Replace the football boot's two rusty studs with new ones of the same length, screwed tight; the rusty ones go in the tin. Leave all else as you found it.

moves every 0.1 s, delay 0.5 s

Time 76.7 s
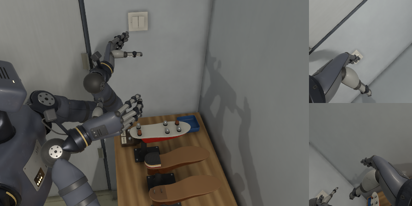C539 R475626408524500597594476476096t515488623i521606624m504606625r487607622l472604602e474686319 L479628494588491547548525416096t515512623i521394624m504394625r487393622l472396602e458709488

hold
R500498500 L500498500
R500494500e500494500 L500493500e500494500
R500488500e500488500 L500488500e499488500
R499482500e500482500 L499482500e499483500
R499477500e500478500 L499477500e501478500
R499473500e501474501 L499473500e504473499
R500475500e501475501 L500475500e503475499
R500478500e500479500 L500479500e501478500
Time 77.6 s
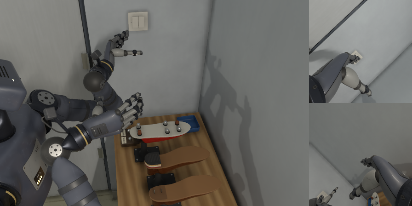C539 R476623408524500597594476476096t515488623i521606624m504606625r487607622l472604602e475683319 L479624494588491547548525416096t515512623i521394624m504394625r487393622l472396602e458706488

R500480500e500480500 L500480500e500480500
R500481500e500482500 L500481499e499481500
R500480500e500480500 L500479499e500480500
R499479499e500479500 L499479500e500479500
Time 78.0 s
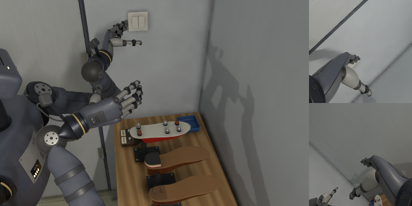C539 R475612408524500597594476476096t515488623i521606624m504606625r487607622l472604602e475672320 L479613494588492547548525416096t515512623i521394624m504394625r487393622l472396602e459695488

R500480499e500480500 L499480500e499480500
R500480500e500480500 L500480500e499480501
R500480500e500479500 L500479500e500480500
R500480500e500480500 L500481500e499481500
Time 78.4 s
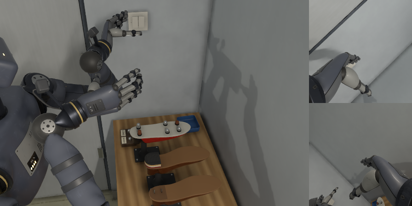C539 R475603408524500597594476476096t515488623i521606624m504606625r487607622l472604602e475663320 L479604494588491547548525416096t515512623i521394624m504394625r487393622l472396602e459686488

R500480500e500480500 L500481500e499481500
R499481500e500481500 L500481500e499481501
R499485500e499484499 L500484500e497485501
R500491500e498490498 L500491500e496491501
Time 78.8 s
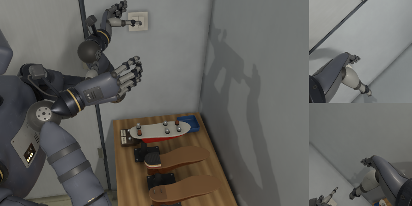C539 R475594408524500597594476476096t515488623i521606624m504606625r487607622l472604602e475654319 L479595494588491547548525416096t515512623i521394624m504394625r487393622l472396602e459677488

hold
L500499500
hold
hold
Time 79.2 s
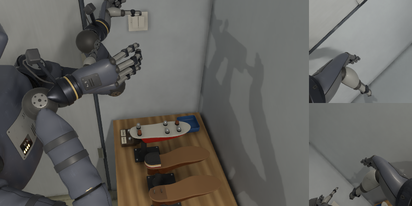C539 R475586408524500597594476476096t515488623i521606624m504606625r487607622l472604602e475646319 L479587494588491547548525416096t515512623i521394624m504394625r487393622l472396602e459669488

hold
hold
B500500495
B500500487
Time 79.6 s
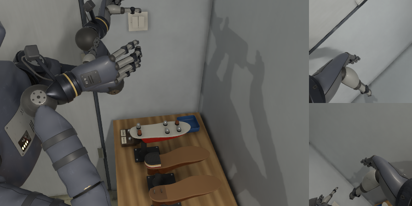C539 R475585408524500597594476476096t515488623i521606624m504606625r487607622l472604602e474645319 L479586494588491547548525416096t515512623i521394624m504394625r487393622l472396602e458668488

B500500478
B500500470
L500499497 B500500462
R499499498 B500500454
B500500448
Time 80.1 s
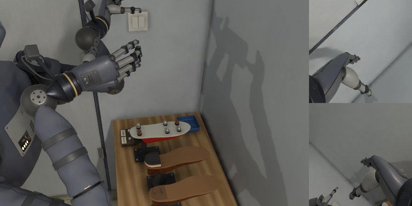C539 R475585407525500597594476475096t515488623i521606624m504606625r487607622l472604602e473645317 L480586494588491546547525415096t515512623i521394624m504394625r487393622l472396602e460668487

B500500442
R500500499 L500500499 B500500436
B500500431
B500500428
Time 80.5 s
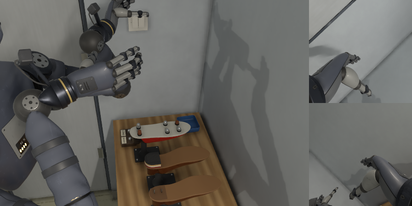C539 R476585397535500594591476466096t515488623i521606624m504606625r487607622l472604602e464645307 L490586483592491537538525411096t515512623i521394624m504394625r487393622l472396602e470668477

L500499499 B500500425
B500500422
B500500420
B500500419
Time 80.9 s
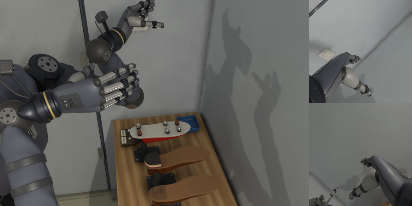C539 R475585379552500585583476450096t515488623i521606624m504606625r487607622l472604602e445645292 L505586460598491519521525405096t515512623i521394624m504394625r487393622l472396602e484668457

B500500419
B500500421
B500500423
B500500426
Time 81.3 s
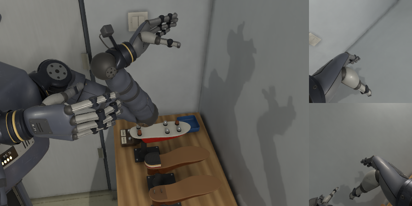C539 R469585356571500571569476431096t515488623i521606624m504606625r487607622l472604602e419645279 L517586428600492496498525403096t515512623i521394624m504394625r487393622l472396602e496668430

B500500430
B500500435
B500500440
B500500446
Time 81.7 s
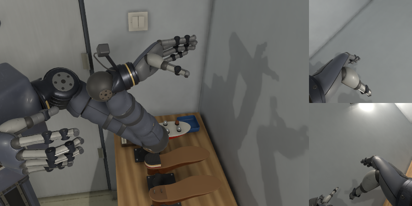C539 R457585335586500551550476417096t515488623i521606624m504606625r487607622l472604602e390645272 L521586393595491471474525407096t515512623i521394624m504394625r487393622l472396602e502668400

L500500502 B500500453
B500500461
B500500468
R501500501 B500500476
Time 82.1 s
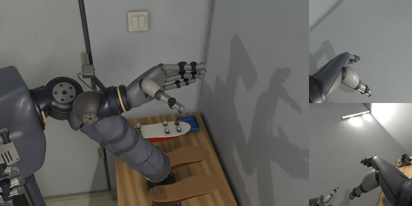C539 R443585320595500532531476408096t515488623i521606624m504606625r487607622l472604602e365645273 L518586363587491452455525414096t515512623i521394624m504394625r487393622l472396602e500668375

B500500484
R501500501 L501500501 B500500492
B506500498
B520500501
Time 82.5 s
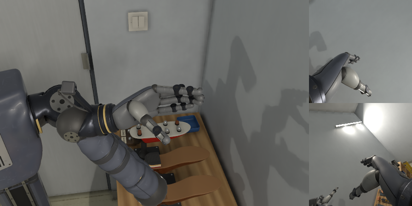C539 R432585311598500519518476405096t515488623i521606624m504606625r487607622l472604602e349645275 L512586344580491440444525421096t515512623i521394624m504394625r487393622l472396602e497668359

B535500501
B543500501
B542500501
B532500501
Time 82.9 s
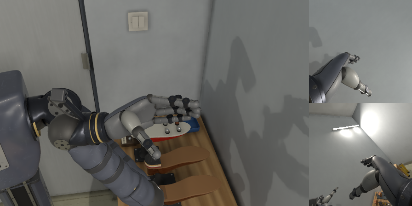C539 R428585309599500514514476404096t515488623i521606624m504606625r487607622l472604602e346645276 L510586339577491437440525424096t515512623i521394624m504394625r487393622l472396602e496668355

B516500500
B503500503
L493496518 B498500510
B498500519
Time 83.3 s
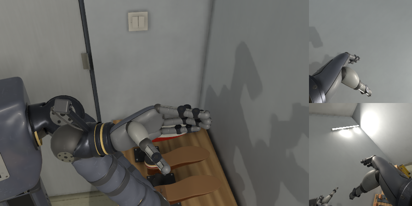C539 R435585295599500514514476404096t515488623i521606624m504606625r487607622l472604602e353645260 L516586324577492437440525424096t515512623i521394624m504394625r487393622l472396602e503668340

B499500527
R506503491 B500500534
L507504487 B501500542
B501500549
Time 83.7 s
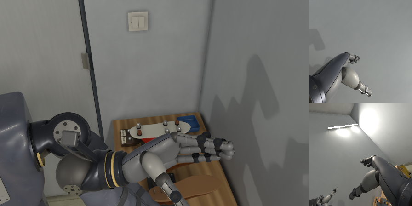C539 R438586287599500515515477404096t515488623i521606624m504606625r487607622l472604602e357644255 L520587317578492437441526423096t515512623i521394624m504394625r487393622l472396602e505667337

B501500555
B500500560
L498499505 B499500566
R501500499 B499500570
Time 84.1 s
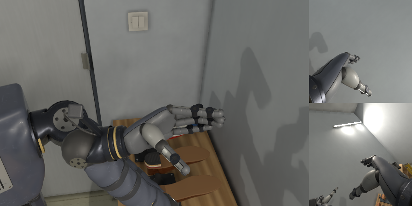C539 R445585295597500524523476406096t515488623i521606624m504606625r487607622l472604602e368645253 L523586332583492445448525418096t515512623i521394624m504394625r487393622l472396602e508668350

B500500574
B501500577
B500500579
L499499503 B500500580
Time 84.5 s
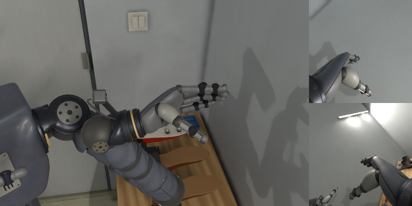C539 R458585307591500541540476411096t515488623i521606624m504606625r487607622l472604602e391645252 L528586358591491460463525410096t515512623i521394624m504394625r487393622l472396602e510668373

B500500581
B500500581
L500500499 B500500579
B500500577
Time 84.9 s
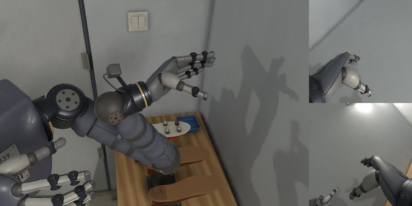C539 R472585324579500561559476423096t515488623i521606624m504606625r487607622l472604602e420645257 L528586390598492482485525404096t515512623i521394624m504394625r487393622l472396602e507668402

B500500574
B500500570
B500500566
B500500561
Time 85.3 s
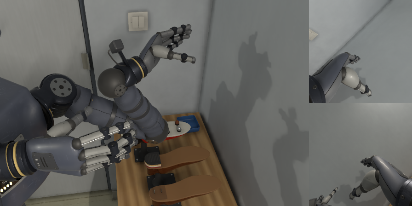C539 R481585348562500579576476440096t515488623i521606624m504606625r487607622l472604602e448645268 L520586425599491507509525404096t515512623i521394624m504394625r487393622l472396602e496668431

B500500555
L500500498 B500500548
B500500541
B500500534
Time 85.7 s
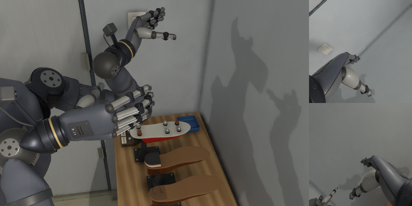C539 R485585370542500591588476459096t515488623i521606624m504606625r487607622l472604602e469645284 L505586454595491529531525408096t515512623i521394624m504394625r487393622l472396602e481668454

R500500498 B500500527
B500500519
B500500510
R500500498 L501500498
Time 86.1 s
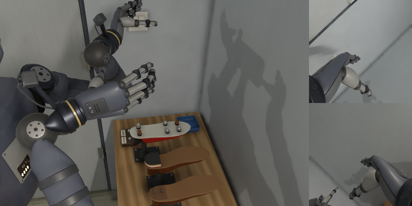C539 R484585386527500596594476474096t515488623i521606624m504606625r487607622l472604602e482645298 L490586472589491545545525414096t515512623i521394624m504394625r487393622l472396602e468668467

hold
hold
hold
hold
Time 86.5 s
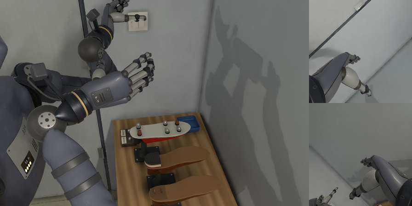C539 R483585393520500598595476481096t515488623i521606624m504606625r487607622l472604602e486645304 L482586479585491551552525418096t515512623i521394624m504394625r487393622l472396602e462668472

hold
Li499500500m500504500
Li498500500m500524497r500516501l500505502
Li496500500m501550480r500543492l502529507
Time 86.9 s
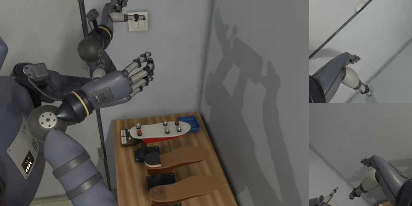C539 R483585392520500598595476481096t515488623i521606624m504606625r487607622l472604602e486645304 L482586479585491551552525418096t515512623i521394624m504394625r487393622l472396602e462668472

Li495500500m502555456r502562465l506558491
Lm502534457r503548448l507558463
Lm501512473l505533455
Lm501503492l501507467
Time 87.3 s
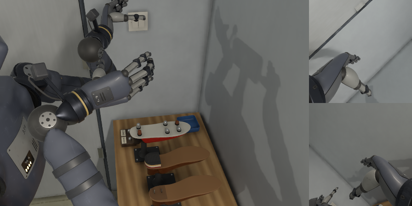C539 R483585393520500598595476481096t515488623i521606624m504606625r487607622l472604602e486645304 L482586479585491551552525418096t515512623i521394624m504397625r487394622l472396602e462668472

Lm500501495r500500495l500500489
Lr500499495l500500495
Lm500500497r500499496
L499499501501499498500r500500498
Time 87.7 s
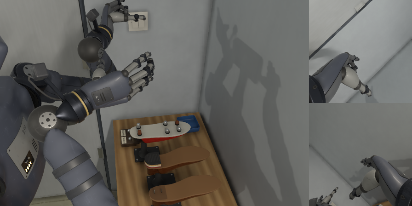C539 R483585393520500598595476481096t515488623i521606624m504606625r487607622l472604602e486645304 L482586479585491551552525418072t515512623i516396624m506455582r490460580l479460582e462668472

L497498503502498496500r500500499e496506500
L495496505503497495500
L494495506504495493500e492511500
L492495507505494491500e490515498
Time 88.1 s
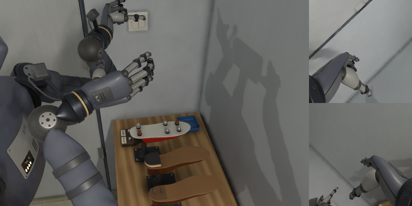C539 R483585393520500598595476481096t515488623i521606624m504606625r487607622l472604602e486645304 L482586479585491551552525418071t515512623i515396624m506456575r490460567l479462561e462668472

L490494506508494490500e487517499
L488492504510493489500e485519501
L488492502512493488500e481520501
L488492499515493489500e478522501
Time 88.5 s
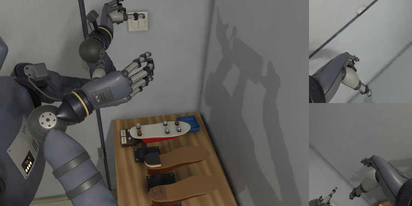C539 R483585393520500598595476481096t515488623i521606624m504606625r487607622l472604602e486645304 L481585481583484554556525421071t515512623i515396624m506456574r490460566l478461560e459671472

L488492495519493490500e475522501
L490493490521494492500e472523501
L494495484524496495500e470522500
L500498478526498498500e467521500
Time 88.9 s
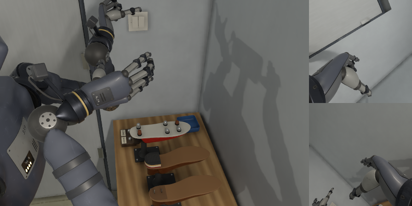C539 R483585393520500598595476481096t515488623i521606624m504606625r487607622l472604602e486645304 L476581483573464559568525431071t515512623i515396624m506456574r490460566l478461560e453679472

L506503472528500502500e464519501
L513510468529501507500e462517501
L521518466529503512500e460516501
L528527466529505517500e459513501
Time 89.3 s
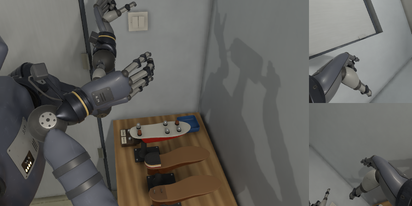C539 R483585393520500598595476481096t515488623i521606624m504606625r487607622l472604602e486645304 L471577479561439550577534446071t515512623i515396624m506456574r490460566l478461560e441689472

L534538468527506522500e458510502
L537549473524507527500e457507502
L537560479521507531500e457504502
L534569486518505534500e458501502
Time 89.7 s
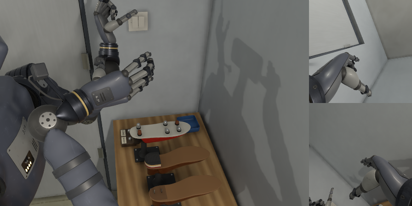C539 R483585393520500598595476481096t515488623i521606624m504606625r487607622l472604602e486645304 L475579466567428521574559466071t515512623i515396624m506456574r490460566l478461560e424697472

L529576493515504536500
L522581501511502537500e461496501
L514583509508499537500e464496498
L506582516506497537500e467495499
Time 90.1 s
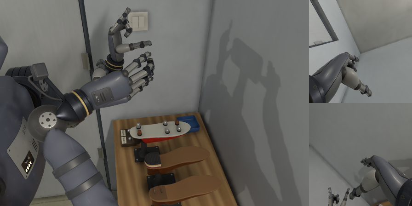C539 R483585393520500598595476481096t515488623i521606624m504606625r487607622l472604602e486645304 L492599451589456490543590489071t515512623i515396624m506456574r490460566l478461560e406700471

L498577520504495535500e470493500
L491571522502493532500e473492500
L485564524501492529500e475491500
L481555524501492526500e479492500
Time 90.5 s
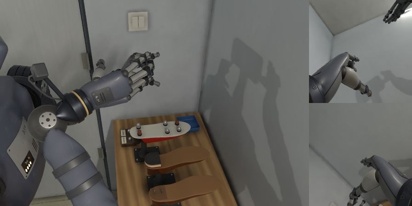C539 R483585393520500598595476481096t515488623i521606624m504606625r487607622l472604602e486645304 L504636450598512482489599507071t515512623i515396624m506456574r490460566l478461560e388699472

L480546522501492523500e483492500
L481537519501492519500e486493500
L484528516501493514500e489494500
L487520512501494510500e492496500
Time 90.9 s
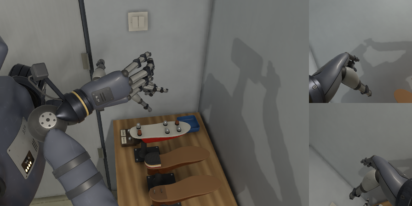C539 R483585393520500598595476481096t515488623i521606624m504606625r487607622l472604602e486645304 L501672459580560491441580507071t515512623i515396624m506456574r490460566l478461560e375695472

L491513508501496507500e496498500
L496505504e499499500
L499501501500500501500
hold
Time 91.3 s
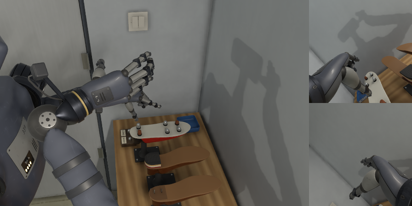C539 R483585393520500598595476481096t515488623i521606624m504606625r487607622l472604602e486645304 L491692469557582500418557499071t515512623i515396624m506456574r490460566l478461560e368692472

hold
L500509495501503511500t500496501i500504501
L499519491501507522500t500488501i500512501
L499522492501508525500i500512500
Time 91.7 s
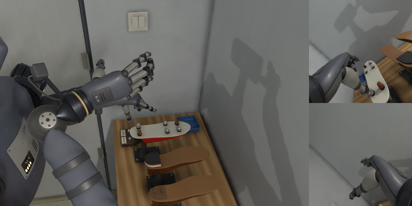C539 R483585393520500598595476481096t515488623i521606624m504606625r487607622l472604602e486645304 L488697472550586503414550495071t515512623i515396624m506456574r490460566l478461560e367691472

L499521492501508525500t500488499
L498518492501507522500t500490494i500509489
L498515494501506518500t500487486i500512482
L498508496500503510500t501489484i501510484
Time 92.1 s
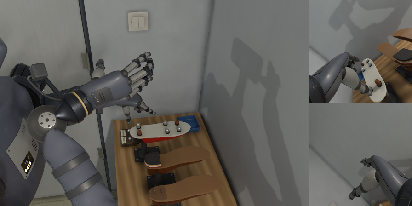C539 R482585392520500598595476481096t515488623i521606624m504606625r487607622l472604602e486645304 L487702470535594501406535500063t515507624i515402626m506456574r490460566l478461560e372689479

L499502499500501503500t501489488i501509492
Lt501488494i501510498
Li501511500
Lt501491499i501505500
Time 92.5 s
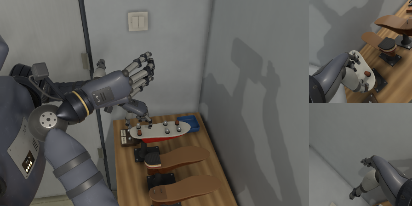C539 R483585393520500598595476481096t515488623i521606624m504606625r487607622l472604602e486645304 L485710467502600500401502511038t516491618i515419616m506456574r490460566l478461560e386682492

Lt500497500i500501500
Lt500497498i501508496m500500498r500500499l501499499
Lt500502500i500502500m500499500r500500501l500499500
Lt500498501m500500501
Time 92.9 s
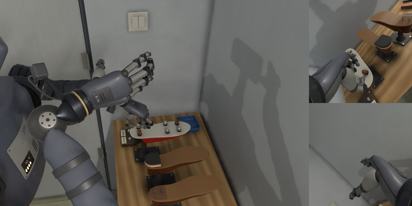C539 R483585393520500598595476481096t515488623i521606624m504606625r487607622l472604602e486645304 L485711467500600500401500512018t517477606i517431608m506456574r490460566l478461560e387681493

Lt501491498i501507498m500500499r500500499l500500499
Lt502481492i504517491m500500497r500500497l501500497
Lt500501500i499498501m500500501r499500500l501500500
L500501499i498491504m500500502r500500501
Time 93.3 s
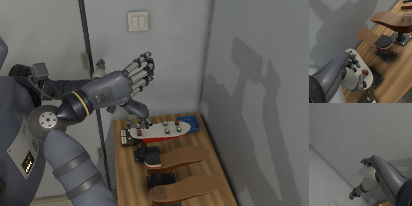C539 R483585393520500598595476481096t515488623i521606624m504606625r487607622l472604602e486645304 L485711467500600500401500512011t517473605i518437606m506456573r490460566l479461559e387681493

L500507499l500500502
L501512500i498496501
L500513500i498499500
L500512500
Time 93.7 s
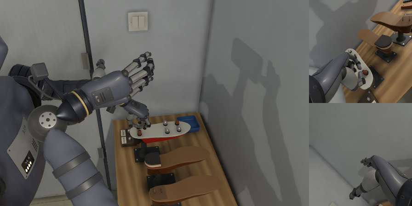C539 R483585393520500598595476481096t515488623i521606624m504606625r487607622l472604602e486645304 L485711467500600500401500512000t518461602i523447603m506456572r490460564l479461558e387681493

L500510500
L500508500
hold
L500501500
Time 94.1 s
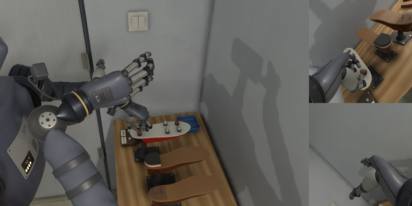C539 R483585393520500598595476481096t515488623i521606624m504606625r487607622l472604602e486645304 L485715466500600500401500512011t517471606i518435608m506456574r490460566l479461559e386683491

Lt500499500i500501500
Lt500495500i500505500
hold
Li500505500
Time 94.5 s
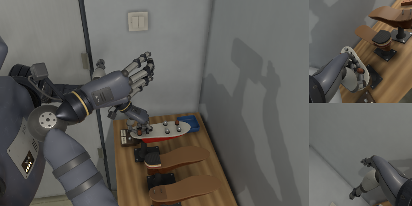C539 R483585393520500598595476481096t515488623i521606624m504606625r487607622l472604602e486645304 L485719467500600500401500512011t517471606i517435608m506456574r490460566l479461560e385683490

Li501505500
Lt501497498i501506497m500500499
Lt502487493i503514491m500500497r500500497l500500498
Lt503479486i505521484
Lt503477485i505522483m500500497r500500497l501500497
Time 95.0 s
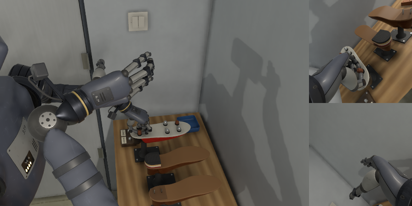C539 R483585393520500598595476481096t515488623i521606624m504606625r487607622l472604602e486645304 L485719467500600500401500512005t517467606i518439609m506456574r490460566l479461560e385683490

L499500500500493500500t503475484i506525482m500500497r500500497
L499500500500481500500m500500497r500500497l501499498
L499500500500472500500m500500497r500500497l500500498
L499500500500468500500m500500497r500500497l500500498
L499500501500466500500
L499500501500465500500t507476483i506525481m500500497r500499497l500499498
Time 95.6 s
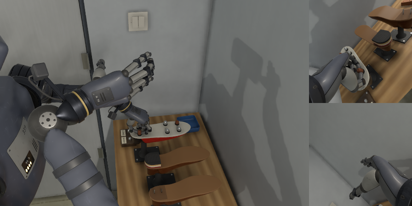C539 R483585393520500598595476481096t515488623i521606624m504606625r487607622l472604602e486645304 L485719467500600500401500510004t518466606i518440608m506456571r490460563l479461557e385685489

L499500500501467500500
L499500500501470500500t504480487i505522485m500500497l500499498
L500500499500479500500m500499498r499499499l500499498
Lt502478485i505523483
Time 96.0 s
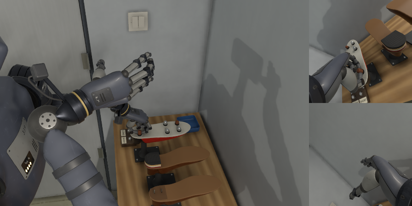C539 R483585392520500598595476481096t515488623i521606624m504606625r487607622l472604602e486645304 L485719466500600500405500468003t515466606i518440609m506456567r490460559l479460554e388696477

Lt503476483i506525480r499499499
Lr500498499
Lt502477485i505524482r500499500
L500500500500500500500t501488494i503513493
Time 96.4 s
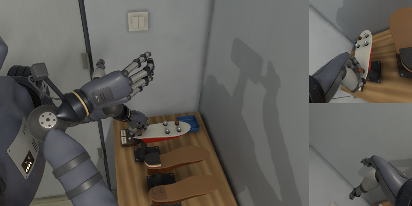C539 R483585393520500598595476481096t515488623i521606624m504606625r487607622l472604602e486645304 L485719466500600501431501428003t519466606i518440609m506456564r491459557l478459552e396704465

Lt500501500i500501500r500501500
Lt500502500i499498500r500501500
Lt500503500i497497500
Lt501504500i499496499
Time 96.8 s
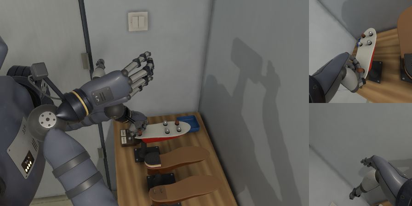C539 R483585393520500598595476481096t515488623i521606624m504606625r487607622l472604602e486645304 L484719466500600500433500425004t519466606i518440609m506455563r490458556l478458551e396704465

L500500500t500504500i499496500
Lt500502500i500497500m500501504r500501504l500501503
Li499499500m500502507
Lt499500500i500500499m500501509r500501507l501502506
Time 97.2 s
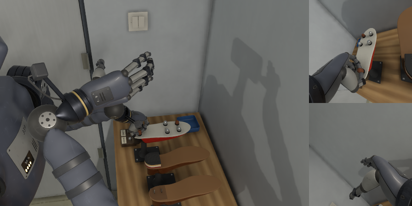C539 R483585393520500598595476481096t515488623i521606624m504606625r487607622l472604602e486645304 L485719466500600500433500425006t518468607i519439609m506455563r490458556l478458551e396704465

hold
L503490501501504499500m500499504r500500504l500500503
L507476502504511498500r500500502l500500502
L514475505507521495500m500500502r500500502l500500502
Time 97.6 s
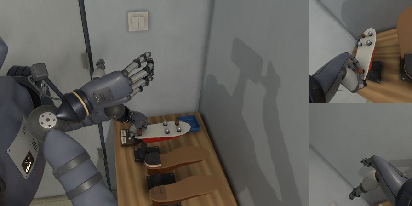C539 R483585393520500598595476481096t515488623i521606624m504606625r487607622l472604602e486645304 L485719466500600500433500425011t518471607i518434609m506456565r490459558l478459552e396704465

L521483508510532492500
L524490509512538491500
L524493510512540490500
L525495510511541491500e487456547
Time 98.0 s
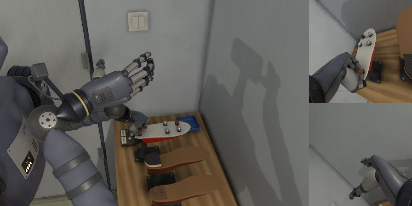C539 R483585392520500598595476481096t515488623i521606624m504606625r487607622l472604602e486645304 L486715467501600502430502429011t518471607i518435608m506456573r490460564l478460557e398703468

L526496510510542494500
L525498510507538498500
L523500509503532502500
L521502509502528505500e531449527
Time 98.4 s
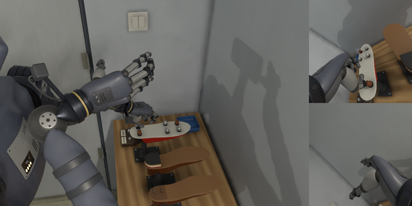C539 R483585393520500598595476481096t515488623i521606624m504606625r487607622l472604602e486645304 L495708471516598514406519472011t518471607i518435608m506457574r490460566l478461559e392691484

L520502512502525507500e533474511
L520503512501525509500e536505496
L521504510501527510500e544528482
L522505507501530511500e555528475
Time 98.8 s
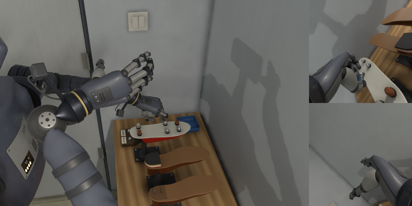C539 R483585393520500598595476481096t515488623i521606624m504606625r487607622l472604602e486645304 L507707475529595512408524532011t518471607i518435608m506457574r490460566l478461559e397665504

L523506507501531512500e566513473
L522505507501529512500
L519503506502525510500
L513501504502518507500
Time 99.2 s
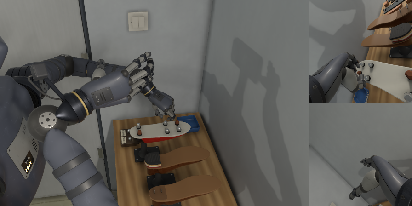C539 R483585392520500598595476481096t515488623i521606624m504606625r487607622l472604602e486645304 L515708480521598505426513566011t517472607i518435608m506457574r490460566l478461559e414665504

hold
hold
hold
hold
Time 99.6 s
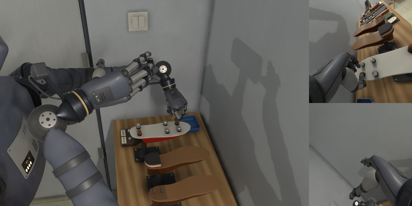C539 R483585393520500598595476481096t515488623i521606624m504606625r487607622l472604602e486645304 L525711482504600499461502592011t517472607i518435608m506457574r490460566l478461559e442666492

L501500500500500500500
L501501500
L500508499
L499516499
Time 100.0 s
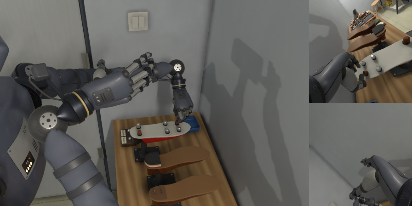C539 R483585393520500598595476481096t515488623i521606624m504606625r487607622l472604602e486645304 L526711483500600500472500596011t517472607i518435608m506457574r490460566l478461559e448664489

L499517500
L499514500
L500508500
hold
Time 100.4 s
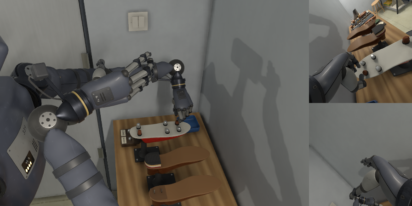C539 R483585392520500598595476481096t515488623i521606624m504606625r487607622l472604602e486645304 L527712483500600500472500596011t517472607i518435608m506457574r490460566l478461559e448665489

Lt500495500i500504501
hold
Li500504501
L499503499t500498500i501505501
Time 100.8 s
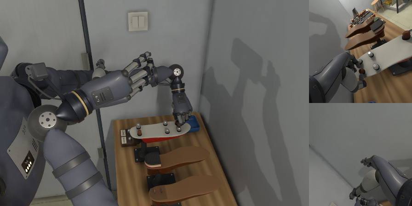C539 R483585393520500598595476481096t515488623i521606624m504606625r487607622l472604602e486645304 L527717483500600500471500596011t517472607i518436607m506457574r490460566l478461559e448666488

Lt500501500i500501500
Lt501493495i502508495m500500498r500500499l501500499
Lt502482489i503516488m500500497r500500497l501500497
Lt503476484i505522483m500500497
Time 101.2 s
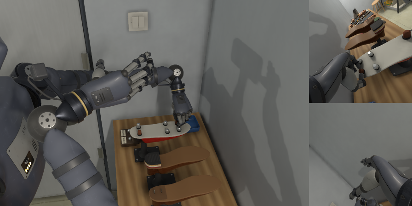C539 R483585393520500598595476481096t515488623i521606624m504606625r487607622l472604602e486645304 L527718483500600499471501596005t518468607i518439608m506457574r490460566l478461559e448666488

L498502500501494500500m500500497r500500497
L498502500501483500500t503475483i505524482m500500497r500500497l500500498
L499502500501474501500m500500497l500500498
L499502501501468501500m500500497r500500497l500499498
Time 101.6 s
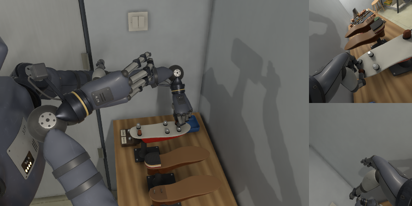C539 R483585392520500598595476481096t515488623i521606624m504606625r487607622l472604602e486645304 L527718483500600500471500596004t518467606i518441608m507457573r490460565l479461559e448666488

L499502501500465500500t506475483m500500497r500500497l500499498
L499502501500465499500
L499502501500466500500m500500497r500499498l500499498
L499503501500469500500
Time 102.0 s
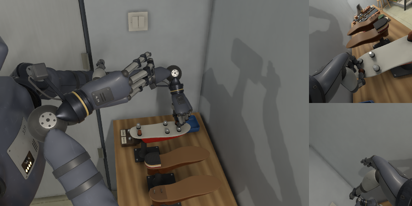C539 R483585392520500598595476481096t515488623i521606624m504606625r487607622l472604602e486645304 L527718483500600500455500589003t516467606i519441608m507457569r490460561l479461555e441669491

L499502500500478500500e487498506
L499502499500490500500t505475483m500499498r499499499l500499499
hold
hold
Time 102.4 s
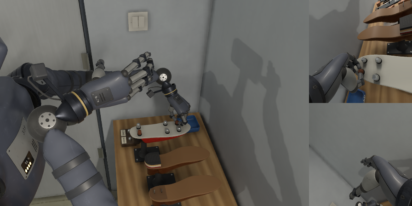C539 R483585392520500598595476481096t515488623i521606624m504606625r487607622l472604602e486645304 L526718483500600501417500556003t515466607i518440608m507456566r490460558l479460553e428671496

Lm500499500r500499499
Lt502486492i503514492
Lt501500500i500501500m500501500r500501500
Lt500502500i500499500m500501500r500501501
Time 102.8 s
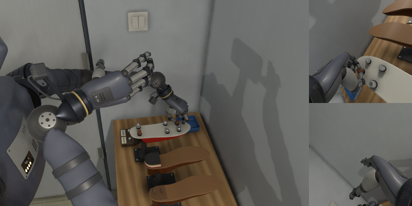C539 R483585393520500598595476481096t515488623i521606624m504606625r487607622l472604602e486645304 L526718484500600501405500532003t517466607i518441608m507456563r490459557l478458552e425671498

Lt500503500i500497500
Lt500504501i500496500
Lt500504500i499495500m500500503r500500502l500501501
Lt500502500m500501506r500502503l501502505
Lr500501506l500501503
L500494501t500504499i500496499m500500506r500500504l501502504
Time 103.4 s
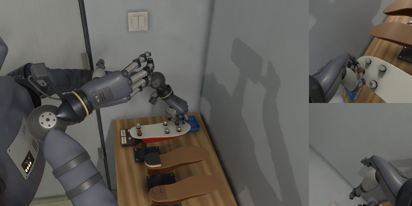C539 R483585393520500598595476481096t515488623i521606624m504606625r487607622l472604602e486645304 L526718483500600501405500532005t517468607i518440608m507456563r490459557l478458551e425671498

L500485501m500500506r500500503l501502503
L500477500r500500502l501501504
L500473499r500500502l500500502
L500478499r500500502l500500502
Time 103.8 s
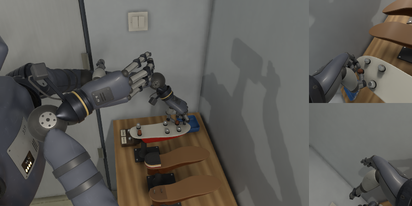C539 R483585393520500598595476481096t515488623i521606624m504606625r487607622l472604602e486645304 L526719483500600501405500532011t517472607i517434608m507457567r490460559l478460554e425671498

L500489500l500500501
hold
Lr500499501
hold
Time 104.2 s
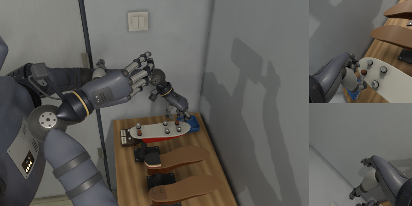C539 R483585393520500598595476481096t515488623i521606624m504606625r487607622l472604602e486645304 L526711483500600501405500532017t518475606i517431607m507457574r490460564l479461558e425668499

Lt500501501i499498502m500500501
Lt500506509i499491511m499499512
Lt500518517i501478517m498486534
Lt500529516i503470513m499456547
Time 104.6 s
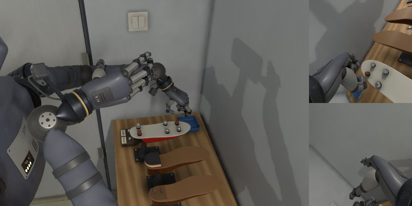C539 R483585393520500598595476481096t515488623i521606624m504606625r487607622l472604602e486645304 L526707483500600501405500532017t518475606i517431607m507457574r490460566l479461559e426667500

Lt498529508i505477506m501442537
Lt498518501i506489501m502452516
Lt498509498i505495499m501475502
Lt499503499m500491499
Li501498499
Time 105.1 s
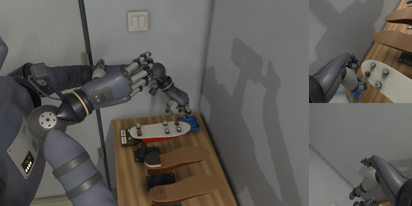C539 R483585393520500598595476481096t515488623i521606624m504606625r487607622l472604602e486645304 L526707483500600501405500532040t518487620i517414623m505451599r490460566l479461560e426667500

Lm500499500
hold
L499500499500505500500t500489501i500503500m500506500
L498500498500522500500t500483502i500509500m500512500
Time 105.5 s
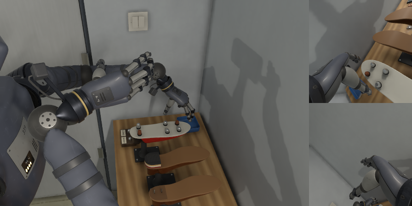C539 R483585393520500598595476481096t515488623i521606624m504606625r487607622l472604602e486645304 L526707483500600501405500532096t516511623i523397625m506395625r490460566l479461560e426667500

L498500498500538500500t500485501m500512500
L499500499500545500500t500488500i500505498m500512500
L500500500500546500500t500489500i500507499m500512500
L501499500500546500500t500487500i500510500m500512500
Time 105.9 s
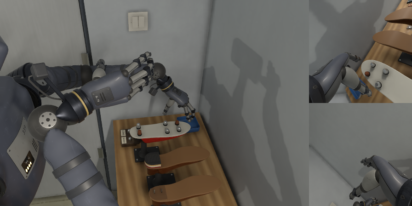C539 R483585393520500598595476481096t515488623i521606624m504606625r487607622l472604602e486645304 L526707483500600501406500535096t515510624i524400626m506395625r490460566l479461560e426667500

L501500500500546500500t500488500i500512500m500512500
L501500500500545500500t500490500i500511500m500512500
L500499501501539501500t500491500i500512500m500512500
L500499501501522501500t500491500i500512500m500512500
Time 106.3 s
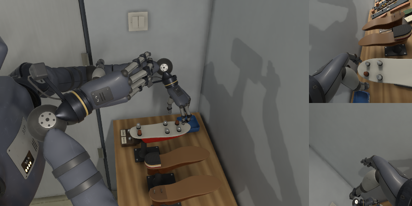C539 R483585393520500598595476481096t515488623i521606624m504606625r487607622l472604602e486645304 L525707483500600500445500584066t515492625i523410625m506411625r490460566l479461560e438666495

L499500500501507500500i500510500m500507500
Lt501487497i499507499m500507498r500500498l500500499
L499500502t500497500i500504500m500503500r500501500l501500500
Lt501487496i499507498m500507498r500500499l500500499
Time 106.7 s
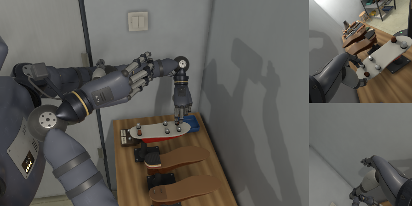C539 R483585393520500598595476481096t515488623i521606624m504606625r487607622l472604602e486645304 L526707483500600500509500600038t515478625i523425626m506427625r490460566l479461560e458657484

Lt499505501i501500500m500499501l501500500
L501502499t499504501i501500500m500499501r500500501l500500501
L500507499i501498501r500500501l500500501
L499512500
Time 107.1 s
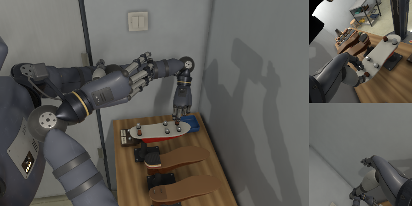C539 R483585393520500598595476481096t515488623i521606624m504606625r487607622l472604602e486645304 L525707483500600500515500599016t516467623i523435625m506436624r490460565l479461559e460656483

L499513501
L500511500
L500509499
L500507500
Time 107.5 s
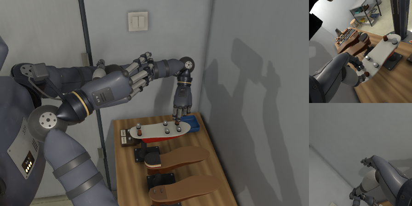C539 R483585392520500598595476481096t515488623i521606624m504606625r487607622l472604602e486645304 L526708483500600500515500599019t515470624i524437625m506436625r490460566l479461560e460656482

L500504500
Lt500494500i500505500m500505500
L500501500m500505500
Li500505500m500505500
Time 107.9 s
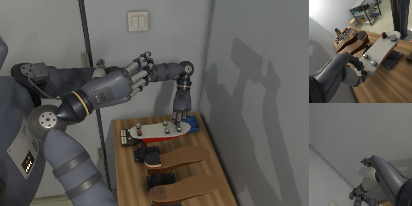C539 R483585393520500598595476481096t515488623i521606624m504606625r487607622l472604602e486645304 L526713483500600500515500599019t515470624i524436625m506436626r490460566l479461560e461658481

L500500500500499500500t501500500i500505500m500506500
Li500505500m500501500
L499500500500499500500i500506500m500500499
L500501501500493500500t500493498i499502499m500504498
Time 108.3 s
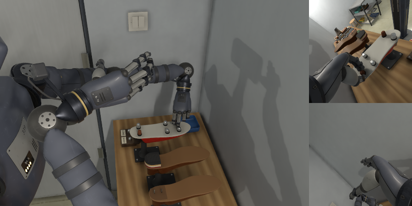C539 R483585393520500598595476481096t515488623i521606624m504606625r487607622l472604602e486645304 L526714483500600500515500599012t515467625i524440625m506440626r490460566l479461560e461658480

L500501501500477500500t501486496i498503498m500508497r500500497l500500498
L500501500500462500500t501483494i498505497m500510496l501500497
L499500500500452500500t502482494i498507497m499510496r500500497e446522531
L499500500500447499500t503481494i498508497m499512495r500500497l501499497
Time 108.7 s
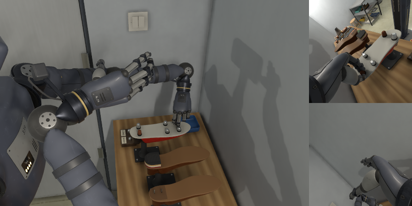C539 R483585392520500598595476481096t515488623i521606624m504606625r487607622l472604602e486645304 L526714483500600500513500599010t515468625i524445626m506441626r490460566l479461560e461658481

L500500499500448499500t504481494i498508497m499513494r500500497
L500501499500450499500m499514493r500500497l500500498e460508514
L501501499500450500500r500500497l500500498e470519500
L500501499500450500500e480531486
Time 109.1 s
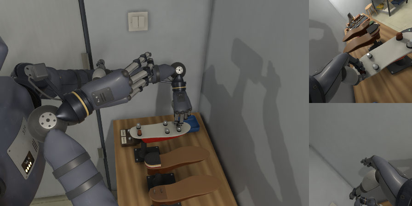C539 R483585393520500598595476481096t515488623i521606624m504606625r487607622l472604602e486645304 L525715483499600501463499593007t514465624i524445625m507441626r490460563l479461557e444667491

L500501500500450499500r500499497l500499498e489530482
L500501500501449500500
L500501500501448501500
L501501500500446500500t506482493m499515493r499499499l500499499
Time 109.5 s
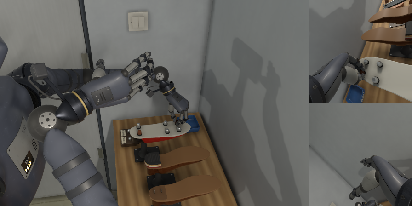C539 R483585393520500598595476481096t515488623i521606624m504606625r487607622l472604602e486645303 L526714482499600500408499540006t513465624i523446625m506441626r490460560l479461554e426672496

L500501500501445500500
L500501500501446501500
L500501500500446501500r500499499l500499499
L500501500500445501500
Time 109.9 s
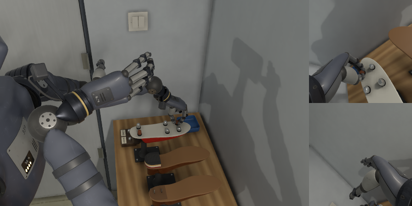C539 R483585392520500598595476481096t515488623i521606624m504606625r487607622l472604602e486645304 L526714482500600500407500464006t513464624i523446625m506440626r490459557l479460552e425684487

L500501500500454501500
L499501499500476501500
hold
hold
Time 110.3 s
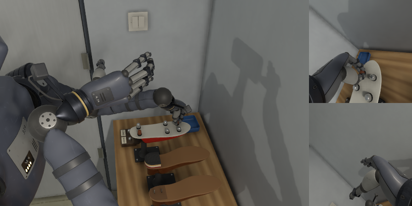C539 R483585392520500598595476481096t515488623i521606624m504606625r487607622l472604602e486645304 L526714483501600500464500407006t515464624i523445625m506441626r490458557l478458552e440690471

hold
Lt502489496i499505498m500508496
L500501499500505501500t500498500i500501500m500501500
L499501499499525501500t500501500i500499500m500499500
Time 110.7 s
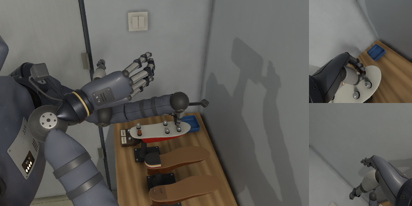C539 R483585393520500598595476481096t515488623i521606624m504606625r487607622l472604602e486645304 L526714483501600501506501400006t515464624i523445625m506441626r490458556l478458551e450688462

L499501499499545500500t500502500i500498500m500497500e465506533
L499501499499554500500t500504500i499497500m500496500
L499501500499556500500i499497500
L499500499500556500500
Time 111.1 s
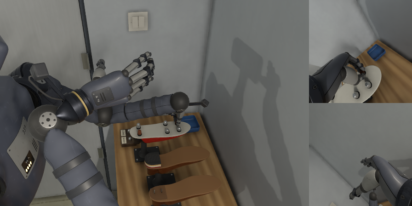C539 R483585393520500598595476481096t515488623i521606624m504606625r487607622l472604602e486645304 L526714483500600501503501400007t515465624i524444625m506441626r490458556l478458551e449688462

L499499499500555500500
L499499499499554500500
L499499500499554499500i500500499
L500498500499552499500e497472525
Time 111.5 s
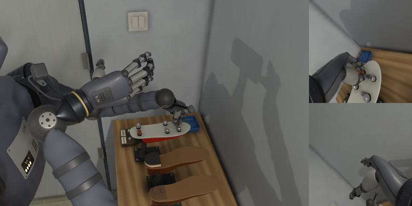C539 R483585393520500598595476481096t515488623i521606624m504606625r487607622l472604602e486645304 L526715483499600500435500424015t515469624i523441626m506437627r490458556l478458551e433689477

L500498500499551499500e508466523
L500498501498549499500e517472513
L501498502499547499500t500499500
L501498501499547499500i500499501r500501502l500501501
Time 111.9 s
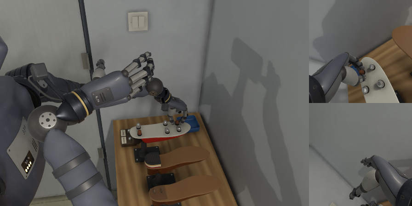C539 R483585392520500598595476481096t515488623i521606624m504606625r487607622l472604602e486645303 L525715482498600501400498496016t515469624i523439625m506436627r490458556l478458551e424681491

L501499501499550500500m500500499r500503503l500500503
L501500501500551500500r500501506l500501504
L501499500500548500500t499500500i501499500m501501499r500501504l501502506
L501499500500543500500t499498500i501502500m501503499r500500507l501503506
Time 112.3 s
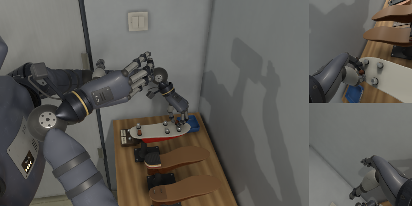C539 R483585393520500598595476481096t515488623i521606624m504606625r487607622l472604602e486645304 L525715483499600501424499565017t515469624i523439625m506436627r490458556l478458551e431670496

L500498500500529500500t500495500i501506500m500506500
Lt500495500
Lt500500499i500506500m500505500
Lt500500499i499507499m500501499
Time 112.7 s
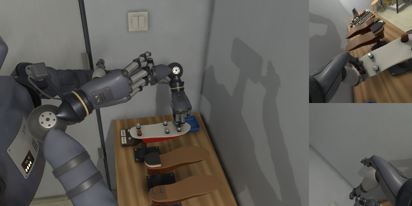C539 R483585393520500598595476481096t515488623i521606624m504606625r487607622l472604602e486645304 L526715483500600500489500599016t515468624i523438626m506437626r490460561l478459555e452663486

Lt501491498i499503499m500504498r500500499
L500501500500498500500t502483495i498505497m500507496r500500497l501499498
L500501501501485500500t502479493i498507496m500509495
L500501500501469500500t501484495i498506497m500508496r500500497l501499497
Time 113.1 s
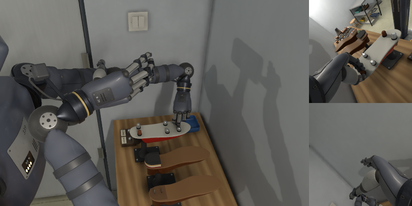C539 R483585392520500598595476481096t515488623i521606624m504606625r487607622l472604602e486645304 L526714483500600500514500599010t515467625i524443626m506442626r490460566l479461560e461658480

L499501500500458500500t502483495i498507498m499510496r500500497
L499500500500451499500t503481494i498508497m499511495r500500497l500500498e446521529
L500500500500447499500t505481493m499513494r500500497l500500498
L500501499499448499500r500500497l500500498
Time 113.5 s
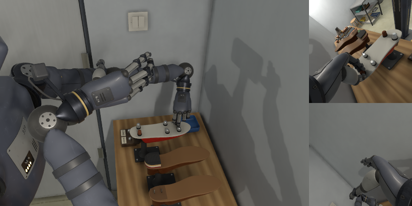C539 R483585392520500598595476481096t515488623i521606624m504606625r487607622l472604602e486645304 L526715483500600501505499600008t515465624i524444625m507441625r490460564l479461558e458660482

L500501499499450500500l500499498e463513509
L501501498500451500500r500499497l500499498e475527492
L501500498501450500500e484534481
L500500499501449500500t507481493l500499498
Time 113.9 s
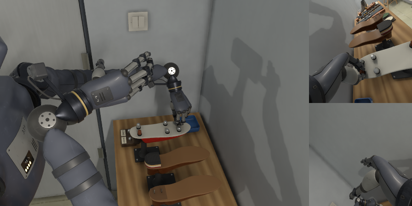C539 R483585393520500598595476481096t515488623i521606624m504606625r487607622l472604602e486645303 L525714483499600501438499579007t513464624i524445625m507440626r490460561l479460555e436669494

L500501500500448500500
L500501500500447500500m498515493r500499499
L500501499501446500500
L501501500501445500500
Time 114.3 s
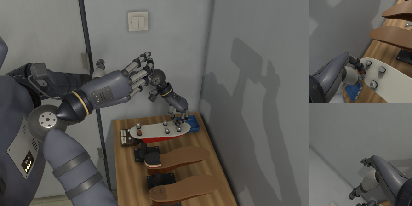C539 R483585393520500598595476481096t515488623i521606624m504606625r487607622l472604602e486645304 L526714482499600500401499515007t512464624i524446625m507440626r490459557l478459553e424679492

L501501500501445501500r499498499
L500501500501445501500
L500501500501446501500t505483494i498507498m499512494
L500500499500462501500t502492498i499503499m500506498r500501500
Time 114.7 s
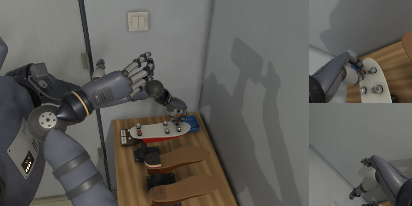C539 R483585393520500598595476481096t515488623i521606624m504606625r487607622l472604602e486645304 L526714482500600499420500440007t513464624i524446625m507440626r490459556l478458551e429688481

Lt500501500i500499500m500499500
L499501499500513501500t500502500i500499500m500498500
L499501499500539501500t500503500i500497500m500497500
L499501499500551500500t500504500i500497500m500497500e460505537
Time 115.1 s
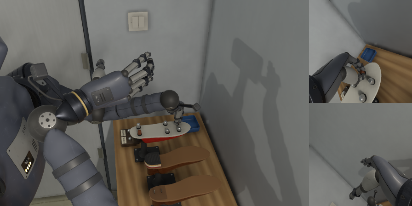C539 R483585392520500598595476481096t515488623i521606624m504606625r487607622l472604602e486645304 L526714483501600500491500400007t514465624i524446625m506441626r490457556l478458551e446690464

L498500500500554500500t500503500
L498500500499555500500t500501500
L499499500499555500500
L500499500499554500500i500500499
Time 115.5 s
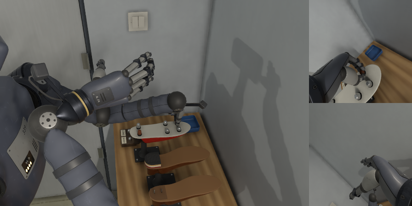C539 R483585392520500598595476481096t515488623i521606624m504606625r487607622l472604602e486645304 L526715483499600500476500403012t515467624i524442626m506439626r490458556l478458551e443691466

L500499500499553499500
L500499501499551499500i500498500r500500501l500500501
L500499501499550499500m500500499r500500502l501502503e505473520
L500498501499550499500r500501506e515469517
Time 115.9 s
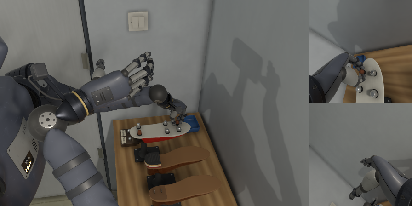C539 R483585393520500598595476481096t515488623i521606624m504606625r487607622l472604602e486645304 L526715482499600501412499452016t514469624i524440626m506437626r490458556l478458551e428687483

L500498502499548500500i500499500l501502503
L501499502499548500500l501501503
L501500500499551500500m500501500r500500503l501501503
L501499501500552500500t501500500l500500502
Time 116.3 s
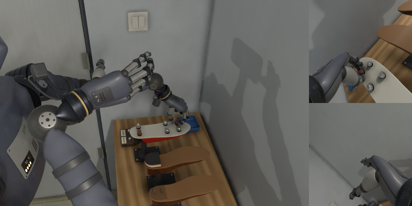C539 R483585393520500598595476481096t515488623i521606624m504606625r487607622l472604602e486645304 L525715482499600501404499529017t514469624i524439625m506437626r490458557l478459552e425677494

L501499500500548500500r500500502l500500502
L501499500500544500500r500500502
L500498500500533500500t500495500i500504500m500505500r500501502l500500502
hold
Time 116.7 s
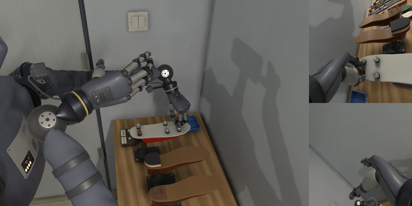C539 R483585393520500598595476481096t515488623i521606624m504606625r487607622l472604602e486645304 L525715483499600501450499587017t514469624i524438625m506437625r490459562l479461556e440669492

Li500504500m500504500r500500501
Lt500501500i500504500m500505500
Li500504500m500500499
Li499505500m500500499
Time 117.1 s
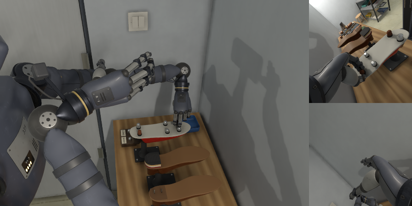C539 R483585393520500598595476481096t515488623i521606624m504606625r487607622l472604602e486645304 L526715483500600499512501599014t515468624i524439625m506440625r490460565l479461559e460659480

Lt500496499i499500500m500502499
L500501501500490500500t501489497i499503498m500506498r500500499l501500499
L500501501500473500500t501484495i498505497m500508497r500500497l501500497
L499500501500461500500t502484495i498507497m500508497
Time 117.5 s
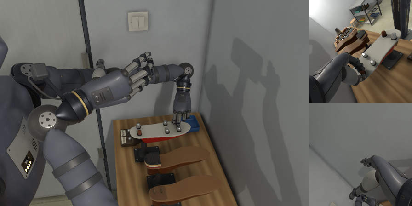C539 R483585393520500598595476481096t515488623i521606624m504606625r487607622l472604602e486645304 L526714483500600500514500599011t515469625i524444625m506442626r490460566l478461560e461658480

L499500500500453500500t502483495i498508498m499510496r500500497l501500497e447523529
L499500500500448500500t503482494i498509497m499512494r500500497l501499497
L499500500500447499500t504482494m499513494
L500501499500447499500r500500497l500500498e459519508
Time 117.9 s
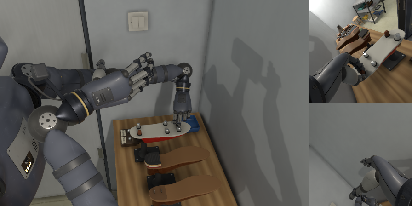C539 R483585392520500598595476481096t515488623i521606624m504606625r487607622l472604602e486645304 L526715483500600500495500600008t514467624i524444625m506442625r490460565l479461558e455662484

L500500499500449500500t506482494m500514493r500500497l500500498e472531490
L500500499500450500500e482532482
L500500500501448500500
L500501500501446500500t507482494i499507497r500499498l500499499
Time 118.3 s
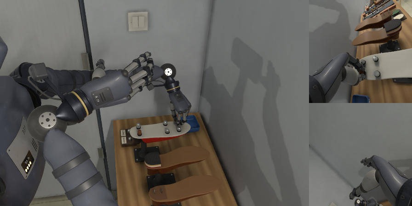C539 R483585392520500598595476481096t515488623i521606624m504606625r487607622l472604602e486645303 L526715483499600500428499569007t512465624i523446625m506441626r490460561l479460555e433670495

L500501500501446500500m497516492e513524470
L499501500501445500500
L500500499500445500500r499499499l500499499
L500500499500445501500
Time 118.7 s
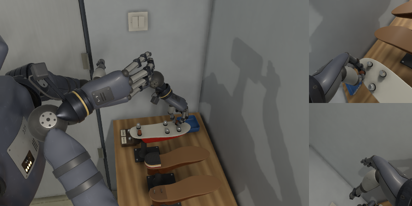C539 R483585393520500598595476481096t515488623i521606624m504606625r487607622l472604602e486645303 L526714482500600500400500499007t512466624i523446625m508441626r490460559l479460553e424682489

L500500499500445501500
L500500499501445501500i498507497m499513493r500499499e543493463
L500500498501460501500t502491498i499503499m500507497r500499500
L500500498501483501500t500501500i500499500m501500500r500501500
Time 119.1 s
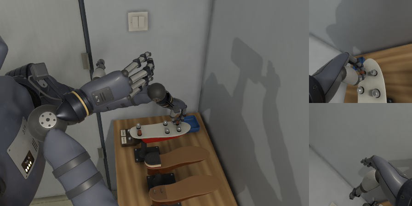C539 R483585393520500598595476481096t515488623i521606624m504606625r487607622l472604602e486645304 L526714483501600500433500426007t514466624i524446625m506442626r490459557l479459552e433691475

L499500499500511501500t500502500i500499500m501498500r500501500
L499501499500537501500t500503500i500498500m500497500
L499501499500550500500t500504500i500497500m500496500
L499500499499554500500e461499539
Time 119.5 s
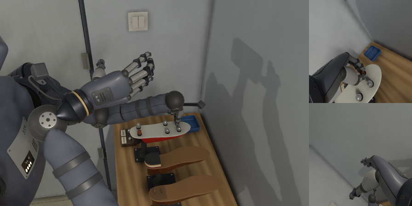C539 R483585392520500598595476481096t515488623i521606624m504606625r487607622l472604602e486645304 L526714483501600500501500400007t515465624i524445625m505442626r490458556l478459551e449690461

L499500500499554500500t500501500
L499499500500554500500
L499499500500555500500t500499500i500498500r500501502l500501501
L499499500499555500500m500500499l500501503
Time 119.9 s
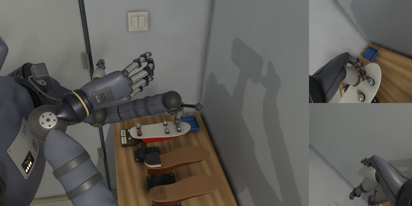C539 R483585393520500598595476481096t515488623i521606624m504606625r487607622l472604602e486645304 L526715483500600501459501409014t515469624i524441625m506439626r490459556l478459551e439692468

L500500501499553500500l500501503
L500499501499551499500i500499500r500499504l500500503
L500499501498550500500e515471517
L501499502499549500500r500500503e526472510
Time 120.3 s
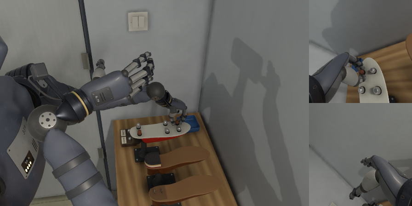C539 R483585393520500598595476481096t515488623i521606624m504606625r487607622l472604602e486645304 L526715482499600501405499470017t515470624i524440625m506437626r490459557l478459551e426686485

L501498504499549500500r500501503l500500502
L501499501499552500500r500501503
L501500500499552500500
L501500500500549500500i500499500m500501500r500500502l501500502
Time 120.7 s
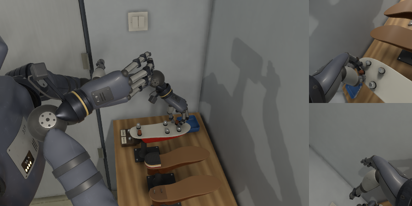C539 R483585393520500598595476481096t515488623i521606624m504606625r487607622l472604602e486645304 L525715482499600501412499547017t515469624i524438625m506437625r490459561l478460555e427675494

L501499500500545500500t500498500i500501500m500502500r500500502l501501503
L499498500500530500500t500495500i500505500m500505500
L499498500501512501500t500495500m500504500
Lt501500500i500505500m500505500
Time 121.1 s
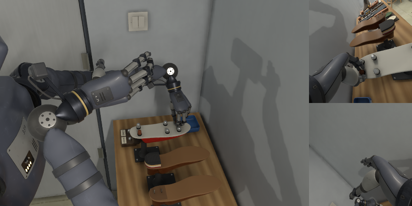C539 R483585393520500598595476481096t515488623i521606624m504606625r487607622l472604602e486645304 L526715483500600500470500595017t515469624i524438625m506437625r490460564l478460557e446667489

L499500500501499500500i500505500m501500500
Li499506500
L499501501500498500500t500493498i499502499m500503499
L500501501500486500500t501486496i498504497m499507497r500500498l500500498
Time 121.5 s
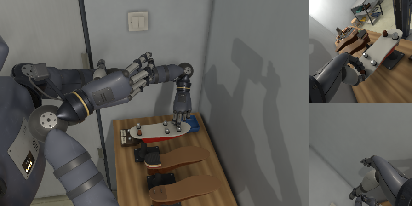C539 R483585392520500598595476481096t515488623i521606624m504606625r487607622l472604602e486645304 L526714483500600500515500599011t514467625i524442625m506441625r490460566l479461560e461658480

L500501501500469500500t501482494i498506496m499509496r500500497l501500497
L499500500500458500500t502485495
L499500500500451499500t502484495i499507498m499509496r500500497l501499497
L500500500500447499500t504483494i498508497m499511495r500500497e446516525
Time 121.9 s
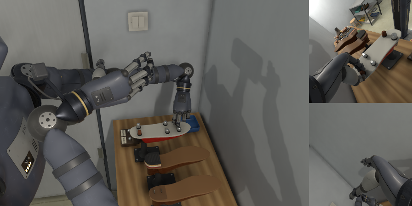C539 R483585392520500598595476481096t515488623i521606624m504606625r487607622l472604602e486645304 L526714483500600500513500599010t515468625i524445626m507441626r490460566l479461560e461659480

L500500499500447500500t504482494m499512494r500500497l500500498e453512518
L500500498500448500500m500513494r500500497l500500498e464522502
L501499499500448499500l500500498e475535484
L500499499500447499500t505482494r500499497l500499498e485533479
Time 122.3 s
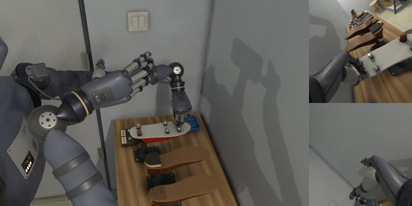C539 R483585393520500598595476481096t515488623i521606624m504606625r487607622l472604602e486645304 L525715483500600501456499590008t513465624i524445625m506441626r490460563l479460556e442670490

L500500500500446500500
L501500500501446500500
L500500500501445500500t506482494m498515493r500499499l500499498
L500500500501445500500
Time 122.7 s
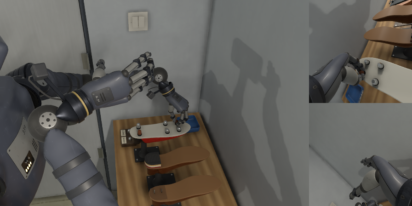C539 R483585393520500598595476481096t515488623i521606624m504606625r487607622l472604602e486645304 L526715482499600500405499531007t513465624i523446625m507441626r490460559l479460554e426679491

L501500500501445501500
L500500500500445501500r499499499
L500500500500445501500
L500500500501449501500t503486496i499506498m500510495
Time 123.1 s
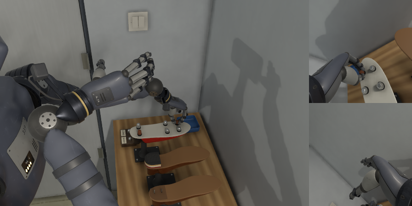C539 R483585393520500598595476481096t515488623i521606624m504606625r487607622l472604602e486645304 L526714482500600500413500451007t513465624i523445625m507440626r490459557l479459552e428689481

L499500499501469501500t501495499i500502500m500504499r501500500
Lt500501500i500499500m500499500
Lt500502500i500498500m499498500
Lt500503499i499497499m500497499
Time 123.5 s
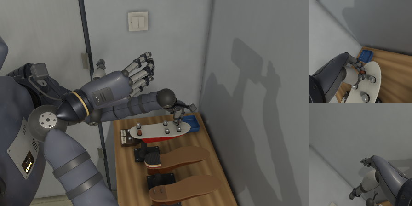C539 R483585393520500598595476481096t515488623i521606624m504606625r487607622l472604602e486645304 L526714483501600499478499403007t515465624i523445625m506441626r490458556l478458551e444692464

Lt500503500i499497500
Lt500502500m500498500
L500500499500504500500i500499500
L500500500500523500500
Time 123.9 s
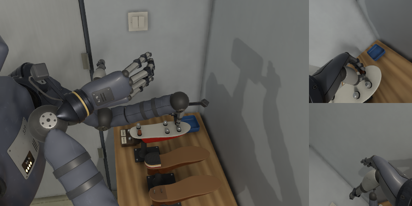C539 R483585393520500598595476481096t515488623i521606624m504606625r487607622l472604602e486645304 L526714483500600500505500400011t514467624i524443625m506439626r491458556l478458551e450690458

L499500500500544500500
L498499500500553500500i500499500r499501502l500501501e460504538
L498499500499554500500r499501504l500501503
L499499500499555500500
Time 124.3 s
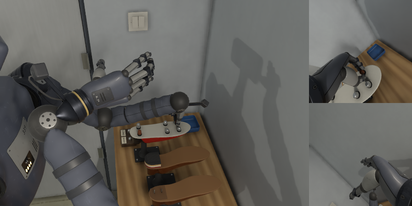C539 R483585392520500598595476481096t515488623i521606624m504606625r487607622l472604602e486645304 L526714482500600500502500400016t514469624i523440625m506437626r491458556l478458551e449690459

L500499500499555499500r500500503l500500502
L500499500499554499500l500500502
L499499500499554500500r500500502l501501502
L499499501499552500500t501500500i500499500m500500499r500500502l501502503
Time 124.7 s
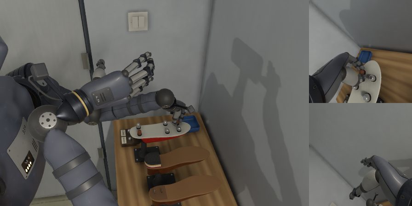C539 R483585393520500598595476481096t515488623i521606624m504606625r487607622l472604602e486645304 L526715482499600500434500424017t514469624i523439625m506437626r490459558l478459552e434692473

L501499501499551499500m500501499r500500502l501501503e509473520
L501499501499550499500r500500502l500500502e518471516
L500498502499549500500r500500502
L501499502499550500500l500500501
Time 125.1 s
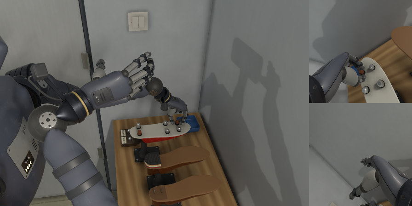C539 R483585393520500598595476481096t515488623i521606624m504606625r487607622l472604602e486645303 L525715482498600501400498498017t514469624i523439625m506437626r490459561l478459555e425684487

L501500501499553500500r500500502
L501499500499551500500l500500501
L501499500500547500500l500500501
L500499500500540500500t500495500i501504500m500505500
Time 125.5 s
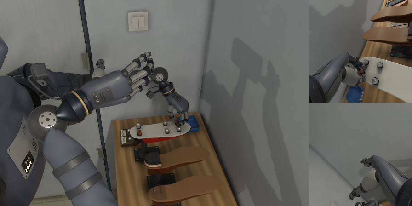C539 R483585393520500598595476481096t515488623i521606624m504606625r487607622l472604602e486645304 L525715483499600501427498568017t515469624i523438625m506437625r490459564l479460558e432673493

L500498500500523500500
Li500504500m500504500
L499500500t500501500i500504500
Li500504501m501500500
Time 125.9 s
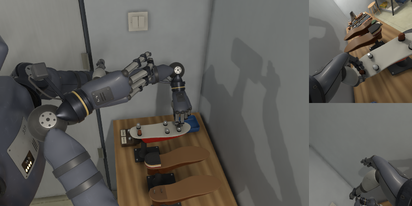C539 R483585393520500598595476481096t515488623i521606624m504606625r487607622l472604602e486645304 L526715483500600500494500600017t515469624i523438625m506438625r490459566l478460559e454663484

L500500500500499500500i500505500
L500500500501494500500t500496499i499501499m500501499
L500501501501479500500t501489497i499503498m499505498r500500499l501500499
L499501501500464500500t501484495i498505497m499507497r500500497l501500497
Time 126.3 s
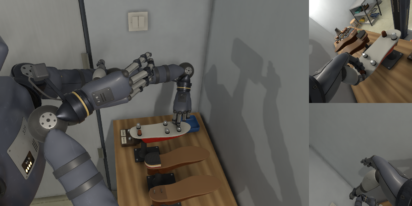C539 R483585393520500598595476481096t515488623i521606624m504606625r487607622l472604602e486645304 L526714483500600500514500599011t515468625i524442625m506442625r490459566l478460559e461658479

L499500500500455499500t502484495i498507497m500507497e449525528
L499500500500449499500t502484495i498508497m500509496r500500497
L499500500500447499500t503483494m499511495r500500497l500500498
L500500499500448500500t504482494i498508497l500500498e458519510
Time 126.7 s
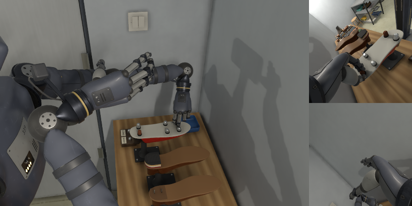C539 R483585392520500598595476481096t515488623i521606624m504606625r487607622l472604602e486645304 L526714483500600501500499600009t515467624i524444625m506442625r490459566l479460559e456662483

L501500498500448499500t506482494m499513494r500500497l500499498e470531492
L501500499500448499500r500500497l500499498e479536479
L500500500500447500500
L500500500501446500500t506482494r500499497l500499498e500524476
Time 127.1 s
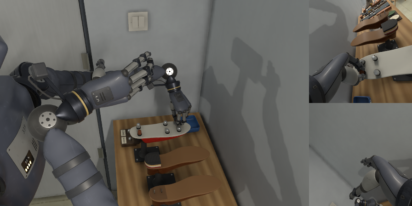C539 R483585393520500598595476481096t515488623i521606624m504606625r487607622l472604602e486645303 L525714483499600501432499573008t512465624i523445625m507440626r490460562l479460556e434672493

L500500500501446500500
L500500500501445500500
L501500500501445501500m499513493r499499499l500499499
L500500500501445501500
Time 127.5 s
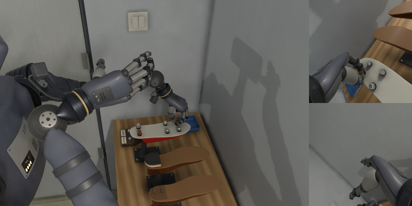C539 R483585393520500598595476481096t515488623i521606624m504606625r487607622l472604602e486645304 L526714482500600500400500503007t513465624i523445625m506440626r490460559l479459553e425684487

L500500499501445501500
L500500500500445501500
L500500499501457501500t502490497i499505498m500506497
L500499499501479501500t499499500i500501500m500500501
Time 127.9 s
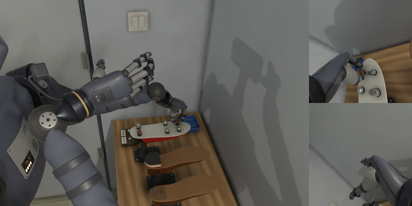C539 R483585393520500598595476481096t515488623i521606624m504606625r487607622l472604602e486645304 L526714483500600500430500428007t514465624i523445625m506441626r490458557l478458552e432693473

L500499499500505501500t499501500i500499500m500498500
L499500499500532501500t499503500i500498500m500497500e476507523
L499501499500549500500i500497500m500497500
L499500499500554500500t500502500m500498500
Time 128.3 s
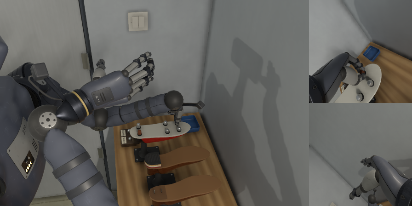C539 R483585392520500598595476481096t515488623i521606624m504606625r487607622l472604602e486645304 L526714483500600500500500400007t515465624i523444625m506443624r490458556l478458551e449691457

L499500499499555500500
L499500500499555500500
L499499500500555500500
L499499500499555500500
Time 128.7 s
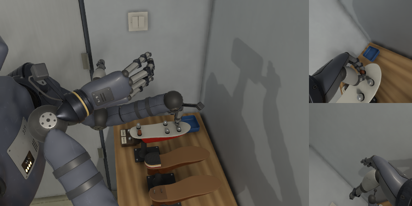C539 R483585393520500598595476481096t515488623i521606624m504606625r487607622l472604602e486645304 L526714483500600500463500407013t514468624i524441625m506439625r490458556l478458551e441693465

L499500501499554500500m500501500
L500499501499553499500
L501499501498552499500
L501499502499552500500m500501499
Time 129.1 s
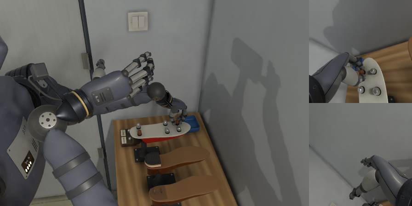C539 R483585393520500598595476481096t515488623i521606624m504606625r487607622l472604602e486645304 L526714482499600501406499466015t515469624i524440626m506438625r490458556l478458551e427689481

L500499501499552500500
L500499501499553500500
L501500500500553500500
L501500500500549500500
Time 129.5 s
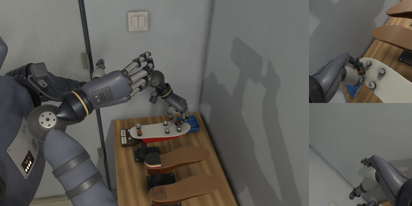C539 R483585393520500598595476481096t515488623i521606624m504606625r487607622l472604602e486645304 L525715482499600501411499545015t515469624i524440626m506438625r490458556l478458551e428679490

L501499500500544500500t500498500i500502500m501500501r500501505l501502505
L500498501500530500500t500495500i500505500m501503501r500502510l501503509
Li500505500m501504501
Lt501500500i500506500m500505500l500501504
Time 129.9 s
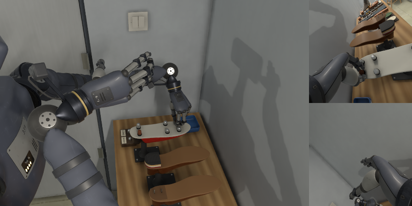C539 R483585393520500598595476481096t515488623i521606624m504606625r487607622l472604602e486645304 L526715483499600501470499596015t515469624i524440626m506439624r490458556l478458551e447669486

Li500501500m500506500
Lt501492498i499504498m499503498
Lt501483495i498506497m499506496r500500497l501500497
Lt502479493i498509496m499508495
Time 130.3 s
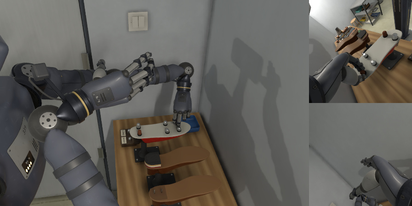C539 R483585392520500598595476481096t515488623i521606624m504606625r487607622l472604602e486645304 L526714483500600500514500599011t514467625i524443626m507441626r490460565l479461559e462659479

L500501500500487500500t501485495i498507498m500506497r500500497
L500501499500469500500r500500497l501500497
L499501499500458499500t501484495i498508497m500507497
L499501500500452499500t502482494i498509496m500508496r500500497
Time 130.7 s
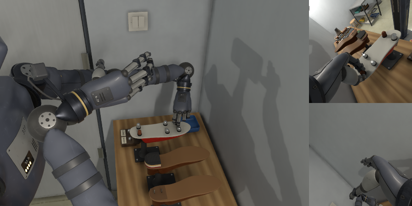C539 R483585392520500598595476481096t515488623i521606624m504606625r487607622l472604602e486645304 L526714483500600500514500599008t515466625i524444625m506442625r490460565l479461559e462659479

L500501500500448500500t503480493i498509496m499509496r500499497l500500498
L500501499500446500500t504481493l500500498
L500501499500447499500m499510496r500499497l500499498e460521505
L500501499500448499500l500499498e472526491
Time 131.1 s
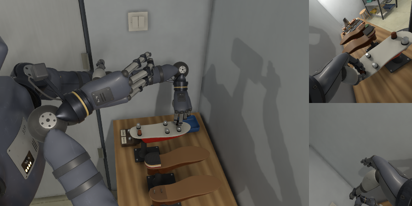C539 R483585393520500598595476481096t515488623i521606624m504606625r487607622l472604602e486645304 L526714483500600501475499597007t514465624i524445626m506442625r490460561l479461555e449668485

L500501499500448499500
L501501499500447499500r500499499l500499499e493523480
L501501499500446500500
L501501499500445500500
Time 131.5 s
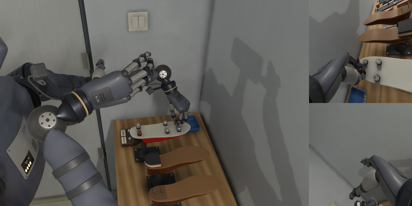C539 R483585392520500598595476481096t515488623i521606624m504606625r487607622l472604602e486645303 L525714483499600501414499550006t513464624i524445625m505442625r490459558l479461553e429679490

L501501500501445500500m500511495r500499499l500499499
L501501500501445500500
L500501500501444500500
L500501500500445500500
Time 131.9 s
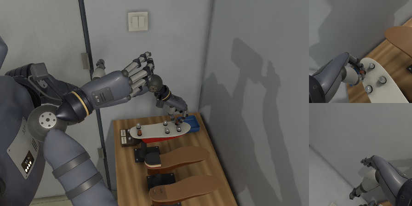C539 R483585393520500598595476481096t515488623i521606624m504606625r487607622l472604602e486645304 L526714482500600500404499473006t513464624i524445625m506441625r490459557l478459551e426689482

L500500500500448501500t503485495i498508497m500508496r500499500
L500500499501466501500t501494499i499503499m500503499
L500500499501491501500t500501500i500499500m500499500r500501500
L499500500500520500500t500502500i500498500m500499500r500501500e485505514
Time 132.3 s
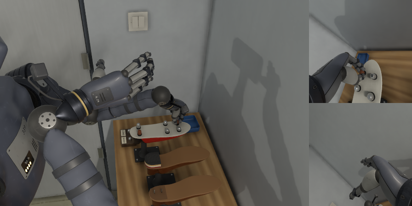C539 R483585392520500598595476481096t515488623i521606624m504606625r487607622l472604602e486645304 L526714483500600500456500410006t513464624i524445625m506442625r490458556l478458551e439694465

L499501500500543500500t500503500i500497500m500497500
L498501499500552500500t500503500i500497500m500497500
L499500499499554500500
L499500500499555500500i500499500e465493541
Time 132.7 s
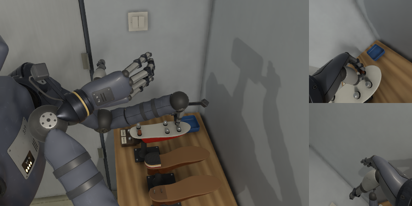C539 R483585393520500598595476481096t515488623i521606624m504606625r487607622l472604602e486645304 L526714483500600500503500400008t513465624i524444625m506440626r490457556l478458550e450691456

L499499500500555500500
L499499500500555499500t501500500i500498500m500501500r500501502l500501502
L499499500499555499500l501502502
L500499501499554500500
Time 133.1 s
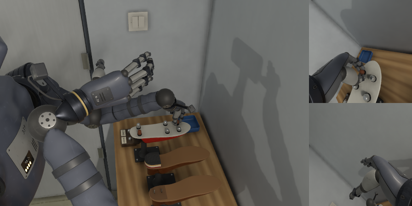C539 R483585393520500598595476481096t515488623i521606624m504606625r487607622l472604602e486645303 L526714482499600500436500423015t513469624i524440626m506437626r490458556l478458550e435694469

L501498501499552500500r500500502l500500501e512480515
L501498501498552499500
L500499501498552500500
L500499501499552500500r500500502l500500502
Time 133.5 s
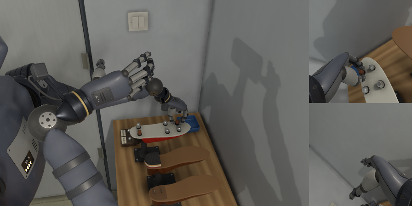C539 R483585393520500598595476481096t515488623i521606624m504606625r487607622l472604602e486645303 L525715482499600501400499496016t514469624i524439626m506437626r491459557l478459552e425686485

L501499501500553499500l501501503
L501499501500551499500t501500500i500499500r499500503l501501504
L501500500500547500500r499499503l501501504
L500500500500539500500t501495500i500506500m500506500r500501505l500501504
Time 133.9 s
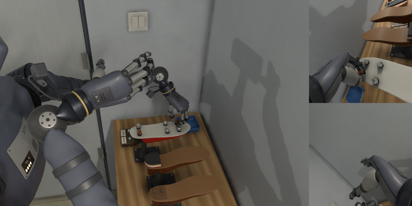C539 R483585393520500598595476481096t515488623i521606624m504606625r487607622l472604602e486645304 L525714483499600500428499569016t514469624i524438626m506438626r491459559l478459553e434677489

L499499500500521500500i500506500
Lt500499500i500506500m500506500
L499500501i500506500
L499500501501499500500t500500499i499506499m500501499
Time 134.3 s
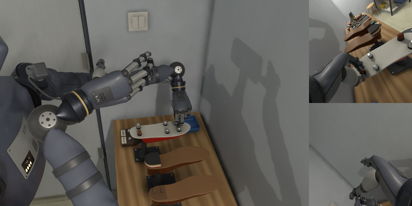C539 R483585393520500598595476481096t515488623i521606624m504606625r487607622l472604602e486645304 L526714483500600500496500600016t515469624i524438626m506438626r490459562l479461557e456664482

L500501501501498500500t501493499i499503499m500504498
L500501501500493500500t501485496i498505497m500508496r500499498l501499498
L500501501500476500500t502480494i498507497m500510496r500500497
L499501500500461500500t501485495i498506497m499508496l501499497
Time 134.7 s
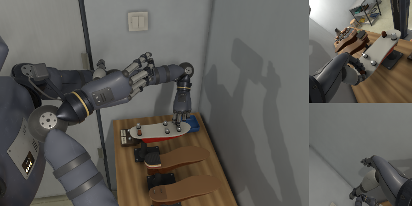C539 R483585393520500598595476481096t515488623i521606624m504606625r487607622l472604602e486645304 L526714483500600500515500599010t515468625i524444626m506443626r490460566l478461560e462659479

L499500500500452500500t502484495i498507497m499509496r500500497
L499501500500448500500t502482494i498508497m499511495r500500497l500500498
L499501499500447499500t503481493i498509496r500500497l500500498
L499500499500447499500m499512494r500500497l500500498
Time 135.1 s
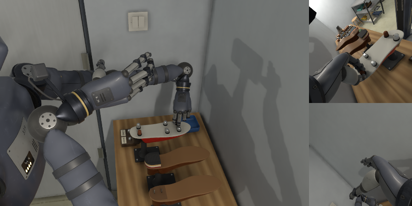C539 R483585392520500598595476481096t515488623i521606624m504606625r487607622l472604602e486645304 L526714483500600501497499600007t515466625i524445625m507443626r490460564l479461558e456664482

L500500499499448500500r500500497l500499498e469524494
L500500499500448500500i498509497l500499498e481528483
L500500499500447500500r500499498l500499498
L500500499500446499500
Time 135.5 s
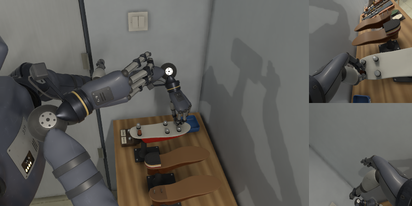C539 R483585393520500598595476481096t515488623i521606624m504606625r487607622l472604602e486645304 L526714483500600501429499571007t514466624i524445625m506443626r490460561l479460555e435677489

L500501499501446500500
L500500499501445500500r499499499l500499498
L501500499501445500500
L501500499501445500500
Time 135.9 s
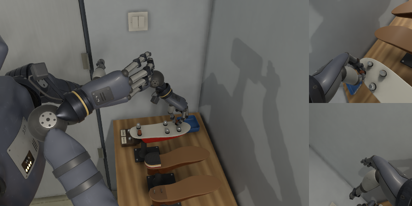C539 R483585393520500598595476481096t515488623i521606624m504606625r487607622l472604602e486645304 L526714483499600500400499499006t514465624i524445625m505443626r491460558l479459553e425687485

L500500499500445501500r500499499
L500500500500446501500t502483494m500511495
L500500499501460501500t501492498i499504499m500505498
Lt500499500i500499500m500499500r500501501
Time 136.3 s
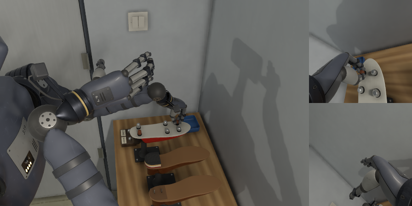C539 R483585393520500598595476481096t515488623i521606624m504606625r487607622l472604602e486645304 L526714483500600500433500426006t515465624i524445625m505443626r490458557l478458551e434694471

Lt500502500i500498500m500498500
L500500499500500500500t500503500i500497500m500497500
Lt500504500i500496500m500497500
Lm500497500
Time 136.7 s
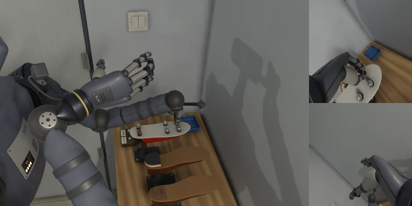C539 R483585392520500598595476481096t515488623i521606624m504606625r487607622l472604602e486645304 L526714483500600500501500400006t514465624i524445626m505443626r490458556l478458550e449691456

Lt500501500
L499500500500514500500i500497500r500500502l501502502
L499500500500537500500t501499500m501499500r500501506l501502505
L498500500500550500500i499498500
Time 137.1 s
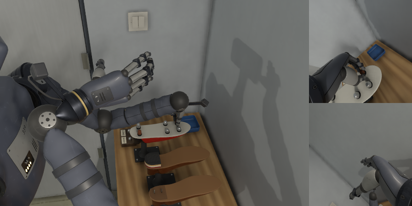C539 R483585393520500598595476481096t515488623i521606624m504606625r487607622l472604602e486645304 L526714483500600500504500400013t514469624i525442626m505440626r490459557l478458550e450691455

L498500500499554500500l500501503e461503538
L499500500499555500500r500500502l500501504
L500499500500555500500r500500502
L500499500500554500500r500500502l500500502
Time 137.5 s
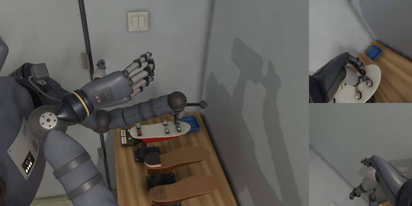C539 R483585392520500598595476481096t515488623i521606624m504606625r487607622l472604602e486645304 L526714482500600500478500403017t514470624i525438626m505437626r490459559l479460553e444694459

L499499501499554499500m500500499r500500502l500500501
L499499501498554500500l500500501
L499499502499553500500
L500499502499552499500
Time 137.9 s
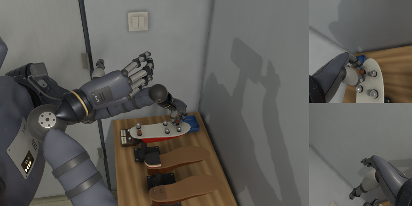C539 R483585393520500598595476481096t515488623i521606624m504606625r487607622l472604602e486645304 L526714482499600501413499451017t515469624i524437626m506437626r490460564l479461558e429692476

L501499501499553500500e531481501
L501499501499554500500
L501499500499554500500
L501499500499552500500
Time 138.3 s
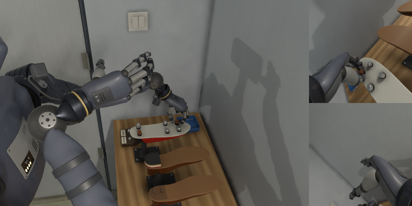C539 R483585393520500598595476481096t515488623i521606624m504606625r487607622l472604602e486645304 L525714482499600501405498530017t515469624i524437626m506437625r490460565l478461559e427683488

L500500501500548500500
L500500501500541500500t500495500i500505500m500503500
L500499500500524500500i500506500m500504500
L499499500t500495500i500506500m500504501
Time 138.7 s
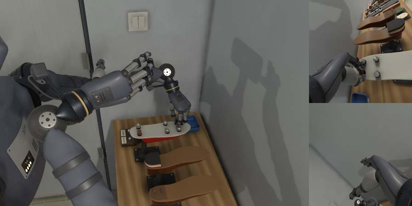C539 R483585393520500598595476481096t515488623i521606624m504606625r487607622l472604602e486645304 L526714483499600500457499590017t515469624i524437626m506437625r490460566l478461559e444673487

Lt500500499i500507499m500504500
Li500502499m500505500
L500501500501499500500t501493498i499503499m500502499
L500501500501496500500t501485496i499505498m500505497r500500498l501499498
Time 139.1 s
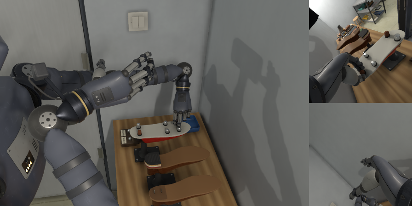C539 R483585392520500598595476481096t515488623i521606624m504606625r487607622l472604602e486645304 L526714483500600500513500599013t515468625i524441626m506439625r490460566l478461559e462659478

L500500501500481500500t502479494i498508497m500507496r500500497
L500500500500465500500i498508497m500508496l501499497
L499499499500455499500t502479493i498509496m500508496r500500497
L499498499500449499500t502480493m500509496r500500497l500500498
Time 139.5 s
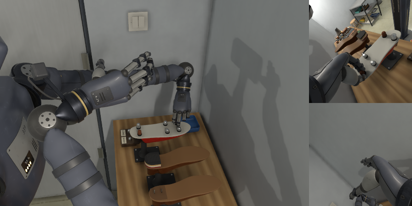C539 R483585393520500598595476481096t515488623i521606624m504606625r487607622l472604602e486645304 L526714483500600500514500599010t515468624i524444625m506442626r490460566l478461559e461660479

L500498499500447500500l500500498
L500497499500447499500t504481493m499511495r500500497l500500498
L500497498500448499500
L500497498500449499500r500499497l500499498
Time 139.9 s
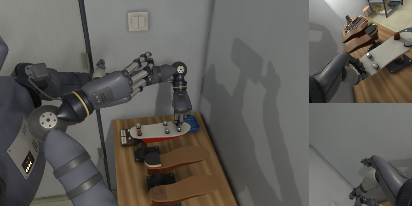C539 R483585393520500598595476481096t515488623i521606624m504606625r487607622l472604602e486645304 L526714483500600501468499595007t514465624i524445625m506442625r490460562l479460556e447671486

L501497499500448499500e487518488
L501497499500447499500
L501497499500446499500t505481493r499499499l500499498
L501498499501445500500
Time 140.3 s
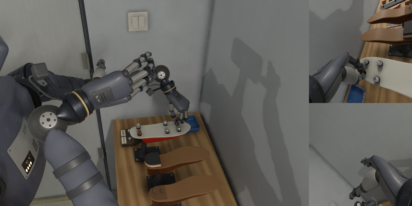C539 R483585393520500598595476481096t515488623i521606624m504606625r487607622l472604602e486645304 L525714483499600501410499543006t514464624i524445625m506441625r490460559l479460554e428680490

L501498499501445500500
L501497500500445500500r500499499
L501497500500445501500
L501499499501446502500
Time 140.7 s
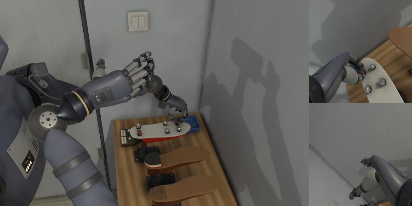C539 R483585393520500598595476481096t515488623i521606624m504606625r487607622l472604602e486645304 L526714482500600500406500465006t514464624i524445625m506441625r490459557l478459552e426689482

L501500498501455502500
L500500498501475501500
hold
L499500500t503486495i498507498m500508496r500499500
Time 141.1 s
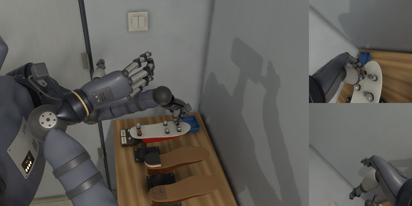C539 R483585393520500598595476481096t515488623i521606624m504606625r487607622l472604602e486645304 L526713483501600499464500407006t515464624i525445625m506442625r490458556l478458551e440693466

Li498506498
L501495501501502500500t502487496
L503484505503506499500m500507497
L506477511508512497500
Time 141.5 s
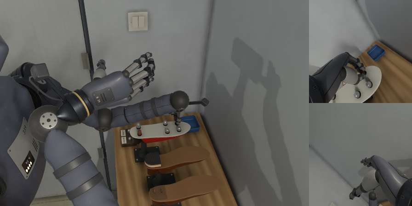C539 R483585392520500598595476481096t515488623i521606624m504606625r487607622l472604602e486645304 L526713482500600501506501400006t516464624i525445625m506442625r490458556l478458551e450690457

L508484519513519495500e483501525
L509493525516525493500e472503532
L510498528518527492500t502484494i498508497m499508496
L511500528518528492500t502482494i497509497m499509496
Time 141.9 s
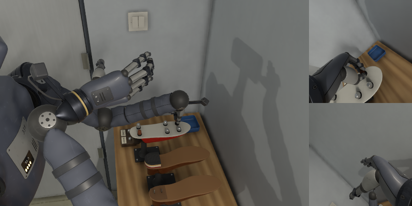C539 R483585392520500598595476481096t515488623i521606624m504606625r487607622l472604602e486645304 L527710484501600503501503400006t516465625i524444625m506442625r490457556l478458551e450689458

L512503529517529493500t502481493i497510496m499510495
L513510531514530495500
L514521535509531499500
L514531536504530503500e482476533
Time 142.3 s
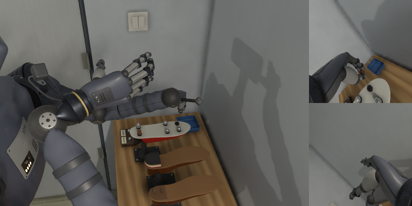C539 R483585393520500598595476481096t515488623i521606624m504606625r487607622l472604602e486645304 L531705495515596524469527409006t516464625i524445625m506442625r490457556l478458551e440690471

L512539533498526507500
L511540528494520509500
L510534523494516509500
L508528519495513508500
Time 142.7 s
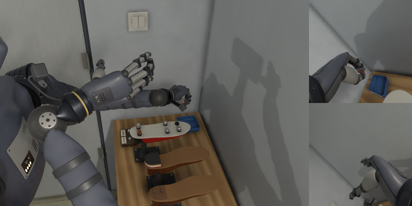C539 R483585392520500598595476481096t515488623i521606624m504606625r487607622l472604602e486645303 L538709509533589532436546439006t516464624i524445625m505442625r490457556l478458551e425686485

L506522516495510506500
L504516513496507504500
L502507508
L501502502
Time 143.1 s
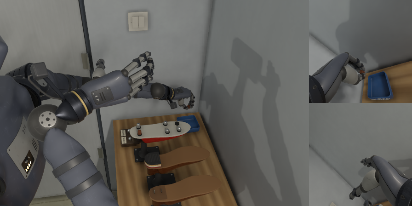C539 R483585393520500598595476481096t515488623i521606624m504606625r487607622l472604602e486645304 L543726520529594516414533462006t516464624i524445625m505442625r490457556l478458551e429675493

Lt501487496i499507498m501507497
L500499499
L500502499
L499511499497497499500
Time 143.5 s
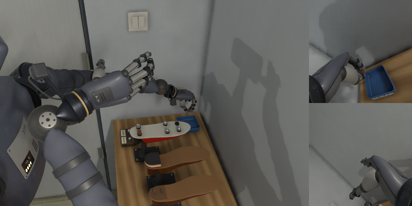C539 R483585393520500598595476481096t515488623i521606624m504606625r487607622l472604602e486645304 L545734526525597508408526470006t516464624i524445625m505442625r490457556l478458551e438669493

L499521498494495498500
L499527498492493497500
L499527498492493496500
L499525498493494497500
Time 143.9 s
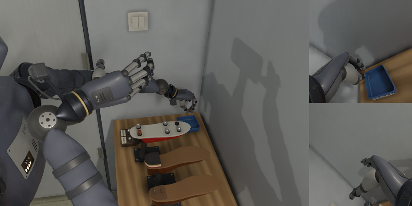C539 R483585393520500598595476481096t515488623i521606624m504606625r487607622l472604602e486645304 L545734526525597508408526470006t516465625i525445626m507442625r490457556l478458551e438669493

L499521499494494498500
L500515499496495498500
L499512499497497498500t501490497i498504498m499505498
Lt500497499i499501499m500502499
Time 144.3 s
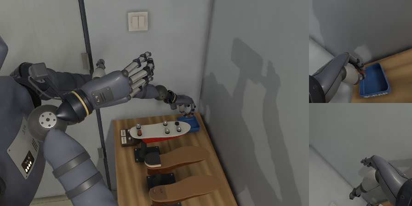C539 R483585393520500598595476481096t515488623i521606624m504606625r487607622l472604602e486645304 L544745524529596500413526459006t516465625i525445626m507442625r490457556l478458551e442674487

Lt500501500i500499500m500499500
Lt500502500i500498500m501498500
L500500500t500503500i500497500m500497500
Lt500504500i500495500m500496500
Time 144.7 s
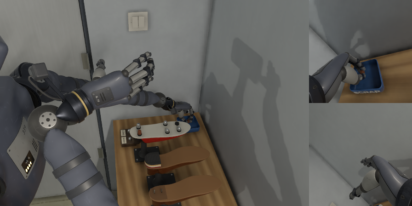C539 R483585393520500598595476481096t515488623i521606624m504606625r487607622l472604602e486645304 L544752524532595495417525451007t516465625i524445626m506442625r490457556l478458551e447677480

Lt500504500i500493500m500495500r500500503l500501501
Lt500502500m500498500r500502506l501502505
Li499497500r500501504l500502504
Lr500502506l501501506
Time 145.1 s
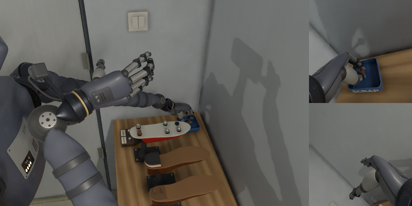C539 R483585393520500598595476481096t515488623i521606624m504606625r487607622l472604602e486645304 L544753524532594495417526451012t515468625i524442626m507439625r490457556l478458551e448677479

Ll500501504
Lr500502503l501501504
Lr500500502l500500502
hold
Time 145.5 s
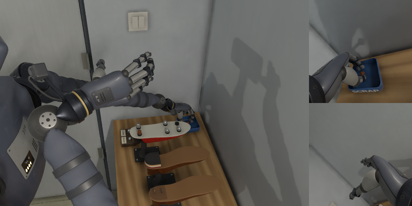C539 R483585393520500598595476481096t515488623i521606624m504606625r487607622l472604602e486645304 L544753524532595495417525451020t515471625i524436626m507436625r490458561l479460555e448677479

Lr500500501
L500497500
L500490500
L500483500
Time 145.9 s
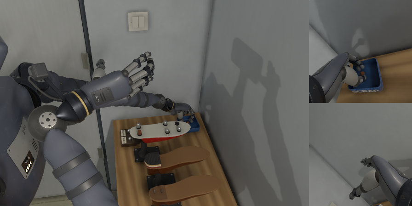C539 R483585393520500598595476481096t515488623i521606624m504606625r487607622l472604602e486645304 L544753524532595495417525451020t515471625i523436626m507436625r490460565l479461559e448677479

L499480499e482495518
L498479499e483498514
L497465498e475495520
L494449497501499500500
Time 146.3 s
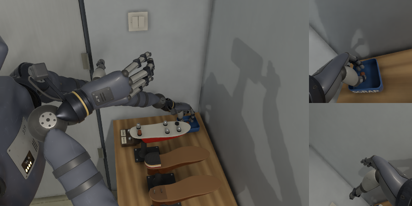C539 R483585393520500598595476481096t515488623i521606624m504606625r487607622l472604602e486645304 L544751524532595495417526451020t515471625i523436626m507436625r490460566l478461560e446677482

L482448493504499499500
L470458486506499497500
L461468481508499497500
L454475477509499496500
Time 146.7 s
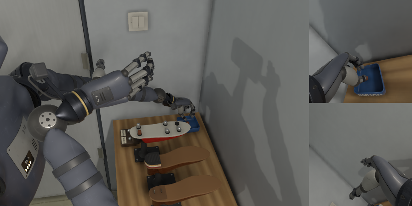C539 R483585393520500598595476481096t515488623i521606624m504606625r487607622l472604602e486645304 L544739523532595495417526451020t515471625i523436626m507436625r490460566l478461560e436675490

L449481474510499496500
L445486474509500499500e446494505
L443491474506500503500e451488504
L443499475501500508500e460479506
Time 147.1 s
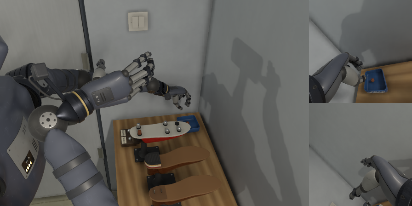C539 R483585393520500598595476481096t515488623i521606624m504606625r487607622l472604602e486645304 L532720518535594505419533452020t515471625i523436626m507436625r490460566l478461560e416671500

L444507476497501513500e467472508
L445514477493502517500e473469508
L447520477491502519500
L452527479491502518500
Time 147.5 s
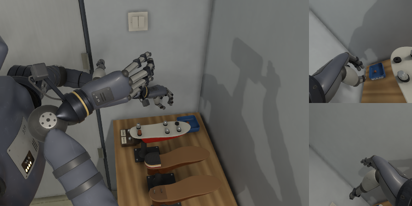C539 R483585393520500598595476481096t515488623i521606624m504606625r487607622l472604602e486645303 L508713507537591517420541456020t515471625i523436626m507436625r490460566l478461560e392668503

L460534484492501515500
L474539490495500510500e498501499
L487539495497500506500e505507499
L496533499
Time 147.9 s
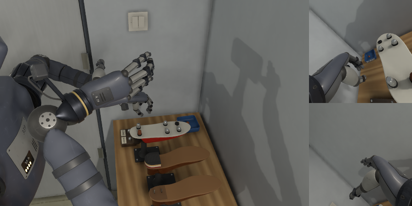C539 R483585393520500598595476481096t515488623i521606624m504606625r487607622l472604602e486645304 L484718496516598509412518456020t515471625i523436626m507436625r490460566l478461560e379657505

L499524500
L499511499
L499502499
hold
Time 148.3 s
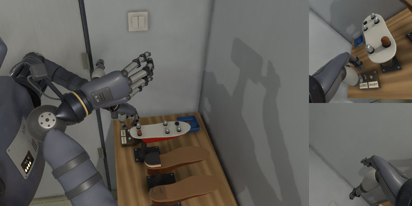C539 R483585393520500598595476481096t515488623i521606624m504606625r487607622l472604602e486645304 L471734490501600501410501456020t515471625i523436626m507436625r490460566l478461560e377657504

hold
L500509500
L500517500
L500519500
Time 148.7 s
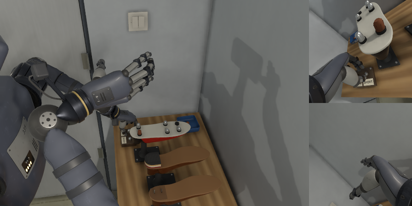C539 R483585393520500598595476481096t515488623i521606624m504606625r487607622l472604602e486645304 L471740490500600500410500456020t515471625i523436626m507436625r490460566l478461560e377661503

L500517500
L500514500
L500510500
L500506500
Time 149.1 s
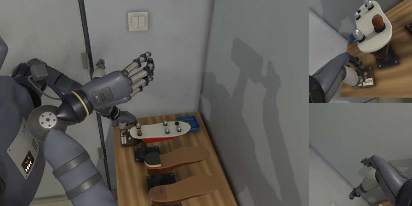C539 R483585393520500598595476481096t515488623i521606624m504606625r487607622l472604602e486645304 L471744490500600500410500456020t515471625i523436626m507436625r490460566l478461560e377664501

hold
hold
Lt500494500i500505500m500505500
hold
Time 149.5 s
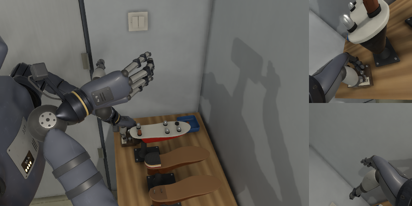C539 R483585393520500598595476481096t515488623i521606624m504606625r487607622l472604602e486645304 L471750490500600500410500456020t515471625i523436626m507436625r490460566l478461560e378669499

Lt500493500i500506500m499500500
Lt500493499i500506500m500499499
Lt500493499i500506500
Lt500493499i500506499
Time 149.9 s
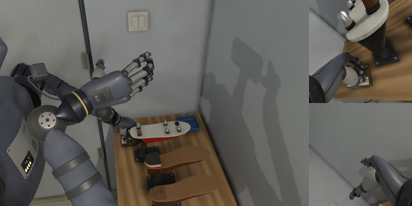C539 R483585392520500598595476481096t515488623i521606624m504606625r487607622l472604602e486645304 L471750490500600500410500456019t515471625i523437626m507437626r490460566l478461560e378669499

Lt500496500i500506500
Lt501494498i499503499m499504499r500500499
Lt502489496i499504498m499507498r500500497l501500497
Lt502484493i498505496m499509496
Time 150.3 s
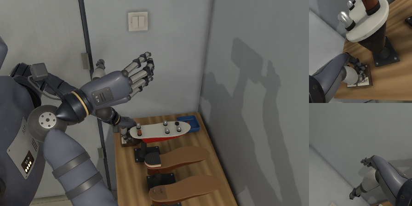C539 R483585392520500598595476481096t515488623i521606624m504606625r487607622l472604602e486645304 L471751490500600500410500456009t515464625i524444626m507436625r490460566l478461560e378669499

L500500500i500501498m500509496r500500497
L500497500t501485495i499505497m500511497r500500497l501500498
L500493500t501487496r500500497l501500498
L500489500t500488496m500512496r500500497l500500498
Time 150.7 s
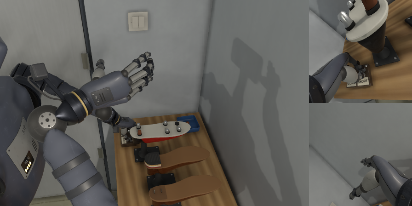C539 R483585392520500598595476481096t515488623i521606624m504606625r487607622l472604602e486645304 L471751490500600500410500456002t515461624i523451625m506436625r490460565l479461559e378669499

L500487500r500500497l500500498e501488507
L500485500
L500484500t500487495r500499498l500499498
L499490500
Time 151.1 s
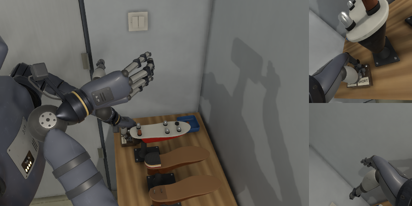C539 R483585393520500598595476481096t515488623i521606624m504606625r487607622l472604602e486645304 L471749490500600500410500456001t516459624i523450625m506436626r490460561l479461555e378668499

L500497500
Lm499512495r499499499l500499499
hold
L500501500
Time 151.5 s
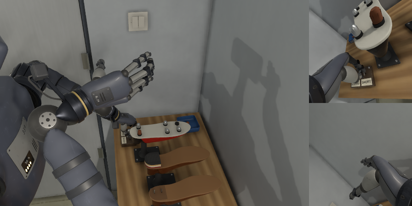C539 R483585393520500598595476481096t515488623i521606624m504606625r487607622l472604602e486645304 L471743490500600500410500456001t515459624i523451625m506436626r491460558l479460553e378663502

L500505500r500499499l500499499
L500509500
L500512500
L500512500
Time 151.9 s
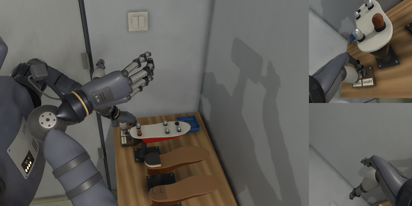C539 R483585393520500598595476481096t515488623i521606624m504606625r487607622l472604602e486645304 L471742491500600500410500456001t515459624i523451625m506437626r490459557l478459552e378662502

L499511500
L500509500
L500507499
L500505500t499488495m500512494r500499499
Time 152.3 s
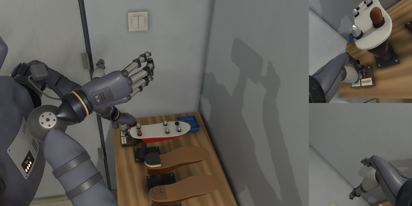C539 R483585393520500598595476481096t515488623i521606624m504606625r487607622l472604602e486645304 L471746491500600500410500456001t515459624i523451625m506437626r490458556l478458551e378665501

hold
hold
hold
hold
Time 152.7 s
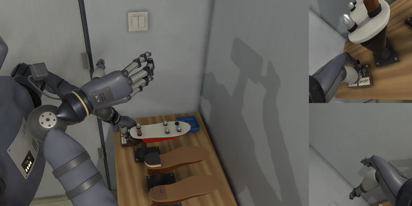C539 R483585393520500598595476481096t515488623i521606624m504606625r487607622l472604602e486645304 L471750490500600500410500456001t515459624i523451625m506437626r490458556l478458551e378668499

hold
L499501500
hold
hold
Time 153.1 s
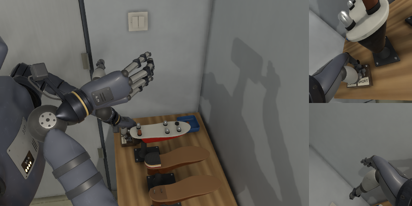C539 R483585393520500598595476481096t515488623i521606624m504606625r487607622l472604602e486645304 L471750491500600500410500456001t515460624i523451624m506438625r490457556l478458551e378668499

Lt499490497i499503499m500508497
Lt499497499i500501500m500503499
Lt500501500i500499500m500499500
Lt500502500i500498500m500498500
Lt500503500i500496500m500497500
Lt500504500i500495500m500496500
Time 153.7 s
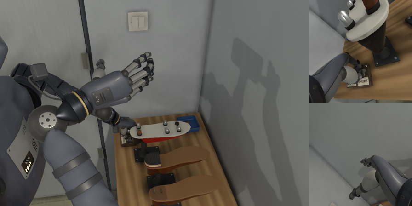C539 R483585392520500598595476481096t515488623i521606624m504606625r487607622l472604602e486645304 L471751490500600500410500456001t515460624i523451624m506437625r490457556l478458551e378669499

Lt500511500i502484500m500492500r500502504l500502504
Lt500512500i501482500m500492500r500501503l500501503
Lt500511500i500483500m501493500r500502507l501502506
Lt500508500i499495501r500501504l500500503
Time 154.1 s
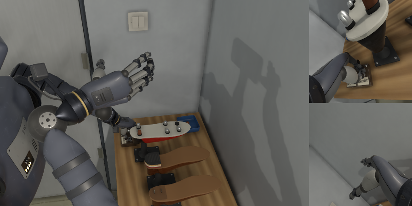C539 R483585392520500598595476481096t515488623i521606624m504606625r487607622l472604602e486645304 L471751490500600500410500456005t515462624i523450624m506435625r490457556l478458551e378669499

L500500500t500501500i500501501m500503500r500501506l501501505
Lt500497501i500502501r500500504
Li500503500m500505500
Lt500497500i500503500m500505500
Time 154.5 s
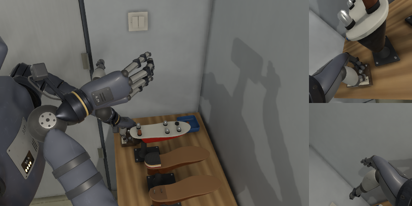C539 R483585393520500598595476481096t515488623i521606624m504606625r487607622l472604602e486645304 L471751491500600500410500456026t515472624i524434624m506428625r490459559l478459554e378669499

Lt500497499i500502500m500501500
Lt501490498i500504499m500503499r500500499l500500499
Lt501485496i499506498m500505498r500500497l500500497
L501500501t501485496i499507498m500506498
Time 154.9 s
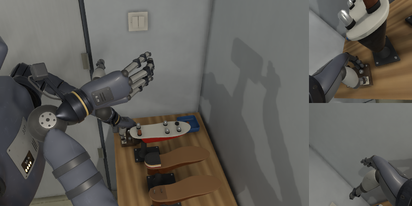C539 R483585393520500598595476481096t515488623i521606624m504606625r487607622l472604602e486645304 L471751491500600500410500456029t515475625i524432625m506429625r490460565l479461559e378668499

Lt499507501i500497501m500500501r500500501l500500501
L501500502t499513503l500500502
L502500502t498514503m500498502
Lt500505501
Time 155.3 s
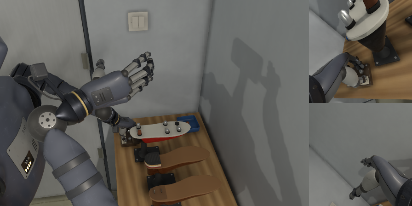C539 R483585393520500598595476481096t515488623i521606624m504606625r487607622l472604602e486645304 L471751491500600500410500456019t516468624i524436625m506433625r490460565l479461559e378668499

hold
Lm500500499
hold
Lt500499500m500501500
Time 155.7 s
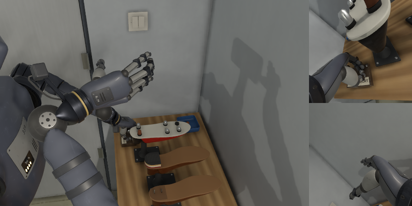C539 R483585393520500598595476481096t515488623i521606624m504606625r487607622l472604602e486645304 L471751491500600500410500456021t515470624i523435625m506434625r490460565l478461559e378668499

Lt500493499i500503500m500503500
L500500501t501487497i499505498m500506498r500500497l501500498
Lt501484495i499507498m500507497
Lt500504501i500499501m500499501r500500501l500500501
L500500500i501496502
Lt499502501i500498501m500500501l500500501
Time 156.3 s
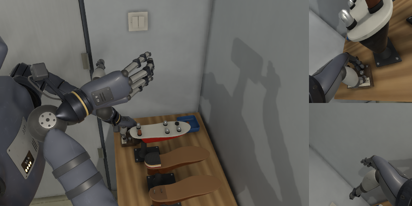C539 R483585393520500598595476481096t515488623i521606624m504606625r487607622l472604602e486645304 L471751491500600500410500456022t515472624i524435625m506435625r490460565l478461559e378668499

Lt501490497i500504498m500505498r500499498l500500498
Lt501484496i499507498m500508497r500500497l501500497
hold
Lr500500497l501499498
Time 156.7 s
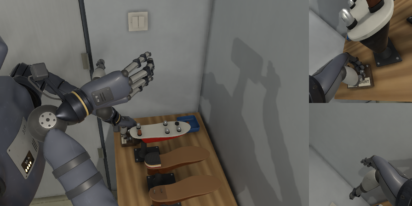C539 R483585393520500598595476481096t515488623i521606624m504606625r487607622l472604602e486645304 L471751492500600500410500456016t515468624i523437625m506437625r490460565l479461559e378668499

Lt501490497m499506498l501500498
L501497500t501489497i500505499m499507498r500500497l500500498
L501493500t501489496r500500497l500500498
L500489500t500489496i499505498m500507497l500500498
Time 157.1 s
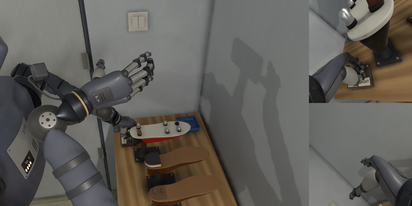C539 R483585393520500598595476481096t515488623i521606624m504606625r487607622l472604602e486645304 L471751492500600500410500456008t516463623i523440624m506440624r490460563l479461557e378668499

L500487500t500488496i499506498m500508497r499499497l500499498
L500485500e502486508
L500484500
L500490500i499505499r500499499l500499499
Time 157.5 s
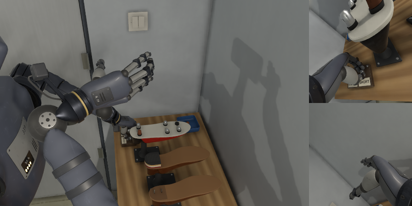C539 R483585393520500598595476481096t515488623i521606624m504606625r487607622l472604602e486645304 L471749492500600500410500456007t516462623i524441625m506441625r491460560l479460554e378667500

hold
L500500500
Li499505498r500499499
L500497500501500499500
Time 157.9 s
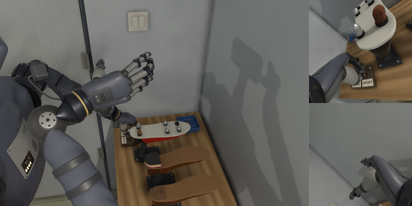C539 R483585393520500598595476481096t515488623i521606624m504606625r487607622l472604602e486645304 L471743492500600500410500456006t516462623i524441624m506441625r490459557l479459552e378662503

L499482499504495495500
L498464498507489490500
L497451497510485486500e473518479
L500443497512482484500e481524477
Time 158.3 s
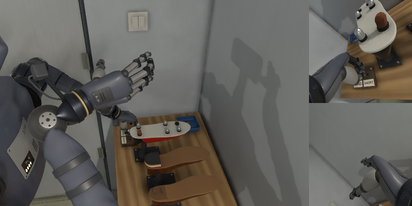C539 R483585393520500598595476481096t515488623i521606624m504606625r487607622l472604602e486645304 L472742492500600500410500456006t516462623i523441625m506441625r490458557l478458551e378661503

L511444495512478485500e507536480
L524450493511476487500
L534465493509478492500
L538478493506481496500e565548473
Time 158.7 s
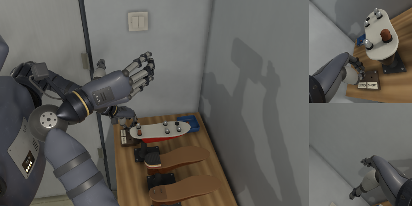C539 R483585393520500598595476481096t515488623i521606624m504606625r487607622l472604602e486645304 L471728491513599511419517444006t516462623i523441625m506441625r490457556l478458551e370666497

L539484492503482498500e565548457
L545486490499480499500e575545440
L553487489496477499500e588533427
L557494490488477501500e591514425
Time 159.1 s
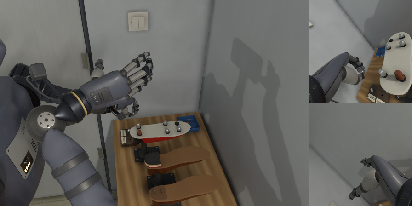C539 R483585393520500598595476481096t515488623i521606624m504606625r487607622l472604602e486645304 L480707490523592533446540426006t516462623i523441625m506441625r490457556l478458551e382684489

L556503492480479503500e585491442
L549508494477482503500e570475470
L539508497479485502500e554471485
L525511499485489501500
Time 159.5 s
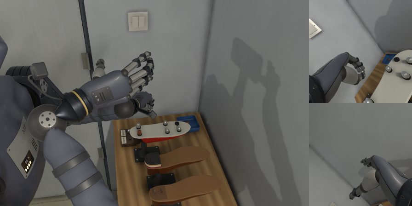C539 R482585393520500598595476481096t515488623i521606624m504606625r487607622l472604602e486645304 L500701487513591538473540413006t516462623i523441625m506441625r490457556l478458551e417703464

L515514499490493501500
L507511500
L502504500
L500501500500500499500
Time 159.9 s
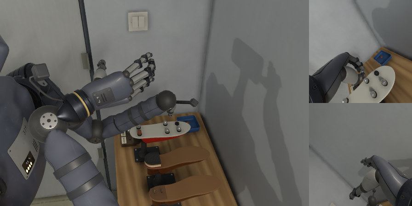C539 R483585392520500598595477481096t515488623i521606624m504606625r487607622l472604602e486645304 L522704483501600509499509400006t516462623i523441625m506441625r490457556l478458551e449695447

hold
Lt499487495m500509495
L499503500t500485494i499506498m500510495
L500508501
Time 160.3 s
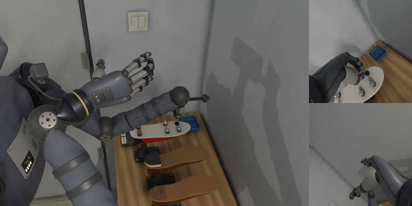C539 R483585392520500598595476481096t515488623i521606624m504606625r487607622l472604602e486645304 L526708482499600500505500400006t516462623i523441625m506441625r490457556l478458551e453691445

L500510501
L500508500
L500507500
L500506500500501500500
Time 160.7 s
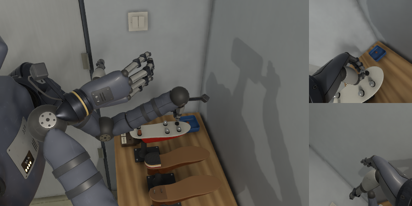C539 R483585393520500598595476481096t515488623i521606624m504606625r487607622l472604602e486645304 L526709482500600500505500400006t516462623i524441625m506441625r490457556l478458551e453692445

L500504500500518500500
L499502501500541500500
L499502501500552500500e462516530
L499502501500554501500
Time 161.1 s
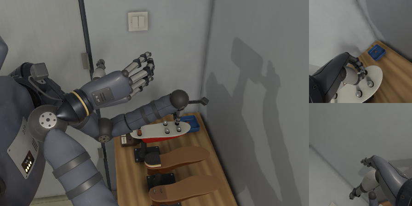C539 R483585393520500598595476481096t515488623i521606624m504606625r487607622l472604602e486645304 L526713482500600500505500400006t516462623i524441625m506441625r490457556l478458551e452693445

L499502501500555501500
L499502501499555500500
L499502501499555500500
L499503501499555500500
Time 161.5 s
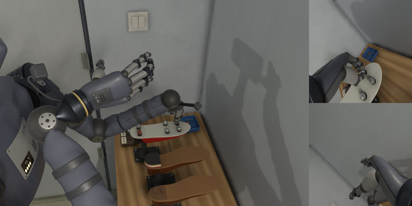C539 R483585392520500598595476481096t515488623i521606624m504606625r487607622l472604602e486645304 L526713482500600500456500410006t516462623i524441625m506441625r490457556l478458551e441698452

L499503501499555500500
L500503500499555500500
L500503500499555500500e520475519
L500503500499555500500
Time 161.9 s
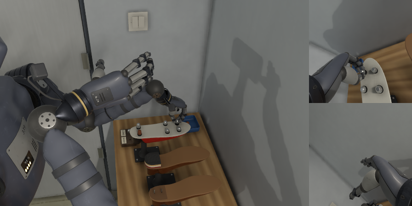C539 R483585392520500598595476481096t515488623i521606624m504606625r487607622l472604602e486645303 L525713483499600501404500472006t516462623i524441625m506441625r490457556l478458551e430696468

L500503500500555501500
L500503500500555501500
L500503500499551501500
L500503500500547501500
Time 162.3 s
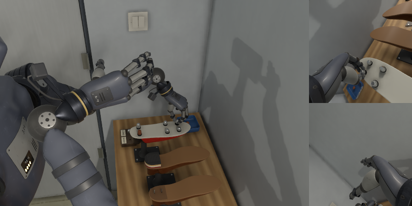C539 R482585393520500598595476481096t515488623i521606624m504606625r487607622l472604602e486645304 L525713483500600501414500552006t516462623i524441625m506441625r490457556l478458551e433686481

L500502500500538500500
L499501500500520500500
L499500500
L499499500500501501500
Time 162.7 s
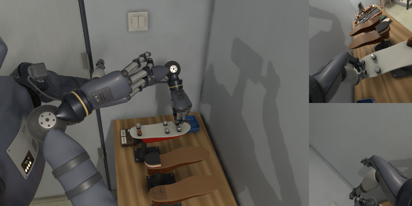C539 R483585392520500598595476481096t515488623i521606624m504606625r487607622l472604602e486645304 L526713483500600500478500598006t516462623i524442624m506441624r490457556l478458551e452670481

L499499500
L499498500
hold
hold
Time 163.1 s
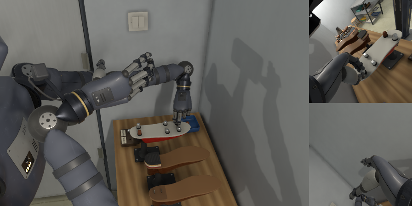C539 R483585392520500598595476481096t515488623i521606624m504606625r487607622l472604602e486645304 L526713483501600500513500599006t516462623i524442624m506441625r490457556l478458551e462661477

hold
L499497500
L499496499500497500500
L499496499500481500500
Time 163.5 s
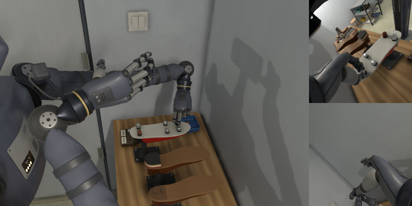C539 R483585393520500598595476481096t515488623i521606624m504606625r487607622l472604602e486645304 L526713484500600500513500599006t515462623i524442624m506441625r490457556l478458551e462660477

L499496500500464500500
L499496501500454499500
L499496500500449499500
L498497499500446500500e456536502
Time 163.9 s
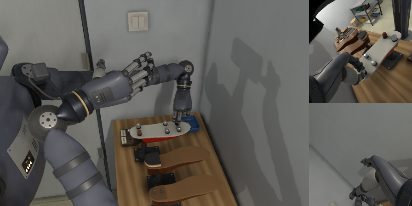C539 R483585393520500598595476481096t515488623i521606624m504606625r487607622l472604602e486645304 L526712483500600500511500599006t515462623i524442625m506441625r490457556l478458551e461661478

L499498498500446500500
L500499497500446500500
L501499497500446499500e479525484
L501500498500446499500
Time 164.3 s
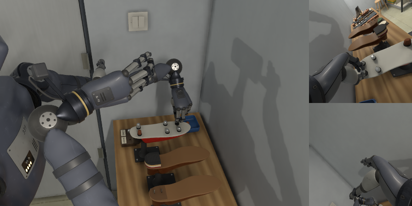C539 R483585393520500598595476481096t515488623i521606624m504606625r487607622l472604602e486645304 L526710484500600501448499585006t515462623i524442625m506441625r490457556l478458551e443677484

L501500498500446500500
L501500498500446500500
L501500498500446500500
L501500498500446501500
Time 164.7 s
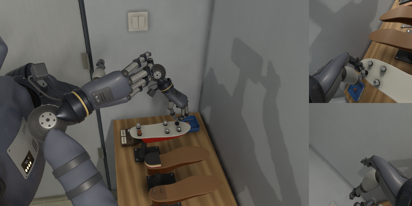C539 R483585393520500598595476481096t515488623i521606624m504606625r487607622l472604602e486645304 L525710483500600501402499519006t515462623i524442625m506441625r490457556l478458551e429689480

L502500498500446501500
L502499498501446501500
L502499498501446502500
L502499497501460501500
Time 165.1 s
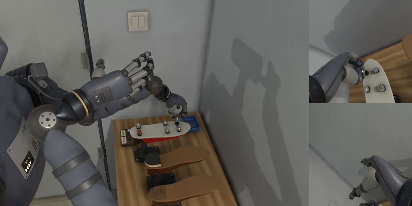C539 R483585393520500598595476481096t515488623i521606624m504606625r487607622l472604602e486645304 L525710483501600500420500440006t515462623i524442625m506441625r490457556l478458551e433697466

L501499497500483501500
L500499499500496501500
L499499500
hold
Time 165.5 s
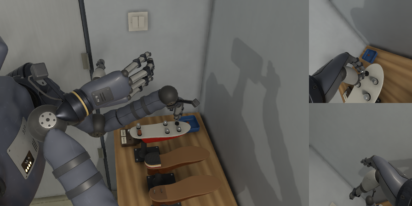C539 R483585393520500598595476481096t515488623i521606624m504606625r487607622l472604602e486645304 L526710483501600500490500401006t515462623i524442625m506441625r490457556l478458551e449694451

L500503499
L501508499
L501509499
L500507500t502485494i498506498
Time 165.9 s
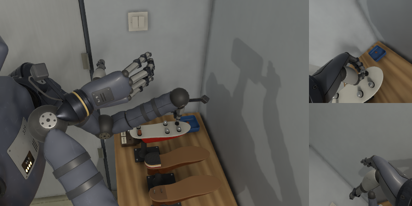C539 R483585393520500598595476481096t515488623i521606624m504606625r487607622l472604602e486645304 L526709483500600501506501400006t515462623i524442625m506441625r490457556l478458551e452692448

L499505501500515500500
L499503501499537500500
L498502501499550500500e462514531
L498502501500554500500
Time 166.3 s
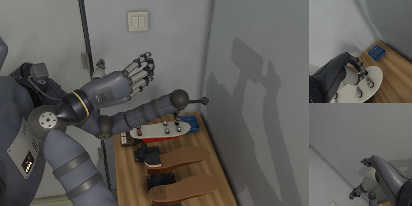C539 R483585392520500598595476481096t515488623i521606624m504606625r487607622l472604602e486645304 L526712482500600501505501400006t515462623i524442625m506441625r490457556l478458551e452692448

L498502501500555501500
L498502500500555501500
L499502499500555500500
L499503499499555500500
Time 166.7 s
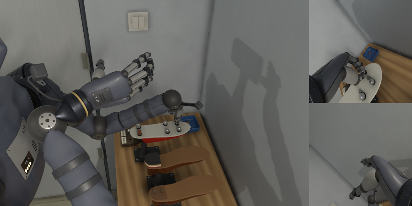C539 R483585392520500598595476481096t515488623i521606624m504606625r487607622l472604602e486645304 L526713482500600500460500408006t517462623i523441625m506441625r490457556l478458551e441697455

L500503500499555500500t499485495
L500503500499555501500
L500503500499555501500e520476517
L500503501499555501500
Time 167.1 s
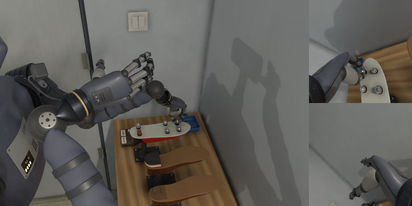C539 R483585393520500598595476481096t515488623i521606624m504606625r487607622l472604602e486645303 L525713483500600501405500468006t517462623i523441625m506441625r490457556l478458551e429695471

L499503501499555500500
L500503501499555500500
L500503500500552501500
L500503500500547501500
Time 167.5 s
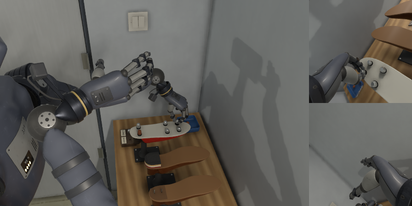C539 R482585393520500598595476481096t515488623i521606624m504606625r487607622l472604602e486645304 L525713483500600501412499548006t517462623i523441625m506441625r490457556l478458551e432685483

L500503500500541501500
L499501500500524501500
L499501500500508501500t499484494
L499500500
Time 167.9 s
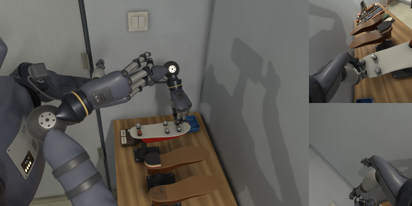C539 R483585392520500598595476481096t515488623i521606624m504606625r487607622l472604602e486645304 L526713484500600501475499597006t516462624i523441625m506441625r490457556l478458551e450671483

L498499500
L499499500
L499498500
hold
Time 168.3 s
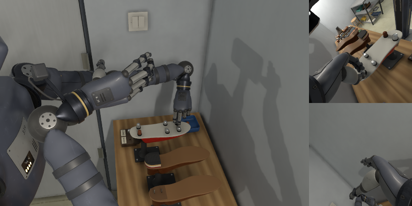C539 R483585392520500598595476481096t515488623i521606624m504606625r487607622l472604602e486645304 L526713483500600500513500599006t516462624i523441625m506441625r490457556l478458551e462660478

hold
hold
L499497500
L499496500500497500500
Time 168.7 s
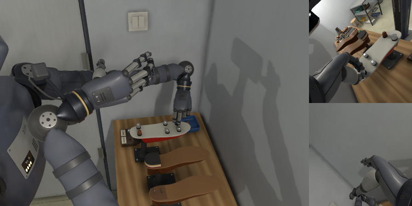C539 R483585393520500598595476481096t515488623i521606624m504606625r487607622l472604602e486645304 L526713484500600500513500599006t515462623i523441625m506441625r490457556l478458551e462660478

L499496500500481500500
L499496500500464500500
L498496501500454499500
L498496500500448499500
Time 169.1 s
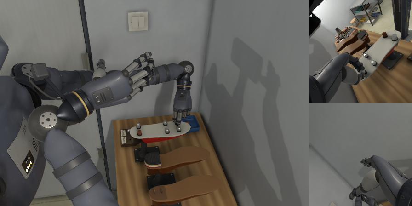C539 R483585393520500598595476481096t515488623i521606624m504606625r487607622l472604602e486645304 L526712484500600500513500599006t515462623i523441625m506441625r490457556l478458551e462660478

L498497498500446500500
L499498497500446500500e461529499
L500499498500446499500
L501500498500446499500
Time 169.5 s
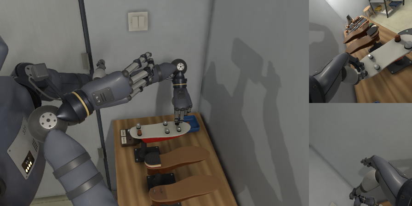C539 R483585393520500598595476481096t515488623i521606624m504606625r487607622l472604602e486645304 L526710484500600501467499594006t515462623i523441625m506441625r490457556l478458551e448672484

L501500497500446500500e490522480
L501500498500446500500
L501500498500446500500
L501500497500446500500
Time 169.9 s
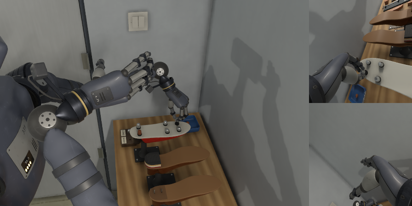C539 R483585393520500598595476481096t515488623i521606624m504606625r487607622l472604602e486645304 L525710483499600501408499539006t515462623i523441625m506441625r490457556l478458551e430685484

L502499497500446500500
L502499498500446501500
L502500499501446501500
L502500498501446501500
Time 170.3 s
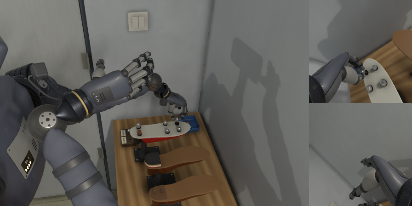C539 R483585393520500598595476481096t515488623i521606624m504606625r487607622l472604602e486645304 L525710483500600500409500458006t515462623i523441625m506441625r490457556l478458551e429693474

L502499497500460501500
L501499497500482502500
L500500499
hold
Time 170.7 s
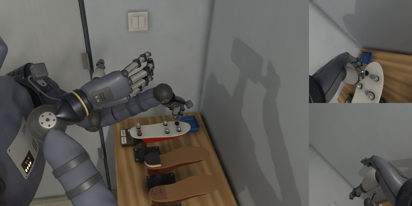C539 R483585393520500598595476481096t515488623i521606624m504606625r487607622l472604602e486645304 L525710483501600500469500405006t515462623i523441625m506441625r490457556l478458551e443695458

hold
L500502499
L500507499
L500509500
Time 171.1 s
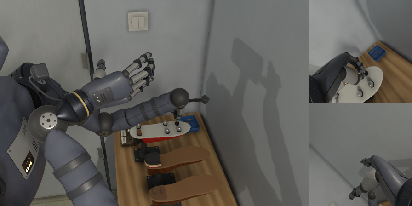C539 R483585392520500598595476481096t515488623i521606624m504606625r487607622l472604602e486645304 L526710482500600500506500400006t515462623i523441625m506441625r490457556l478458551e452691451

L500508500
L500505501500515500500
L500503502500537500500e471513523
L498503502500550500500
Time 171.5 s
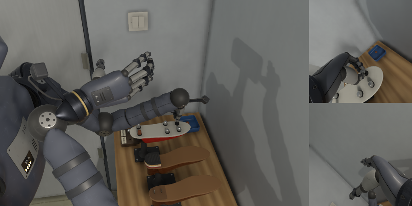C539 R483585392520500598595476481096t515488623i521606624m504606625r487607622l472604602e486645304 L526711482500600500505500400006t515462623i523441625m506441625r490457556l478458551e452691451

L496503502499554500500
L496503501499555500500
L497503499500555500500e467493540
L498503498500555501500
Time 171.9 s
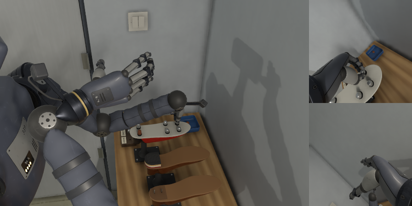C539 R483585392520500598595476481096t515488623i521606624m504606625r487607622l472604602e486645304 L526713482500600501479500402006t515462624i523442625m506441625r490457556l478458551e445694455

L500503498499555501500
L501503499499555501500
L501503500499555500500e508478521
L501503501499555500500
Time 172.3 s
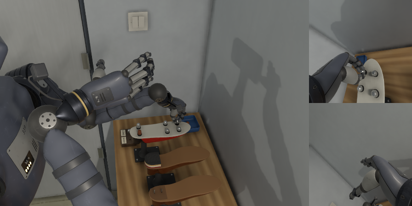C539 R483585392520500598595476481096t515488623i521606624m504606625r487607622l472604602e486645304 L525713483500600501414500449006t516462623i523441625m506441625r490457556l478458551e430695471

L500503501499555500500
L499503501499554500500
L500503501499555501500
L500503500500552501500
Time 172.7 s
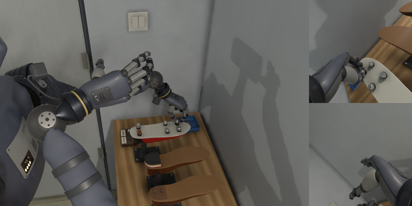C539 R482585393520500598595476481096t515488623i521606624m504606625r487607622l472604602e486645304 L525713483499600501404499529006t515462624i523441625m506441625r490457556l478458551e428685484

L500504500500548501500
L500503500500541501500
L499502500500524501500
L499501500
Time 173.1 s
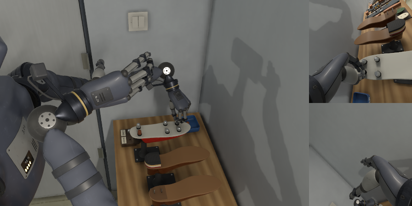C539 R483585393520500598595476481096t515488623i521606624m504606625r487607622l472604602e486645304 L526713484500600501457499590006t515462624i523441625m506441624r490457556l478458551e444673486

L499500500
L499499500
L499499500
L499498500
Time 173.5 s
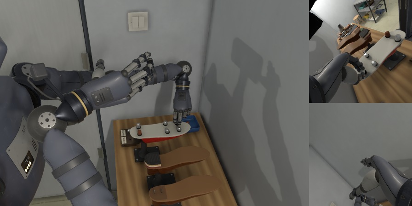C539 R483585392520500598595476481096t515488623i521606624m504606625r487607622l472604602e486645304 L526713483500600500512500599006t515462624i523441625m506441625r490457556l478458551e461660479

hold
Lt501484493i499505498
hold
hold
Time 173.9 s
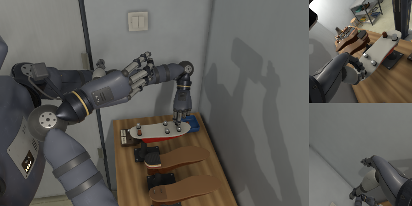C539 R483585393520500598595476481096t515488623i521606624m504606625r487607622l472604602e486645304 L526713484500600500513500599006t515462624i523441625m506441625r490457556l478458551e462660478

L500498500
L500497500500497500500
L500496500500482500500
L499496500500465500500
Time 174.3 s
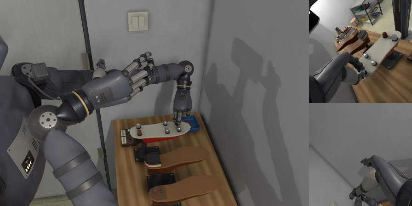C539 R483585393520500598595476481096t515488623i521606624m504606625r487607622l472604602e486645304 L526712484500600501513500599006t515461623i523441625m506441625r490457556l478458551e461659479

L498496500500456499500
L498496500500450499500
L498497499500447499500
L499498498499446499500e457528504
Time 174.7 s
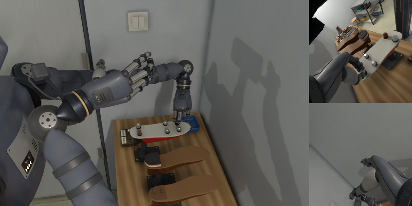C539 R483585392520500598595476481096t515488623i521606624m504606625r487607622l472604602e486645304 L526711483499600501501499600006t515461623i523441625m506441625r490457556l478458551e458663481

L500499497499446500500
L500500497500446500500
L500499498500446499500e488521484
L500500498500446499500
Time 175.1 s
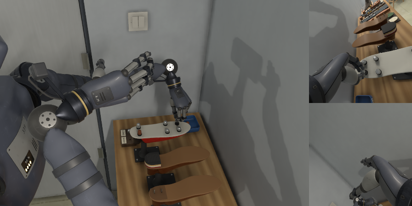C539 R483585393520500598595476481096t515488623i521606624m504606625r487607622l472604602e486645303 L525710484499600501433499574006t515461623i523441625m506441625r490457556l478458551e437677488

L501500498500446500500
L502500497500446500500
L502500497500445501500
L502500498500445501500
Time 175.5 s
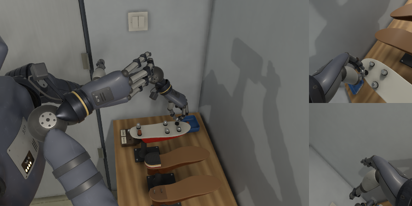C539 R483585393520500598595476481096t515488623i521606624m504606625r487607622l472604602e486645304 L525710483500600500400500501006t515461623i523441625m506441625r490457556l478458551e426687484

L502500498500446501500
L501500498500446501500
L501499497501458502500
L501499497501480502500
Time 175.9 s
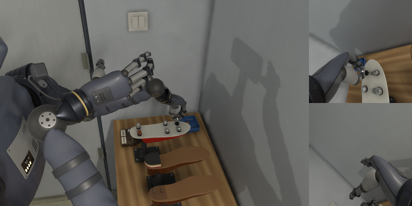C539 R483585393520500598595476481096t515488623i521606624m504606625r487607622l472604602e486645304 L525710483501600500432500427006t515461623i523441625m506441625r490457556l478458551e434694470

hold
hold
hold
L500505500
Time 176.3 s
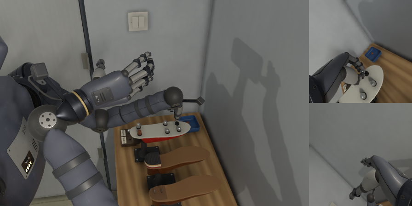C539 R483585392520500598595476481096t515488623i521606624m504606625r487607622l472604602e486645304 L526710483501600500501500400006t515461623i523440625m506441625r490457556l478458551e450691455

L500509500
L500510499
L500507500
hold
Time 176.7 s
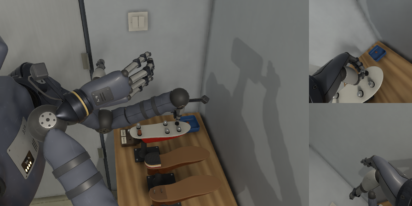C539 R483585393520500598595476481096t515488623i521606624m504606625r487607622l472604602e486645304 L526709482500600501505501400006t515461623i523440625m506441625r490457556l478458551e451690455

hold
L500502500
hold
L500502500499504500500
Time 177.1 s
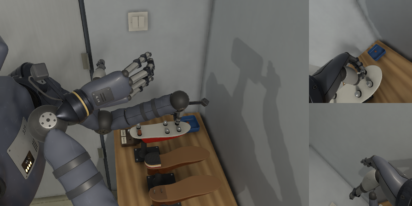C539 R483585392520500598595476481096t515488623i521606624m504606625r487607622l472604602e486645304 L526713482500600501505501400006t516462623i523441625m506441625r490457556l478458551e451691454

L499502500499523500500e481508516
L499503500499543500500
L498503501500553500500
L498503501500555500500
L499503501500555501500e464494541
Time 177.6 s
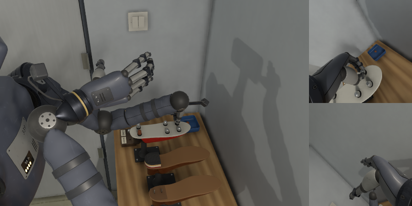C539 R483585392520500598595476481096t515488623i521606624m504606625r487607622l472604602e486645304 L526713482500600501503501400006t516462623i523441625m506441625r490457556l478458551e450691454

L499503501499555501500
L499503501499555500500
L499503501499555500500
L499503501499555501500
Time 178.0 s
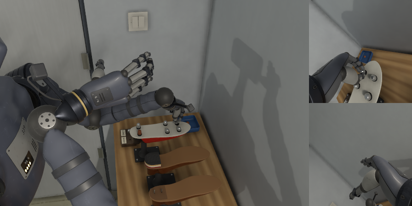C539 R482585392520500598595476481096t515488623i521606624m504606625r487607622l472604602e486645304 L525713482500600501435501424006t516462623i523441625m506441624r490457556l478458551e434695468

L499503501499554501500e512479515
L500503501499554500500
L500503501499555500500
L500503501499555501500
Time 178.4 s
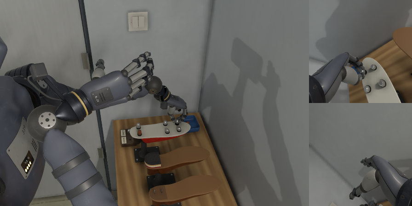C539 R482585393520500598595476481096t515488623i521606624m504606625r487607622l472604602e486645304 L525713483500600501400500497006t516462623i523441625m506441624r490457556l478458551e425687484

L500503500500554501500
L500504500500550500500
L500504500500545501500
L500503500500535501500
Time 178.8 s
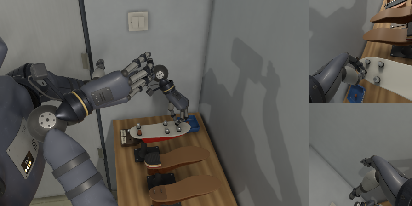C539 R483585392520500598595476481096t515488623i521606624m504606625r487607622l472604602e486645304 L525713484500600501430499571006t516462623i523441625m506441624r490457556l478458551e435677489

L499502500500518501500
hold
hold
hold
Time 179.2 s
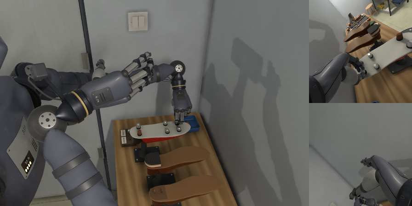C539 R483585392520500598595476481096t515488623i521606624m504606625r487607622l472604602e486645304 L526713484501600500497500600006t516462623i523441624m506441624r490457556l478458551e456663482

L499501500
L499500500
L499499500
L499498500
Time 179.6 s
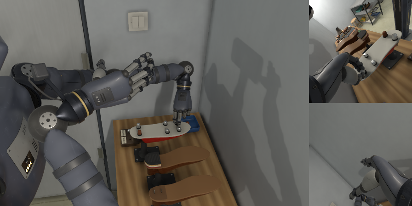C539 R483585393520500598595476481096t515488623i521606624m504606625r487607622l472604602e486645304 L526713484500600500513500599006t516462623i523441624m506441625r490457556l478458551e461659479

L499497500
L499496500
hold
Lt499485494i499507498
hold
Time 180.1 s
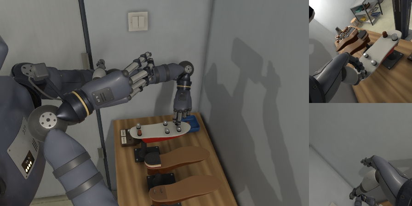C539 R483585393520500598595476481096t515488623i521606624m504606625r487607622l472604602e486645304 L526713484500600500513500599006t516462623i523441624m506441625r490457556l478458551e462659479

hold
hold
hold
hold
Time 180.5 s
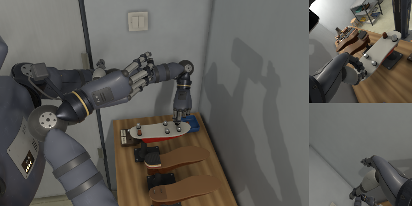C539 R483585393520500598595476481096t515488623i521606624m504606625r487607622l472604602e486645304 L526712484500600500513500599006t516462623i523441625m506441625r490457556l478458551e461659479

hold
L500501500500481500500
L500501500500462500500
L497500501500453500500
L496499500500449499500
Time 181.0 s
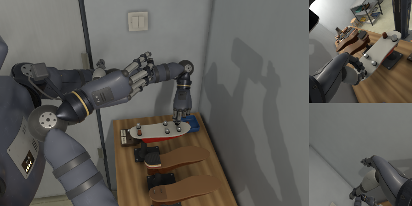C539 R483585393520500598595476481096t515488623i521606624m504606625r487607622l472604602e486645304 L526712484500600500513500599006t515462623i523441625m506441625r490457556l478458551e461659479

L497499499500447499500
L499499498500447499500
L500500497500448499500e465520502
L500500497499449499500
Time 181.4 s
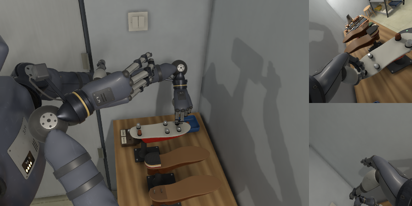C539 R483585393520500598595476481096t515488623i521606624m504606625r487607622l472604602e486645303 L526712484499600501466499594006t515462623i523441625m506441625r490457556l478458551e447670486

L500500497499448500500
L500500498500447500500e500521478
L501501498500446500500
L501500497500445500500t501485495m500510495
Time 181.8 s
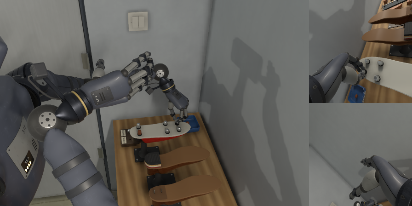C539 R483585393520500598595476481096t515488623i521606624m504606625r487607622l472604602e486645304 L525712483500600501409499541006t515462623i523441625m506441625r490457556l478458551e428680490

L502500497501445501500
L502501498501446501500
L502501499500446501500
L502500499500446501500
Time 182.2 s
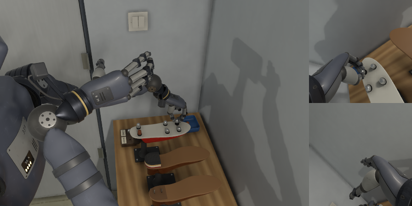C539 R483585393520500598595476481096t515488623i521606624m504606625r487607622l472604602e486645304 L525712483500600500407500463006t515462623i523441625m506441625r490457556l478458551e426689481

L501500498501456501500
L501500497501478501500
L500500498500494501500
hold
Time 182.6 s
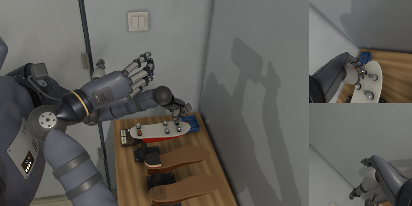C539 R483585393520500598595476481096t515488623i521606624m504606625r487607622l472604602e486645304 L526712482501600500465500406006t516462623i524441625m507441625r490457556l478458551e441693464

hold
hold
L501501500
L500502500
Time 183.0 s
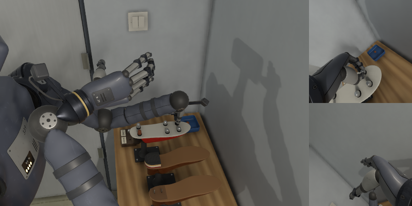C539 R483585392520500598595476481096t515488623i521606624m504606625r487607622l472604602e486645304 L526712482501600501505501400006t516462623i524441625m507441625r490457556l478458551e450690456

L500502500
L499503500
hold
hold
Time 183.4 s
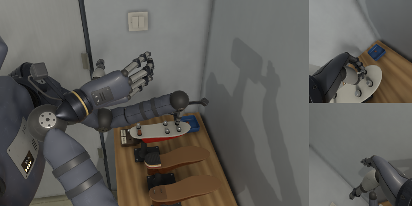C539 R483585393520500598595476481096t515488623i521606624m504606625r487607622l472604602e486645304 L526713482500600501505501400006t516462623i524441625m507441625r490457556l478458551e451690456

L500499500
L500495500
L500493500
L499493500
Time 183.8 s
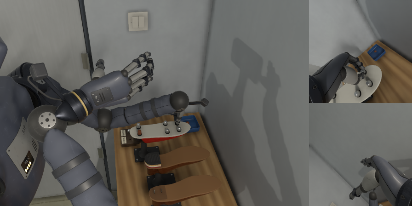C539 R483585392520500598595476481096t515488623i521606624m504606625r487607622l472604602e486645304 L526713482501600501505501400006t516462623i524441625m507441625r490457556l478458551e450690456

L499498500e500498504
L499503500
L500506500
L500506500
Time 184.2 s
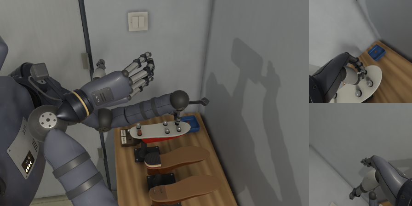C539 R483585393520500598595476481096t515488623i521606624m504606625r487607622l472604602e486645304 L526711482500600500505500400006t516462623i524441625m507441625r490457556l478458551e451690456

L500505500
L500503500
Lt501485494m499509496
hold
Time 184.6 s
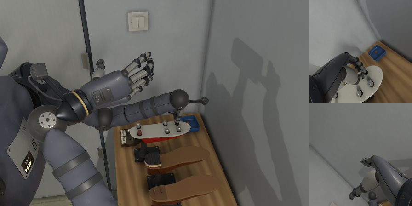C539 R483585393520500598595476481096t515488623i521606624m504606625r487607622l472604602e486645304 L526712482500600501505501400006t516462623i524441625m507441625r490457556l478458551e450690457

hold
L499503500499523501500
L499503500499546501500
L498503501500554500500e458508537
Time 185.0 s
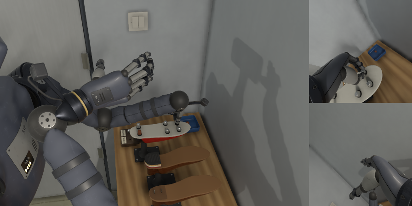C539 R483585392520500598595476481096t515488623i521606624m504606625r487607622l472604602e486645304 L526712482500600501505501400006t516462623i524441625m507441625r490457556l478458551e450690457

L498503501499555500500
L499503501499555500500
L499503500500555500500
L499503500500555500500
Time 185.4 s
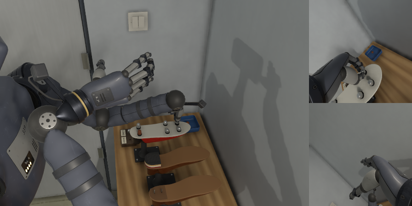C539 R483585392520500598595476481096t515488623i521606624m504606625r487607622l472604602e486645304 L526713482499600500472500404006t516461623i524441625m506441625r490457556l478458551e443693463

L499503501499555500500
L499503501499553500500
L500503501499552501500
L500503501499552501500
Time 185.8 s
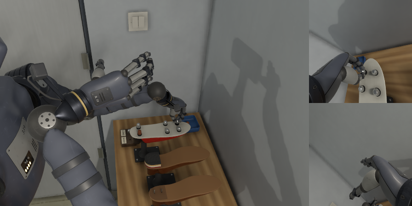C539 R483585392520500598595476481096t515488623i521606624m504606625r487607622l472604602e486645304 L525713483500600501410500456006t516461623i524441625m506441625r490457556l478458551e428690479

L500503501499553500500
L501504500499554500500
L501504500499554501500
L501504500500550501500
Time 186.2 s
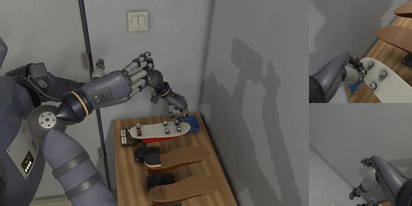C539 R483585393520500598595476481096t515488623i521606624m504606625r487607622l472604602e486645304 L525713483499600501406499535006t516461623i524441625m506441625r490457556l478458551e427680490

L501504500500546500500
L501503500500538501500
L500503500500521501500
hold
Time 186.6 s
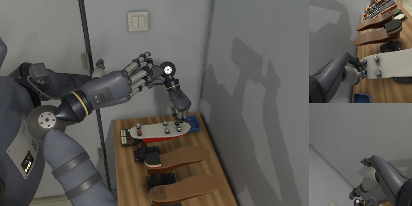C539 R482585392520500598595476481096t515488623i521606624m504606625r487607622l472604602e486645304 L526713484500600500460500592006t516461623i524441625m506441624r490457556l478458551e445670488

Lt499486494i499508497m500508497
L499503500
hold
hold
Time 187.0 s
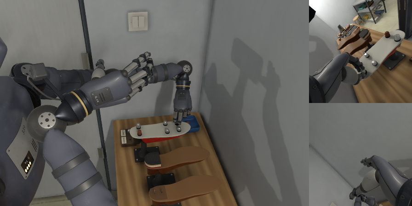C539 R483585392520500598595476481096t515488623i521606624m504606625r487607622l472604602e486645304 L526713484500600500512500599006t516461623i524441625m506441624r490457556l478458551e462658479

L499501500
L499500500
L500499500
L500498500
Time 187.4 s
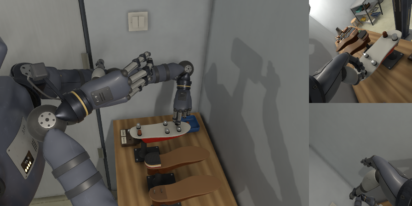C539 R483585393520500598595476481096t515488623i521606624m504606625r487607622l472604602e486645304 L526713484500600500513500599006t516462623i524442625m507441625r490457556l478458551e462658479

hold
L500498500
Lt502486495m499509496
Lt501496499i499502499m499507497
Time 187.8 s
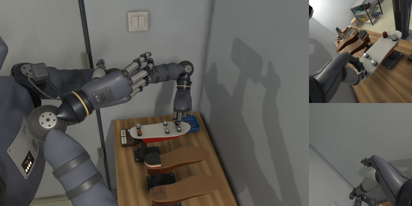C539 R483585393520500598595476481096t515488623i521606624m504606625r487607622l472604602e486645304 L526712484500600500512500599005t515461623i524442624m507441625r490457556l478458551e462658479

Lt502496499i499501500r500500501
Lt502495498i499502499
Lt502494498
Lt501499500i500499500m500503498r500501502l500500501
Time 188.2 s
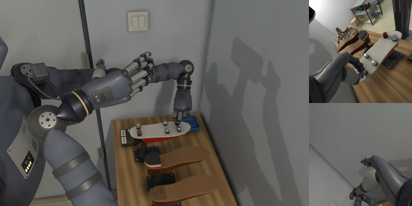C539 R483585392520500598595476481096t515488623i521606624m504606625r487607622l472604602e486645304 L526712484500600500512500599000t514456621i524444624m507441625r490457556l478458551e462658479

Lt501507502i500495501m500498500r500503504l501503503
Lt500513503i501493502m500495500r500501505l500502504
Lt500514503i501493502m500494501r500501504l501502506
Lt500510502l500500505
Lt500504501r500500502
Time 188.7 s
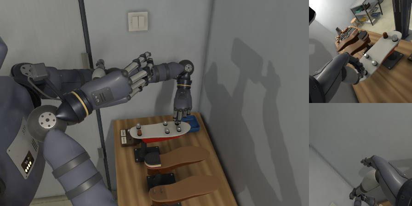C539 R483585392520500598595476481096t515488623i521606624m504606625r487607622l472604602e486645304 L526711484500600500513500599000t515456621i523444624m506442625r490457557l478458551e462658479

Lt500501500r500500502
L499499499500498500500t500499500i500501500m500501500r500500502
L499501499500483500500r500500502
L499502499500466500500
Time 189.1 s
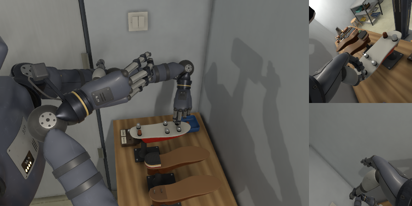C539 R483585393520500598595476481096t515488623i521606624m504606625r487607622l472604602e486645304 L526712484500600500513500599017t515469624i524437626m506437625r490460562l479461557e462658479

L497501499500456500500
L497500499500450499500
L499500499500447499500
L500500498500447499500
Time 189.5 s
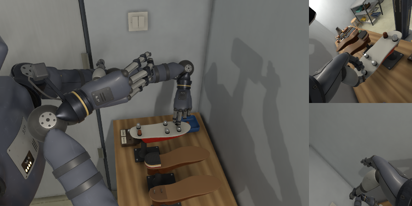C539 R483585392520500598595476481096t515488623i521606624m504606625r487607622l472604602e486645304 L526712483500600500508500600019t515470624i524436626m506436625r490460565l478461559e458662481

L501501497500448499500e466523499
L501501498499449500500e478527487
L501502499499448500500
L501502500500446500500e497523477
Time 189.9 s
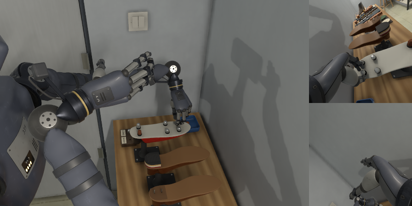C539 R483585393520500598595476481096t515488623i521606624m504606625r487607622l472604602e486645304 L525713483499600501442499582018t515470625i524437626m506437625r490460566l478461559e436675490

L500501500501446500500
L501501499501445500500
L502501499501445500500
L501502499500445501500
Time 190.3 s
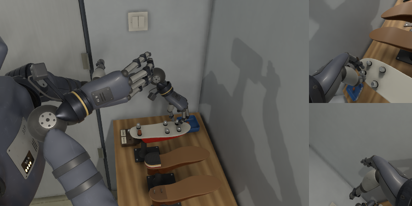C539 R483585393520500598595476481096t515488623i521606624m504606625r487607622l472604602e486645304 L526713482499600500401499516018t515470625i524437626m506437625r490460566l478461559e425685487

L501502499500445501500
L501501499500445501500
L501501498501452502500
L500500498501473502500
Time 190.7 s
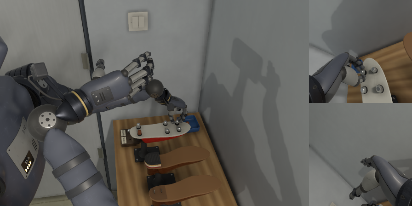C539 R483585393520500598595476481096t515488623i521606624m504606625r487607622l472604602e486645304 L526713483501600500422500438018t515470625i524437626m506437625r490460566l478461559e432693472

hold
hold
hold
hold
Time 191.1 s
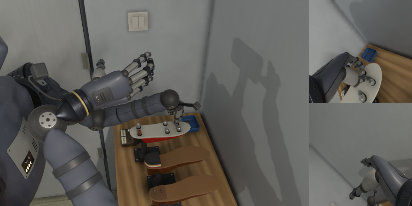C539 R483585393520500598595476481096t515488623i521606624m504606625r487607622l472604602e486645304 L526714483501600500493500400018t515470625i524437626m506437625r490460566l478461559e449691456

L501500499t500494500i500506500m500505500
L501500499500501500500
Li500507500m500505500
L499500500500501500500t500499500i500507500m500500499
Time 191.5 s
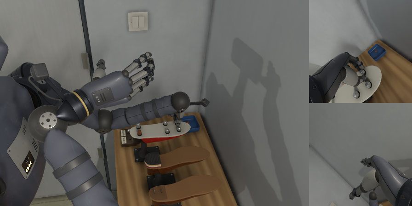C539 R483585393520500598595476481096t515488623i521606624m504606625r487607622l472604602e486645304 L526714483500600501507501400018t515470625i524437626m506437625r490460566l478461559e451691455

Lt501492497i499504498m500504498
L500501499500505500500t501485495i498506497m500507497r500500497l501500498
L500501499499524500500t501485495e481507517
L499501500499544500500i498507497m500507497r500500497l501499497
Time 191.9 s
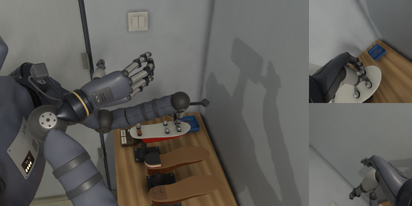C539 R483585392520500598595476481096t515488623i521606624m504606625r487607622l472604602e486645304 L526714483500600501507501400011t515466625i524442626m506440626r490460566l478461559e451691455

L499501500500552500500t502485495i498507497m499509496r500500497
L499501500500554500500t501486495m499508497l500500498
L499501500500554500500t500484494i498508497r500500497l500500498e465493540
L499501500499554500500t500482494i498509497m500508497r500500497l500500498
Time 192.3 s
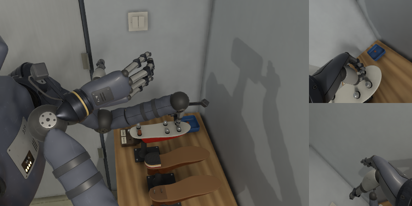C539 R483585392520500598595476481096t515488623i521606624m504606625r487607622l472604602e486645304 L526714482500600500498500400007t515464624i524444625m506440625r490460564l479461558e447692458

L499501500499554500500t500481493m500509496l500499498
L499501500499554500500t500482493r500499497l500499498
L500501501499553500500l500499498
L500501501499551500500e511481514
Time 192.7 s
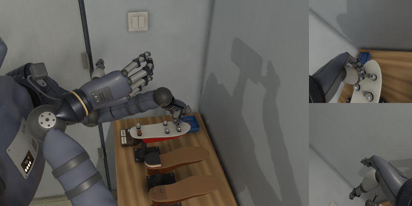C539 R483585393520500598595476481096t515488623i521606624m504606625r487607622l472604602e486645304 L526714482500600501427500432007t516464624i524443625m505441625r490460561l479460555e431693474

L500501501499551500500t499482493r499499499l500499499
L500501501499552500500
L500502500500553500500
L501502500500553500500
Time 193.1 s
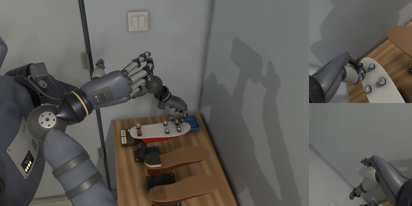C539 R483585393520500598595476481096t515488623i521606624m504606625r487607622l472604602e486645304 L525714483499600501400499507006t516463624i524443625m505441625r490459558l479459553e425683488

L501502500500550500500
L501502500500546501500
L501501500500538501500
L500500499501520500500
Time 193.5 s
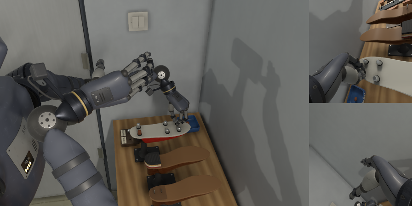C539 R483585392520500598595476481096t515488623i521606624m504606625r487607622l472604602e486645304 L525714483500600500435500576006t516464624i524444625m505442625r490458556l478458551e439675489

L500499499501506500500
L500498499t498482493m501508497r500499499
L500497499t497483494m501507497
L500497499m500508497
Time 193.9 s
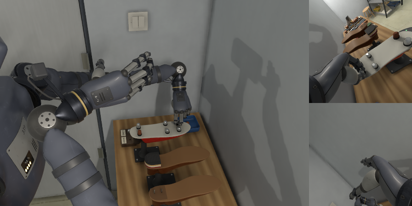C539 R483585393520500598595476481096t515488623i521606624m504606625r487607622l472604602e486645304 L526714483500600500502500600006t516464624i524444625m505442625r490458556l478458551e460661480

L500497499t498481493m500509496
hold
L500497499
hold
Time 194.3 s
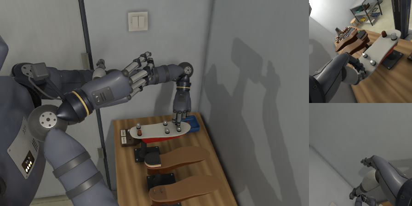C539 R483585393520500598595476481096t515488623i521606624m504606625r487607622l472604602e486645304 L526714483500600500513500599006t515464624i524444625m506441625r490458556l478458551e461660479

hold
L500499499500499500500t499488496i499505498m500505498
L500501499500496500500t500498500i500501500m500501500
L500501499501480500500t500501500i500499500m500499500
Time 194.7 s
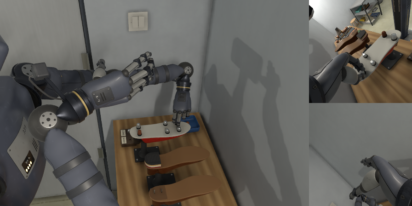C539 R483585393520500598595476481096t515488623i521606624m504606625r487607622l472604602e486645304 L526714483500600500513500599007t515464624i524444625m506441625r490457556l478458551e461660479

L500501499501463500500t500502500i500497500m500497500
L499502500500454500500t500503500i500496500m500496500
L499501500499449500500m500496500
L499500499500447499500t500502500i499497500m500499500
L499499499500447499500i499498500r500500501
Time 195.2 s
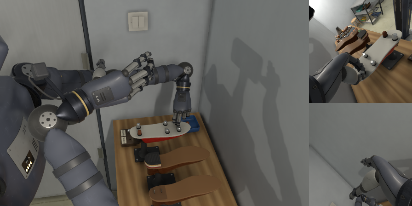C539 R483585393520500598595476481096t515488623i521606624m504606625r487607622l472604602e486645304 L526714483500600500506500600009t515466625i524444626m507441626r490457556l478458551e457663482

L500499497500448499500i500498500r500501501l500501501e468524496
L501500498500448500500r500501502e480527484
L501501499499448500500r500501504l501501503
L501500499500447500500r500501504l501501504e500522475
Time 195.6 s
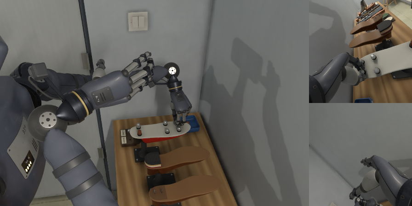C539 R483585393520500598595476481096t515488623i521606624m504606625r487607622l472604602e486645304 L526714483499600501439499579016t515469625i524440626m507436626r490457556l478458551e435676489

L501501498501446500500t500499500
L501500499501445500500r500500502l500500503
L501500499500445500500r500500502l500500502
L502500499500445501500r500500502
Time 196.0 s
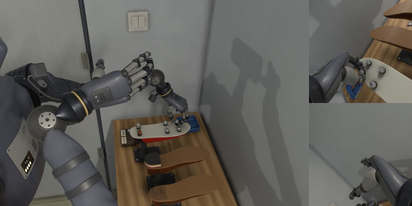C539 R483585393520500598595476481096t515488623i521606624m504606625r487607622l472604602e486645304 L526714483499600500401499511017t515470625i524438626m507437626r490458557l478459552e425686485

L502500499500445502500r500500502l500500502
L501500498500446502500r500500502
L501500498501457501500t500498500i500506500m500506500r500501503l501501502
L500500498501478501500
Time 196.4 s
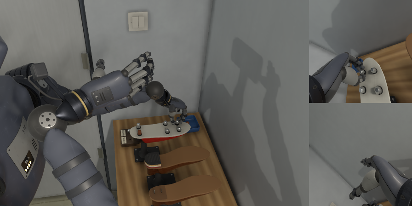C539 R483585393520500598595476481096t515488623i521606624m504606625r487607622l472604602e486645304 L526714483501600500425501434017t515469625i524438626m507437626r490459561l478460556e433694470

Li500506500m500506500
L499500499i500506500m500501499
L500500499500502501500t501494498i499503499m499504498
Lt501487496i498505498m499507497r500499498l500500498
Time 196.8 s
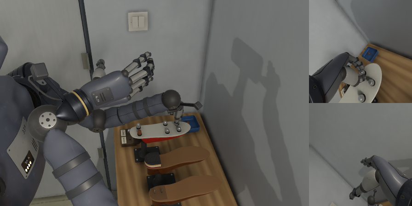C539 R483585393520500598595476481096t515488623i521606624m504606625r487607622l472604602e486645304 L526714483501600500495500400017t515469625i524438626m507437626r490459564l478460559e449692455

L500500498500511500500t502481494i498507496m499510496r500500497e491504510
L499500499500532500500t502485496m500508497r500500497l501500497
L499500499499549500500t501487496r500500497
L499500499499554500500t500485495i498508497m500509496r500500497l501500497
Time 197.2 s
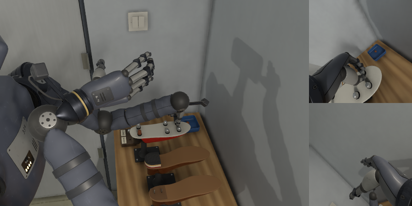C539 R483585393520500598595476481096t515488623i521606624m504606625r487607622l472604602e486645304 L526714483500600500507500400011t515468625i525444626m507441626r490460566l479461560e451691454

L500500499500554500500t498486495r500500497e464498538
L501500498500554500500t496486495r500500497l500500498
L501500498499554500500t494484494i497512495r500499497l500500498
L501500497499554500500t493484494i497512496l500500498
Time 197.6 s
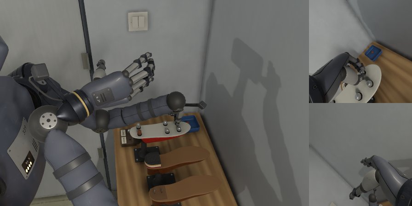C539 R483585392520500598595476481096t515488623i521606624m504606625r487607622l472604602e486645304 L526714483500600501473500404008t517465624i524444625m506441626r490460563l479461557e441694462

L501499497499554500500t492484494r500499498l500499498
L501500496499553500500i496515495
L500500498499552500500i496514495r499499499l500499499e516481511
L500500498499553500500
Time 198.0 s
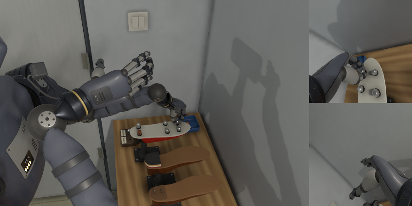C539 R482585393520500598595476481096t515488623i521606624m504606625r487607622l472604602e486645304 L525715483499600501411500455006t521464624i525441626m505445625r490460559l479461554e427691479

L500500498499554500500t502482493i497510496m500508496r499499499l500499499
L500500499500555500500
R500500499 L499500499500553500500
L499500499500548500500t502482493r500498499
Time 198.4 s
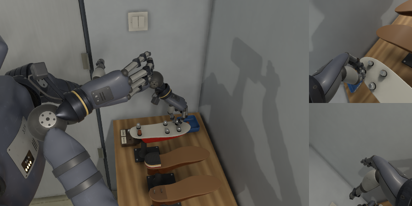C539 R483585393520500598595476481096t515488623i521606624m504606625r487607622l472604602e486645303 L526714483499600501406499534005t515464624i525443626m505445625r490459557l479460552e428681488

L499500499500544501500t501485494i497508497m500506497r500499500
L498500499500529501500t500494498i499504499m500502499
L498499499501509501500t499500500i500499500m500499500r500501500
L498500499501486500500t500501500i500498500m500497500r500501500
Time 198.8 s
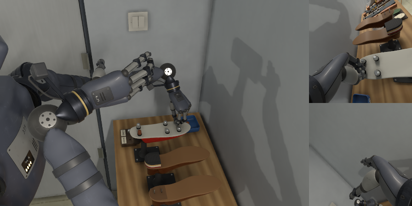C539 R483585393520500598595476481096t515488623i521606624m504606625r487607622l472604602e486645304 L526714483500600501461499592005t516464624i525443626m505445624r490458556l478459551e447670486

L498501499501466500500t500502500i500497500m500496500
L498500500500455500500t500502500i500496500m500496501
L498500500500449500500
L499500499500446500500m500498500
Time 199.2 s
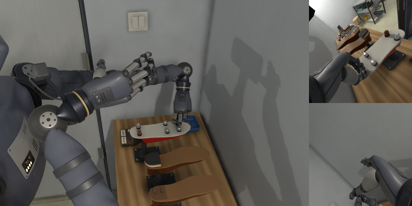C539 R483585393520500598595477481096t515488623i521606624m504606625r487607622l472604602e486645304 L526714483500600500512500599006t516465624i525443626m505445624r490457556l478459551e461660479

L500500499500446499500
L500499499500447499500e464521501
L500499499500448499500i500499500r500500501l500500501e477527486
L501500499501448500500r500501502
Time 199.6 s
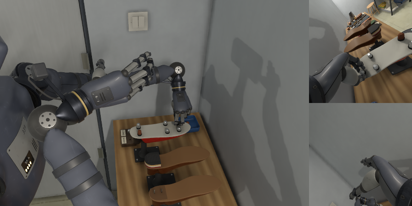C539 R483585393520500598595476481096t515488623i521606624m504606625r487607622l472604602e486645304 L526714483500600500460499592014t516468624i525439626m505440625r490458556l478459551e442674487

L501500499501447500500e498524475
L501500500501446499500r500500501l500501501
L501500500501445500500
L501499500501445500500
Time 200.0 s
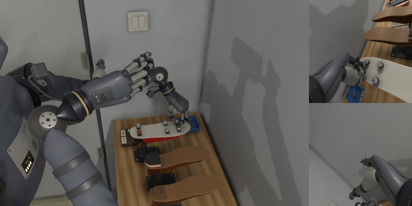C539 R483585393520500598595476481096t515488623i521606624m504606625r487607622l472604602e486645304 L525714483499600500406499534015t516469625i526438626m505439625r490458556l478459551e426684487

L501499500501445500500m501500500r500500501l501500501
L501500500501445501500i499500500r500500503l501500502
L501499500501445501500m501499501r500500504l501500503
L501499499501453501500t499494500i498507500m501503501r500501507l501501506
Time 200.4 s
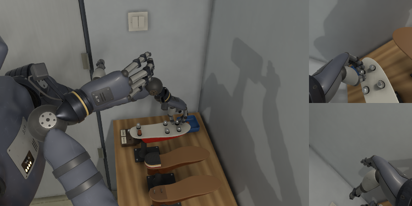C539 R483585393520500598595476481096t515488623i521606624m504606625r487607622l472604602e486645304 L526715483500600499410500455016t516469625i526437626m505439625r490459558l478459552e429693474

L500499499501474501500m501504501
Li499507500m500505500
L499500500t500499499i500505499m500500499
Lt501491497m500505497r500500499
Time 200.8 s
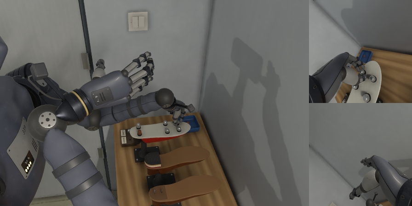C539 R483585393520500598595476481096t515488623i521606624m504606625r487607622l472604602e486645304 L526715483501600499474500404016t516469625i525437626m506439625r490459560l478460554e445694457

Lt501484494i499507497m500508496r500500497l500500497
Lt501483495
L500500499500507500500i498506497r500500497
L499500500500528500500t501485495m499508497r500500497l501499498e478509519
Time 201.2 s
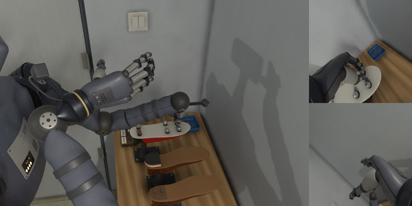C539 R483585393520500598595476481096t515488623i521606624m504606625r487607622l472604602e486645304 L526714483500600500507500400010t515466625i524443626m506440627r490460566l479461559e451691453

L499500500499547500500l501499498
L499500500499554500500t500484494i498507497m499509496r500500497l501499498
L500500500500555500500t498483494i498509497m500510496r500500497l500500498e462501539
L499500500500555500500t498481493i498510497l500500498
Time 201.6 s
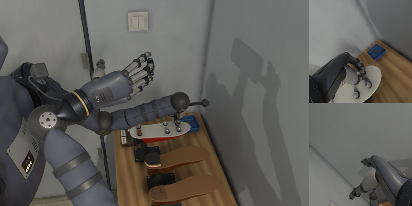C539 R483585393520500598595476481096t515488623i521606624m504606625r487607622l472604602e486645304 L526714483500600500505500400008t516465624i525444626m507440626r490460563l479461557e450692454

L499500500499555500500r500499497l500500498
L500500500499554500500m500510495l500499498
L500500500499554500500i497510496m500511495
L500500499499554500500
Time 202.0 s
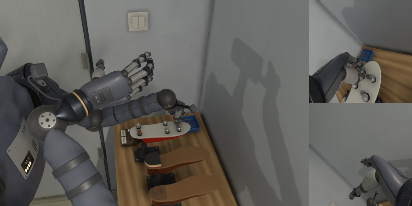C539 R483585393520500598595476481096t515488623i521606624m504606625r487607622l472604602e486645304 L526714482499600500440500420007t517464624i524443625m506440626r490460560l479459554e434695468

L500500498499554500500t494483493m501508496r499499499l500499499
L500500497499555500500t492489495i497510496m502504497e526481504
L500500496499555500500t491487495i497512496r500498499
L500500495499555500500t491486494i496515495m502503498
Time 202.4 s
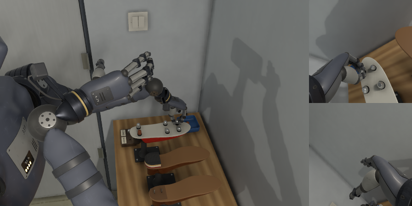C539 R482585393520500598595476481096t515488623i521606624m504606625r487607622l472604602e486645304 L525714483499600501400499490006t519463624i525443626m505442626r490459557l479459552e426687484

L500500497499554500500t494483493i496515494
L500500498499550501500t502481493i497511496m500507497
L500501498500545501500t503483494i497509497m500507497
L499500498500530501500t502492498i498504499m500503499
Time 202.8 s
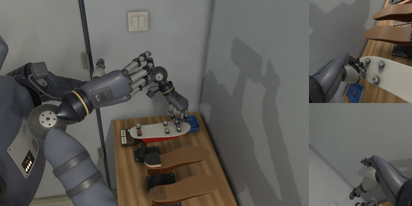C539 R483585393520500598595476481096t515488623i521606624m504606625r487607622l472604602e486645304 L526715484500600501425499567005t519462624i526439626m504445624r490458556l478458551e436677488

Lt499500500i499500500m500499500
L498500498501489501500t498502500i500499500m500498500
L498501498501468501500t498502499i500497499m500496500
L498501499500456500500t499502499i500496499m500495500
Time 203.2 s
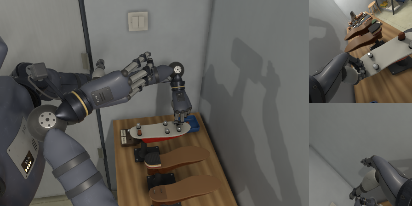C539 R483585393520500598595476481096t515488623i521606624m504606625r487607622l472604602e486645304 L526715484501600500494500600005t514463624i525443625m505443624r490457556l478458551e458663481

L498500499500450500500i500497500
L499499499500446500500t501501500
L500499498500446500500i500499500r500501504l500502503
L500499498500448499500i499499500m501500501l500501503
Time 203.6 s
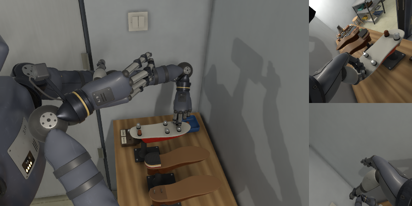C539 R483585392520500598595476481096t515488623i521606624m504606625r487607622l472604602e486645304 L526714483500600501497499600010t514466625i525441626m505442624r490457556l478458551e454666483

R500500499 L500500498500449499500t501501500r500502507l501502505e473519496
L500500499500448500500i499500500m501500501l500501503
L501500499500447500500r499500503l500500503
L501500499500446500500r500500502l500500502
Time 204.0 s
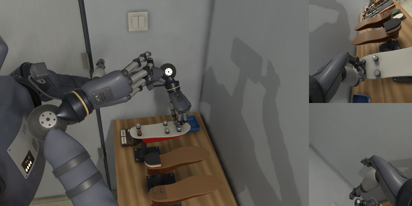C539 R483585393520500598595476481096t515488623i521606624m504606625r487607622l472604602e486645304 L526715483499600501428499569015t514468624i525438626m505438624r490457556l478458551e432679489

L501500499500445500500r500500502
L501500499501445500500l500500501
L501501499501445501500r500500502l500500501
L501501500500445501500
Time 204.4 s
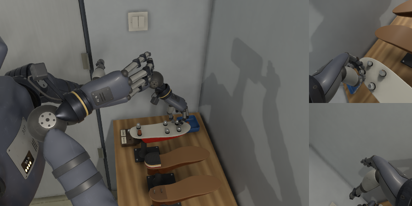C539 R483585393520500598595476481096t515488623i521606624m504606625r487607622l472604602e486645304 L526714483499600500400499497016t515469624i524437625m506438625r490459563l478460556e425687484

L501500500500445501500
L501500499500451501500t500496501i500505500m500505500l501501501
L500500498501472502500
L500500498t500496500i500505500m500505500
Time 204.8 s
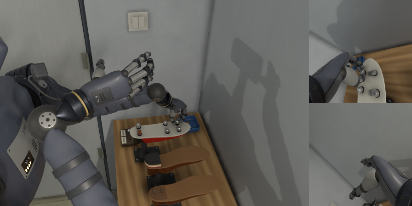C539 R483585393520500598595476481096t515488623i521606624m504606625r487607622l472604602e486645304 L526714483501600500435500424016t515469624i524437625m506438625r490459565l478460558e435694469

Lt500499499i500506500m500501499
L499500499i500506500
L500500499499501500500t500497499i499501499m500503499
L500500499499506500500t501489497i498503498m500506498r500500498l500500499
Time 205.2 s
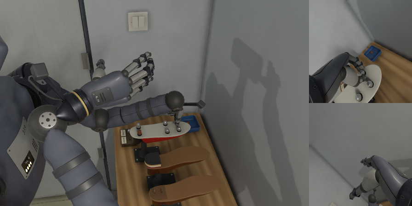C539 R483585392520500598595476481096t515488623i521606624m504606625r487607622l472604602e486645304 L526715483501600500504500400013t515468625i524440626m506440626r490459566l478461559e450691456

L499500499500526500500t501485496i498506497m500508497r500500497l500500497
L499500499500545500500t501485495m499508496l501500497
L499500499500553500500t501485495i498508497m499509496r500500497e461506536
L499501500500554500500t499487496r500500497l501499498
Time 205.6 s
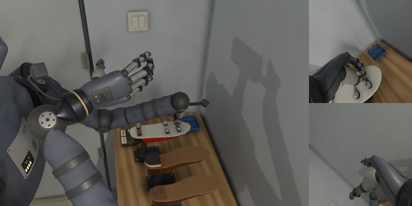C539 R483585393520500598595476481096t515488623i521606624m504606625r487607622l472604602e486645304 L526714483500600501506501400011t515467624i525444626m506440626r490459566l479461559e450691456

L499500500499554500500t499486495i498508497m500510496l500500498
L499500500499554500500t499484495i498509497r500500497l500500498
L499501500499554500500t499482493i498510496m500511495l500500498
L499501499499554500500r500500497l500499498
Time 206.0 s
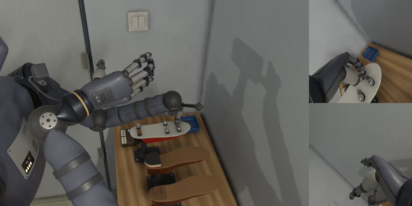C539 R483585392520500598595476481096t515488623i521606624m504606625r487607622l472604602e486645304 L526714483500600500460500409008t516464624i524444626m506441626r490459563l479461557e438694466

L499501500499553500500l500499498
L499500501499552500500r500499498
L499500501499551500500
L500500500499551500500t498483494r499499499l500499499
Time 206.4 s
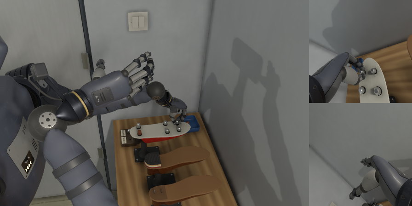C539 R483585393520500598595476481096t515488623i521606624m504606625r487607622l472604602e486645304 L526715482499600501405500469007t516464624i523444625m506441626r490460560l479461554e426689482

L500500499499553500500
L499500498500554500500t494484494r499499499l500499499
L498500497500551501500t492484494m502507496
L498500497500547501500
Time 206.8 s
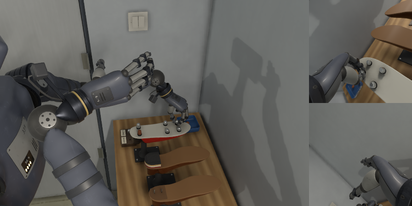C539 R483585393520500598595476481096t515488623i521606624m504606625r487607622l472604602e486645304 L526715483500600501412499547007t517464624i524443625m505441626r491459558l479460552e430679490

L497500497500536501500t494492497i498508498m501501499
L497500498501518501500t501498499i501500500m499499501
Lt502500499i500497500m499497501
L498500499500500501500t502501499i500495500m499496501
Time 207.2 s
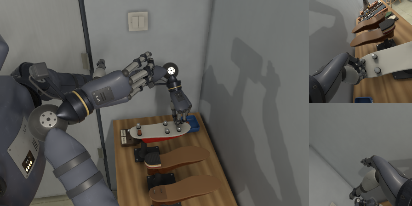C539 R483585393520500598595476481096t515488623i521606624m504606625r487607622l472604602e486645304 L526715484501600501471500596004t521462624i525440626m504446625r490458557l478458551e450667485

Lt502502500i500495500m499494501
Lt501501500i500496500
hold
hold
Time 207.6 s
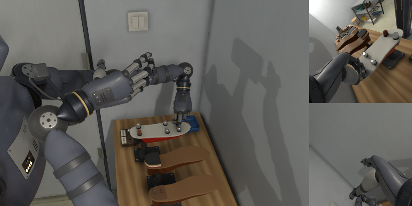C539 R483585392520500598595476481096t515488623i521606624m504606625r487607622l472604602e486645304 L526714483501600500513500599006t519465624i525441626m505447624r490458556l478458551e461660479

L500500501
L500500501
L500500501t498500500m501498500r500501502l500501502
L500500500i499501500r500501504l500502504
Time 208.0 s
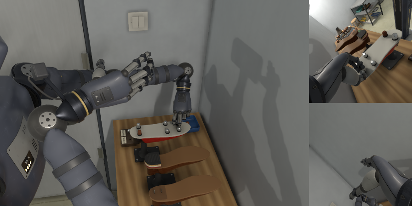C539 R483585392520500598595476481096t515488623i521606624m504606625r487607622l472604602e486645304 L526714483500600500512500599014t520467624i525436626m504441625r490458556l478458551e461660479

Lt498500500r500501504
Lt498501500m501499500r500501504l501501504
L500500500500498500500t497501500m501499500r500501504l501501504
L500501500500483500500r500500502l501501502
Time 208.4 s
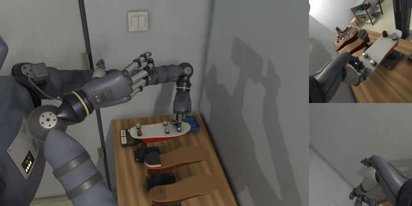C539 R483585393520500598595476481096t515488623i521606624m504606625r487607622l472604602e486645304 L526715483500600500512500599014t520467624i525435626m504440625r490458556l478458551e461659479

L499501500501466500500r500500502l500500502
L498500500500456500500i500501500
L499498500500450499500m501499500r500500502
L500499499500448499500t499501500l501500501
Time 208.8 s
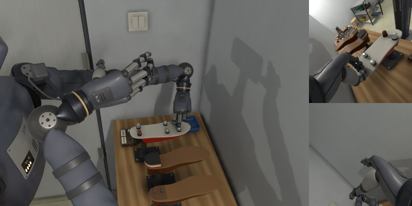C539 R483585393520500598595476481096t515488623i521606624m504606625r487607622l472604602e486645304 L526715483500600500512500599015t518467624i524436626m505439625r490460562l478461556e461660479

L500499498500448499500
L500499497500448499500e465524498
L500500497499448499500e477529486
L501500499499448500500r500500501
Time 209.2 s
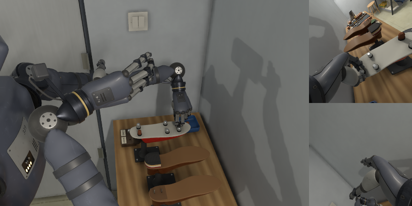C539 R483585393520500598595476481096t515488623i521606624m504606625r487607622l472604602e486645304 L526715483499600501459499591016t516468624i524437626m505438625r490460564l478461558e442673488

L501500500500447500500l500500501e498522476
L501501499501446500500
L501501498501445500500
L502500499501445501500
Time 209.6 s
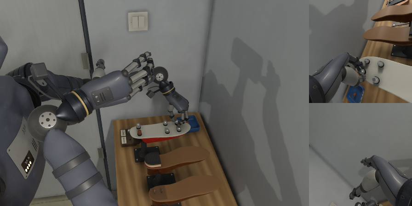C539 R483585393520500598595476481096t515488623i521606624m504606625r487607622l472604602e486645304 L526715483500600501406499535017t515469624i524437626m506437625r490460565l479461559e426684487

L502500499500445501500
L501500499500445501500
L501500499501446501500
L501499498501453501500t500501500i500506499m500504500
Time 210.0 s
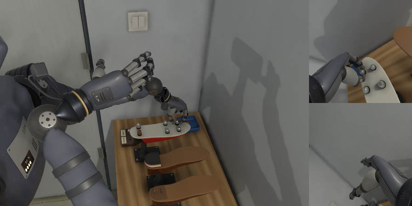C539 R483585393520500598595476481096t515488623i521606624m504606625r487607622l472604602e486645304 L526715483500600500410500455017t515469624i524437626m506437625r490460566l479461560e429693475

L501499498500473501500
Li500506499m500505500
L499500500500500501500i500504500m500499500
L499500499500502501500i500504501m500499500
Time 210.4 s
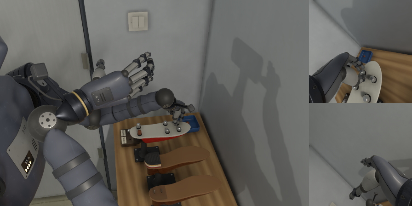C539 R483585393520500598595476481096t515488623i521606624m504606625r487607622l472604602e486645304 L526715483501600500473500404017t515469624i524437626m506437625r490460566l479461560e445693458

hold
L500500499500508501500t501497499i499501499m500503499r500500499l500500499e494502508
L500501499500528500500t501489498i498504497m500507498r500500497l500500498
L499501499500546500500t502483495i498507496m499510496l501500497
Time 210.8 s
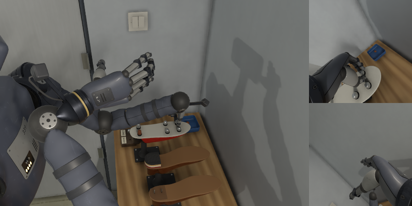C539 R483585392520500598595476481096t515488623i521606624m504606625r487607622l472604602e486645304 L526715483501600500507500400013t515470624i524443625m506441625r490460566l479461560e451691454

L498500499499553500500t501483495i498508497m499510496r500500497
L498500500499554500500r500500497l501499497e462500539
L499500500500554500500i498509497m500510496r500500497
L499500500500554500500r500500497l501499498
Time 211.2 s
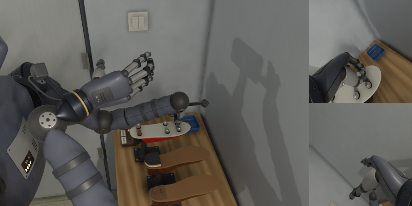C539 R483585392520500598595476481096t515488623i521606624m504606625r487607622l472604602e486645304 L527715483500600500495500400011t515469623i524445626m506440625r490460566l478461559e446693458

L498500500499554500500t499485495r500500497l500500498
L498500501499554500500
L499500501499553500500r500499497l500500498
L499500501499552500500
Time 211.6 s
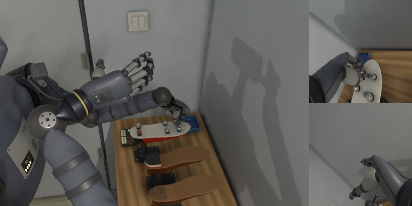C539 R483585393520500598595476481096t515488623i521606624m504606625r487607622l472604602e486645304 L526715483499600501425500434007t517465623i524445625m506442625r490460562l479460556e430693474

L499501501499552501500e526481504
L499501502499553501500t498486494r500499499l500499499
L500500502499554501500
L500500502499553501500
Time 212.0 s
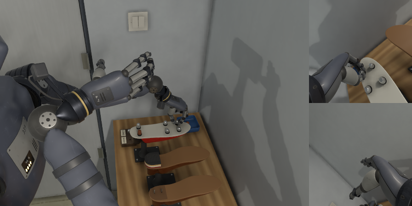C539 R483585393520500598595476481096t515488623i521606624m504606625r487607622l472604602e486645304 L526715483499600501401499511007t517465624i524445625m506441626r490460559l479460553e426684487

L500501502499550501500r499499499l500499499
L501501502500546500500t498486496i497508497
L500500501500532500500t499494498i499504498m500505498r500499500
L500499501t500501500i501500500m500499500r501501501l500501501
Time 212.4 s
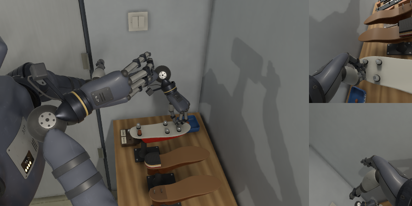C539 R483585392520500598595476481096t515488623i521606624m504606625r487607622l472604602e486645304 L526715483500600501439499579007t517465623i524445625m506441626r490459557l478459552e441674487

L500500501501491501500t500501500i501498500m500498500
L500500501501471501500t500502500i500497500m500497500
L499500500500458500500t500502500
L499500500500451500500
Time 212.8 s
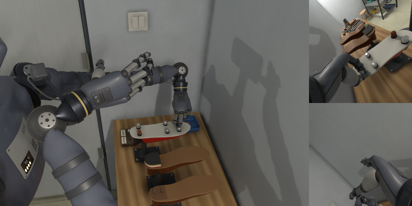C539 R483585392520500598595476481096t515488623i521606624m504606625r487607622l472604602e486645304 L526715483501600500507500600007t517465623i524445625m506442625r490458556l478458551e460661479

L500500500500448500500t500499500
L500500499500447499500t500498500
L500499498500448499500i499501500
L501499498500449500500e474525491
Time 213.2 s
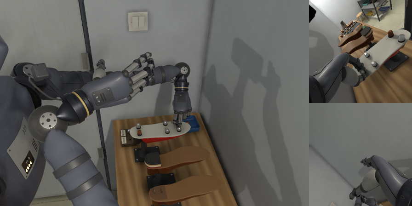C539 R483585393520500598595476481096t515488623i521606624m504606625r487607622l472604602e486645304 L526715483500600501483499598012t517467623i525442625m506439626r491459557l478459552e449669485

L501500499500448500500e486529479
L501501499500447500500i500502499
L501500499500446500500
L501500500500445500500
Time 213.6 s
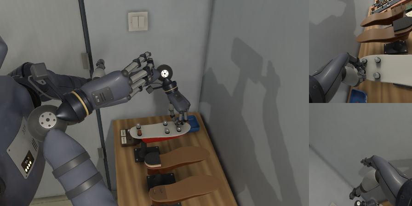C539 R483585392520500598595476481096t515488623i521606624m504606625r487607622l472604602e486645303 L525715483499600501418499557013t517467623i525441625m506438626r491459557l478459552e429680489

L502500500501445500500
L502500500501446500500
L501500500501446501500i499501500
L501500500500445501500t500498499
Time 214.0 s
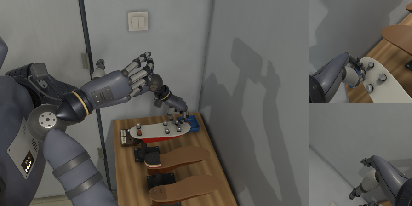C539 R483585392520500598595476481096t515488623i521606624m504606625r487607622l472604602e486645304 L526715483499600500402499481012t517467623i524442625m506438626r491459557l478459552e426691479

L501500499500448501500t499502501i499499501m500504500r499501509l501502508
L501500499501467501500m500506500
Lt499502501i500499500
L500500500500499501500t499497499i500503499m500502498r500500502
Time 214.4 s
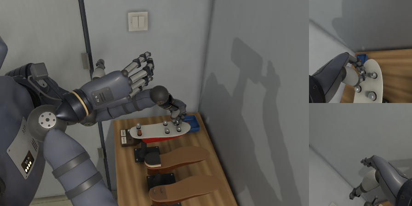C539 R483585393520500598595476481096t515488623i521606624m504606625r487607622l472604602e486645304 L526715483501600500448500414012t517468624i525443625m506438626r491459557l478459552e439695463

Lt500489497i499506498m500504497r500500498l500499498
Lt501483495i498509497m500507496r500500497l501500497
Lt501488497i499506498m500505498r500500497l501499497
L500499499m500506497r500500497l501499497
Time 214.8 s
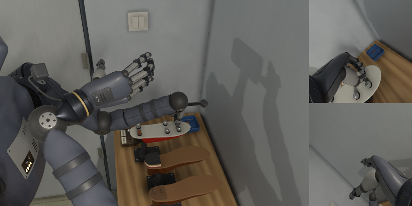C539 R483585392520500598595476481096t515488623i521606624m504606625r487607622l472604602e486645304 L527715483501600501507501400014t516470624i524441626m506441626r490460565l479461559e450691454

Lt501487496i499507498m499508497r500500497
L500500500500511500500t501485495i498508497m499509496l500500498
L500500499500533500500t501484495i498509497m499510496r500499497l500500498
L499500499499549500500t501484494l500500498e462511532
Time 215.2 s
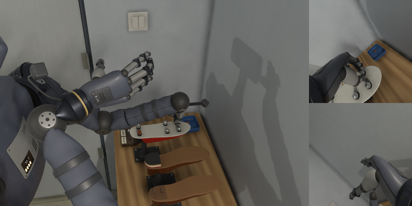C539 R483585393520500598595476481096t515488623i521606624m504606625r487607622l472604602e486645304 L526715483500600500507500400009t515466624i523444625m506442625r490460563l479461557e451691454

L499500499499554500500t501483494r500499497l500499498
L499500500500554500500
L500500499500554500500t497484494i497511496r500499498l500499498
L501500498499554500500
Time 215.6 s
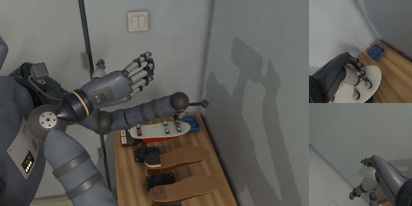C539 R483585393520500598595476481096t515488623i521606624m504606625r487607622l472604602e486645304 L526715483500600500493500400007t516466624i523445625m505442625r490460560l479460555e446694457

L501500498499555500500
L500500498499555500500t493487495i497511496m502502498r500499499
L499500498499554500500t493486495i497513495m501504498
L500500498499554500500t493486495i497513495
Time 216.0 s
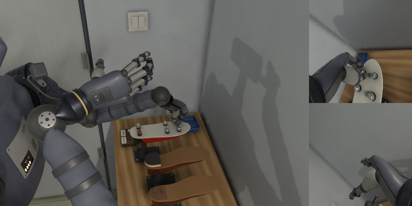C539 R482585393520500598595476481096t515488623i521606624m504606625r487607622l472604602e486645304 L526715483499600501422500437006t520465624i525443626m504445625r490459557l478459552e429694473

L500500497499554501500e530481503
L500501498500554500500t499486495i496515494
L500501499500555500500t501485495i496516494m501504499
L499501500500553500500
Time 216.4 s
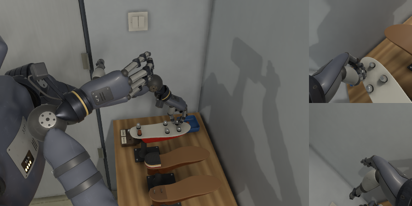C539 R483585393520500598595476481096t515488623i521606624m504606625r487607622l472604602e486645303 L526715484499600501401499515005t520464623i525441626m505446624r490458556l478459551e426684487

L499501500500548500500i497514495
L498501501500543501500t501487496i497511496m500503499
L498501501500526501500t500495499i499504499m500501500
L498501501501506500500t500501500i500499500m500499500
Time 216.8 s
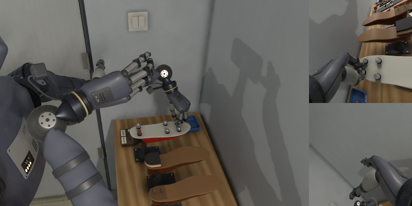C539 R483585392520500598595476481096t515488623i521606624m504606625r487607622l472604602e486645304 L526715483500600501444500583005t513464623i524443626m505447624r490457556l478459551e443674486

L497501501501484500500t500501500i500498500m500497500
L497501501500466500500t500503500i499496500m500496500
L498501501500456500500m500496500
L498501500500449500500t501502499
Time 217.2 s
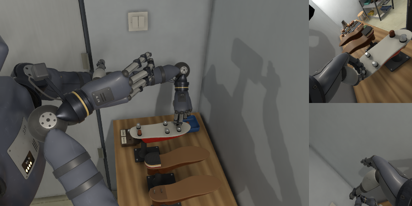C539 R483585392520500598595476481096t515488623i521606624m504606625r487607622l472604602e486645304 L526715483500600500509500600005t513465624i525443626m505447624r490457556l478459551e462660478

L498501500500446499500t500499500i500499500m500498501
L499501500500446499500t500499500
L500501500500446499500
L500501500500447499500e472518496
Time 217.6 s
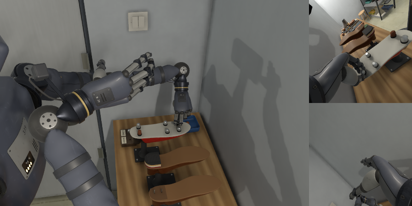C539 R483585393520500598595476481096t515488623i521606624m504606625r487607622l472604602e486645304 L526715483500600500479499598011t513468624i524440626m505444624r490457556l478459551e448670485

L500499500500447499500
L501499499500446499500m500502499
L501498499501445499500
L501498500501445499500
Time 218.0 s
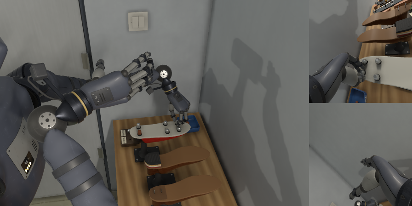C539 R483585392520500598595476481096t515488623i521606624m504606625r487607622l472604602e486645304 L526715483499600501415499553014t513468624i524438626m505440625r490457556l478459551e429681489

L501498500501445499500m500502499
L501499500501444499500m500502499
L501499500501444499500m500503499
L501498500501445499500m500502499
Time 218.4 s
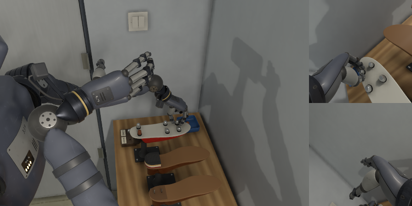C539 R483585393520500598595476481096t515488623i521606624m504606625r487607622l472604602e486645304 L526715483499600500403499475014t513468624i524438626m505440625r490457556l478459551e427689481

L501498500501452500500t502496500i500508499m501498500r500502510l501502509
L500499500501473500500m501498501
Li499508499
Lt501500500i499502499
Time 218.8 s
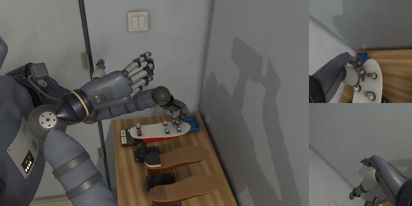C539 R483585393520500598595476481096t515488623i521606624m504606625r487607622l472604602e486645304 L526715483499600499453499411013t513468624i524438626m505441624r490457556l478459551e441693464

Lt501493498i498505498m500503498r500500499l500500499
L500500500500501500500t502486495i498508497m500506497r500500497l500500497
L500500500500508500500t502481493i498510496m500507496
L499500500500528500500t502483494m500507497r500500497l501500497
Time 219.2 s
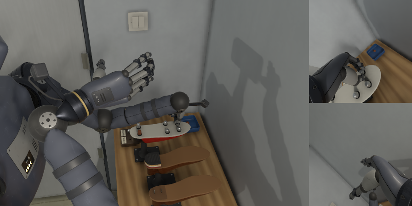C539 R483585392520500598595476481096t515488623i521606624m504606625r487607622l472604602e486645304 L526715483499600500506500400010t514466624i525444626m506439625r490460565l479461559e451690456

L499500501500546500500t501489496i498506497m500505498r500500497
L499500501500553500500i498506498l501499498e460506538
L499500501499554500500t501487496r500500497l500500498
L499500501499554500500t501485495i498508498m499506498l500500498
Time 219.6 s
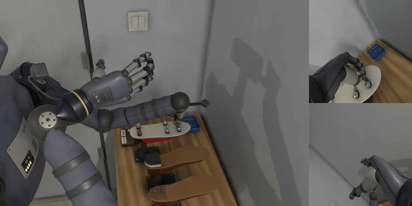C539 R483585393520500598595476481096t515488623i521606624m504606625r487607622l472604602e486645304 L526715483499600500504500400008t515465624i524445626m506440624r490459564l479461558e449691456

L499500501499554499500t501483494i498509497r500499497l500500498
L499500501499554499500m500507497l500499498
L499500501499554500500t501482494i498509496m500508497
L500500502499553500500r499499498l500499499
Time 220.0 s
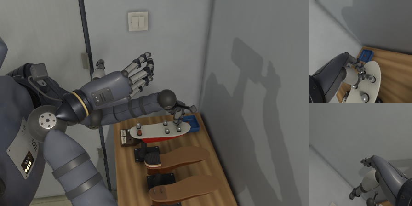C539 R483585392520500598595476481096t515488623i521606624m504606625r487607622l472604602e486645303 L526715482499600501440500420007t515465624i524445625m506440624r490459561l479460555e434693471

L500500502499552500500
L500500501499551500500
L501500500499551500500t499488495i497509497m501506497r500499499l500499499
L501500499499553500500t498489496
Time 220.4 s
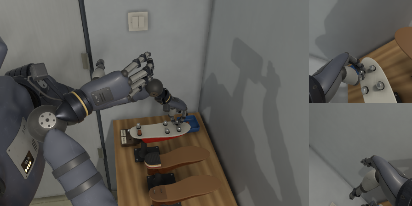C539 R483585392520500598595476481096t515488623i521606624m504606625r487607622l472604602e486645304 L526715482499600501400499491007t515464624i524445626m506440625r491459558l479460552e425686486

L500500498499554500500t496487495
L499500497500551501500t495486495i495514495
L500501499501546501500t497483494i496513495m500507497
L499500499500534501500i496512495
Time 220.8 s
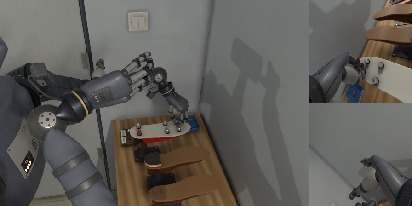C539 R483585393520500598595476481096t515488623i521606624m504606625r487607622l472604602e486645304 L525715484499600501423499564006t517463624i526443626m505441625r490458556l478459552e435676490

L498499499500516501500m501504498
hold
Lt495484494
hold
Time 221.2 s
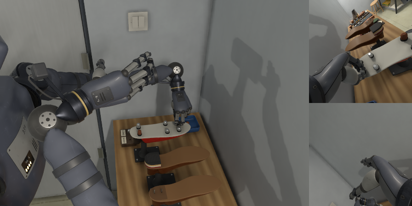C539 R483585393520500598595476481096t515488623i521606624m504606625r487607622l472604602e486645304 L526715483500600500490500600007t517464624i525443626m505442624r490457556l478458551e457663482

Lt497492497i498507498m501502499
L497499499500501501500t501500500i500501500m500501500
Lt500502500i500498500m500498500
Lt500503500i500497500m500496500
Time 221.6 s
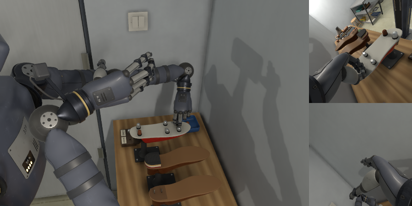C539 R483585393520500598595476481096t515488623i521606624m504606625r487607622l472604602e486645304 L526715484500600500512500599006t517463624i525441626m504443624r490457556l478458551e462659479

L499500500501500500500t500503500i500496500m500495500
L500500500i500496500
Li499496500m500499500r500500501l500500501
Lt499501500i499497499r500501502
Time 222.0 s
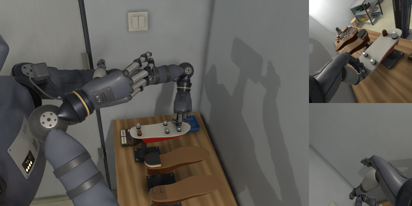C539 R483585393520500598595476481096t515488623i521606624m504606625r487607622l472604602e486645304 L526715483500600499513501599009t518465624i525441627m504442625r490457556l478458551e462659478

hold
Ll500501501
Lr500500501
hold
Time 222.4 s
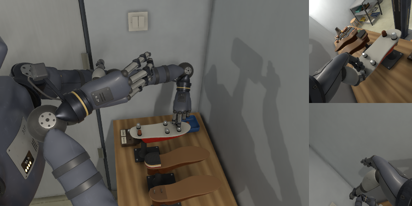C539 R483585393520500598595476481096t515488623i521606624m504606625r487607622l472604602e486645304 L526715483500600500513500599016t518468624i525436627m504438625r490457556l478458551e462659479

L497492499501501499500
L492478497502502496500
L485475495503503493500t499501500i500501500m501499500r500501503l501500502
L478482492505505491500m502499501r500502503l501502505
L474489490506507489500t499501500i500502500m502499501r500503504e457514526
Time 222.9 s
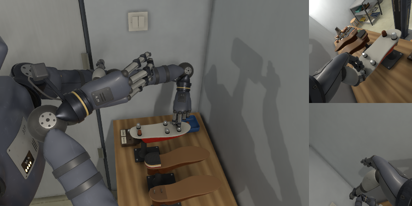C539 R483585393520500598595476481096t515488623i521606624m504606625r487607622l472604602e486645304 L526715483500600500513500599017t517468624i524434626m504438624r490458558l478459552e462659479

L473492488506508488500t499501500r500502503l500500503e456506527
L467494485505510490500m500499500r500500502l500500502
L457496482504513494500r500500502
L452500480501515501500
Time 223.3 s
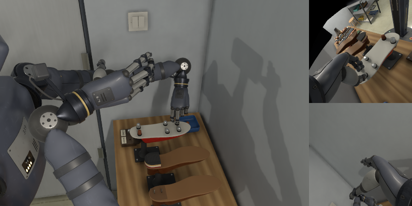C539 R483585393520500598595476481096t515488623i521606624m504606625r487607622l472604602e486645304 L522707482508600505517494598017t516469624i524435626m505438625r490459560l478459554e449666487

L456505482496514512500r500500502l501500501e485495508
L464509485494512519500r500499501e499490506
L471509488494510519500r500499501e504488505
L480507491496507514500r500499501e504491503
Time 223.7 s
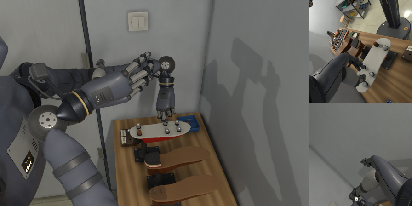C539 R483585393520500598595476481096t515488623i521606624m504606625r487607622l472604602e486645304 L508703476524596512528481594018t515470624i524436626m506437625r490461563l478461558e429668498

L490503496498503506500
hold
hold
hold
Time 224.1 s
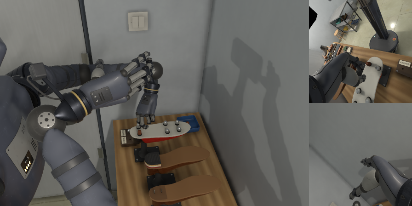C539 R483585393520500598595476481096t515488623i521606624m504606625r487607622l472604602e486645304 L489706468509600504549493587019t515470624i524436626m506436625r490461565l479461559e425664501

hold
hold
L500500499
hold
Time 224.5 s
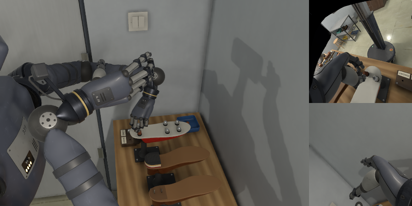C539 R483585393520500598595476481096t515488623i521606624m504606625r487607622l472604602e486645304 L485707466500600501553499585019t515470624i524436626m506436625r490460566l479461559e426663502

hold
hold
L500506500
L500512500
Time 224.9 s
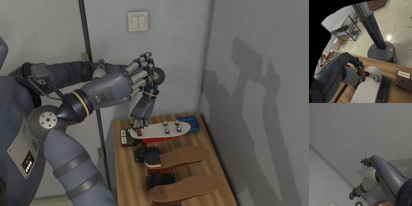C539 R483585393520500598595476481096t515488623i521606624m504606625r487607622l472604602e486645304 L485707466500600500553500585019t515470624i524436626m506436625r490460566l479461559e426663502

L500513500
L500511500
L500509500
L500507500
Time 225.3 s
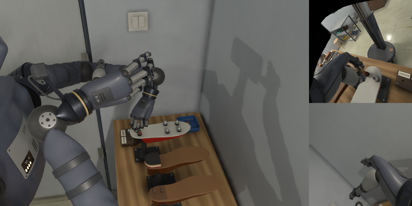C539 R483585393520500598595476481096t515488623i521606624m504606625r487607622l472604602e486645304 L485708466500600500553499585019t515470624i524436626m506436625r490460566l479461559e426663502

L500504500
L500502500t500497500i499505500m500504500
Lt500496500i499506500m500505500
Li500506500m500505500
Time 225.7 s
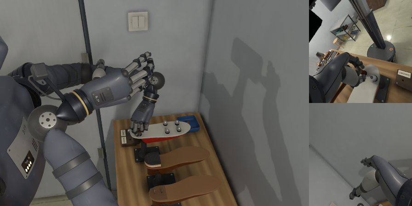C539 R483585393520500598595476481096t515488623i521606624m504606625r487607622l472604602e486645304 L485713466500600500553500585019t515470624i524436626m506436625r490460566l479461559e426665501

Lt500496500i500506500m500505500
L500500500500499500500t500498499i500503499m500502499
Lt501490497i499505498m500505497r500500498l500500499
L500500500500495500500t501483494i498507497m500507496r500500497l500500497
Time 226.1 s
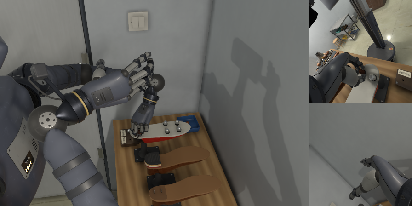C539 R483585393520500598595476481096t515488623i521606624m504606625r487607622l472604602e486645304 L485715466500600500553500585013t515467624i524440626m506439625r490460566l479461559e426666500

L500500500500476500500t502482493i498508496m500508496
L499500500500456500500t501485495i498508497r500500497
L499500499500448500500t502487496i499506498r500500497l501499498
L499500499500447499500t503488497l501499498e460463520
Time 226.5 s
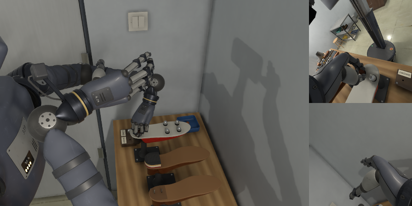C539 R483585392520500598595476481096t515488623i521606624m504606625r487607622l472604602e486645304 L485715466500600500552500585009t516466624i524443626m506441625r490460566l479461559e425666501

L500500499500449499500t505486496m499510496r500500497l500499498
L500500500500452500500t505484494i498507497m499511495l500500498
L500500500500460500500t505482493i498508497r500499497l500500498
L500500500500469499500m499512495l500499498
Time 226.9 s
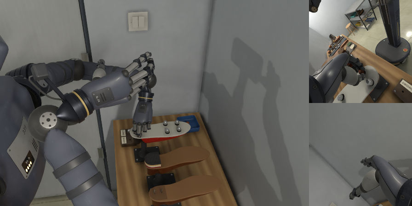C539 R483585393520500598595476481096t515488623i521606624m504606625r487607622l472604602e486645304 L485715466499600501498499600008t513465624i524444625m506440625r490460562l479460556e412660506

L500500499500474499500t504483494l500499498
L500500499500476500500t504484494m500511495r499499499
L500500499500476500500t504488496i498506498m501508496r499499499l500499499
L500501499500475500500i498505498
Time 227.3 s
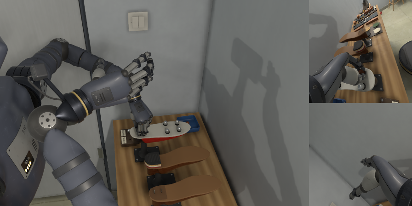C539 R483585392520500598595476481096t515488623i521606624m504606625r487607622l472604602e486645304 L485715466499600500433499575007t514464624i524444625m506440625r491460559l479460553e402639512

L500500499500474501500t504486496i498506498m500509496r500499499
L500500499500474501500t505484495m499510496
L500501500500472500500t505482493i499508497m499511495r500498499
L500501500500461500500e498541496
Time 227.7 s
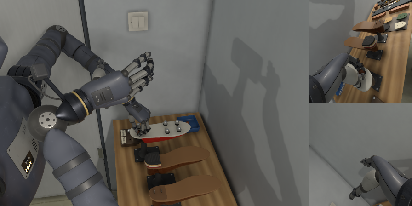C539 R483585393520500598595476481096t515488623i521606624m504606625r487607622l472604602e486645304 L485715466500600500410500545007t514465624i524444625m506441626r490459557l478458551e403630513

L500501500501450500500m499512494e507559490
L501500500501447500500t505483494
L501500500500447501500
L501500500500447501500
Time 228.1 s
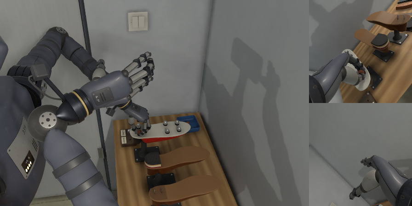C539 R483585393520500598595476481096t515488623i521606624m504606625r487607622l472604602e486645304 L485715465500600500400500506008t514465624i523445625m506440626r490458556l478458551e402634513

L501500500501449501500
L500500499501466502500e526535472
L500500499500487502500
hold
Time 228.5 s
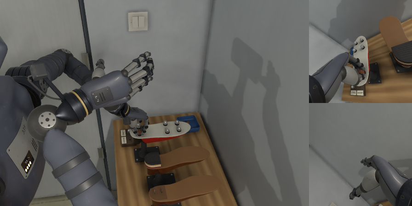C539 R483585393520500598595476481096t515488623i521606624m504606625r487607622l472604602e486645304 L485715466501600500424500435007t516465624i524445625m506441625r490457556l478458551e407663506

hold
hold
hold
hold
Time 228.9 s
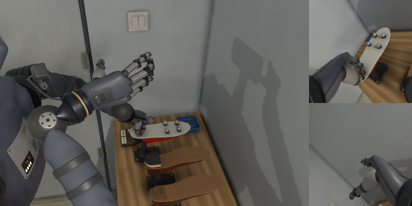C539 R483585392520500598595476481096t515488623i521606624m504606625r487607622l472604602e486645304 L486715466500600500465500406007t516465624i524445625m506441625r490457556l478458551e416679495

L499500499
hold
hold
L499500499500500500500t503485495i498505498m500509496
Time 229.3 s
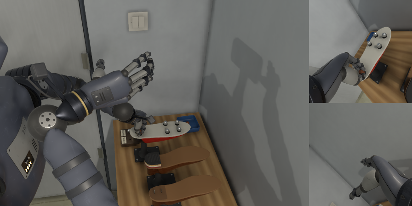C539 R483585393520500598595476481096t515488623i521606624m504606625r487607622l472604602e486645304 L485715466500600500465500406007t516465624i524445625m506441625r490457556l478458551e417679494

L499500499500504500500t501494498i499502499m500504498
L498501500500524500500t500501500i500499500m500499500
L498501500500544500500t500502500i500499500m500498500
L498500500500551500500t500504500i500498500m500496500
L499500500499552500500
L499500500499552501500t500502500m500499500
L499499499499551501500t499500500i500501499
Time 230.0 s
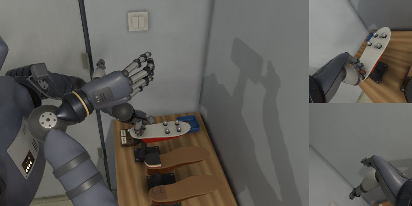C539 R483585393520500598595476481096t515488623i521606624m504606625r487607622l472604602e486645304 L485715465500600500458500409008t516465624i524444625m506440625r490457556l478458551e413675498

L499499499499543500500t500499500
L500499501499532499500m500501500
L500499501499527499500
L500499501499525500500
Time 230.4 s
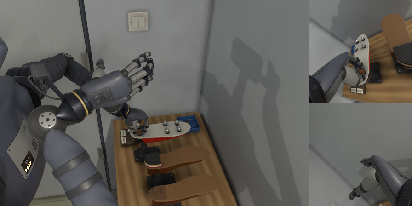C539 R483585393520500598595476481096t515488623i521606624m504606625r487607622l472604602e486645304 L485715466499600501406500465015t516469624i525440626m506437625r490457556l478458551e403646511

L500500501500524500500
L500500501500524500500
L500500501500525500500
L500499500500525500500m500501499
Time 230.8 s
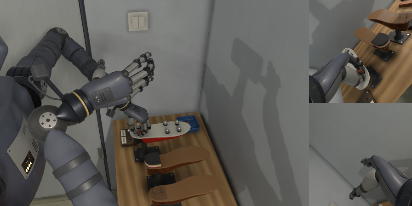C539 R483585392520500598595476481096t515488623i521606624m504606625r487607622l472604602e486645304 L484715465499600501403499523014t516468624i525441625m506437625r490457556l478458551e402630513

L500500500500526500500
L500500500499534500500
L500500500499543500500m500500501
L500500500500549500500
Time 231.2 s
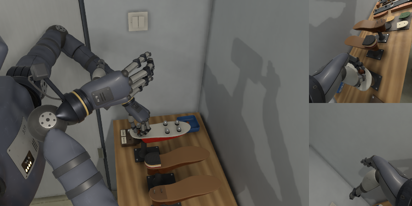C539 R483585393520500598595476481096t515488623i521606624m504606625r487607622l472604602e486645304 L484715466499600501418499557014t516468624i525441625m506437625r490457556l478458551e402632513

L500500500500553500500
L500500500500555500500i500499500
L501500500501554500500t499500501i499500501m501502500r500503507l500502506
L501499500501537501500t499497501i499503501m501506500r500503510l501503509
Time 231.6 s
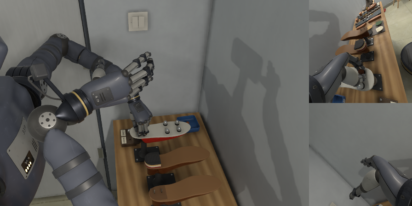C539 R483585393520500598595476481096t515488623i521606624m504606625r487607622l472604602e486645304 L484715466500600500453500588014t516468624i525441625m506438625r490457556l478458551e405648511

L500500500502515501500t499501500
Li500506500m500506500
L499500501501499500500t500495499i500502499m500502499
Lt501486497i499504498m499504497r500500499l500500498
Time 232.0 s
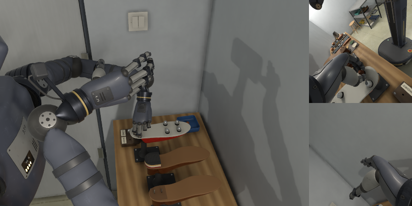C539 R483585393520500598595476481096t515488623i521606624m504606625r487607622l472604602e486645304 L485715466501600499531501595014t516468624i525441625m506438626r490457556l478458551e422664502

L500501502500498500500t502479494i498506497m499507496r500500497
L499501501500482500500t501484495i499505498l501500497
L498501500500461500500i499506498m500509496r500500497l501499497
L498501499500449500500t502484495i498507498m500510495r500500497e459473521
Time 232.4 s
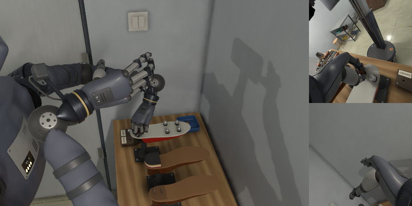C539 R483585392520500598595476481096t515488623i521606624m504606625r487607622l472604602e486645304 L485714466500600500553500585011t515469624i524444626m507443626r490460566l479461560e426665501

L499501500501446500500t504482493i498507497m499512494l500500498
L499500500500447500500t506480493m499513494r500500497l500500498
L500501500500450499500m499514493l500500498
L500501500501456499500r500499497l500499498
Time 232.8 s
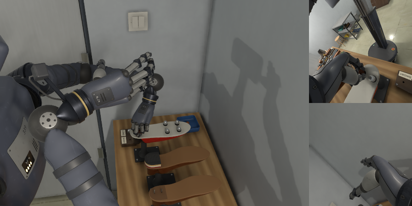C539 R483585392520500598595476481096t515488623i521606624m504606625r487607622l472604602e486645304 L485715466500600500534500594008t514465624i524444625m506441626r490460563l479461557e418663504

L500501500500466500500m499512494l500499498
L500501500500473500500
L499501500500475500500t507482494m499515493r500499498l500499498
L499501500500476500500
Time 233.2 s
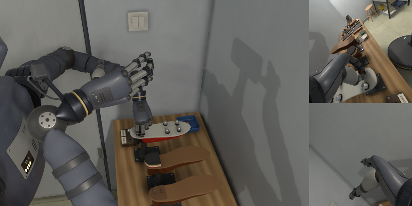C539 R483585392520500598595476481096t515488623i521606624m504606625r487607622l472604602e486645304 L484715466499600500457499590007t513465624i523445625m506440626r490460560l479460554e404644512

L499501499500476500500
L498501499500475500500
L499501499500474500500
L499501500500473500500
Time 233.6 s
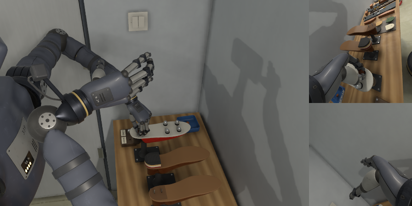C539 R483585393520500598595476481096t515488623i521606624m504606625r487607622l472604602e486645304 L485715466499600501419499558007t514464624i524445625m507440626r490459557l478459552e402631513

L499501500500466501500
L499501500500455501500
L499501500501449500500e509569486
L500501500501448500500
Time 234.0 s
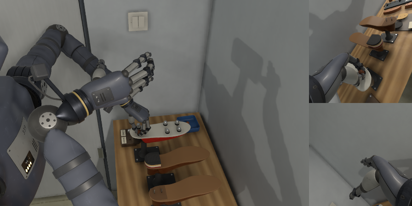C539 R483585393520500598595476481096t515488623i521606624m504606625r487607622l472604602e486645304 L485715465500600500403500525007t514465624i524445625m508440626r490458556l478458551e402631513

L500501499500448501500
L500501500500446501500
L499501499501458502500t502490497i499504499m498508497e529545466
L499501498501481502500t499500500i500499500m500499500
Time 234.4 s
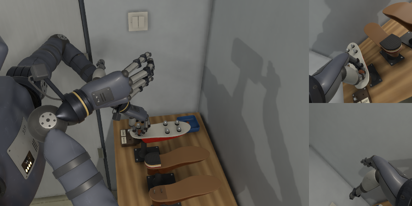C539 R483585393520500598595476481096t515488623i521606624m504606625r487607622l472604602e486645304 L485715466500600500406500467007t515465624i524444625m508440626r490458556l478458551e404651510

L499501499500508501500t500501500i500499500m500498500
L498501500500534501500t500503500i500497500m501497500
L498501500500549501500t500504500i500497500m501497500
L498500500499553501500i500497500
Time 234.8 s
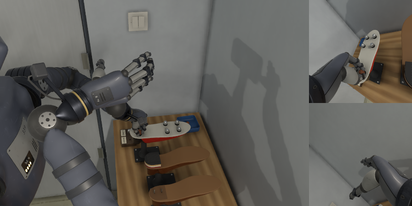C539 R483585393520500598595476481096t515488623i521606624m504606625r487607622l472604602e486645304 L485714466501600500456501410008t516465624i524445625m508441626r490458556l478458551e415678496

L498499499499553500500t500501500m500498500
L499499498499553500500
L499499499499548500500
L499499500499537500500
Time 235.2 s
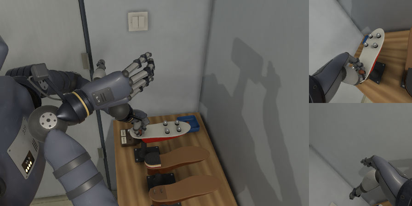C539 R483585392520500598595476481096t515488623i521606624m504606625r487607622l472604602e486645304 L485715466500600501436501424013t516468625i524441625m508438626r490458556l478458551e408666504

L500499500499529500500
L500500501499526500500
L500500501500525500500
L501499501500525499500
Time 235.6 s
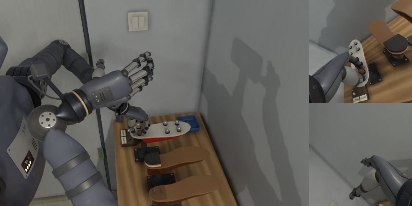C539 R483585393520500598595476481096t515488623i521606624m504606625r487607622l472604602e486645304 L484715465499600501400499493018t516470625i524439625m508436626r490458556l478458551e402636513

L501500501500524499500
L500500500500524500500t499500500i500499500m499501499r500500503l500501504
L500500499500525500500r500501504l500501503
L500500500500530500500m499501499r500502507l501502506
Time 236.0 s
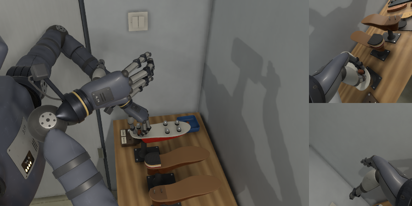C539 R483585393520500598595476481096t515488623i521606624m504606625r487607622l472604602e486645304 L484715466499600500407499537018t516469625i524439625m508435626r490458556l478458551e402630513

L499500500500539501500m499501500r500501505
L500499500499546500500l500500503
L501500500499551500500r500500502l500500502
L501500500500554500500r500500502l500500502
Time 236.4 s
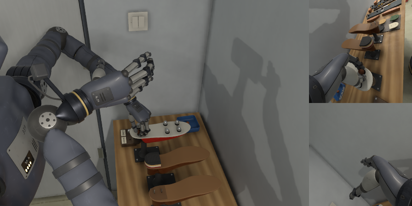C539 R483585393520500598595476481096t515488623i521606624m504606625r487607622l472604602e486645304 L484715466500600501427499568017t516470625i524439625m508436626r490458557l478459553e403635513

L501500500501555500500
L501500500501548501500t500494500i500505500m500506500r500500502
L500500500501526501500
Lt500499500i499505500m500506500
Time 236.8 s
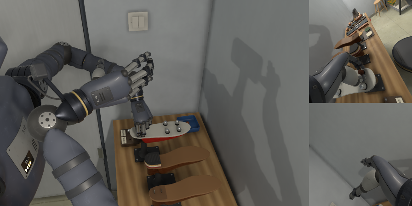C539 R483585393520500598595476481096t515488623i521606624m504606625r487607622l472604602e486645304 L484715466500600500480500598017t515470625i524438625m506437626r490460563l478460557e410656508

Li499505500
L499500501501500500500i500505500m500501499
Lt500496499i500503500m500502499
Lt501488497i499503498m500506497r500500499
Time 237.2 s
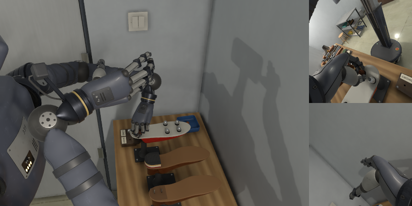C539 R483585392520500598595476481096t515488623i521606624m504606625r487607622l472604602e486645304 L485715466500600499551501586013t515468625i524440625m506440626r490460566l478461559e425665501

Lt501483495i498505497m499509496r500500497l501500497
Li498506497e500508496
Lr500500497e499516492
Lr500500497l500500498e499519489
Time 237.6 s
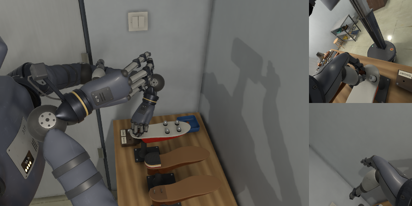C539 R483585392520500598595476481096t515488623i521606624m504606625r487607622l472604602e486645304 L485714466500600500552500585011t515469625i524445626m506442626r490460566l478461559e426665501

Ll500500498e499520488
Lm500510496r500500497l500500498e500519487
Lr499500497l500499498
hold
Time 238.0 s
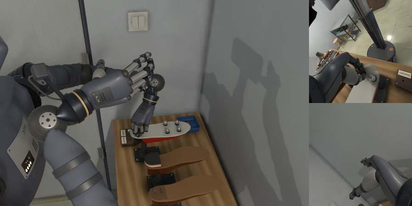C539 R483585393520500598595476481096t515488623i521606624m504606625r487607622l472604602e486645304 L485715466500600500552500585008t515466625i523444625m506442626r491460563l479460557e425668499

Lr500499497l500499498
hold
hold
L499500500501476500500r499499499l500499499e480488515
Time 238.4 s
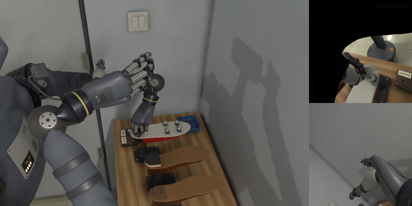C539 R483585392520500598595476481096t515488623i521606624m504606625r487607622l472604602e486645304 L485715466500600500552500585008t515466625i523444625m506442626r491460560l479460554e425676494

L499501500501453500500
L499501500500446499500t502484495i499507497m500511495r499498499l500499499
L499501500500445499500t504482494i499507497
L500500500500445500500t506480493m499514493
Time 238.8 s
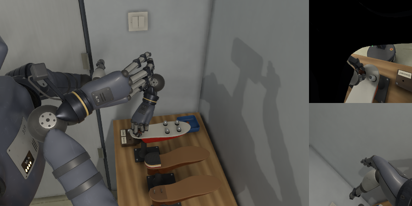C539 R483585393520500598595476481096t515488623i521606624m504606625r487607622l472604602e486645304 L485715466500600500552500585008t515466625i523444625m506442626r490459557l478459552e425675494

L500500500500445500500m499515493
L499500499500447499500e460507493
L499501499500448499500m499513494e467528479
L500501500500446500500e476537471
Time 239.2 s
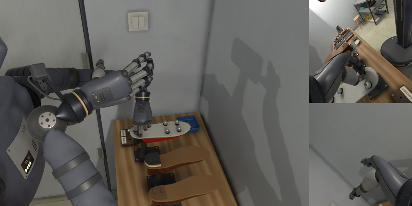C539 R483585393520500598595476481096t515488623i521606624m504606625r487607622l472604602e486645304 L485715466500600501478499598007t512466624i524446625m507441627r490457556l478458551e406670502

L499501500501445500500t507481494m498516492
L500501500501445500500e500544460
L500501500500445500500t507482494i498507498m498514493
L500501500500445501500m498517492
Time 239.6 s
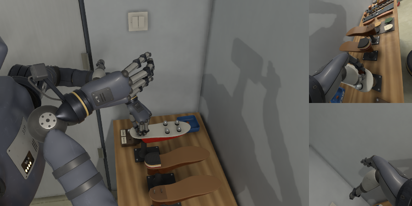C539 R483585392520500598595476481096t515488623i521606624m504606625r487607622l472604602e486645304 L485715465500600500415500552007t513465624i524447624m507441627r489457556l478458551e389673499

L500501500501445501500
L500501500501445501500
L499501500500448501500t504486495i498507497m498513494
L499501499500467501500t501494498i499503499m499505498
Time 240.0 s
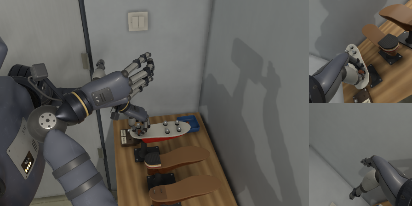C539 R483585392520500598595476481096t515488623i521606624m504606625r487607622l472604602e486645304 L485714465500600500404500472007t514464624i524445625m507440627r489457556l478458551e388692482

L499501499500491501500t499500500i500499500m500499500
L498501500500519501500t499502500i500498500m501497500
L498501500500543501500t500503500i500497500m501496500e465484537
L498501499500553500500t500504500i500496500m500495500
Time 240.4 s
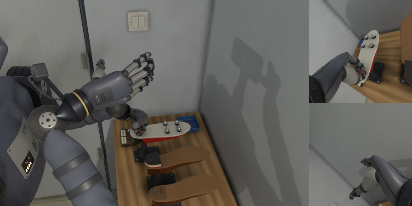C539 R483585392520500598595476481096t515488623i521606624m504606625r487607622l472604602e486645304 L485714466501600500455500411007t516465625i524445625m507441627r489457556l478458551e405705462

L498500499499555500500i499495499m500497499r500502503l500500502
L499500499499556500500t500501500i499496499m499500499r500502506l501502505
L500499499499556500500i499497500r500501504l501503505
L500499500499555500500i500499501r500500503l501502505
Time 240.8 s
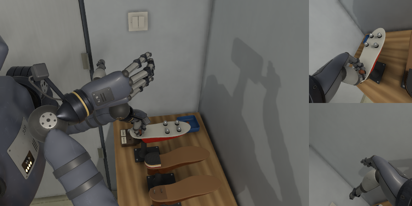C539 R483585392520500598595476481096t515488623i521606624m504606625r487607622l472604602e486645304 L485715466499600501437500422013t516467625i525442626m507438627r489457556l478458551e400703467

L500499500499555499500i500501501r500500502l500500503e503452540
L500499500499554499500m500501500l500500502e514460531
L500498501499553499500r500500502l500500502e525472521
L501498501498553500500m500502499r500500502
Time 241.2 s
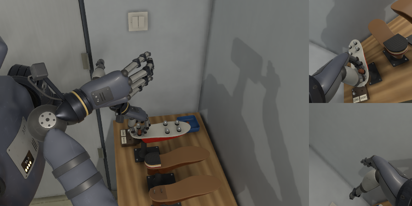C539 R483585393520500598595476481096t515488623i521606624m504606625r487607622l472604602e486645304 L484715465498600501400499495019t516470625i524437625m507436626r490459561l478460555e387686488

L501499500498554500500r500500502e541497503
L501499501499554500500r500500502
L501499500499554500500
L501499500499555500500
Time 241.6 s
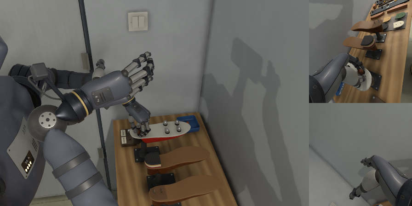C539 R483585393520500598595476481096t515488623i521606624m504606625r487607622l472604602e486645304 L484715466499600502428498569018t516470625i524437626m506436626r490459563l478461558e393669502

L501499500500553500500t499497499i500504499m500502500e546502488
L500499500500535500500t499494500i500507500m500504501e529493496
L500500500500513500500i500506500m500504500
L499500500t500501500i500506500m500505500e502494503
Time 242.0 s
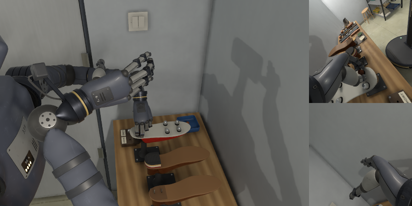C539 R483585393520500598595476481096t515488623i521606624m504606625r487607622l472604602e486645304 L485715466500600500503500600017t516470625i524438626m506438625r490459565l478461559e412670501

L499500500500499500500t500496499i500503499m500502499e500493504
L500500500500498500500t501487496i499505498m500505498r500500499l501500499e499495503
L500501501500497500500t502480493i498507497m499508496r500500497l501500497
L500500500500481500500t503478492i498508496m499509495
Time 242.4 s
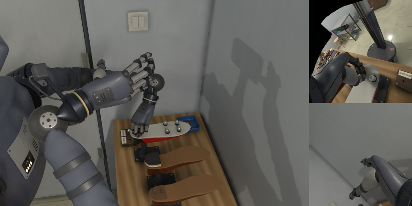C539 R483585392520500598595476481096t515488623i521606624m504606625r487607622l472604602e486645304 L485715466500600500553500585011t515467625i524442626m506440626r490459566l478461559e425669499

L499500499501459500500m499510495r500500497e466493513
L498500499500448500500t502485495i499506497m500508496r500500497l501499498
L499500499500446499500t503486495i499505498l501499498
L500500500501448500500t505484495m500511496r500500497l500500498
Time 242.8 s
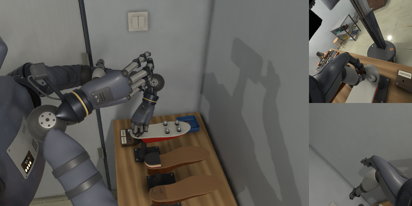C539 R483585393520500598595476481096t515488623i521606624m504606625r487607622l472604602e486645304 L485715466500600500551500586008t515466624i524445626m506441626r490459564l479460558e425666500

L499500500501450500500t506482494i498506498m499512495l500500498
L500500500500457499500r500499497l500500498
L500500500500469499500t506482494i498507498m499513494l500499498
L500500500500476500500m499514493r500499498l500499498
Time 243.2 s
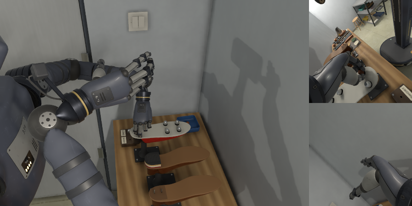C539 R483585393520500598595476481096t515488623i521606624m504606625r487607622l472604602e486645304 L484715466500600500482500598007t512465624i524446624m506440626r490459561l479460555e408660507

L500501500500478500500e513461502
L500501500501478500500
L499500500501476500500i498508497m500512494r500499499l500499499
L499500500500474500500
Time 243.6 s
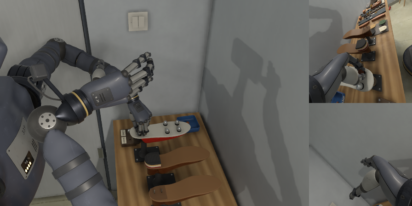C539 R483585392520500598595476481096t515488623i521606624m504606625r487607622l472604602e486645304 L484714466500600500427499568007t514464624i524445625m506439626r490459558l478459553e400639512

L500501500500474500500
L500501500500474500500
L499500501500467500500e493537497
L499501501500456500500e498554492
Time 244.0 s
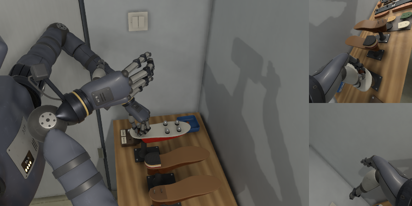C539 R483585392520500598595476481096t515488623i521606624m504606625r487607622l472604602e486645303 L485714465500600501408499539007t514464624i524445625m506440626r490458557l478459551e404627513

L500501501500448501500m499515493r500499500e511564486
L500501501500446501500e522570477
L500501500501446501500
L500501500501446501500t503484494i498507497m499513494e535567459
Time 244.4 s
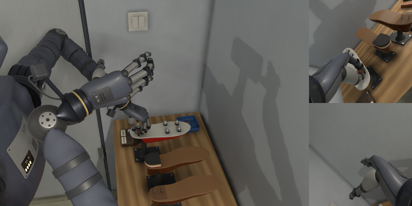C539 R483585393520500598595476481096t515488623i521606624m504606625r487607622l472604602e486645303 L485714465500600500400500497007t514464624i524445625m507439626r490458556l478458551e401638513

L499500500501458501500t502492497i499504498m499507497
L499500500501481501500t500499500i500499500m500499500
L499500500500496501500t500501500i500498500m500498500
Lt500503500i500497500m500497500
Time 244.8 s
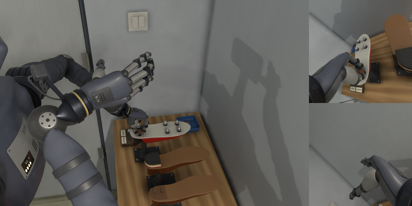C539 R483585392520500598595476481096t515488623i521606624m504606625r487607622l472604602e486645304 L485714465501600500433500426007t515464624i524445625m507440626r490457556l478458551e409668503

Lt500504500i500497500m500496500
hold
Lt500501500i499499500m500499500
L499500500500513500500m500501500
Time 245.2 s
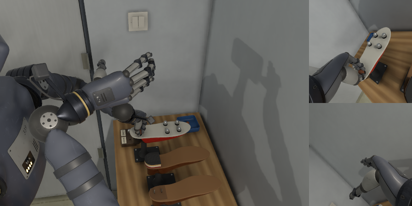C539 R483585392520500598595476481096t515488623i521606624m504606625r487607622l472604602e486645304 L485714465500600500465501406010t515466624i524443625m507438626r490457556l478458551e416679494

L499500500500534500500
L499500500500548500500e471442538
L498500500499552500500i500497500r500502503l500502503
L498499499499542500500m500501499r500501503l500501503
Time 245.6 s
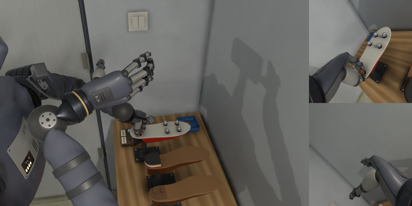C539 R483585393520500598595476481096t515488623i521606624m504606625r487607622l472604602e486645304 L485714465500600500465500406017t515469624i524440625m507435626r490457556l478458551e416679494

L499499498499522500500
Lr500500502l501500502
hold
Lr500500502
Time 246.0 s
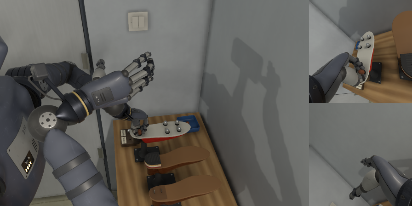C539 R483585393520500598595476481096t515488623i521606624m504606625r487607622l472604602e486645304 L485715466500600501416500446016t515469624i524439626m507436626r490457557l478458551e405658508

Lr500500502l500501501e498504499
Lr500501501e493513497
Lr500501501l500501501e490521494
Le488527491
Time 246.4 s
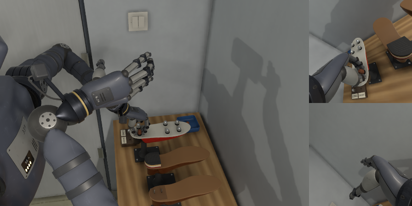C539 R483585392520500598595476481096t515488623i521606624m504606625r487607622l472604602e486645303 L485715465500600500407500463017t515469624i524437625m507437625r490458560l478459555e403649510

Le486531488
L500500500e485535484
Le486538480
Le487539476
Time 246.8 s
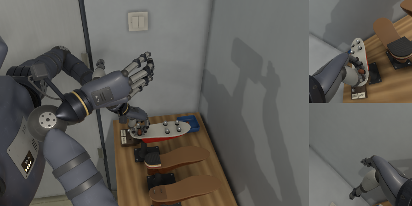C539 R483585393520500598595476481096t515488623i521606624m504606625r487607622l472604602e486645304 L485715465500600500407500463017t515469624i524437625m507437625r490459562l478460556e401654509

Lr500500501l500500501e488539473
Le490538470
Le493537467
Lr500500501l501500501e495536464
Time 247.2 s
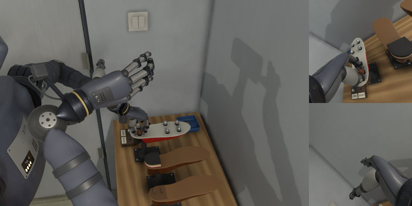C539 R483585393520500598595476481096t515488623i521606624m504606625r487607622l472604602e486645304 L485714465500600500407500463017t515469624i524437625m507437625r490459562l478461556e395669502

Le498533461
Le500530460
Le503528458
Lr500500501e505526456
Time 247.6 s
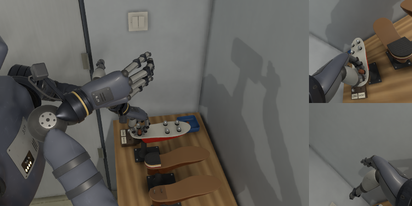C539 R483585393520500598595476481096t515488623i521606624m504606625r487607622l472604602e486645304 L485715465500600500407500463017t515469624i524437625m507437625r490459563l478461557e390686489

L500499500l500500501e507522456
Le510519455
Le509513463
Lr500501501l500500501
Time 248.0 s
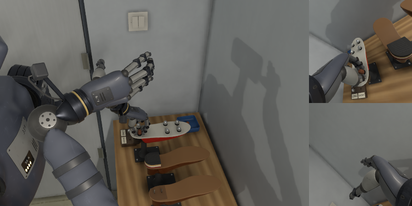C539 R483585393520500598595476481096t515488623i521606624m504606625r487607622l472604602e486645304 L485715465500600500407500463017t515469624i524437625m507437625r490459564l479461558e390700471

hold
hold
L500501500500523500500
L500501500500547500500e488484545
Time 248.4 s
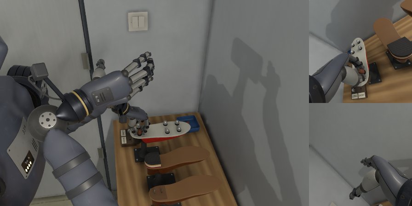C539 R483585392520500598595476481096t515488623i521606624m504606625r487607622l472604602e486645304 L485714465500600500407500463017t515469624i524437625m507437625r490459565l479461558e394708452

L499500501500554500500
L499499502499554500500e503476549
L499499502499555500500
L500499500499555500500e523476538
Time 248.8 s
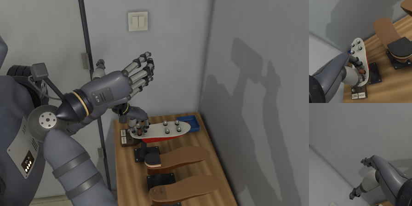C539 R483585392520500598595476481096t515488623i521606624m504606625r487607622l472604602e486645304 L485715465499600500403499477017t515469624i524437625m507437625r490460565l479461559e393707456

L500499500499554500500
L500499501499554500500
L501499501499555500500e541469528
L501499500499555500500e542459531
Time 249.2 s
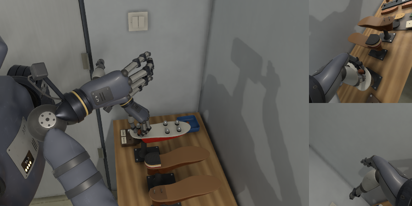C539 R483585393520500598595476481096t515488623i521606624m504606625r487607622l472604602e486645304 L484715466499600501417499556017t515469624i524437625m507437625r490460565l479461559e394696477

L501499501499554500500e543456526
L500500501500550500500i500504500m500504500r500500501e540463515
L500500501500530500500i500505500m500505500e524477507
Li500505500e508489504
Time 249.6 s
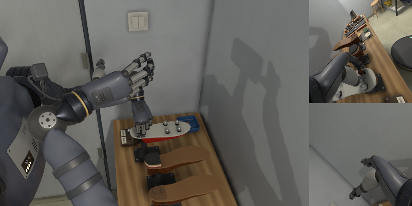C539 R483585393520500598595476481096t515488623i521606624m504606625r487607622l472604602e486645304 L485715466500600501487499599017t515469624i524437625m507437625r490460565l479461559e410685491

Li500506500m499500500
L499500500500499500500i500506500e500495503
Li500506500m500499500e500494503
L500500500500495500500t500496499i499502499m500502499
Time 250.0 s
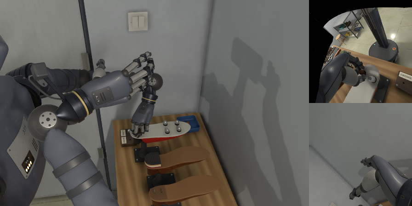C539 R483585392520500598595476481096t515488623i521606624m504606625r487607622l472604602e486645304 L485714466500600501552499586014t515469624i524440626m507440625r490460566l479461559e425670498

L500500500500476500500t501492498i499504498m500505498r500500498l500500498
L499500500500457500500t501491497r500500497l501500497e464494513
L499500500500449499500t501491497i499505497m500505498
L499500500500448499500t502490497i498506497m500506498r500500497l501499497
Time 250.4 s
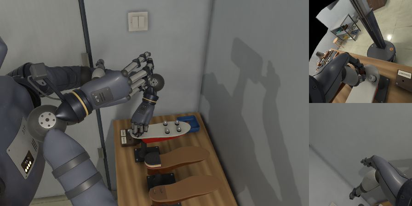C539 R483585393520500598595476481096t515488623i521606624m504606625r487607622l472604602e486645304 L485714466500600500552500585012t515469624i524445626m506439625r490460566l479461559e425667500

L500500500500448500500t503488497m499508497r500500497
L500500500500449500500t503486496i498507498m499510496l500500498
L500500500501454499500t503485495i498508497m499511495r500500497l500500498e480457512
L500500499500460499500l500500498e482485503
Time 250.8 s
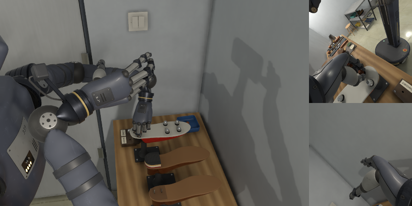C539 R483585393520500598595476481096t515488623i521606624m504606625r487607622l472604602e486645304 L484715466500600501499499600008t514466623i524446625m506440625r490460564l479461557e412664505

L500500499500462500500t504484495i498509497m500513495r500500497l500499498e474528491
L499500500500459500500m500511495r499499498l500499498e473553480
L499500500501455500500
L500500500501451500500e493558469
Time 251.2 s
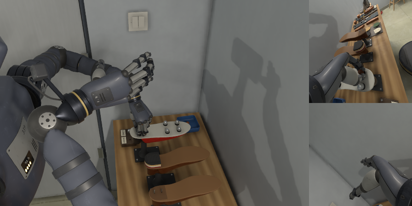C539 R483585392520500598595476481096t515488623i521606624m504606625r487607622l472604602e486645303 L484715466499600501431499572007t514465623i524446625m506439626r491460561l479460554e398647511

L500501500501448500500i497510496m499514494r500499499l500499499
L500501501501446500500
L500500501501446501500
L500500501501446501500t503483494r500499499
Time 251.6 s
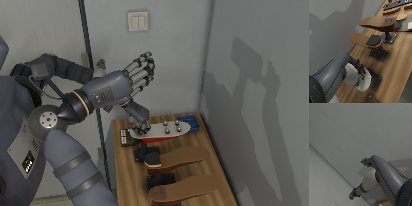C539 R483585393520500598595476481096t515488623i521606624m504606625r487607622l472604602e486645304 L485714465500600500402500518006t514464624i524447625m506439626r490460558l479459552e388664504

L499500501501448501500t503486495i498509497m500512495
L498500500500466501500t501494498i499504499m500504498
L498500500500489501500t499500500i500499500m500499500r500501501
L498501500500517501500t499502500i500498500m500497500e489490517
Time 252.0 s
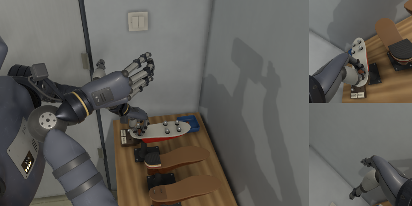C539 R483585392520500598595476481096t515488623i521606624m504606625r487607622l472604602e486645304 L485714465501600500419500441006t515465624i524446626m505440626r490459557l478458551e395689487

L497501500500541501500t500503500i500497500m500496500
L497500500500552501500t500503500i499497500m500496500
L498500500500554501500i499499499m500498500
L499500499500555500500t500500499
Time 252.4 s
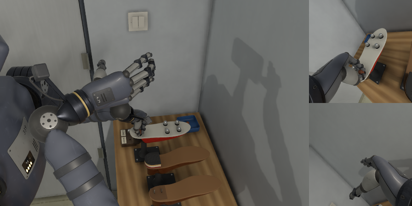C539 R483585392520500598595477481096t515488623i521606624m504606625r487607622l472604602e486645304 L486714465501600500458500409008t515466624i524446626m505440626r490458556l478458551e407699474

L499500498499555500500t500499500m500501500
L498499498499551500500i499502499
L499499499499547500500i499503499
L500499500498544500500
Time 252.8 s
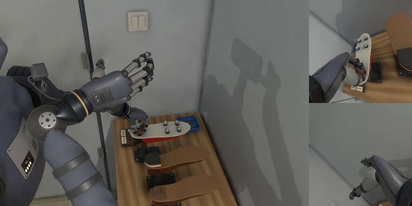C539 R483585393520500598595476481096t515488623i521606624m504606625r487607622l472604602e486645304 L485714466499600501410500457016t515469624i524440626m505436626r490459557l478458551e393684491

L501499500498541499500i500503499e521462514
L501499501499540499500i500503499e519490504
L500498502499542499500
L500498500499546499500
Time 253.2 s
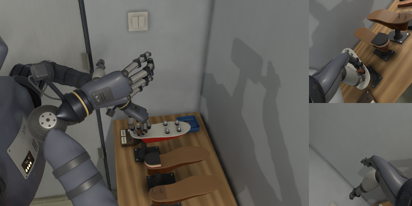C539 R483585393520500598595476481096t515488623i521606624m504606625r487607622l472604602e486645304 L484715466498600502405498532015t515468624i523440626m505436626r490459557l478458551e390658507

L501499500499550500500
L502499500499552500500
L502499500499553500500i500501500
L501499499500554500500
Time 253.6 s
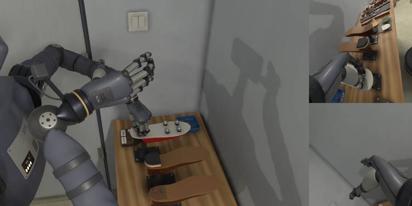C539 R483585392520500598595476481096t515488623i521606624m504606625r487607622l472604602e486645304 L484715466499600501442498581014t515468624i524441625m505437626r490459557l478458551e399652510

L501499499500543501500t500496500i500499500m501506499r500501509l501503509e537507486
L500499500500521501500
Lt500501500m501506499
Lt500497499m500501499
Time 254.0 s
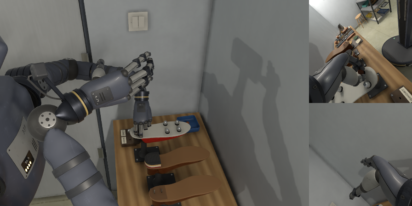C539 R483585393520500598595476481096t515488623i521606624m504606625r487607622l472604602e486645304 L484715466500600500516500599014t515468624i523442625m505437626r490459557l478458551e415665503

Lt501490497i500504499m500504498r500499499l500500499
Lt502483495i499506498m499506497r500500497l500500497
Lt501490497i499503499m500504498l501500497
L499500500500489500500t501489497i499503499m500505498r500500497l501500497
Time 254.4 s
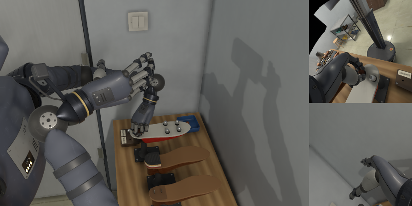C539 R483585392520500598595476481096t515488623i521606624m504606625r487607622l472604602e486645304 L485714466500600500553500585011t515467625i523441625m506441626r490460566l479461559e425667500

L499500499500467500500t501487496i499504499m500506497r500500497
L499500499500452499500t501486496m500507497r500500497l500500498
L499500499500447499500t502484494i499505498m499508496r500500497l500500498
L499500500500447500500t503482494i499506498m499510496r500500497l500500498
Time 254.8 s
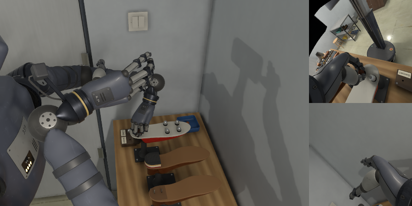C539 R483585393520500598595476481096t515488623i521606624m504606625r487607622l472604602e486645304 L485714466500600500552500585009t515465624i523443624m506441625r490460563l479461557e425667500

L499500500500448500500l500499498e466450519
L500500500501453499500t504483494m500511495r500499498l500499498
L500500499500465499500i499507497m500512494
L500500500500474499500
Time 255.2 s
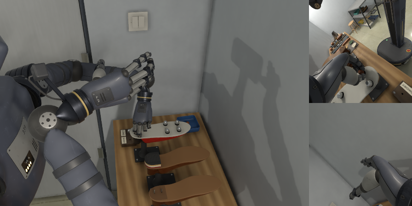C539 R483585393520500598595476481096t515488623i521606624m504606625r487607622l472604602e486645304 L484714466500600501491499600008t513465624i523444624m506440625r491460560l479461555e410661506

L500500500500476500500i499506498m499513494r499499499l500499499
L500500499500477500500
L499500499500477500500
L499500499500477500500t504483494r500498499l500499499
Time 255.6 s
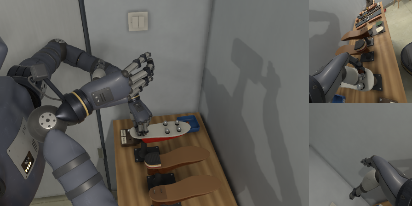C539 R483585392520500598595476481096t515488623i521606624m504606625r487607622l472604602e486645304 L484714466500600500431499572008t514464624i523444625m507439626r491460558l479460552e401639512

L500500500500476500500
L500500500500475500500
L500500500501471500500
L500500500501460501500e494550496
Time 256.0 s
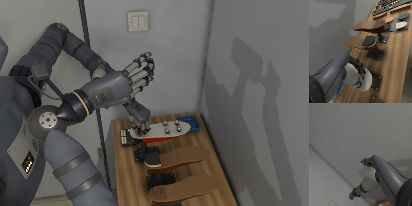C539 R483585392520500598595476481096t515488623i521606624m504606625r487607622l472604602e486645304 L484714466500600500410500543007t514464624i524444625m506439625r490459557l478459551e404627513

L500500501500450500500e503564489
L500500500500448500500e514572480
L500500500501449500500
L500500501501448501500
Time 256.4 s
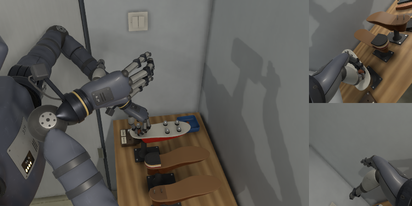C539 R483585392520500598595476481096t515488623i521606624m504606625r487607622l472604602e486645304 L485714465500600500400500506007t514464624i524444625m506439626r490457556l478458550e402635513

L500500500500454501500t503489496i499504498m499508496
L499500500501475501500t500497500i500501500m500501500
L499500500501500501500t499501500i500499500m500498501e503498501
L499500501500527501500t500502500i500498500m501497500e484469524
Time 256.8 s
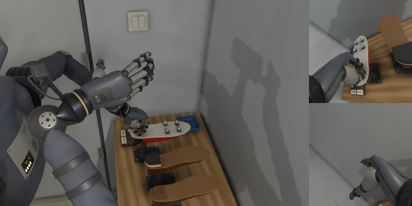C539 R483585393520500598595476481096t515488623i521606624m504606625r487607622l472604602e486645304 L485714465501600500424501435008t515464624i524444625m506439626r490457556l478458550e406665505

L498500501500545501500t500503500i500497500m500496500
L498500501500551501500
L498500500499552500500m500499500
L499500499499552500500m500501500
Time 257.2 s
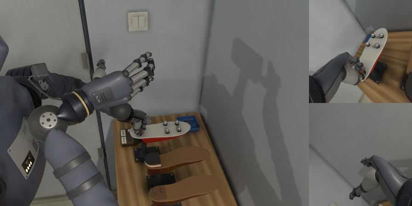C539 R483585392520500598595476481096t515488623i521606624m504606625r487607622l472604602e486645304 L485714465501600501455501411009t515465624i524443625m506439626r490457556l478458550e414678496

L499500499499550501500
L499499500499540500500
L500499501499529499500
L500499501499525500500
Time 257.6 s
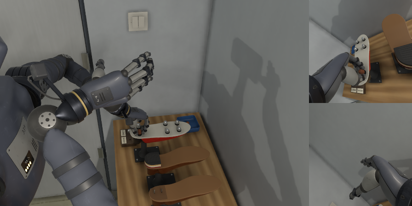C539 R483585393520500598595476481096t515488623i521606624m504606625r487607622l472604602e486645304 L485714466500600501407500464015t515468624i524440625m506436626r490457556l478458550e403651510

L500499501500524500500
L500499502500524499500
L500500501500524500500
L500500500500524500500
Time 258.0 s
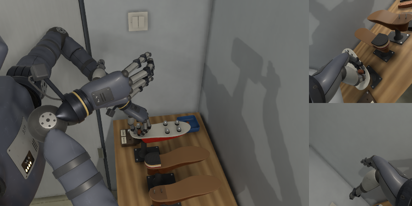C539 R483585392520500598595476481096t515488623i521606624m504606625r487607622l472604602e486645304 L484715465499600501403499524015t515468624i524440625m506436626r490457556l478458550e402630513

L500500500500525500500i500499500r500501502l500501501
L500500500500528500500
L500500500499538500500t500501500r500502506l501502505
L500499500499547500500i499499500r500501504l501501504
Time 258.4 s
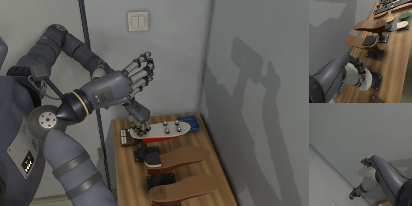C539 R483585393520500598595476481096t515488623i521606624m504606625r487607622l472604602e486645304 L484714466499600501418499557015t515468624i524440625m506437626r490457556l478458550e403631513

L500500500500552500500
L501501500501553500500r500500502l500500502
L501500500501554500500
L501499500501549501500t500495500i500504500m500506499r500501504l500501504
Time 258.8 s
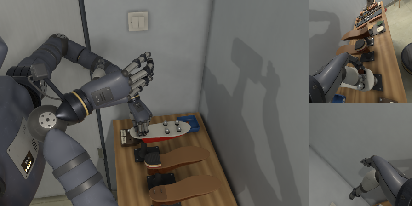C539 R483585393520500598595476481096t515488623i521606624m504606625r487607622l472604602e486645304 L484714466500600500452500588015t515468624i524439625m506437626r490459559l478459552e403645511

L500500500501528501500
Lt500499500i500505500m500506500
Li500505500m500505500r500500501
L499500501501499500500i500505500m500499500
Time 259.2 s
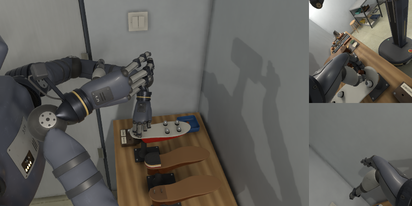C539 R483585393520500598595476481096t515488623i521606624m504606625r487607622l472604602e486645304 L485714466501600499530500595017t515469624i523438625m506437626r490459563l478460556e419663503

Li500505500
L500501501501494500500t500493498i500502499m500503498
L500501500500474500500t501487496i499504497m500509497r500500498l501500498e480490511
L499500500500455500500t501484495i498506497m500510496r500500497
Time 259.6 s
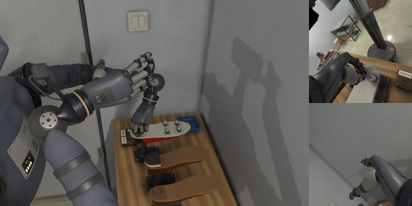C539 R483585393520500598595476481096t515488623i521606624m504606625r487607622l472604602e486645304 L485714466500600499552500585011t515469625i524443626m506443626r490460566l478461559e425666501

L499500501500448500500l501499497
L499500501500448499500t503483495i498506498m499512495r500500497
L500500500501449499500t506481494i499506498m498514494r500500497l501500498
L500501500501452500500i498507497r500500497l500500498
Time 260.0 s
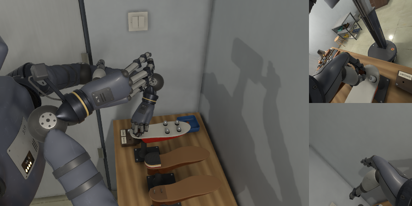C539 R483585392520500598595476481096t515488623i521606624m504606625r487607622l472604602e486645304 L485714466500600500536500593009t515467624i524445625m506442625r490460566l479461559e421664503

L499500501500461500500i498508497r500500497l500500498
L499500501500470499500m499515493l500500498
L500501501500474499500r500499497l500499498
L499501500500476500500
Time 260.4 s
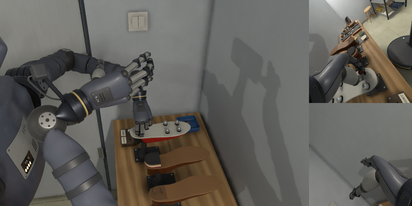C539 R483585392520500598595476481096t515488623i521606624m504606625r487607622l472604602e486645303 L485714466500600501460499591007t513466624i523446625m507441626r490460562l479460556e404649511

L498501500500476500500
L498501500500476500500m501512494r499499499l500499499
L498501500500476501500
L498501500501475501500
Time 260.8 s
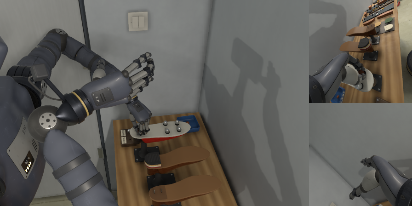C539 R483585392520500598595476481096t515488623i521606624m504606625r487607622l472604602e486645304 L485714465500600500420500560007t515465624i523445625m505442626r491460559l479460553e403631513

L498501499501472500500i498509496m499512494r500499499l500499499
L498501499500462500500
L499501499500453500500
L499501500501449500500e508579481
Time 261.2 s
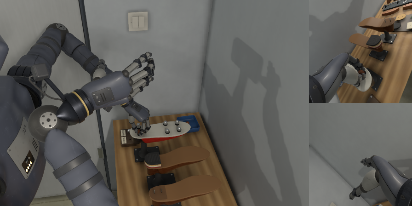C539 R483585393520500598595476481096t515488623i521606624m504606625r487607622l472604602e486645304 L485714466500600500404500528007t515465624i523445625m506442626r490459557l478459552e403629513

L499500500501448501500
L500500499501448501500
L499500499500451501500t501487495i498508497m500510495r500499500
L499500499500470501500t500495499i500502499m500503499
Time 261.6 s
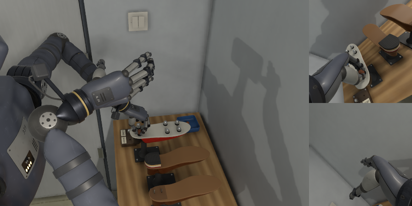C539 R483585393520500598595476481096t515488623i521606624m504606625r487607622l472604602e486645304 L485714465500600500404500472007t516465624i524445625m506442626r490458556l478458551e402646511

Lt500501500i500499500m500499500r500501500
Lt500502500i500497500m500498500r500501500
Lt500503500i500497500m500497500
Lt500503500i500497500m500497500
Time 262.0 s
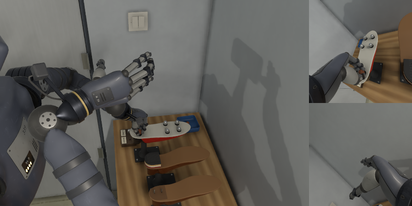C539 R483585393520500598595476481096t515488623i521606624m504606625r487607622l472604602e486645304 L485714466501600499451500413007t517465624i524444625m506443626r490458556l478458551e412677497

Lt500502500
L500500500500504500500i499499500
L499500500500522500500
L499500500500542500500i500499500r500501502l500501501e473450536
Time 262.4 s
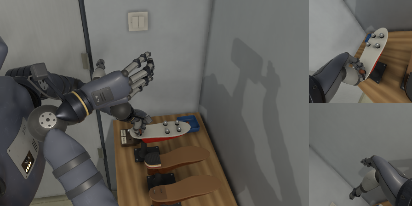C539 R483585393520500598595476481096t515488623i521606624m504606625r487607622l472604602e486645304 L485714465500600500458500409012t516467624i524441625m506439626r490458556l478458551e414680494

L498499501500551500500m500500499l500500502
L498499500499552500500t499500500i500499500r500501505l501502505
L499499499499551500500i500499500l500501503
L500499499499550500500
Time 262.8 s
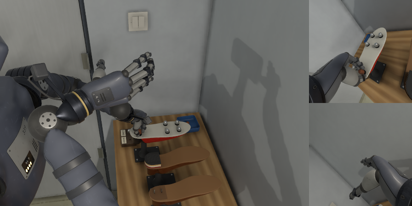C539 R483585392520500598595476481096t515488623i521606624m504606625r487607622l472604602e486645304 L485714465499600500445500416016t516469624i523439625m506437626r490458556l478458551e411676498

L500499499499542500500r500500502l500500502
L500499500499532499500r500500502
L500500500499526499500r500500502
L500500501499524500500
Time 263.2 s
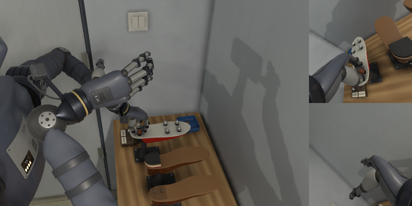C539 R482585393520500598595476481096t515488623i521606624m504606625r487607622l472604602e486645304 L484714466499600501402499478017t516469624i524437626m506437625r490460561l478459555e402645512

L500499501500524500500l501501501
L500499501500523500500
L500500500500523500500
L500500500500524500500
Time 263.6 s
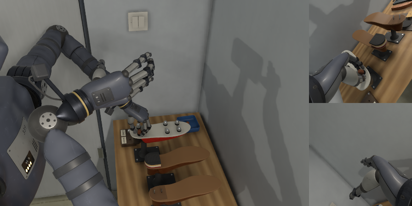C539 R483585392520500598595476481096t515488623i521606624m504606625r487607622l472604602e486645304 L484714465499600501405499531017t515469624i524438625m506437625r490460563l478460557e403629513

L500500499499526500500r500500501
L499500500499534500500r500500502l500500501
L500500500500545500500
L500500500500551500500l500500501
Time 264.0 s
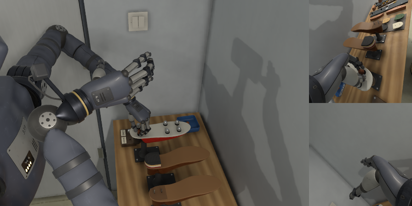C539 R483585392520500598595476481096t515488623i521606624m504606625r487607622l472604602e486645304 L484714466499600501422499562017t515469624i524438625m506437625r490460564l479460558e402632513

L500500500500553500500
L501500500501554500500
L501500500501552501500t500497500i500503500m500502500r500500501l500500501
L501499500501535501500t500495500i500505500m500505500
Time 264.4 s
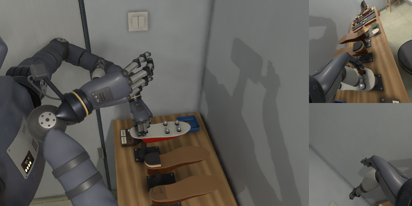C539 R483585393520500598595476481096t515488623i521606624m504606625r487607622l472604602e486645304 L484714466500600500464500593017t515469624i524438625m506437625r490460565l479460558e405650510

L500500501i500505500
Lt499500500i500506500m500505500
Li500506500m500501500
L499500500501499500500i500506500
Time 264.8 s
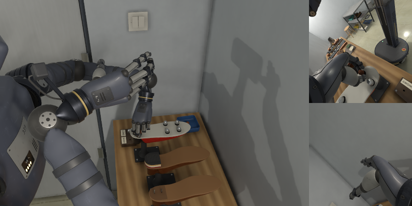C539 R483585393520500598595476481096t515488623i521606624m504606625r487607622l472604602e486645304 L485714466500600499542501591016t515469624i524438625m506437625r490460566l479461559e422665502

L500500500500497500500t501492498i499502499m500503499r500500499
L500500501500480500500t502485496i498504498m500506498r500500497l500500498
L500500501500459500500t502483495i498505497m500507497l501500497
L499499500500449500500m500508496r500500497
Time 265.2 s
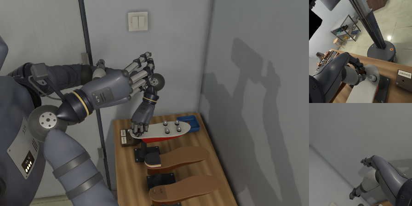C539 R483585393520500598595476481096t515488623i521606624m504606625r487607622l472604602e486645304 L485714466500600500552500585011t515469625i524444626m506441626r490460566l479461560e425666500

L498498500501446499500t502484495i498508497m499509496r500500497l501499497
L499498500501447499500t503483494m499511495r500500497e462451520
L500497500500449500500t504482493i498509496m499512494r500500497l500500498
L500497500500457499500i498510496r500500497l500500498
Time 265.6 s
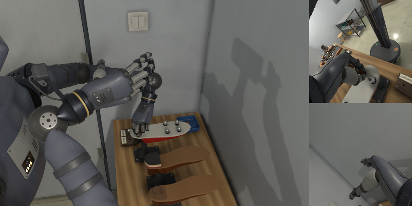C539 R483585393520500598595476481096t515488623i521606624m504606625r487607622l472604602e486645304 L485714466499600500523500597008t515466624i524445626m506442626r490460564l479460558e418664504

L500498500500469499500t503483494m500513494l500500498
L500498500500475499500t503484494r500499497l500499498
L500497500500476499500
L499498499500477500500
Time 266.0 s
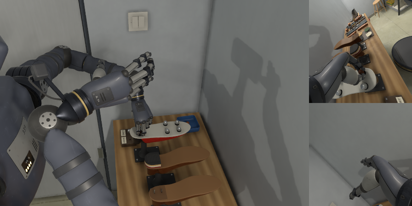C539 R483585392520500598595476481096t515488623i521606624m504606625r487607622l472604602e486645304 L484714466499600501446499584007t514464624i524445626m506440626r490460561l479460555e402644512

L499498499500476500500r499499499l500499498
L499498499500475500500
L499498499501475500500
L499498499501475499500r500498499
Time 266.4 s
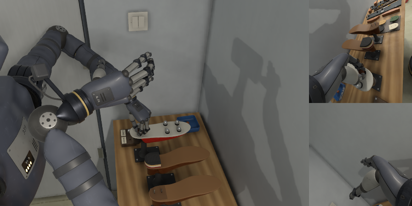C539 R483585393520500598595476481096t515488623i521606624m504606625r487607622l472604602e486645304 L485714466499600500415499553007t515464624i524445626m507440626r491459557l479459553e403628513

L499498499501467499500
L500498500501457500500e501550495
L500498500500451500500e513558489
L500498500501449500500e523564481
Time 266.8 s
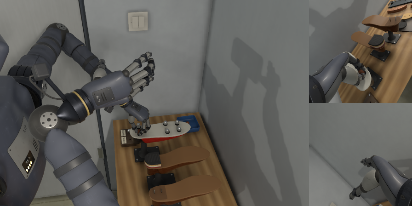C539 R483585393520500598595476481096t515488623i521606624m504606625r487607622l472604602e486645304 L485714465499600500402499519007t515464624i524445626m507440626r490458556l478458551e403630513

L500498500501448500500
L501499500501447501500
L500500499501457501500
L500500498501478501500
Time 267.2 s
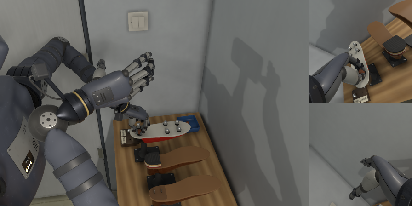C539 R483585393520500598595476481096t515488623i521606624m504606625r487607622l472604602e486645304 L485714465500600499409500459007t515464624i524445626m507441626r490457556l478458551e404649511

hold
Lt502488497i498506498m499510495
Lt502489497
hold
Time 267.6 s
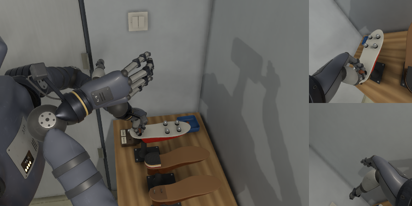C539 R483585393520500598595476481096t515488623i521606624m504606625r487607622l472604602e486645304 L485713466501600499460500408007t515465624i524445625m507441626r490457556l478458551e416675498

Lt501487496
L501500500
hold
hold
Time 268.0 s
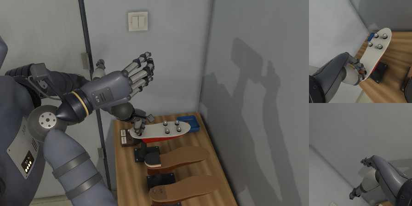C539 R482585393520500598595476481096t515488623i521606624m504606625r487607622l472604602e486645304 L485713465500600500465500406007t516466624i524445626m506442625r490457556l478458551e418676496

L507487506502502498500e504491506
L516475514504505494500
L529480524506509490500
L540491534509513486500
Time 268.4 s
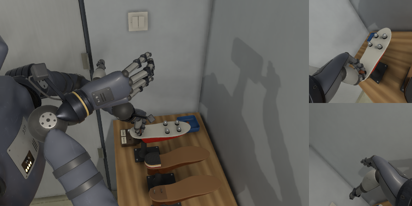C539 R483585392520500598595476481096t515488623i521606624m504606625r487607622l472604602e486645304 L485713465500600500465500406007t516466625i523445626m506442625r490457556l478458551e418676496

L545496540511515484500i499506497
L546498541510515483500t501484495i499507497
L546503541508515484500t501482494i498508497m499511495e490484510
L545511540505515487500t501482493i498508497e495489506
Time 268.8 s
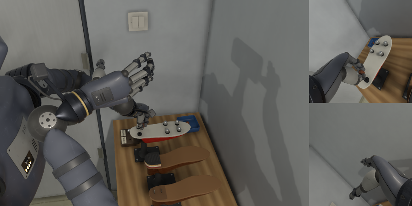C539 R483585392520500598595476481096t515488623i521606624m504606625r487607622l472604602e486645304 L493706472509599506458509410007t516466625i523445626m506442625r490457556l478458551e418671500

L544521539500515492500
L541530538496515496500
L537538535493514499500
L534541531491512502500
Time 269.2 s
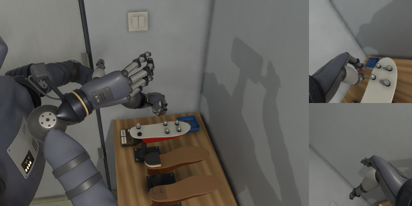C539 R483585393520500598595476481096t515488623i521606624m504606625r487607622l472604602e486645304 L514705490533593515444533424007t516465624i524445625m506442625r490457556l478458551e414663505

L529536525491510503500
L524530520492509502500
L518522515494507501500t500483494m501511494
L512514511497504501500
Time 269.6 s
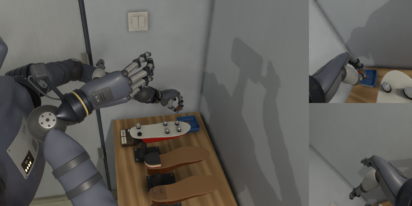C539 R483585393520500598595476481096t515488623i521606624m504606625r487607622l472604602e486645304 L532718507541591502431533436006t516465624i524445625m505442625r490457556l478458551e417664503

L508511508498503501500
L507507507498502500500t499488496i498506497m499510495
L505502505t499489497i498505498
hold
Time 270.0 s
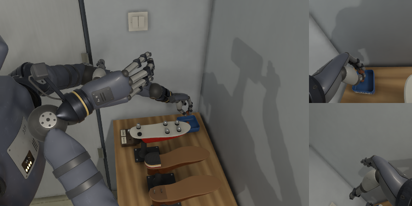C539 R483585393520500598595476481096t515488623i521606624m504606625r487607622l472604602e486645304 L543731515537592486421523443006t516465624i524445625m505442625r490457556l478458551e431664499

Lm500509496
Lt501487496
hold
L500501499
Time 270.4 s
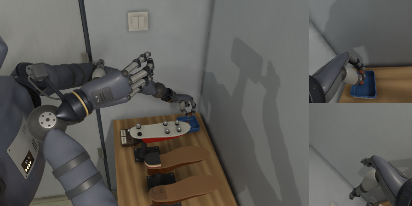C539 R483585393520500598595476481096t515488623i521606624m504606625r487607622l472604602e486645304 L546734518536592482419521445007t514466624i524446625m506442625r490457556l478458551e438662497

L500509499
L500518500
L500524500
L501527501
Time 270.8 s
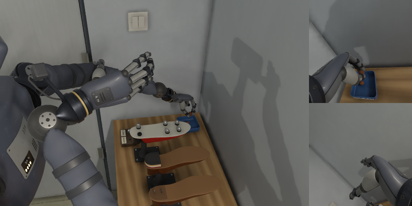C539 R483585393520500598595476481096t515488623i521606624m504606625r487607622l472604602e486645304 L546734518536592482419521445007t514466624i523446625m506442625r490457556l478458551e438662497

L501526501
L499523500t502485495m500510495
L500517501t502484495i499506498m500511495
L499513500t502485495m499510495
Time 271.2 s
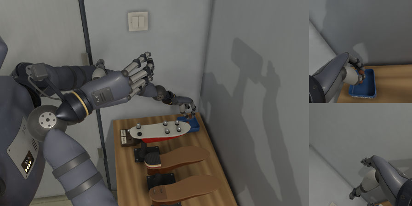C539 R483585393520500598595476481096t515488623i521606624m504606625r487607622l472604602e486645304 L546741518536591482419521445007t514466624i523446625m506442625r490457556l478458551e441666493

L499509498t500494498i499502499m499504498
L500503500t500501500i500499500m500499500
Lt500502500i500498500m500498500
Lt500503500i500497500m500497500
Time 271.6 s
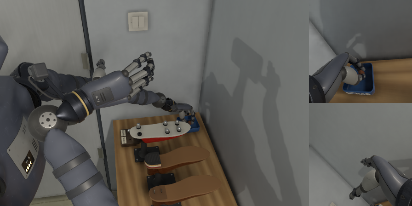C539 R483585393520500598595476481096t515488623i521606624m504606625r487607622l472604602e486645304 L546751519536591482419521445007t515466624i524446625m507442625r490457556l478458551e447676481

Lt500504500i500496500m500496500
Li500493500m500496500r500502504l500501503
Lt500501500m500498500r500501503
Lr500502507l501502506
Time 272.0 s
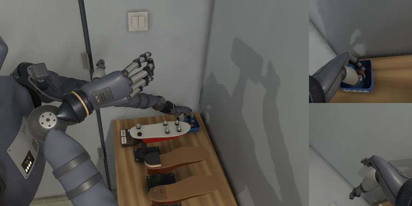C539 R483585393520500598595476481096t515488623i521606624m504606625r487607622l472604602e486645304 L546754518536591482419521445010t514467624i524444625m506440626r490457556l478458551e450676478

Lr500501504l500501503
Lr500500504
Lr500500502l500500502
Lr500500502
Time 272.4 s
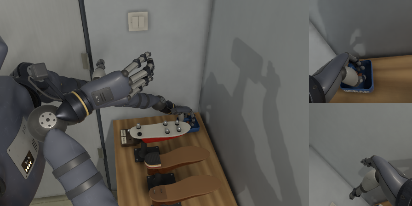C539 R483585393520500598595476481096t515488623i521606624m504606625r487607622l472604602e486645304 L546753518536592482419521445019t514471624i524438625m506436625r490458558l478459553e450676478

Lr500500502
Lt501500500r500500502l500500502
Lr500501501
Lr500501501
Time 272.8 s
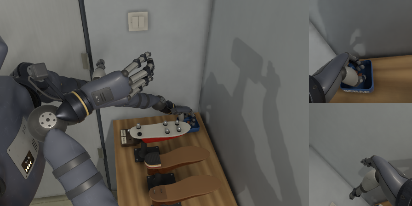C539 R483585393520500598595476481096t515488623i521606624m504606625r487607622l472604602e486645304 L546753518536592482419521445019t514470624i524437625m506436625r490459563l478460556e450676478

Ll501501501
L499499500
hold
hold
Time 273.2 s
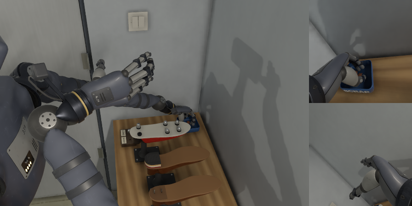C539 R483585393520500598595476481096t515488623i521606624m504606625r487607622l472604602e486645304 L546753518536592482419521445019t515470624i524437625m506436625r490459566l478460559e450676478

hold
hold
L501488501
L501478500
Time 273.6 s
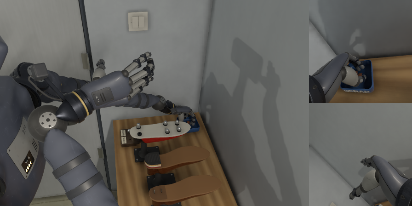C539 R483585393520500598595476481096t515488623i521606624m504606625r487607622l472604602e486645304 L545753518536592482419521445019t515470624i524437625m506436625r490460566l479461560e449676478

L499477499
L498478499500500500500
L497477499
L497477497
L497476498e487483517
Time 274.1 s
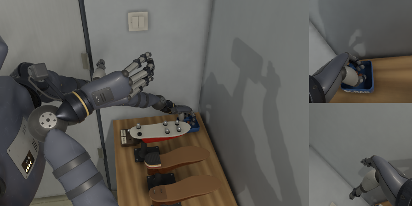C539 R483585392520500598595476481096t515488623i521606624m504606625r487607622l472604602e486645304 L546750519536592483419522445019t515470624i524437625m506436625r490460566l479461560e444674485

L497475499500499500500e487487514
L493476498502499500500
L485478496504499500500
L479477495506499499500e467500514
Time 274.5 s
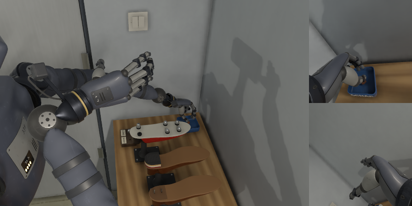C539 R483585393520500598595476481096t515488623i521606624m504606625r487607622l472604602e486645304 L545740518536592483419522446019t515470624i524437625m506436625r490460566l479461560e439664495

L478476495507498499500
L469477494510497499500
L455479490515497499500
L445481487516497499500
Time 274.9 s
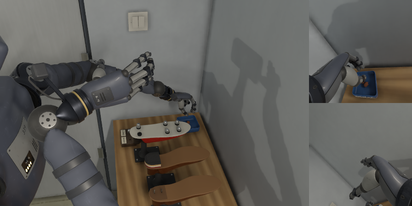C539 R483585393520500598595476481096t515488623i521606624m504606625r487607622l472604602e486645304 L543729518536592486420523445019t515470624i524437625m506436625r490460566l479461560e430660501

L441484486514497501500
L441491486510498505500
L441501488503499510500
L442509490496500514500
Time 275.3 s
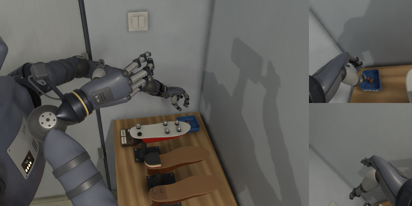C539 R483585393520500598595476481096t515488623i521606624m504606625r487607622l472604602e486645304 L530719516537593501422532446019t515470624i524437625m506436625r490460566l479461560e413657507

L442514492491500517500
L444521493489500519500
L449529494490500518500
L461535496492500513500
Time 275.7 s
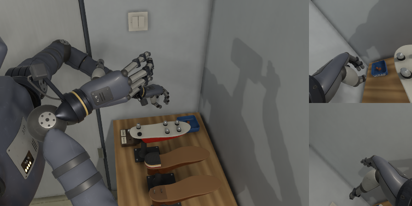C539 R482585393520500598595476481096t515488623i521606624m504606625r487607622l472604602e486645304 L504713510534592519423539450019t515470624i524437625m506436625r490460566l479461560e402636513

L477539498495500508500
L489537500498500505500
L496531500499500502500
L499520500
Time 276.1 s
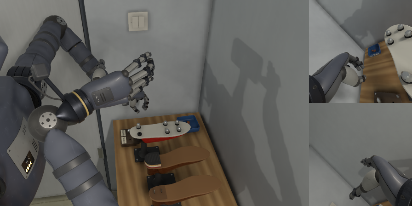C539 R483585392520500598595476481096t515488623i521606624m504606625r487607622l472604602e486645304 L479721505511599507416513447019t515470624i524437625m506436625r490460566l479461560e403617512

hold
L500501499
hold
hold
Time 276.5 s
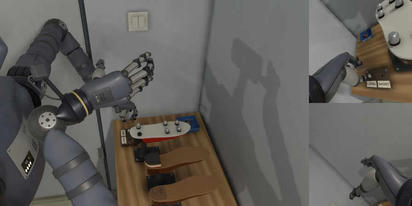C539 R483585393520500598595476481096t515488623i521606624m504606625r487607622l472604602e486645304 L470737504500600500416500446019t515470624i524437625m506436625r490460566l479461560e402629513

hold
L500508501i500499500
L500516500
L499519499
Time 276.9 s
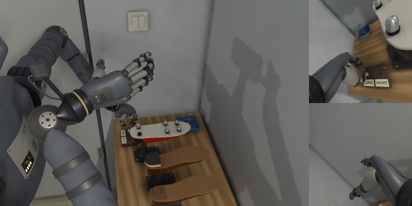C539 R483585392520500598595476481096t515488623i521606624m504606625r487607622l472604602e486645304 L469740504500600500416500446019t515470624i524437625m506436625r490460566l479461560e401631513

L500518500
L500515500
L500511500
hold
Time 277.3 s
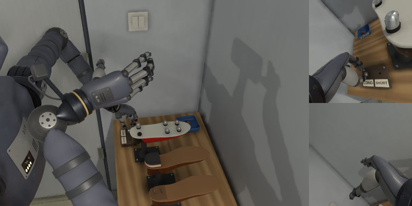C539 R483585393520500598595476481096t515488623i521606624m504606625r487607622l472604602e486645304 L470744504500600500415500447020t515470624i524436625m506436625r490460566l479461560e401635513

hold
L500502500
Lt500496500i500504500m501504500
Lt500495500m501505500
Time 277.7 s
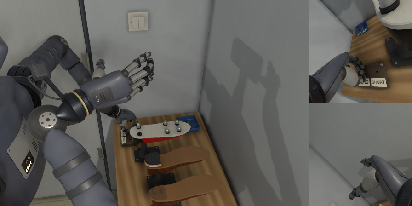C539 R483585393520500598595476481096t515488623i521606624m504606625r487607622l472604602e486645304 L470751504500600500415500447020t515471624i524436625m506436625r490460566l479461560e400642512

Li500505500m500505500
Lt500494500i500505500m500506500
Lt500494499i500505500m500501499
Lt500493499i500505500m500500499
Lt500497499i500505500
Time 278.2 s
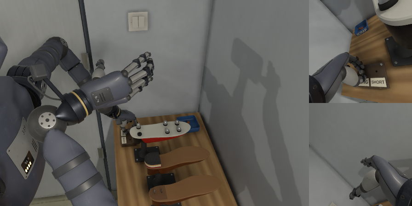C539 R483585392520500598595476481096t515488623i521606624m504606625r487607622l472604602e486645304 L469751504500600500415500447017t515470625i524438625m506438626r490460566l479461560e400642512

Lt501492498i499502499m499505499r500500499l500500499
Lt501487496i498504498m499508498r500500497l500500498
Lt502482494i498506497m499510497l501500497
L500501500r500500497
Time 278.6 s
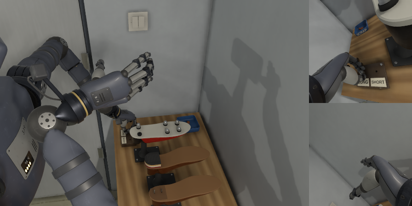C539 R483585392520500598595476481096t515488623i521606624m504606625r487607622l472604602e486645304 L470750504500600500415500447011t515467625i524443626m507441626r490460566l479461560e400642512

L500499500i499507497r500500497l501499497
L500495500m500509496r500500497
L500489500r500500497l500500498
L500485500t500484495r500500497l500500498
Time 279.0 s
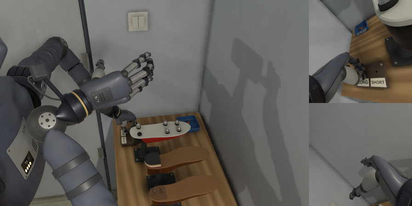C539 R483585392520500598595476481096t515488623i521606624m504606625r487607622l472604602e486645304 L470751504500600500415500447008t515466625i523444625m506442626r490460564l479461559e400642512

L500484500
L500484500r500499497l500499498
L500490500
hold
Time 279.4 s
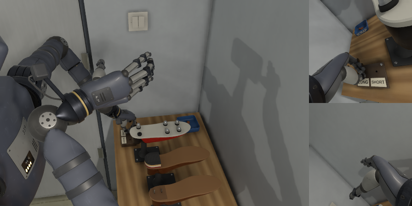C539 R483585393520500598595476481096t515488623i521606624m504606625r487607622l472604602e486645304 L470749504500600500416500446006t516465624i524445625m505442626r490460561l479460555e400640512

Lr499499499l500499499
hold
R500499499 L499499499
R500495499e500495500 L500494499r500498499l500499499e500495500
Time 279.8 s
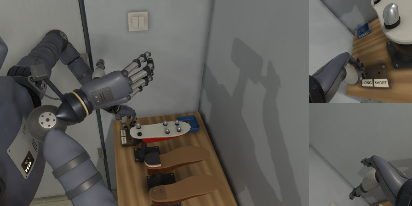C539 R483585392520500598595476481096t515488623i521606624m504606625r487607622l472604602e486645304 L470742504500600500416500446006t516464625i524445625m505442626r491460558l479460553e401633513

R500487500e500487500 L500487500e500487500
R499481500e500481500 L500481500e500482500
R499480500e500480499 L499481500e500481500
R499485500e500485499 L499485500e500485500
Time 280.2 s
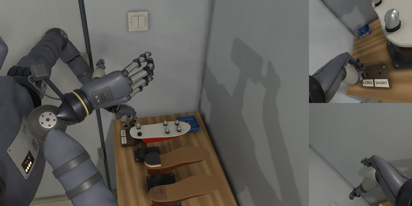C539 R483585393520500598595476481096t515488623i521606624m504606625r487607622l472604602e486645304 L470742504500600500416500446006t516464625i524445625m505442626r490459557l478459552e401633513

R500492500 L500492499
Lt499485494m500510495
R501500500
hold
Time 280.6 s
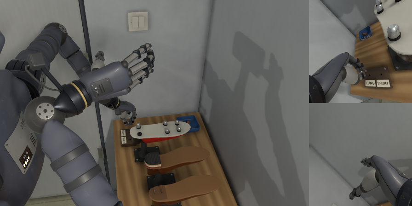C539 R483577393520500598595476481096t515488623i521606624m504606625r487607622l472604602e486638304 L470735504500600500416500446006t516464625i524445625m505442626r490457556l478458551e401626513

hold
L498483500505497494500
L497466498510493487500
L499455493513489482500
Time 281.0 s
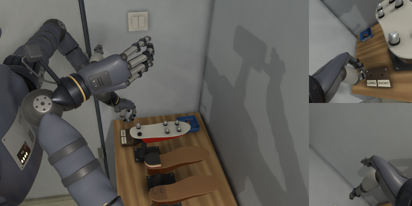C539 R483576393520500598595476481096t515488623i521606624m504606625r487607622l472604602e486636304 L470733504500600500416500446006t515465624i524445625m506442626r490457556l478458551e401624513

L502451487515487481500
L508454475513486484500
L513462463509485489500
L517472456504484495500
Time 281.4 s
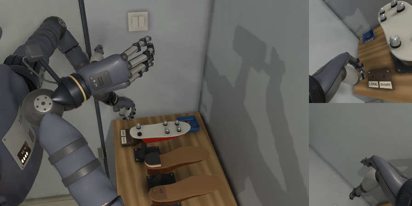C539 R483576393520500598595476481096t515488623i521606624m504606625r487607622l472604602e486636304 L469725504509599508419512443006t515465624i524445625m506442626r490457556l478458551e402618513

L520481453498484501500e512585481
L521493455489485507500e524573475
L520503459482487512500
L517508467480490512500
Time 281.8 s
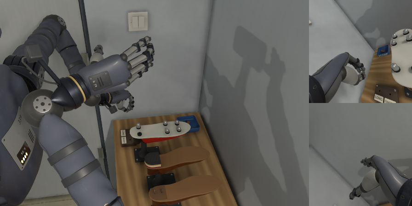C539 R483576393520500598595476481096t515488623i521606624m504606625r487607622l472604602e486636304 L473705494527591530438541433006t515465624i524445625m506442626r490457556l478458551e401626513

L513509475482493510500
L508512484487496507500
L504514491492498504500
L501510496t498485495
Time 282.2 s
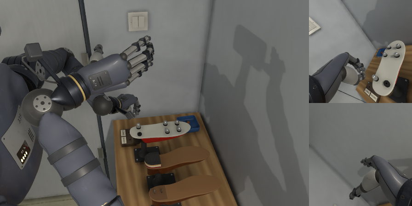C539 R483576393520500598595476481096t515488623i521606624m504606625r487607622l472604602e486636304 L481702475512597521453524415006t515465624i524445625m506442626r490457556l478458551e410657503

hold
L500500500500499500500
hold
L500499500500500500500
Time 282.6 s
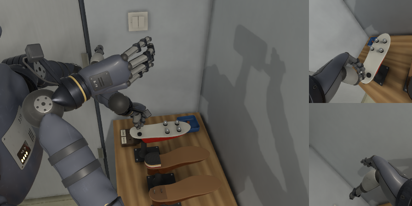C539 R483576393520500598595476481096t515488623i521606624m504606625r487607622l472604602e486636304 L485707466500600501458501409006t515465624i524445625m506442626r490457556l478458551e415666497

L500500500t500483494i498506498m500511495
L500504500t500481493m500511494
L500509500i498507497m500512494
L500510500
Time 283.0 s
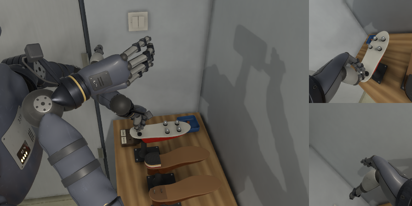C539 R483576393520500598595476481096t515488623i521606624m504606625r487607622l472604602e486636304 L485708465500600500459500409006t514465624i524446625m506442626r490457556l478458551e415666497

L500508500
L500507500m499512494
L500506500500504500500
L499503500500523500500
L498502499500543500500e478453532
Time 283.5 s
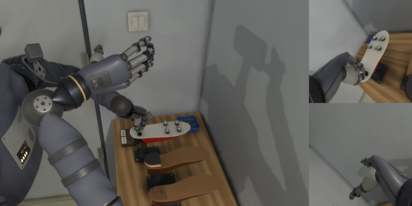C539 R483576393520500598595476481096t515488623i521606624m504606625r487607622l472604602e486636304 L485711466500600500459500409006t514465624i523446625m506442626r490457556l478458551e415667496

L498502500500551500500
L498502500499553501500
R501500500 L498502500499553501500
L497502500499551501500
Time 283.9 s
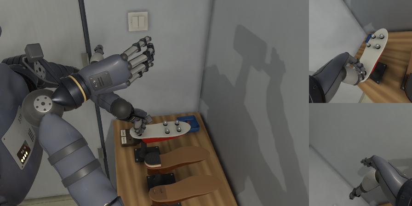C539 R483576392520500598595476481096t515488623i521606624m504606625r487607622l472604602e486636304 L486713466500600500452500412006t514465624i523446624m506442625r490457556l478458551e412664499

L497502500500541500500
L497502500500530500500
L497502500499525500500
L498502500499524501500
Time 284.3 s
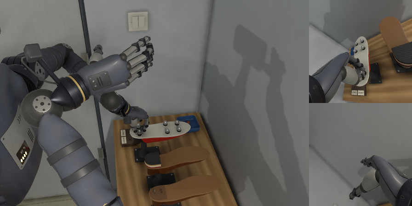C539 R482576393520500598595476481096t515488623i521606624m504606625r487607622l472604602e486636303 L485713465500600501405500470006t514465624i523446624m506442625r490457556l478458551e404638511

L498502500500524501500
L498502501500524500500
L498502501500524500500
L498502501500524501500
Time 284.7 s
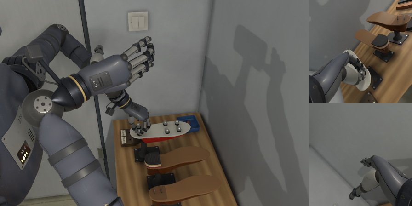C539 R483576392520500598595476481096t515488623i521606624m504606625r487607622l472604602e486636303 L485713465500600501404500526006t513465624i523446624m506441625r490457556l478458551e403627513

L498502501500525501500
L498502501500533501500t502481494i499506498m500513494
L498502501500541501500
L498502501499547501500e523531491
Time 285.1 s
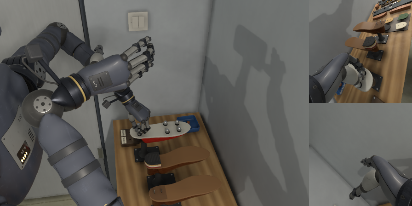C539 R483576392520500598595476481096t515488623i521606624m504606625r487607622l472604602e486636303 L485713465500600501419500559006t513465624i523446624m506441625r490457556l478458551e404628513

L498502501500551501500
L498502501500553501500
L498502501500554501500
L498502501500540501500
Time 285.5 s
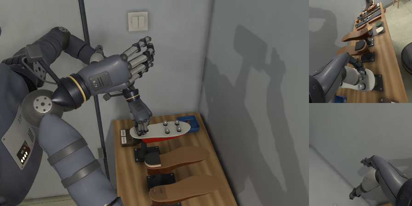C539 R483576392520500598595476481096t515488623i521606624m504606625r487607622l472604602e486636303 L485713466500600501453499588006t514465624i524446624m507441625r490457556l478458551e408637511

L499501500500518501500t503480493
hold
hold
hold
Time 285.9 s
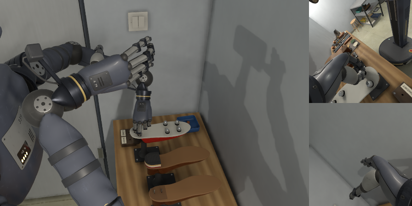C539 R483576392520500598595476481096t515488623i521606624m504606625r487607622l472604602e486636304 L485713466501600500527500596006t513465625i524447624m507441625r490457556l478458551e423650504

L498500500
L498499500
L498498500t504480493i498505498
L498497500
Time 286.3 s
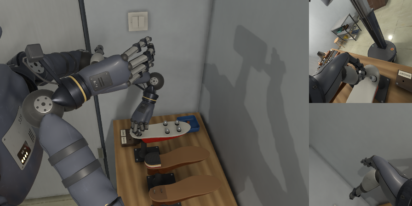C539 R483576393520500598595476481096t515488623i521606624m504606625r487607622l472604602e486636304 L485713466500600499551500586006t514465625i524447624m507441625r490457556l478458551e426651503

hold
hold
L499501500t502490497i499503499m499507497
L499504500501496500500t500499500i501500500m500501500
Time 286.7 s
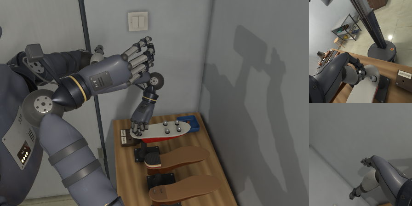C539 R483576393520500598595476481096t515488623i521606624m504606625r487607622l472604602e486636303 L485713466500600500551500586006t514465625i524446624m507441625r490457556l478458551e426651503

L499504500501476500500t500502500i500498500m500498500
L499504500500456500500t500502500i500497500m500497500
L499502500500448500500t501503500i500496500m500496500
L500499500500447500500i500496500m500497500
L500498500499451499500m500498500
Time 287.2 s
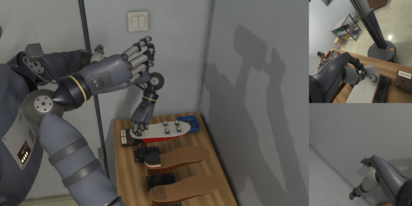C539 R483575392520500598595476481096t515488623i521606624m504606625r487607622l472604602e486636303 L485713466500600500549500587007t514466625i524446625m507441625r490457556l478458551e426651503

L500499499500455499500
L500499499500461499500
L500499499500469499500m500500499
L500500499500475500500m500501500
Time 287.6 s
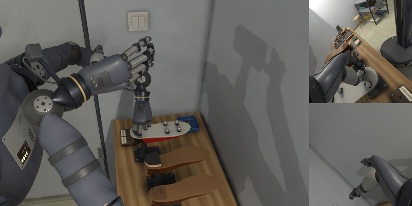C539 R483576393520500598595476481096t515488623i521606624m504606625r487607622l472604602e486636303 L484715466499600501479499598016t514470625i524442625m507436626r490457556l478458551e411642509

L500500499499477500500m500501500
L500500500499476500500
L499500500500476500500
L500500499500476500500
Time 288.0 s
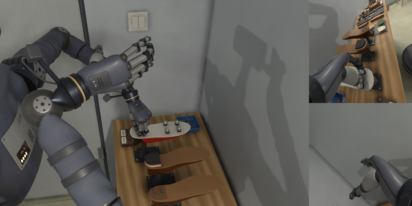C539 R483576392520500598595476481096t515488623i521606624m504606625r487607622l472604602e486636303 L484714466500600501428499570018t514470625i524440625m507435626r490457556l478458551e404630512

L501500500500475500500
L501500500501475499500m500502499
L501500500501470500500
L501499500500458500500
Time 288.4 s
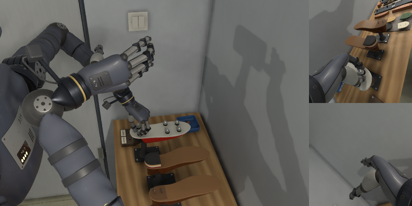C539 R483576393520500598595476481096t515488623i521606624m504606625r487607622l472604602e486636303 L484714466499600500408499540018t514470625i524440625m507436626r490457556l478458551e403627513

L501499500500449499500
L501500500500446499500e515561479
L501500500500446500500
L501500500501446501500m500499501
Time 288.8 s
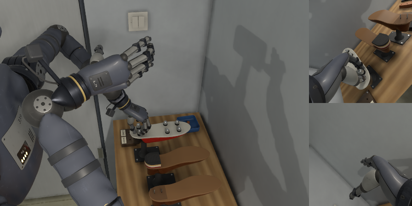C539 R483576393520500598595476481096t515488623i521606624m504606625r487607622l472604602e486636303 L484714465499600500400499500017t514470625i524440625m507436625r490457556l478458551e403632512

L500500499501457501500t501492499i500498500m499505500r500503510l501503509
L500501498500479501500
Lt501493500m499506500
Lt500497499m500502499
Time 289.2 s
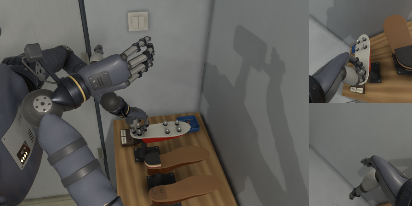C539 R483576393520500598595476481096t515488623i521606624m504606625r487607622l472604602e486636303 L485714466501600499430500428017t514470625i524440625m507437625r490457556l478458551e409656504

L500500500500502500500t501490496i499504499m500505497r500500499l500500499
Lt501483493i499507498m499508496r500500497l500500497
L501500500500511500500t502481493i499508498m499509496l501500497
L500500500500532500500r500500497l501499497e485466525
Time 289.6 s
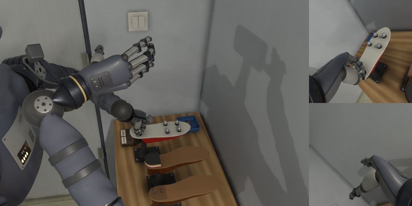C539 R483576392520500598595476481096t515488623i521606624m504606625r487607622l472604602e486636304 L485714466500600500464500407012t515466625i524438625m506440626r490460565l479461559e415669495

L500500500500548500500r500500497
L500500501500554500500l500500498
L500500500500555500500r500500497l500500498
L499500499499555500500
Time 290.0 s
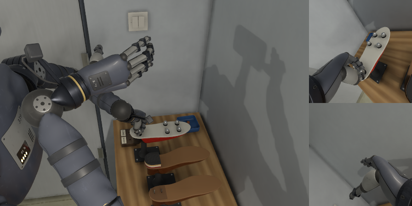C539 R483576392520500598595476481096t515488623i521606624m504606625r487607622l472604602e486636303 L485714465500600500456500410008t515464624i524440624m506442625r490460563l479461557e413667497

L499500499499549500500t500483494m500507497r500499497l500499498
L499500499499536500500
L499500498499527500500
L499500498499525500500t500485495m500507497r500499499l500499498
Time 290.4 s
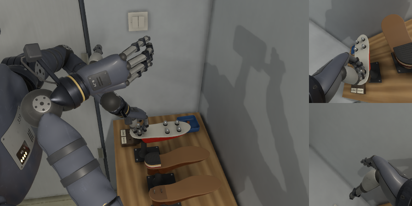C539 R482575393520500598595476481096t515488623i521606624m504606625r487607622l472604602e486636304 L485714466500600501406500466007t516463624i524440625m506442625r490460560l479460555e405642510

L499500498500525500500t501484493i498508497
L499500498500524500500m500508496
L499500498500523500500r499499499
L499500498500523500500t500484494
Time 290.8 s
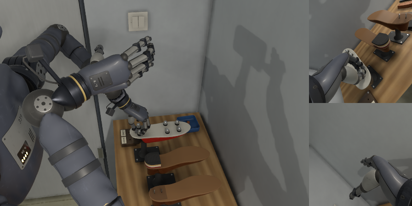C539 R483576393520500598595476481096t515488623i521606624m504606625r487607622l472604602e486636303 L484714466500600501403500525007t515463624i524440625m506442625r490459557l479459553e403628513

L499500499500524501500
L499500499500528501500
L499500499500536500500t500486495i499506498m501506497r500499499e512520496
L498500499499542500500t500488496i499505498m501505498
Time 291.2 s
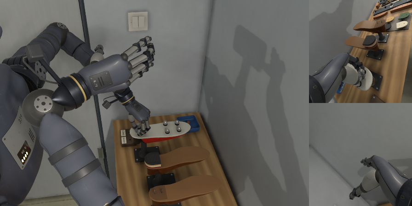C539 R483576393520500598595476481096t515488623i521606624m504606625r487607622l472604602e486636303 L485714466500600501418500558007t515463624i523440625m505442625r490458557l478459551e404628513

L498500499499547501500t500486495
L498500499500552501500t501484494i499506498m500507497
L498500499501554500500t502483494
L498500499501552500500t501486495i499505498m500506497
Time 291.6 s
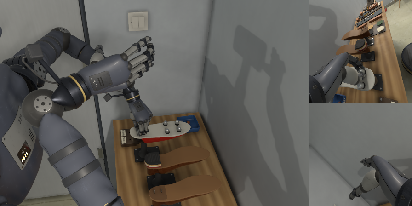C539 R483576393520500598595476481096t515488623i521606624m504606625r487607622l472604602e486636303 L485714466500600501451499587007t514463624i523440624m506442625r490458556l478459551e407634512

L498499499501533501500t500495498i500502499m500502499
L497499499501509501500t500501500i500499500m500499500
L496500500501481500500t500501500i500497500m500497500e487490508
L497500500501458500500e469480517
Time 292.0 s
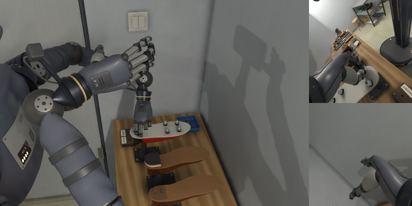C539 R483576393520500598595476481096t515488623i521606624m504606625r487607622l472604602e486636304 L485714466501600499525500597008t514464624i523441624m506441625r490457556l478459551e420649505

L497500500501447500500i500499500
L498500500500446500500i500503500
L500499500500450500500i500503500
L501500500500454500500m500501500
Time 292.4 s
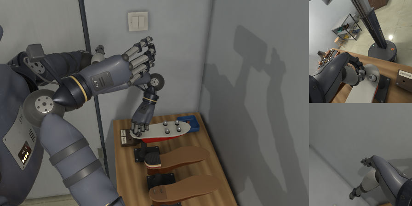C539 R483576392520500598595477481096t515488623i521606624m504606625r487607622l472604602e486636303 L485714466500600500540500592012t513467624i523440624m506440624r490457556l478459551e424650504

L501500500500460499500m500502500
L500499500500468499500m500502500
L499499500500474499500
L499500500500477499500m500503499
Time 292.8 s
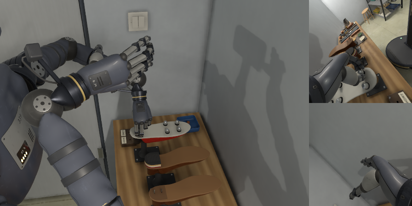C539 R483576393520500598595476481096t515488623i521606624m504606625r487607622l472604602e486636304 L484714466499600500465499593013t513466624i523441624m506437625r490457556l478459551e409638511

L500500499500477500500
L500500500500477501500
L500500500500476500500
L500500500500475500500
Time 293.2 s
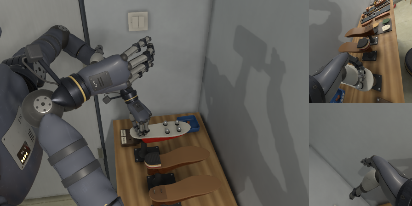C539 R483576392520500598595476481096t515488623i521606624m504606625r487607622l472604602e486636303 L484714466500600500423500564012t513466624i524441624m506438625r490457556l478459551e404629513

L500500500500475500500m499504498
L500500500500472500500
L500500500501460500500
L501500500501450500500
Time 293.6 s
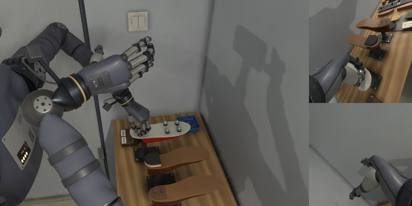C539 R483576392520500598595476481096t515488623i521606624m504606625r487607622l472604602e486636303 L484714466499600500406499534012t513466624i524441624m507438625r490457556l478459551e403627513

L501499500500446499500
L500499500500446500500i499501500
L500500499501446500500
L500501499501453501500t502496499i500499500m501500500r500503510l501502509
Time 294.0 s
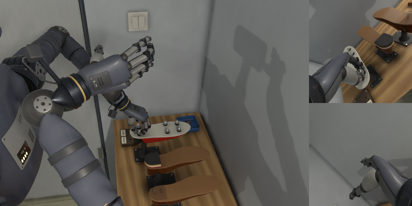C539 R483576392520500598595476481096t515488623i521606624m504606625r487607622l472604602e486636303 L485714465499600500401499486011t514466624i524440624m506439625r490457556l478459551e404635512

L500500498500474501500t503489497i500502500m500502500r500502508l501502507
L500500499t503482494i499506498m500505498r500501503l500501503
Lt502487496r500500497l500500498
Lm500505498r500500497
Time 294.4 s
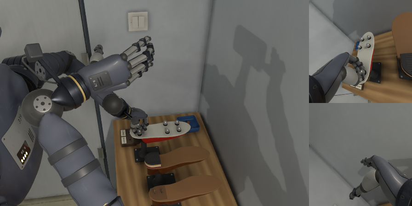C539 R483576393520500598595476481096t515488623i521606624m504606625r487607622l472604602e486636304 L485714466501600500443500418011t513467624i523440625m506441624r490457556l478459551e411661501

Lt502489497r500499497l501499498
Lm500504499r500499497l501499498
L500500500500507500500l501499498
L500501500500528500500r500499498l500499498e487470522
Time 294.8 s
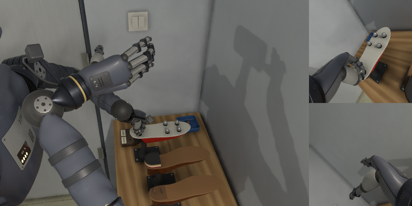C539 R483576392520500598595476481096t515488623i521606624m504606625r487607622l472604602e486636304 L485714465500600500463500407008t514464624i523440625m506441624r490459561l478460556e415668496

L500501500500547500500r500499498
L499501500500554500500t502487496m500504498l500499498
L499501500500554500500t501485495i499506498m500505498r500499499
L499501499499554501500t501484494i499508498
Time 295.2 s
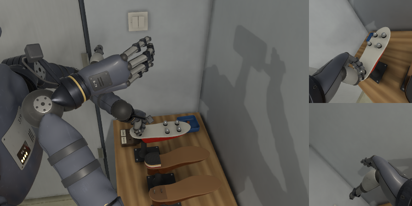C539 R483576392520500598595476481096t515488623i521606624m504606625r487607622l472604602e486636304 L485714465500600500459500409009t514464624i523440625m506442624r490459558l479460553e414667497

L499501499499551501500t500484494m500506497
L499501499499539500500
L499501498499528500500i499509497
L499501498499525500500
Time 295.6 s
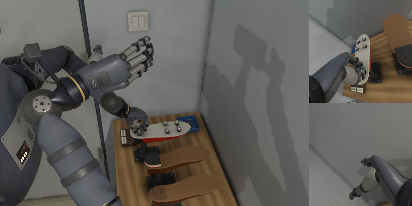C539 R482576393520500598595476481096t515488623i521606624m504606625r487607622l472604602e486636303 L485714466500600501407501462008t515464624i523440625m506442624r490458556l478458551e405643510

L499501498499524500500
L499501498499523500500
L499501499500523500500
L499501498500523500500
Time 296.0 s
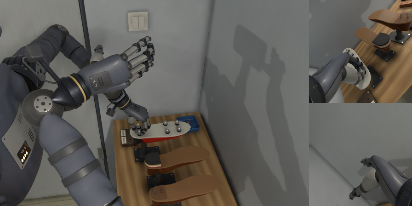C539 R483576393520500598595476481096t515488623i521606624m504606625r487607622l472604602e486636303 L484714466499600501403499523007t514463624i524440625m506441624r490457556l478458551e403628513

L499500498500523501500
L499500499500525501500
L499501499500532501500
L498500498499539500500
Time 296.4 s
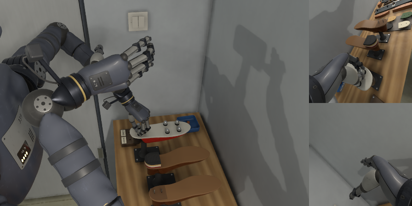C539 R483576393520500598595476481096t515488623i521606624m504606625r487607622l472604602e486636303 L485714466500600501417500555007t514463624i524441625m506441624r490457556l478458551e404628513

L498500499499545500500e522529491
L498501499500551501500
L498501499501554501500
L498500499501554501500
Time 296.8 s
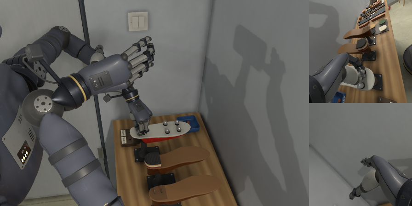C539 R483576393520500598595476481096t515488623i521606624m504606625r487607622l472604602e486636303 L485714466500600501445499584007t514463624i524441625m506442624r490457556l478458551e406633512

L498500499501542501500t501492498i499503499m500504499
L497500499501520501500t500499500i500499500m500499500
L497500500501492501500t500501500i500498500m500498500
L497501500501465500500t500501499i500497500m500497500e475486514
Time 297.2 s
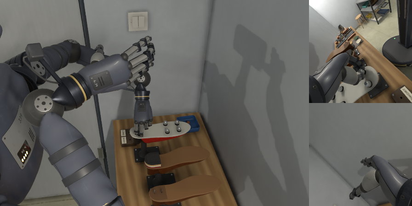C539 R483576393520500598595476481096t515488623i521606624m504606625r487607622l472604602e486636303 L485714466501600500516500599007t513463624i524441625m506442624r490457556l478458551e419647506

L497501500501450500500
L497500500500446500500i501500500
L499499500500448500500t501498500i500501500
L500500500500453500500
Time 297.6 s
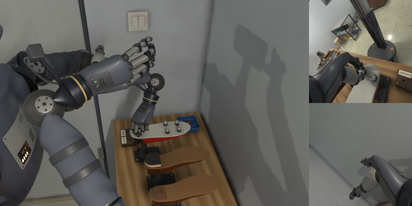C539 R483576392520500598595476481096t515488623i521606624m504606625r487607622l472604602e486636303 L485714466500600500545500589011t513466624i524441625m506441624r490457556l478458551e425651503

L501500500501457499500t500499500
L500500500500465499500
L500499500500473499500
L500499500500476499500m500502499
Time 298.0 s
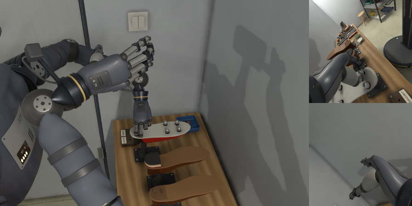C539 R483576393520500598595476481096t515488623i521606624m504606625r487607622l472604602e486636303 L484715466499600500471499596013t513467624i525439625m506438624r490457556l478458551e410639510

L499500500500477500500
L499500499500477500500
L500500499500476500500
L500500500500475500500m500503499
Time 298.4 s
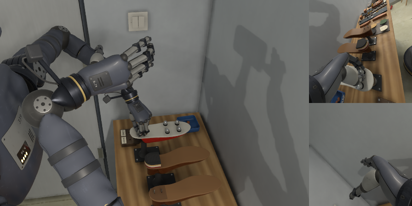C539 R483576392520500598595476481096t515488623i521606624m504606625r487607622l472604602e486636303 L484715466499600501426499567012t513466624i524440625m506438624r490457556l478458551e404629512

L500500500500475500500
L500500500500475499500m500503499
L500500500500465500500
L501500499500453500500m500503499
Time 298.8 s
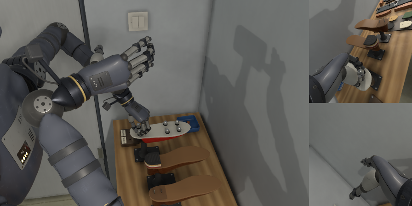C539 R483576392520500598595476481096t515488623i521606624m504606625r487607622l472604602e486636303 L484715466499600500407499537012t513466624i524440625m506437624r490457556l478458551e403627513

L501499499500447499500m500504499
L501499500501446500500
L501500500501446501500e524563470
L501500499500447501500t502500500i500499500m500499501r500502507l500502506
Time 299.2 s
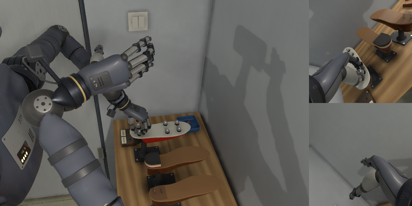C539 R483576393520500598595476481096t515488623i521606624m504606625r487607622l472604602e486636303 L484715466499600500400499494012t513466624i524440625m506438624r490457556l478458551e404633512

L500500498500465501500t503492498i499502499m500500501r500503509l501503508
L500500498501487501500t504485496i499505499m500503499r500501505l501501504
L500500500t503484495i498507498m499506497r500499498l500499498
L500500501500501500500t502490497i499505499m500504498r500500497l501500498
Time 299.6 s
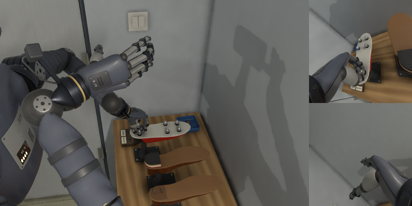C539 R483576393520500598595476481096t515488623i521606624m504606625r487607622l472604602e486636304 L485714466501600500436500423012t513467624i524440625m506441623r490457556l478458551e410658503

Lt501488496i499506498m500506498r500500497l500500498
L500500501500503500500t502486495i499507498m500506498r500500497l500499498
L500501501500519500500t502484494i499508497m499507497l500499498
L500501500500540500500r500499497l500499498
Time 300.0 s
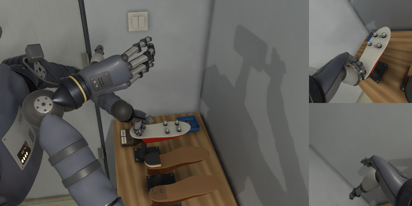C539 R483576392520500598595476481096t515488623i521606624m504606625r487607622l472604602e486636303 L485714465500600500464500407009t515464623i524440625m506440624r490459562l479460556e416668496

L499500500500552500500i499507498l500499498
L499500500500554500500t501484494m500505498
L500501500499554501500r499499499
L500501500499553501500
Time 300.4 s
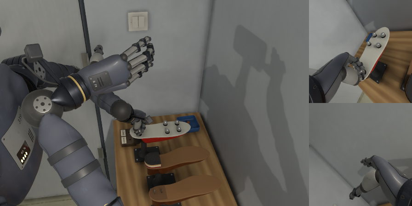C539 R483576392520500598595476481096t515488623i521606624m504606625r487607622l472604602e486636303 L485714465500600500452500412008t515464624i524441624m506442624r490459558l479459553e413664499

L499500499499544500500
L499500499499532500500
L499501499499525500500
L499501499499524500500
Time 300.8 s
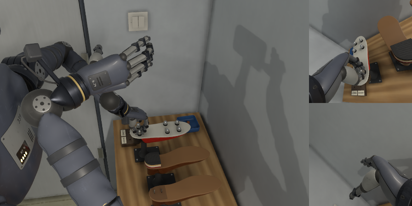C539 R482576393520500598595476481096t515488623i521606624m504606625r487607622l472604602e486636303 L485714466500600501404500473007t515463623i524441625m505442624r490458556l478458551e404639511

L499500499500524500500t500486495m501506497
L500500499500523500500
L500501499500523500500
L499501499500523500500
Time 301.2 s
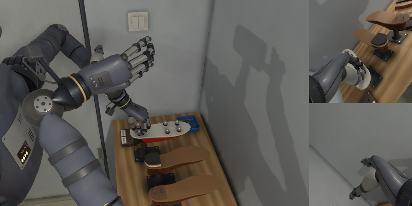C539 R483576393520500598595476481096t515488623i521606624m504606625r487607622l472604602e486636303 L484714466500600501404499527007t514463623i524441625m505441624r490457556l478458551e403628513

L499500499500523500500
L499501499500528501500
L499501499500536501500e513520496
L499500499499542500500
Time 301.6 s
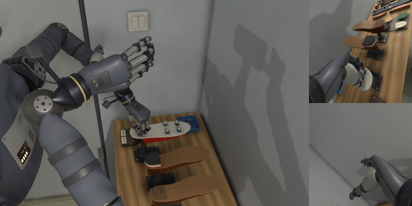C539 R483576393520500598595476481096t515488623i521606624m504606625r487607622l472604602e486636303 L485714466500600501419500559007t514463623i524441625m506441624r490457556l478458551e404628513

L499500499499548500500
L499501499500552501500
L499501499501554501500
L498500499501551501500t502489496i499504498m500505498
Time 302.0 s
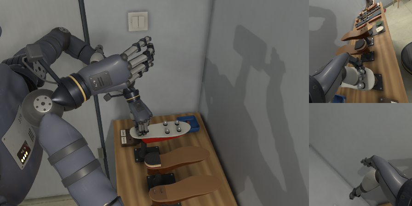C539 R483576393520500598595476481096t515488623i521606624m504606625r487607622l472604602e486636303 L485714466500600501452499588007t513463623i524442625m506440624r490457556l478458551e407634512

L498500499501531501500t501496499i500501500m500502500
Lt500501500i500499500m500499500
L497500500501502500500i500498500m500498500
Lm500498500
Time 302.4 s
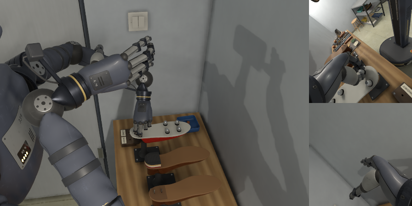C539 R483576393520500598595476481096t515488623i521606624m504606625r487607622l472604602e486636304 L485715467501600499526500597007t513464623i524442624m506441624r490457556l478458551e421648506

hold
hold
L500501499500477500500e484490509
L499500499500454500500t501497499
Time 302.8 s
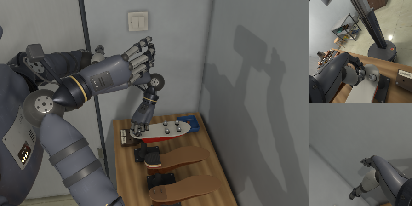C539 R483576393520500598595476481096t515488623i521606624m504606625r487607622l472604602e486636304 L485714466500600499552500586012t513467624i524441624m506440624r490457556l478458551e427651503

L497499500500446500500m500502500
L498499500500446500500
L500499500500451500500t501497499
L501500500500455499500m500503499
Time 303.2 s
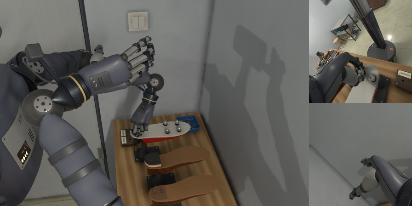C539 R483576392520500598595477481096t515488623i521606624m504606625r487607622l472604602e486636303 L485715466500600500539500592013t513467624i524440624m506439624r490457556l478458551e424650504

L501500500500461499500
L500499500500469499500m500504498
L499499500500475499500m500504498
L499500499500477500500
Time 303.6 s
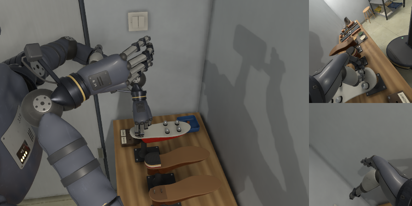C539 R482576393520500598595476481096t515488623i521606624m504606625r487607622l472604602e486636303 L484715466499600500463499593012t513466623i524440624m507438625r490457556l478458551e409637511

L499500499500477500500m499505498
L499500499500477500500t501498500
L499500499500476500500
L499500500500475500500m500506498
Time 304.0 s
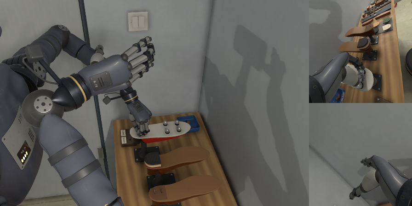C539 R483576393520500598595476481096t515488623i521606624m504606625r487607622l472604602e486636303 L485715466500600501423499564011t513465623i524440624m507438624r490457556l478458551e404629513

L500500500500475500500
L500500500500470500500m500506497
L500500500501459500500m500507497
L500500501501449500500
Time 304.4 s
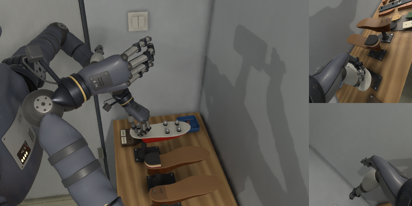C539 R483576392520500598595476481096t515488623i521606624m504606625r487607622l472604602e486636303 L484715465499600500406499533011t513465623i524440624m506438624r490457556l478458551e403628513

L500500500501446500500m499507497
L500500500501446500500e522562474
L500500499500445501500
L501500499500454501500t503499500i499499501m500498502r500502510l501503508
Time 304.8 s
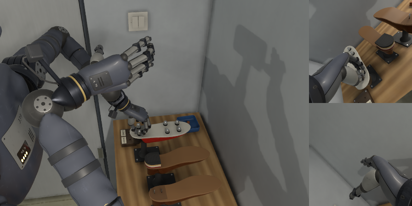C539 R483576393520500598595476481096t515488623i521606624m504606625r487607622l472604602e486636303 L485715465500600500401500485011t513465623i524440624m507439624r490457556l478458551e404635511

L500500498501476501500t503491498i499502500m500499502r500502508l501502507
Lt504484495i498506498m500502500r500501503l501501503
Lt502483494i499507497m500506497r500500497l501500498
L500500501500501501500t502485495i499508498m500508497l501500498
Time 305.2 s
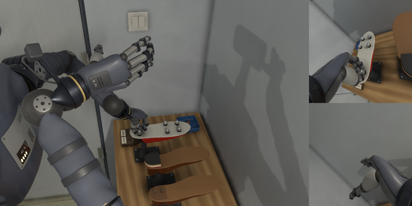C539 R483576393520500598595476481096t515488623i521606624m504606625r487607622l472604602e486636304 L485715466501600499444500417010t513466624i524440624m506443622r490457556l478458551e412660501

Lt501490497i499505499m500506498r500500497l500500498
L500500501500509500500r500499497l500500498
L500501500500530500500m500505498l500499498
L499501500500547500500t501488496r500499498l500499498
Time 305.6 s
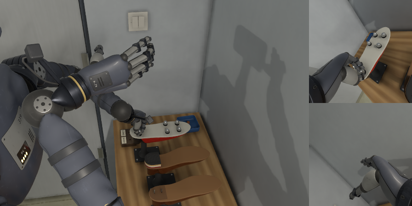C539 R483576392520500598595476481096t515488623i521606624m504606625r487607622l472604602e486636303 L485714465501600500463500407008t514463623i523440625m506441624r490459562l479460556e416667497

L499501500500553500500t501486495i499506498m500506497r500499498l500499498
L499501500500554500500t500484495i499507498m500507497
L499501499499553501500t500483494i499508497r500499499l500499499
L499501499499548501500t500484494r500499499
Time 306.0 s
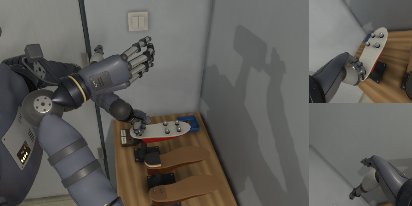C539 R483576392520500598595476481096t515488623i521606624m504606625r487607622l472604602e486636303 L485714465500600500444500417009t514464624i523440625m506442624r490459558l479460553e412661501

L499501499499537500500m500508496
L499501499499528500500
L499501499499524500500
L499500499499523500500
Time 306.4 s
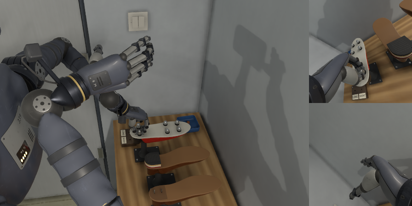C539 R483576393520500598595476481096t515488623i521606624m504606625r487607622l472604602e486636303 L485715466500600501401500484008t514464624i523440625m506441624r490458557l478459551e404636511

L499500499500523500500
L499501499500523500500
L499501499500523500500
L499500499500523500500t500485494i499506498
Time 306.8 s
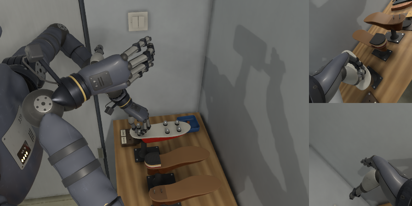C539 R483576393520500598595476481096t515488623i521606624m504606625r487607622l472604602e486636303 L485715466500600501405500532008t514463623i524441625m507441624r490457556l478459551e403628513

L499500499500525501500
L499501499500532501500
L498500499500539500500e516521495
L498500499499545500500
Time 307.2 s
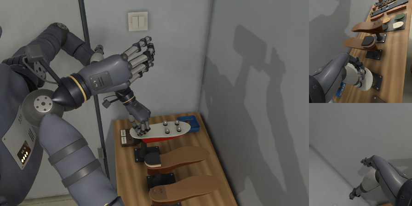C539 R483576393520500598595476481096t515488623i521606624m504606625r487607622l472604602e486636303 L485715466500600501422500562008t514463623i524441625m507441624r490457556l478459551e404628513

L499501499500551501500
L498500499500554501500
L498500499501554501500
L498500500501542501500t501492497i499502499m499505498
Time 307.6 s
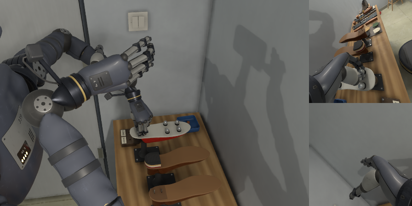C539 R483576393520500598595476481096t515488623i521606624m504606625r487607622l472604602e486636303 L485715466500600501459500591008t513464623i524441625m507441624r490457556l478459551e408636511

L498500500501520501500t501500500i500499500m500499500
L498500500501492500500t501501500i500498500m500498500
L497500500501465500500e475485514
L497500500501450500500
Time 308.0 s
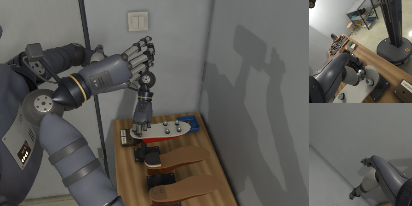C539 R483576393520500598595476481096t515488623i521606624m504606625r487607622l472604602e486636304 L485715466501600500536500593008t512464623i524442624m507441624r490457556l478459551e423649505

L498500500500446500500
L500500500500448500500m500501500
L500500500500453500500
L500500500501457499500t500498499m500503499
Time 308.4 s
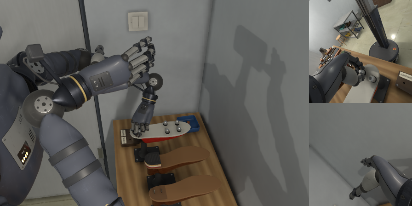C539 R483576392520500598595476481096t515488623i521606624m504606625r487607622l472604602e486636304 L485715466500600500530500595013t513468624i524440624m506440624r490457556l478459551e422648505

L500500501501464499500t500499500
L500499500500472499500
L500499500499476499500m500504499
L499500500500477500500
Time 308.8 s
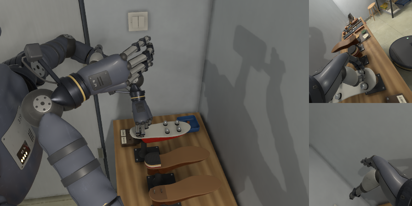C539 R483576392520500598595476481096t515488623i521606624m504606625r487607622l472604602e486636303 L484715466499600500455500589013t513467624i524440624m507438625r490457556l478459551e408636511

L499500500500477500500
L499500499500477500500m500504498
L499500499500476500500m500505498
L499500500500475500500
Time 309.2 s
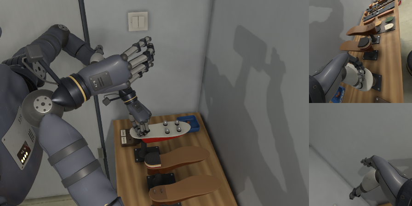C539 R483576392520500598595476481096t515488623i521606624m504606625r487607622l472604602e486636303 L485715466500600500420500560012t513466624i524440624m507439624r490457556l478459551e404628513

L500500500500474500500m499506498
L500500500501465500500m499506497
L500500500501453500500m499506497
L500500500500447500500m499506497
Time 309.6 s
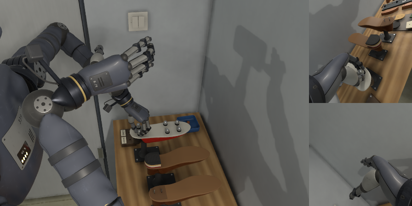C539 R483576392520500598595476481096t515488623i521606624m504606625r487607622l472604602e486636303 L484715465499600500404499528012t513466624i524440624m507438625r490457556l478459551e403628513

L500499500500446500500
L500499499501446500500t500499499
L500500498501447501500t503501500i500499501m500499501r500502507l501502506e528557465
L500500498501464501500i500502501m500495503r500502510l501502508
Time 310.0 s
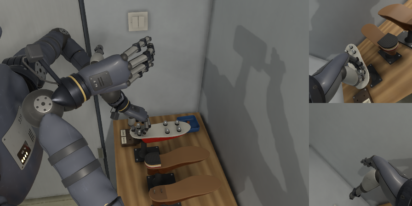C539 R483576393520500598595476481096t515488623i521606624m504606625r487607622l472604602e486636304 L485715466500600500403500474012t513466624i524440624m507440624r490457556l478459551e405638511

Lt502502501
Li500505500
L499500500500500501500t500498500i500501500m500501500r500500501
L499500500t501490497i499504498m500504498r500500498l500500499
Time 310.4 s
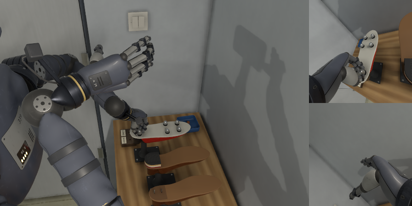C539 R483576393520500598595476481096t515488623i521606624m504606625r487607622l472604602e486636304 L485715466501600499453500412011t513467623i524439625m506442623r490458557l478459552e414663500

Lt502484495i498507497m500508497r500500497l500500497
L499500500500502500500
L499500500500519500500t501491497i499506498m500504498r500500497l501499497
L499500500500541500500r500500497
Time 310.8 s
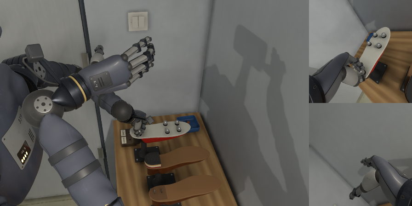C539 R483576393520500598595476481096t515488623i521606624m504606625r487607622l472604602e486636303 L485715466500600500463500407014t515469624i524441626m506438625r490459566l479461559e416666497

L499500500500552500500t500490497m500505498l501499498
L499499500499554500500t500488496i499507498m500506498r500500497l500500498
L499500500499553500500t500486495i498508497m500507497l500500498
L498500499500552500500t500486495r500499497l500500498
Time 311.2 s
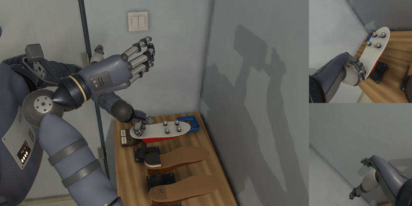C539 R483576392520500598595476481096t515488623i521606624m504606625r487607622l472604602e486636303 L485715466500600500452500412009t516465623i523442625m506440625r490459563l479460556e414663499

L498500498499544500500t499486495l500499498
L499500497499532500500t497488496i498511496
L499499496499525500500t495488496r499499498
L499499496499524500500
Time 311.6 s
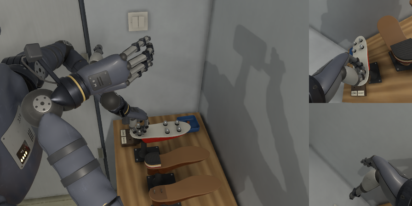C539 R483576393520500598595476481096t515488623i521606624m504606625r487607622l472604602e486636303 L485715466500600501404500473008t517464623i524441625m506441624r490459559l479460553e405638511

L498499495499524500500i497513495m501503498r499499499
L498500497500523500500
L498500497500523501500
L498500497499523501500
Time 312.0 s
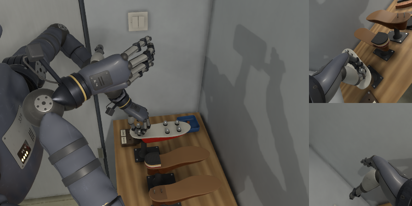C539 R483576393520500598595476481096t515488623i521606624m504606625r487607622l472604602e486636303 L485715467500600501404500527007t517463623i525439626m505443624r490458557l479459551e403628513

L498500497499524501500
L497500497500528501500
L497500496499536501500
L496500496499543501500t501489496r500499499e519527493
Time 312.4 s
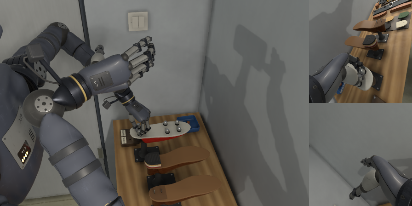C539 R483576393520500598595476481096t515488623i521606624m504606625r487607622l472604602e486636303 L485715467500600501419499559007t515463623i525440625m506442624r490458556l478459551e404628513

L497500498499549501500t504487495i496513496m500505499e527529490
L497500498500553502500
L497500498500554502500
L497500499500551501500t503489497i498510497m500502499
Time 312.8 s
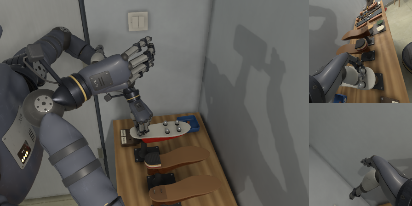C539 R483576393520500598595476481096t515488623i521606624m504606625r487607622l472604602e486636303 L485715467501600501451499587006t513462623i525440625m506443623r490458556l478459551e407634511

L496500500501532501500t501495499i500503499m500500499
L496500501501507502500t499500500i501499500m500498500
L496500501500479501500t500501499i500497500m500497500
L496500500500456501500i500497500
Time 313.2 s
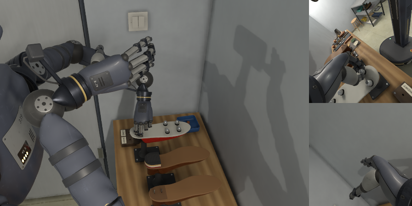C539 R483576392520500598595476481096t515488623i521606624m504606625r487607622l472604602e486636303 L486715466501600500526500597006t513464623i524441625m506445623r490457556l478459551e421647506

L497500500500447501500
L498500500500447500500e465465517
L499500500500451500500
L499500500500455500500
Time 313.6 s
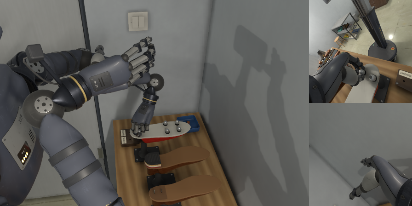C539 R483576392520500598595476481096t515488623i521606624m504606625r487607622l472604602e486636303 L485715466501600500538500592010t512466624i525440625m506442623r490457556l478459551e424649504

L499500499500460500500m500503499
L499500499499469500500m500504499
L499500499499475500500m500505499
L499500499500476500500
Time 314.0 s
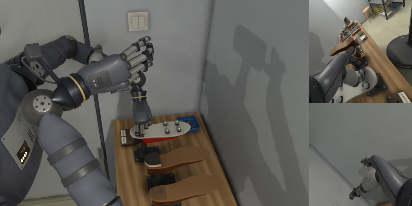C539 R483576393520500598595476481096t515488623i521606624m504606625r487607622l472604602e486636303 L484715466500600501463499593013t513466623i524438625m506438624r490457556l478459551e409636511

L499500499500477500500m500505498
L499500499500476500500
L499500499500475500500m500506497
L499500500499475500500
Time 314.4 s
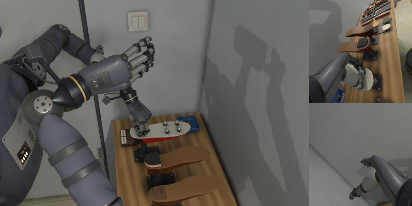C539 R483576393520500598595476481096t515488623i521606624m504606625r487607622l472604602e486636303 L484715466500600501423500564013t513466623i524438625m506439624r490457556l478459551e405628513

L499500500500475500500
L499500500500470500500m500507497
L500500500500458500500
L500500500501449500500m499508496
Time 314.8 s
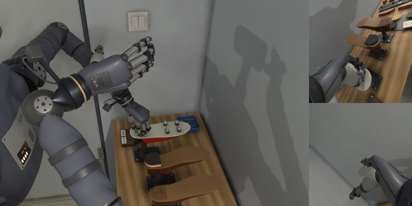C539 R483576392520500598595476481096t515488623i521606624m504606625r487607622l472604602e486636303 L485715466500600501405500533013t513466623i524438625m506439625r490457556l478459551e404627513

L500500499501446500500m499507496
L500500499500445500500t500499501m499507496
L500500499500445500500
L500499498501453500500t503504501i499505500m500497502r500503510l501502508
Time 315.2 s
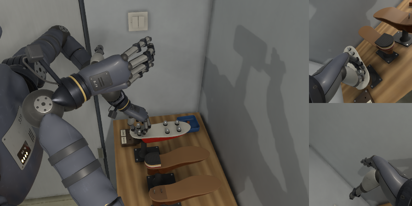C539 R483576392520500598595476481096t515488623i521606624m504606625r487607622l472604602e486636303 L485715466500600500401500485012t513466623i524438625m507440624r490457556l478459551e405634512

L500499498501475501500m501494504
Li499506500
Lt501494499i499503499m500499501
Lt501486497i499506497m500503499r500499498l500500498
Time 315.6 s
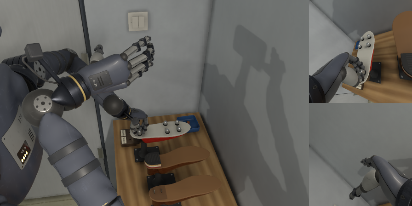C539 R483576393520500598595476481096t515488623i521606624m504606625r487607622l472604602e486636304 L485715466501600499444500417011t512467624i524438625m506444622r490457556l478459551e413659502

L500500499500501500500t502480494i498509496m499507497r500500497
L500500499500510500500t501485495m500506497
L500500500500530500500t501490497i498507498m500505498r500500497l501499498
L499500500500547500500l501499498
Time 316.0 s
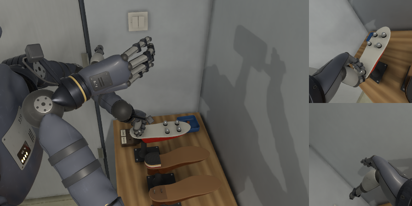C539 R483576392520500598595476481096t515488623i521606624m504606625r487607622l472604602e486636304 L485715466500600500463500407014t515469624i524441626m506439625r490460566l479461559e417665498

L499500500500553500500t501489497r500500497l501499498
L499500500499553500500t501487496i499508497m500506498r500499497l500500498
L499500500499552500500t501485495i499509496m500507497l500500498
L499500499499548500500t500484494i498510496r500499497l500500498
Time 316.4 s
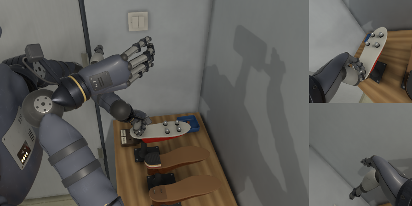C539 R483576392520500598595476481096t515488623i521606624m504606625r487607622l472604602e486636303 L485715465500600500444500417009t515464623i524442625m506440624r490460562l479460557e413660502

L499500498499538500500t499486495l500499498
L499500497499528500500t498487495m500505497r500499498l500499498
L499500496499524500500t498486495i497513496
L498499496499524500500m501503498r500499499
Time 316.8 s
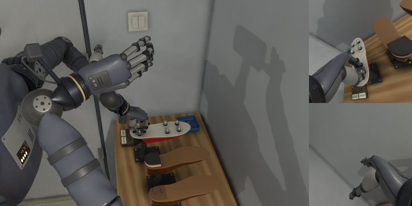C539 R483576393520500598595476481096t515488623i521606624m504606625r487607622l472604602e486636303 L485715466500600501401500483008t517464624i525441626m506441624r490459559l479460554e405635511

L498499496499524500500t497487495i497514495r500499499
L499500495499523500500i497516494
L499500497500523500500t500486495i497515495m500505499
L498500498500523501500
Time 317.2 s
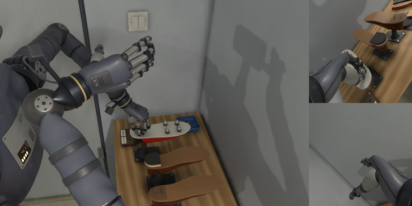C539 R483576393520500598595476481096t515488623i521606624m504606625r487607622l472604602e486636303 L485715467500600501405499531006t518463623i525439626m505444623r490458557l478459551e403627513

L498500498500525501500
L498501498500532501500t503484494
L498500498500539501500e517521495
L498500498499546501500
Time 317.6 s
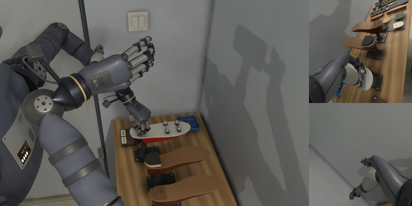C539 R483576393520500598595476481096t515488623i521606624m504606625r487607622l472604602e486636303 L485715467501600501422500562006t513463623i525441625m506443623r490457556l478459551e404628513

L498500498500551501500
L497500499500553501500
L497500499500555501500
L497500499501543502500t502491497i498507498m500502499
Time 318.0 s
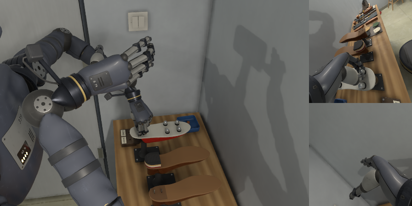C539 R483576393520500598595476481096t515488623i521606624m504606625r487607622l472604602e486636303 L485715467501600501459499591006t514463623i525441626m505444624r490457556l478459551e409635511

L497500500501520502500t500499500i500499500m500499500
Lt500501500i500498500m500498500
Lt500502500i500497500m500497500
Lt500502499i500497500m500497500
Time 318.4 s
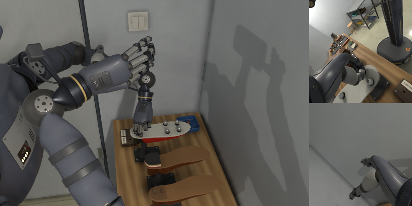C539 R483576393520500598595476481096t515488623i521606624m504606625r487607622l472604602e486636303 L486715466502600499536500593006t514464623i525442626m505444624r490457556l478459551e423648505

hold
L499500500
L499500500500487500500
L499500500500465500500
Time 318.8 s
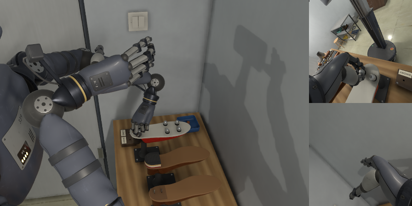C539 R483576392520500598595476481096t515488623i521606624m504606625r487607622l472604602e486636303 L485715466500600500552500586011t513467624i525440626m505442624r490457556l478459551e427650503

L498500500500451500500t501499500m500501500
L498499500500447500500e463468518
L499499499500449499500
L501499500500453499500t500499500
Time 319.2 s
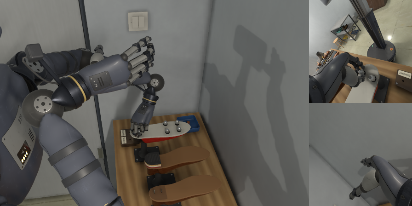C539 R483576392520500598595476481096t515488623i521606624m504606625r487607622l472604602e486636304 L485715466500600500545500589015t513468623i525438626m505440624r490457556l478459551e425649504

L501500500500457500500m500503499
L500500500500465500500m500504499
L499500499500473499500
L499500499500477499500m500503499
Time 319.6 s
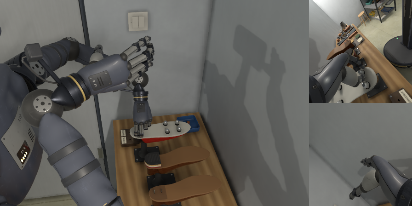C539 R482575393520500598595476481096t515488623i521606624m504606625r487607622l472604602e486636303 L484715466500600500471500596014t514467623i525438626m505438625r490457556l478459551e411638511

L499500499500477500500m500503498
L499500500500477500500m500504498
L499500500500477500500
L499500499500476500500
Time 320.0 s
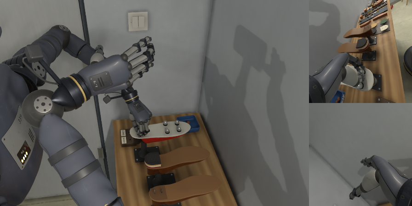C539 R483576392520500598595476481096t515488623i521606624m504606625r487607622l472604602e486636303 L485715466500600501425499567013t514467623i525438626m505440625r490457556l478459551e405629512

L500500500500476500500
L500500500500475500500m500505498
L499500500501466500500
L500500500501455500500m500505498
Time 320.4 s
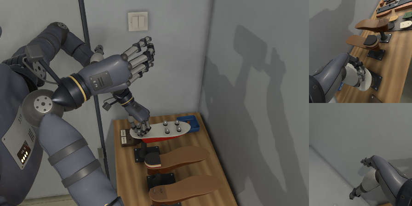C539 R483576392520500598595476481096t515488623i521606624m504606625r487607622l472604602e486636303 L484715466500600500407500537013t514467623i525438626m505439624r490457556l478459551e404627513

L501500500501448500500
L500500499501445500500m501505498
L500500499500445500500
L501500499500446501500t501502501i499504499m501499500r500502505l500502504
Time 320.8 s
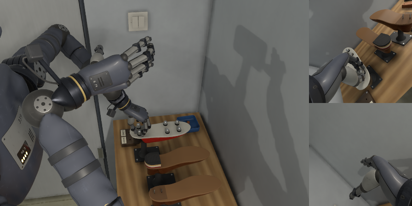C539 R483576393520500598595476481096t515488623i521606624m504606625r487607622l472604602e486636303 L485715466500600500400500495013t514467623i525438626m505440624r490457556l478459551e404632512

L500500498501463501500t501503501i499507500m501496502r500502510l501502508
L500500498501485501500l501502508
Lt501500500i500501499
L499501500500501501500t501492498i499503498m500502500r500500501l500500501
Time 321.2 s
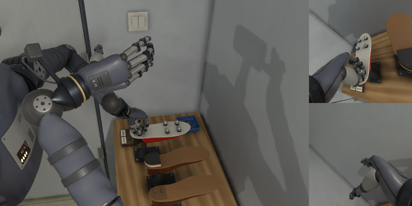C539 R483576393520500598595476481096t515488623i521606624m504606625r487607622l472604602e486636304 L485715466501600499435500424012t514467623i525438626m506443623r490457556l478459551e411655504

Lt502484496i498506497m499506498r500500497l500500497
L499500499500502501500t502483495i498508497m499507497l501500497
L499499499500517500500t501489497i499506498m500504498r500500497
L499500500500538500500t501489496i499508497m500506497r500500497l501499497e481460527
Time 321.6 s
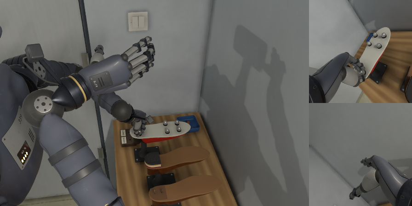C539 R483576392520500598595476481096t515488623i521606624m504606625r487607622l472604602e486636303 L485715466501600500463500407014t515469624i524442626m507439625r490459565l479461559e417665498

L499500500500550500500t501492497i499506498m500505497
L498499500500553500500t501491497r500500497
L499499500499553500500t501489496i498507497m500506497r500500497l500500498
L499500499499553500500t500487496i498508497m500507497l500500498
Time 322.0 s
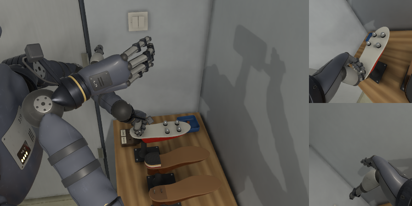C539 R483576392520500598595476481096t515488623i521606624m504606625r487607622l472604602e486636303 L485715465500600500452500412008t515464623i524442625m506440625r490460563l479461557e415662500

L498499499499545500500t499486495i498509496r499499498l500500498
L499499498499533500500i497511496r499499498l500499498
L499499497499526500500t497488496i497513496
L499499496499524500500t497489496i497514495m501504498r500499499l500499499
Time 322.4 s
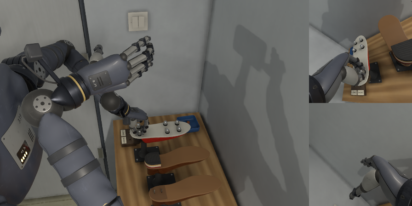C539 R483576393520500598595476481096t515488623i521606624m504606625r487607622l472604602e486636303 L485715466499600501404500471008t517464623i524442625m505440624r491459559l479460554e406638511

L499499496499523500500i497513496l500499499
L498499495499523500500
L498500497500523500500i497513495r500499499
L498500497500523500500
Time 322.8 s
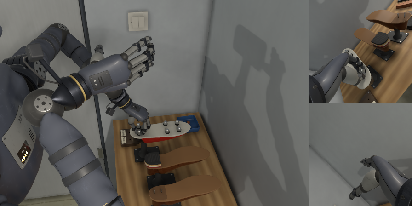C539 R483576393520500598595476481096t515488623i521606624m504606625r487607622l472604602e486636303 L485715467499600501404499527007t517462623i525439626m505443624r490459557l479459551e403627513

L498500497499523501500
L498500497499527501500
L497500496500536501500
L497499496500542501500t498489496i496514495m501501500
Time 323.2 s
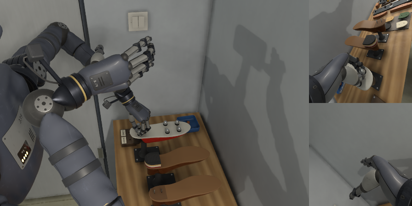C539 R483576393520500598595476481096t515488623i521606624m504606625r487607622l472604602e486636303 L485715467500600501419500558007t516463623i525440626m505442624r490458556l478458551e404627513

L497500497499548502500t500487495i496515495m501503499
L497500498499553502500e534531486
L496500498500554501500
L496499499500552501500
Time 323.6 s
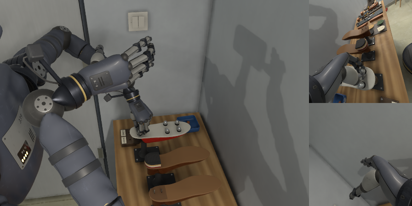C539 R483576393520500598595476481096t515488623i521606624m504606625r487607622l472604602e486636303 L485715467501600501450499587006t514463623i525440625m505444623r490457556l478458550e407633512

R497499500 L496499500500534502500
L495499501501513502500t501485495m501501500
hold
hold
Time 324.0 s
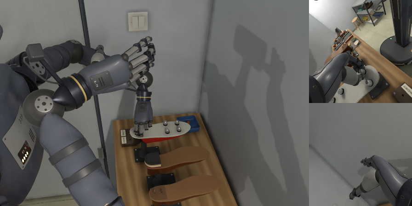C539 R483576393520500598595477481096t515488623i521606624m504606625r487607622l472604602e486636303 L486715466502600500524500597006t514463623i525441626m506445623r490457556l478458550e421646506

L495499501t500488496i497512496m500499500
Lt500495499i499505499m501500500
Lt500501500i500499500m500499500
L495499501500501501500t500502500i500498500m500498500
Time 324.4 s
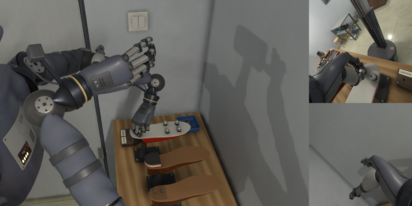C539 R483576392520500598595477481096t515488623i521606624m504606625r487607622l472604602e486636304 L486715466501600500552499586006t515464623i525441626m506446623r490457556l478458550e427650503

Lt500503500i500497500m500496500
Li500497500
Lm501495501
Lm501495501
Lm501494502
hold
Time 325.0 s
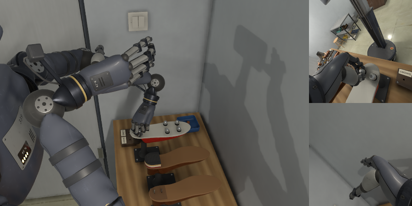C539 R483576393520500598595477481096t515488623i521606624m504606625r487607622l472604602e486636304 L486715466501600500552499585010t515466624i525438626m505445623r490457556l478458550e427650503

L495496500t500502500i500498500m501491502
L495485500t500507500i499494499m501483502r500503503l500501503
R497499499 L494472499m502480502r500502506l501503504
L497477499t500506500m501490501r500501505l501502506
Lt500503501m500500501r500500503l500501503
Lm499505500r500499504l500500502
Ll500500502
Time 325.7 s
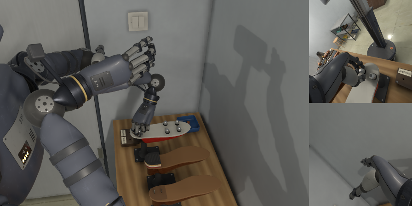C539 R483576393520500598595477481096t515488623i521606624m504606625r487607622l472604602e486636304 L485713466500600500552500585020t515470624i525434626m506436624r490458556l478459551e427649503

Lm500502500
L499499500r500500502
Ll500500502
L499499500r500501501
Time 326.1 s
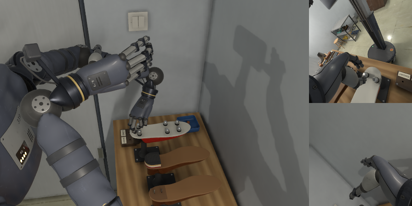C539 R483576392520500598595476481096t515488623i521606624m504606625r487607622l472604602e486636304 L484707466500600500552500585031t515476624i524430625m506429625r490459562l478461556e426647504

L500499500
hold
Ll501500500
hold
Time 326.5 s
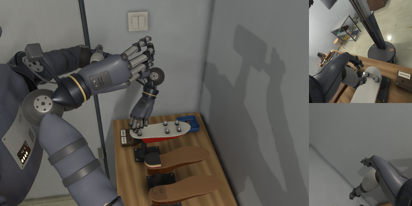C539 R483575392520500598595476481096t515488623i521606624m504606625r487607622l472604602e486636304 L484707466500600500552500585030t515476625i524430625m506431625r490459565l478461558e427647504

Lt500501500i500499501
Lt500507501i499491502m499508495
Lt500520502i496478502m499519480
Lt500530500i495470499m499525462
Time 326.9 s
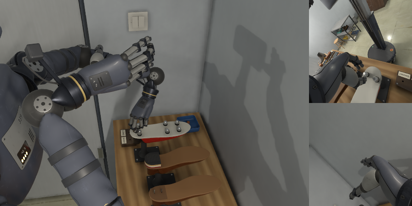C539 R483576393520500598595476481096t515488623i521606624m504606625r487607622l472604602e486636303 L485707466500600500552500585030t515476625i524430625m506431625r490460566l479461559e426647504

Lt500529497i494474496m500517461
Li498486496m500506473
Li496494498m501500487
Lm501500494
Lt501501500m501500497
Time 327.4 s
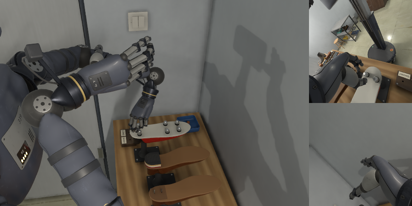C539 R483576392520500598595476481096t515488623i521606624m504606625r487607622l472604602e486636303 L485707466500600500552500585044t515489627i522414628m506446612r490460566l479461559e427647504

hold
L500500500500493500500t500493502i500513502
L500501500500478500500t500487502i500512502
L499502500500464500500t500487501i500514499
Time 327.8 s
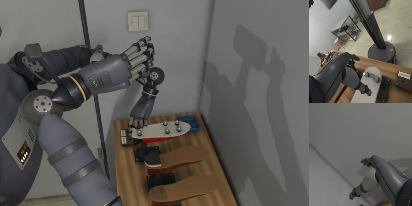C539 R483576392520500598595476481096t515488623i521606624m504606625r487607622l472604602e486636304 L485707466500600500552500585072t514512623i517394624m506456577r490460566l479461559e427647504

L498502500500457500500t500490500i500512491
L499502500500454500500i500513485
L500502500500453499500i501511485
L500502499500455499500t500500497i501509491
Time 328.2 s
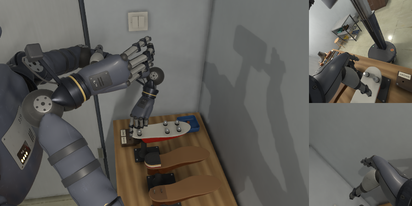C539 R483576392520500598595476481096t515488623i521606624m504606625r487607622l472604602e486636303 L485707466500600500544500590065t515509624i515402625m506456575r490460566l479461559e423646506

L500501499500461499500t501495493i502510496
L499501500500465499500t501490485i501510499
L499501500500469500500t501489484i501505500
L499501499499473500500t500490488i500505500
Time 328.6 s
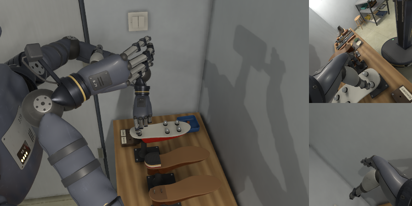C539 R483576393520500598595476481096t515488623i521606624m504606625r487607622l472604602e486636303 L484708466499600501480499598043t515496626i515420614m506456575r490460566l479461559e410635511

L500501499499476500500t500490495
R500500500 L500501499500477500500t501490498i500502500
L500501500500475500500t500497500i500501500
L500501500500474500500t500499499i501505498m500500498r500500499l500500499
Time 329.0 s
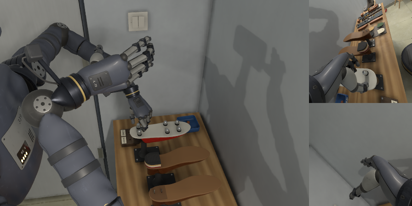C539 R483576392520500598595476481096t515488623i521606624m504606625r487607622l472604602e486636303 L484709467500600501429499570029t516488615i517432608m506457575r490460566l479461559e404625513

L500501500500473499500t500498500i500501500m499500500r500500501l500500501
L501501500501471499500t501496500i500499500r500500501
L501502500501463500500t501496500m500500501l500500501
L501502500500457500500t500497499i500503499m500500499r500500499l500500499e513532495
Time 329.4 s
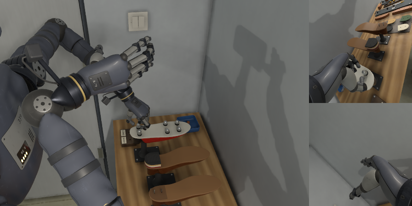C539 R483576393520500598595476481096t515488623i521606624m504606625r487607622l472604602e486636304 L484709466499600500408499540015t517476607i517435608m506457575r490460566l479461559e403623513

L501502500500457500500t500499500i499500500m501500500r500500499
L501501500500461500500i500499500
L499502500500467500500m500500501
L499502500501474500500l500500501
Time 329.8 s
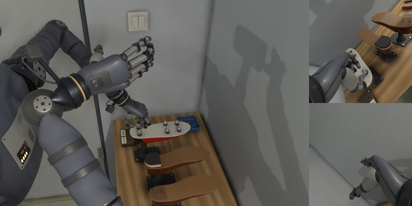C539 R483576393520500598595476481096t515488623i521606624m504606625r487607622l472604602e486636304 L484710466500600501400500497012t517473607i518436607m506457574r490460566l479461560e404629512

L500501499501485501500r500500501
hold
hold
L499500500
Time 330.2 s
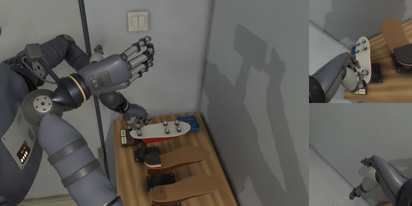C539 R483576393520500598595476481096t515488623i521606624m504606625r487607622l472604602e486636303 L484711466500600499420500439011t517471606i518435607m507457574r490460566l479461559e411645509

L499502500
L500510500
L500517500
L500517500
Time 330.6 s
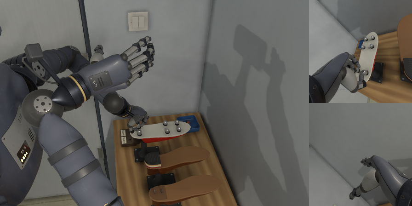C539 R483576393520500598595476481096t515488623i521606624m504606625r487607622l472604602e486636303 L484711466500600500433500425011t517472606i518435607m506457574r490460566l479461560e413649506

L500513500
hold
hold
L500500500t501499500
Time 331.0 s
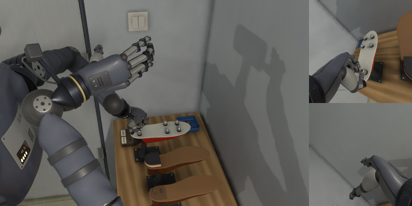C539 R483576393520500598595476481096t515488623i521606624m504606625r487607622l472604602e486636303 L484715466500600500433500426011t517472606i518435607m506457574r490460566l479461560e413651506

Lt500495500i500504501
Lt500495500
Li500505500
Lt500498500
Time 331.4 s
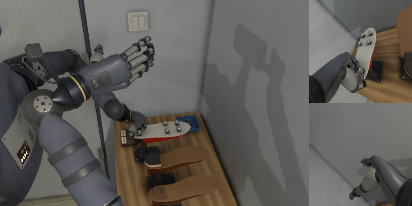C539 R483576393520500598595476481096t515488623i521606624m504606625r487607622l472604602e486636303 L484719466500600500433500426011t517472607i518435607m506457574r490460566l479461560e413653505

Li500500499
L499500499t500503499i500502499
Lt501492495i502511494m500500498r500500498l500500498
Lt502483489i504520488m500500497r500500497l501500497
Lt503477486i505524483m500500497
Lm500500497r500500497l501499497
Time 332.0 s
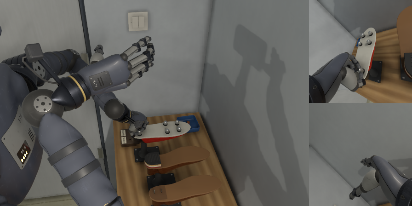C539 R483576393520500598595476481096t515488623i521606624m504606625r487607622l472604602e486636303 L484719466500600500433500426004t517467607i518438608m506457574r490460566l479461560e413653505

L500500499500507500500i505525482m500500497r500500497
L500500499500519500500t503478486m500500497r500500497l500500498
L501500499500528500500t503478485m500500497r500500497l500500498
L501500499500533500500m500500497l500500498
L501501499499535500500m500500497r500500497l500499498
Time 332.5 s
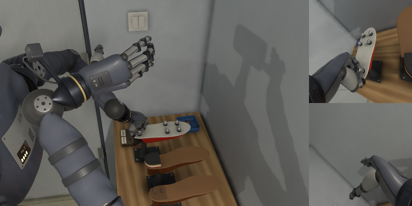C539 R483576393520500598595476481096t515488623i521606624m504606625r487607622l472604602e486636303 L484719466500600500433500426003t518465605i518439608m506457571r490460564l479461557e413653505

L501501498499535500500
L501501497500533500500t500478485m500499498r500499498l500499498
L500500496500531500500
L500500496499522500500
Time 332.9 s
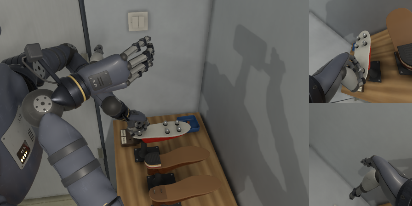C539 R483576393520500598595476481096t515488623i521606624m504606625r487607622l472604602e486636303 L484718467500600501414500450002t519465606i518438609m506457567r490460560l479460554e408642510

Lt497479485i506526480m500499498r499499499l500499499
L500500496500503500500
hold
Lr500498499
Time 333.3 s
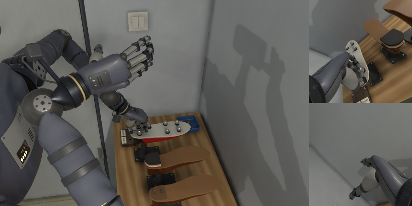C539 R483576393520500598595476481096t515488623i521606624m504606625r487607622l472604602e486636303 L485718467500600501400500498002t523464606i518438609m506456564r491459557l479459552e405631512

Lt498479486i506525481r500499500
L499501496500500500500t498489494i503514493
Lt500501500i500500501r500501500
L499501495500499500500t500502500i500498500r500501500
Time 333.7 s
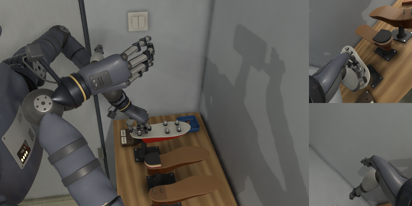C539 R483576393520500598595476481096t515488623i521606624m504606625r487607622l472604602e486636303 L485718467500600500401500512003t523464606i518438609m506455562r490458556l478458551e405630512

L499501496500496500500t501503501i499497500
L499501499500484501500t501504500i500497499
L499500500500469500500t500503500
L499500500500458500500i500499500
L500499501500452500500t498501500m500501503r500501502l500501502e516538489
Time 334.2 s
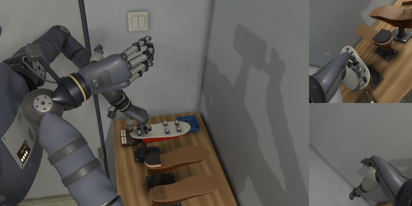C539 R483576393520500598595476481096t515488623i521606624m504606625r487607622l472604602e486636303 L485718467500600500401500511004t522465606i518438609m506455562r490458556l478458551e405631512

L500499500501457500500
L500499499501468500500t496500501i500502499m500501507r500501504l500501503
L500500499501480500500t496495501i501507499m500501510r500501508l501502507
L500500500501491500500
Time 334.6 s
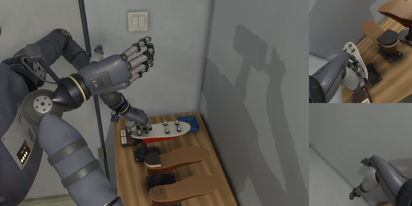C539 R483576392520500598595476481096t515488623i521606624m504606625r487607622l472604602e486636303 L484719466500600500402500478009t523469606i518435609m506455562r490458556l478458551e407639511

L500500501500505500500i500501500r500500505
L500500500500519501500t499502499i500502499
L499500500501528501500t501493494i502511493m500499498r500499499l500500499
L500500500500532500500t502483489i504520487m500500497r500500497l500500497
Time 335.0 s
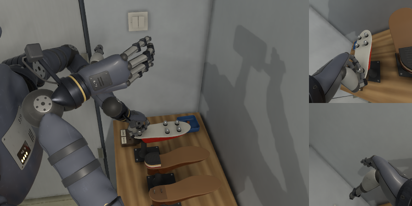C539 R483576392520500598595476481096t515488623i521606624m504606625r487607622l472604602e486636304 L484719466500600500430500429009t520469606i517435609m506456568r490460560l478459554e413652506

L500500499499534500500t503478485i506524482m500500497l501500497
L500499498499535500500t502478486i506524483m500500497r500500497
L500500497499534500500i506525482m500500497r500500497l501499498
L500500496499530500500t499478486m500500497l500499498
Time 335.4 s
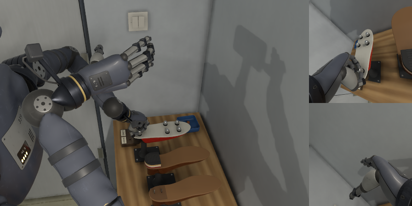C539 R483576393520500598595476481096t515488623i521606624m504606625r487607622l472604602e486636304 L484719466500600500420500440004t518467607i518438609m506457574r490460566l479461559e410646508

L500500495500521499500t497478485m500500497r500500497l500500498
L500500496500510499500i506526481m500500497l500500498
Lm500500497r500499497l500499498
hold
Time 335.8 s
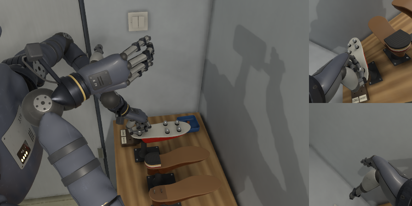C539 R483576393520500598595476481096t515488623i521606624m504606625r487607622l472604602e486636304 L485719468499600501401500487002t522465605i518438608m506457570r490460562l479461556e405633512

Lt498479486i506525481m500500498l500500499
Lt498489494i503513493m500500499
L499500495t500501500i500500501m500500501r500501501l500501501
Lt500502500i500498500l500500501
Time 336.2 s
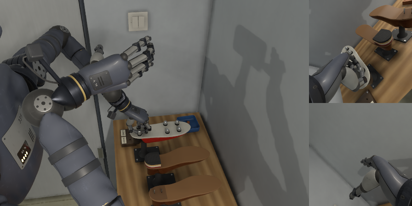C539 R483576393520500598595476481096t515488623i521606624m504606625r487607622l472604602e486636304 L485718468501600501401500512002t523465606i518439609m506457566r490460559l479460553e405630512

Lt501503500i499497500
L499500498500500501500t501504501i499496499
Lt500503500
L500500501t499503500m500500502r500500502l500500501
R500500501 Lt496502500m500500505r500500503l500500502
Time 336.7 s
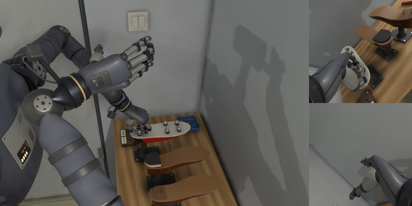C539 R483576393520500598595476481096t515488623i521606624m504606625r487607622l472604602e486636304 L485718467501600500401501512003t522465606i518438609m506457565r491460558l478460553e405630512

L500500501i500501499m500500506r500501503
Lt496501500m500500506r500500502l500500502
L503490500501500498500r500500502
L508476502502501495500r500500502l500500502
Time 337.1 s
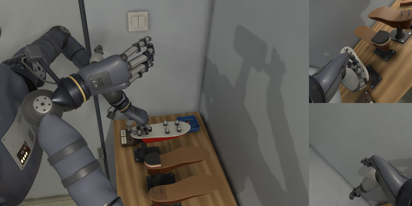C539 R483576392520500598595476481096t515488623i521606624m504606625r487607622l472604602e486636304 L485718466500600500401500512009t523469606i517434609m506457566r491460559l478460553e405631512

L520473508505503489500r500500502
L535479514509505481500t499500500r499499503l501501503
L546487518509507482500m500500501l501501503
L551495520505508490500l500500501
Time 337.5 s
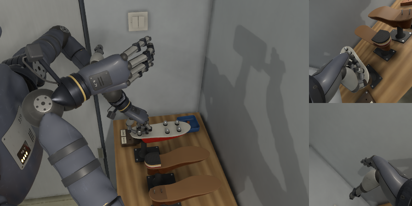C539 R483576393520500598595476481096t515488623i521606624m504606625r487607622l472604602e486636304 L485718467500600500401500512010t519471606i517435608m506457573r491461562l478460556e405630512

R501500500 L546501519501506499500l500500501e522518495
L534504514498504507500e525510495
L527504511496503511500
L524505509496503512500
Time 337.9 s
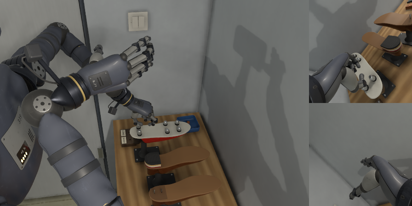C539 R483576393520500598595476481096t515488623i521606624m504606625r487607622l472604602e486636304 L497708471521597510404519519010t518471606i517435608m506457574r490460565l479461558e405630512

L526506510496504513500
L527506510495504513500
L517504505497503508500
L505501501
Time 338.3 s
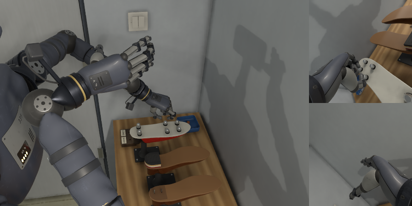C539 R483576393520500598595476481096t515488623i521606624m504606625r487607622l472604602e486636304 L515708479519598508405516527010t517471606i517435608m506457574r490460566l478461560e416636510

L499499500500500500500
hold
hold
L500501500
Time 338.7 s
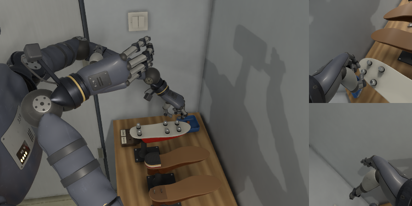C539 R483576393520500598595476481096t515488623i521606624m504606625r487607622l472604602e486636303 L526711483501600500405501531010t517471606i517435608m506457574r490460566l478461560e428641506

hold
L500501500
L500502500
hold
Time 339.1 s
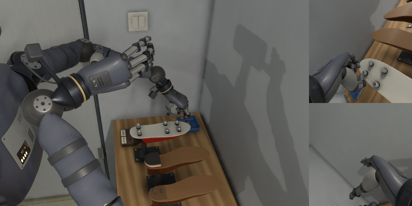C539 R482575392520500598595476481096t515488623i521606624m504606625r487607622l472604602e486636303 L526711483500600500405500532010t517471606i517435608m506457574r490460566l478461560e428641506

hold
hold
L501508500
L500516500
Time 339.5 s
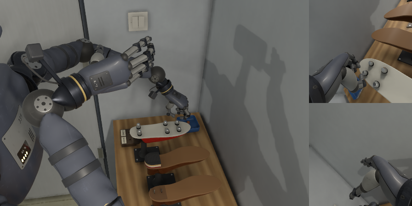C539 R483576393520500598595476481096t515488623i521606624m504606625r487607622l472604602e486636303 L526711483500600500405500532010t517471606i517435608m506457574r490460566l478461560e429641505

L499518500
L500514500
L500508499
hold
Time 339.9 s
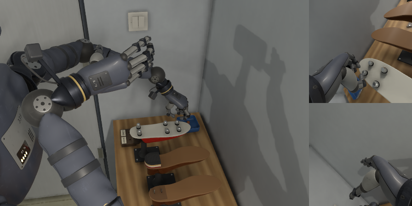C539 R483576393520500598595476481096t515488623i521606624m504606625r487607622l472604602e486636303 L526712483500600500405500532010t517471606i517435608m506457574r490460566l478461560e429642505

hold
Lt500496500i500504500
Lt500495500i501505500
Li501505500
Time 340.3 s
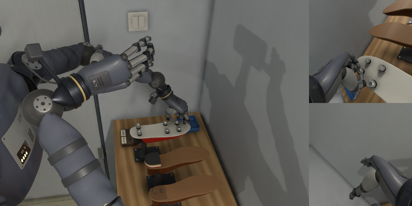C539 R483576393520500598595476481096t515488623i521606624m504606625r487607622l472604602e486636303 L526719483500600500405500532010t517471606i517435608m506457574r490460566l478461560e430645504

Li501505500
Lt501498498i501505497m500500499
Lt502488493i503514492m500500497r500500497l501500498
Lt503479486i505521485
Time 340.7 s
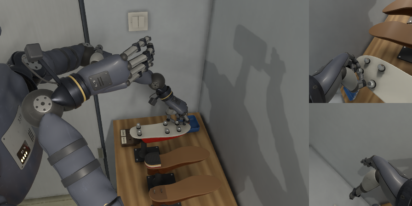C539 R483576393520500598595476481096t515488623i521606624m504606625r487607622l472604602e486636303 L526719483500600500405500532006t517468606i518437608m506457574r490460566l478461560e430645504

Lt502476484i504523483m500500497l501500497
L499500499500502500500t502474483i503525482m500500497r500500497l501500497
L500500500500512500500m500500497
L500500500500523500500m500500497r500500497l500500498
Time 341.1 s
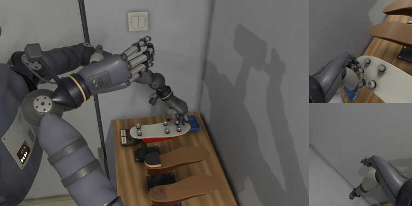C539 R483576393520500598595476481096t515488623i521606624m504606625r487607622l472604602e486636303 L526719483500600500405500532005t518468606i519439608m506457573r490460566l479461559e430645504

L500501500500530500500m500500497r500500497l500500498
L500501499500534500500
L500501498500536500500m500500497r500499497l500499498
L500501498501536500500
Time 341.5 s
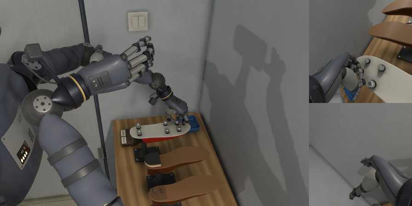C539 R483576392520500598595476481096t515488623i521606624m504606625r487607622l472604602e486636303 L526719483500600500408500539005t519467607i518439609m506457569r490460562l479461556e430645503

L500501499500533500500
L501500501500527500500t496476483i505525481m500499498r500499498l500499498
L501500500501517500500
hold
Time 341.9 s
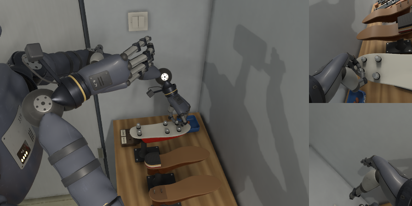C539 R483576393520500598595476481096t515488623i521606624m504606625r487607622l472604602e486636303 L526719483500600500437500577004t523467607i518438609m507457566r490460559l479460553e438650498

Lt490478482m500499499r500498499l500499500
hold
Lt492482488i504520486r500499500
L497501500502505499500t496494496i501508496r500501500
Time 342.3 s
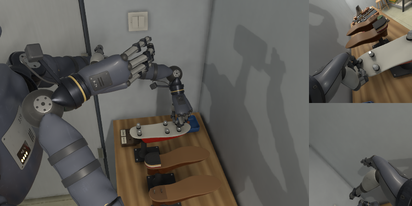C539 R483576393520500598595477481096t515488623i521606624m504606625r487607622l472604602e486636303 L527719483499600499469501595001t529464607i518440609m507456563r490459556l478459551e450651490

L497501500502505498500t500501500i500499500m500501501l500501500
L497501500502503498500t500503500i500498500r500501500
L497501500502497499500t500504501i500496500e492497508
L497501499501481500500t499506502i499495500
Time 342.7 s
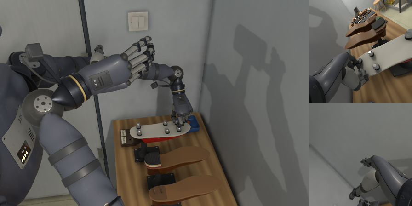C539 R483576393520500598595476481096t515488623i521606624m504606625r487607622l472604602e486636303 L527719483499600499469501595002t529464607i518440609m506455562r490457556l478458551e450651490

L497501500501466500500t494504500i499495500m500501505r500500503l501502502
L498500500501460499500t492502499i500496499m500501507r500501504l501502505
L499499501500460499500t491501498i500500499m500501507r500501507l501501504
L500500500500464499500m500500506r500500504e479485516
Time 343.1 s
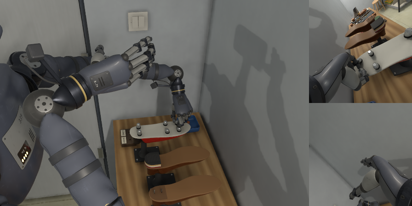C539 R483576393520500598595476481096t515488623i521606624m504606625r487607622l472604602e486636303 L527719483501600500468500595004t529466607i518439609m507456563r490458556l478459551e449650491

L500500499500471499500t496500500i500502500r500500502l500500502
L500499499499479499500t498495500i501505500m500499503r500500504l500500504
L500499500499489499500i501505500
L500499500500502500500i501505500
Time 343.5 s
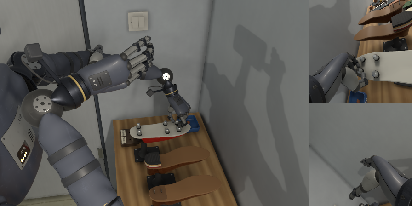C539 R483575393520500598595476481096t515488623i521606624m504606625r487607622l472604602e486636303 L526719484500600501422499563009t522470607i517434608m507457570r490459560l478461555e434648501

L500500500500516500500t500499498i501503498
L501501500500526501500t500489493i502513492m500500498r500500498l501500499
L501501500501532501500t502480487i504521485m500500497r500500497l501500497
L500500499500535500500t502479488m500500497
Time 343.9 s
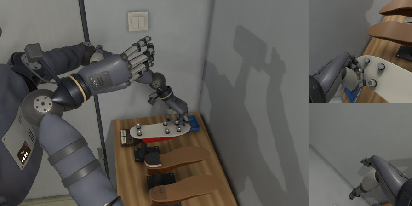C539 R483576392520500598595476481096t515488623i521606624m504606625r487607622l472604602e486636304 L526719483501600501406500535005t518468607i518438608m507457574r490459565l478461559e430644504

L499500498500535500500t501484491i504517490m500500497r500500497l501500497
L499500497500534500500t499487493i503515492m500500497r500500497
L498500497501531500500t499485491i504517490m500500497l500500498
L499500498501524500500t499482490i504519488m500500497r499500497l500500498
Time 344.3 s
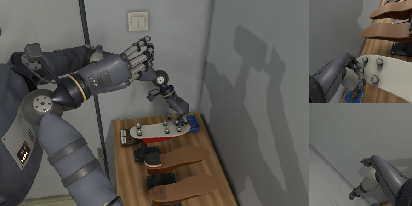C539 R483576393520500598595476481096t515488623i521606624m504606625r487607622l472604602e486636304 L527719484500600502424499565005t519468606i518438608m507456573r490459564l479461558e435647501

Lt499480487i505521485m500500497l500500498
L496501498501505501500t497477485i505522484m500500497r500499497l500499498
Lt497476483i506523482m500500497l500499498
L496501498m500500497r500499498
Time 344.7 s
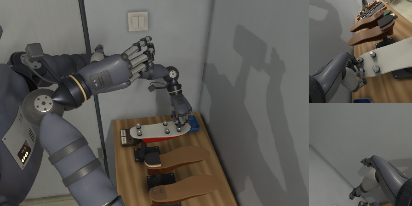C539 R483576393520500598595476481096t515488623i521606624m504606625r487607622l472604602e486636304 L527719483502600501464500593005t521467607i518439608m507456569r491460561l479460555e447650492

Lm500499498l500499499
hold
Lt497486492i503515491
L496501498501502500500t499499499i500502499m500501501l500501500
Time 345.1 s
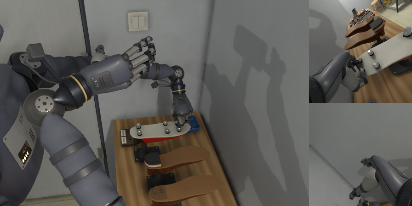C539 R483576393520500598595476481096t515488623i521606624m504606625r487607622l472604602e486636304 L527719483501600500472500596005t523467607i518439608m507456565r490459558l479460552e451650490

L496501498501501500500t500502500i500499500
L496501498502499500500t500503501i499497500
L496501499502490500500t500503500
L496501499501473499500t500502500e469496525
L497501499501462499500i499496500
L498500501500460499500t499500500i500498500m500500503r500500502l501500502
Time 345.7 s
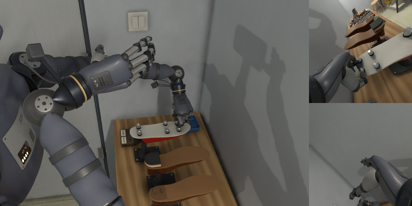C539 R483576393520500598595476481096t515488623i521606624m504606625r487607622l472604602e486636304 L527719483500600500472500596005t523468607i518439609m507456564r490459557l478459551e451650490

L499500501500461499500t497500500m500500506l501500503
L500500500500466499500t496500500i500501500m500500506r500501506l500501503
L500499499500474499500t496497499i501503499m499500507r500501508l500501507
L500499499499484499500t497494500i501506500
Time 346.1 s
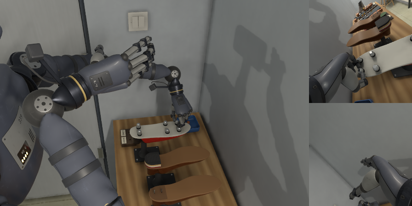C539 R483576392520500598595476481096t515488623i521606624m504606625r487607622l472604602e486636304 L526719483500600501446499584009t523471607i518436609m507456564r490459557l478460552e439649498

Lt499495500
L500500501500507500500t499501500i500505500
L500501501501520501500t500495496i501507495r500500499l501500499
L500501501501529501500t501485490i503516489m501500497r500500497l501500497
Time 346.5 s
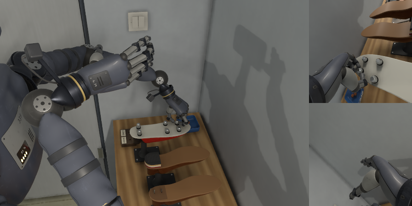C539 R483576393520500598595476481096t515488623i521606624m504606625r487607622l472604602e486636304 L526719484500600502410500544010t520471607i518435608m507457570r490460561l478460555e431644504

L500501500500533501500t503476485i505523482
L499500499499535500500i505524483m500500497r500500497l501500497
L498500498500536500500t502477486i504525483m500500497r500500497l501500497
L497500497501533501500m500500497r500500497
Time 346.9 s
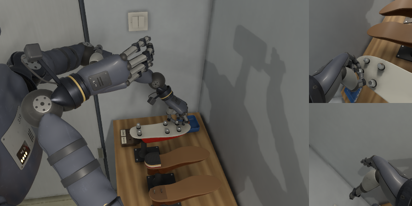C539 R483575392520500598595476481096t515488623i521606624m504606625r487607622l472604602e486636304 L526719483501600501410500544006t518468607i518439609m506457574r490460566l478461560e432645503

L497500497501529502500i506525482m500500497r500500497l500500498
L495500497501519502500t504478485m500500497r500500497l500500498
R496499499 L493499500501508501500
Lt508479485i505522483m500500497r500499497l500499498
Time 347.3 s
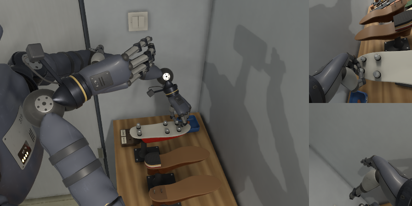C539 R483576393520500598595476481096t515488623i521606624m504606625r487607622l472604602e486636304 L527719484502600501442500582002t519465605i518439608m506457570r490460563l479461556e442650496

L490498504t508480485i505521483
Lt508481486i505522483
L494498502t507485490i504518487m500500501r499500501l500500501
L498498500t506495497i502509495m500500504r499500504l501502502
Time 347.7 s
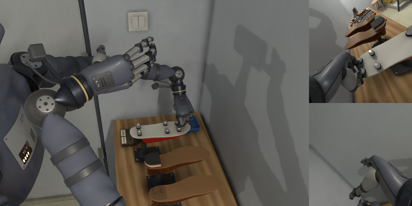C539 R485576392520500598595477481096t515488623i521606624m504606625r487607622l472604602e486636303 L529720482502600500474500597000t513460604i519446607m506457566r491460559l479461554e451650489

L499494501t505512501i499491500m500500509r500500508l500501504
L499490501501499500500t504516503i498487501m500500508e498493505
L498490501501489500500t505518504r500500504l500500503e484493518
L495492502500475500500t505514503m500500502r500500502
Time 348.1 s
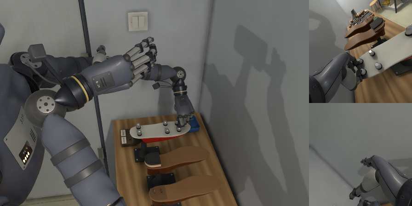C539 R484576392520500598595477481096t515488623i521606624m504606625r487607622l472604602e486636304 L529719482501600500475500597000t513456604i519447607m506457564r491459557l479460552e452650488

L494493503500465500500t502505500l500500502
R499499500 L495493502500461500500t499498499m500499501l500500502
L496496501500462500500t498496499
L497499500500465499500l500500502
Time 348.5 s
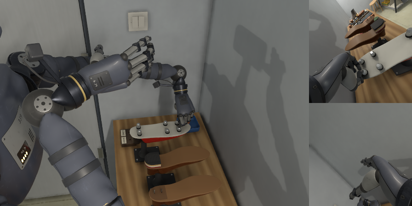C539 R483576393519500598595476481096t515488623i521606624m504606625r487607622l472604602e486636304 L529716482501600501472499596004t516467605i518439607m507457572r490460565l479461556e450648491

L498500500499470499500t500498500
L498500501499476500500t500499500e490488507
R499500501 L498499501499485500500
hold
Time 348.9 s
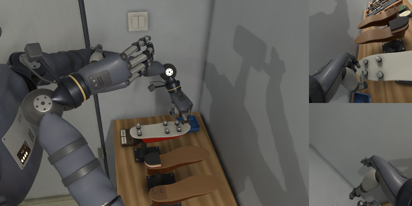C539 R483575393519500598595476481096t515488623i521606624m504606625r487607622l472604602e486636304 L527714483499600502428498569013t518474607i517435608m507457574r490460566l478461558e435645502

L500500500500499500500
hold
L500501500
R500500499 L500505500500499500500
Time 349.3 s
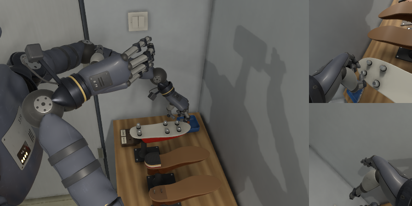C539 R483575392520500598595476481096t515488623i521606624m504606625r487607622l472604602e486636304 L526714483500600502406499534011t517471606i517435608m507456574r490460566l478461560e430640505

L500510500500498500500
L499512500500498500500
L499511501500498500500
L500507500
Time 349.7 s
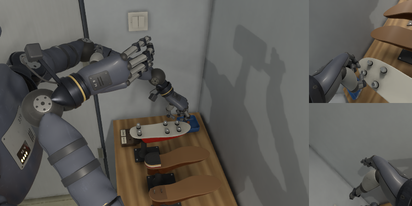C539 R483576393520500598595476481096t515488623i521606624m504606625r487607622l472604602e486636304 L526714483500600501405499532011t517471606i517435608m507456574r490460566l478461560e430640505

hold
hold
L500499500t500498500i500503500
Lt500495500i501505500
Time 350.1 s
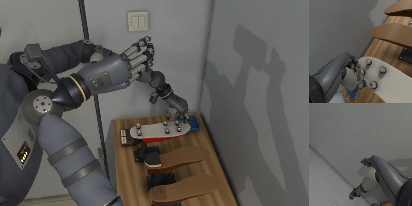C539 R483576393520500598595476481096t515488623i521606624m504606625r487607622l472604602e486636304 L526718483500600501404499530011t517471606i517435608m507456574r490460566l478461560e430642505

Li501505500
Li501505500
Lt500501500i500501500
Lt501495497i501508496m500500499r500500499l501500499
Lt502485491i503516489m500500497r500500497l501500497
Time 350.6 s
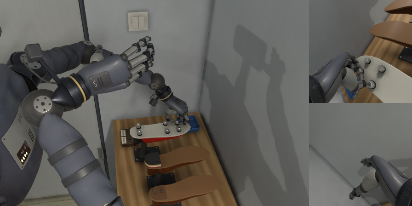C539 R483576392520500598595476481096t515488623i521606624m504606625r487607622l472604602e486636304 L526719483500600501404499529009t517470606i518436608m507456574r490460566l478461560e430643504

Lt503476485i505523482
Lt503477485m500500497r500500497l501500497
L499500500500508501500t503475484i505525481m500500497r500500497l501500497
L499500500500517501500m500500497
L500500499500523500500m500500497r500500497l500500498
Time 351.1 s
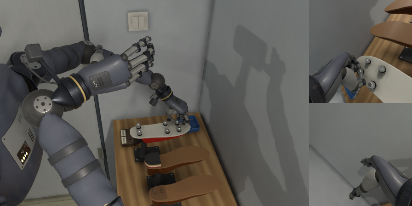C539 R483576392520500598595476481096t515488623i521606624m504606625r487607622l472604602e486636303 L526719483500600501404499529005t518467606i518440608m507456573r490460565l479461559e430643504

L500501499500527500500m500500497r500500497l500500498
L499501498500528500500
L499501498500529501500i506526480m500500497r499499498l500499498
L499501498500527501500
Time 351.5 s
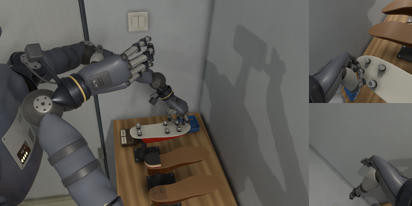C539 R483576392520500598595476481096t515488623i521606624m504606625r487607622l472604602e486636304 L526719484499600501409499540004t519467606i518439609m507456569r491460561l480461555e432643504

L499501498500524500500
L499501498500516500500t497476483m500499498r500499499l500499499
hold
hold
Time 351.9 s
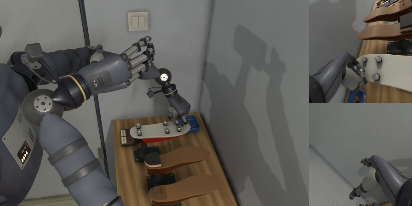C539 R483576393520500598595476481096t515488623i521606624m504606625r487607622l472604602e486636304 L527719483500600501432499574003t522466607i518440609m507456566r490460558l479461553e438647499

Lr500499499l500499499
Lt497479486i505522484
Lt498491495i502510495
Lt500501500i500499500r500501501l500501501
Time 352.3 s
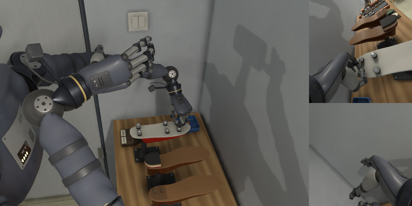C539 R483576393520500598595476481096t515488623i521606624m504606625r487607622l472604602e486636304 L527719483500600501451499587004t523466607i518440609m507455563r490459557l478459552e443649495

Lt500502500i500498500
Lt501503500i500496500
Lt500505500i499495500
L500500501t500505502
Lt500503500i499497500
Lt500500499i500499500
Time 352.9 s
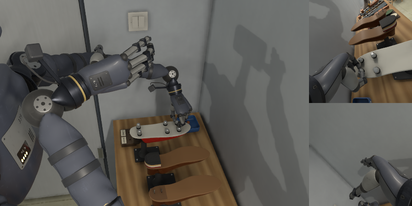C539 R483576393520500598595476481096t515488623i521606624m504606625r487607622l472604602e486636304 L526719483500600501451499587005t523467607i518440608m507455563r490459557l478459552e443649495

Lt497499499m500501505r500500502l501501503
L500498500t496499500m500501506r500501506
L499485500500499500500t496500500m500500506
L498470499500496499500t497502500i500498499m500500506r500500503l500500502
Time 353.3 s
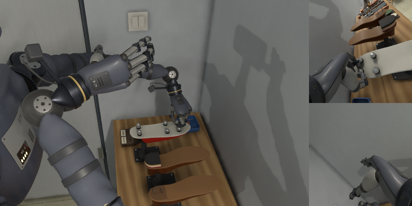C539 R483576393520500598595476481096t515488623i521606624m504606625r487607622l472604602e486636303 L526719483500600501451499587013t523472607i517434608m507455563r490459557l478459552e443649495

L493462498498487496500t497510500i499490499m500501505r500500502e471478524
L486460495496477493500t496517507i498482508r500500502l500500502
L480465494495471491500t497519514i498477518m500500502
L479474493494470490500t499520516r500500502l500500502
L483482492494474491500t502514510i500492507
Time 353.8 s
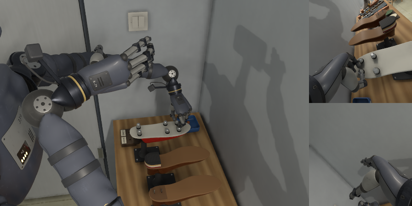C539 R483576392520500598595476481096t515488623i521606624m504606625r487607622l472604602e486636303 L526714483500600501450499587011t519471607i517434608m507456569r490460562l479460555e440646498

L488487492495480493500t501506504i500497501l500500502
L491489494496483495500t499502501
L491490495496483495500t499501500l501500501
L490490495496483495500t499501500
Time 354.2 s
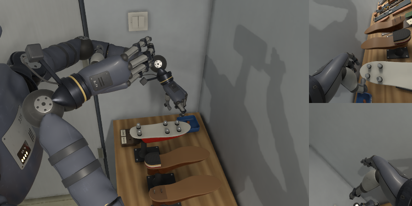C539 R483576393520500598595476481096t515488623i521606624m504606625r487607622l472604602e486636303 L520699481512599498423510563041t515490617i515411623m507457574r490460564l478461557e419634510

L489490495496484495500
L491490496497485495500
L492490497497485495500
L495492497498488496500
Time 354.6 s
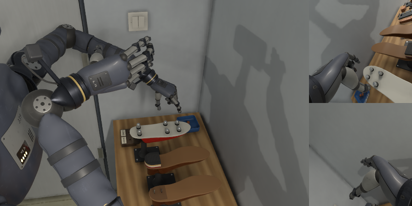C539 R483576392520500598595476481096t515488623i521606624m504606625r487607622l472604602e486636303 L515692478523597498409522536054t516500625i515406625m507456574r490460566l478461559e409627512

L498496499499494498500
hold
hold
hold
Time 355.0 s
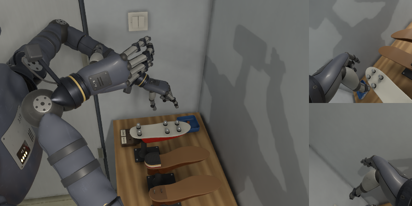C539 R483576393520500598595476481096t515488623i521606624m504606625r487607622l472604602e486636303 L511688476531595499406531512055t515501624i515406625m507456574r490460566l479460559e405623513

hold
L500499499
hold
hold
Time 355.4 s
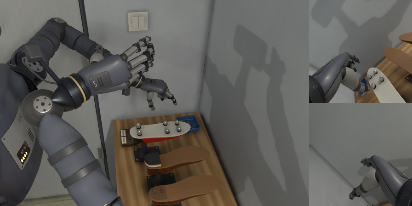C539 R483576393520500598595476481096t515488623i521606624m504606625r487607622l472604602e486636303 L510686476534594500406534504055t515500624i515406625m507456574r490460566l479460559e404623513

hold
hold
hold
hold
hold
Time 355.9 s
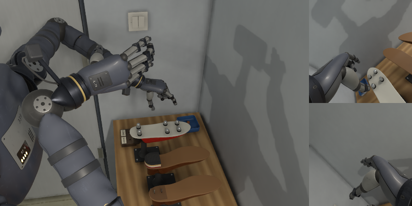C539 R483576392520500598595476481096t515488623i521606624m504606625r487607622l472604602e486636303 L510686476534594500406533504055t515500624i515406625m507456574r490460566l479460559e404623513

hold
hold
hold
hold
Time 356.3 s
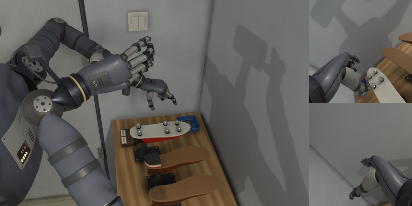C539 R483576393520500598595476481096t515488623i521606624m504606625r487607622l472604602e486636303 L510686476534594500406534504055t515500624i515406625m507456574r490460566l479460559e404623513

hold
hold
hold
hold
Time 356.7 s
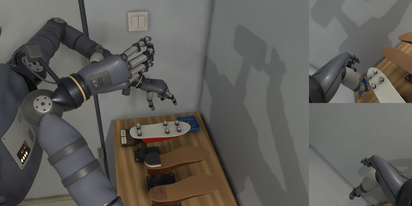C539 R483576392520500598595476481096t515488623i521606624m504606625r487607622l472604602e486636303 L510686476534594500406534504055t515500624i515406625m507456574r490460566l479460559e404623513

done
